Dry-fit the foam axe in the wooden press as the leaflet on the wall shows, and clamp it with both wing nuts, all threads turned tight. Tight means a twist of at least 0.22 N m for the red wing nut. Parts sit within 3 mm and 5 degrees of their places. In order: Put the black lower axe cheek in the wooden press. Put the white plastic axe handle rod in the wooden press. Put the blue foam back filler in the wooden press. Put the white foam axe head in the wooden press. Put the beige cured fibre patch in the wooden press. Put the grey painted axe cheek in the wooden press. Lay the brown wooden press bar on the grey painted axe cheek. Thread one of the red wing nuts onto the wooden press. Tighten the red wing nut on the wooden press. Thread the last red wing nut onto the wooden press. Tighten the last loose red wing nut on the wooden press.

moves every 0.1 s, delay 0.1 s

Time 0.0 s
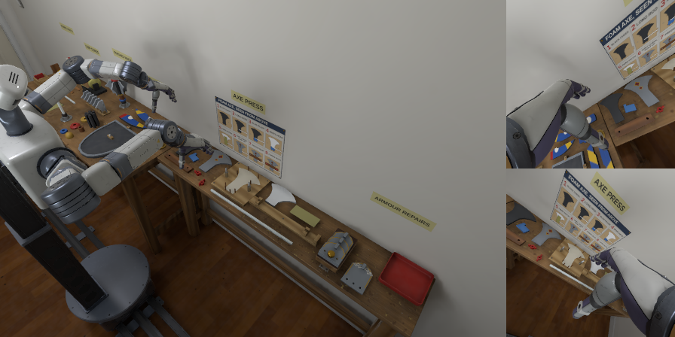C544 R441697461500600500565500576096t515488623i521606624m504606625r487607622l472604602e388645369 L395697552500600500435500424096t515512623i521394624m504394625r487393622l472396602e305662569

hold
B500497498
B500488493
B500475486
B500462479
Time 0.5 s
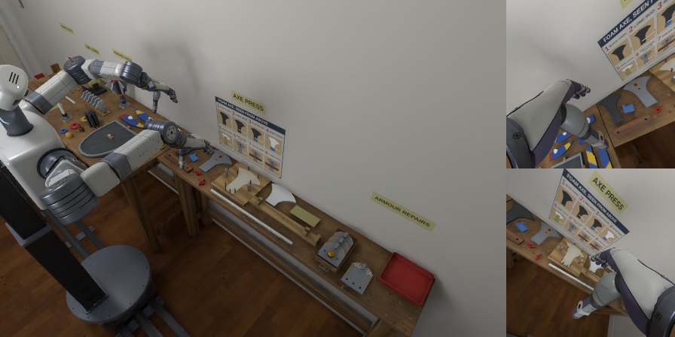C544 R443696459500600500566500576096t515488623i521606624m504606625r487607622l472604602e389645368 L398697550500600500434500424096t515512623i521394624m504394625r487393622l472396602e307662568

B500451472
B501442467
B503435463
B506432462
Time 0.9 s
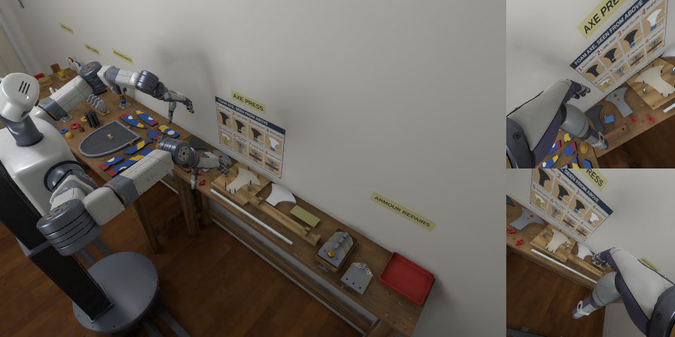C544 R459697432500600500571500570096t515488623i521606624m504606625r487607622l472604602e396645348 L422697526500600500428500430096t515512623i521394624m504394625r487393622l472396602e329662554

B507431461
B508434462
B510438464
B511445467
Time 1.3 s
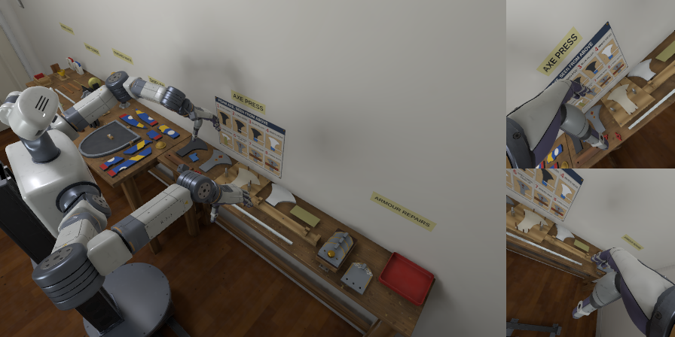C544 R479697397500600500579500562096t515488623i521606624m504606625r487607622l472604602e407645321 L453697494500600500421500438096t515512623i521394624m504394625r487393622l472396602e363662532

B509454473
B508464479
B506476486
B503489493
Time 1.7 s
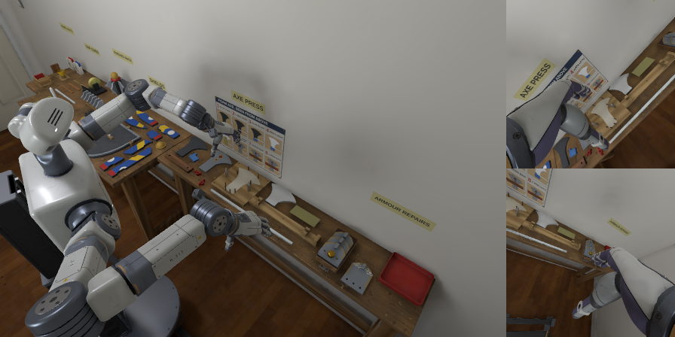C544 R492697373500600501583500556096t515488623i521606624m504606625r487607622l472604602e414645301 L472697473500600500417500444096t515512623i521394624m504394625r487393622l472396602e387662516

hold
hold
hold
hold
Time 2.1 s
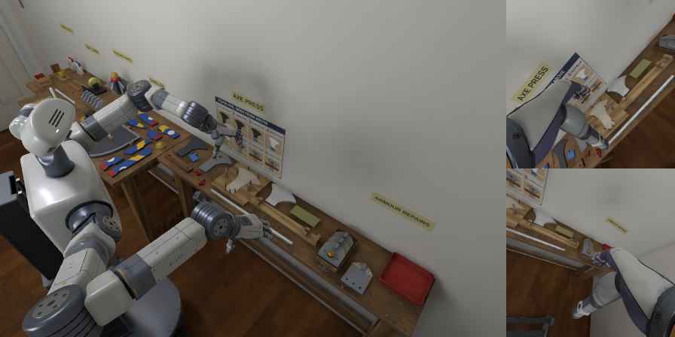C544 R491697373500600500583500555096t515488623i521606624m504606625r487607622l472604602e415645299 L472697472500600500417500445096t515512623i521394624m504394625r487393622l472396602e391662513

hold
hold
hold
hold
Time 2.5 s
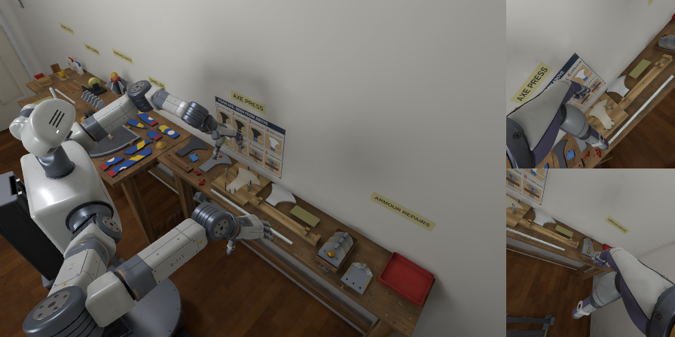C544 R492697372500600500583500555096t515488623i521606624m504606625r487607622l472604602e415645299 L473697471500600500417500445096t515512623i521394624m504394625r487393622l472396602e390662513

hold
Ri501500500r500495501
Rm501500500r500472499l501485506
Ri502500500m502500500r501440477l505454502
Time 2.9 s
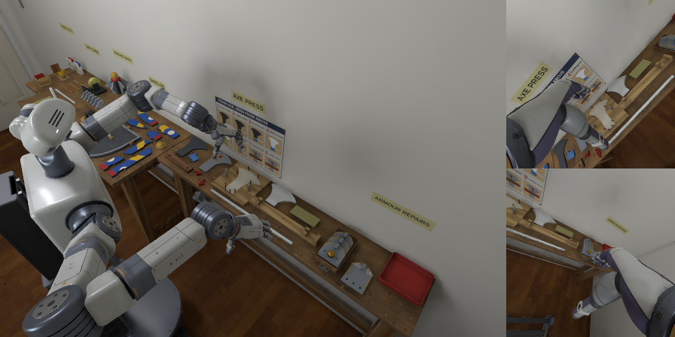C544 R492697372500600500583500555096t515488623i522605624m504606625r487603622l472604603e415645299 L473697472500600500417500445096t515512623i521394624m504394625r487393622l472396602e390662513

Rr502442452l507437477
Rr505468448l506454454
Rl504483460
Rr500500489l501499481
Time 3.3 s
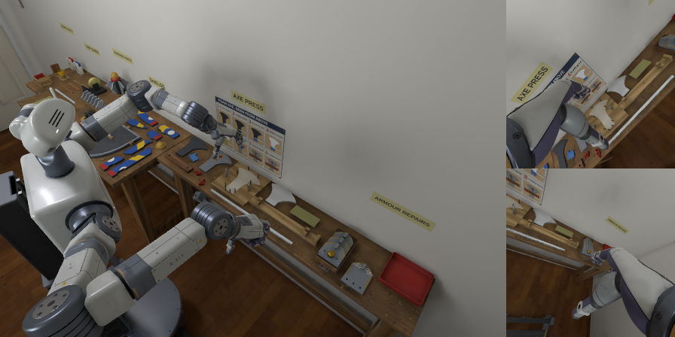C544 R492697372500600500583500555096t515488623i523606624m506606625r490540569l478538567e415645299 L473697472500600500417500445096t515512623i521394624m504394625r487393622l472396602e391662513

Rl500501494
Rr500500499l501500496
Rl500501497 Li501500500r500505501
Lm501500500r500528499l501515506
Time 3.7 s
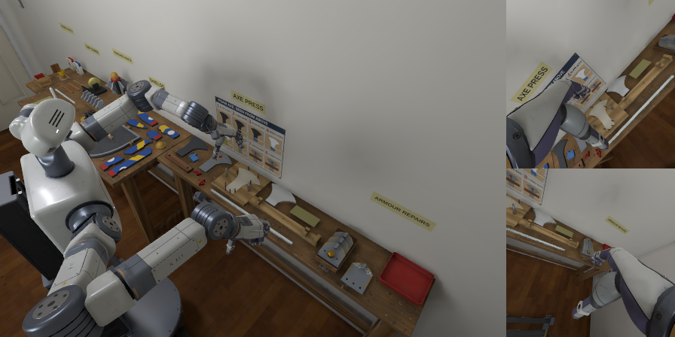C544 R492697372500600500583500555096t515488623i523606624m506606625r490540566l479539561e415645299 L473697472500600500417500445096t515512623i521394624m504394625r487393622l472396602e391662513

Li502500500m502500500r501560478l505546502
Lr502558452l507563477
Rl501500500 Lr504533448l506546454
Lr502507467l503517460
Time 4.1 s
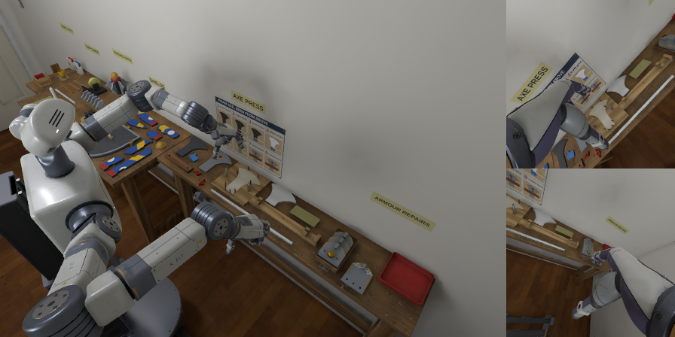C544 R492697372500600500583500555096t515488623i523606624m506606625r490540566l478539560e415645299 L473697472500600500417500445096t515512623i523394624m506394625r490460578l478461582e391662513

Ll501500479
Lr500500498
Lr500500499
L500501499499500500500l500500498
L499503497496500500500
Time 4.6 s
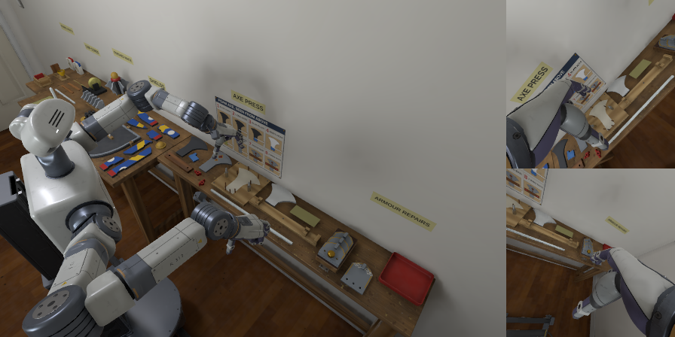C544 R492697372500600500583500555096t515488623i523606624m506606625r490540566l479539560e415645299 L473697472500600500417500445096t515512623i523394624m506394625r490460567l479461561e391662513

L498505494493500501500e498503504
L496507491489500501500e496505507
L495508489485500501500e495505508
L494509485481499501500e493508511
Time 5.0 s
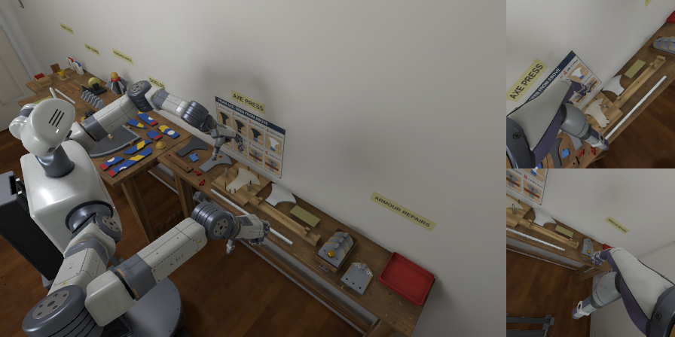C544 R492697372500600500583500555096t515488623i523606624m506606625r490540566l479539560e415645299 L472698469499600492417495445096t515512623i523394624m506394625r490460566l478461560e390663514

L492508482477499502500e493510512
L490507479474498503500e491511514
L488505477470497504500e489513516
L487501476467495505500e487514517
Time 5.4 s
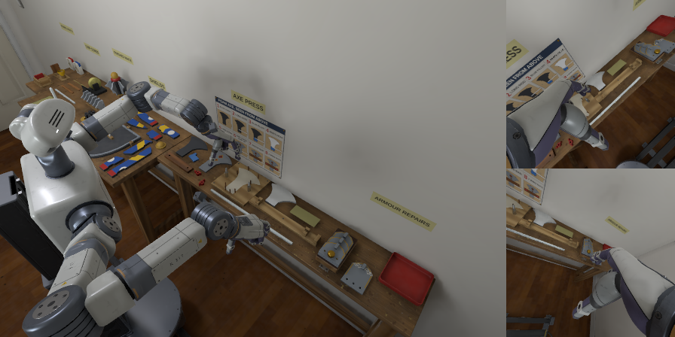C544 R492697372500600500583500555096t515488623i523606624m506606625r490540566l479539560e415645299 L469701462497594465418478448096t515512623i523394624m506394625r490460566l478461560e387667519

L485495475463493506500e486517518
L484489475460492507500e482517520
L484482477457490509500e481518520
L485475481454488511500e479519520
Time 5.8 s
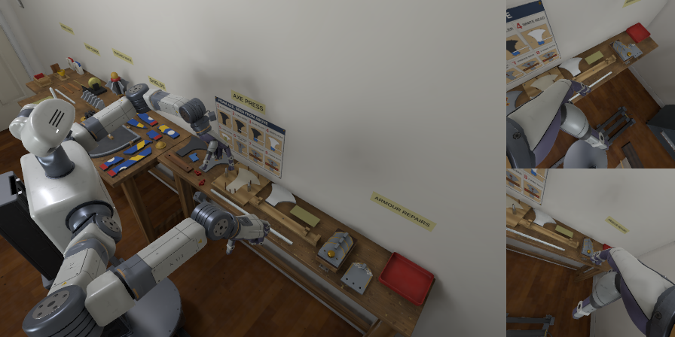C544 R492697372500600500583500555096t515488623i523606624m506606625r490540566l479539560e415645299 L463698450496563423425447460096t515512623i523394624m506394625r490460566l478461560e380674527

L486468487452486513500e477520520
L488462495450484516500e475522520
L490457505448483518500e473522519
L494454516446482521500e470523519
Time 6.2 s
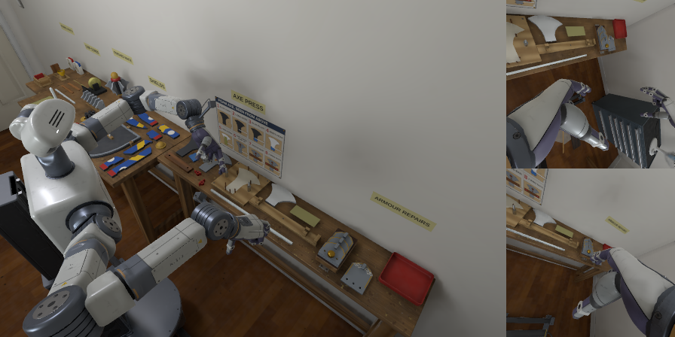C544 R492697372500600500583500555096t515488623i523606624m506606625r490540566l479539560e415645299 L459686444505514401440421485096t515512623i523394624m506394625r490460566l478461560e374679533

L497456528445481523500e468522518
L501458541444481526500e466520517
L503467552444480528500e463521516
L505476562443480530500e464520513
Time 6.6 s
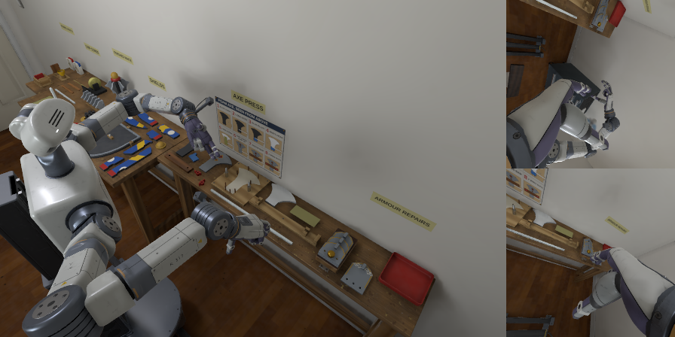C544 R492697372500600500583500555096t515488623i523606624m506606625r490540566l479539560e415645298 L459667454534453418463414534096t515512623i523394624m506394625r490460566l478461560e362687540

L505487570443480532500e461520512
L504501576442480533500e460519510
L501515578443480534500
L497529578443480535500
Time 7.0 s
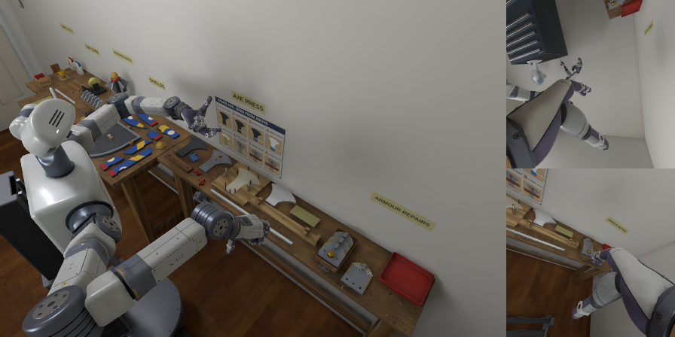C544 R492697372500600500583500555096t515488623i523606624m506606625r490540566l479539560e415645298 L462660481573435477477446581096t515512623i523394624m506394625r490460566l478461560e348694544

L490541574445480535500
L483553570447479534500e456510503
L475559565450478534500e457507501
L466564560453478533500
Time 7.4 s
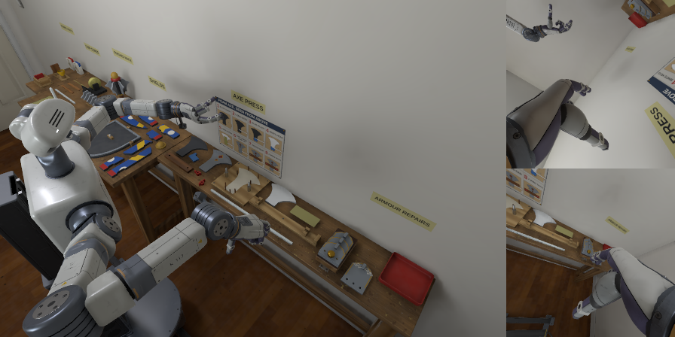C544 R492697372500600500583500555096t515488623i523606624m506606625r490540566l479539560e415645298 L460675511592479533466500594096t515512623i523394624m506394625r490460566l478461560e332697547

L458563555458477532500
L450561551462477530500e454492496
L443555547466477528500
L437548544470478526500
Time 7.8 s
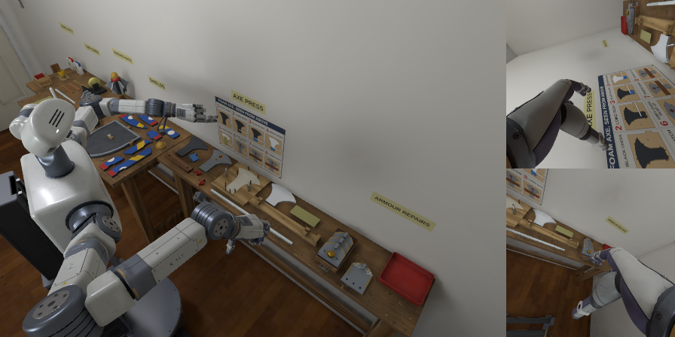C544 R492697372500600500583500555096t515488623i523606624m506606625r490540566l479539560e415645298 L444701534574541553435527571096t515512623i523394624m506394625r490460566l478461560e314696546

L433540541473478524500
L432532535475480522500
L432525529477481519500
L434519523479483517500
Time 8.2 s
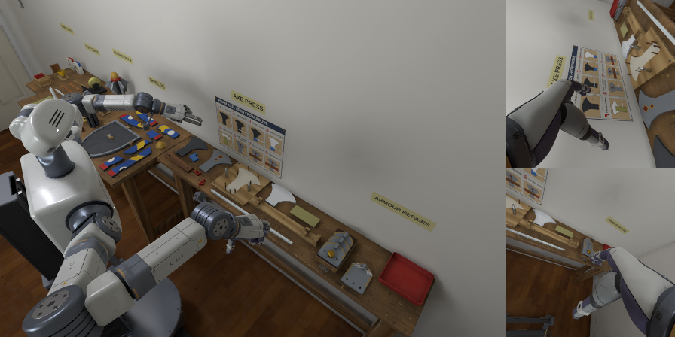C544 R492697372500600500583500555096t515488623i523606624m506606625r490540566l479539560e415645298 L415720550537581545409522535096t515512623i523394624m506394625r490460566l478461560e292689540

L437514517480484515500
L441510512481486512500
L446506507482487510500
L452504503484489508500
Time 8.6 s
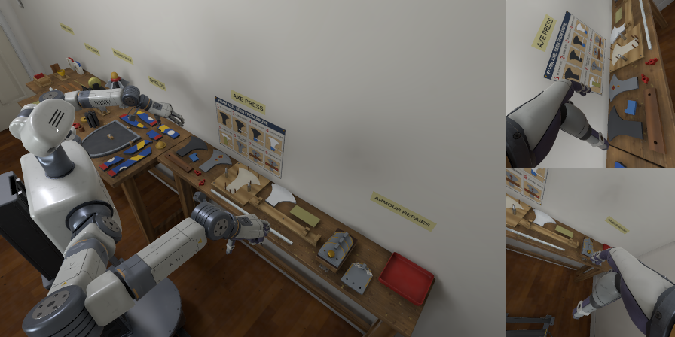C544 R492697372500600500583500555096t515488623i523606624m506606625r490540566l479539560e415645298 L391726556514595527401511512096t515512623i523394624m506394625r490460566l478461560e279683533

L458501500485490507500
L465500498487492506500
L470499497489493505500
L476498496491494503500
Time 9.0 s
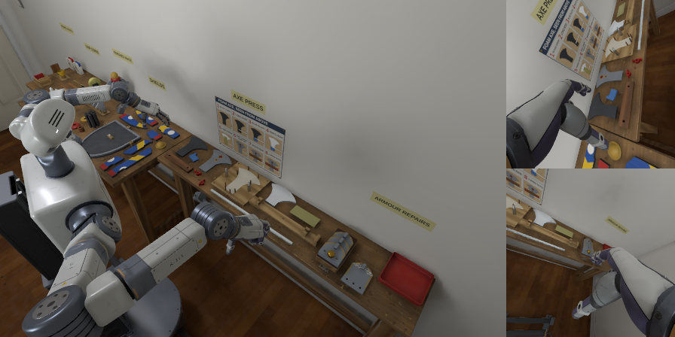C544 R492697372500600500583500555096t515488623i523606624m506606625r490540566l479539560e415645298 L377727555504599512400504499096t515512623i523394624m506394625r490460566l478461560e273680528

L481498497492495502500e489497490
L486498497494497501500e493500493
L492499499
L496500499498499501500
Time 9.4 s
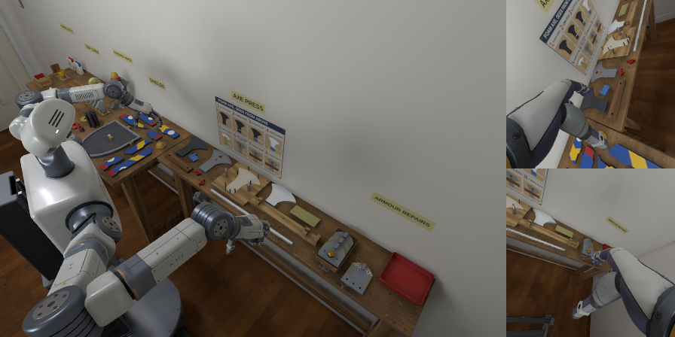C544 R492697372500600500583500555096t515488623i523606624m506606625r490540566l479539560e415645299 L369726553501600501400501493096t515512623i523394624m506394625r490460566l478461560e268678524

hold
hold
hold
hold
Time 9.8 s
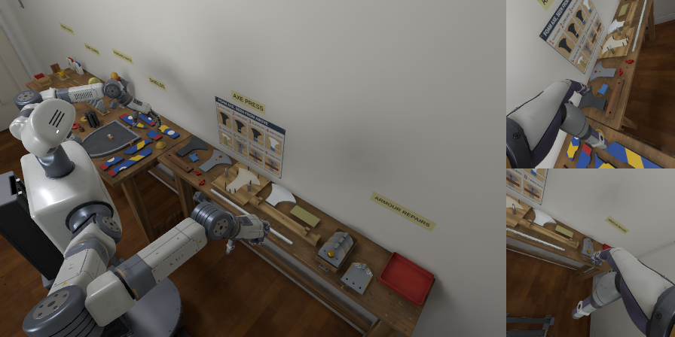C544 R492697372500600500583500555096t515488623i523606624m506606625r490540566l479539560e415645299 L368726553500600500400500492096t515512623i523394624m506394625r490460566l478461560e268678524

Re504509496
Re509522491
Re513533488
Re515536490
Re515536492
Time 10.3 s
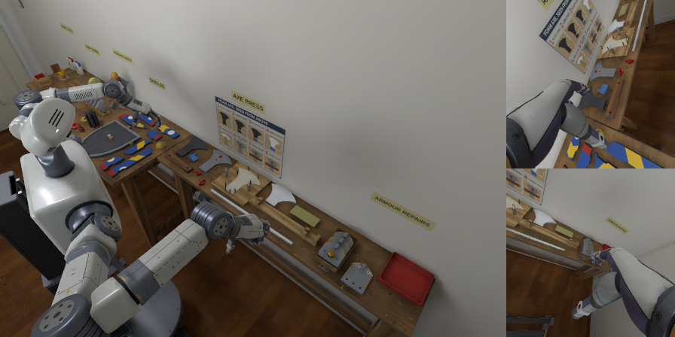C544 R492697372500600500583500555096t515488623i523606624m506606625r490540566l479539560e419655295 L368726553500600500400500492096t515512623i523394624m506394625r490460566l478461560e268678524

R500500500e515535494
R500501502t500509501i500488501m500491500e514530497 L501501501500501500500t500491501i500513501m500509500
R500505506t500512501i500485501m500488500e512519500 L504505503501503500500t500488501i500515501m500512500
R500511513500499500500t500513501i501487500m500488500e514514503 L509511506501506500500t500487501i501513500m500512500
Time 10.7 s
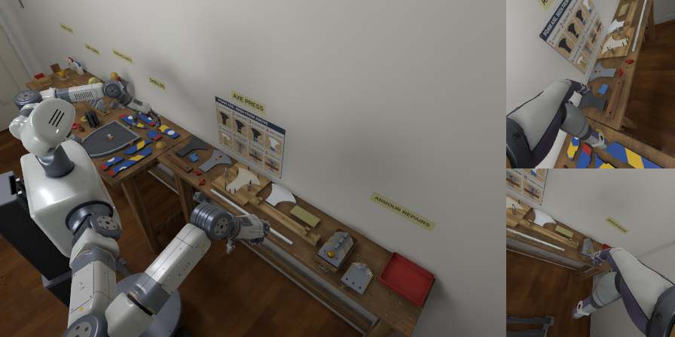C544 R492697372500600500583500555096t515490624i523602625m506604625r490540566l479539560e423664293 L368726553500600500400500492096t515510624i523398625m506396625r490460566l478461560e268678524

R500517522500498500500t500512500i501489500m500488500 L517520512500510500500i501504500m500511500
R500523530500497500500t500513500i500488500m500488500 L524528517500514500500t500494500i500503500m500505500
R500527534500497500500t500512500i500488500m500488500 L531536521500518500500t500498500i500501500m501500500
R500528536500496500500t500512500i500488500m500488500 L535540523500521500500t500489500i499507500m500503500r500500499l500500499
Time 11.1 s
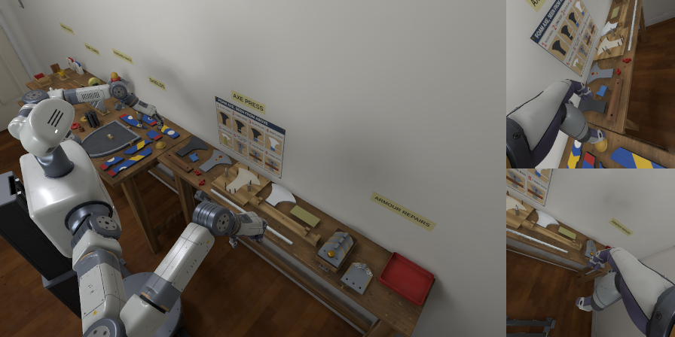C544 R492702379500600500582500557064t515507624i524584625m506587625r490540566l479539560e430671295 L373732557500600500400500504071t515497625i524411625m506411625r490460566l478461560e274681529

R500528536500496500500t500510500i500488500m501488500 L537543524500522500500t500497500i500502500m500502500r499500500l501500500
R500528535500497500500t500509500i500488500m501488500 L536542524500522500500t500489500i500505500m500507499r500500498l501500498
R500528536500497500500t500509500i500494500m500488500 L536542524501522500500t500504500i500497500m501500500r500500501l500500501
R500528536500497500500t500510500i500495500m500495500 L536542524501522500500i500497500m500499500l500500501
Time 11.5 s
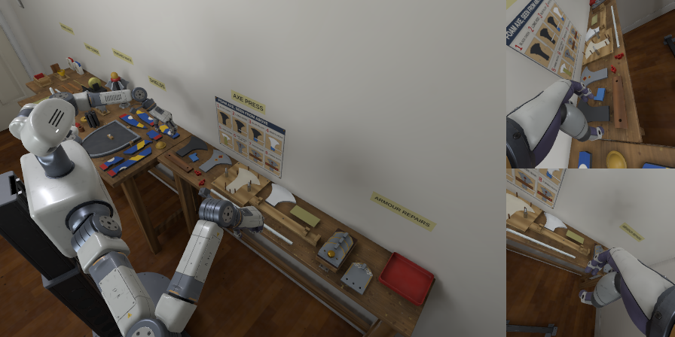C544 R492713392500600500579500561035t515520624i524568626m507572625r490540566l479539560e443691304 L386748565500600499405500531061t515490625i524415625m506413625r490460565l479461559e292690540

R500527536500496500500t500503500m500495500 L536542525501522500500l500500501
R500528535500497500500t500504500 L534541523501520500500
R500528535500497500500t500504499i500497499m500497499 L529541519501517500500e564523502
R499528535500497500500t500502500i500500499m500499500 L521537514501513500500
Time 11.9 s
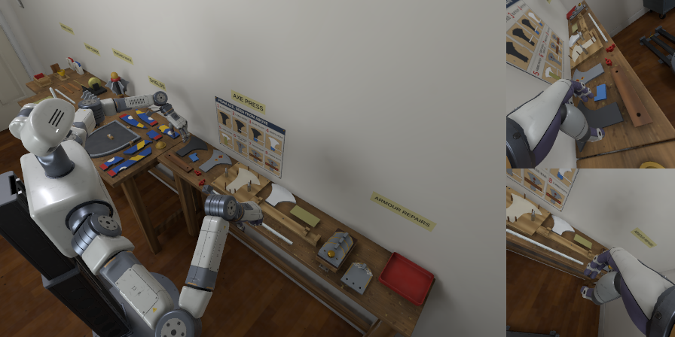C544 R492723406500600500577500564022t515527625i524564626m507564626r490540566l479539560e452706316 L400763574500600500417500556067t515494625i524412625m506412625r490460566l479461560e317702545

R499527535500496499500t500501500i500501500 L511528509
R499527535500496499500 L504518504501503500500
R499528536 L499509501
R499527535500497500500 L500503500
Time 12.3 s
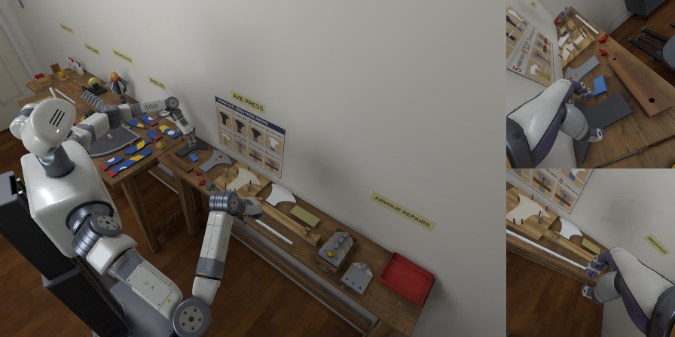C544 R492734419500600500574500567019t515530624i524564625m507563626r490540566l479539560e456716327 L406775578500600500424500566067t515494625i524412625m506412625r490460566l479461560e332708544

R499528536500497500500
R500528535500496500500
R500528535500497500500
R500528535500497500500
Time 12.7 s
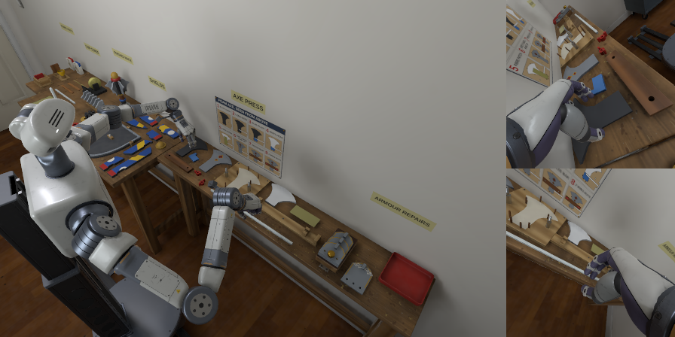C544 R491744432500600499571501570019t515530624i524564625m507563626r490540566l479539560e458724338 L406776578500600501425499566067t515494625i524412625m506412625r490460566l479461560e332708544

R499528536501497500500
R499528536501496499500
R499527535501496499500
R500527535500497500500
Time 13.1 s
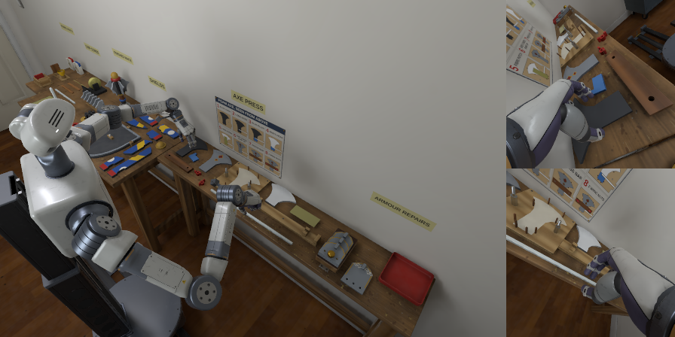C544 R491755445500600500568500573019t515530624i524564625m507563626r490540566l479539560e458730350 L406776578500600501425499566067t515494625i524412625m506412625r490460566l479461560e332708544

R500527534500497500500
R500524530500497500500
R499518523
R500511515
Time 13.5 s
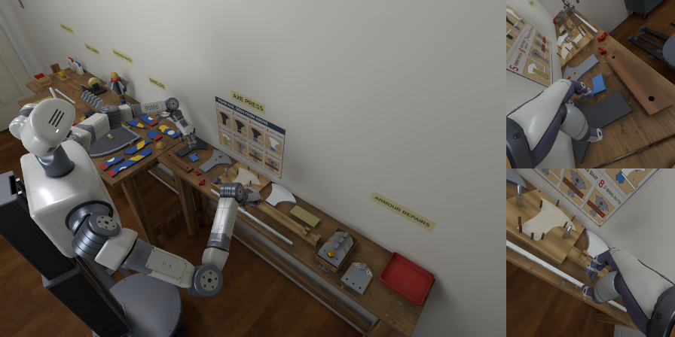C544 R491765458500600499565501576019t515530624i524564625m507563626r490540566l479539560e457735361 L406776578500600501425499566067t515494625i524412625m506412625r490460566l479461560e332708544

hold
hold
hold
L500505499
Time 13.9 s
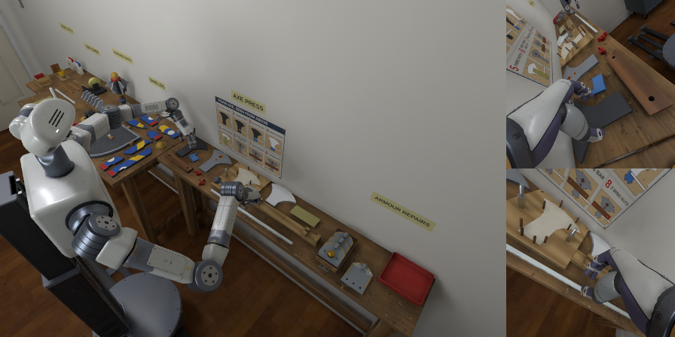C544 R491768462500600500564500577019t515530624i524564625m507563626r490540566l479539560e457736364 L406776578500600501425499566067t515494625i524412625m506412625r490460566l479461560e332708544

R500500500 L500510499
L500513499
L500512499
L501511499
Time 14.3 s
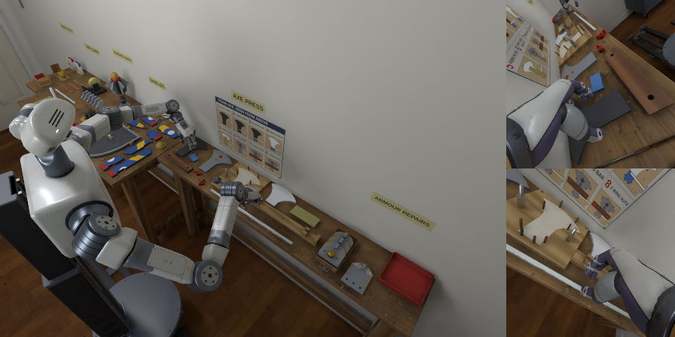C544 R491768462500600500564500577019t515530624i524564625m507563626r490540566l479539560e457736364 L406780578500600501424499566067t515494625i524412625m506412625r490460566l479461560e333710544

L501510499
L500509500
L499508500
hold
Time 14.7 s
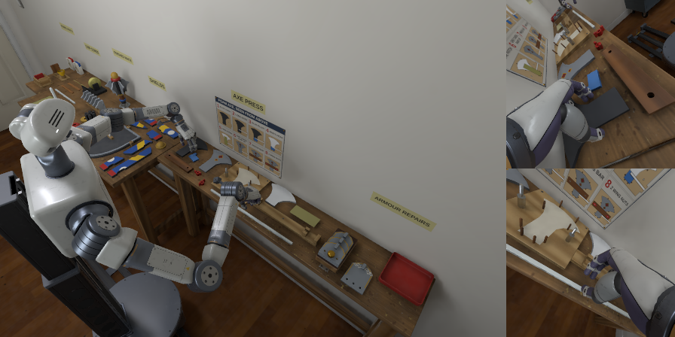C544 R491768462500600500564500577019t515530624i524564625m507563626r490540566l479539560e457736364 L406783578500600501425499566067t515494625i524412625m506412625r490460566l479461560e334711543

L500503500
hold
hold
L500500500
Lt500494500i500506500m500506501
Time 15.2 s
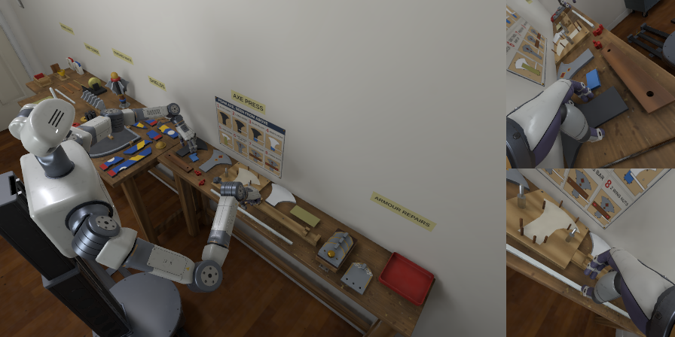C544 R491768462500600500564500577019t515530624i524564625m507563626r490540566l479539560e457736364 L406783578500600501425500566067t515494625i524412625m506412625r490460566l479461560e334712543

Lt500488500i500512500m500512500
Lt500494500i500507500m500508500
Lt500496500i500501500m500501500r500500499l500500499
Lt500492499i500501500m500501499r500500497l500500497
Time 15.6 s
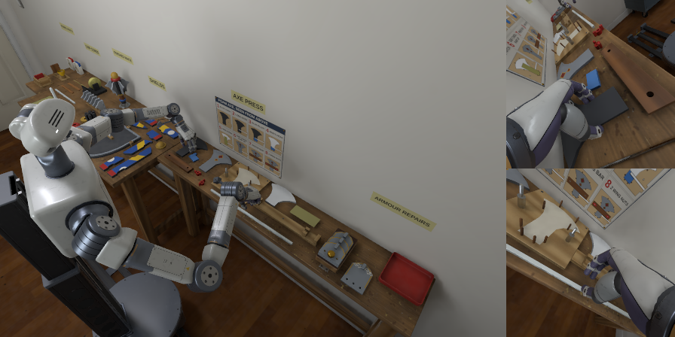C544 R491768462500600500564500577019t515530624i524564625m507563626r490540566l479539560e457736364 L406783577500600501425500566054t515489625i524420626m506419625r490460566l479461560e334712543

Lt501489499i500503500m500503499l501500497
Lr500500497
Lt501489499i499507499m500507499r500500497l501499497
Li499508499m500508499
Lt500489499r500500497l500500498
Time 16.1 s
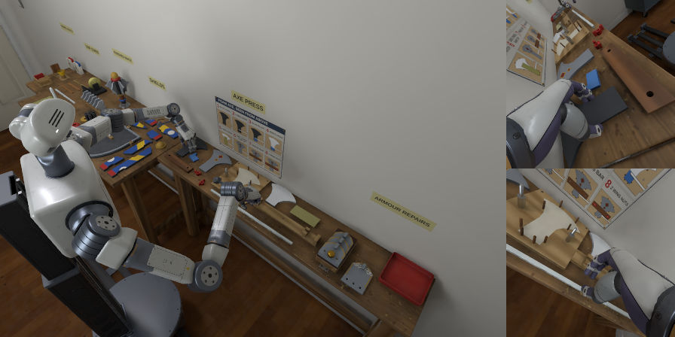C544 R491768462500600500564500577019t515530624i524564625m507563626r490540566l479539560e457736364 L406783577500600501425499566051t515486624i523420625m506420625r490460562l479460555e334712543

Lm500506499r500500497l500500498
hold
L500497500r500499498l500499498
L500491500
L500481500
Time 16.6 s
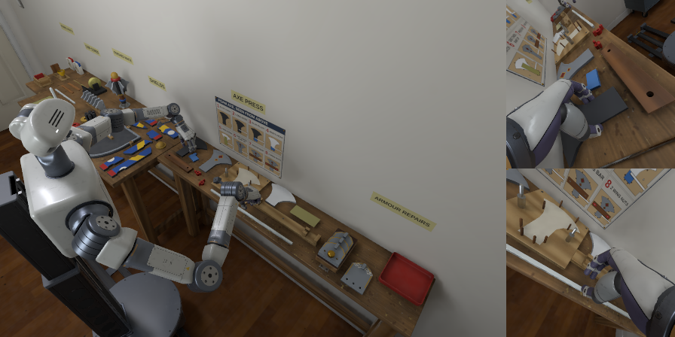C544 R491768462500600500564500577019t515530624i524564625m507563626r490540566l479539560e457736364 L406783577500600501425499566049t515485624i523421625m506421625r490460558l479460553e334712543

L500470500r500499499l500499499
L500461500e488481506
L501457499e489479506
L506460494499500500500r499499499
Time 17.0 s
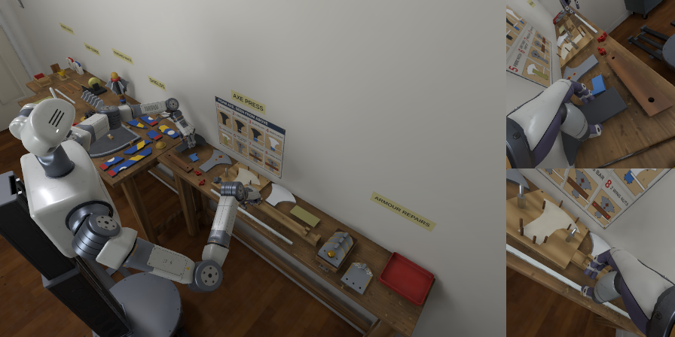C544 R491768462500600500564500577019t515530624i524564625m507563626r490540566l479539560e457736364 L406774577500600501425499566048t515485624i523422625m506421625r490459557l478459551e331708544

L516468485
L528479474t501488498i500506499m500506499r499499499
L538488465
L543495458e516500499
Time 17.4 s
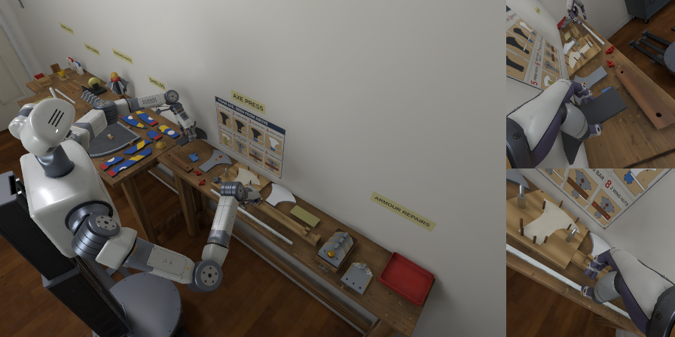C544 R491768462500600500564500577019t515530624i524564625m507563626r490540566l479539560e457736364 L411761573500600500425500566047t515484624i523422625m506422625r490458556l478458551e329702546

L545498456e520500498
L545499456e524501497
L545500457e527503495
L544501457e529503494
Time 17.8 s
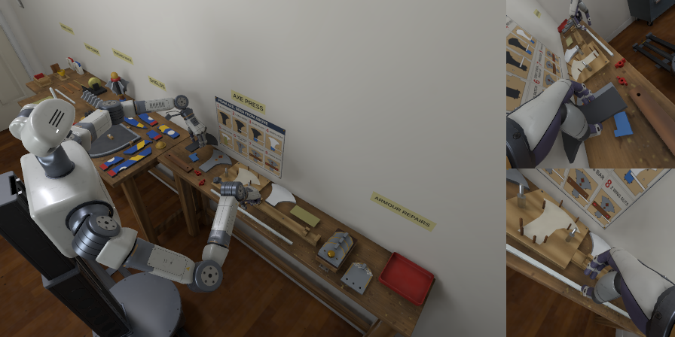C544 R491768462500600500564500577019t515530624i524564625m507563626r490540566l479539560e457736364 L427759557500600500424500566046t515483624i524423625m507422625r489458556l478458551e337703545

L545500457e534502493
L545500456500501499500
L544500457
L545500456
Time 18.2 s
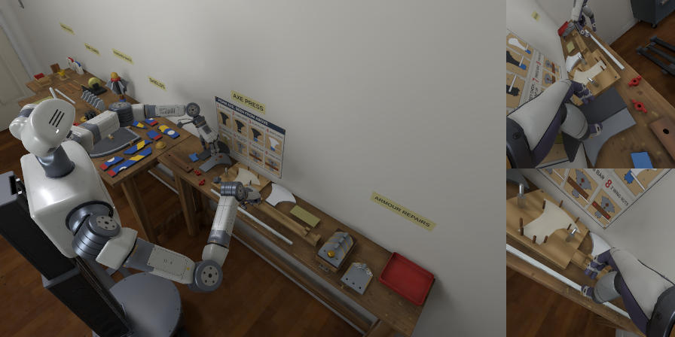C544 R491768462500600500564500577019t515530624i524564625m507563626r490540566l479539560e457736364 L444760541500600500425500566045t515483624i524423625m507423625r489458556l478458551e349704542

L545500457
L545500457500500500500e542498481
L544500457
L542501459t500490499i500507500m499506499
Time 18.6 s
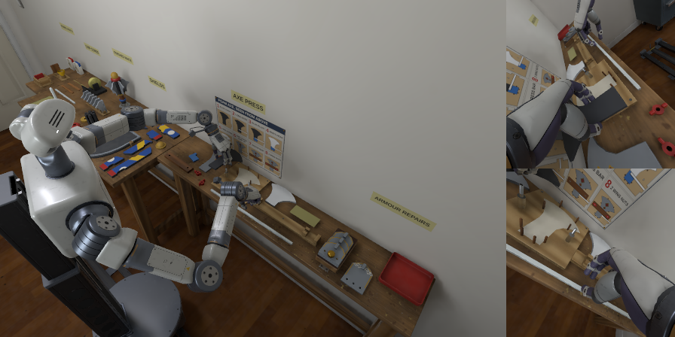C544 R491768462500600500564500577019t515530624i524564625m507563626r490540566l479539560e457736364 L460760525500600500425500566044t515482624i524423625m507423625r489458556l478458551e364705536

L538503462
L531509470
L521516480
L510521490t500491499i499504499m500504499
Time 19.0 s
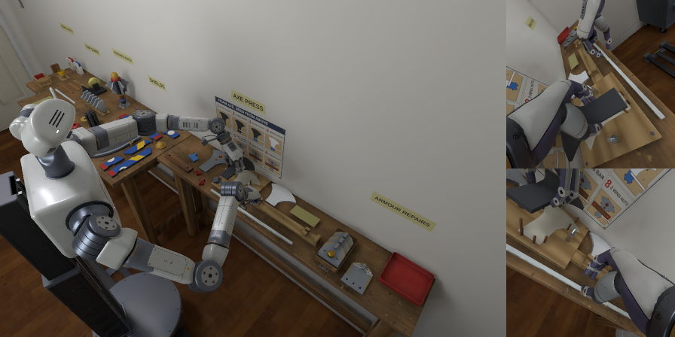C544 R491768462500600500564500577019t515530624i524564625m507563626r490540566l479539560e457736364 L475761510500600500425500566043t515483624i524424625m506424625r489458556l478458551e378705527

L504520497t500493499i499503499m500503499
L501514499t500495500i500502500m500502500r500500501
Ll501500501
Lr500500502l501501502
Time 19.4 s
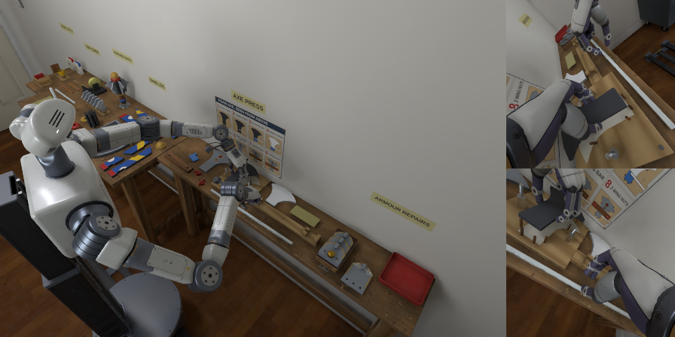C544 R491768462500600500564500577019t515530624i524564625m507563626r490540566l479539560e457736364 L478768508500600500425500566043t515483624i524424625m506424625r490458556l478458551e381709523

L500500500t500496500
Lt500497500i500501500m500502500r500501502l500501502
Lt500498500m500501500r500501502l500501502
L500503501r500501503l500501502
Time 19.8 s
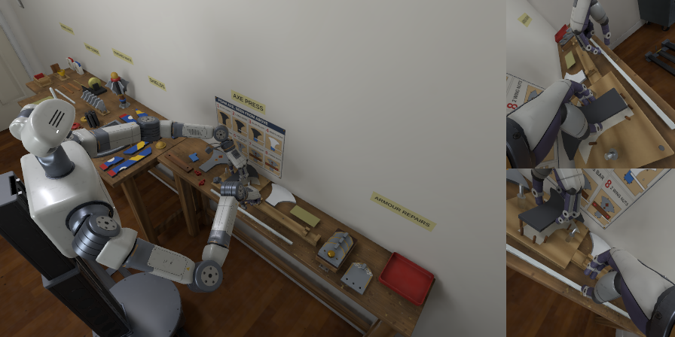C544 R491768462500600500564500577019t515530624i524564625m507563626r490540566l479539560e457736364 L478768508500600500425500566044t515483625i524424626m506424625r490458559l478459553e381709523

L500505501500499500500t500499500l501500502
L499508501i499500500r500500503l501500502
L499510500l501500502
L499511500m501500500e501502498
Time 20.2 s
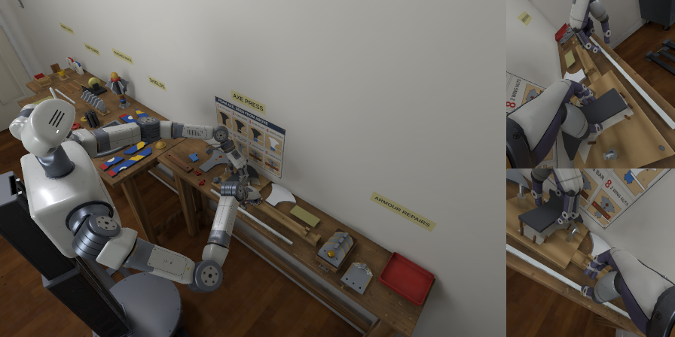C544 R491768462500600500564500577019t515530624i524564625m507563626r490540566l479539560e457736364 L478770508500600500425500566045t515484625i524424626m506423626r490459562l479460556e381710523

L500511500r500500501l500500501
L501510500
L500511500m500501499
L500510500t501498499
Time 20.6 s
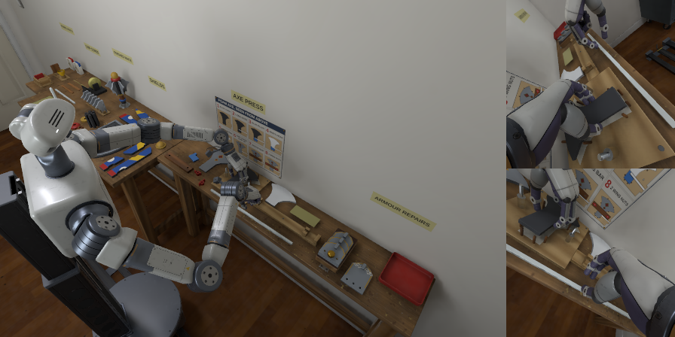C544 R491768462500600500564500577019t515530624i524564625m507563626r490540566l479539560e457736364 L478774508500600500425500566046t515484625i523423626m507423626r490459564l478460557e382711522

L500511501t501496499i500503499m499502499
L500510500t501494499m499503500r500500499l501500499
L500509500t501490499i500505500m500505500r500500498l501500498
L500505500t501487498i500507499m500506499r500500497
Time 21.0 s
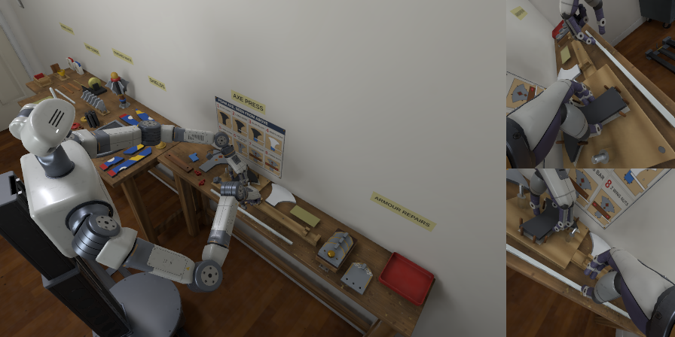C544 R491768462500600500564500577019t515530624i524564625m507563626r490540566l479539560e457736364 L478778508500600500425500566045t515483624i523424625m506424625r490459563l479460557e382713520

Ll500500498
Lt500490499i500505499m500504499r500500497l500500498
Lt500492499i500504500m500503500l500499498
Lt500494499i500503500m500502500r500499497l500499498
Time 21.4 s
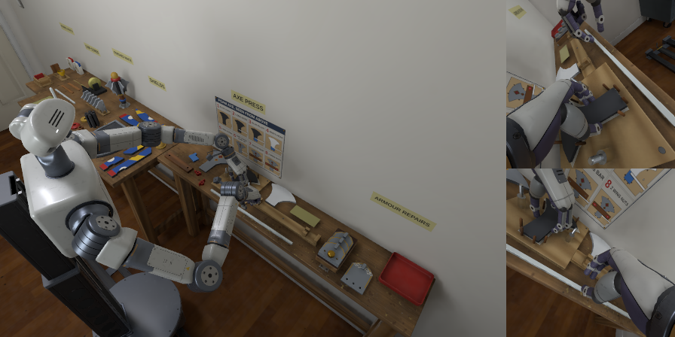C544 R491768462500600500564500577019t515530624i524564625m507563626r490540566l479539560e457736364 L478779508500600500425500566043t515483624i524425625m507425625r490459560l479460554e382714520

Lt500497500i500502500m500501500r500500499l500500499
Lt501500500i500500499m500501500r500500501l500501501
Lt500502500i500498500m500498500
Lt500504500i500496500m500496500
Lt500509500i500491500m500490500r500500502l501500502
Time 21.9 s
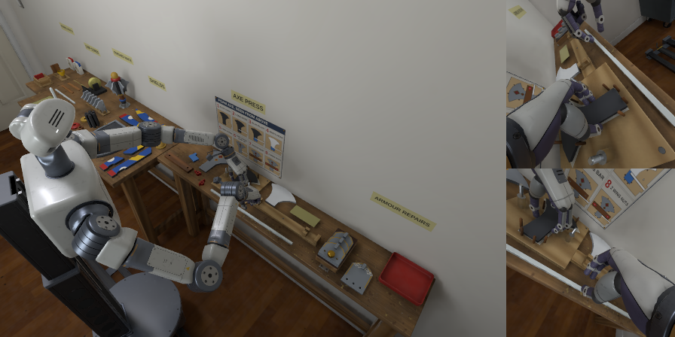C544 R491768462500600500564500577019t515530624i524564625m507563626r490540566l479539560e457736364 L478779508500600500425500566046t515485624i524423625m507423625r490459560l478460554e382714520

Lr500501503l500500503
Lt500505500r500502503
Lt500501500r500501503l500500502
Ll501500502
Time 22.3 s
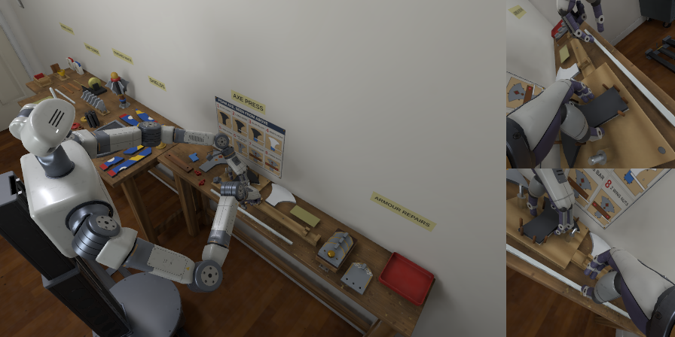C544 R491768462500600500564500577019t515530624i524564625m507563626r490540566l479539560e457736364 L478779508500600500425500566063t515492625i524415625m507414625r490460563l478461557e382714520

Lr500500502
Lr500500502
Ll500500501
Lr500499501
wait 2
R500503500 L500495500
R501508499 L500487500
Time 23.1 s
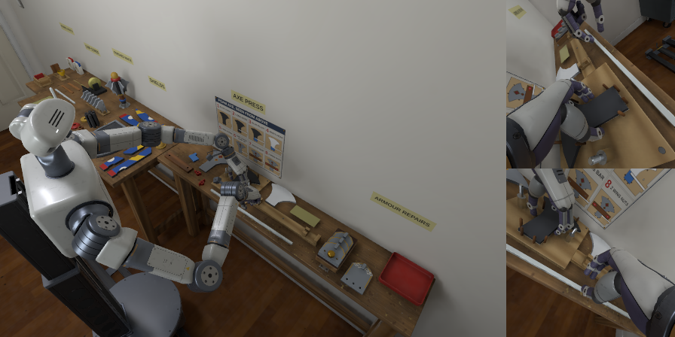C544 R491768462500600500564500577019t515530624i524564625m507563626r490540566l479539560e457736364 L478779508500600500425500566063t515492625i524415625m507414625r490460566l479461559e382714520

R501515499 L500474500
R502520498 L499465501
R501519499 L495461504e492479516
R501514499 L489464510500501500500t500502500i500497500m500498500
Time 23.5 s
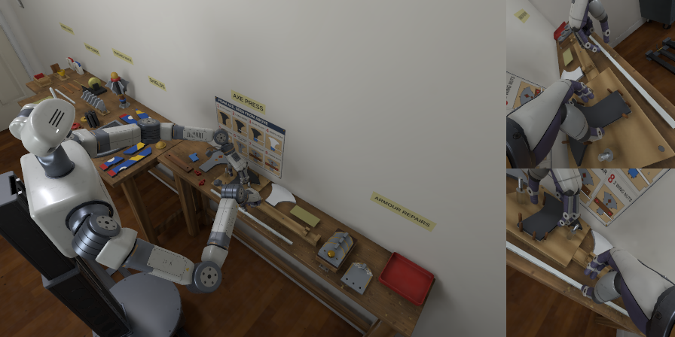C544 R491772462500600500564500577019t515530624i524564625m507563626r490540566l479539560e456738363 L478771508500600500425500566063t515492625i524415625m507414625r490460566l479461559e381710523

R500507500 L477474520500502500500
L466484530500504500500i500498500
L458493537500505500500
L454498540500505500500e461499524
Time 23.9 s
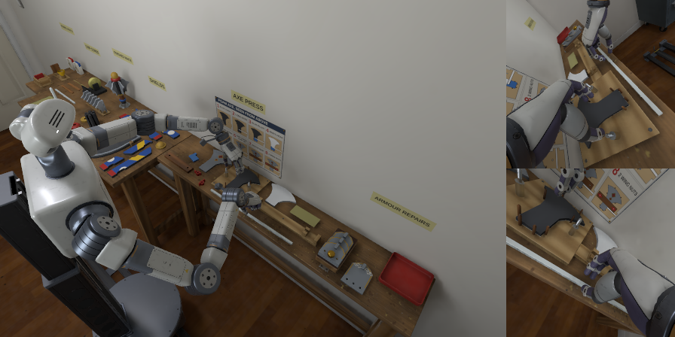C544 R492776461500600500564500577019t515530624i524564625m507563626r490540566l479539560e455739363 L470761514500600501426500567066t515494625i524412625m507412625r490460566l479461559e374705531

L453500540499505501500e460498521
L453501541499505501500e461498518
L453501540500505501500e462500515
L454500541500505500500e463499513
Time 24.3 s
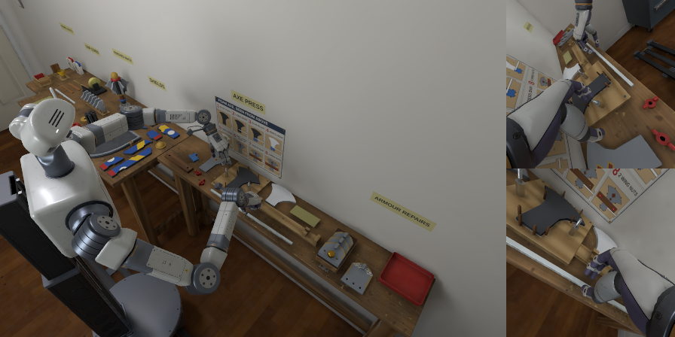C544 R491776461500600500564500577019t515530624i524564625m507563626r490540566l479539560e455739363 L453760529500600500431500572067t515494625i524412625m507412625r490460566l479461559e359705539

L454499541500505500500e466498511
L454500541500505500500e468497509
L454500540500505501500e470496507
L455502539500504501500e474497506
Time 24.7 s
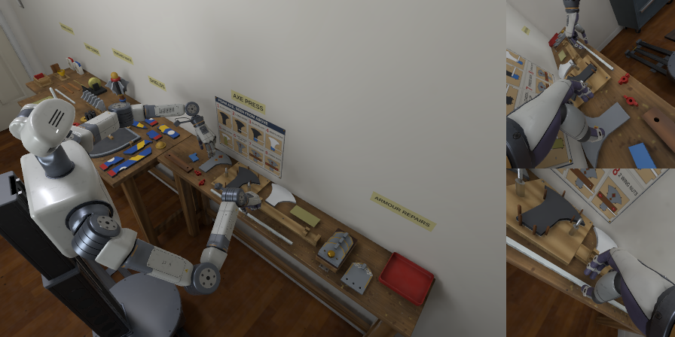C544 R491776461500600500564500577019t515530624i524564625m507563626r490540566l479539560e455739363 L436760545501600500436500577067t515494625i524412625m507412625r490460566l479461559e345704543

L461509534500504501500e480501503
L468518528500503500500e485504501
L481521517
L491518508
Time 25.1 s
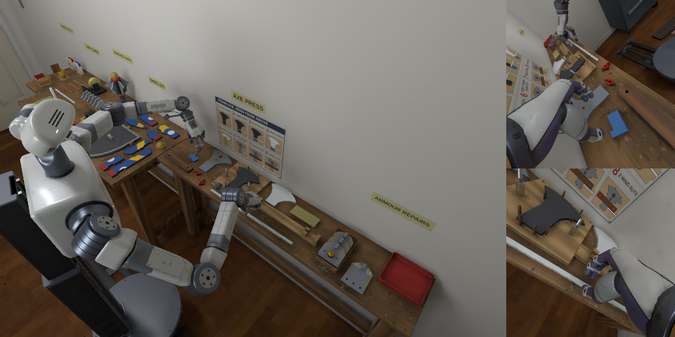C544 R491776461500600500564500577019t515530624i524564625m507563626r490540566l479539560e455739363 L419764559501600500440500580067t515494625i524412625m507412625r490460566l479461559e336705545

L499511501
hold
hold
hold
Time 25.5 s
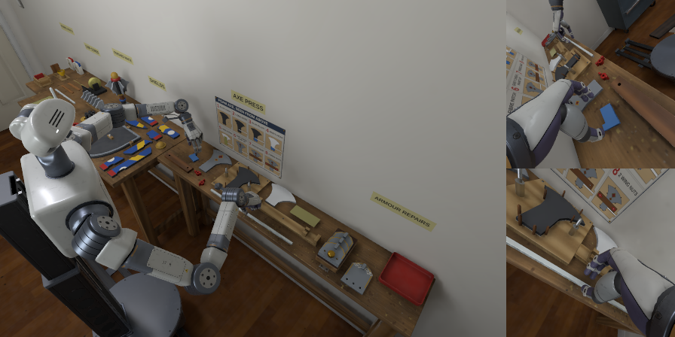C544 R491776461500600500564500577019t515530624i524564625m507563626r490540566l479539560e455739363 L418768560500600500440500580067t515494625i524412625m507412625r490460566l479461559e336706544

R500505500 L500500500
R500510500
R500515500
R500515500500499499500
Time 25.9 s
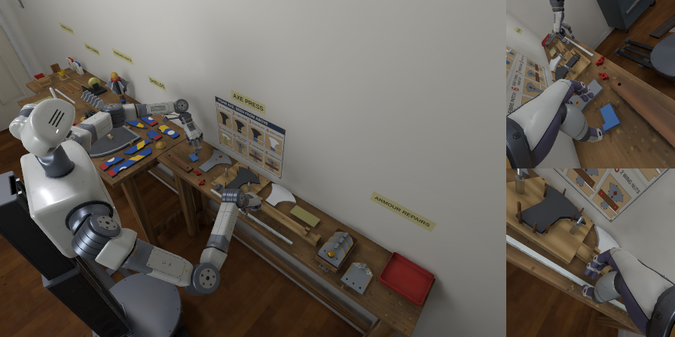C544 R491778461500600500564500577019t515530624i524564625m507563626r490540566l479539560e454739363 L418768560500600500440500580067t515494625i524412625m507412625r490460566l479461559e336706544

R500513500
R500511500
R500507500
hold
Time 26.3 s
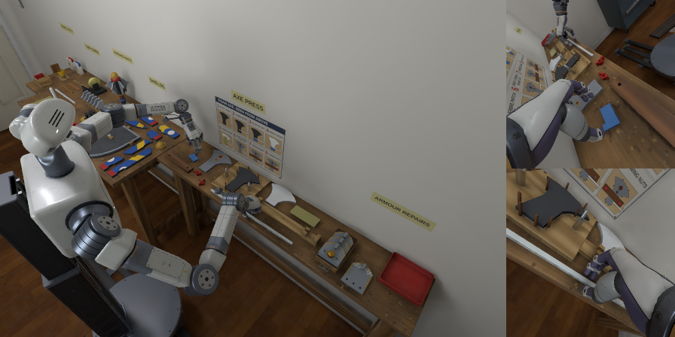C544 R492783461501600500564500577019t515530624i524564625m507563626r490540566l479539560e453741363 L418768560500600500440500580067t515494625i524412625m507412625r490460566l479461559e336706544

hold
Rt500505500i500495500m500494500
hold
Rt500505500i500495500m500494500
Rt500505500i500495500m500494500
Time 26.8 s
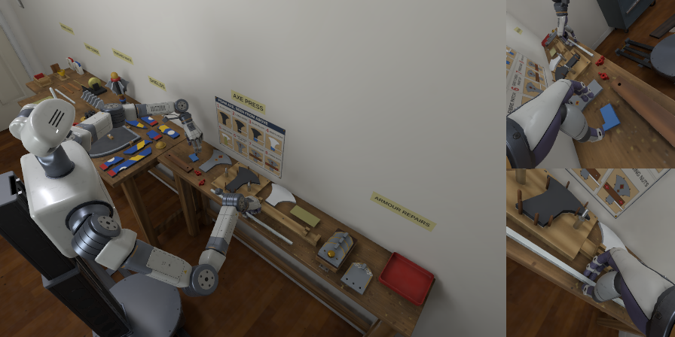C544 R492783461501600500564500577012t515533624i524561625m507559626r490540566l479539560e453741363 L418768560500600500440500580067t515494625i524412625m507412625r490460566l479461559e336706544

Rt500503500i500495500m500499499
Rt500499500i500494500
Rt500504498i499499499m499496498
Rt501510497i499497498m499494498r500500498l500500498
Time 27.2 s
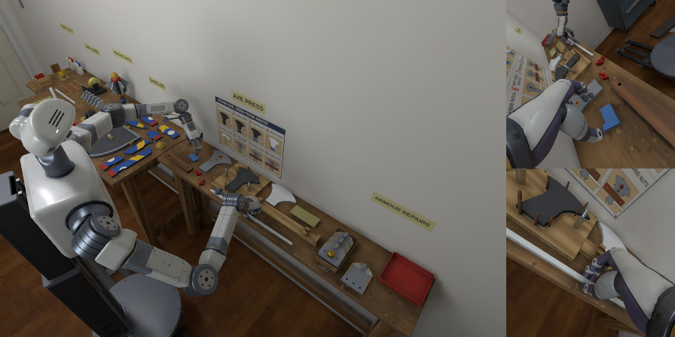C544 R492783461501600500564500577008t515534625i524556626m507557625r490540566l479539560e453741363 L418768560500600500440500580067t515494625i524412625m507412625r490460566l479461559e336706544

Rt501514496i499497498m499493498r500500497
Rm500494498r500500497l501500497
Ri499496499r500500497
Rm500493497r500500497l501500498
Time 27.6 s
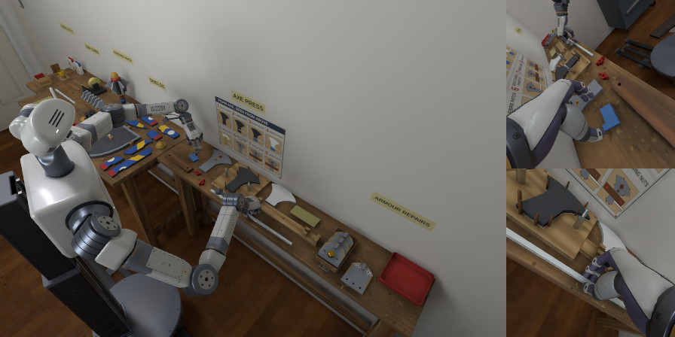C544 R492783461501600500564500577006t515535624i524556625m506556626r490540563l479539557e453741363 L418768560500600500440500580067t515494625i524412625m507412625r490460566l479461559e336706544

Rr500500497l500500498
hold
R500497500t501511497r500500497l500500498
R500491500
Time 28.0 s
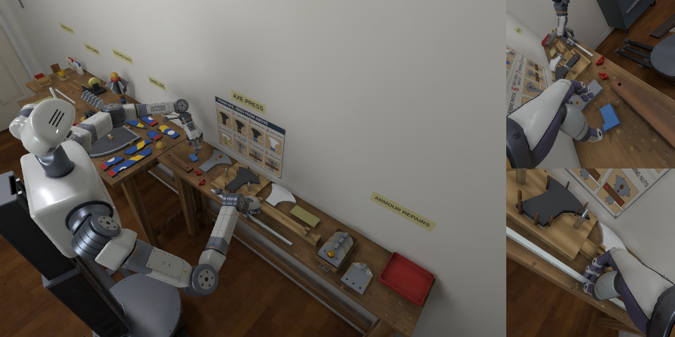C544 R492783461501600500564500577006t515535625i524556626m507556626r490540560l479539555e453741363 L418768560500600500440500580067t515494625i524412625m507412625r490460566l479461559e336706544

R500482500r500501497l500501498
R500473500
R504468501
R511468502t500511496i499495498r499501499l500501499
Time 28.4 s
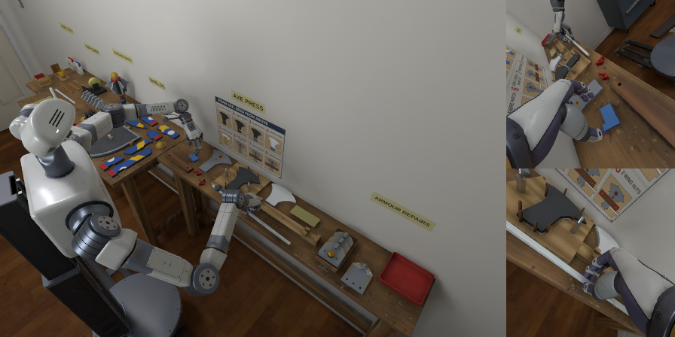C544 R491776461501600500564500577006t516535625i524557626m507555626r490541557l479540552e454740363 L418768560500600500440500580067t515494625i524412625m507412625r490460566l479461559e336706544

R523475503
R536484506
R544493507r500502499l500501499e512483517
R547498507
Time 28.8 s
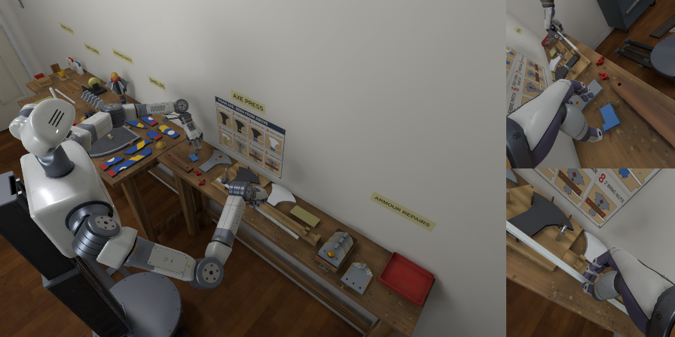C544 R501768463501600499564500577006t516535624i524556625m507555625r490541557l478541552e458735366 L418768560500600500440500580067t515494625i524412625m507412625r490460566l479461559e336706544

R539503506500499500500
R526507504
R513507502
R504504500
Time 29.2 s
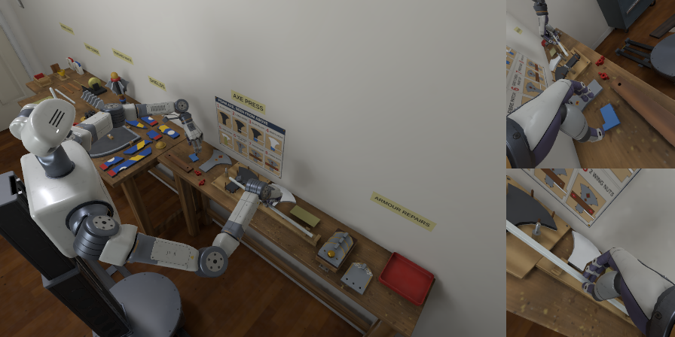C544 R514769465500600499563501578006t516535624i524556625m507555625r490543556l478542551e461730373 L418768560500600500440500580067t515494625i524412625m507412625r490460566l479461559e336706544

hold
hold
R500500500
R500501500
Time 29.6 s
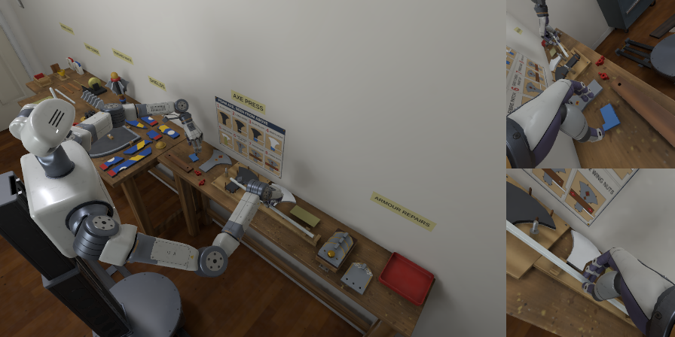C544 R515770465500600500563500578006t516535624i524556625m507555625r490543556l478542551e461730374 L418768560500600500440500580067t515494625i524412625m507412625r490460566l479461559e336706544

R501504500500499500500
R500508500500497500500
R501510500
R500509500500498500500
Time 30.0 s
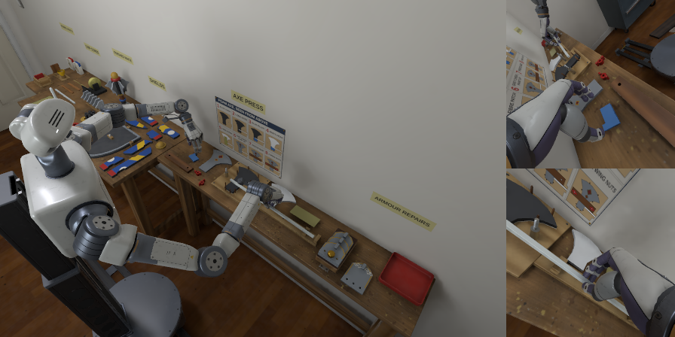C544 R515772465500600499561500579006t516535624i524556625m507555625r490543556l478542551e461730374 L418768560500600500440500580067t515494625i524412625m507412625r490460566l479461559e336706544

R501506500
R500505501t499511497i499496499m499493497
R501503502
R502502502
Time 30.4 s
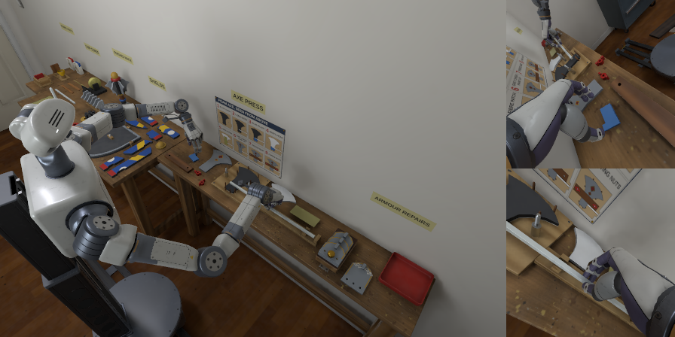C544 R515774465500600500560500580006t515535625i524556625m506555625r490543556l478542551e460731374 L418768560500600500440500580067t515494625i524412625m507412625r490460566l479461559e336706544

R503502502
R503502503
R503503503
R503503502
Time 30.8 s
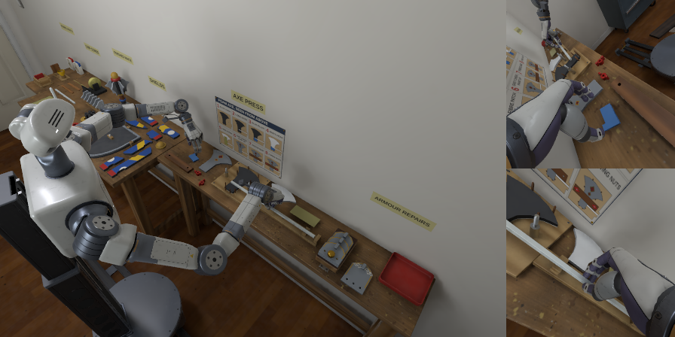C544 R516774466500600500560500580006t515535625i523556626m506554625r490543556l478542551e460731375 L418768560500600500440500580067t515494625i524412625m507412625r490460566l479461559e336706544

R502504502500501500500
R502504502
hold
R501503500500501500500
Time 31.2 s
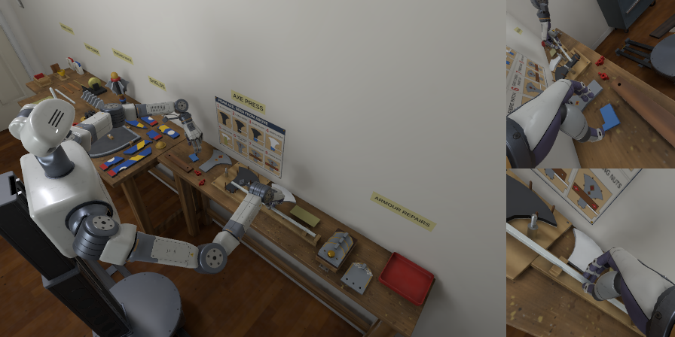C544 R517775467500600500561500579006t515535625i523556626m506555626r490543556l478542551e460731377 L418768560500600500440500580067t515494625i524412625m507412625r490460566l479461559e336706544

R500503499
R500504499
R501504498
R503502498
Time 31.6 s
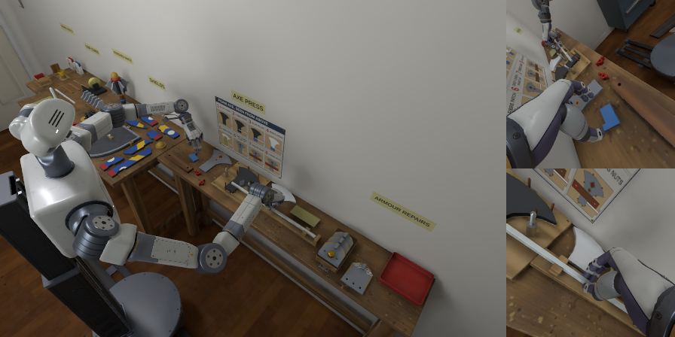C544 R517777467500600500561500579006t515535625i523556626m506555626r490543556l478542551e460731377 L418768560500600500440500580067t515494625i524412625m507412625r490460566l479461559e336706544

R504501497
R503500497
R502500498
hold
hold
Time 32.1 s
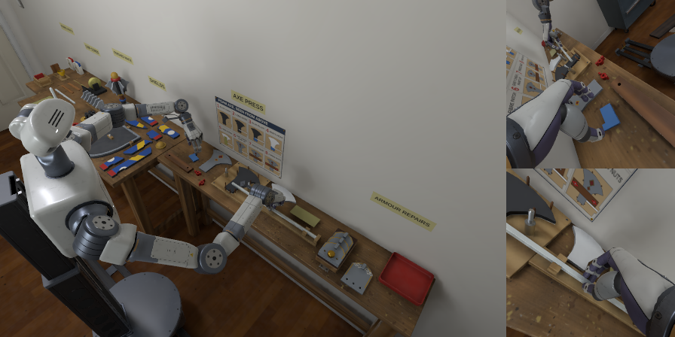C544 R518777466500600500561500579006t515535625i523556626m506555626r490543556l478542551e460731377 L418768560500600500440500580067t515494625i524412625m507412625r490460566l479461559e336706544

R502501498t499506498i500498499m500496498
Rt499500500i499500500m500499500
Rt500498500i500502500m500502500
Rt500496500i500504500m500504500
Rt500494500i500507500m500509500r500499502l500499501
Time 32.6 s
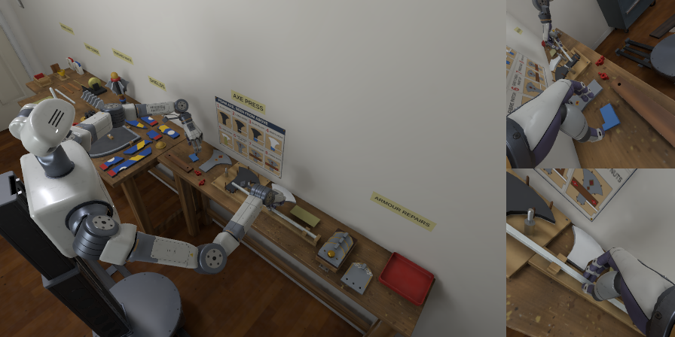C544 R518777466500600500561500579008t515533625i523557626m506556626r490543556l478542551e460731376 L418768560500600500440500580067t515494625i524412625m507412625r490460566l479461559e336706544

Rt500496500i500506500m500508500r500497503l501498505
Rt500499500m500504500r500499505l500499503
Rr500499503l501498505
Rr500500502l501499504
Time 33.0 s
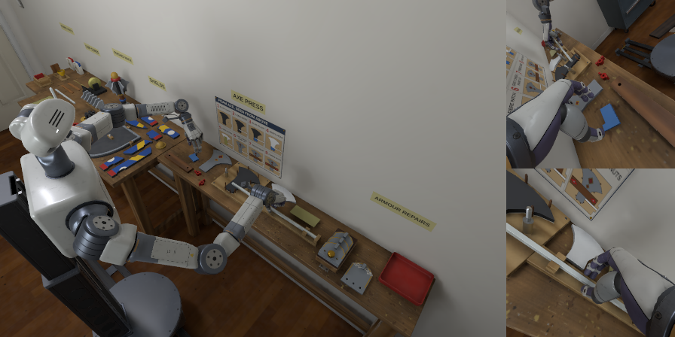C544 R518777465500600500562500579020t515529625i523564626m506564626r490541559l478540554e460731376 L418768560500600500440500580067t515494625i524412625m507412625r490460566l479461559e336706544

Rr500501504
Rr500500504
Rr500500502l500500502
Rr500500502
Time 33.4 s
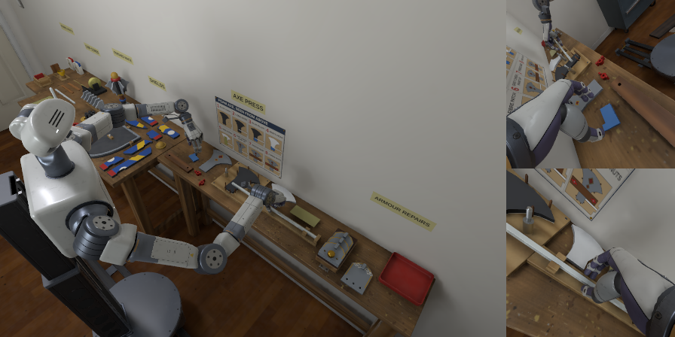C544 R518777465500600500561500579020t515529625i523564626m506564626r490541564l479539558e460731376 L418768560500600500440500580067t515494625i524412625m507412625r490460566l479461559e336706544

Rr500499501
Rr500499501 Lt500502500i499497501m499505499
Rr500499501 Lt500508500i496491501m498522490
Lt500514500i494486500m499537472
Lt500515499i493487498m500536460
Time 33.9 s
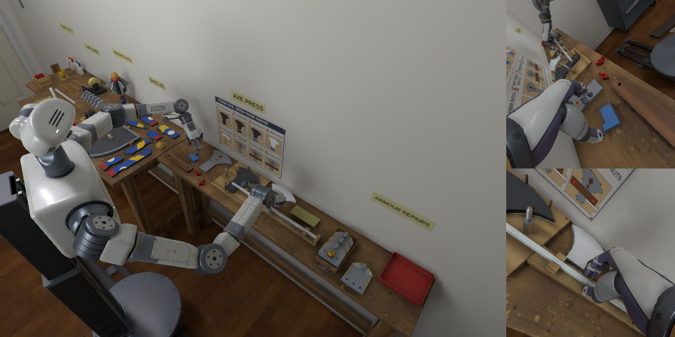C544 R518777466500600500561500579020t515529625i523564626m506564626r490540566l478539560e460731376 L418768560500600500440500580067t515499625i521405626m505428619r490460566l479461559e336706544

Lt500510498m503520462
Lm501505480
Lm500502493
Lm500501496
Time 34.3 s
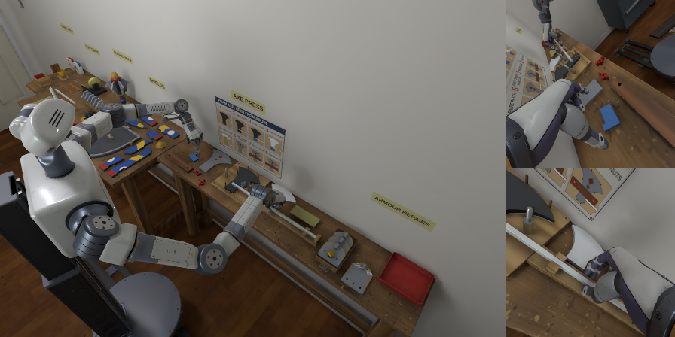C544 R518777466500600500561500579020t515529625i523564626m506564626r490540566l478539560e460731376 L418768560500600500440500580072t515512623i516395624m506456577r490460566l479461559e336706544

R500499500 Lt500490501i499505501m500501497
R500494500 L500502500t500483501i499511501
R500486500 L500505500t500485501i500515501
R500474500 L500508500t500495501i500507501m500500499
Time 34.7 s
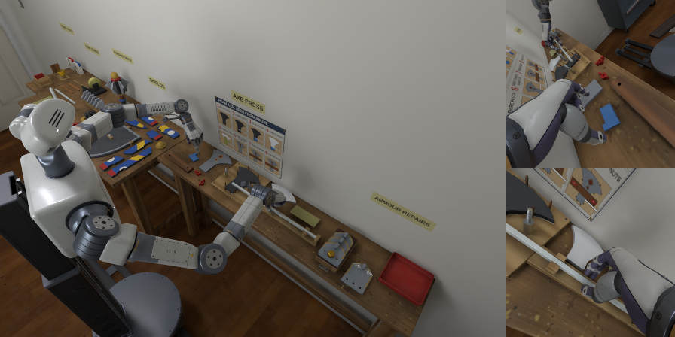C544 R518776466500600500561500579020t515529625i523564626m506564626r490540566l478539560e460731376 L418768560500600500440500580054t515499624i515404625m506457575r490460566l479461559e336706544

R500464500 L500509500t500481500i501521500m500500497r500500498l500500498
R500457500 L500510500t500493500i500505500m500500499r499500500l501500500
R500455500 L500510500t501482498i501515499m500500498r500500498l501500499
R500455500 L500509500t500507500i500493500m500500502r500500501l500500501
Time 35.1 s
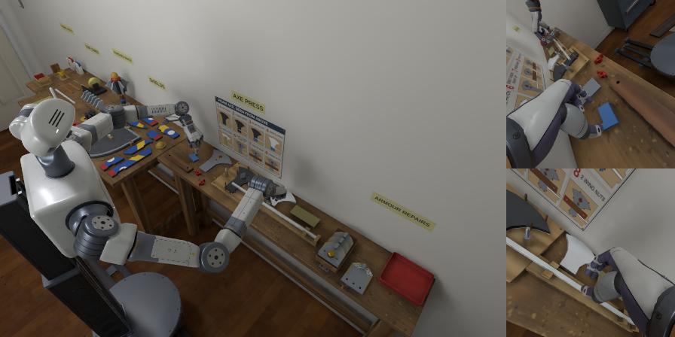C544 R518763466501600500562500579020t515529625i523564626m506564626r490540566l478539560e462727376 L418772560500600500440500580033t515486625i515419626m506457573r490460565l479461559e337707544

R500455500 L500508500t500510500i500493500
R500455500 L500508500
R499456498e509480500 L500508500
R494462489
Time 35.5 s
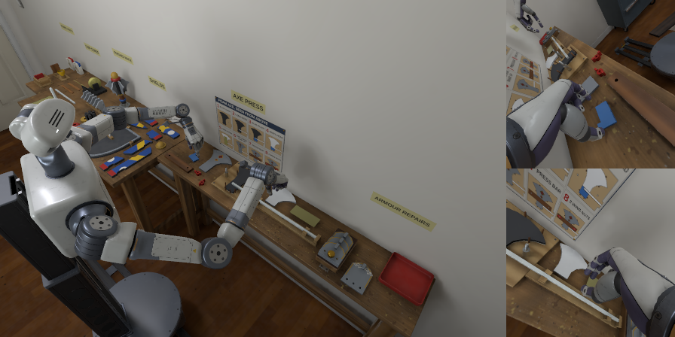C544 R518746466501600500561500579020t515529625i523564626m506564626r490540566l478539560e465721376 L418775560500600500440500580044t515493625i515413626m506457574r490460566l478461559e338709543

R489470476t500496500i500505500m500505500
R482481460t500484500i500517500m500517500 L500500500
R478490449t500472500i500527500m500525500
R475497443t500465498i500534499m500531500
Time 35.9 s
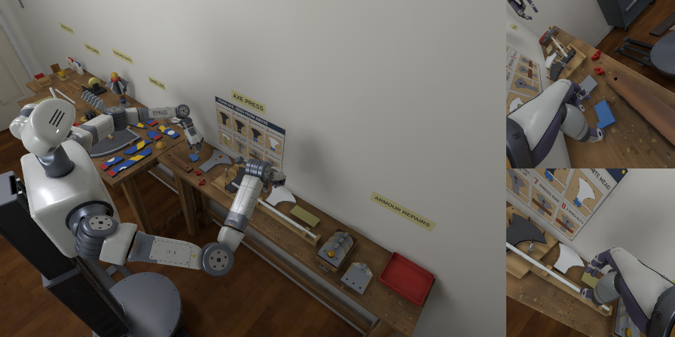C544 R513735456501600500562500579040t515520625i523575626m506575626r490540566l478539560e467718369 L418776560500600500440500580045t515494625i515413626m506457574r490460566l478461559e338710543

R474500442t500474497i500525498m500527499
R474501442500500501500t500485498i500513498
R473501442i500504499
R473501441
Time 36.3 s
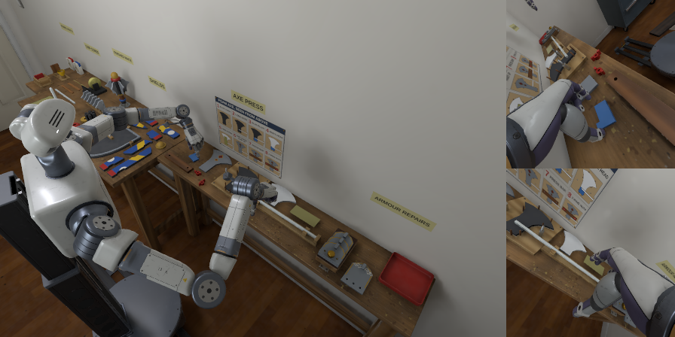C544 R504735434501600500562499579096t515488623i524606624m506605625r490540566l478539560e464720347 L418776560500600500440500580045t515494625i515413626m506457574r490460566l478461559e338710543

R474501441e474479433
R474501441
R475500443
R476500447
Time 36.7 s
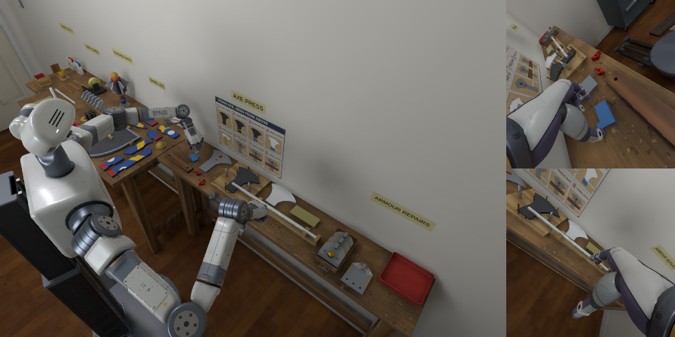C544 R494735412501600500562499579096t515488623i524606624m506606625r490540566l478539560e454713322 L418776560500600500440500580045t515494625i515413626m506457574r490460566l478461559e338709543

R479500453
R480500458e462406459
R480500457e457396471
R481499458e457410484
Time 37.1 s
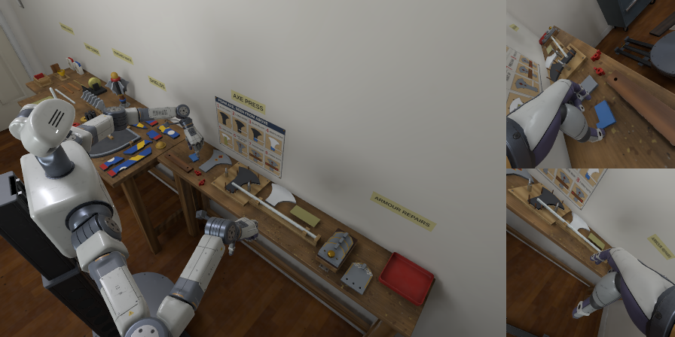C544 R486735395500600500561500579096t515488623i524606624m506606625r490540566l478539560e440687301 L418776560500600500440500580045t515494625i515413626m506457574r490460566l478461559e338709543

R486498467
R491499479
R497501491
hold
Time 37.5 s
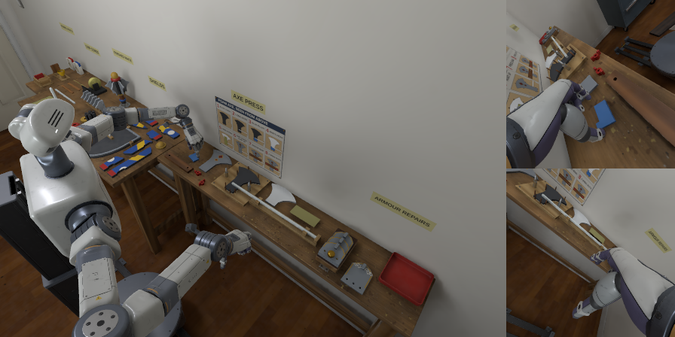C544 R481735383500600500562500579096t515488623i524606624m506606625r490540566l478539560e427662297 L418776560500600500440500580045t515494625i515413626m506457574r490460566l478461559e338709543

hold
hold
L499505499
L500510499
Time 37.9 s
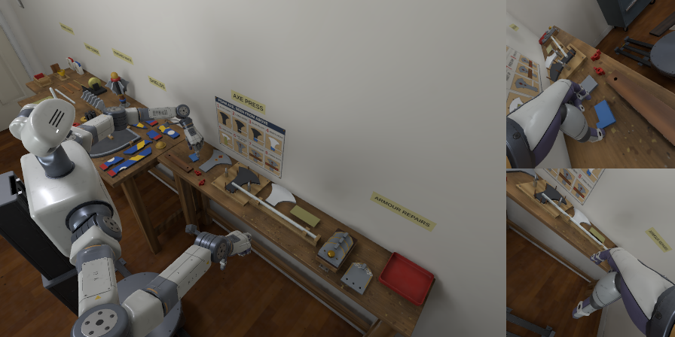C544 R481735383500600500562500579096t515488623i524606624m506606625r490540566l478539560e426661296 L418776560500600500440500580045t515494625i515413626m506457574r490460566l478461559e338709543

L500515499500501501500
L501515500
L500514500
L500512500
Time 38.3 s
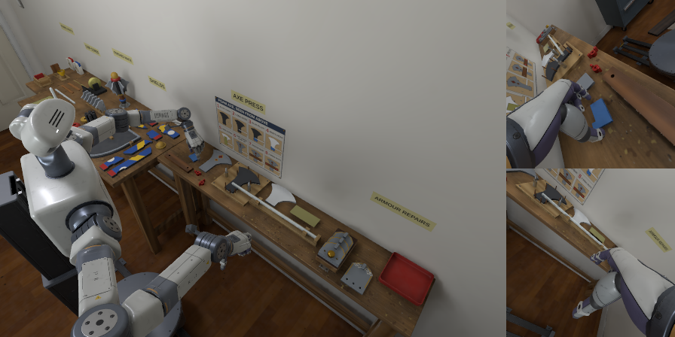C544 R481735383500600500562500579096t515488623i524606624m506606625r490540566l478539560e426661296 L418781560499600500441500581045t515494625i515413626m506457574r490460566l478461559e340712542

L500507500
hold
hold
Lt499495500i499504500
hold
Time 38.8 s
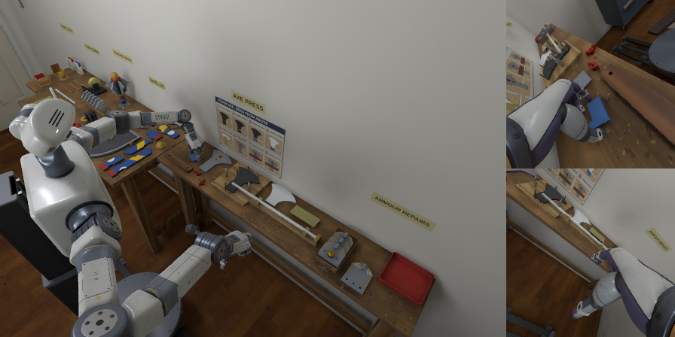C544 R481735383500600500562500579096t515488623i524606624m506606625r490540566l478539560e427661296 L418783560500600500441500580045t515494625i515413626m506457574r490460566l478461559e341713542

hold
Lt500496500i500503500
Li500504500
Lt500497500
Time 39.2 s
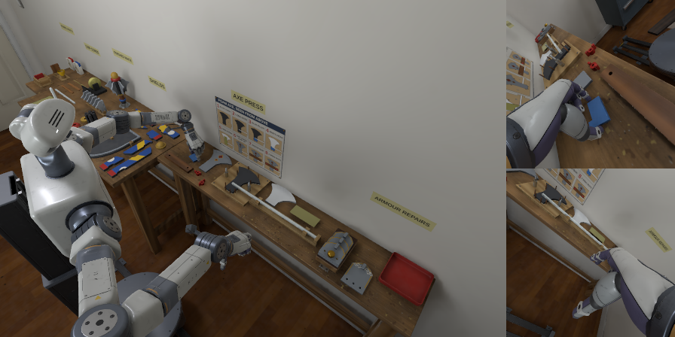C544 R481735383500600500562500579096t515488623i524606624m506606625r490540566l478539560e427661296 L418783560500600500441500580037t515489625i515417626m506457574r490460566l478461559e341713542

Li501502500
Lt501494499i501506499m500500498r500500499l501500499
Lt501490499i501510499m500500497r500500497l501500497
Lt501490499i501510499m500500497
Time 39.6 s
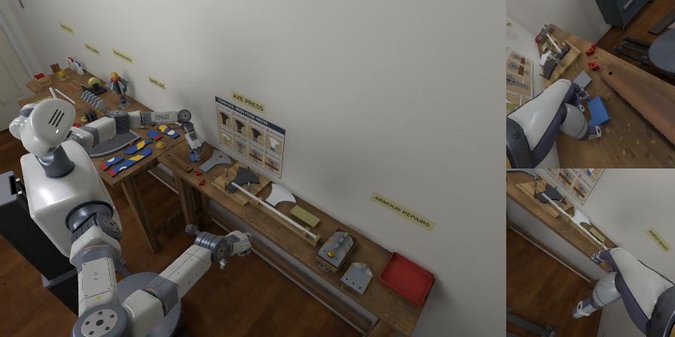C544 R481735383500600500562500579096t515488623i524606624m506606625r490540566l478539560e427661296 L418783560500600500441500580033t515487624i515419625m506457573r490460565l479461559e341713542

Lt501488499i501511499m500500497r500500497l501500497
Lt500491499i500510499m500500497r500500497
Lt500494500i500507500m500500497l500500498
Lt500496500i500505500m500500497r500500497l500500498
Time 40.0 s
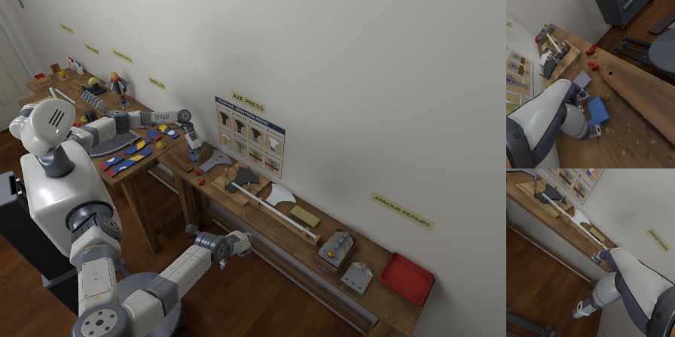C544 R481735383500600500562500579096t515488623i524606624m506606625r490540566l478539560e427661296 L418783560500600500441499580031t515484624i515421625m506457569r490460561l479460555e341713542

Lt500497500i500503500m500500497r500499498l500499499
Lt500498500i500502500m500500499
L500497500t500499500i500501500m500500502r500499501l500500501
L500491500m500500503r500500503l500501502
L500480500t500499500i501500500m500500503l500501503
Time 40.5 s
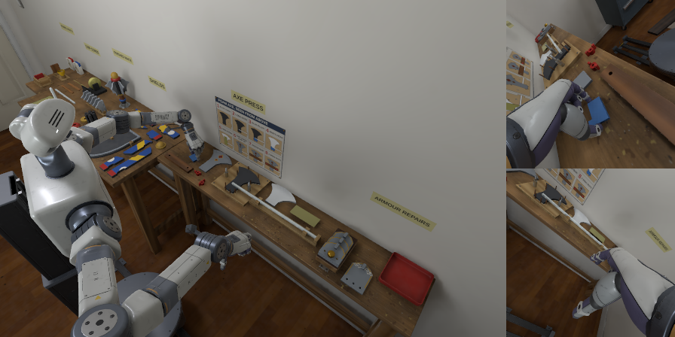C544 R481735383500600500562500579096t515488623i524606624m506606625r490540566l478539560e427661296 L418783560500600500441500580031t515485625i515421626m506457567r490459560l479460554e341713542

L500469500m500500503r500500503e492484506
L501461499e492481507
L502457498t500499500i500501500l500500501e491480506
L508462490499499500500m500500501e495485504
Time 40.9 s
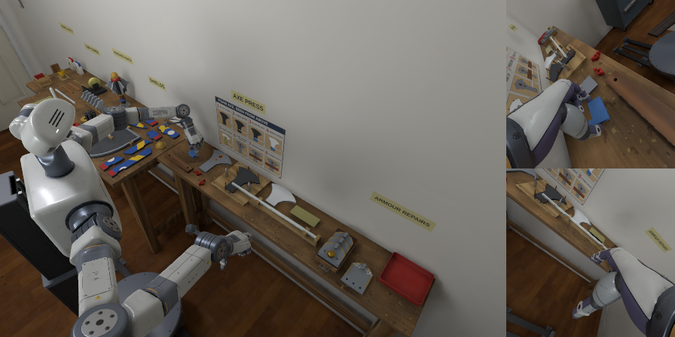C544 R481735383500600500562500579096t515488623i524606624m506606625r490540566l478539560e427661296 L418773560500600501441499580032t515485625i515420626m506457571r490459563l479461557e338708544

L518471480499497500500r500500501
L529483467500496500500t501500500m500500501l501500501
L538491459500495500500i500501500
L542496454500495500500
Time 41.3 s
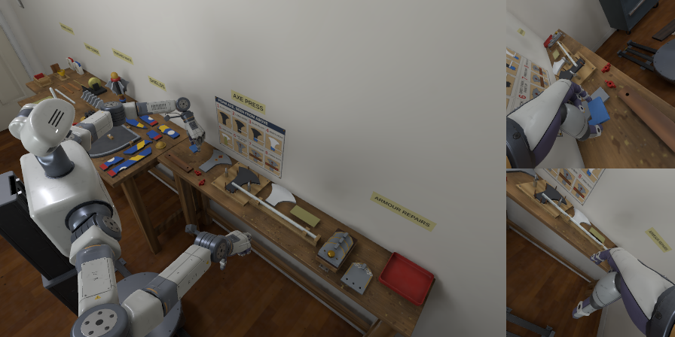C544 R481735383500600500562500579096t515488623i524606624m506606625r490540566l478539560e427661296 L424762553500600500438500579032t515486625i515420626m506457572r491459564l479461558e338704545

L542499453500495500500t500499500e525501495
L542500453500495500500e528499494
L541500453500495499500
L542500453500495499500
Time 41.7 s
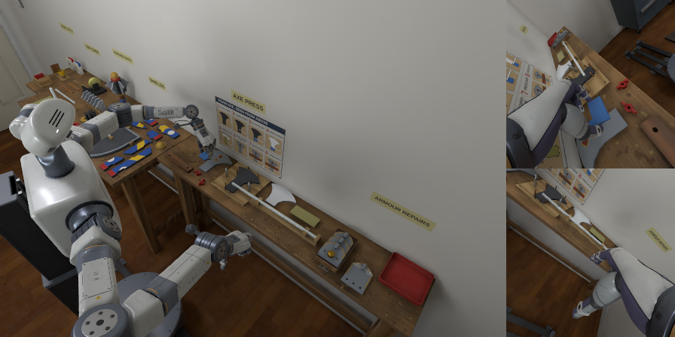C544 R481735383500600500562500579096t515488623i524606624m506606625r490540566l478539560e427661296 L440761536499600500433499574033t516486625i515420626m506457572r491459564l479461558e347704543

L542500453500495499500
L542500453500495500500
L542500453500494500500e537498483
L540502455500495500500e537498481
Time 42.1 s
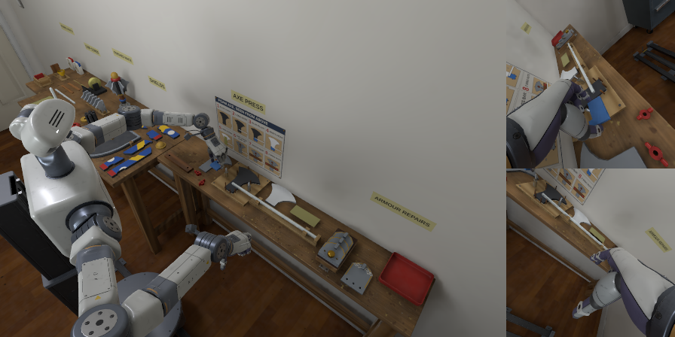C544 R481735383500600500562500579096t515488623i524606624m506606625r490540566l478539560e426661296 L455761518500600500429500570033t515486625i515420626m506457572r491459564l479461558e359706538

L536504460500495499500e534500481
L527511469e525505483
L517517481500498499500
L508521491500499500500t499498500l500500499
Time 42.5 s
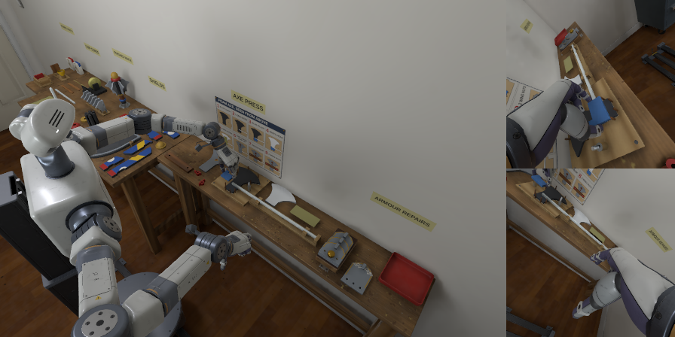C544 R481735383500600500562500579096t515488623i524606624m506606625r490540566l478539560e427661296 L469762503500600500424500566033t515486625i515420626m506457572r491459564l479461558e372706531

L503521497i500502500m500500499
L501515499r499500499
hold
L500502500
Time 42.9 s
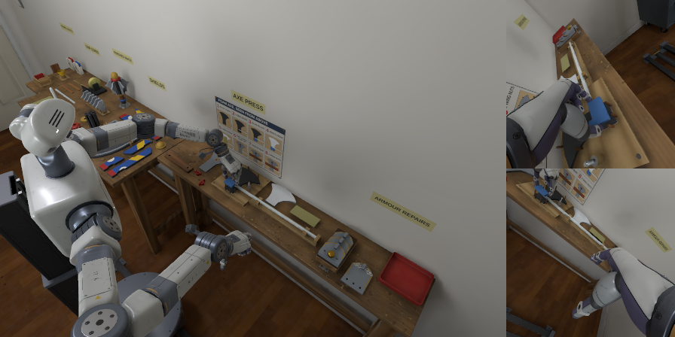C544 R481735383500600500562500579096t515488623i524606624m506606625r490540566l478539560e426661296 L471770501499600500424500565033t515486625i515420626m506457572r490459564l479461558e375709528

Lt501498500
Li500501500
Lm500500501r500500501l500500501
L500503501500499500500t500499500
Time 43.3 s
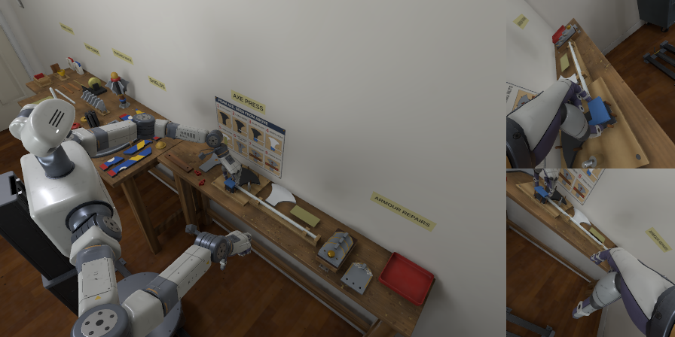C544 R481735383500600500562500579096t515488623i524606624m506606625r490540566l478539560e426661296 L471770501500600500424500565033t515486625i515420626m506457572r490459564l479461557e375710528

L500506501500498500500
L500509501t500498500
L500509501i500502500
L500508500r500500499
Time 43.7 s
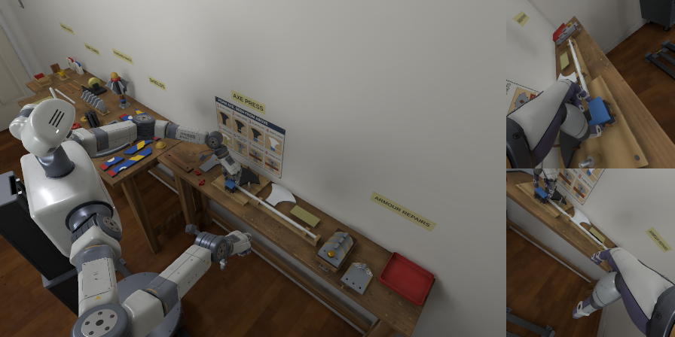C544 R481735383500600500562500579096t515488623i524606624m506606625r490540566l478539560e426661296 L471772501500600500423500564033t515486625i515420626m506457572r490459565l478461558e375711528

L500505499m500500499l501500499
L500504499
L500504499
L500505500
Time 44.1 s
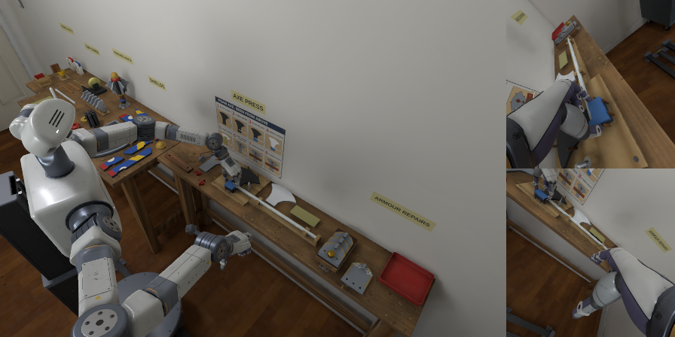C544 R481735383500600500562500579096t515488623i524606624m506606625r490540566l478539560e426661296 L471774501500600500423500564033t515486625i515420626m506457572r490460564l479461558e375712527

L500505500i500501500m500500501r500500501l500500501
L500505500t500499500
L500505500
hold
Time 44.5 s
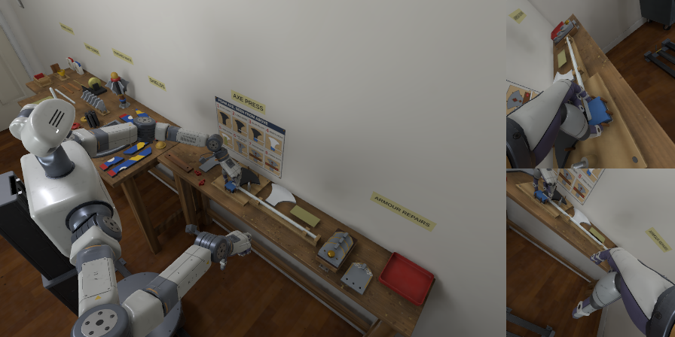C544 R481735383500600500562500579096t515488623i524606624m506606625r490540566l478539560e426661296 L471776501500600500423500564033t515486625i515420626m506457572r490460565l479461558e375713527

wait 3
Lt500499500i500501500
Lt500501500i500499500
Lt500504500i500496500
Lt500505500i500495500
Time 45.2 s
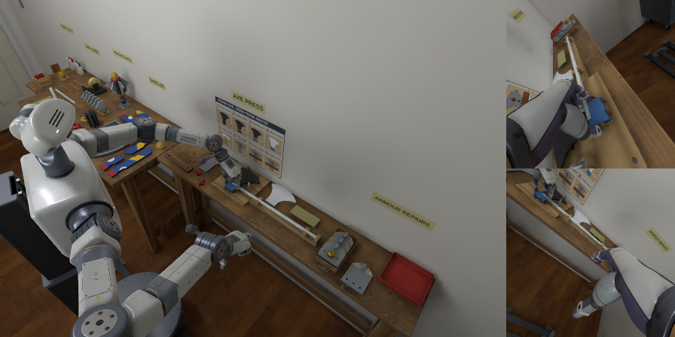C544 R481735383500600500562500579096t515488623i524606624m506606625r490540566l478539560e426661296 L471777501500600500423500564034t515487625i515419626m506457573r490460565l479461558e375713527

Li500497500
Lm500500501r500500501l500500501
hold
Lm500500501
Lm500500501
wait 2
L500495500
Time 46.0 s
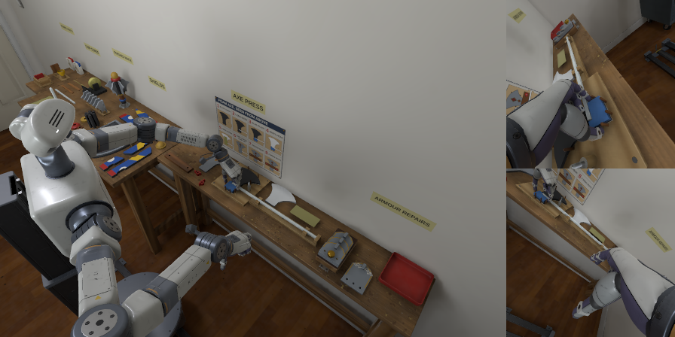C544 R481735383500600500562500579096t515488623i524606624m506606625r490540566l478539560e426661296 L471777501500600500423500564041t515492625i515415626m506457574r490460566l478461559e375713527

L500488500
L501476500
L500467500e499481508
L500461500e498477509
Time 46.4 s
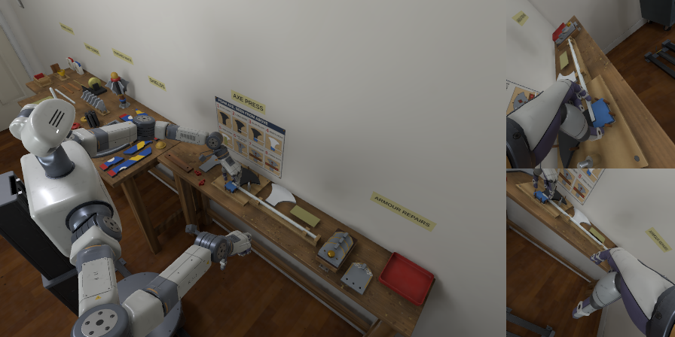C544 R481735383500600500562500579096t515488623i524606624m506606625r490540566l478539560e426661296 L471771501500600500423500564041t515492625i515415626m506457574r490460566l478461559e375711528

L500461500
L500469500
L500479500
L500490500
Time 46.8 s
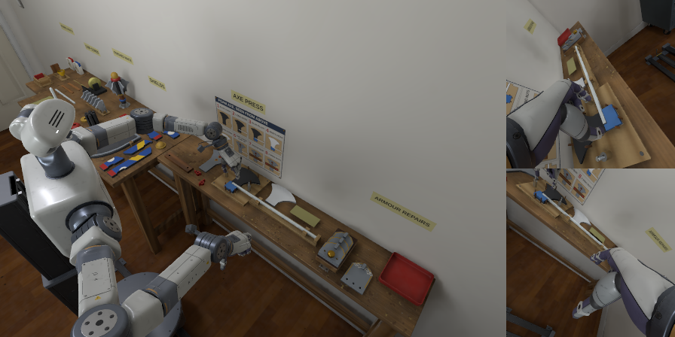C544 R481735383500600500562500579096t515488623i524606624m506606625r490540566l478539560e426661296 L471758501500600500423500563041t515492625i515415626m506457574r490460566l478461559e374704530

L500496500
hold
hold
B501498500
B503491500
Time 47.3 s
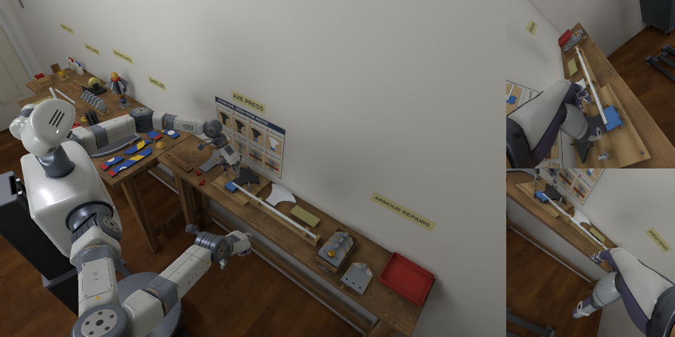C544 R481735383500600500562500579096t515488623i524606624m506606625r490540566l478539560e426661296 L471756501500600500423500564041t515492625i515415626m506457574r490460566l478461559e374703531

B506480500
B509468500
B512458500
B514449500
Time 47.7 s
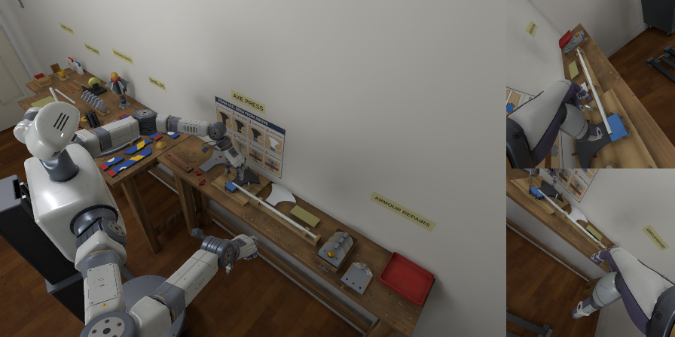C544 R490735376500600500562500579096t515488623i524606624m506606625r490540566l478539560e436661289 L480756493500600500423500563041t515492625i515415626m506457574r490460566l478461559e383703523

B516442500
B518437500
B519435499
B519433499
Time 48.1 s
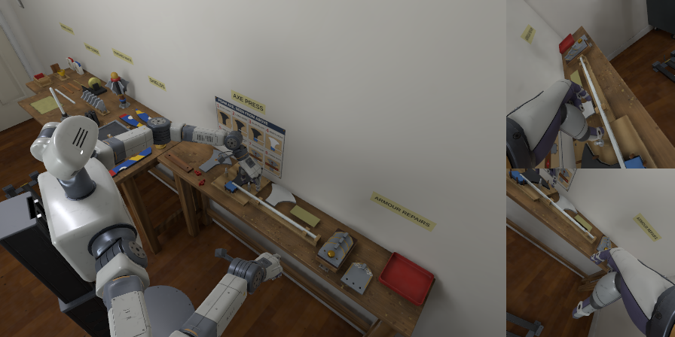C544 R507735361500600500562500579096t515488623i524606624m506606625r490540566l478539560e450661276 L497756478500600500423500564041t515492625i515415626m506457574r490460566l478461559e398703511

B519433500
B519434500
B517438500
R500500500 B515444500
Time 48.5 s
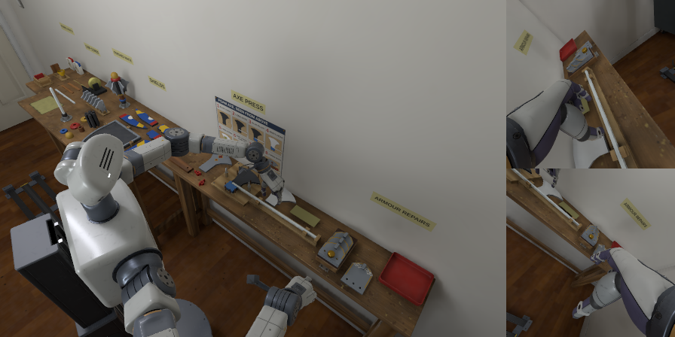C544 R529735342500600500562500579096t515488623i524606624m506606625r490540566l478539560e472661258 L519756459500600500423500564041t515492625i515415626m506457574r490460566l478461559e420703492

B514451500
B512460500
B509471500
B505482500
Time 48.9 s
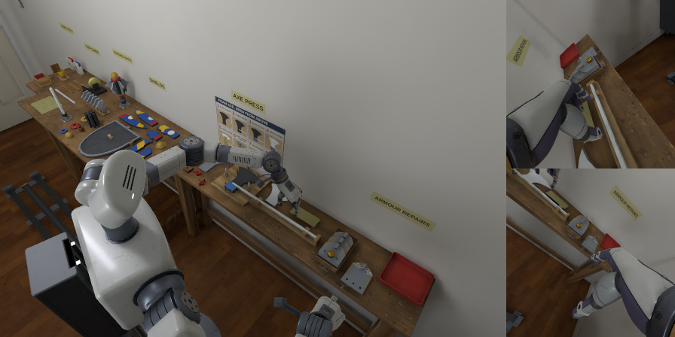C544 R544735329500600500562500579096t515488623i524606624m506606625r490540566l478539560e488661243 L535757446499600500423499564041t515492625i515415626m506457574r490460566l478461559e436703478

B502492500
hold
hold
hold
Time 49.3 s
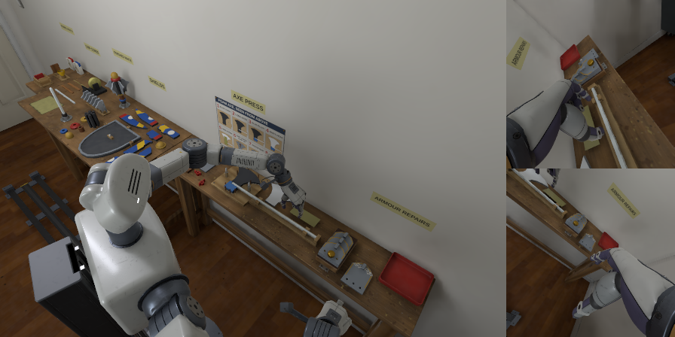C544 R546735327500600500562500579096t515488623i524606624m506606625r490540566l478539560e492661240 L537756445500600500423500564041t515492625i515415626m506457574r490460566l478461559e440703475

hold
hold
hold
hold
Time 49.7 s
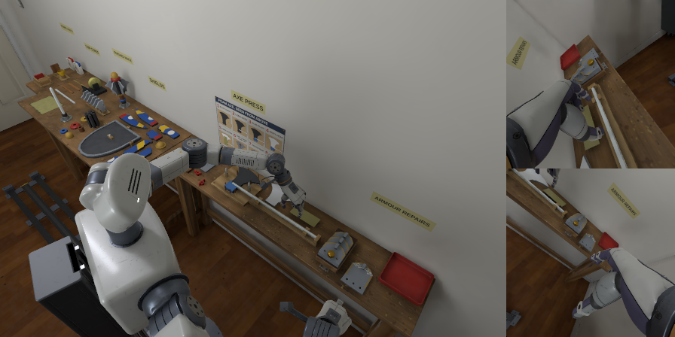C544 R546735327500600500562500579096t515488623i524606624m506606625r490540566l478539560e491661240 L537756444500600500423500564041t515492625i515415626m506457574r490460566l478461559e440703475

hold
Li500499500m500500501
Lt500505500i502494500m500499511
Lt500512500i505486500m499486535
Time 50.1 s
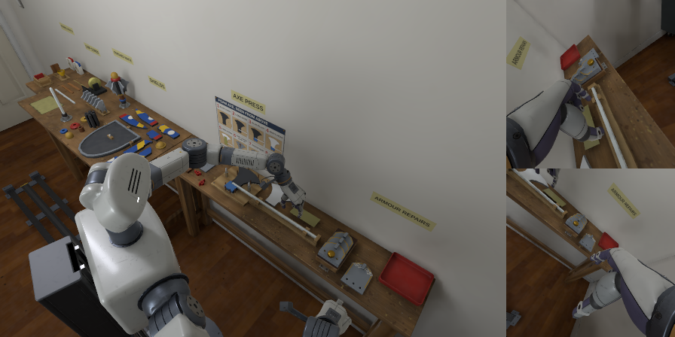C544 R546735327500600500562500579096t515488623i524606624m506606625r490540566l478539560e492661240 L537756445500600500423500564041t515492625i515415626m506457575r490460566l478461559e440703475

Lt500518499i507483499m499463546
Lt500516498i506489499m501443536
Li504493498m501452515
Lm501472502
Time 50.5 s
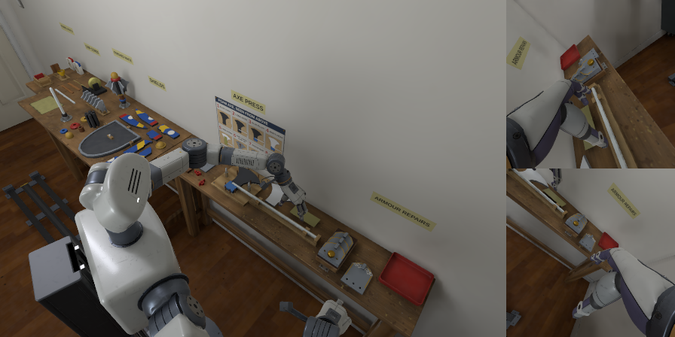C544 R546735327500600500562500579096t515488623i524606624m506606625r490540566l478539560e492661240 L537756445500600500423500564091t515511624i522397625m506411625r490460566l478461559e440703475

hold
hold
L498500505t500488501i500516501m500512500
L495501511i500517501
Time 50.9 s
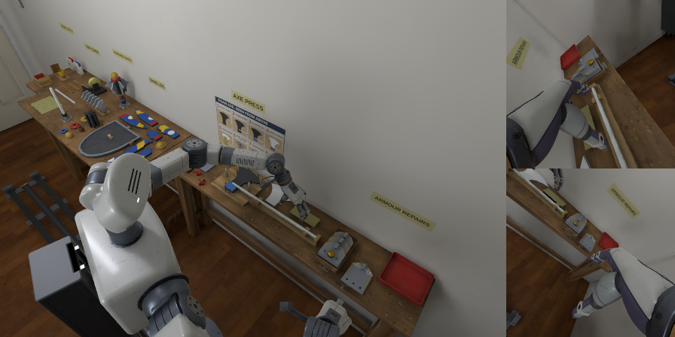C544 R546735327500600500562500579096t515488623i524606624m506606625r490540566l478539560e492661240 L537756445500600500423500564096t515512623i523395624m506395625r490460566l478461559e440703475

L490502522t500485501i500514501m500512500
L485504531500501500500t500494500i500504500
L481505542t500495500m500505500
L478505549t500493500i500504500
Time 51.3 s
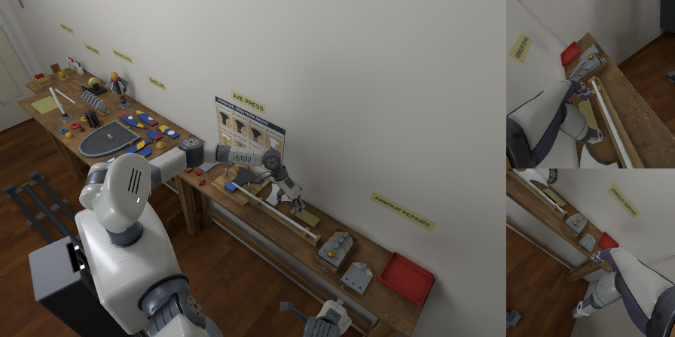C544 R546735327500600500562500579096t515488623i524606624m506606625r490540566l478539560e492661240 L533757453500600500423500564071t515497624i523412625m506409625r490460566l478461559e436704477

L476505552500501500500t500498500i501500500e478500512
L476507551i500499500
L478515547500501500500i500498500
L482525540
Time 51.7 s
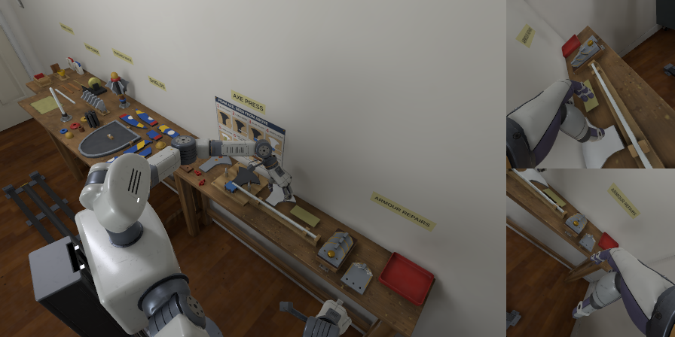C544 R546735327500600500562500579096t515488623i524606624m506606625r490540566l478539560e492661240 L524760472500600500424500565067t515494624i524412625m506412625r490460566l478461559e428704481

L488535526
L495538512
L499532502
L500521500
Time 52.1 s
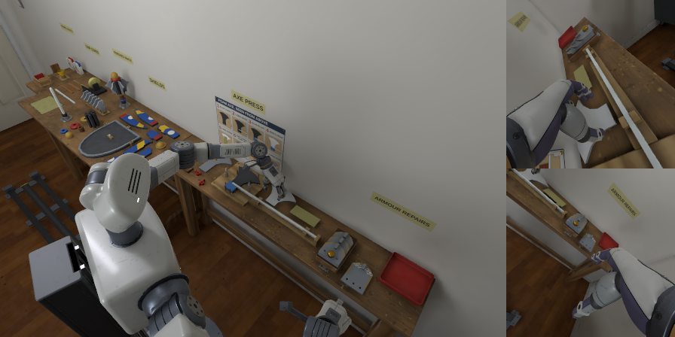C544 R546735327500600500562500579096t515488623i524606624m506606625r490540566l478539560e491661240 L520772481500600500424500565067t515494624i524412625m506412625r490460566l478461559e426710481

L500510500
hold
hold
hold
L501504500
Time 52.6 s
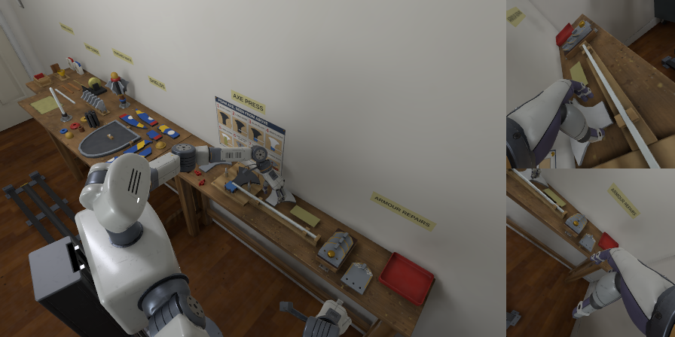C544 R546735327500600500562500579096t515488623i524606624m506606625r490540566l478539560e492661240 L520776481500600500424500565067t515494624i524412625m506412625r490460566l478461559e427713479

L500509500
L500514500e504503497
L500515501
L500514500
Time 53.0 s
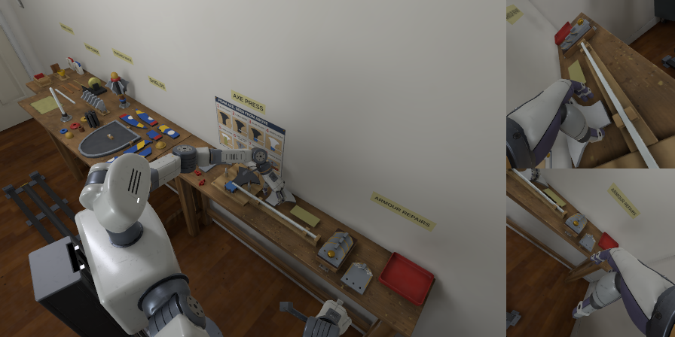C544 R546735327500600500562500579096t515488623i524606624m506606625r490540566l478539560e492661240 L520779481500600500424500565067t515494624i524412625m506412625r490460566l478461559e427714479

L500512500
L500507500
L500503500
hold
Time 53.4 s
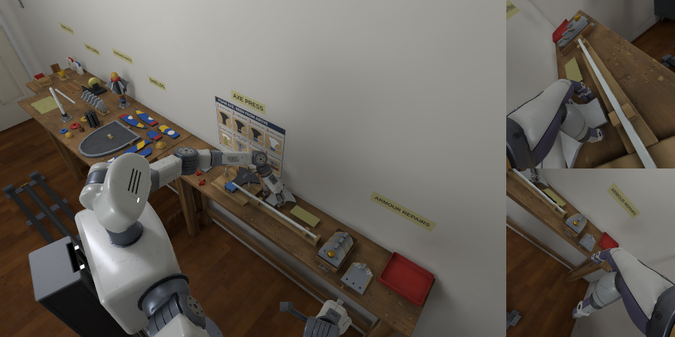C544 R546735327500600500562500579096t515488623i524606624m506606625r490540566l478539560e492661240 L520783481500600500424500565067t515494624i524412625m506412625r490460566l478461559e429715477

Lt500494500i500506500m500506500
Lt500488500i500512500m500512500
Lt500494500i500507500m500508500
Lt500496500i500501500m500501500
Lt501492500i500501500m500501500r500500497l501500498
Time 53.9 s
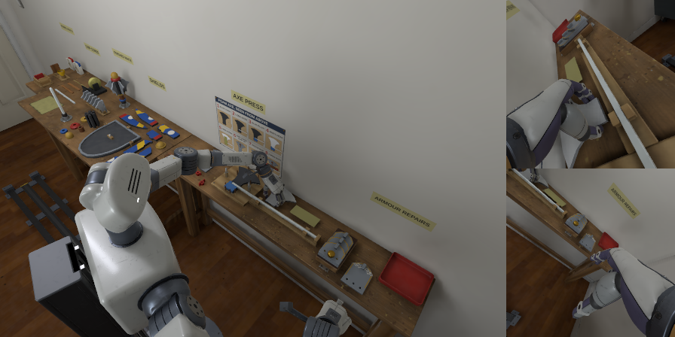C544 R546735327500600500562500579096t515488623i524606624m506606625r490540566l478539560e492661240 L520783481500600500424500565053t515488624i524420625m506419625r490460566l478461559e428715477

Lt501488499i500503500m500503499
Lt500490499i500504500r500500497l501499497
Lt500489499i499508500m500507499r500500497
Li499508499l501500498
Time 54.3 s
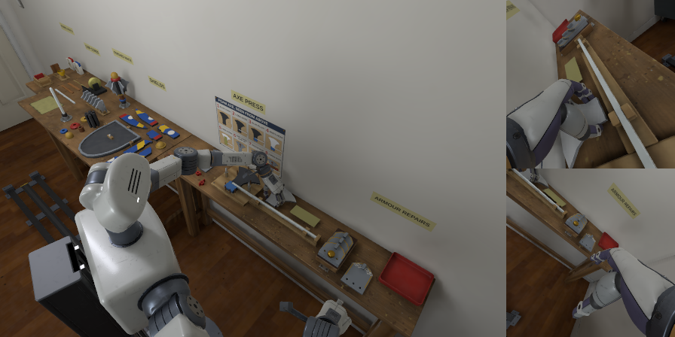C544 R546735327500600500562500579096t515488623i524606624m506606625r490540566l478539560e492661240 L520783481500600500424500565052t515485624i524419626m506418625r490460563l479460557e428715477

Lm500507499r500500497l500500498
Lt500489498l500500498
Lr500499497l500500498
L500497500
L500492500r500499498l500499498
L500482500
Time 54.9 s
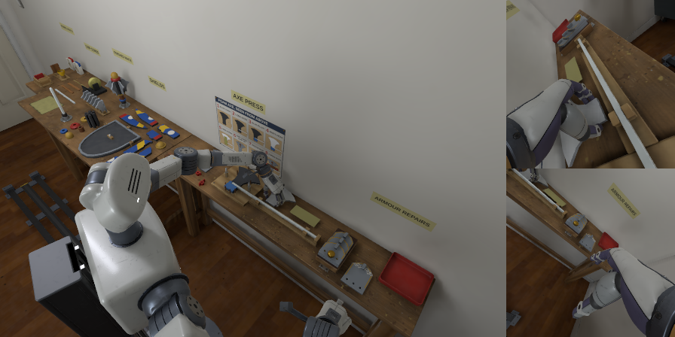C544 R546735327500600500562500579096t515488623i524606624m506606625r490540566l478539560e492661240 L520783481500600500424500565049t515485624i523421625m506421625r490459558l479460553e428715477

L500471500
L500463500r500499499l500499499
L500459500
L495461503e490481510
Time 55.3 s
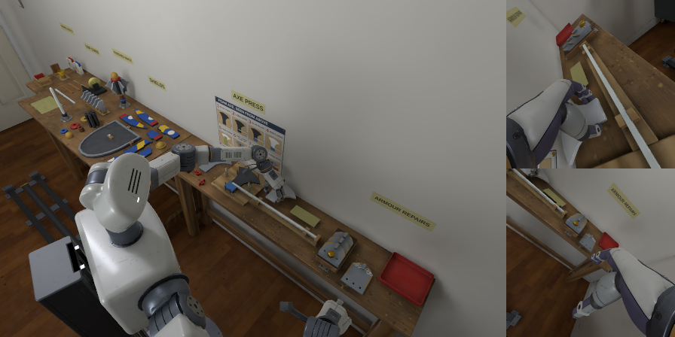C544 R546735327500600500562500579096t515488623i524606624m506606625r490540566l478539560e492661240 L520774481500600500424500565048t515484624i523421625m506421625r490458557l478459552e426711480

L485467510e483481513
L472477518t501489499i500507500m500506499r499499499
L461486525
L454493530500501500500
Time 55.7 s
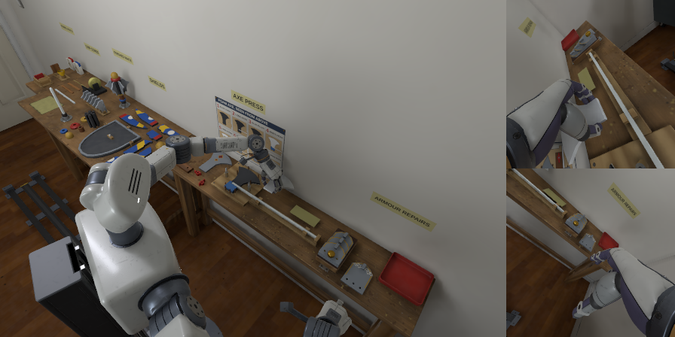C544 R546735327500600500562500579096t515488623i524606624m506606625r490540566l478539560e492661240 L515761484500600500424500565047t515484624i523422625m506422625r490458556l478458551e420705484

L451498532
L450500532
L450501532e461495507
L453501531e466494505
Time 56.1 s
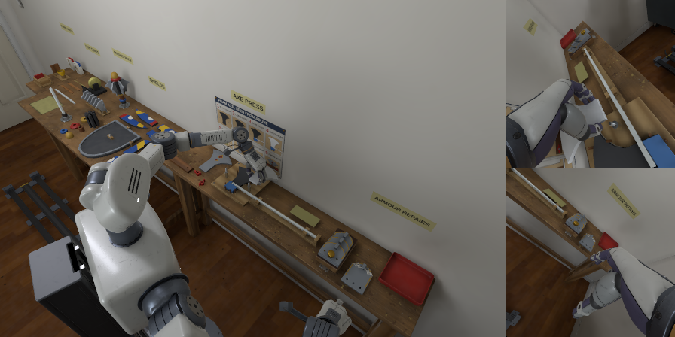C544 R546735327500600500562500579096t515488623i524606624m506606625r490540566l478539560e491661240 L495759497500600501425500566046t515483624i524423626m506422625r489457556l478458551e401704489

L457504528e471496503
L466509522e479500501
L477517515
L488520508
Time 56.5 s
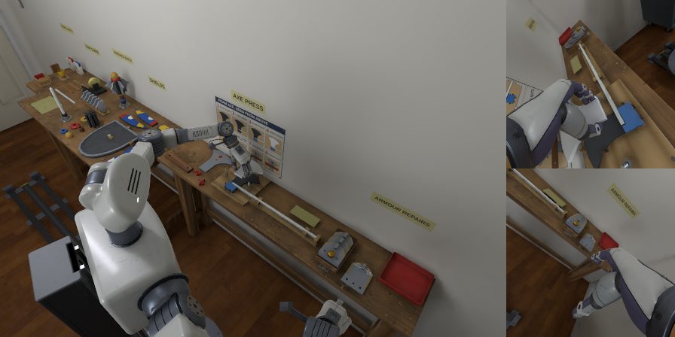C544 R546735327500600500562500579096t515488623i524606624m506606625r490540566l478539560e492661240 L481761506500600501425500566045t515483624i524423626m506423625r489457556l478458551e393703490

L496519503
L499513500
L500506500500501500500
L500502500t500492499i499504499m500504499
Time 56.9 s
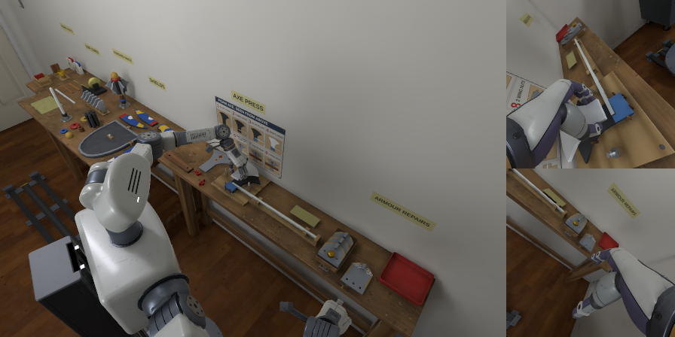C544 R546735327500600500562500579096t515488623i524606624m506606625r490540566l478539560e492661240 L478768508500600500425500566044t515482624i524423626m506423625r489457556l478458551e392705489

hold
Lt500493499m500503499
Lt501492499
L500503500500499500500t501490499i500506499m500505499
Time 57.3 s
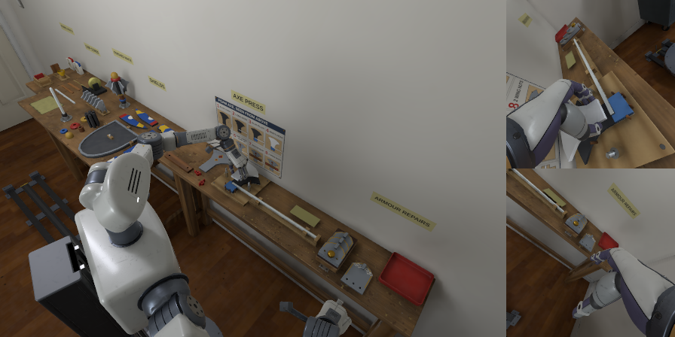C544 R546735327500600500562500579096t515488623i524606624m506606625r490540566l478539560e492661240 L478768508500600500425500566044t515482624i523424625m506423625r489457556l478458551e392705489

L500506499
L500509499
L500510500
L500510501t500492499i500504500m500504500
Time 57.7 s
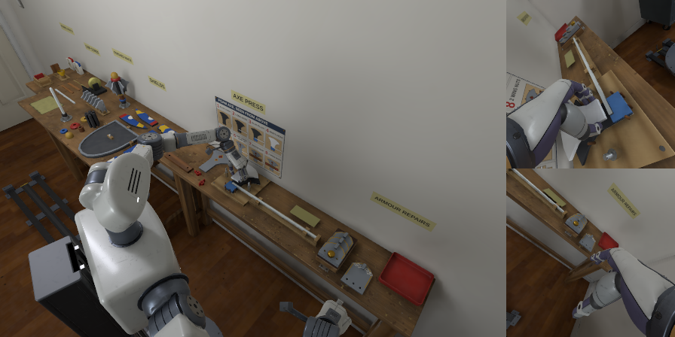C544 R546735327500600500562500579096t515488623i524606624m506606625r490540566l478539560e492661240 L478770508500600500425500566043t515482624i524424625m506424625r489457556l478458551e392706489

L500510500t500493499m500503500
L500511500t500494500i500503500r500500501
L500511500t500495500i499502500m500502500l501501501
L500510500t501497500r500501502l501501502
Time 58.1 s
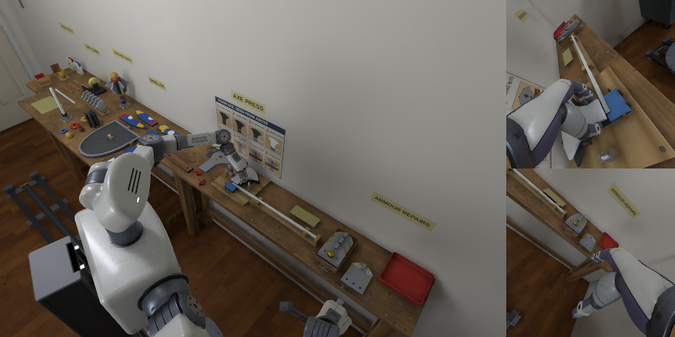C544 R546735327500600500562500579096t515488623i524606624m506606625r490540566l478539560e492661240 L478774508500600500425500566043t515482625i524424625m506424625r490457556l478458551e393708489

L500508500i500501500m500501500r500501503l501501503
L500506500t500498500r500501503
Lt500499500r500501503l501501503
Li500501500r500501503
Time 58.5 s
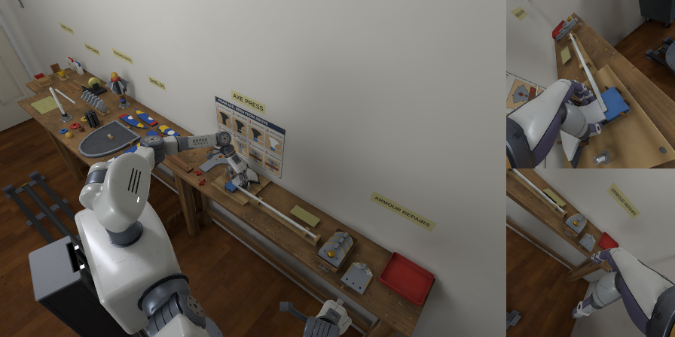C544 R546735327500600500562500579096t515488623i524606624m506606625r490540566l478539560e492661240 L478777508500600500425500566044t515483625i524424625m506424626r490459560l479460555e394709488

Lm500500499r500501503l500501502
Ll500500502
Lt500499500m500501500r500500501l500500501
Lt500499500i500501500m500501501r500500499l500500499
Lt500502500i500498500m500498501
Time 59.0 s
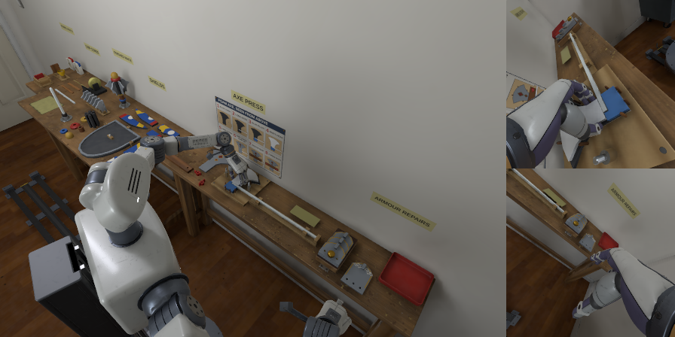C544 R546735327500600500562500579096t515488623i524606624m506606625r490540566l478539560e492661240 L478777508500600500425500566045t515484625i524424626m506423626r490459562l478461556e394709488

Lt500504500i500495500m500496500
Lt500510500i500490500m500490500l501500501
L500500500t500508500i500492500r500500502l501500502
Li500496500m500495500
Lt500501500m500499500r500500502l500500502
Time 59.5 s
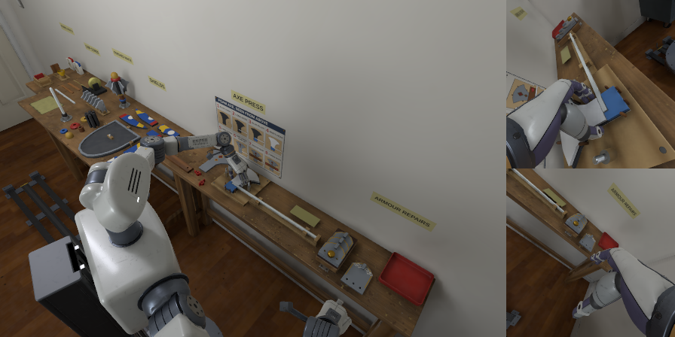C544 R546735327500600500562500579096t515488623i524606624m506606625r490540566l478539560e492661240 L478777508500600500425500566062t515492625i524415626m506415626r490460562l479461557e394709488

Lr500500502
Lr500500502
Ll500500501
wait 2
L500494500
L500487500l501500500
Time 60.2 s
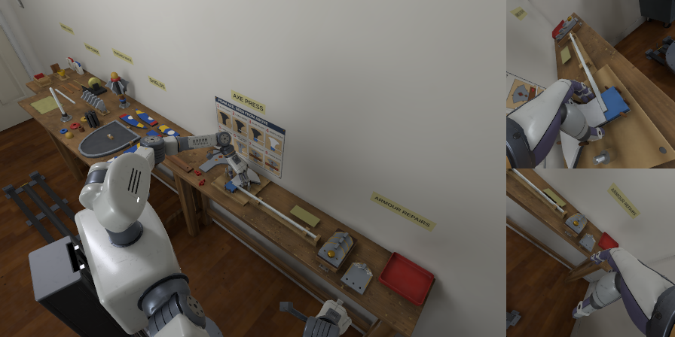C544 R546735327500600500562500579096t515488623i524606624m506606625r490540566l478539560e492661240 L478777508500600500425500566064t515493625i524414626m506414626r490460566l478461559e394709488

L500475500
L501468499500499500500e495484505
L508464495500496500500
L515468490500491500500i500499500
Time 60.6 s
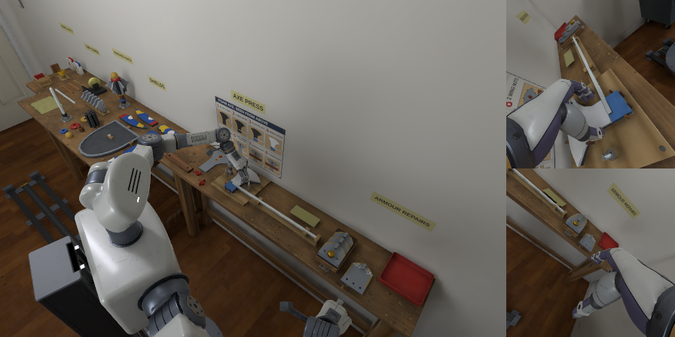C544 R546735327500600500562500579096t515488623i524606624m506606625r490540566l478539560e492661240 L478770508500600500425500566064t515493625i524414626m506414626r490460566l479461559e392706489

L525478483499486500500
L531488480499482500500
L535496477500480500500
L536499477500479500500
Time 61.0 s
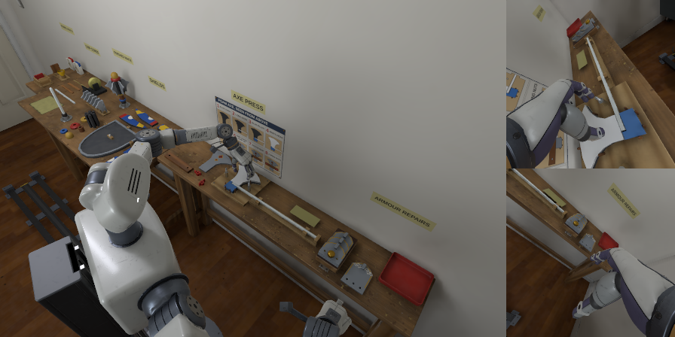C544 R546735327500600500562500579096t515488623i524606624m506606625r490540566l478539560e492661240 L486760503500600500415500553064t515493625i524414626m506414626r490460566l479461559e392702490

L536500477500479500500
L536500477500479500500
L536500477500479499500e521493500
L535500477500479499500e523494499
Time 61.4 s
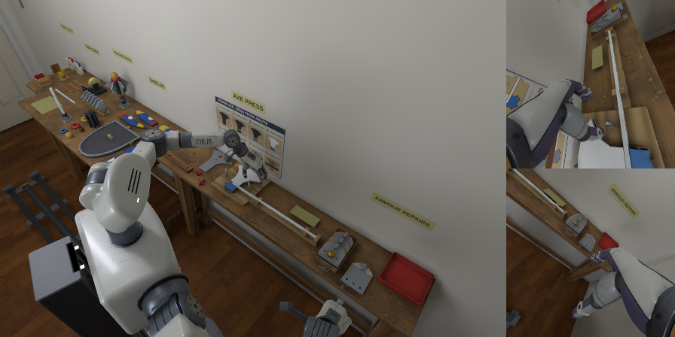C544 R546735327500600500562500579096t515488623i524606624m506606625r490540566l478539560e492661240 L499760495500600500404500528064t515493625i524413626m506414626r490460566l479461559e398702490

L535499477500479499500
L535500476500479500500
L536500476500478500500
L536500477500478500500
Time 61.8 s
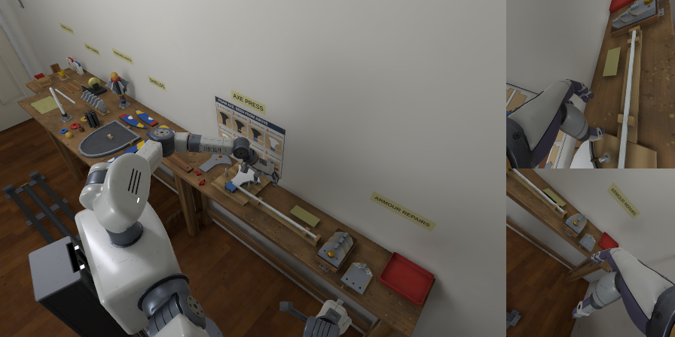C544 R546735327500600500562500579096t515488623i524606624m506606625r490540566l478539560e492661240 L512760486500600500400500502064t515493625i524413626m506414626r490460566l479461559e407701489

L536500477500479500500
L535500477500479500500
L535500477500479500500
L535500477500479500500e544501480
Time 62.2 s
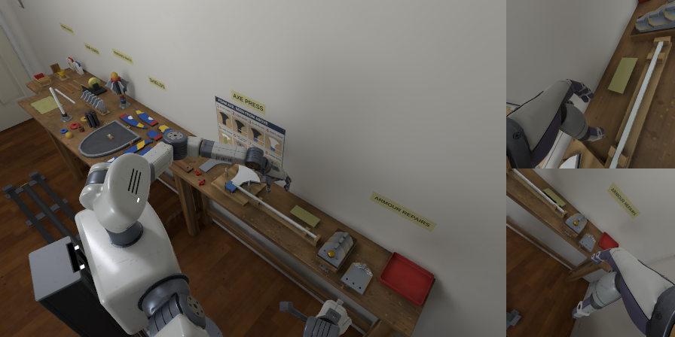C544 R546735327500600500562500579096t515488623i524606624m506606625r490540566l478539560e492661240 L526760477500600500403500475064t515493625i524413626m506414626r490460566l479461559e421702485

L536500477500479500500
L536500477500479500500
L536500477500479499500
L535501477501479500500
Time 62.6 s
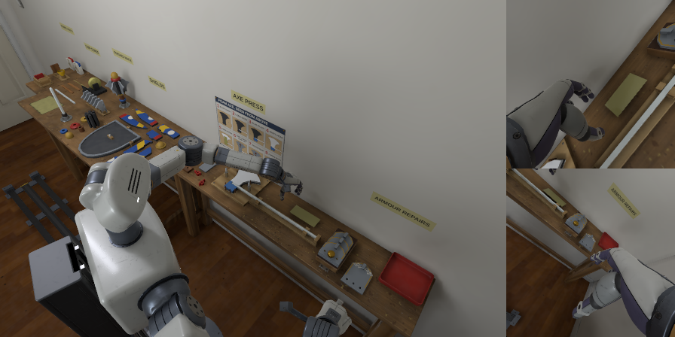C544 R546735327500600500562500579096t515488623i524606624m506606625r490540566l478539560e492661240 L539760469500600500414499450064t515493625i524413626m506414626r490460566l479461559e437703476

L534507477501479500500
L532514479501481500500
L523527485500487500500
L512535492500493500500e515513475
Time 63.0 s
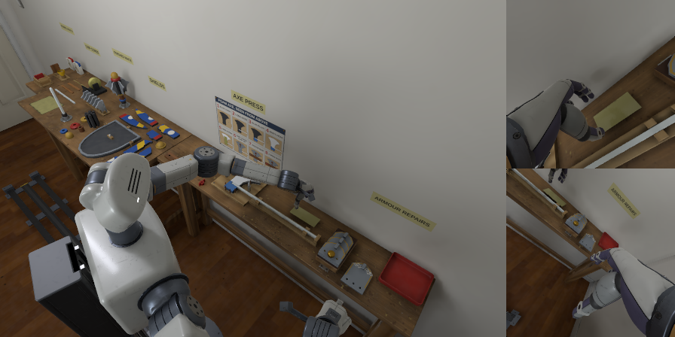C544 R546735327500600500562500579096t515488623i524606624m506606625r490540566l478539560e492661240 L552762460500600500430500428064t515493625i524413626m506414626r490460566l479461559e454705462

L503534498
L500523500
L500511501
hold
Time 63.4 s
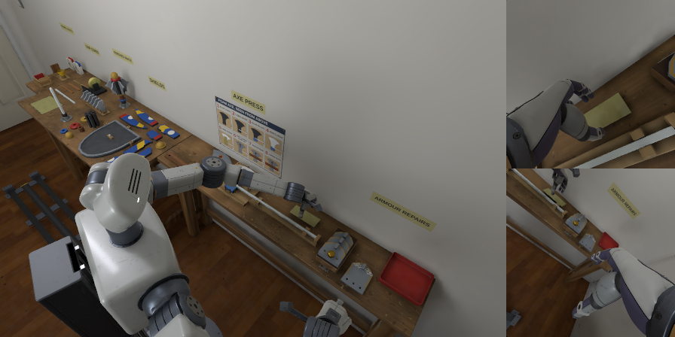C544 R546735327500600500562500579096t515488623i524606624m506606625r490540566l478539560e492661240 L555774458500600500435499424064t515493625i524413626m506414626r490460566l479461559e458709454

hold
L500500499
hold
L500503500
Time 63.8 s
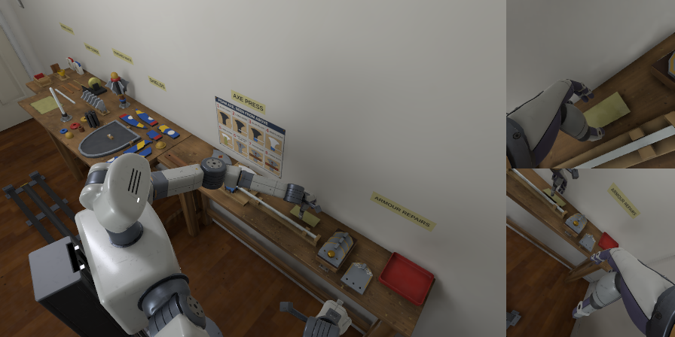C544 R546735327500600500562500579096t515488623i524606624m506606625r490540566l478539560e492661240 L555775458500600500435500424064t515493625i524413626m506414626r490460566l479461559e458710454

L500507500
L500512500
L500515500
L500515500
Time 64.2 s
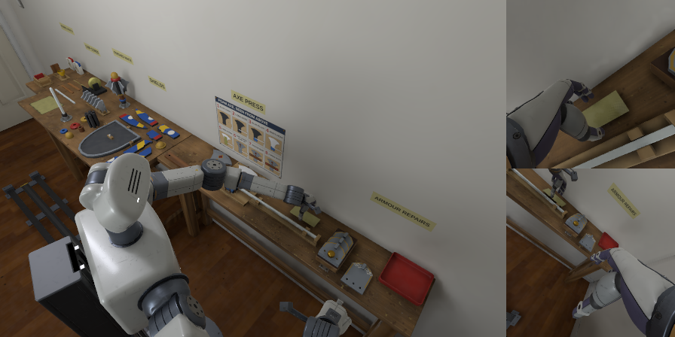C544 R546735327500600500562500579096t515488623i524606624m506606625r490540566l478539560e492661240 L555778458500600500435500424064t515493625i524413626m506414626r490460566l479461559e458711453

L500513500
L500509500
L500505500
hold
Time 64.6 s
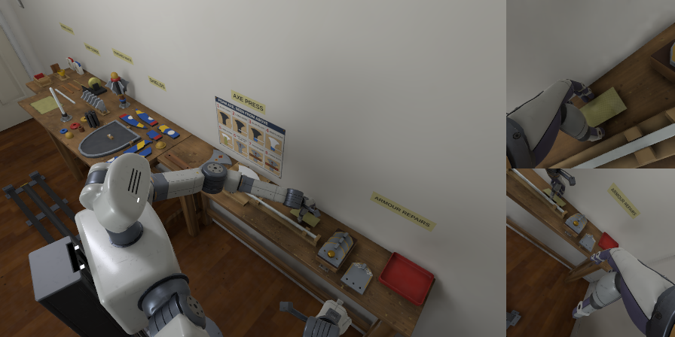C544 R546735327500600500562500579096t515488623i524606624m506606625r490540566l478539560e492661240 L555782458500600500435500424064t515493625i524413626m506414626r490460566l479461559e459714451

hold
Lt500498500i499504500m500505500
hold
Li500504500m500505500
Lt500497500i500504500m500503500
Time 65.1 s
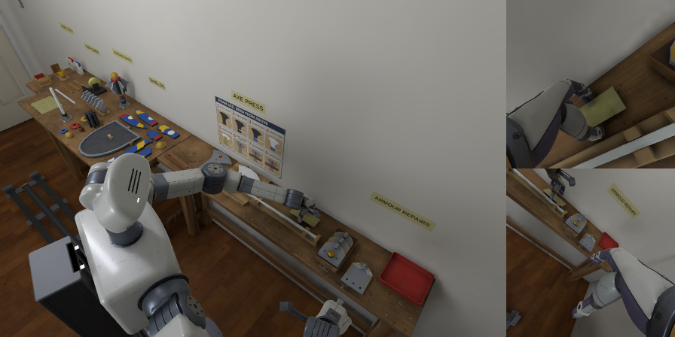C544 R546735327500600500562500579096t515488623i524606624m506606625r490540566l478539560e492661240 L555782458500600500435500424060t515492625i523416626m506417626r490460566l479461559e459714451

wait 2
Lt500497500
hold
Lt500500499i500501500m500501500
Lt500499499i500502499m500502499r500500499l500500499
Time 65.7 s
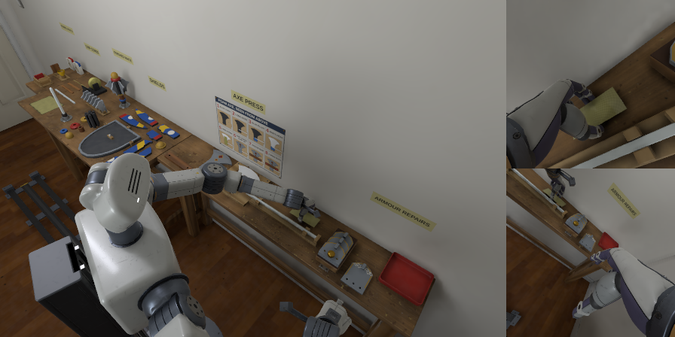C544 R546735327500600500562500579096t515488623i524606624m506606625r490540566l478539560e492661240 L555782458500600500435500424053t515488625i524420626m506420626r490460566l479461559e459714451

Lt500498499i500503499m500503499r500500498l500500498
Lt500497500i500502500r500500497
Lm500502500l500500498
hold
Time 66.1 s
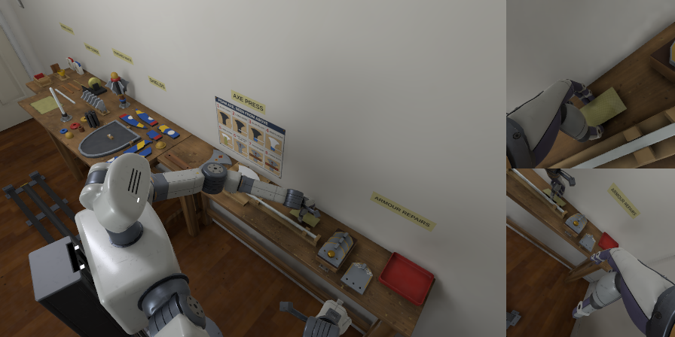C544 R546735327500600500562500579096t515488623i524606624m506606625r490540566l478539560e492661240 L555782458500600500435500424052t515488624i524422625m506422625r490460564l479461558e459714451

hold
L500494500
L500488500
L500478500
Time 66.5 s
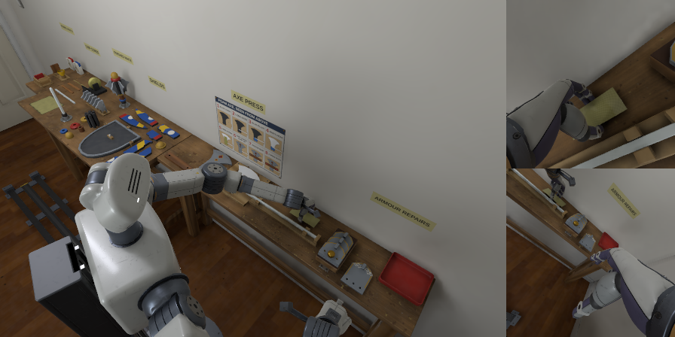C544 R546735327500600500562500579096t515488623i524606624m506606625r490540566l478539560e492661240 L555782458500600500435500424052t515488624i524421625m506422625r490460563l478461557e459714451

L500472500
L500467501e499482511
L499467501500501500500
L494470504500504500500
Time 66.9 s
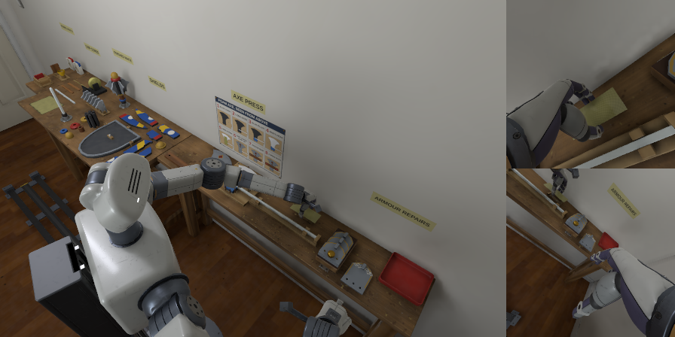C544 R546735327500600500562500579096t515488623i524606624m506606625r490540566l478539560e492661240 L555773458500600500435500424052t515488624i524421625m506422625r490460563l478461557e458709455

L487475509500508500500
L477483515500513500500
L470489519500517500500
L466495522500520500500e458495539
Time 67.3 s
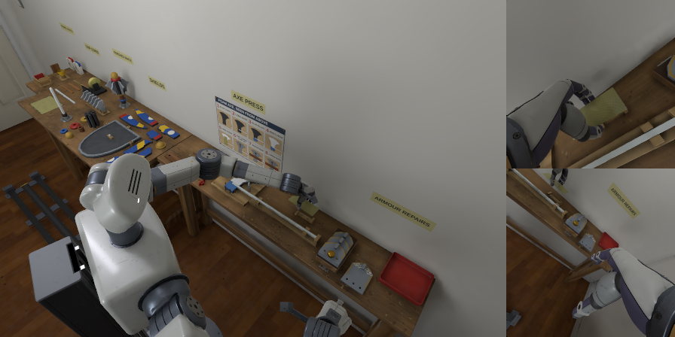C544 R546735327500600500562500579096t515488623i524606624m506606625r490540566l478539560e492661240 L551763461500600500428500430052t515488624i524421625m506422625r490460563l478461557e452705463

L465498523499521500500
L465500523499521500500
L464500523500521500500
L465500522500520500500
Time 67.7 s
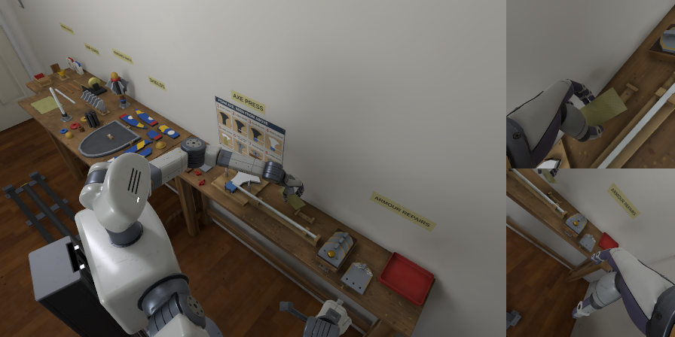C544 R546735327500600500562500579096t515488623i524606624m506606625r490540566l478539560e492661240 L538761469500600500412500452052t515488624i524421625m506422625r490460563l478461557e436703477

L465500523500520500500
L465501523499521500500
L464501523499521501500e460492515
L465500522500521500500
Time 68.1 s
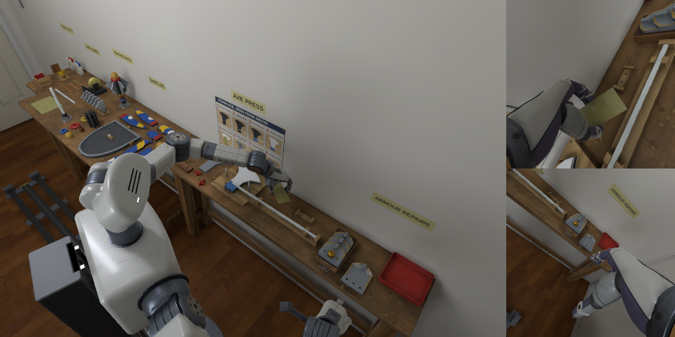C544 R546735327500600500562500579096t515488623i524606624m506606625r490540566l478539560e492661240 L525761478500600500403501476052t515488624i524421625m506422625r490460563l478461557e420703485

L465499522500521500500
L465500522500521500500
L464500523500521500500
L464501523500521500500
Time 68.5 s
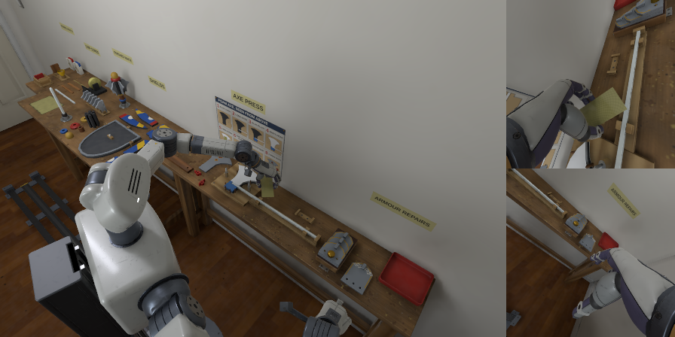C544 R546735327500600500562500579096t515488623i524606624m506606625r490540566l478539560e492661240 L512761486500600500400500503052t515488624i524421625m506422625r490460563l478461557e406701489

L465500524500521500500
L465500523500521501500
L465500523500522501500
L465500522500522500500
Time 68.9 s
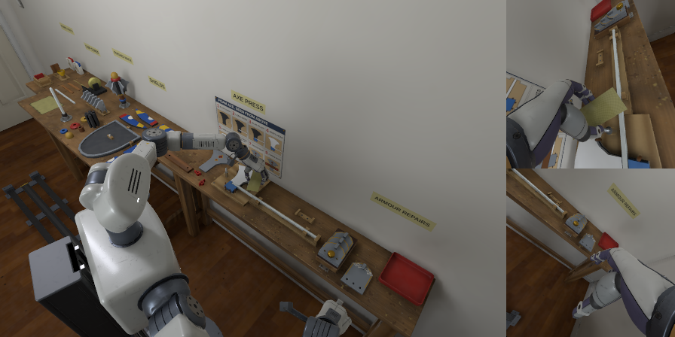C544 R546735327500600500562500579096t515488623i524606624m506606625r490540566l478539560e492661240 L499761495500600500404500529052t515488624i524421625m506422625r490460563l478461557e397702490

L465501522500521500500
L465502522500520500500e490499500
L468504520500519501500e495498500
L476511516500515500500
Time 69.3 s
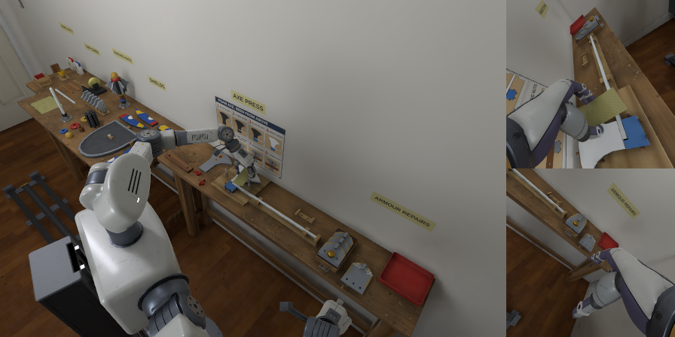C544 R546735327500600500562500579096t515488623i524606624m506606625r490540566l478539560e492661240 L485762503500600500416500554052t515488624i524421625m506422625r490460563l478461557e392703490

L485518510500510500500
L493521505
L498518502500502501500
L500511500
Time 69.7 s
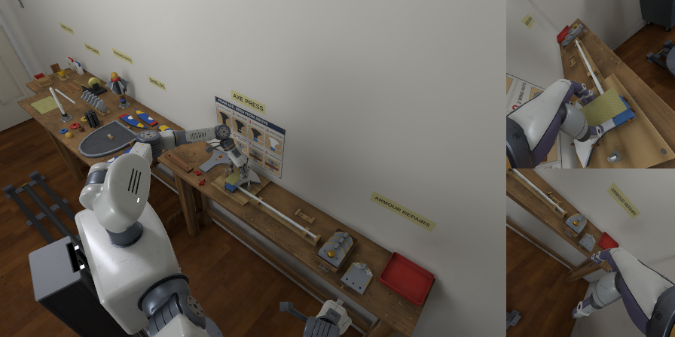C544 R546735327500600500562500579096t515488623i524606624m506606625r490540566l478539560e492661240 L478767507501600500425501566052t515488624i524421625m506422625r490460563l478461557e392704489

hold
hold
hold
L499502501
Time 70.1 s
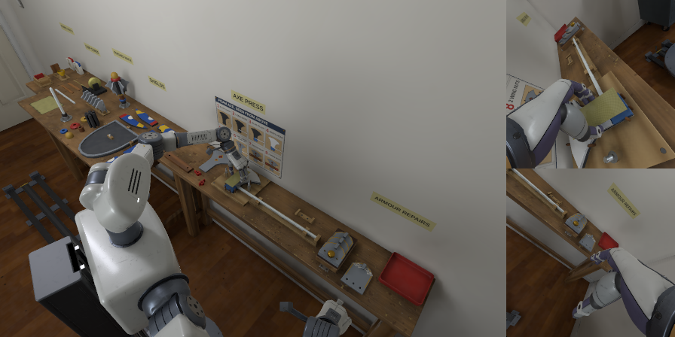C544 R546735327500600500562500579096t515488623i524606624m506606625r490540566l478539560e492661240 L478770507500600500425500566052t515488624i524421625m506422625r490460563l478461557e393705489

L498504502
L498506501
L499507500
L500508500
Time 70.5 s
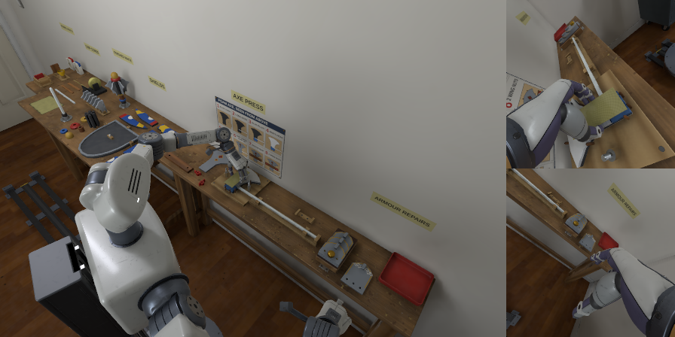C544 R546735327500600500562500579096t515488623i524606624m506606625r490540566l478539560e492661240 L478771508500600500425500566052t515488624i524421625m506422625r490460563l478461557e393706489

L500508500
L501507500
L500507500
L500507500
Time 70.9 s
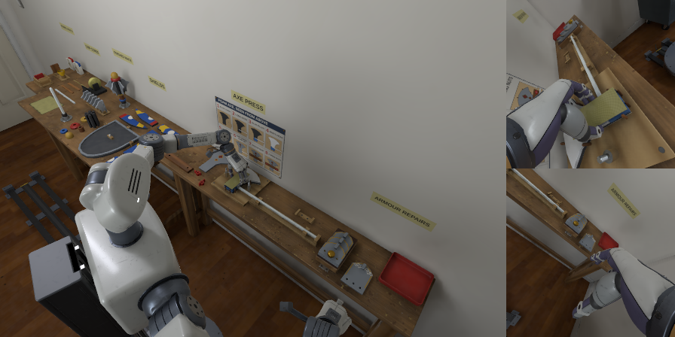C544 R546735327500600500562500579096t515488623i524606624m506606625r490540566l478539560e492661240 L478774508500600500425500566052t515488624i524421625m506422625r490460563l478461557e393707489

L500507500
hold
hold
hold
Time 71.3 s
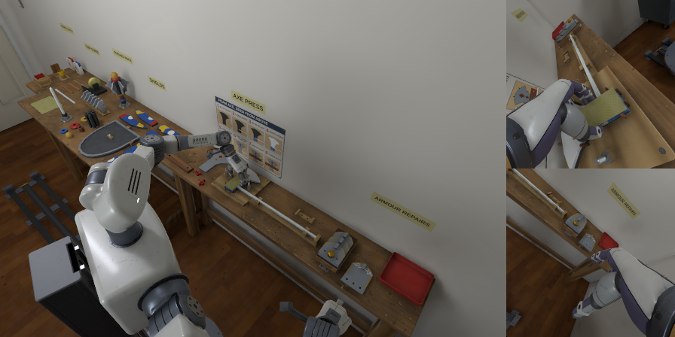C544 R546735327500600500562500579096t515488623i524606624m506606625r490540566l478539560e492661240 L478776508500600500425500566052t515489624i524421626m506422625r490460563l478461557e394708488

Lt500499500i500501500m500501500
Lt500501500i500501500m500501500
Lt500502500i500498500m500498500
Lt500504500i500495500m500495500
Lt500505500i500492500m500492500r500500501l500500501
Lt500502500i500495500m500494500r500500502l500500502
Lm500497500
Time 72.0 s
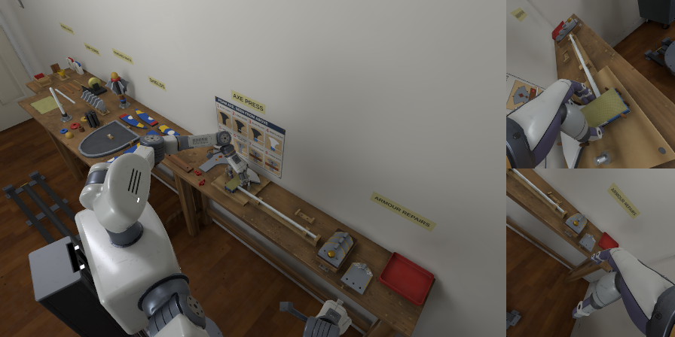C544 R546735327500600500562500579096t515488623i524606624m506606625r490540566l478539560e492661240 L478776508500600500425500566060t515492624i524417626m506417625r490460563l478461557e394708488

Lr500500502
Ll501500501
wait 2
L500495500
L500488500
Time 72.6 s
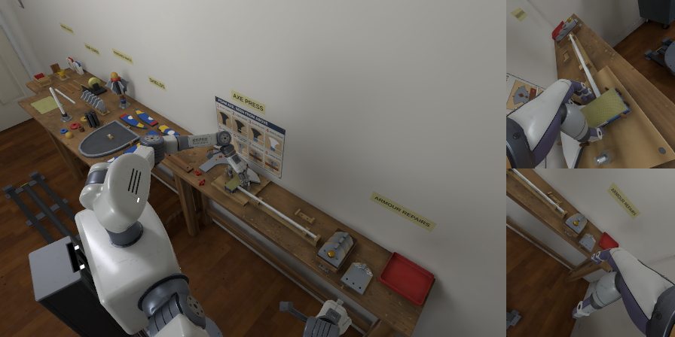C544 R546735327500600500562500579096t515488623i524606624m506606625r490540566l478539560e492661240 L478776508500600500425500566063t515493624i524415626m506414625r490460566l479461559e394708488

L500476500
L500468500e493485503
L500462500e494483504
L500462500e494483503
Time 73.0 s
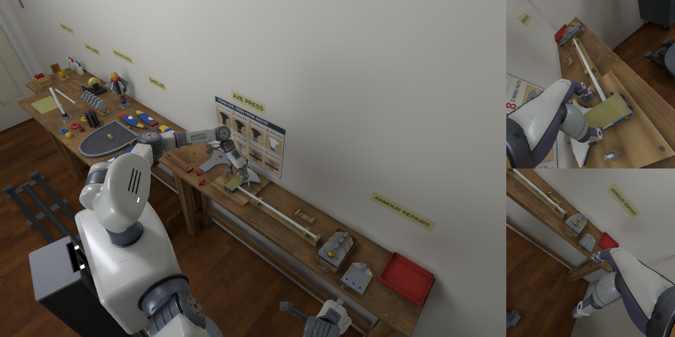C544 R546735327500600500562500579096t515488623i524606624m506606625r490540566l478539560e492661240 L478767508500600500425500566063t515492624i524415626m506414625r490460566l479461559e392705489

L500470500500500500500
L500479500
L500490500
hold
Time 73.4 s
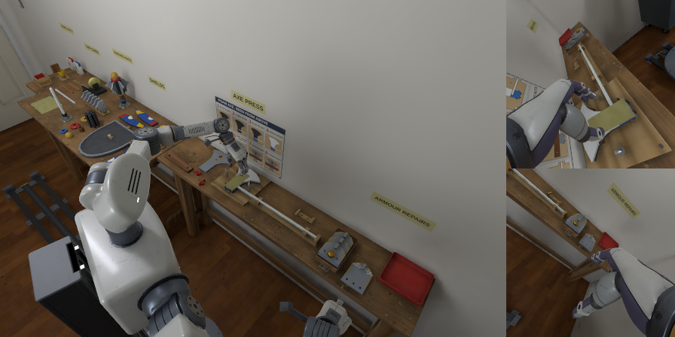C544 R546735327500600500562500579096t515488623i524606624m506606625r490540566l478539560e492661240 L478756508500600500425500566063t515492624i524415626m506414625r490460566l479461559e390700490

hold
hold
B500501500
B497508500
B493522500
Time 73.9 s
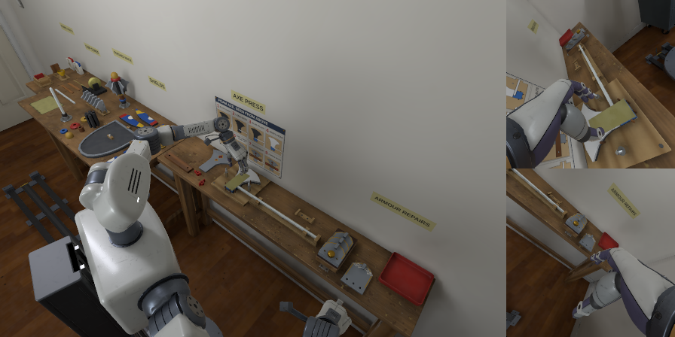C544 R546735327500600500562500579096t515488623i524606624m506606625r490540566l478539560e491661241 L478756508500600500425500566063t515492624i524415626m506414625r490460566l479461559e390700491

B490538499
B487549499
B484555499
B483556500
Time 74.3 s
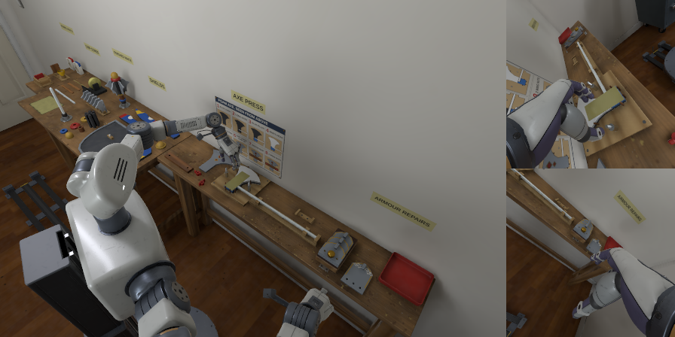C544 R534735338500600500562500579096t515488623i524606624m506606625r490540566l478539560e481661249 L466756518500600500425500566063t515492624i524415626m506414625r490460566l479461559e381700499

B485551500
B489539500
B493525499
hold
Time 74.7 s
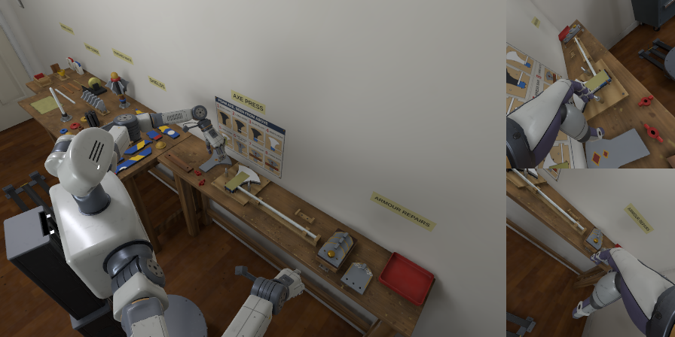C544 R518735351501600500562500578096t515488623i524606624m506606625r490540566l478539560e465661263 L450756532500600500425500566063t515492624i524415626m506414625r490460566l479461559e364700513

hold
hold
hold
hold
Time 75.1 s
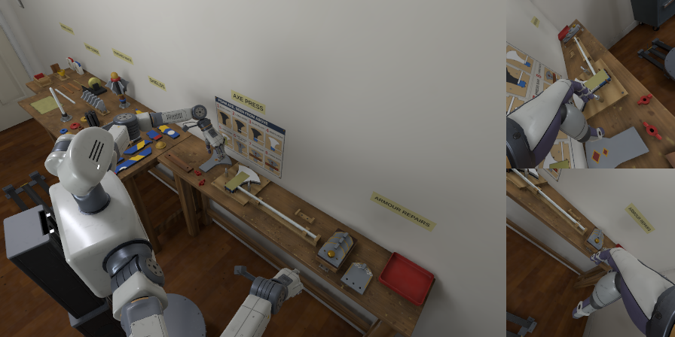C544 R518735350500600500562500578096t515488623i524606624m506606625r490540566l478539560e463661264 L450756531500600500425500566063t515492624i524415626m506414625r490460566l479461559e362700515

hold
hold
hold
L498501503t500502500i500498500m500498500
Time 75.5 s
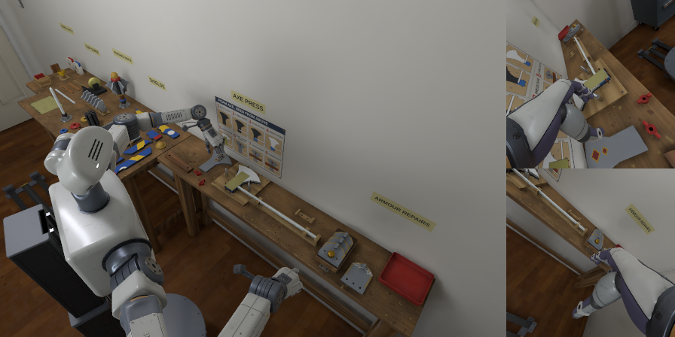C544 R517735351500600500562500578096t515488623i524606624m506606625r490540566l478539560e463661264 L450756532500600500425500566063t515492624i524415626m506414625r490460566l479461559e362700515

L494502509
L488505520500499500500
L484509528
L482520532
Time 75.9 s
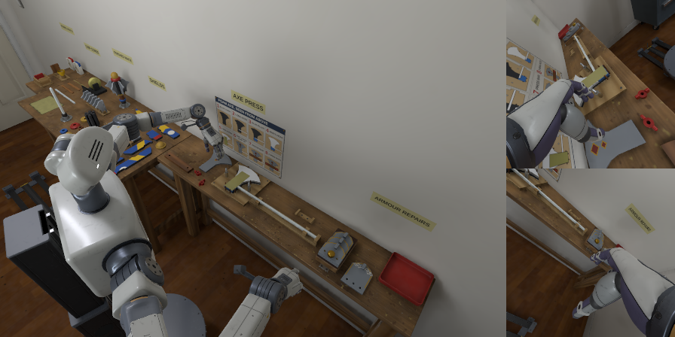C544 R517735351500600500562500578096t515488623i524606624m506606625r490540566l478539560e463661264 L447757537500600500425500566066t515494624i524413626m506412625r490460566l479461559e362700515

L483530530500499500500
L488538521
L494538511
L499531503
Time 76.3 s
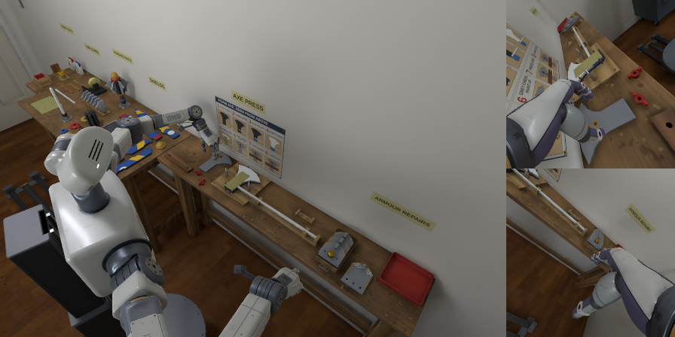C544 R517735351500600500562500578096t515488623i524606624m506606625r490540566l478539560e463661264 L442769546500600500424500565067t515494624i524413626m506412625r490460566l479461559e365704514

L500520500
hold
hold
L500500500
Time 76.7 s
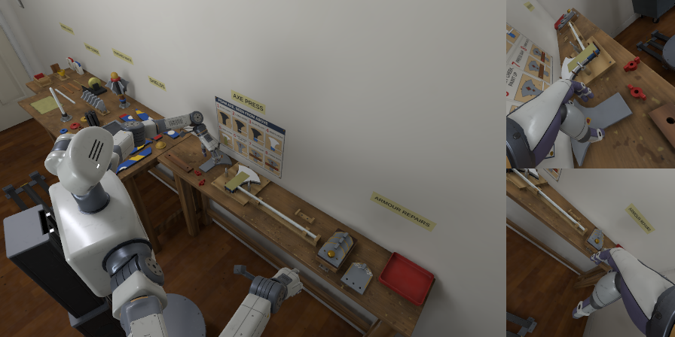C544 R517735351500600500562500578096t515488623i524606624m506606625r490540566l478539560e463661264 L441776547500600500424500565067t515494624i524413626m506412625r490460566l479461559e367708513

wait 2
L500505500
L500510500
L500515500e506503499
L500515500
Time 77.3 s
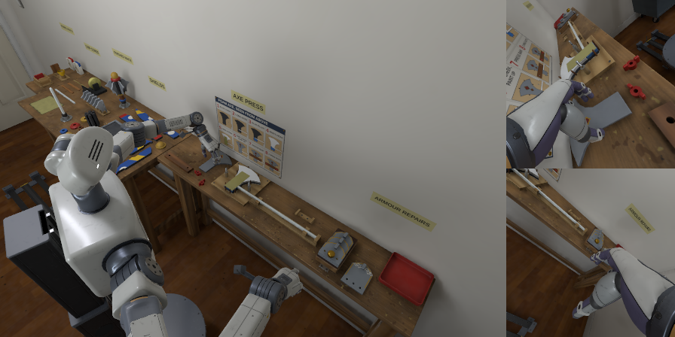C544 R517735351500600500562500578096t515488623i524606624m506606625r490540566l478539560e463661264 L441777547500600500424500565067t515494624i524413626m506412625r490460566l479461559e368709513

L500514501
L500512500
L500507500
L500503500
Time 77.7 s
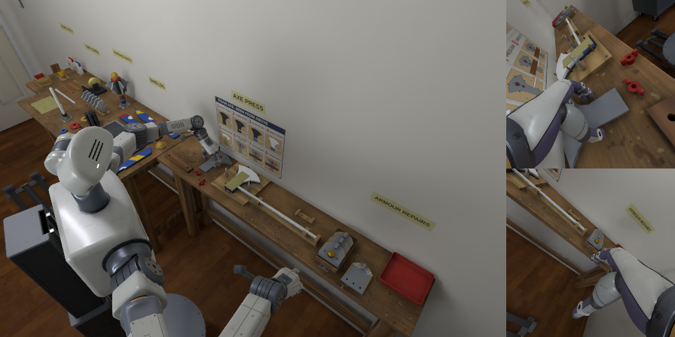C544 R517735351500600500562500578096t515488623i524606624m506606625r490540566l478539560e463661264 L441783547500600500424500565067t515494624i524413626m506412625r490460566l479461559e370711512

hold
Lt500493500i500505500m500506500
Lt500488500i500511500m500512500
Lt500498500i500501500m500501500
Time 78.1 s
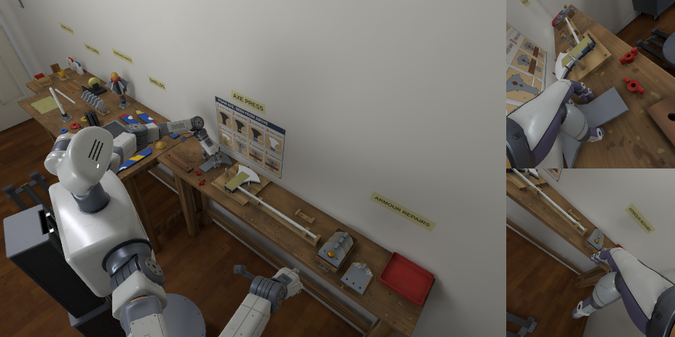C544 R517735351500600500562500578096t515488623i524606624m506606625r490540566l478539560e463661264 L441783547500600500424500565060t515491624i524416626m506416625r490460566l479461559e370711512

Lt500494500i500502500m500502500r500500499l500500499
Lt500490499i500503499m500503499r500500497l500500497
Lt501488499i500506500m500506499
Lt501489499i499507500m500507499r500500497l501500497
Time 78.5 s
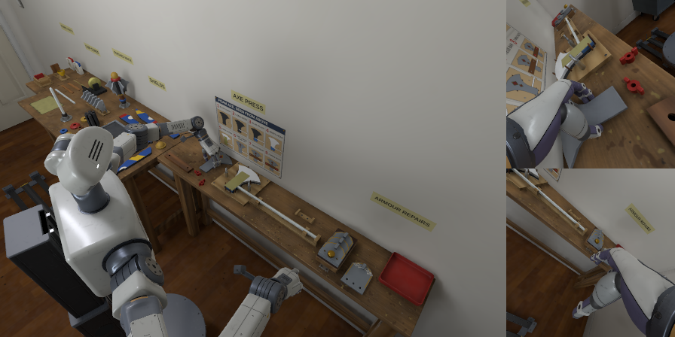C544 R517735351500600500562500578096t515488623i524606624m506606625r490540566l478539560e463661264 L441783547500600500424500565052t515486624i524418625m506418625r490460564l479461557e370711512

Lt501489499r500500497l501499498
Ll501499498
Lt500488499i500506499r500500497l500500498
hold
Lr500499497l500500498
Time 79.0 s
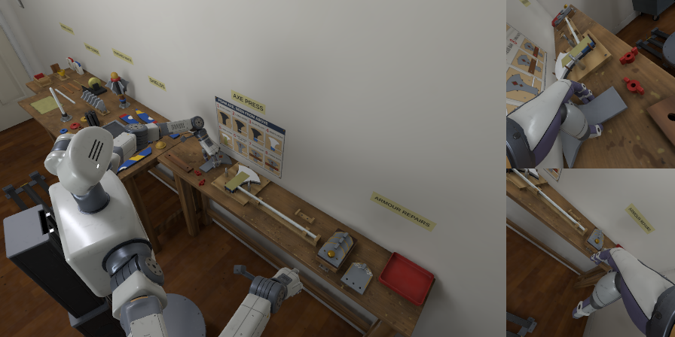C544 R517735351500600500562500578096t515488623i524606624m506606625r490540566l478539560e463661264 L441783547500600500424500565050t515485624i524420626m506420625r490460560l479460554e370711512

L500497500
L500492500
L500481500r499499499l500499499
L500470500
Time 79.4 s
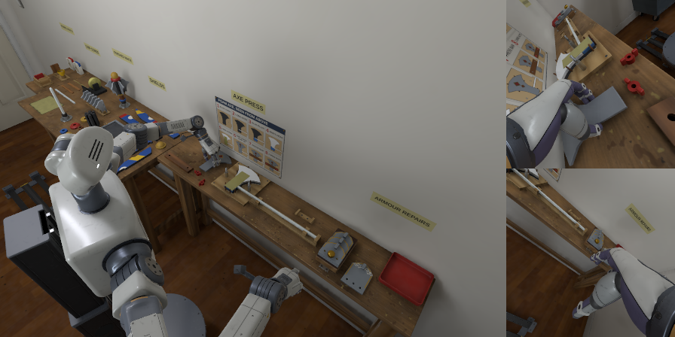C544 R517735351500600500562500578096t515488623i524606624m506606625r490540566l478539560e463661264 L441782547500600500424500565049t515484625i524421625m506420625r490459557l479460552e370711512

L501461499
L501458499t501490499r500499499l500499499
L506461494
L514468485t501489499i499507500m500507499r500499499e495486503
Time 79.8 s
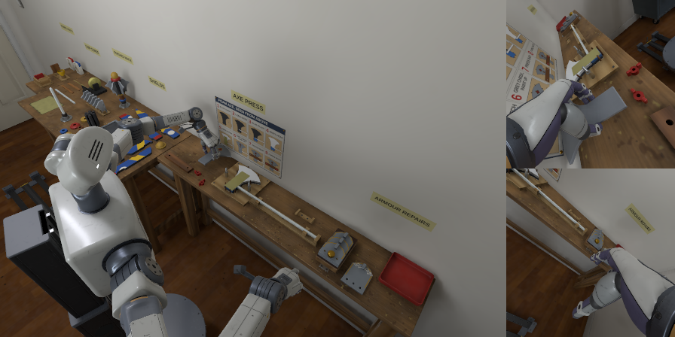C544 R517735351500600500562500578096t515488623i524606624m506606625r490540566l478539560e463661264 L442766546500600500424500565047t515483625i524421625m506421625r490458556l478458551e365704514

L525478473500501500500e501490502
L534487464e508495501
L540494457t501488498e515501500
L542498455500501500500e519502499
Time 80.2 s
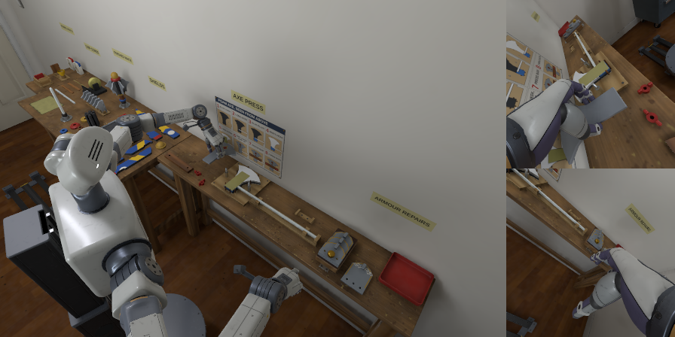C544 R517735351500600500562500578096t515488623i524606624m506606625r490540566l478539560e463661264 L451760536500600500425500566046t515483625i523422626m507422625r490457556l478458551e366702514

L542500455e522503498
L543501455500501500500e527502497
L541501457t501491498i500505499m500505499
L537503460500501500500t501492499
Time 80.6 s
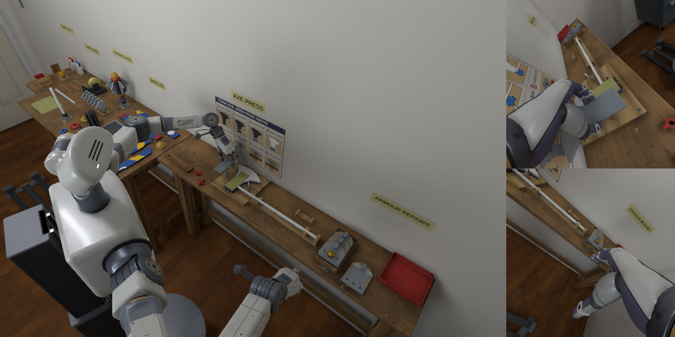C544 R517735351500600500562500578096t515488623i524606624m506606625r490540566l478539560e463661264 L467760520499600500425499567045t515482624i523422626m507422625r490457556l478458551e373702514

L529509468i500504499m499504499
L520516478t500491499i500504500m499504499
L511520489t500490499
L504519496t500489498i499506499m500506499
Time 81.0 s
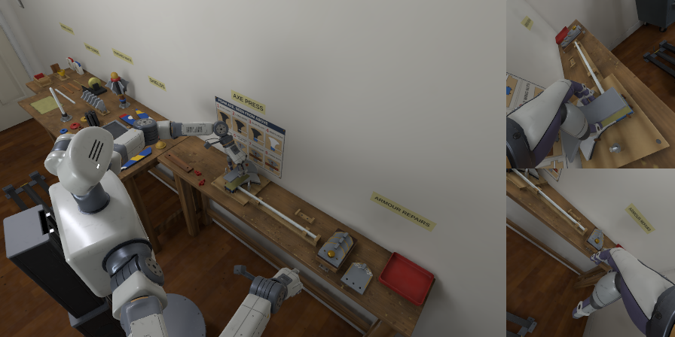C544 R518735351500600500562500578096t515488623i524606624m506606625r490540566l478539560e463661264 L477764508499600500426499567044t515482624i524422625m506423625r490457556l478458551e382705512

L501514499
Lt500491499m500505499
Lt500492499i500504500
Lm500504499
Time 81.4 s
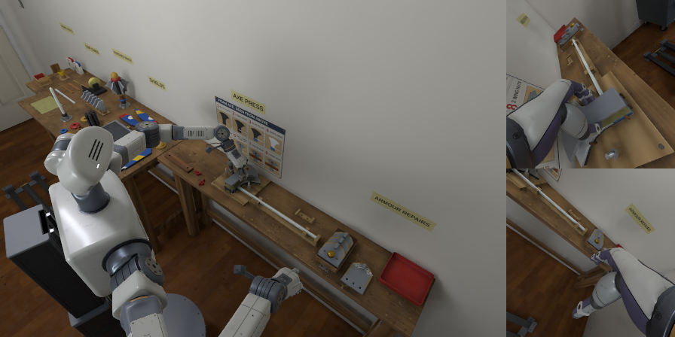C544 R517735351500600500562500578096t515488623i524606624m506606625r490540566l478539560e463661264 L478768508499600500426499567043t515482624i523423625m506424625r490457556l478458551e384707511

Lt500493499
L500501501t500494499m500503499r500500501l501500501
L499503501i500502500m500502500l501501501
L499505501t500495500r500500502l501501502
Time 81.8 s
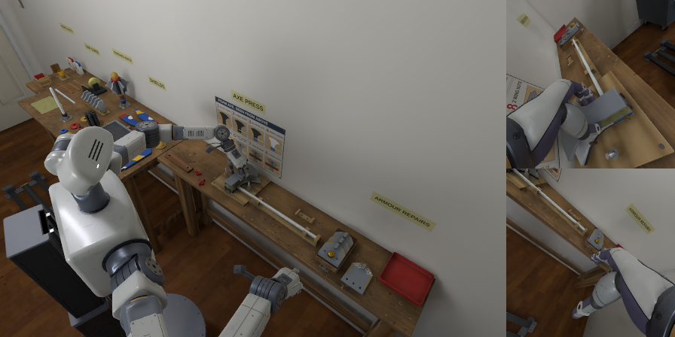C544 R517735351500600500562500578096t515488623i524606624m506606625r490540566l478539560e463661264 L478769508500600500426499567043t515482624i524423626m506424625r490458557l478458552e384708511

L500507501r500501502
L500509501t500496500r500501502l500501502
L500510500t500497499
L500509500i500501500m500502500r500500502l500501502
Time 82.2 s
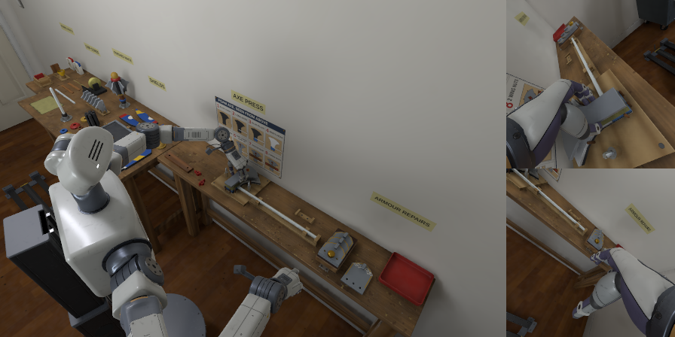C544 R517735351500600500562500578096t515488623i524606624m506606625r490540566l478539560e463661264 L478771508500600500426499567044t515482625i524423626m506423626r490459559l478460553e384709510

L500508500t500498500m500501500r500500502
L500507500t501497500r500500502l501500502
Lt501496500i499502500m500502499
L500502500t501495499m500503499
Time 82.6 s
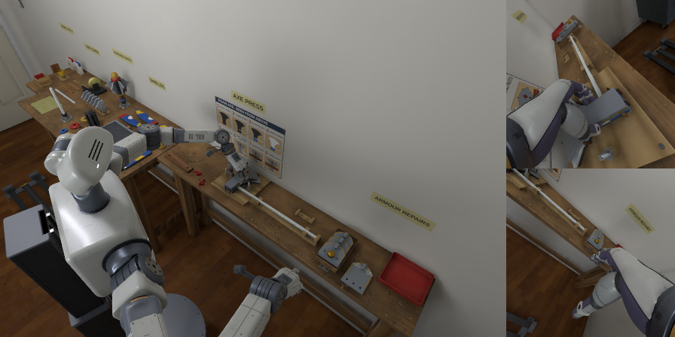C544 R517735351500600500562500578096t515488623i524606624m506606625r490540566l478539560e463661264 L478774508500600500426499567045t515483624i524423626m506423626r490459561l479460556e384710510

hold
Lt500496500m500502500
Lt500495500i500503500l500500499
Lt500497500i500502500m500501500
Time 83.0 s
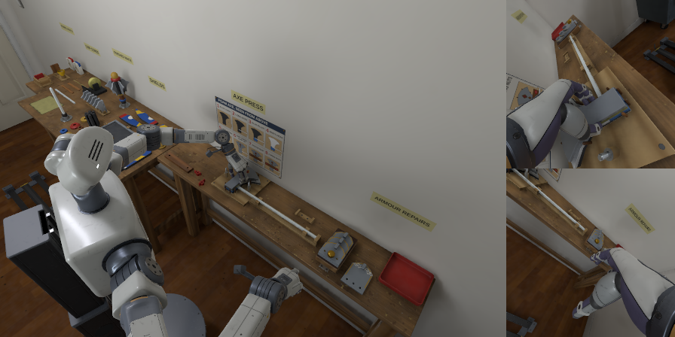C544 R517735351500600500562500578096t515488623i524606624m506606625r490540566l478539560e463661264 L478774508500600500426499567044t515483624i523423626m506423625r490459562l479460556e385710510

Lt500500499i500499500m500500499l500500501
Lt500502500i500497500m500498500l500500501
Lt500504500i500495500m500496500
Lt500509500i500492500m500491500r500500501
Lm500493500r500500502l500500502
Lt500505500r500501503
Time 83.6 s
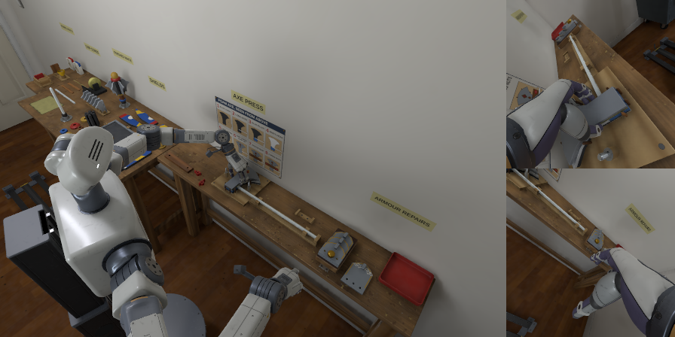C544 R517735351500600500562500578096t515488623i524606624m506606625r490540566l478539560e463661264 L478774508500600500426499567054t515487624i523418626m506419625r490459562l478460556e385710510

Lr500501503
Ll501500501
hold
Lr500500501
Ll500501501
hold
L500499500
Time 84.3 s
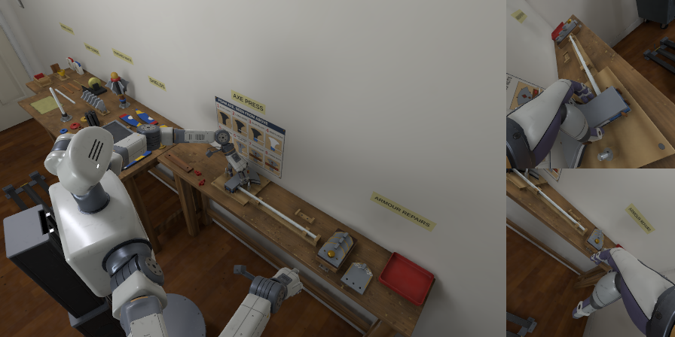C544 R517735351500600500562500578096t515488623i524606624m506606625r490540566l478539560e463661264 L478774508500600500426499567063t515492624i523414626m506414625r490460566l479461559e385710510

L500494500e499494502
L500486500
L499474501
L495466502499497500500t500495500i500502499m500505500
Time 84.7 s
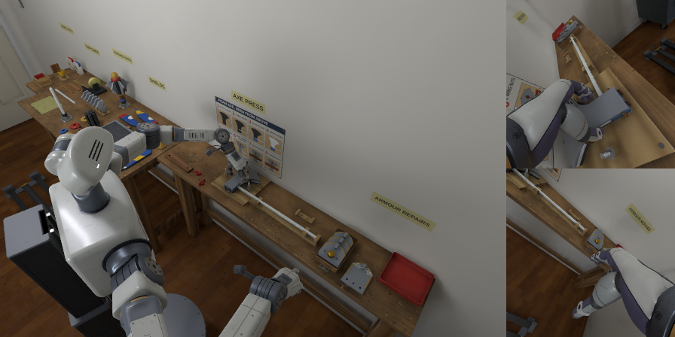C544 R517735351500600500562500578096t515488623i524606624m506606625r490540566l478539560e463661264 L478771508500600501426499567063t515492624i523414626m506414625r490460566l479461560e384709510

L484469508499491500500
L473477514500484500500i500504500
L464488518500480500500t500497500i500502500
L462495519500479500500t500490499i500505500m500505499r500500498l500499498e449487506
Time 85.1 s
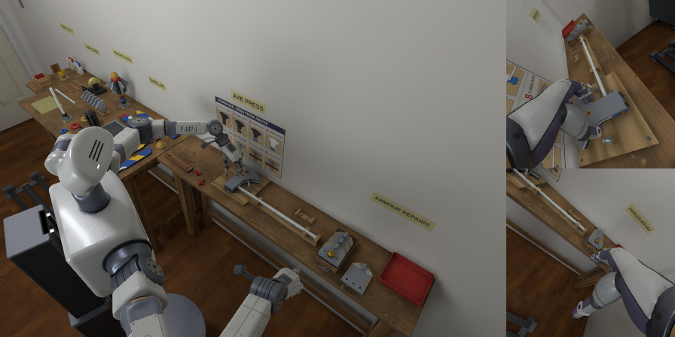C544 R518735351500600500562500578096t515488623i524606624m506606625r490540566l478539560e463661264 L471761512499600500418499557054t515488624i523417625m506419625r490460566l479461560e376704513

L461499519500479500500t500497500i500502500m500502500r500500499l501500500e450487503
L462500519500478500500t500502500m500499500r500500501l500500501e454486501
L461500519500478500500r500500501
L462500519500478500500
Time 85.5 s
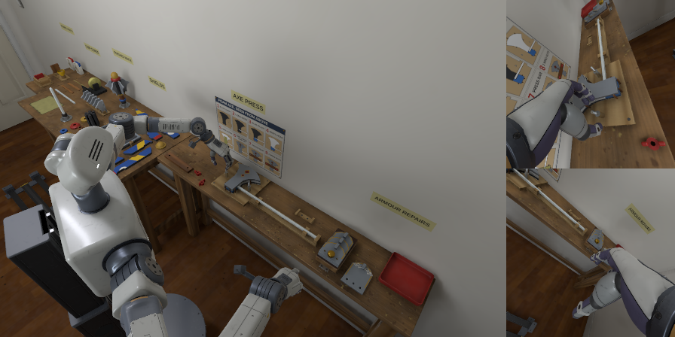C544 R518735351500600500562500578096t515488623i524606624m506606625r490540566l478539560e463661264 L457760519500600500405500531049t515485624i523420625m506421625r490460566l479461560e358699515

L461500520500478500500
L462500520500478500500t500501500
L461501520500478500500
L462500519500478500500
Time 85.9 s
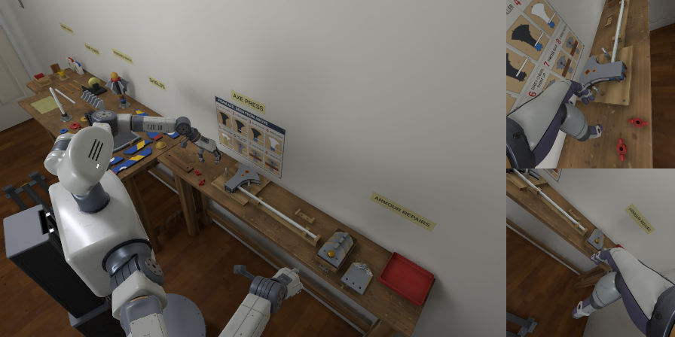C544 R517735351500600500562500578096t515488623i524606624m506606625r490540566l478539560e463661264 L442760526500600500400500503052t515487624i523420625m506419625r490460566l478461560e342695513

L461500519500478500500
L461500519500478500500
L462500520500479500500
L462500519500479500500
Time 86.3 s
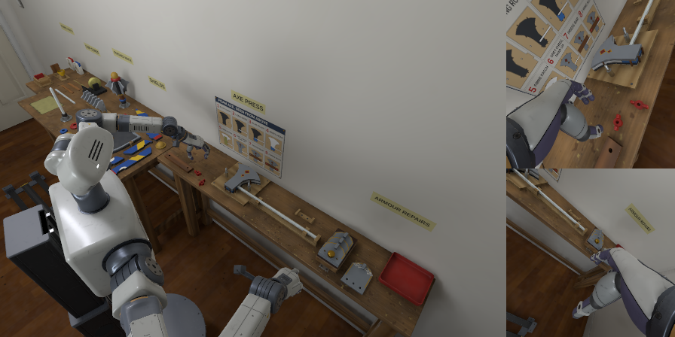C544 R517735351500600500562500578096t515488623i524606624m506606625r490540566l478539560e463661264 L428760533500600500403500475052t515487624i523420625m506419625r490460566l478461560e329691508

L461500520500478500500
L461500519500478500500
L461500520500478500500
L462501519500478500500
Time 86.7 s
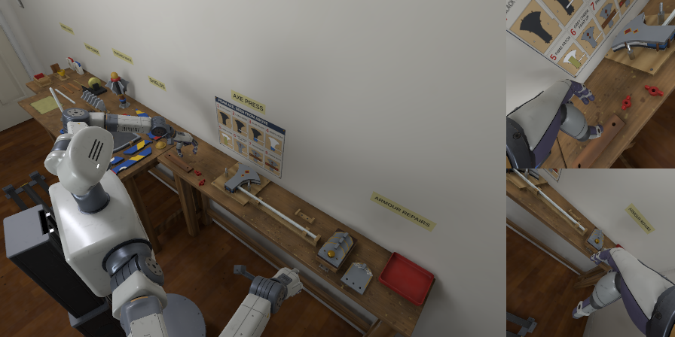C544 R517735351500600500562500578096t515488623i524606624m506606625r490540566l478539560e463661264 L413760541500600500414500449052t515487624i523420625m506419625r490460566l478461560e319686503

L462506519500478501500
L465514518500480501500
L474528513500486501500
L486538508500492500500
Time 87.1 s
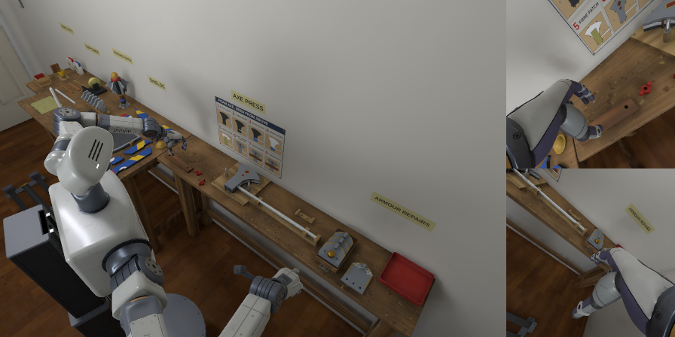C544 R517735351500600500562500578096t515488623i524606624m506606625r490540566l478539560e463661264 L399763548500600500431500428052t515487624i523420625m506419625r490460566l478461560e313683499

L495537503
L500526501
L500513500
hold
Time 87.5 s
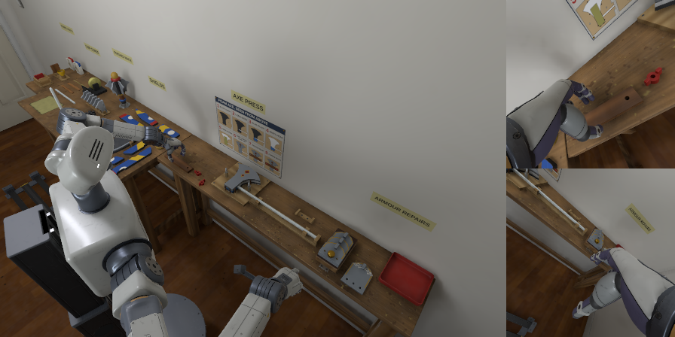C544 R518735351500600500562500578096t515488623i524606624m506606625r490540566l478539560e463661264 L397775549500600500434500425052t515487624i523420625m506419625r490460566l478461560e315685501

hold
hold
hold
L501505499
L501510499
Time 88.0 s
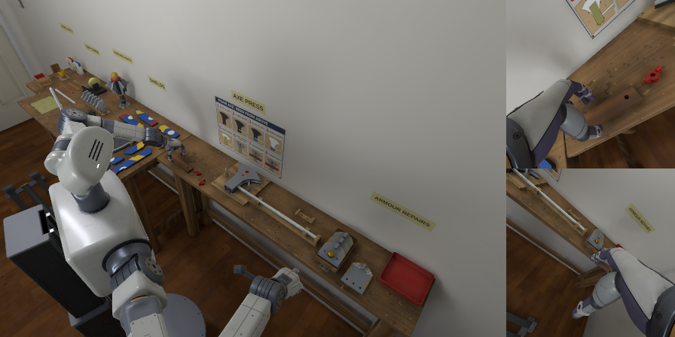C544 R517735351500600500562500578096t515488623i524606624m506606625r490540566l478539560e463661264 L397776549500600500434500425052t515487624i523420625m506419625r490460566l478461560e316685501

L500515499
L500515500
L500514500
L500511500
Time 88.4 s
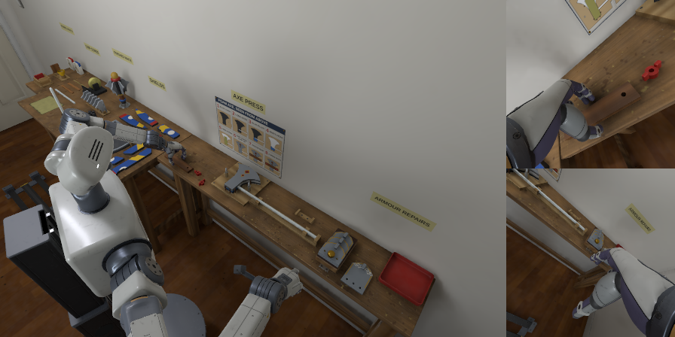C544 R517735351500600500562500578096t515488623i524606624m506606625r490540566l478539560e463661264 L397781549500600500434500425052t515487624i523420625m506419625r490460566l478461560e318686503

L500507500
hold
L500500500
Lt500495500i500505500m500505500
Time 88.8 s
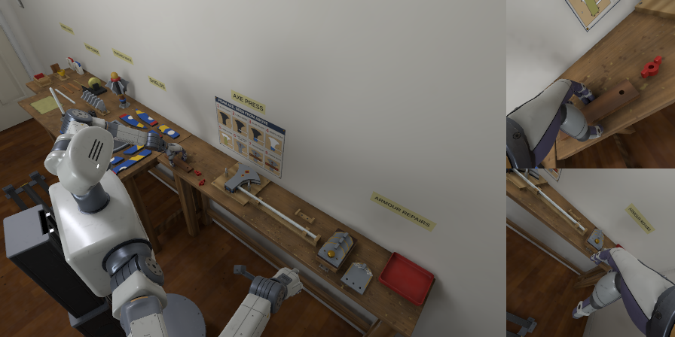C544 R517735351500600500562500578096t515488623i524606624m506606625r490540566l478539560e463661264 L397783549500600500434500425052t515487624i523420625m506419625r490460566l478461560e319688503

hold
Lt500495500i500505500m500505500
Lt500496500i500505500m500505500
Lt500496500i500505500m500505500
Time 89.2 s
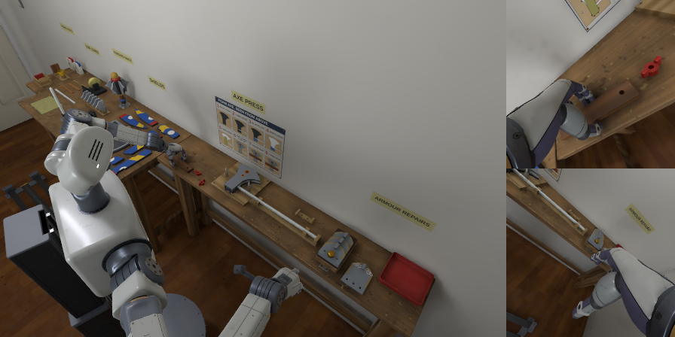C544 R517735351500600500562500578096t515488623i524606624m506606625r490540566l478539560e463661264 L397783549500600500434500425042t515482624i523425625m506425625r490460566l478461560e319687503

Lt500496500i500505500m500505500
Lt500501500i500501500m501500500
Lt500496499i500502499m500501499l501500499
Lt500491499i500503499m500503499r500500497l501500497
Lt501488498i500505499m500505499
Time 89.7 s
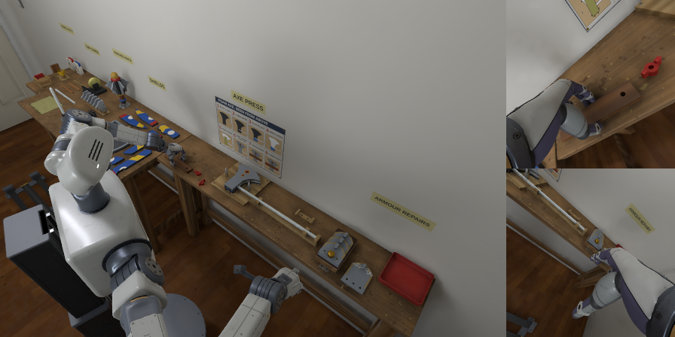C544 R517735351500600500562500578096t515488623i524606624m506606625r490540566l478539560e463661264 L397783549500600500434500425038t515481624i523428625m507428625r490460566l478461560e319687503

Lm500505499r500500497l501500497
Lt501489498i499507499m500507498r500500497l501500497
Lr500500497
Lr500500497l500500498
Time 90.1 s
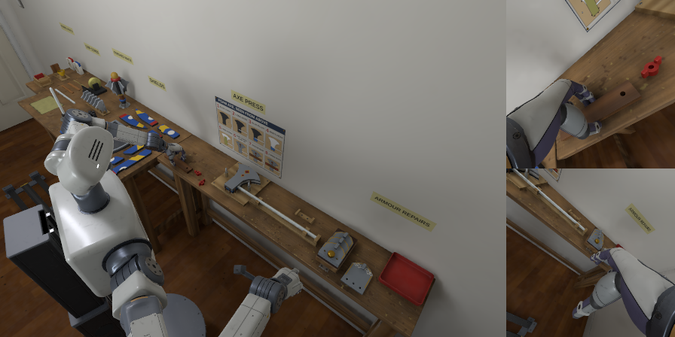C544 R517735351500600500562500578096t515488623i524606624m506606625r490540566l478539560e463661264 L397783549500600500434500425036t515479624i524429625m507428625r490460562l479461556e319687503

Lr500500497l500500498
hold
L500497500m499506499r500499498l500499498
L500491500
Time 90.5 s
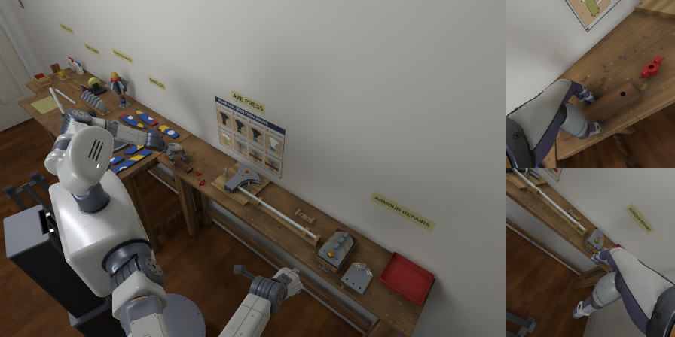C544 R517735351500600500562500578096t515488623i524606624m506606625r490540566l478539560e463661264 L397783549500600500434500425036t515479624i523429625m507429625r491460559l479461553e319687503

L500480500
L500468500t501488498i500506499r499499499l500499499
L501459499
L502456499e485491490
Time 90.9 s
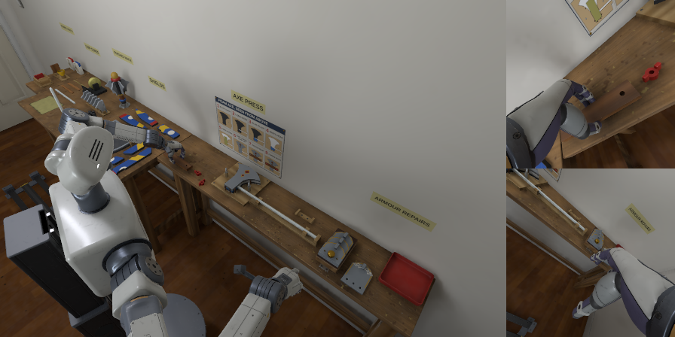C544 R517735351500600500562500578096t515488623i524606624m506606625r490540566l478539560e463661264 L397777549500600500434500425036t515479624i523429625m506429626r490459557l479460552e316685502

L511460495r500499499l500499499e491497494
L524469489
L539481481
L550491475500499500500
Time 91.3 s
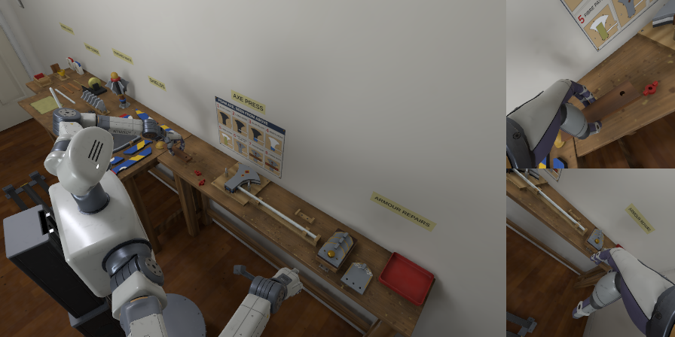C544 R517735351500600500562500578096t515488623i524606624m506606625r490540566l478539560e463661264 L401762547500600500434500425036t515479624i524429625m506429626r490458556l478458551e313684499

L556497472
L558499471
L557499471
L557499472e548517519
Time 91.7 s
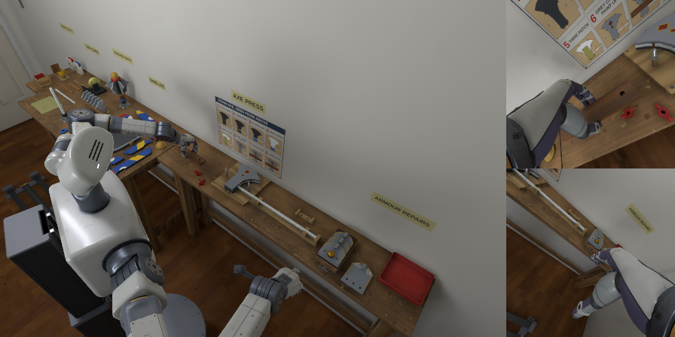C544 R518735351500600500562500578096t515488623i524606624m506606625r490540566l478539560e463661264 L420760537500600500435500424036t515479624i524429625m506429626r490458556l478458551e324689506

L557500472e552515517
L557500472
L557500472
L556500471
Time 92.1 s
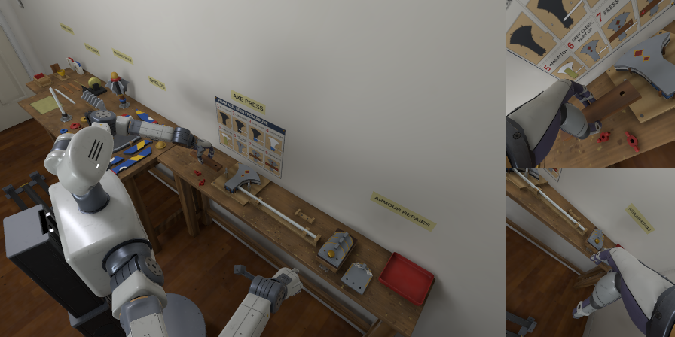C544 R517735351500600500562500578096t515488623i524606624m506606625r490540566l478539560e463661264 L442760527500600500435500424036t515479624i524429625m506429626r490458556l478458551e343695513

L557500471500499500500
L557500471e562512499
L554500473e559508496
L547502476e550505494
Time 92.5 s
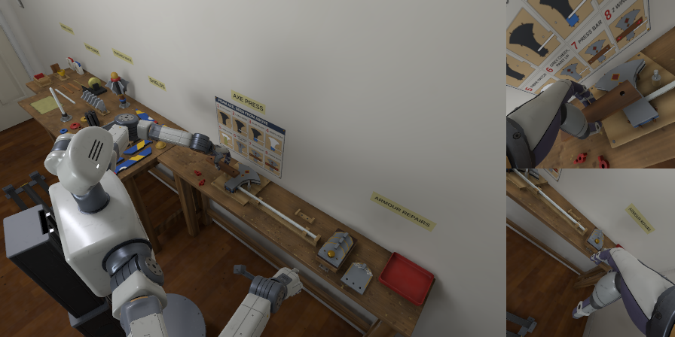C544 R517735351500600500562500578096t515488623i524606624m506606625r490540566l478539560e463661264 L463760516500600500435500424036t515479624i524429625m506429626r490458556l478458551e366701515

L536505481
L522509488
L510509495
L503505499
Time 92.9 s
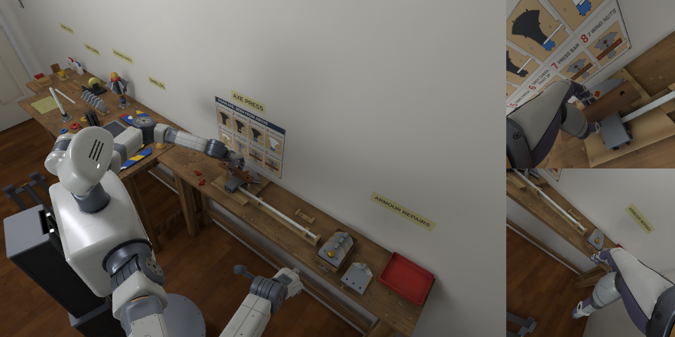C544 R518735351500600500562500578096t515488623i524606624m506606625r490540566l478539560e463661264 L478761508500600500435500424036t515479624i524429625m506429626r490458556l478458551e381703512

hold
hold
hold
L500502500
L500505500500501500500
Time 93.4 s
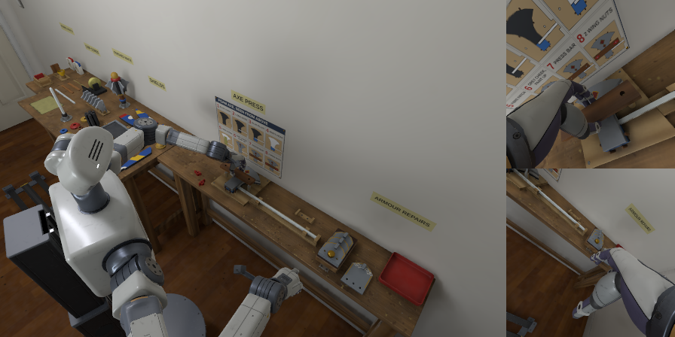C544 R517735351500600500562500578096t515488623i524606624m506606625r490540566l478539560e463661264 L478763508500600500435500424036t515479624i524429625m506429626r490458556l478458551e382704512

L500508500
L500508500
L500508500
L500507500
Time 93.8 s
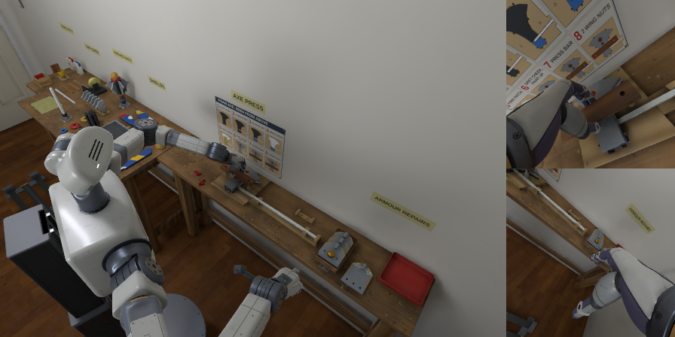C544 R517735351500600500562500578096t515488623i524606624m506606625r490540566l478539560e463661264 L478765508500600500435500424036t515479624i524429625m506429626r490458556l478458551e382705512

L500508500
L500508500
L500508500
L500507500
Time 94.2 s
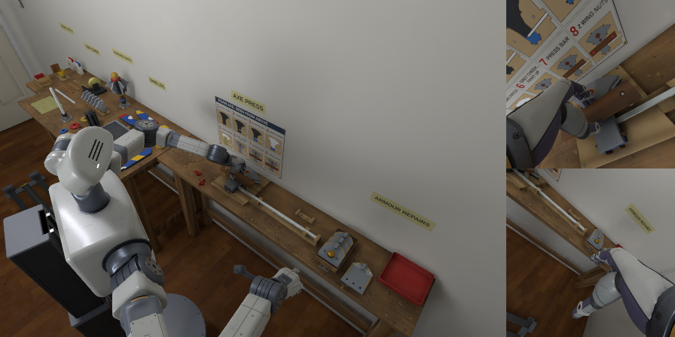C544 R517735351500600500562500578096t515488623i524606624m506606625r490540566l478539560e463661264 L478768508500600500435500424036t515479624i524429625m506429626r490458556l478458551e382707511

L500507500
L500507500
hold
hold
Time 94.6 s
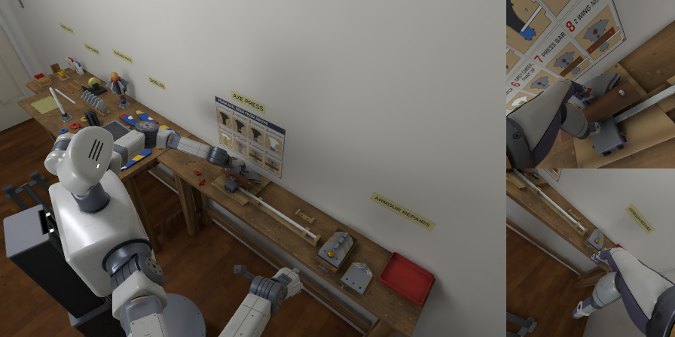C544 R517735351500600500562500578096t515488623i524606624m506606625r490540566l478539560e463661264 L479771508500600500435500424036t515479624i524429625m506429626r490458556l478458551e382708511

hold
Lt500491498i499505499m501504498r500499500
Lt500497500i500502500m500502500
Lt500501500i500499500m500499500r500501500
Lt500503500i500497500m499497500r500501500
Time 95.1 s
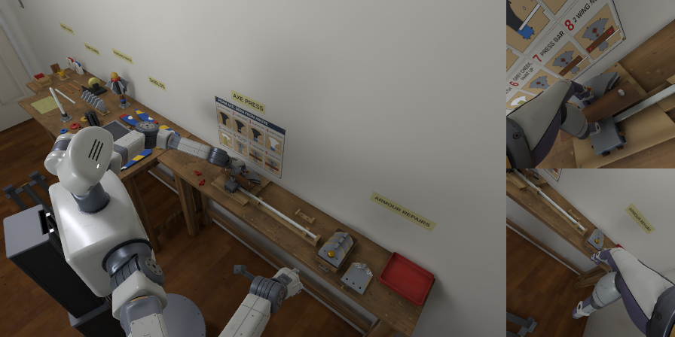C544 R517735351500600500562500578096t515488623i524606624m506606625r490540566l478539560e463661264 L479771508500600500435500424036t515480624i524429625m507429625r490457556l478458551e382708511

Lt500505500i500495500m500495500
Lt500507500i500492500m500492500r500501504l500502504
Lt500504500i500494500m500494500l500501503
Lt500501500i500497500r500501507l501502505
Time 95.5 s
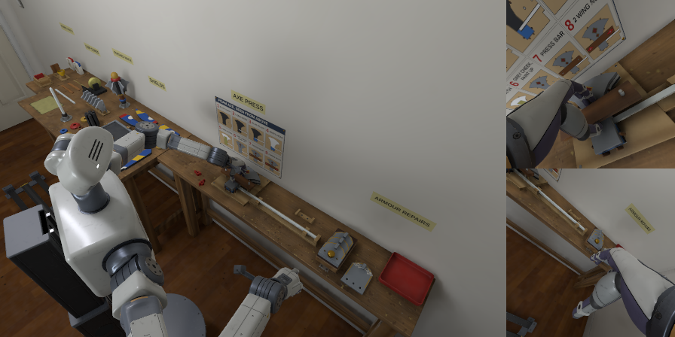C544 R517735351500600500562500578096t515488623i524606624m506606625r490540566l478539560e463661264 L479771508500600500435500424050t515486624i524422626m506422626r490459558l478460553e382708511

hold
Lr500500504l500500502
Ll500500502
Lr500500502
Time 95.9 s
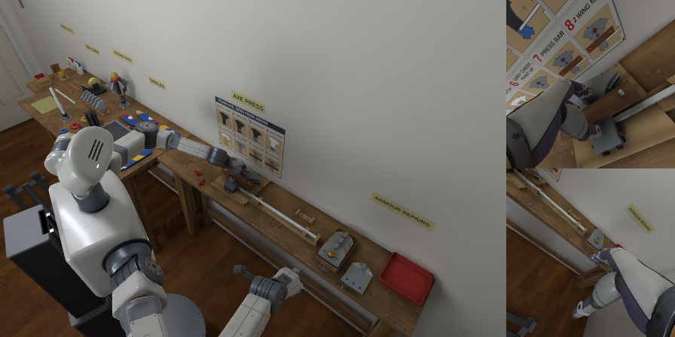C544 R517735351500600500562500578096t515488623i524606624m506606625r490540566l478539560e463661264 L479771508500600500435500424051t515486624i524420626m506420626r490460564l478460556e382708511

Ll500500502
Ll500500502
L500497500
L500492500
L497483501
L493475502500499500500
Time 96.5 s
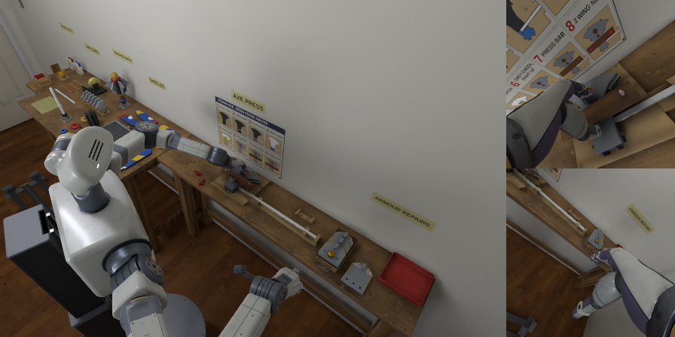C544 R517735351500600500562500578096t515488623i524606624m506606625r490540566l478539560e463661264 L478770508500600500435500424051t515486624i524420626m506420626r490460566l478461559e382708511

L482473506500498500500t500495500i500505500m500505500
L468479512500496500500e469484509
L455488517500495500500t500495500i500505500m500505500
L447494520500494500500t500499500i500501500m500501500
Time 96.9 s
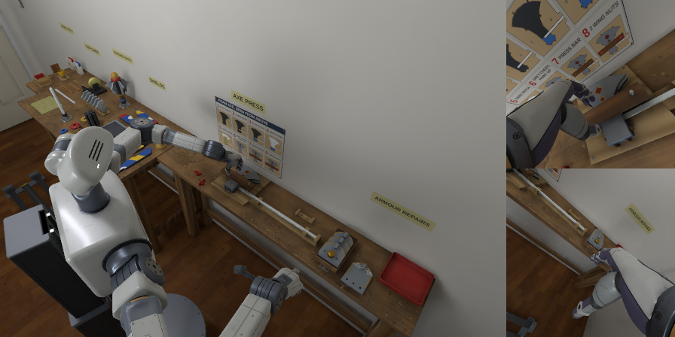C544 R518735351500600500562500578096t515488623i524606624m506606625r490540566l478539560e463661264 L473762510500600500437500423044t515483625i524424626m506423626r490460566l478461559e376704513

L444499520500494500500t500492499i499505499m500504499r500500499l501500499
L443500520500494500500t500498500i500502500m500502500r499500500l501500500
L444500520500494500500t500492499i500505499m500505499r500500499l500500499
L444500520499494501500t500502500i500499500m501500500r500500501l500500501
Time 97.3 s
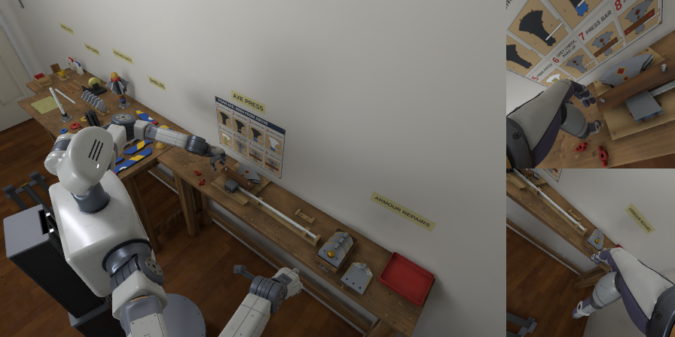C544 R517735351500600500562500578096t515488623i524606624m506606625r490540566l478539560e463661264 L452760518500600501443501418035t515477624i523428625m506427625r490460565l479461559e357700515

L446505520499494501500m500499500
L448513519500494500500
L460524515500495500500
L475535509
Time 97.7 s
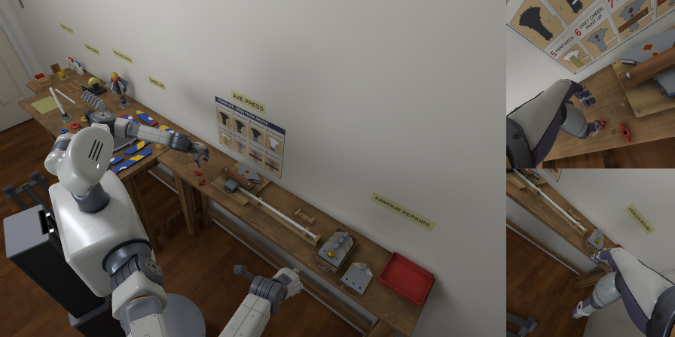C544 R517735351500600500562500578096t515488623i524606624m506606625r490540566l478539560e463661264 L432762525500600500449500414036t515479624i523428625m506427625r490460566l479461560e338695512

L491536503
L498530501
L501517500
hold
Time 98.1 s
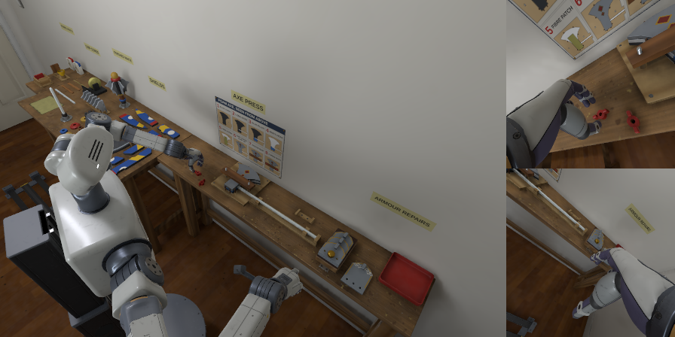C544 R518735351500600500562500578096t515488623i524606624m506606625r490540566l478539560e463661264 L426775527500600500451500413037t515479624i523428625m506427625r490460566l479461560e335697510

hold
L500500500
hold
hold
hold
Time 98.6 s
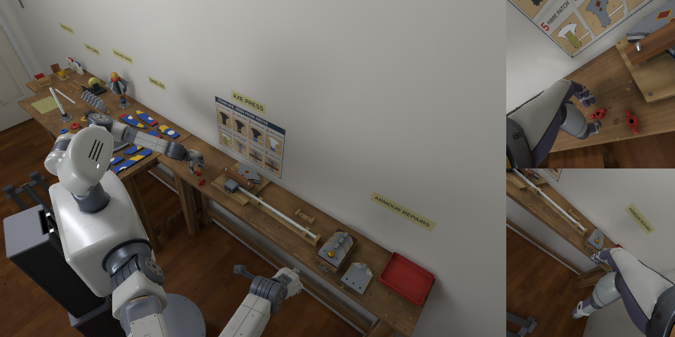C544 R517735351500600500562500578096t515488623i524606624m506606625r490540566l478539560e463661264 L426776527500600500451500413037t515479624i523428625m506427625r490460566l479461560e335697510

L500505500
L500510500
L500515500e506501502
L500515500e504503501
L500513501e505503501
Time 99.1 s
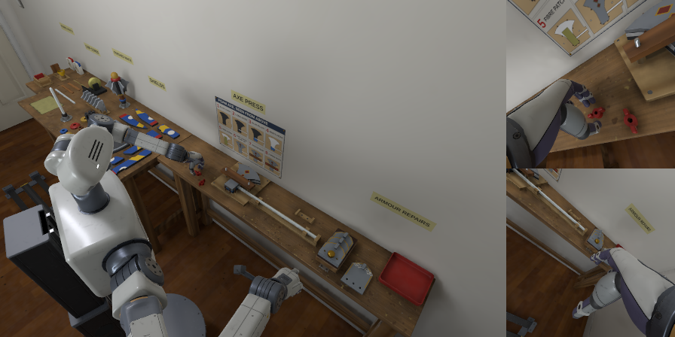C544 R517735351500600500562500578096t515488623i524606624m506606625r490540566l478539560e463661264 L426779527500600500452500413037t515479624i523428625m506427625r490460566l479461560e337698511

L499511500
L500506500
hold
hold
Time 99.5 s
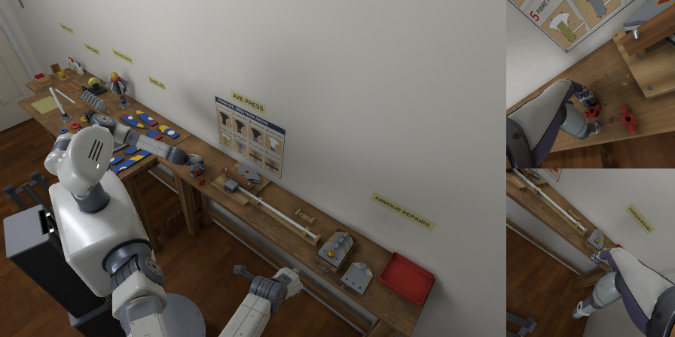C544 R517735351500600500562500578096t515488623i524606624m506606625r490540566l478539560e463661264 L426783527500600500452500413037t515479624i523428625m506427625r490460566l479461560e338699511

L500500500t500496500i500504500m500504500
hold
Lt500496500i500504500m500505500
Lt500497500i500504500m500505500
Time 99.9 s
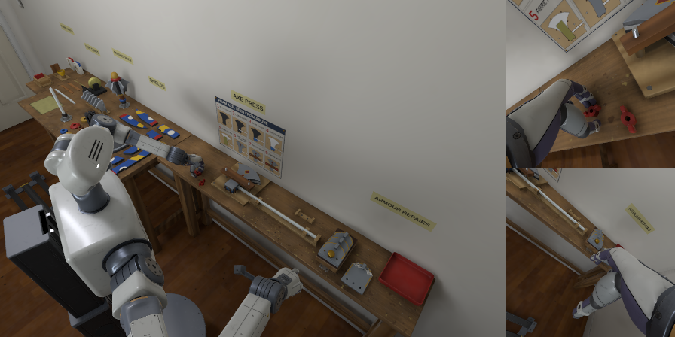C544 R517735351500600500562500578096t515488623i524606624m506606625r490540566l478539560e463661264 L426783527500600500452500413029t515475624i523431625m506431625r490460566l479461560e338699511

Lt500497500i500504500m500504500
Lt500497500i500504500m500505500
Lt500497500i500504500m500505500
Lt500497500i500504500m500505500
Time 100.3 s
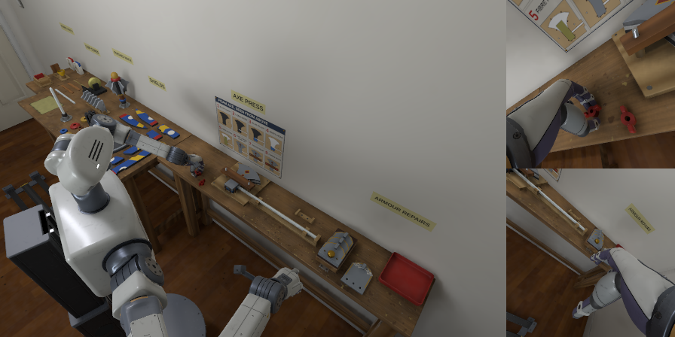C544 R517735351500600500562500578096t515488623i524606624m506606625r490540566l478539560e463661264 L426783527500600500452500413022t515473624i523436625m506436625r490460566l479461560e338699511

Lt500496500i500504500m500505500
Lt500501500i500504500m500505500
Li500504500m500499500
Lt500496499i500500499m500501499
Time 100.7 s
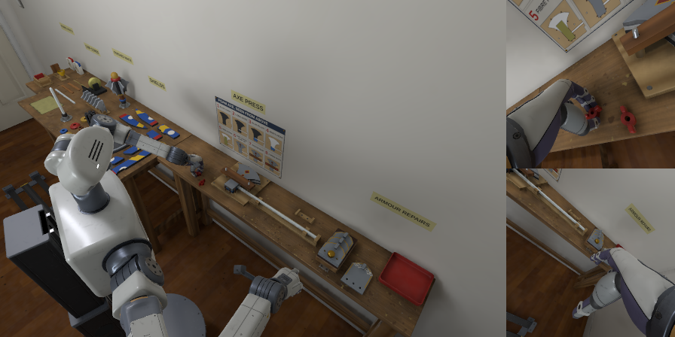C544 R517735351500600500562500578096t515488623i524606624m506606625r490540566l478539560e463661264 L426783527500600500452500413017t515472625i523440625m506441626r490460566l479461560e338699511

Lt500490498i500500499m500502498r500500498l500500498
Lt501489497i500501499m500504498r500500497
Lt500492498r500500497l501500497
Li499504499m500505498r500500497
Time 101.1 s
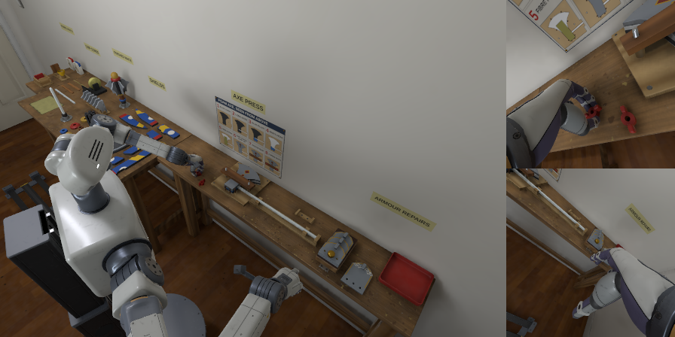C544 R517735351500600500562500578096t515488623i524606624m506606625r490540566l478539560e463661264 L426783527500600500452500413015t516469624i524439625m506440625r490460564l479461558e338699511

Lr500500497l501499498
Lr500500497l500500498
Lt500492498r500500497l500500498
Lr500500497l500500498
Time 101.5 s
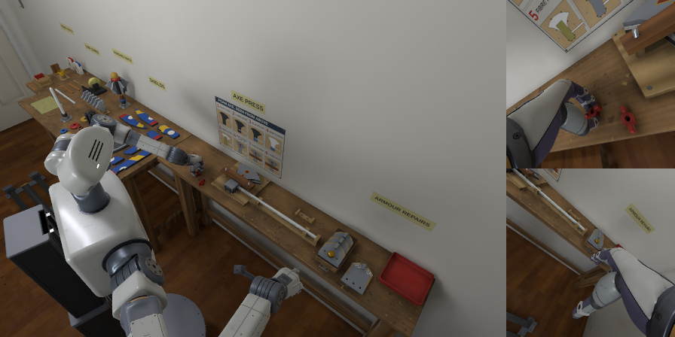C544 R517735351500600500562500578096t515488623i524606624m506606625r490540566l478539560e463661264 L426783527500600500452500413015t515470624i523439625m506440625r490460561l479460555e338699511

L500497500l500499498
L500491500r500499498l500499498
L500481500t501491498m500505498r500499498l500499498
L500470500i499504499
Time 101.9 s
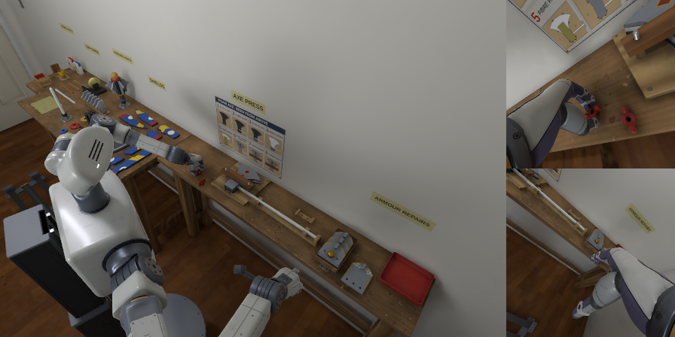C544 R517735351500600500562500578096t515488623i524606624m506606625r490540566l478539560e463661264 L426781527500600500452500413015t515470624i523439625m506440625r490459558l479459553e338699511

L500461500r499499499l500499499
L501457500i499505499m499506498l500499499
L508460498r500499499
L521468496t500490498r500498499
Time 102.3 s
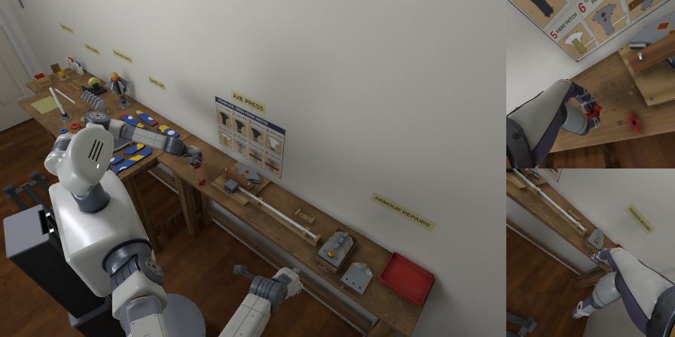C544 R517735351500600500562500578096t515488623i524606624m506606625r490540566l478539560e463661264 L426767527500600500452500413015t516470624i523439625m506441625r490458557l478458551e334695510

L537478493500501500500t500490497m500505498
L551488492t500489497e546509512
L558494490500502500500
L561498489
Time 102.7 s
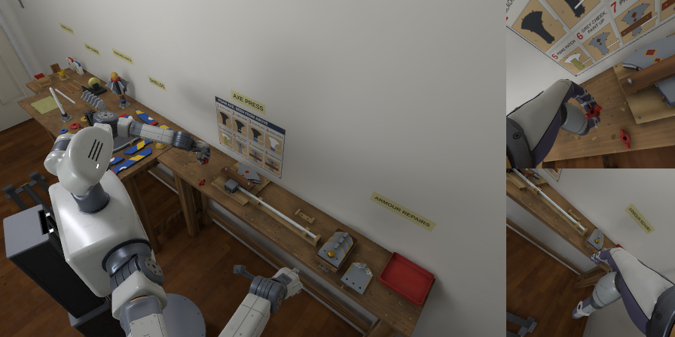C544 R517735351500600500562500578096t515488623i524606624m506606625r490540566l478539560e463661264 L440760525500600500451500413014t516470624i523439625m506441625r490457556l478458551e343696513

L556501489
L548504491500501500500
L536507494
L521510497
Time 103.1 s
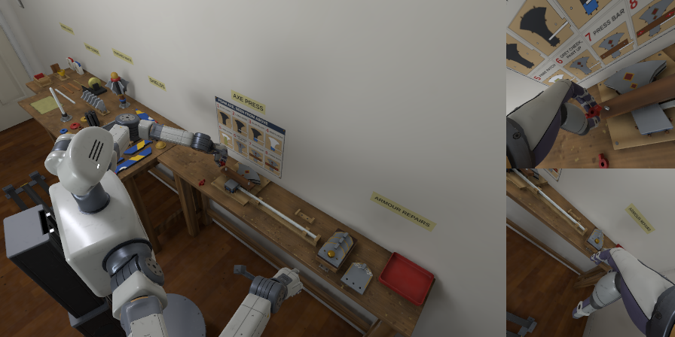C544 R518735351500600500562500578096t515488623i524606624m506606625r490540566l478539560e463661264 L460760521500600499449499414014t516469624i523439625m506441625r490457556l478458551e363701515

L509510499
L502507499
hold
hold
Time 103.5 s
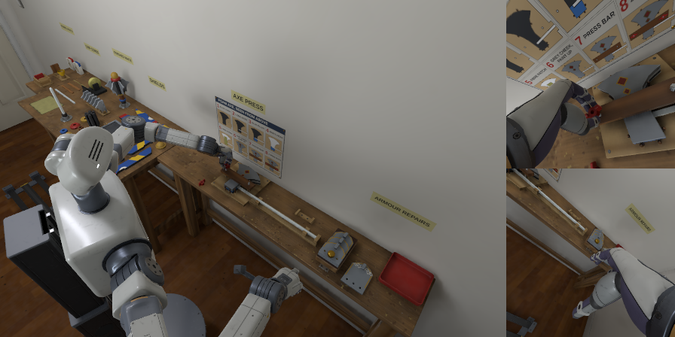C544 R517735351500600500562500578096t515488623i524606624m506606625r490540566l478539560e463661265 L464763520500600500449500414014t516469624i523439625m506441625r490457556l478458551e369703514

hold
L499502501
L499505502
L499507502
L500508501
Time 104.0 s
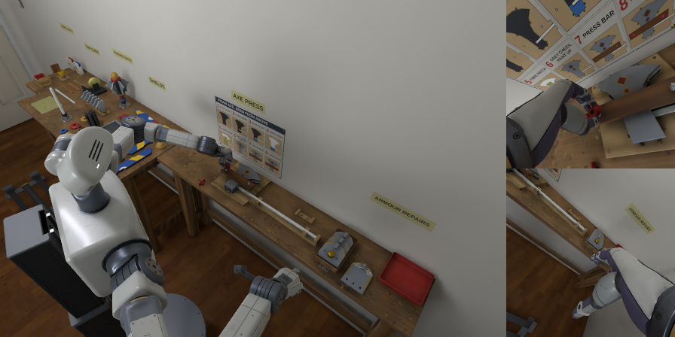C544 R517735351500600500562500578096t515488623i524606624m506606625r490540566l478539560e463661264 L464764521500600500449500414014t516469624i523439625m506441625r490457556l478458551e369703514

L500507500t499490497i500505498
L500507500
hold
hold
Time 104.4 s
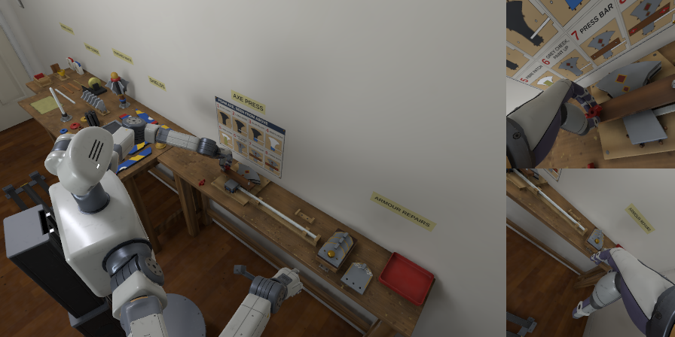C544 R518735351500600500562500578096t515488623i524606624m506606625r490540566l478539560e463661264 L464767521500600500449500414014t515470624i524440625m506441625r490457556l478458551e369704514

hold
hold
L500501500500505500500
L500501500500510500500
L500501500500516500500
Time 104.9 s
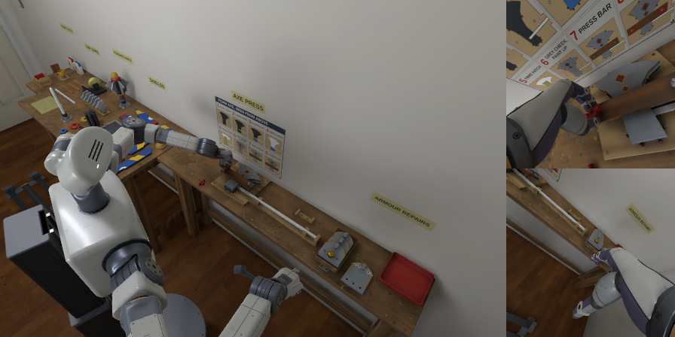C544 R517735351500600500562500578096t515488623i524606624m506606625r490540566l478539560e463661264 L464767521500600500444500417014t515470624i524440625m506441625r490457556l478458551e368704514

L500501500500520500500e488493502
L500501500500522500500
L501501501500523500500
L501501501500522500500
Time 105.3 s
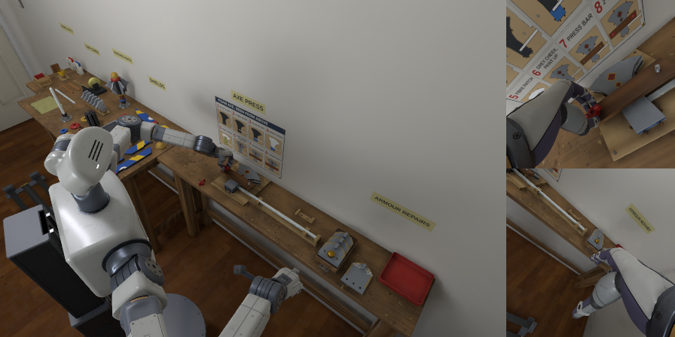C544 R517735351500600500562500578096t515488623i524606624m506606625r490540566l478539560e463661265 L464767521500600500427500432014t516469624i524440625m506441625r490457556l478458551e365702514

L501501500500522500500
L501501500500523500500
L501501500500523500500
L501501500500523499500
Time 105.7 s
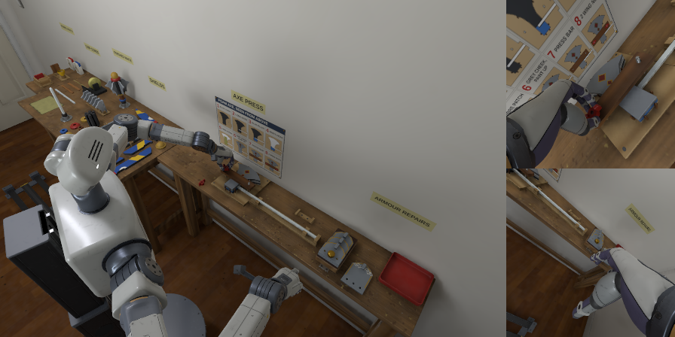C544 R517735351500600500562500578096t515488623i524606624m506606625r490540566l478539560e463661264 L464767521500600500410500456014t516470624i524440625m506442625r490457556l478458551e361701515

L501501500500522499500
L501501500500523500500
L501501500500522500500e503495501
L501501500499519500500
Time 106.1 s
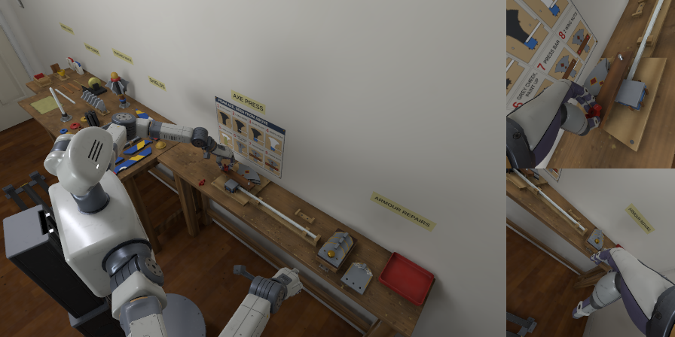C544 R517735351500600500562500578096t515488623i524606624m506606625r490540566l478539560e463661264 L464767521500600501401500484014t516470624i524440625m506442625r490457556l478458551e360700515

L501501500500515500500
L501501500500509500500
hold
hold
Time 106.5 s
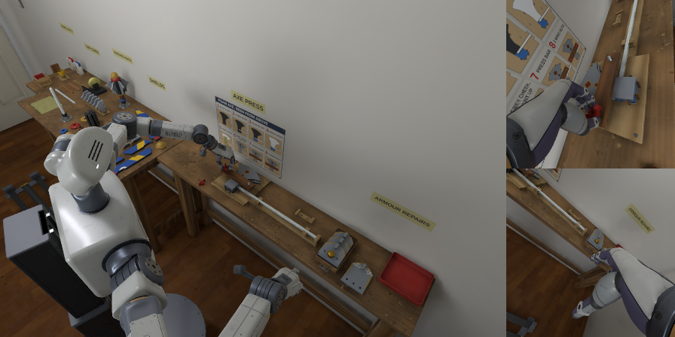C544 R517735351500600500562500578096t515488623i524606624m506606625r490540566l478539560e463661264 L464767521500600500400500501014t516470624i524440625m506442625r490457556l478458551e361699515

hold
Lt499495499i499502500m500501500
Lt500499500i500500501m500501500
Lt500502500i500498500m500498500
Lt500504500i500496500m500496500
Lt500510500i500488500m500485500r500501502l500501501
Lt499518499i500483500m500480500r500504504l501503503
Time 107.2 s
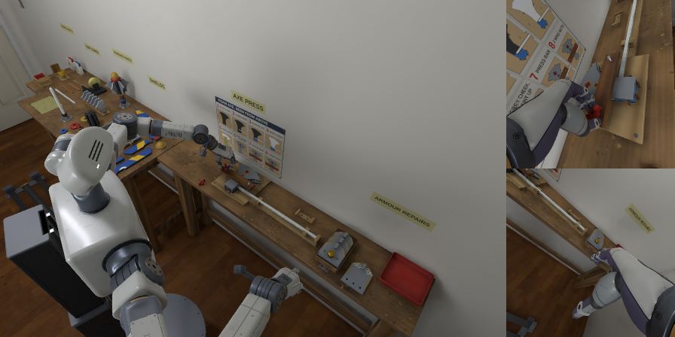C544 R517735351500600500562500578096t515488623i524606624m506606625r490540566l478539560e463661264 L464767521500600500400500501021t516474624i524437625m506439625r490457556l478458551e361699515

Lt499511500r500501505l500501504
Lr500501503l500501503
Li500497500r500499504l501501505
hold
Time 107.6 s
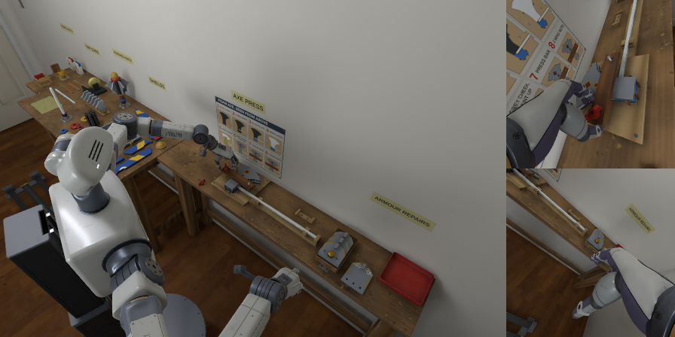C544 R517735351500600500562500578096t515488623i524606624m506606625r490540566l478539560e463661264 L464767521500600500400500501051t515487624i524421625m506420625r490459561l478460555e361699515

L503498499r500499503l501500504
L507494498r500500502l500500502
L511493501
L510495508r500501501
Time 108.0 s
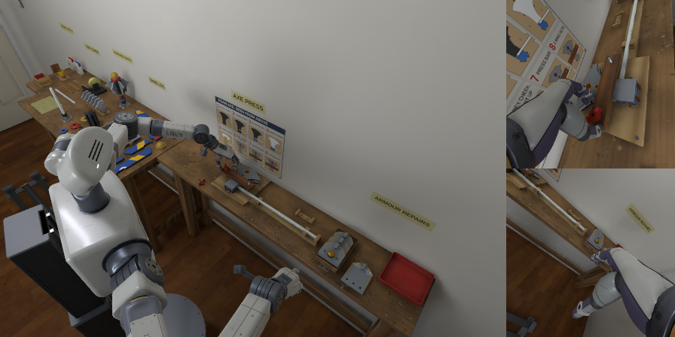C544 R517735351500600500562500578096t515488623i524606624m506606625r490540566l478539560e463661264 L466765520500600500400500501051t515486624i524420625m506420625r490459565l479461559e363699515

L510499513r500501501
L511500513
L515501508
L518500503
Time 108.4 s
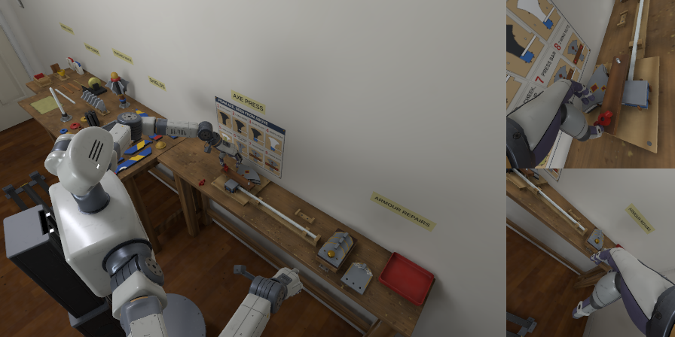C544 R517735351500600500562500578096t515488623i524606624m506606625r490540566l478539560e463661264 L470765524500600500400500501053t516488624i524420625m506420625r490460566l479461560e366699515

L518500497500501500500t498496500
L517500491t499494500
L512500486t500493500
L507500482t502493500
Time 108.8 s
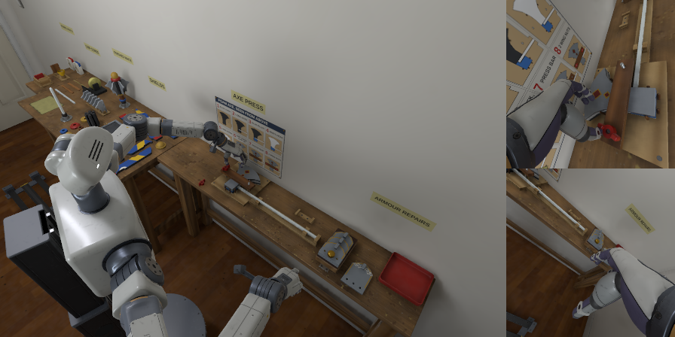C544 R517735351500600500562500578096t515488623i524606624m506606625r490540566l478539560e463661265 L476765523500600500400500502054t512490624i524420625m506420625r490460566l479461560e372700514

L500500480t504493500
L495500480t506495500
L489501484t506497500e489494502
L484501490t506501500e485494502
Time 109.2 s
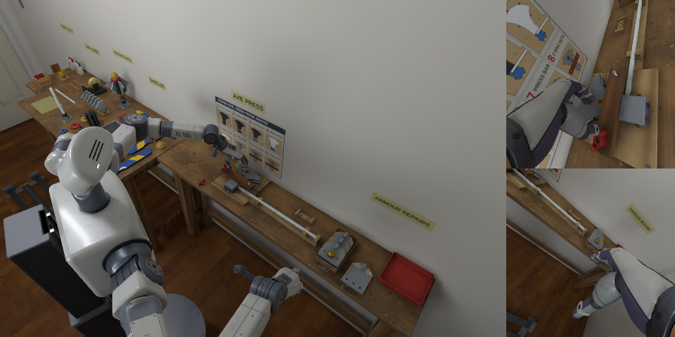C544 R518735351500600500562500578096t515488623i524606624m506606625r490540566l478539560e463661264 L475765516500600500400500502045t514480624i524420625m506420625r490460566l479461560e371700515

L481501497t504503500
L481501503t503505500
L484501509t501506501
L488500514t500507501
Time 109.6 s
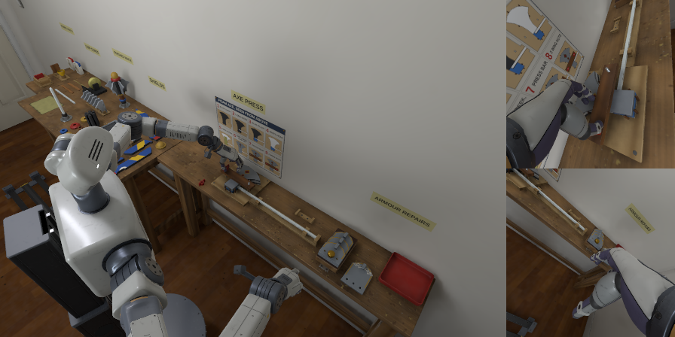C544 R517735351500600500562500578096t515488623i524606624m506606625r490540566l478539560e463661264 L469765516500600500400500502046t518481624i524420625m506420625r490460566l479461560e366699515

L494500516t498507501
L499500518t497506500
L505501517t496505500
L511500515t495503499
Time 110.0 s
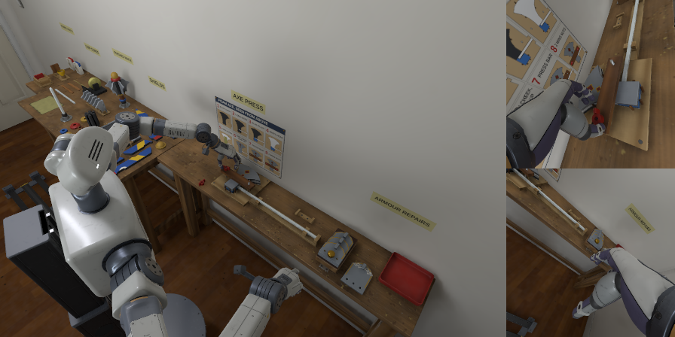C544 R517735351500600500562500578096t515488623i524606624m506606625r490540566l478539560e463661264 L468765522500600500400500501053t519488625i524420625m506420625r490460566l479461560e364699515

L515500510
L518500504t494499500
L518500498t495497500
L517500492t496494500
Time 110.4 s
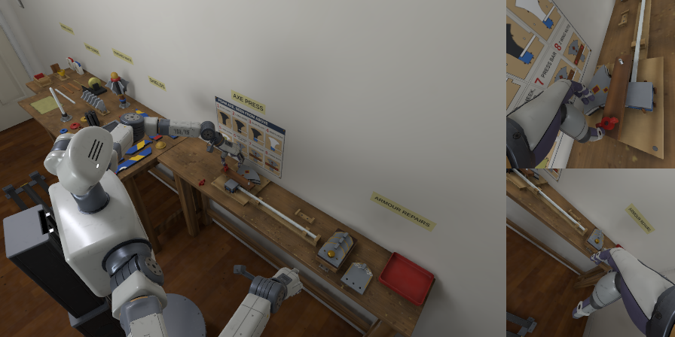C544 R517735351500600500562500578096t515488623i524606624m506606625r490540566l478539560e463661265 L472766525500600500400500501058t515493624i524420625m506420625r490460566l479461560e369700515

L513500487t498492500
L509500482t500491500
L502500480t503491500
L496500480t506492500
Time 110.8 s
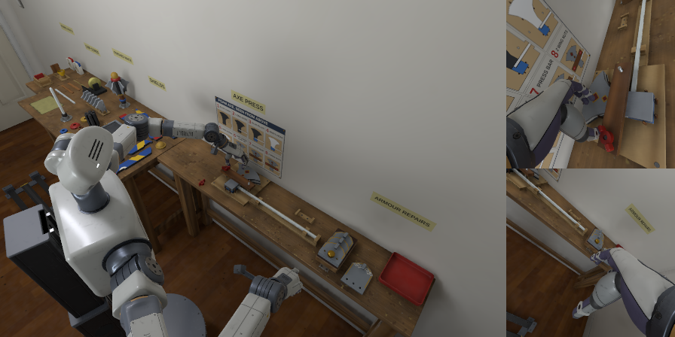C544 R517735351500600500562500578096t515488623i524606624m506606625r490540566l478539560e463661265 L477765520500600500400500502051t508487624i524420625m506420625r490460566l479461560e373700514

L489500483t508495500e489495502
L484501488t508498501
L482501495t507502501
L482501502t505504501
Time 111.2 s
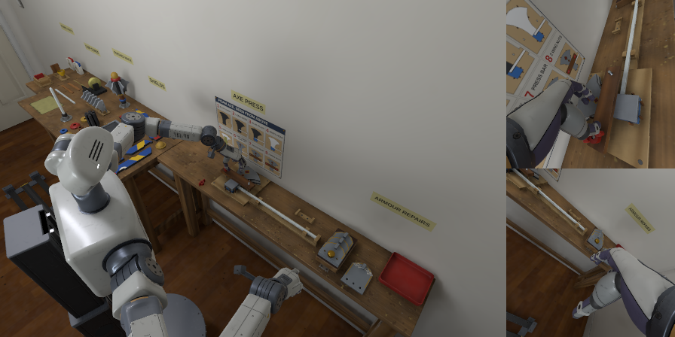C544 R518735351500600500562500578096t515488623i524606624m506606625r490540566l478539560e463661264 L473765515500600500400500502044t515479624i524420625m506420625r490460566l479461560e370699515

L483501508t503506500
L486501513t501507500
L492501516t499508500
L498501518t497507500
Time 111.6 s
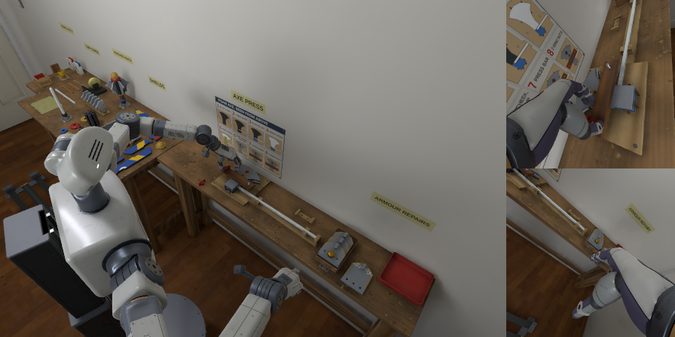C544 R517735351500600500562500578096t515488623i524606624m506606625r490540566l478539560e463661264 L467765518500600500400500502047t520483624i524420625m506420625r490460566l479461560e364699515

L505500517t496506500
L510500515t495505500
L515500511t494503500
L518500505t494500500
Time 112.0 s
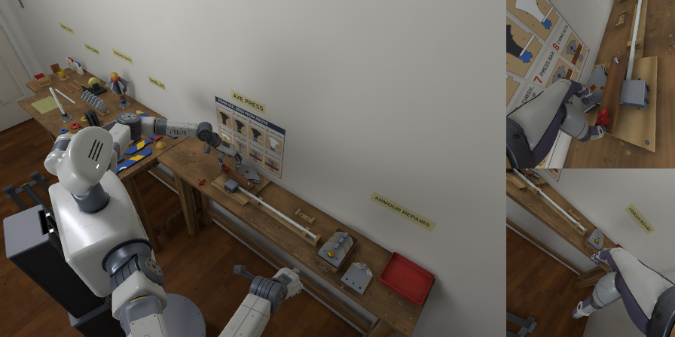C544 R517735351500600500562500578096t515488623i524606624m506606625r490540566l478539560e463661264 L469766524500600500400500501055t519491624i524420625m506420625r490460566l479461560e365699515

L518500499t494497500
L517500493t495495500
L514500488t497492500
L510500483t500491500e508496500
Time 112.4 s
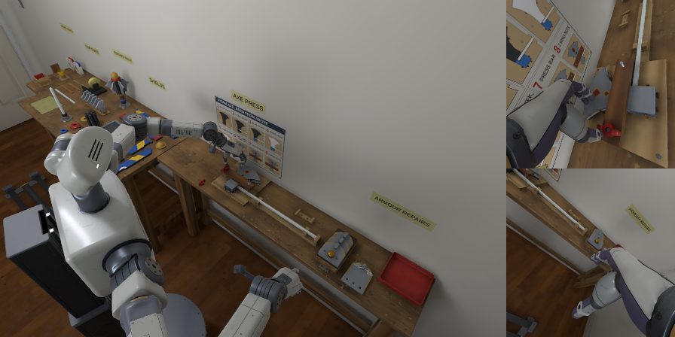C544 R517735351500600500562500578096t515488623i524606624m506606625r490540566l478539560e463661265 L475766524500600500400500501058t511493624i524420625m506420625r490460566l479461560e371700514

L503500480t503491500e502494501
L497500480t506492501e495497501
L490500482t508494501e488500501
L485501487t508497501e485500501
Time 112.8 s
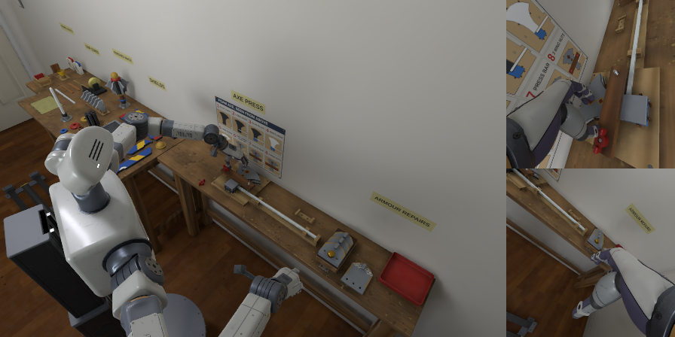C544 R518735351500600500562500578096t515488623i524606624m506606625r490540566l478539560e463661264 L476765518500600500400500502047t510483624i524420625m506420625r490460566l479461560e372699514

L482501494t507501500e484496502
L482501500t505504500e484495502
L483501507t503506500e484498501
L486500512t501507500
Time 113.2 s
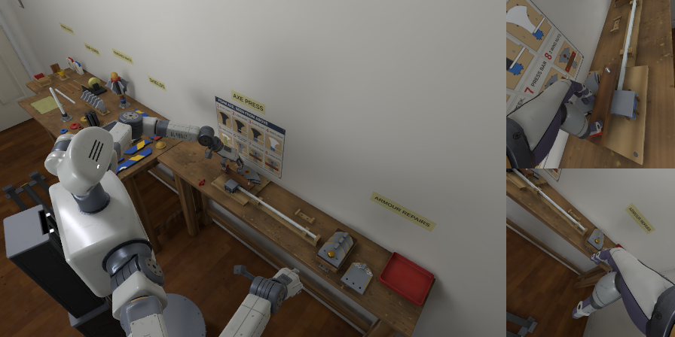C544 R518735351500600500562500578096t515488623i524606624m506606625r490540566l478539560e463661264 L470766515500600500400500502044t518479624i524420625m506420625r490460566l479461560e367698515

L491501516t499508500
L497500518t498507500
L504500518t497506500
L510500516t496505500
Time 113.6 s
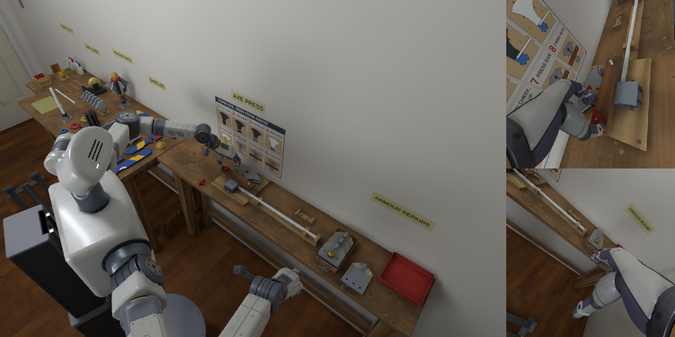C544 R517735351500600500562500578096t515488623i524606624m506606625r490540566l478539560e463661264 L467766521500600500400500502051t520486624i524420625m506420625r490460566l479461560e364698515

L514500512t494503500
L517500506t494500500
L518500500t494497500
L517500493t495495500
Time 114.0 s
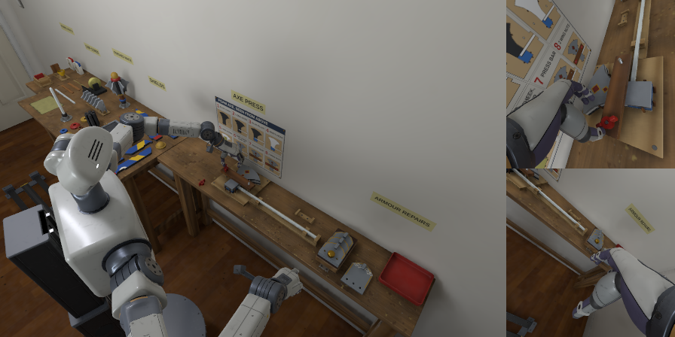C544 R517735351500600500562500578096t515488623i524606624m506606625r490540566l478539560e463661265 L472766525500600500400500501057t516493624i524420625m506420625r490460566l479461560e368699515

L514500488t497493500
L510500483t499492500
L504500481t502491500
L498500480t505492500
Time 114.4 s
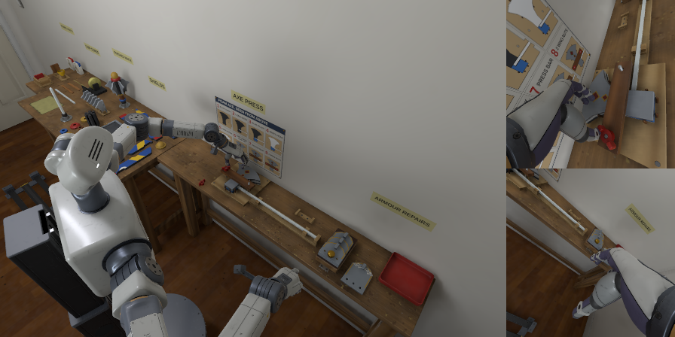C544 R517735351500600500562500578096t515488623i524606624m506606625r490540566l478539560e463661265 L476766521500600500400500502054t508489624i524420625m506420625r490460566l479461560e373700514

L492500482t508494501
L487501487t509497501e487494502
L483501493t508501501
L482501500t506504500
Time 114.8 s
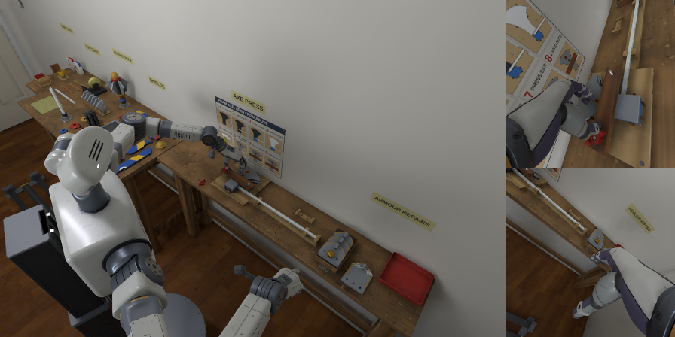C544 R518735351500600500562500578096t515488623i524606624m506606625r490540566l478539560e463661264 L474766516500600500400500502044t514479624i524420625m506420625r490460566l479461560e370699515

L485501503t503506500
Lt501507500
Lt499507500
L500500501t498507500
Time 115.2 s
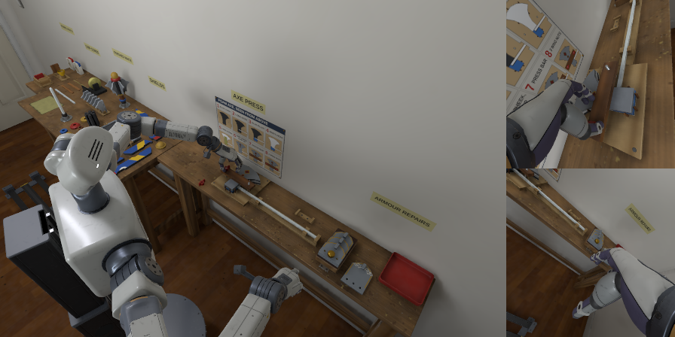C544 R517735351500600500562500578096t515488623i524606624m506606625r490540566l478539560e463661264 L469766516500600500400500502047t519483624i524420625m506420625r490460566l479461560e365698515

Lt497506500
hold
Lt496504500
hold
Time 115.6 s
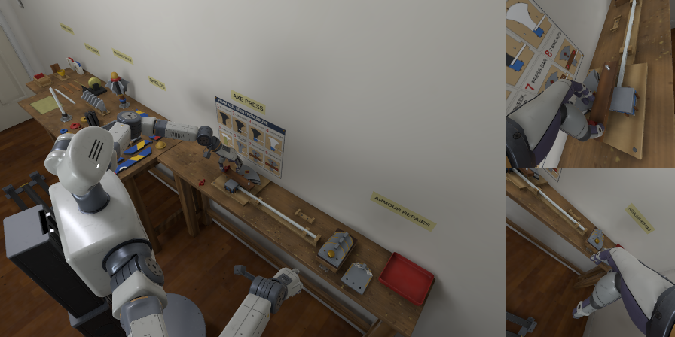C544 R518735351500600500562500578096t515488623i524606624m506606625r490540566l478539560e463661264 L469766516500600500400500502051t518487624i524420625m506420625r490460566l479461560e365698515

Lt496503500
hold
Lt496501500
hold
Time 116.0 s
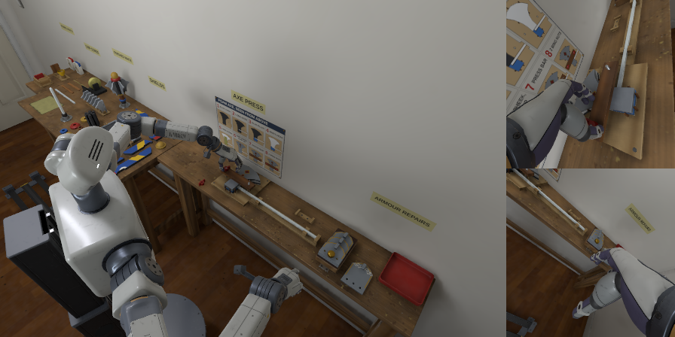C544 R518735351500600500562500578096t515488623i524606624m506606625r490540566l478539560e463661265 L469766516500600500400500502053t516488624i524420625m506420625r490460566l479461560e365698515

hold
Lt497499500
hold
L499500502
L497500504t498498500
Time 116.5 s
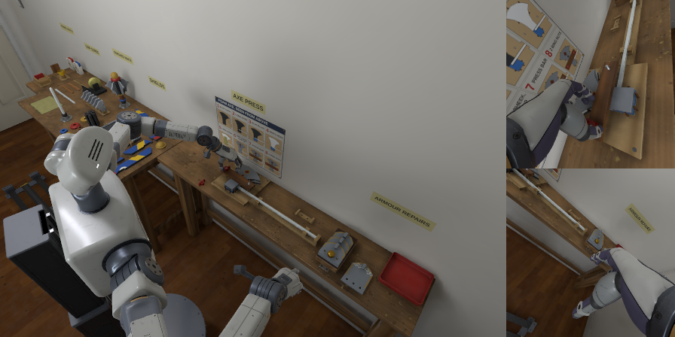C544 R517735351500600500562500578096t515488623i524606624m506606625r490540566l478539560e463661265 L469766516500600500400500501053t515488624i524420625m506420625r490460566l479461560e365698515

L495500507
L495500509
L497500510
L499500510t497500500
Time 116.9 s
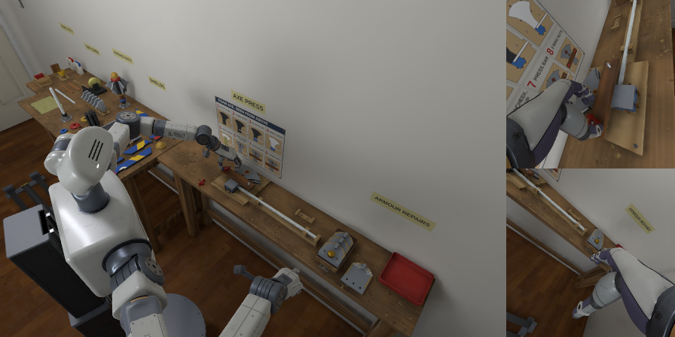C544 R517735351500600500562500578096t515488623i524606624m506606625r490540566l478539560e463661264 L468766518500600500400500501050t515485625i524420625m506420625r490460566l479461560e364698515

L500500509
L502500509t496501500
L503500510t494501500
L505501510
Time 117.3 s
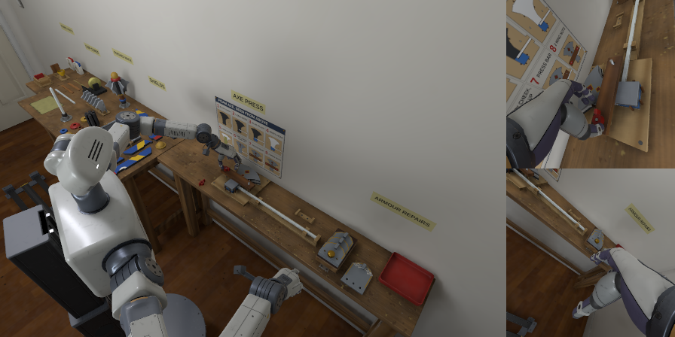C544 R517735351500600500562500578096t515488623i524606624m506606625r490540566l478539560e463661264 L468766521500600500400500501050t518486625i524420625m506420625r490460566l479461560e364698515

L506501510t492500499
L508501507t492498499
L510500507t491496499
L511500506t490494499
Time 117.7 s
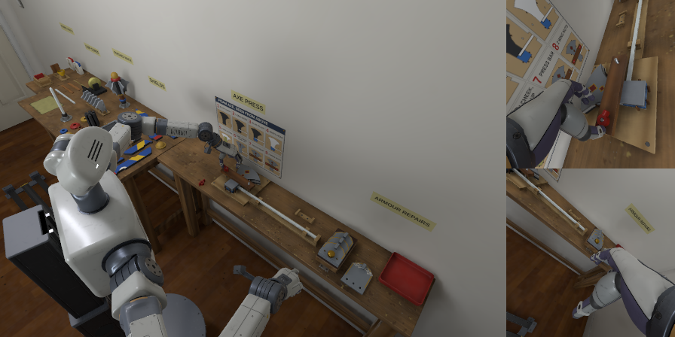C544 R517735351500600500562500578096t515488623i524606624m506606625r490540566l478539560e463661265 L469766523500600500400500501056t519491625i524420625m506420625r490460566l479461560e367699515

L512500505t489491499
L513500503t488487498
L513500501t488484498
L514499499t488479498
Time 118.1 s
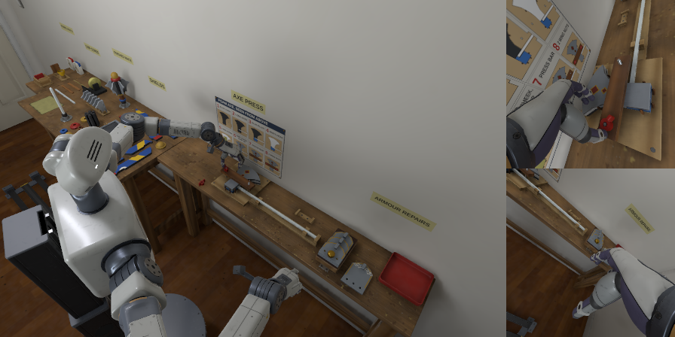C544 R517735351500600500562500578096t515488623i524606624m506606625r490540566l478539560e463661265 L472766524499600499400499501063t519499624i524420625m506420625r490460566l479461560e370700515

L513499498t488476498
Lt488473497
L511499500t490470497
Lt491467496
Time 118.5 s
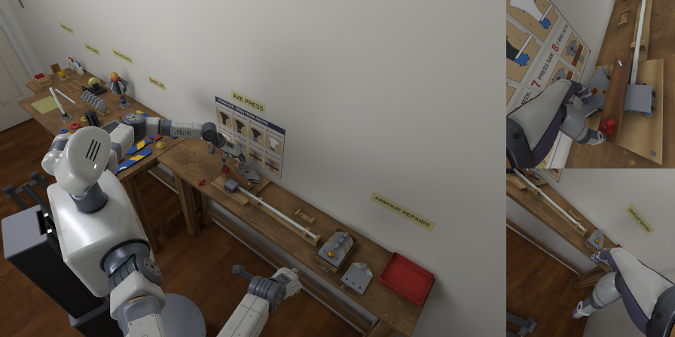C544 R517735351501600500562500578096t515488623i524606624m506606625r490540566l478539560e463661265 L473766523499600500400499500065t515500624i524420625m506420625r490460566l479461560e371700514

Lt492464495
Lt492462495
Lt493460494
L509499503t494458493
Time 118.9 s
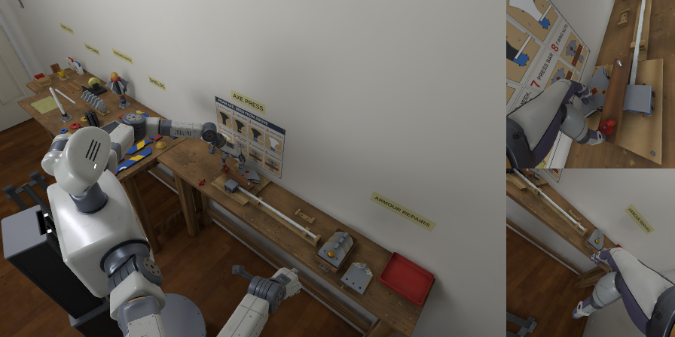C544 R517735351501600500562500578096t515488623i524606624m506606625r490540566l478539560e463661265 L473766523498600500400498500064t514499624i524420625m506420625r490460566l479461560e371700514

L506499505t495456492
L502499506t495455491
L500498506
L499498504
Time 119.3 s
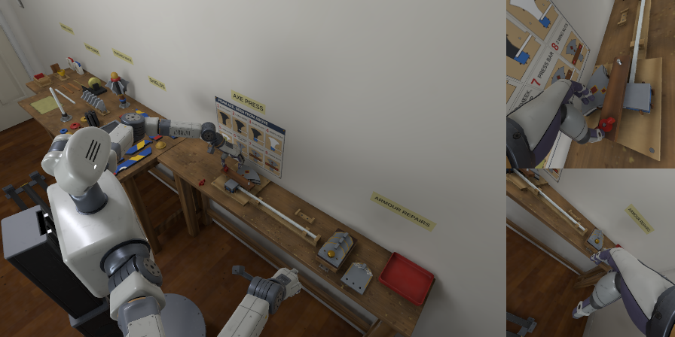C544 R517735350500600500562500578096t515488623i524606624m506606625r490540566l478539560e463661264 L471766524498600500400498500058t515494624i524420625m506420625r490460566l479461560e370700515

L499498502t493463491
L502498501
Lt492471492
L507498502
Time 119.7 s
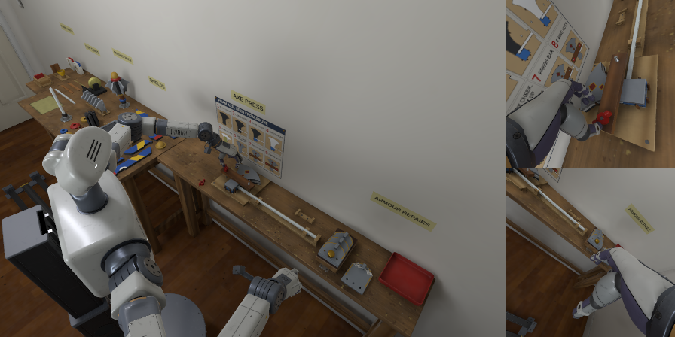C544 R517735351500600500562500578096t515488623i524606624m506606625r490540566l478539560e463661264 L468766524499600500400499501046t515481624i524420625m506420625r490460566l479461560e366699515

Lt493476493
Lt493477494
L507496503t493478494
L506492502t493479495
L502487501501503499500t497489499i500505500m501504501
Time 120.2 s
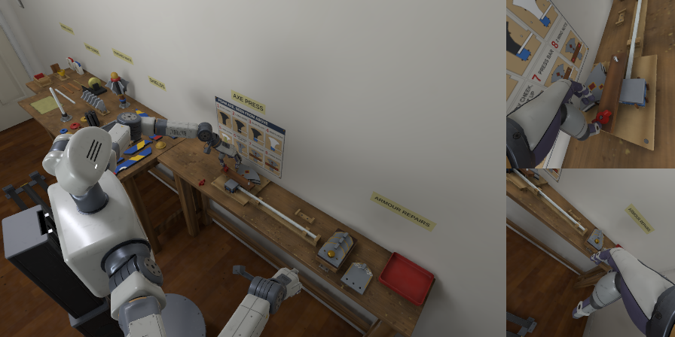C544 R517735351500600500562500578096t515488623i524606624m506606625r490540566l478539560e463661264 L468766523499600500400499501045t514480624i524420625m506420625r490460566l479461560e366699515

L492482497501508499500t500497500
L480480492500514499500t501499500i500505500m500505500e478491501
L467488486499518500500t502499500i500501500m500501500e471493500
L461494485499520500500t502495500i500502500m500502499r500500499l500500499e469493499
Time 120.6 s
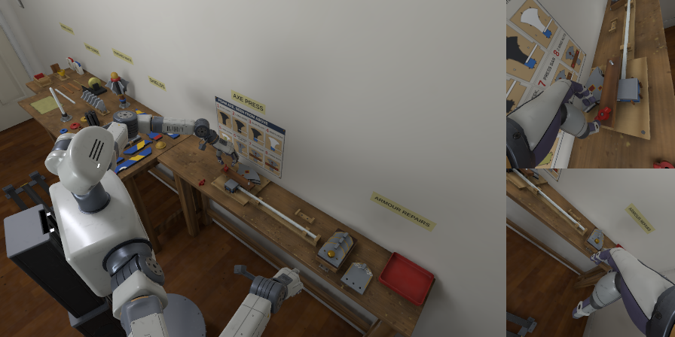C544 R518735351500600500562500578096t515488623i524606624m506606625r490540566l478539560e463661264 L462760521500600500401500515037t514478624i524426625m506425625r490460566l479461560e359697515

L458499485500521500500t501501500i500501500m500501500r500500501l501500500
L459500486500521500500i500502500m500502500r500500501
L459501485500521500500
L459503485499521501500
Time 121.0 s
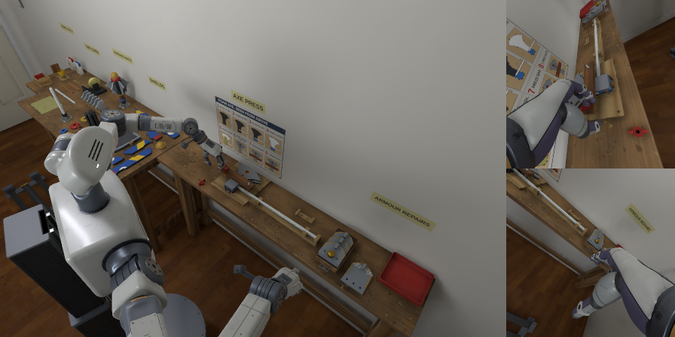C544 R517735351500600500562500578096t515488623i524606624m506606625r490540566l478539560e463661264 L448760517501600501407500538036t515478624i524427625m506426625r490460566l479461560e350695514

L460510486499520501500
L465520488499518501500
L477532492500511500500
L490537496500506500500
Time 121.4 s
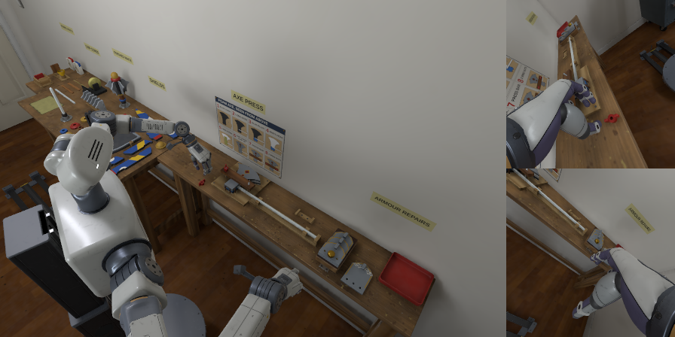C544 R517735351500600500562500578096t515488623i524606624m506606625r490540566l478539560e463661264 L434764511500600500420500559036t515479624i524428625m506427625r490460566l479461560e340695512

L497532499
L500521500
L500510500
hold
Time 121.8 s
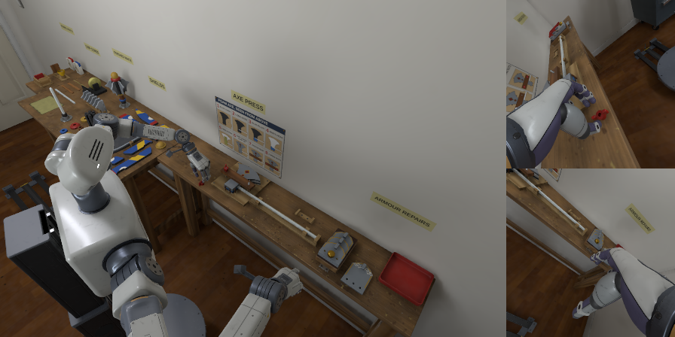C544 R518735351500600500562500578096t515488623i524606624m506606625r490540566l478539560e463661264 L433775511500600500421500562036t515479624i524428625m506427625r490460566l479461560e341698512

hold
hold
L501505501
L501510501
L500515500
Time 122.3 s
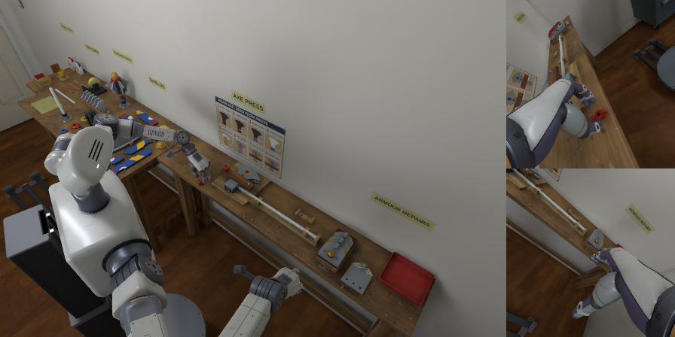C544 R517735351500600500562500578096t515488623i524606624m506606625r490540566l478539560e463661265 L433776511500600500421500562036t515479624i524428625m506427625r490460566l479461560e342699512

L500515500500501500500
L500514500
L500511500
L500507500
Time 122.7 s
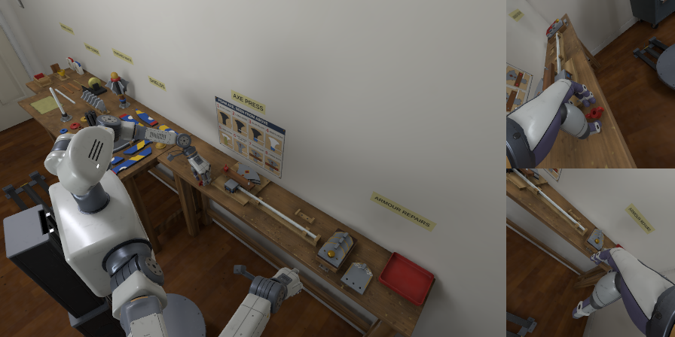C544 R517735351500600500562500578096t515488623i524606624m506606625r490540566l478539560e463661265 L433781511500600500422500562036t515479624i524428625m506427625r490460566l479461560e343701512

hold
hold
Lt500496500i500505500m500505500
hold
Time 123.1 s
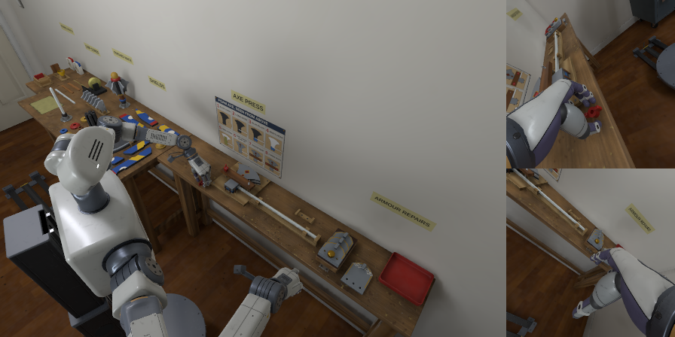C544 R517735351500600500562500578096t515488623i524606624m506606625r490540566l478539560e463661265 L433783511500600500422500562036t515479624i524428625m506427625r490460566l479461560e344702512

Li500505500m500505500
Lt500497500i500505500m500505500
Lt500497500i500505500m500505500
Lt500497500i500505500m500505500
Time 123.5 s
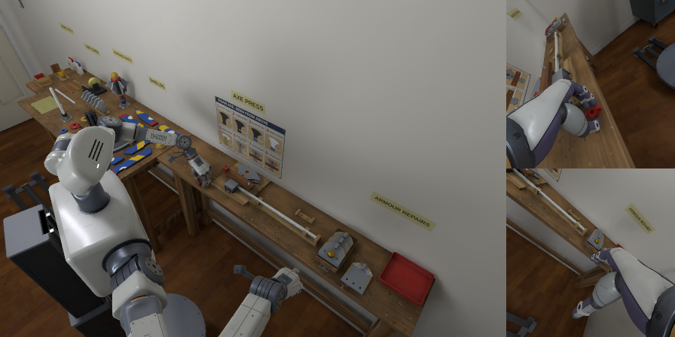C544 R517735351500600500562500578096t515488623i524606624m506606625r490540566l478539560e463661265 L433783511500600500422500562026t515475624i524434625m506433625r490460566l479461560e344702512

Lt500497500i500505500m500505500
Lt500497500i500505500m500505500
Lt499496500i500505500m500505500
Lt499500500i500502500m500501500
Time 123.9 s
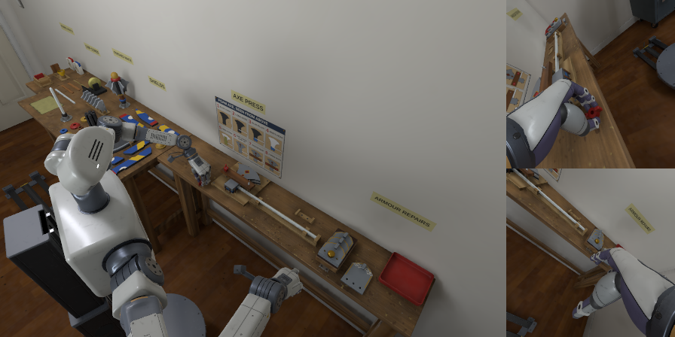C544 R517735351500600500562500578096t515488623i524606624m506606625r490540566l478539560e463661265 L433783511500600500422500562017t516472624i524440626m506439626r490460566l479461560e344702512

Lt500495499i499502499m500502499r500500499
Lt501490498i499503499m500503498r500500497l500500498
Lt502487496i499504498m499505497l500500497
Lt502489497r500500497
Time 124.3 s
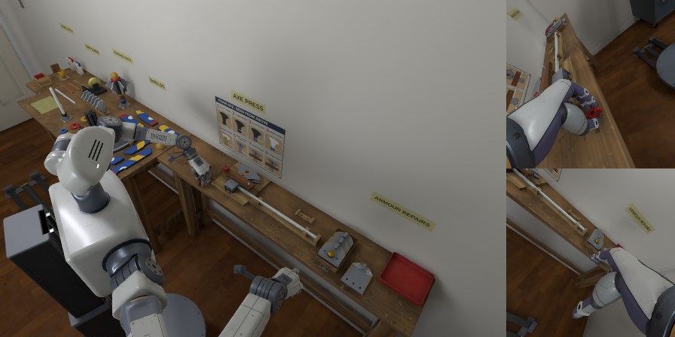C544 R517735351500600500562500578096t515488623i524606624m506606625r490540566l478539560e463661265 L433783511500600500422500562015t515471624i524441625m507440626r490460565l479461559e344702512

Lt501488497i499507498m500507497r500500497l501500497
Lt501489497r500500497
Lt500493499i499505499m500505499r500500497l501499498
Lt501492498r500500497l500500498
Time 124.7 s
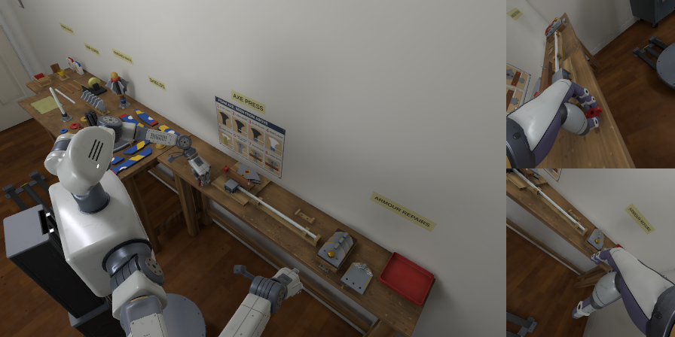C544 R517735351500600500562500578096t515488623i524606624m506606625r490540566l478539560e463661265 L433783511500600500422500562014t515470624i524442625m507440625r490460561l479461555e344702512

L500497500l500500498
L500492500r500499498l500499498e499493501
L500482500
L500471500
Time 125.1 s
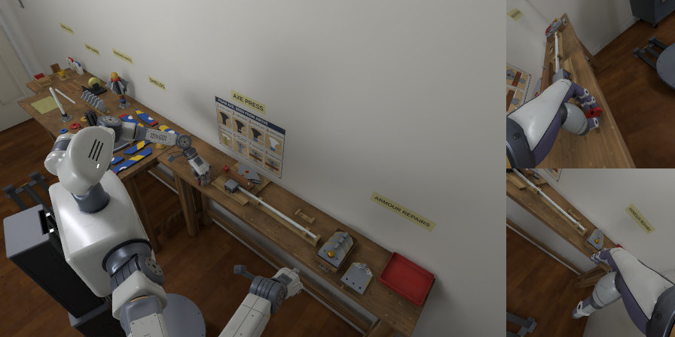C544 R517735351500600500562500578096t515488623i524606624m506606625r490540566l478539560e463661265 L433782511500600500422500562014t515471624i524442626m506440626r491460559l479460553e344701512

L500463500r499499499l500499499
L500459500
L506461498500497500500
L516465496500492500500m500505498r500499499
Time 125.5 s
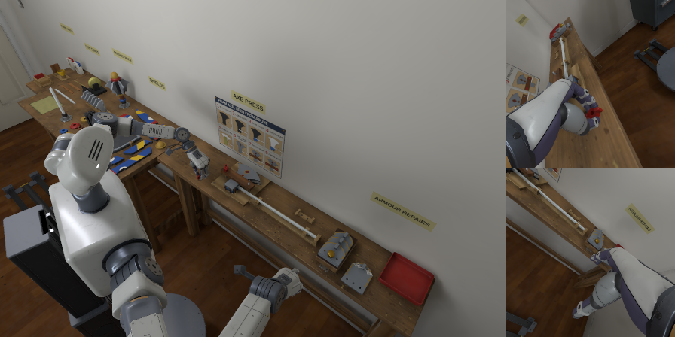C544 R517735351500600500562500578096t515488623i524606624m506606625r490540566l478539560e463661264 L433770511500600500422500562014t515471624i524442626m506440626r490459557l479459552e340696512

L527475493500487500500
L536485491500483500500
L541494489500481500500
L542498488500480500500
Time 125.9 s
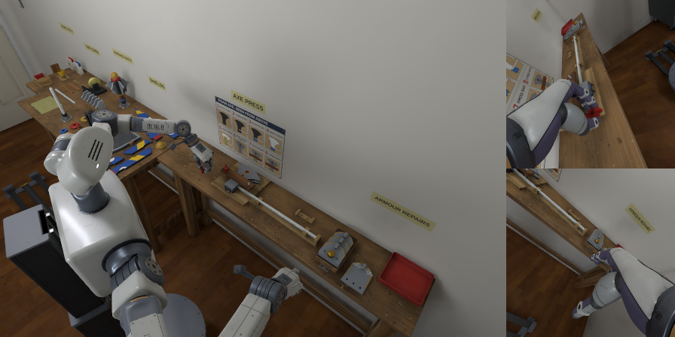C544 R517735351500600500562500578096t515488623i524606624m506606625r490540566l478539560e463661265 L441759509500600500414500550014t515471624i524442626m506441626r490458557l479459551e343695513

L542499488500479500500e529501505
L542500488500479500500t501490498e533498505
L543500489500479500500t501491498r500499499l500499500e534499504
L543500489500479499500t501490498
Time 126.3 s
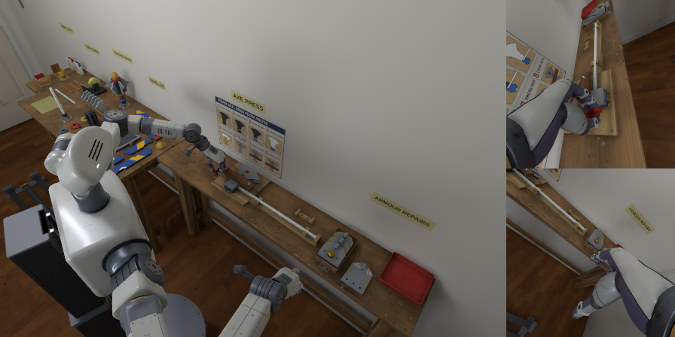C544 R517735351500600500562500578096t515488623i524606624m506606625r490540566l478539560e463661264 L457759505499600500403499526014t515471624i524442626m507441626r490458557l479459551e354696515

L543500489500479499500t501489497m499506497
L542500488500479500500t501488496i499505498m499507497
L542500489500479500500
L542499489500479500500t501488497
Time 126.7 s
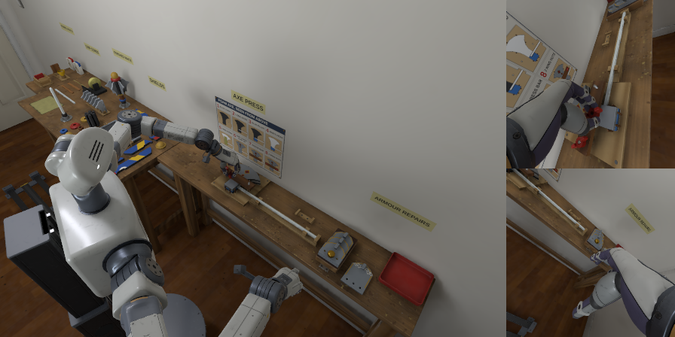C544 R517735351500600500562500578096t515488623i524606624m506606625r490540566l478539560e462661264 L473759500500600500400500500014t515470624i524442626m506441625r490457556l478458551e369697515

L540502489500480499500
L537504490500482499500
L528508493500486500500
L516510496500492500500
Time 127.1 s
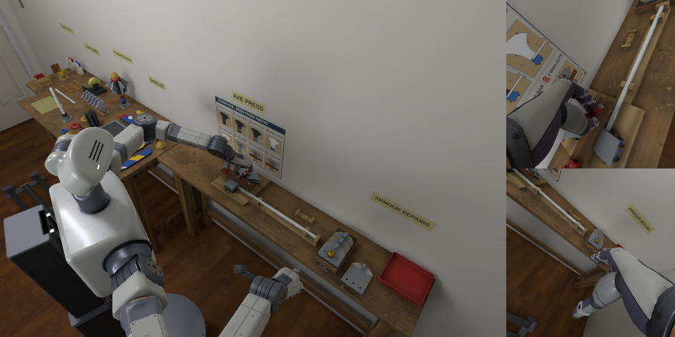C544 R518735351500600500562500578096t515488623i524606624m506606625r490540566l478539560e462661264 L488760496500600500403500474014t515470624i524442625m506441625r490457556l478458551e384700512

L506510498501496500500
hold
hold
hold
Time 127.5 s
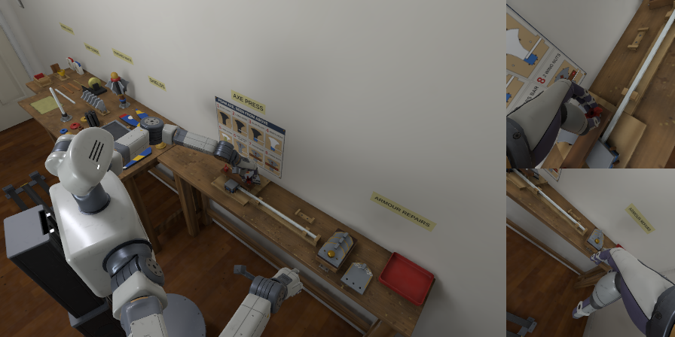C544 R517735351500600500562500578096t515488623i524606624m506606625r490540566l478539560e462661264 L492763495500600500406500467014t515470624i524442625m506441625r490457556l478458551e390702510

hold
L501503501
L501505502
L501507502
L500507501
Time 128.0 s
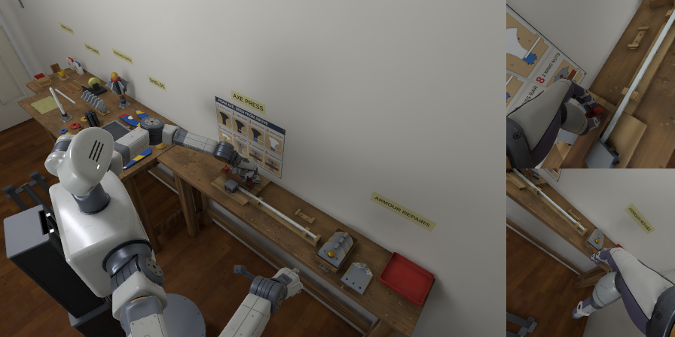C544 R517735351500600500562500578096t515488623i524606624m506606625r490540566l478539560e462661264 L492764496500600500406500467014t515470624i524442625m506441625r490457556l478458551e390703510

L500507500
L500506500
L500504500
hold
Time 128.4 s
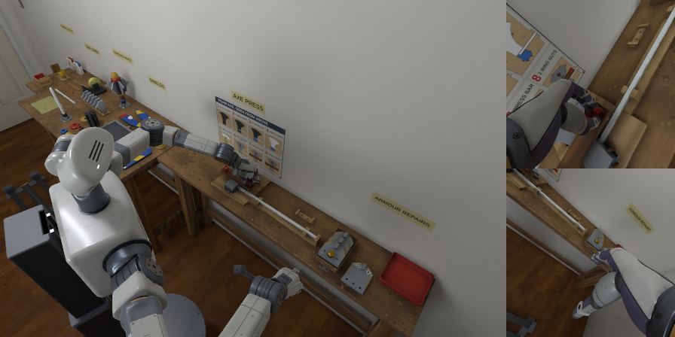C544 R517735351500600500562500578096t515488623i524606624m506606625r490540566l478539560e462661264 L493766496500600500406500467014t515470624i524442625m506441626r490457556l478458551e390704510

hold
L500501500500505500500
L500501500500510500500
L500501500500516500500
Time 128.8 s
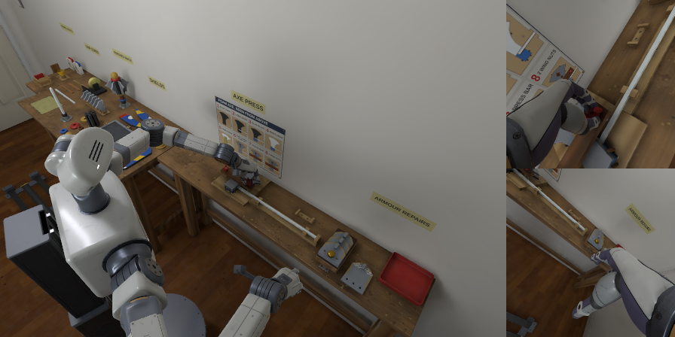C544 R517735351500600500562500578096t515488623i524606624m506606625r490540566l478539560e462661264 L493766496500600501405500468014t515470624i524442625m506441625r490457556l478458551e390704510

L500501500499519500500e497493502
L500501500499522500500
L500501499500523500500
L500501499500523500500t499490497m500505498
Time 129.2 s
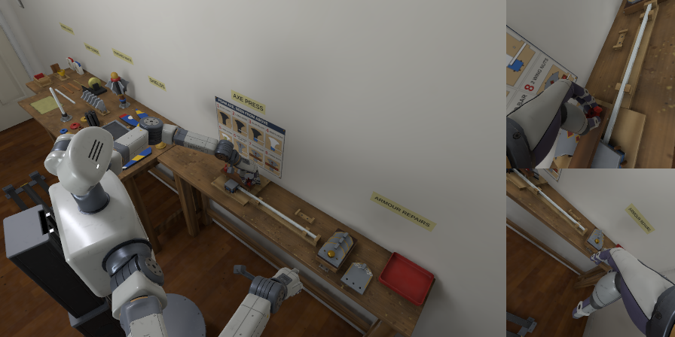C544 R517735351500600500562500578096t515488623i524606624m506606625r490540566l478539560e463661264 L492766496500600500400500491014t516470624i524442625m506441625r490457556l478458551e389702510

L500501499500523500500t498489497
L500501499500523500500t498488497m500506498
L500501499500523500500t499489497m500505498
L501501500500523500500t499488497
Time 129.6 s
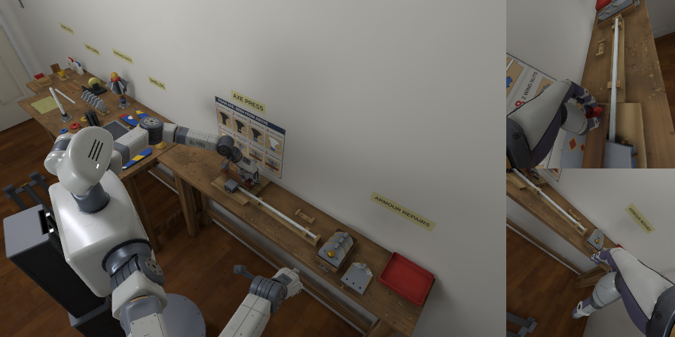C544 R517735351500600500562500578096t515488623i524606624m506606625r490540566l478539560e463661265 L492767496500600500402500520014t515470624i523442625m506441625r490457556l478458551e389702510

L501501500500523500500
L501501500500523500500
L501501499500522500500
L501501500500520500500
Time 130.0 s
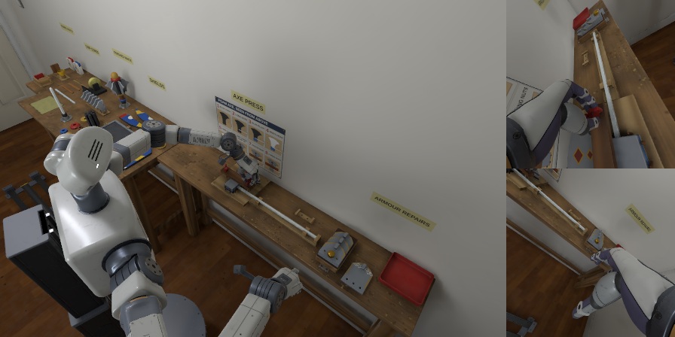C544 R517735351500600500562500578096t515488623i524606624m506606625r490540566l478539560e463661265 L492767495500600500412500547014t515471625i523442625m506441625r490457556l478458551e392705509

L501501500500515500500
L501501500500509500500
hold
hold
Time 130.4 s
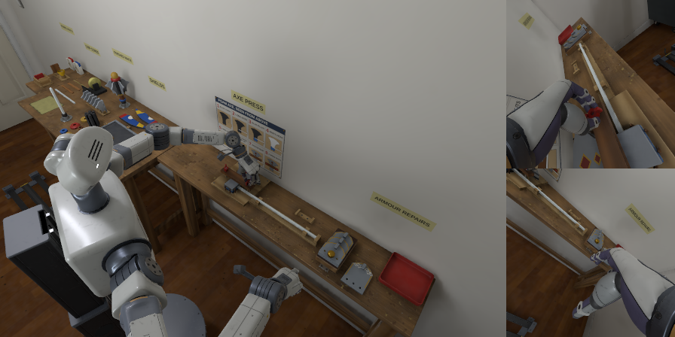C544 R517735351500600500562500578096t515488623i524606624m506606625r490540566l478539560e463661264 L492767495500600500423500564014t515471625i523443625m506441625r490457556l478458551e396707507

hold
Lt499493498i500502499m500503499
Lt500501500i500501500m500501500
Lt500502500i500498500m500498500
Lt500504500i500495500m500495500
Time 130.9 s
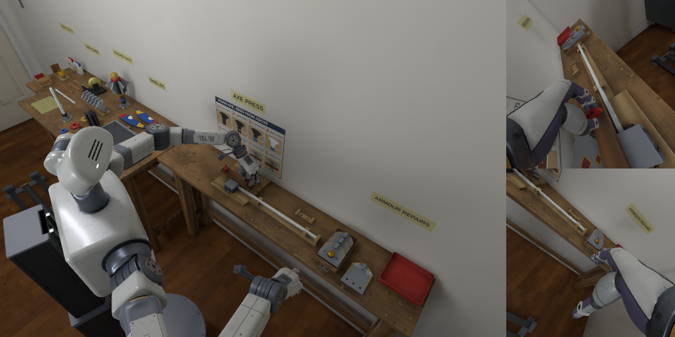C544 R517735351500600500562500578096t515488623i524606624m506606625r490540566l478539560e463661264 L493767495500600500424500565016t516473625i524442625m506441625r490457556l478458551e396707506

Lt500509500i500487500m500486500r500501502l500501501
Lt500518499i500480500m500480500r500500504l501502505
Lt500512499m500485500r500501504l500501503
Lt500505500r500503504l501503503
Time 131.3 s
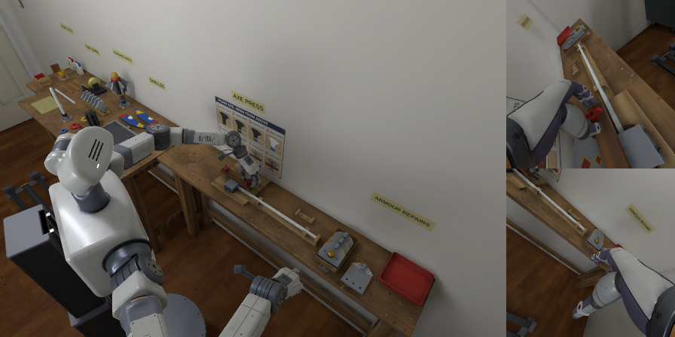C544 R517735351500600500562500578096t515488623i524606624m506606625r490540566l478539560e463661264 L493767495500600500424500565045t516486624i524426625m506425625r490458559l479460554e396707506

Lt500499500i500497500r500502504l501502503
Lt500498500r500501505
L502498498l500500502
L506494495
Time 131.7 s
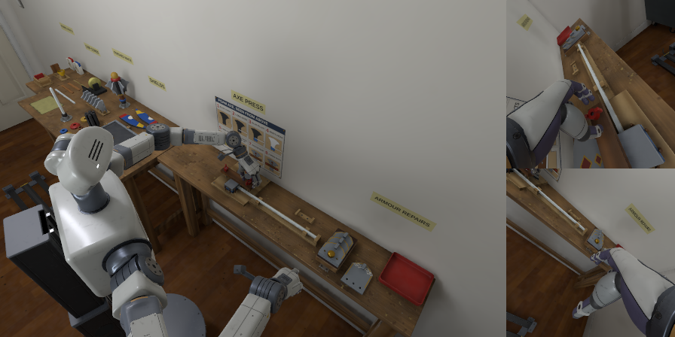C544 R517735351500600500562500578096t515488623i524606624m506606625r490540566l478539560e463661264 L493767495500600500424500565051t515487624i524421625m506421625r490460564l479462558e396707506

L510493496l500500501
L513496501l500500501
L516499504e518497492
L517500502l500499501e520497491
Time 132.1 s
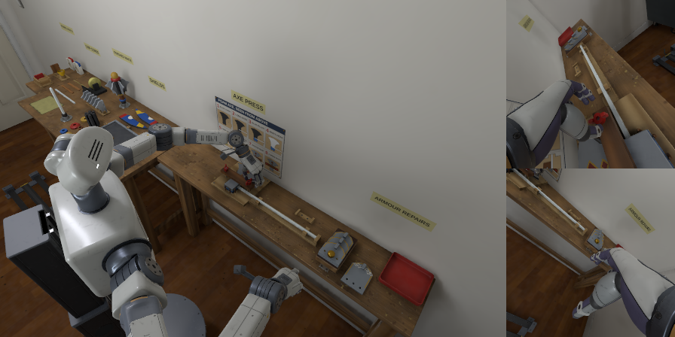C544 R517735351500600500562500578096t515488623i524606624m506606625r490540566l478539560e463661264 L496765495500600500424500565051t515486624i524421625m506421625r490460566l479462559e399707505

L517500497e518497491
L515501491
L512500487
L508500483t498495500
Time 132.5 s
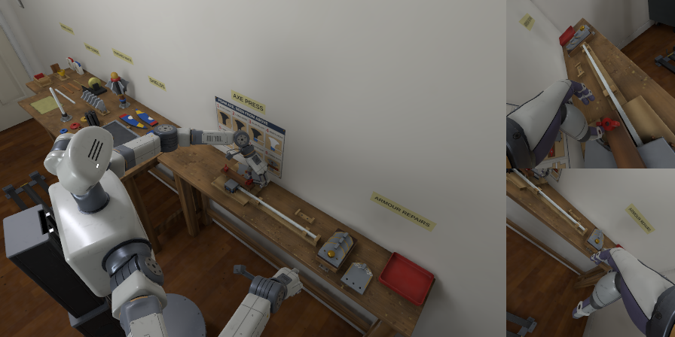C544 R517735351500600500562500578096t515488623i524606624m506606625r490540566l478539560e463661265 L502765494500600500424500565055t516490624i524421625m506421625r490460566l478461560e406706502

L501500481
L495500481t501493500
L489500484t503493500
L485500489
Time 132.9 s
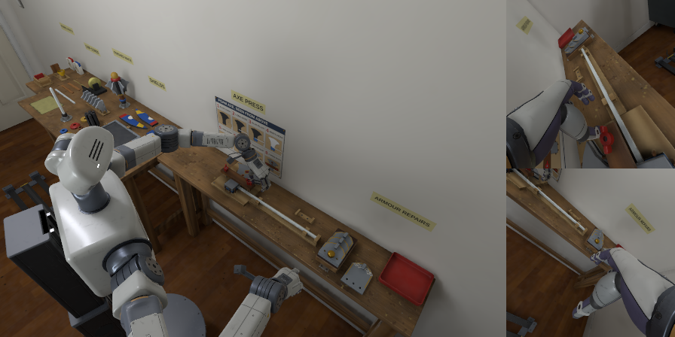C544 R518735351500600500562500578096t515488623i524606624m506606625r490540566l478539560e463661265 L502765488500600500424500565051t512487624i524421625m506421625r490460566l478461560e406706502

L482501495t505497501
L482501502
L484501508t504502501
L487501513t503505500
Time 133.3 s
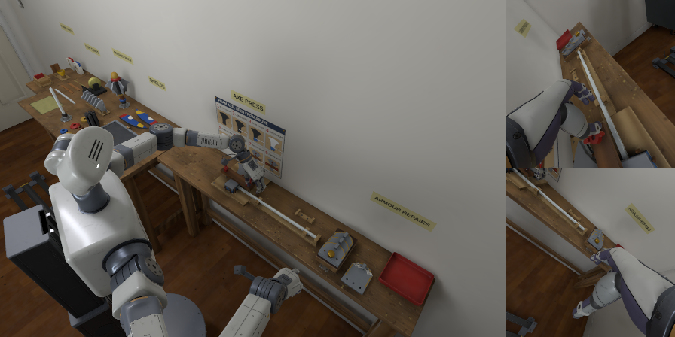C544 R518735351500600500562500578096t515488623i524606624m506606625r490540566l478539560e463661264 L496765486500600500424500565044t515480625i524421625m506421625r490460566l478461560e400706505

L492501517t502506500
L498500518t501507500
L504500518t499507500
L509500515t497507500
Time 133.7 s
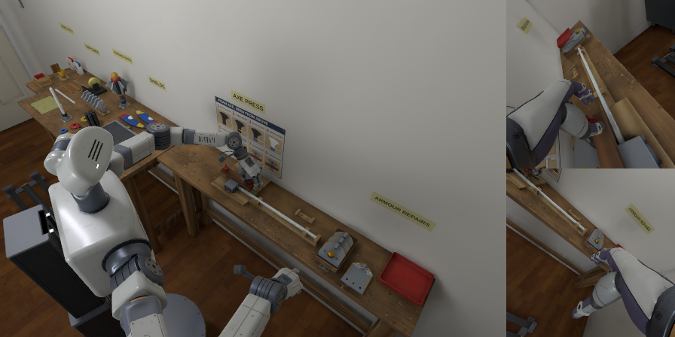C544 R517735351500600500562500578096t515488623i524606624m506606625r490540566l478539560e463661264 L494765492500600500424500565048t519483624i524421625m506421625r490460566l479461560e397706506

L514501511t496506500e516497493
L517500506t495505500
L518500500t495502500
L517500494t494499500
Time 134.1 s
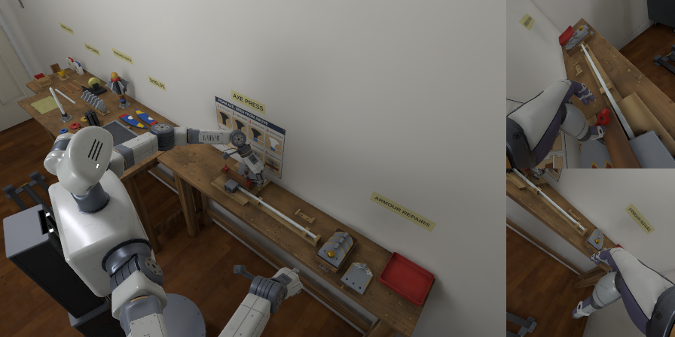C544 R517735351500600500562500578096t515488623i524606624m506606625r490540566l478539560e463661265 L499765495500600500424500565055t518491625i524421625m506421625r490460566l478461560e402706504

L514500488t495497500
L510500485t496495499
L504500482t497493499
L498500482t499492499
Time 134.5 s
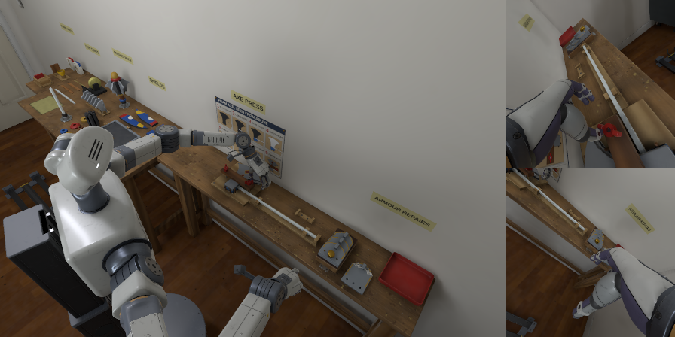C544 R517735351500600500562500578096t515488623i524606624m506606625r490540566l478539560e463661265 L503765492500600500424500565057t512492624i524421625m506421625r490460566l478461560e407706501

L492500483t502492500
L487500487t504492500
L483500492t506494501
L481501498t506497501
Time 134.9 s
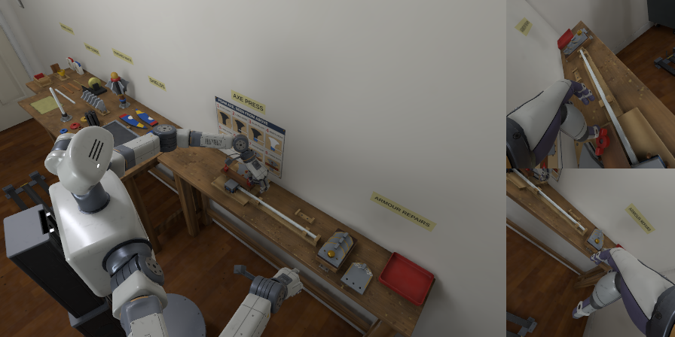C544 R518735351500600500562500578096t515488623i524606624m506606625r490540566l478539560e463661264 L500765485500600500424500565046t511482624i524421625m506421625r490460566l478461560e403706504

L482501505t506500501
L485501511t505503501e486497508
L490501515t504505500
L495500517t502506500
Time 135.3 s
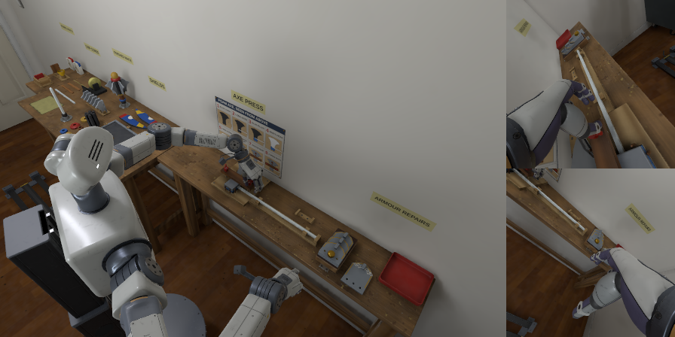C544 R517735351500600500562500578096t515488623i524606624m506606625r490540566l478539560e463661264 L494765488500600500424500565044t517480624i524421625m506421625r490460566l478461560e398706506

L501500518t500507500
L506500518t498507500
L512501514t497507500
L516500509t496506500
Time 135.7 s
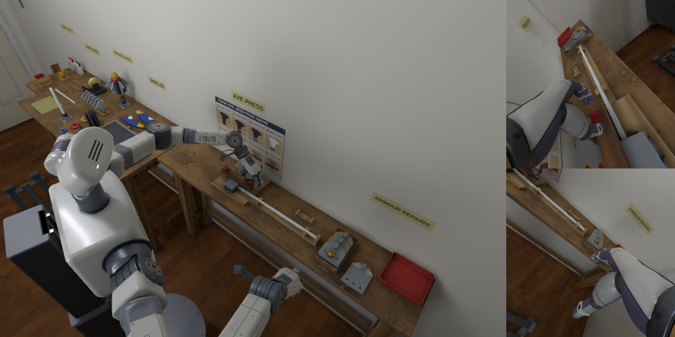C544 R517735351500600500562500578096t515488623i524606624m506606625r490540566l478539560e463661264 L495765494500600500424500565050t519486624i524421625m506421625r490460566l479461560e399706506

L518500502t495504500
L518500497t495501500
L516500491t494498500
L512500487t495496500
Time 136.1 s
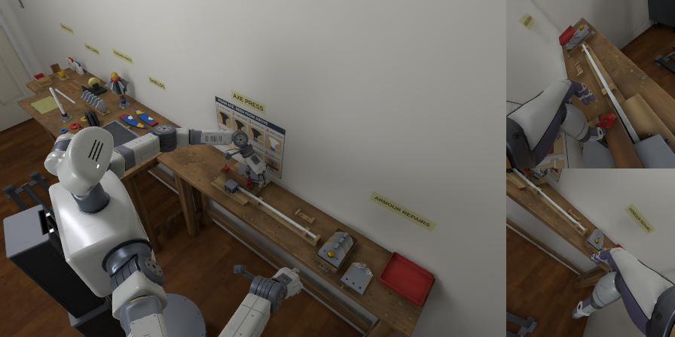C544 R517735351500600500562500578096t515488623i524606624m506606625r490540566l478539560e463661265 L501765495500600500424500565057t517492624i524421625m506421625r490460566l478461560e404706503

L507500483t496494500
L501500482t498492500
L495500482t500491500
L490501484t503491500e489497507
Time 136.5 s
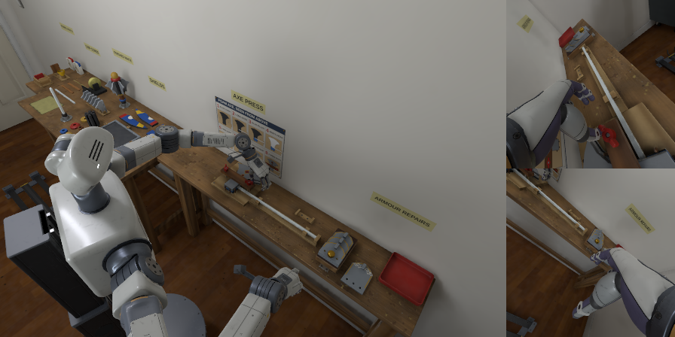C544 R517735351500600500562500578096t515488623i524606624m506606625r490540566l478539560e463661265 L503765489500600500424500565055t510490624i524421625m506421625r490460566l478461560e407707501

L485501489t505493500
L482500494t506495500
L481501501t507499501
L483501507t506502501
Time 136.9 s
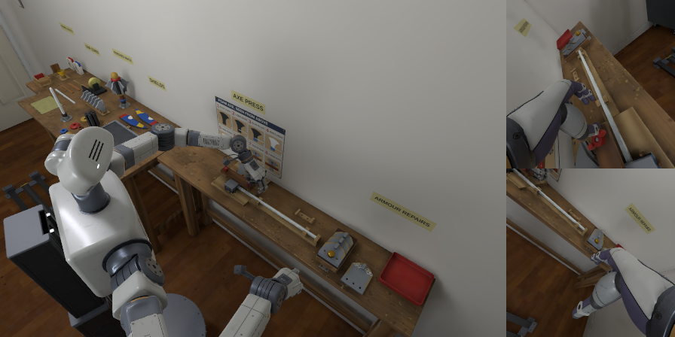C544 R518735351500600500562500578096t515488623i524606624m506606625r490540566l478539560e463661264 L498765485500600500424500565045t512480624i524421625m506421625r490460566l479461560e402706504

L487501513t505504501
L492501517t503506500
L498501517t501507500
L504500518t499508500
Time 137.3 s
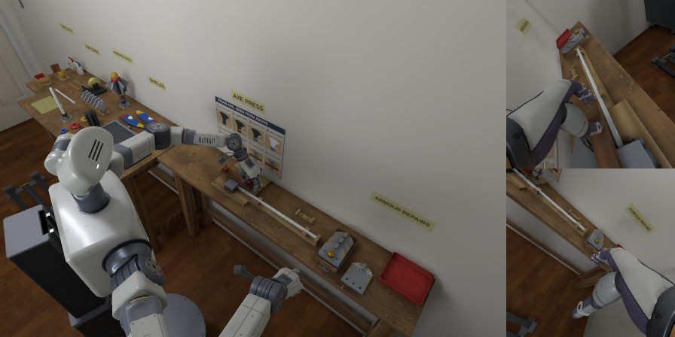C544 R517735351500600500562500578096t515488623i524606624m506606625r490540566l478539560e463661264 L494766490500600500424500565045t519481624i524421625m506421625r490460566l479461560e397706506

L509500516t497507500
L514500512t496506500
L517500506t495504500
L518500500t495502500
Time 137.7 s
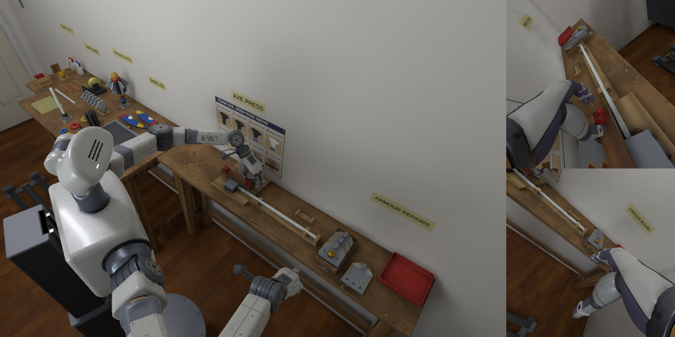C544 R517735351500600500562500578096t515488623i524606624m506606625r490540566l478539560e463661264 L497766495500600500424500565053t519489624i524421625m506421625r490460566l479461560e400707505

L517500494t494500500
L515500489t495497500
L510500485t495495500e509497496
L504500482t497493500
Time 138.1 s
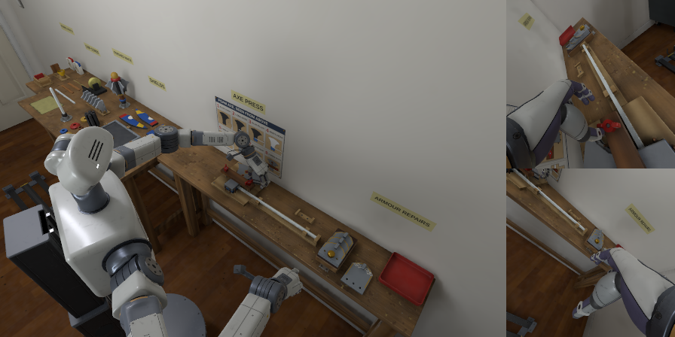C544 R517735351500600500562500578096t515488623i524606624m506606625r490540566l478539560e463661265 L503766493500600500424500565057t514493624i524421625m506421625r490460566l479461560e406707501

L498500481t499492500
L492500483t502492500
L487500487t504492500
L483500492t506494500
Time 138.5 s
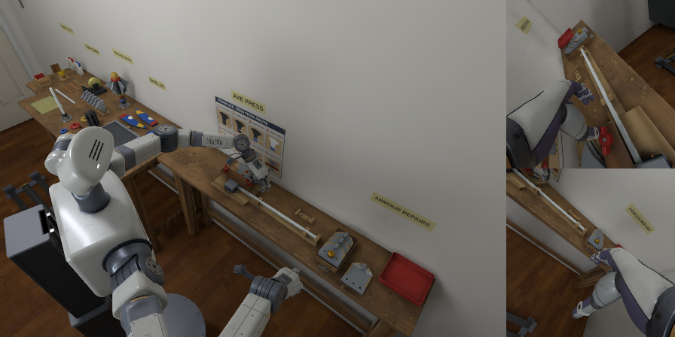C544 R518735351500600500562500578096t515488623i524606624m506606625r490540566l478539560e463661264 L502766487500600500424500565051t509487624i524421625m506421625r490460566l479461560e406706502

L482501498t507497500
L483501505
L486501511t505503500
L490501515t504505500
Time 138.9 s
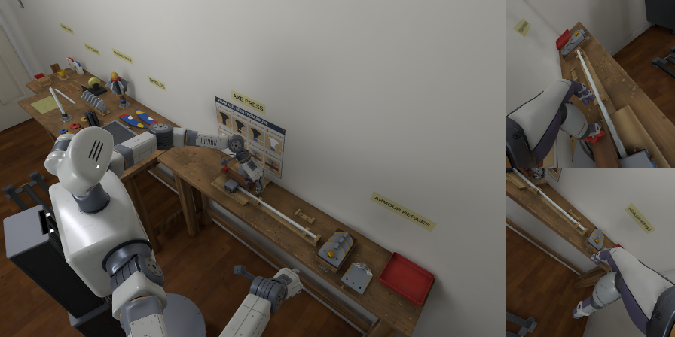C544 R517735351500600500562500578096t515488623i524606624m506606625r490540566l478539560e463661264 L495766487500600500424500565044t516479624i524421625m506421625r490460566l479461560e398706506

L494501514t502506501
Lt500507501
Lt498507501
Lt497507500
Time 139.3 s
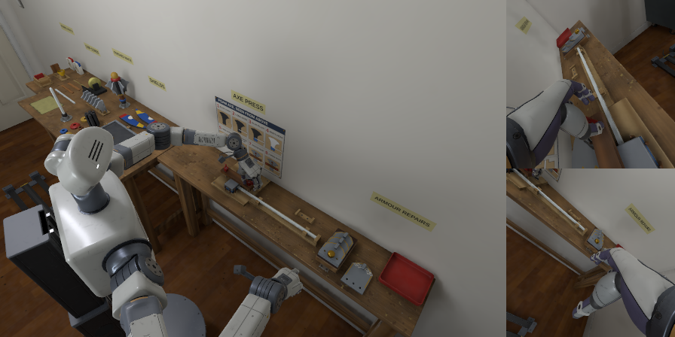C544 R517735351500600500562500578096t515488623i524606624m506606625r490540566l478539560e463661264 L494766490500600500424500565048t519483624i524421625m506421625r490460566l479461560e397706506

Lt497506500
Lt496505500
hold
Lt496503500
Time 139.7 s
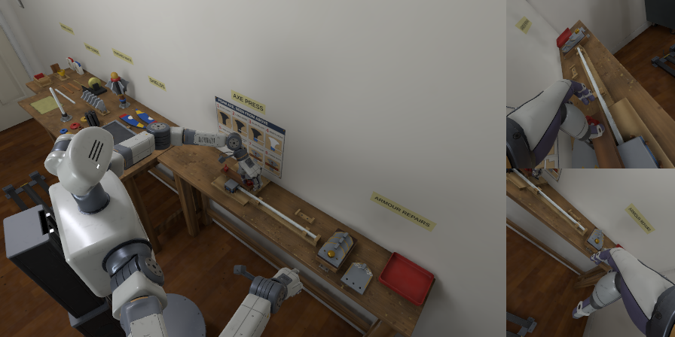C544 R517735351500600500562500578096t515488623i524606624m506606625r490540566l478539560e463661264 L494766490500600500424500565052t517488625i524421625m506421625r490460566l479461560e397706506

hold
Lt496501500
hold
L501500502
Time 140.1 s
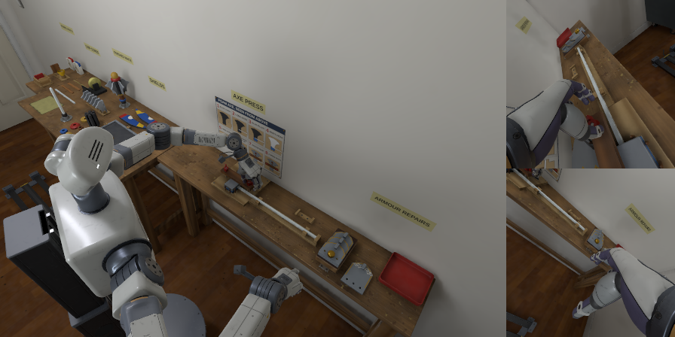C544 R517735351500600500562500578096t515488623i524606624m506606625r490540566l478539560e463661264 L494766490500600500424500565052t515488625i524421625m506421625r490460566l478461560e397706506

L501500505t497500499
L502500507
L504500508t497500499
L505500508t497500500
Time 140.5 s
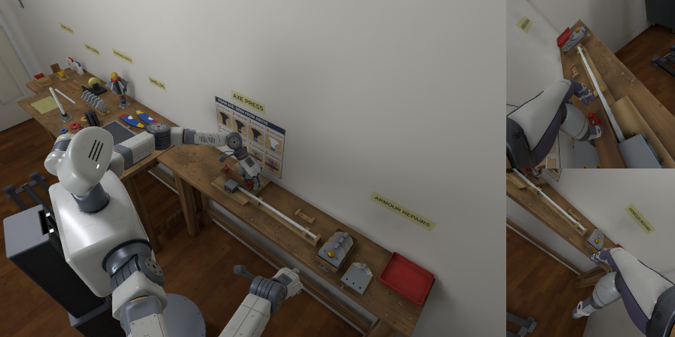C544 R517735351500600500562500578096t515488623i524606624m506606625r490540566l478539560e463661264 L494766492500600500424500565051t515487624i524421625m506421625r490460566l479461560e397706506

L507500507
L507500506
L509500504
L509500503
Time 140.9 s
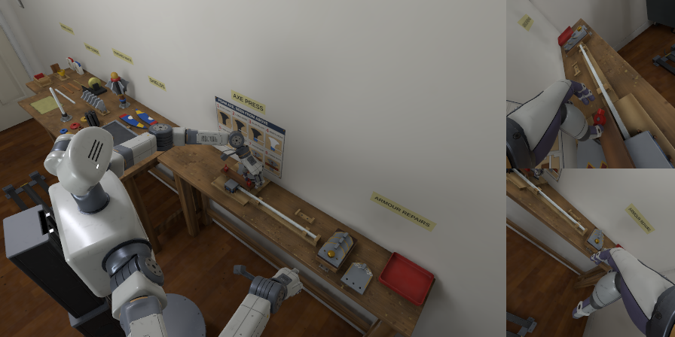C544 R517735351500600500562500578096t515488623i524606624m506606625r490540566l478539560e463661264 L496766494500600500424500565052t516487624i524421625m506421625r490460566l479461560e400707505

L511500501
L511500500t495498499
L511500499t494496499e512496495
L511500497t493493499
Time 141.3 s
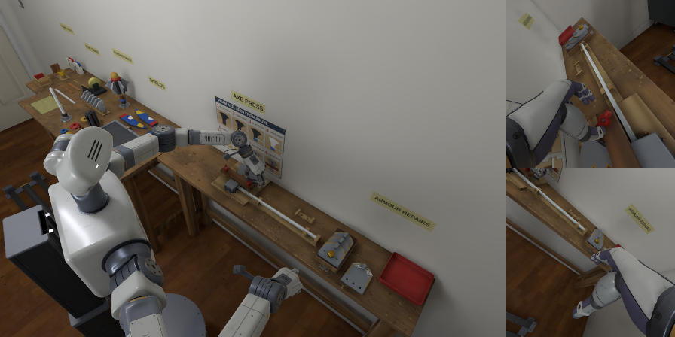C544 R517735351500600500562500578096t515488623i524606624m506606625r490540566l478539560e463661265 L499766495500600500424500565056t518492624i524421625m506421625r490460566l479461560e403707503

L511499495t492490500
L511499493t490488500
L511499491t490485499
L509500489t490480499
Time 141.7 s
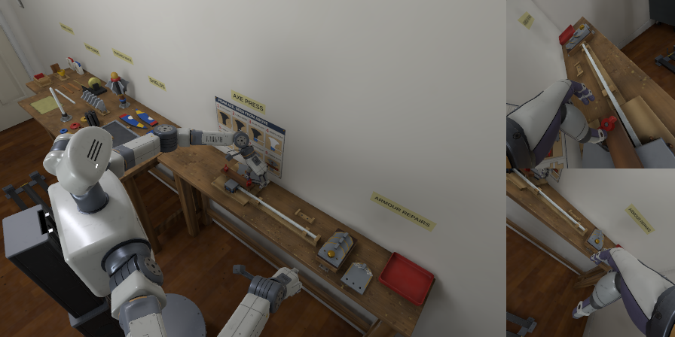C544 R517735351500600500562500578096t515488623i524606624m506606625r490540566l478539560e463661265 L501766494499600500423499564063t518498624i524421625m506421625r490460566l479461560e406706502

L508500487t490476499
L507499486t491473498
Lt493469498
L507499490t495466497
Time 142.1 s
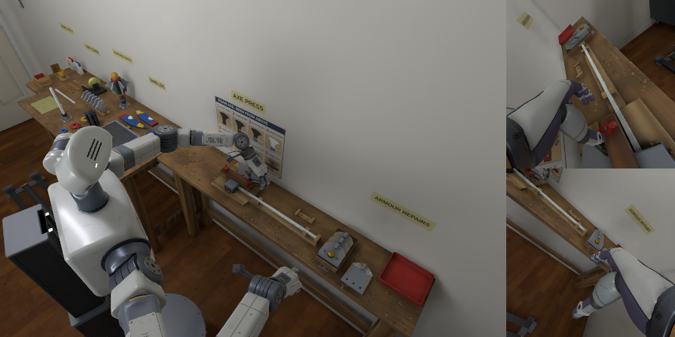C544 R517735351500600500562500578096t515488623i524606624m506606625r490540566l478539560e463661265 L501766492499600501423499564065t512501624i524421625m506421625r490460566l479461560e406706502

Lt497464496
Lt498461495
Lt499459495
Lt500458494
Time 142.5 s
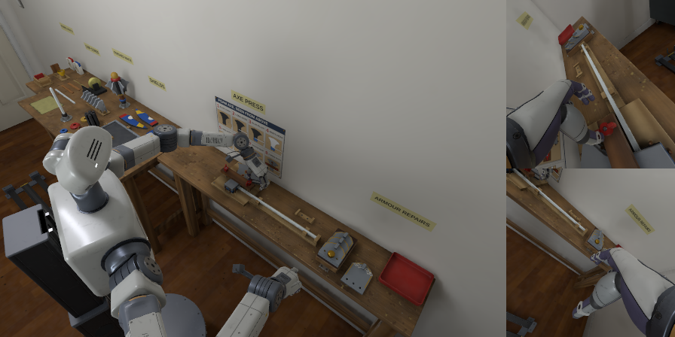C544 R517735351500600500562500578096t515488623i524606624m506606625r490540566l478539560e463661265 L501766492499600501423499564063t511499624i524421625m506421625r490460566l479461560e406706502

L509499492499502499500t501456493
L510499496t502456492
L509499499
L507499501
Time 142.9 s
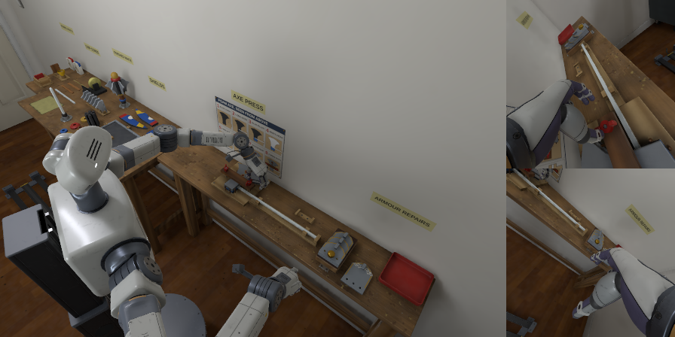C544 R517735351501600500562500578096t515488623i524606624m506606625r490540566l478539560e463661265 L501766493499600501423499564059t514495624i524421625m506421625r490460566l479461560e406706502

L504499501
L501499501
L502498499t496466492
Lt495470492
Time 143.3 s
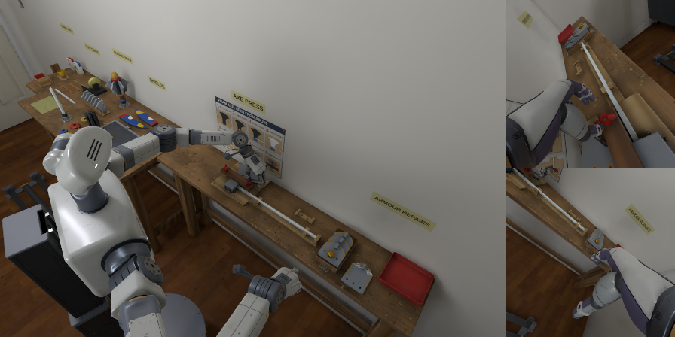C544 R517735351500600500562500578096t515488623i524606624m506606625r490540566l478539560e463661264 L499766496499600500424499565047t517482624i524421625m506421625r490460566l479461560e404706503

L507498495t494473493
Lt494475494
Lt494476494
L508497495t493477495
L508492495t493478495
L507484495t493479495
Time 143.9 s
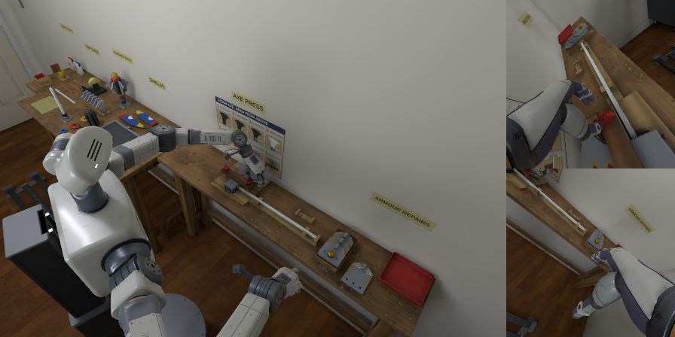C544 R517735351500600500562500578096t515488623i524606624m506606625r490540566l478539560e463661264 L499766496499600500424499565046t516481624i524421625m506421625r490460566l479461560e404706503

L507470495t493479495
L506459495t494480496e500479505
L499457497t501500500e496476507
L489461502t505520504i500497500m501497500
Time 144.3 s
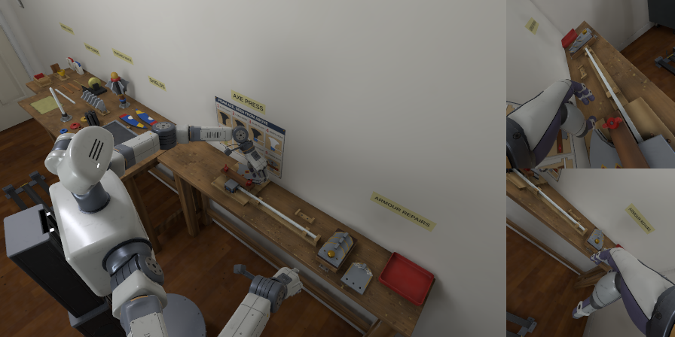C544 R518735351500600500562500578096t515488623i524606624m506606625r490540566l478539560e462661264 L501757495500600500424500565029t509464620i524421625m506421625r490460566l479461560e404702504

L473471507t506535504i500485500m501485500
L458482512t504535502i500478500m500474500
L447491514t502527499i500481500
L442496514t501516497
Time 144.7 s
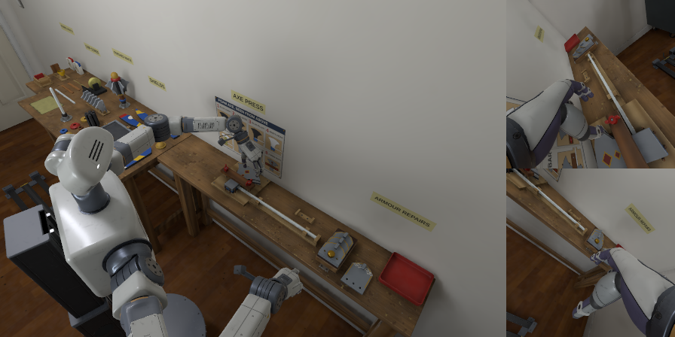C544 R518735351500600500562500578096t515488623i524606624m506606625r490540566l478539560e463661264 L492746497500600500424500565075t514496625i524406626m507406626r490460566l478461560e395697509

L439500514t500508498i500495499
L439500515e440495510
L439500515
L440500515
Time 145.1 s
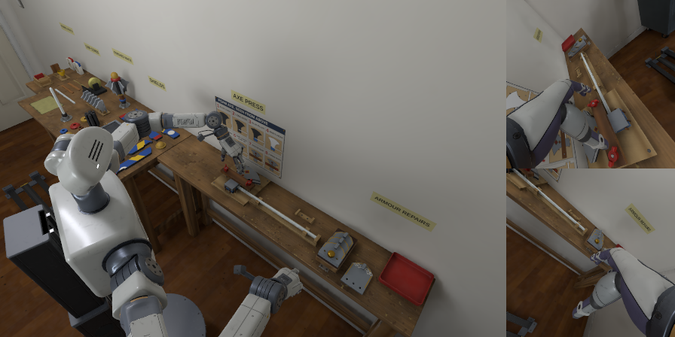C544 R517735351500600500562500578096t515488623i524606624m506606625r490540566l478539560e463661264 L470745502501600500424500565096t515512623i524394624m506394625r490460566l478461560e373696515

L439501515
L440500515
L444500514
L452500512
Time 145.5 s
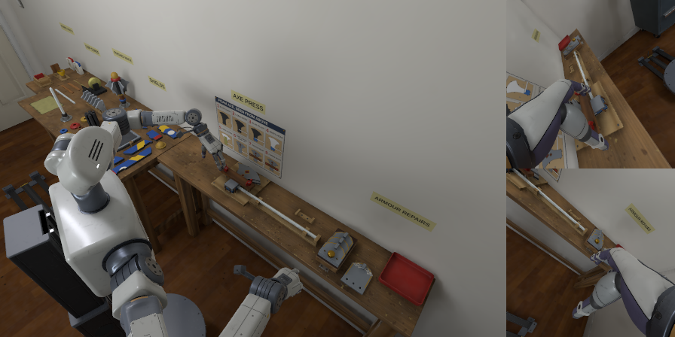C544 R517735351500600500562500578096t515488623i524606624m506606625r490540566l478539560e463661264 L447745508500600500424500565096t515513623i524394624m506394625r490460566l479461560e351694515

L465500508
L478500505
L490500503
hold
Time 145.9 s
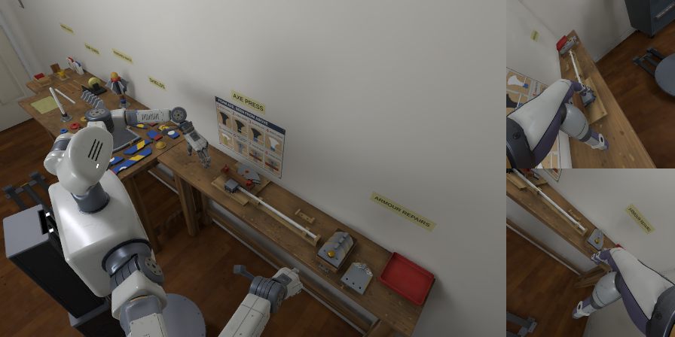C544 R517735351500600500562500578096t515488623i524606624m506606625r490540566l478539560e463661265 L433745511500600500424500565096t515513623i524394624m506394625r490460566l479461560e338691512

hold
hold
hold
hold
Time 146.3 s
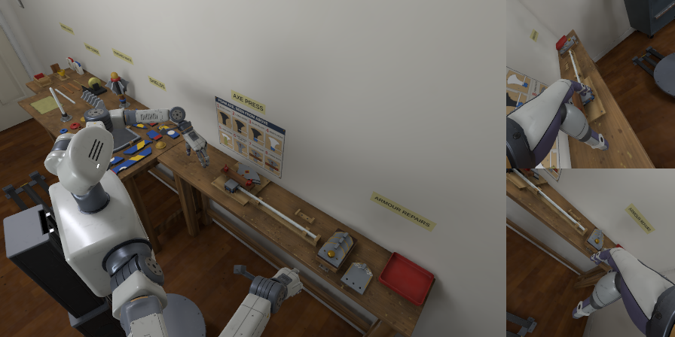C544 R517735351500600500562500578096t515488623i524606624m506606625r490540566l478539560e463661264 L432745512500600500424500565096t515513623i524394624m506394625r490460566l479461560e337691512

hold
hold
hold
hold
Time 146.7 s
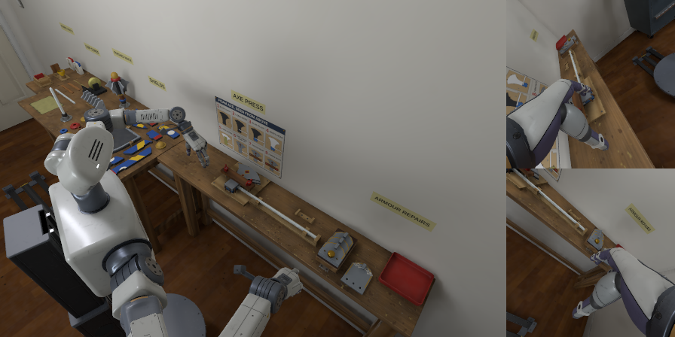C544 R517735351500600500562500578096t515488623i524606624m506606625r490540566l478539560e463661265 L432745512500600500424500565096t515513623i524394624m506394625r490460566l479461560e337691512

hold
hold
hold
hold
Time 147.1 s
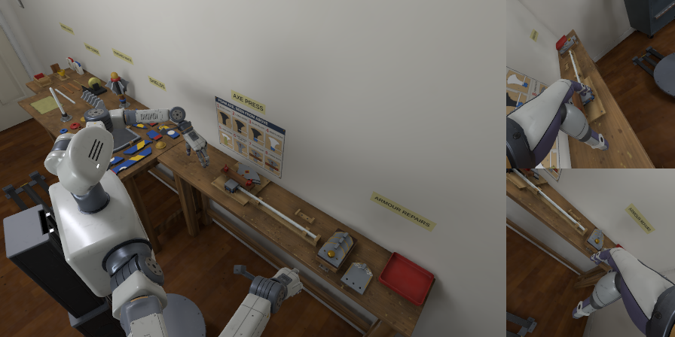C544 R517735351500600500562500578096t515488623i524606624m506606625r490540566l478539560e463661265 L432745512500600500424500565096t515513623i524394624m506394625r490460566l479461560e337691512

done
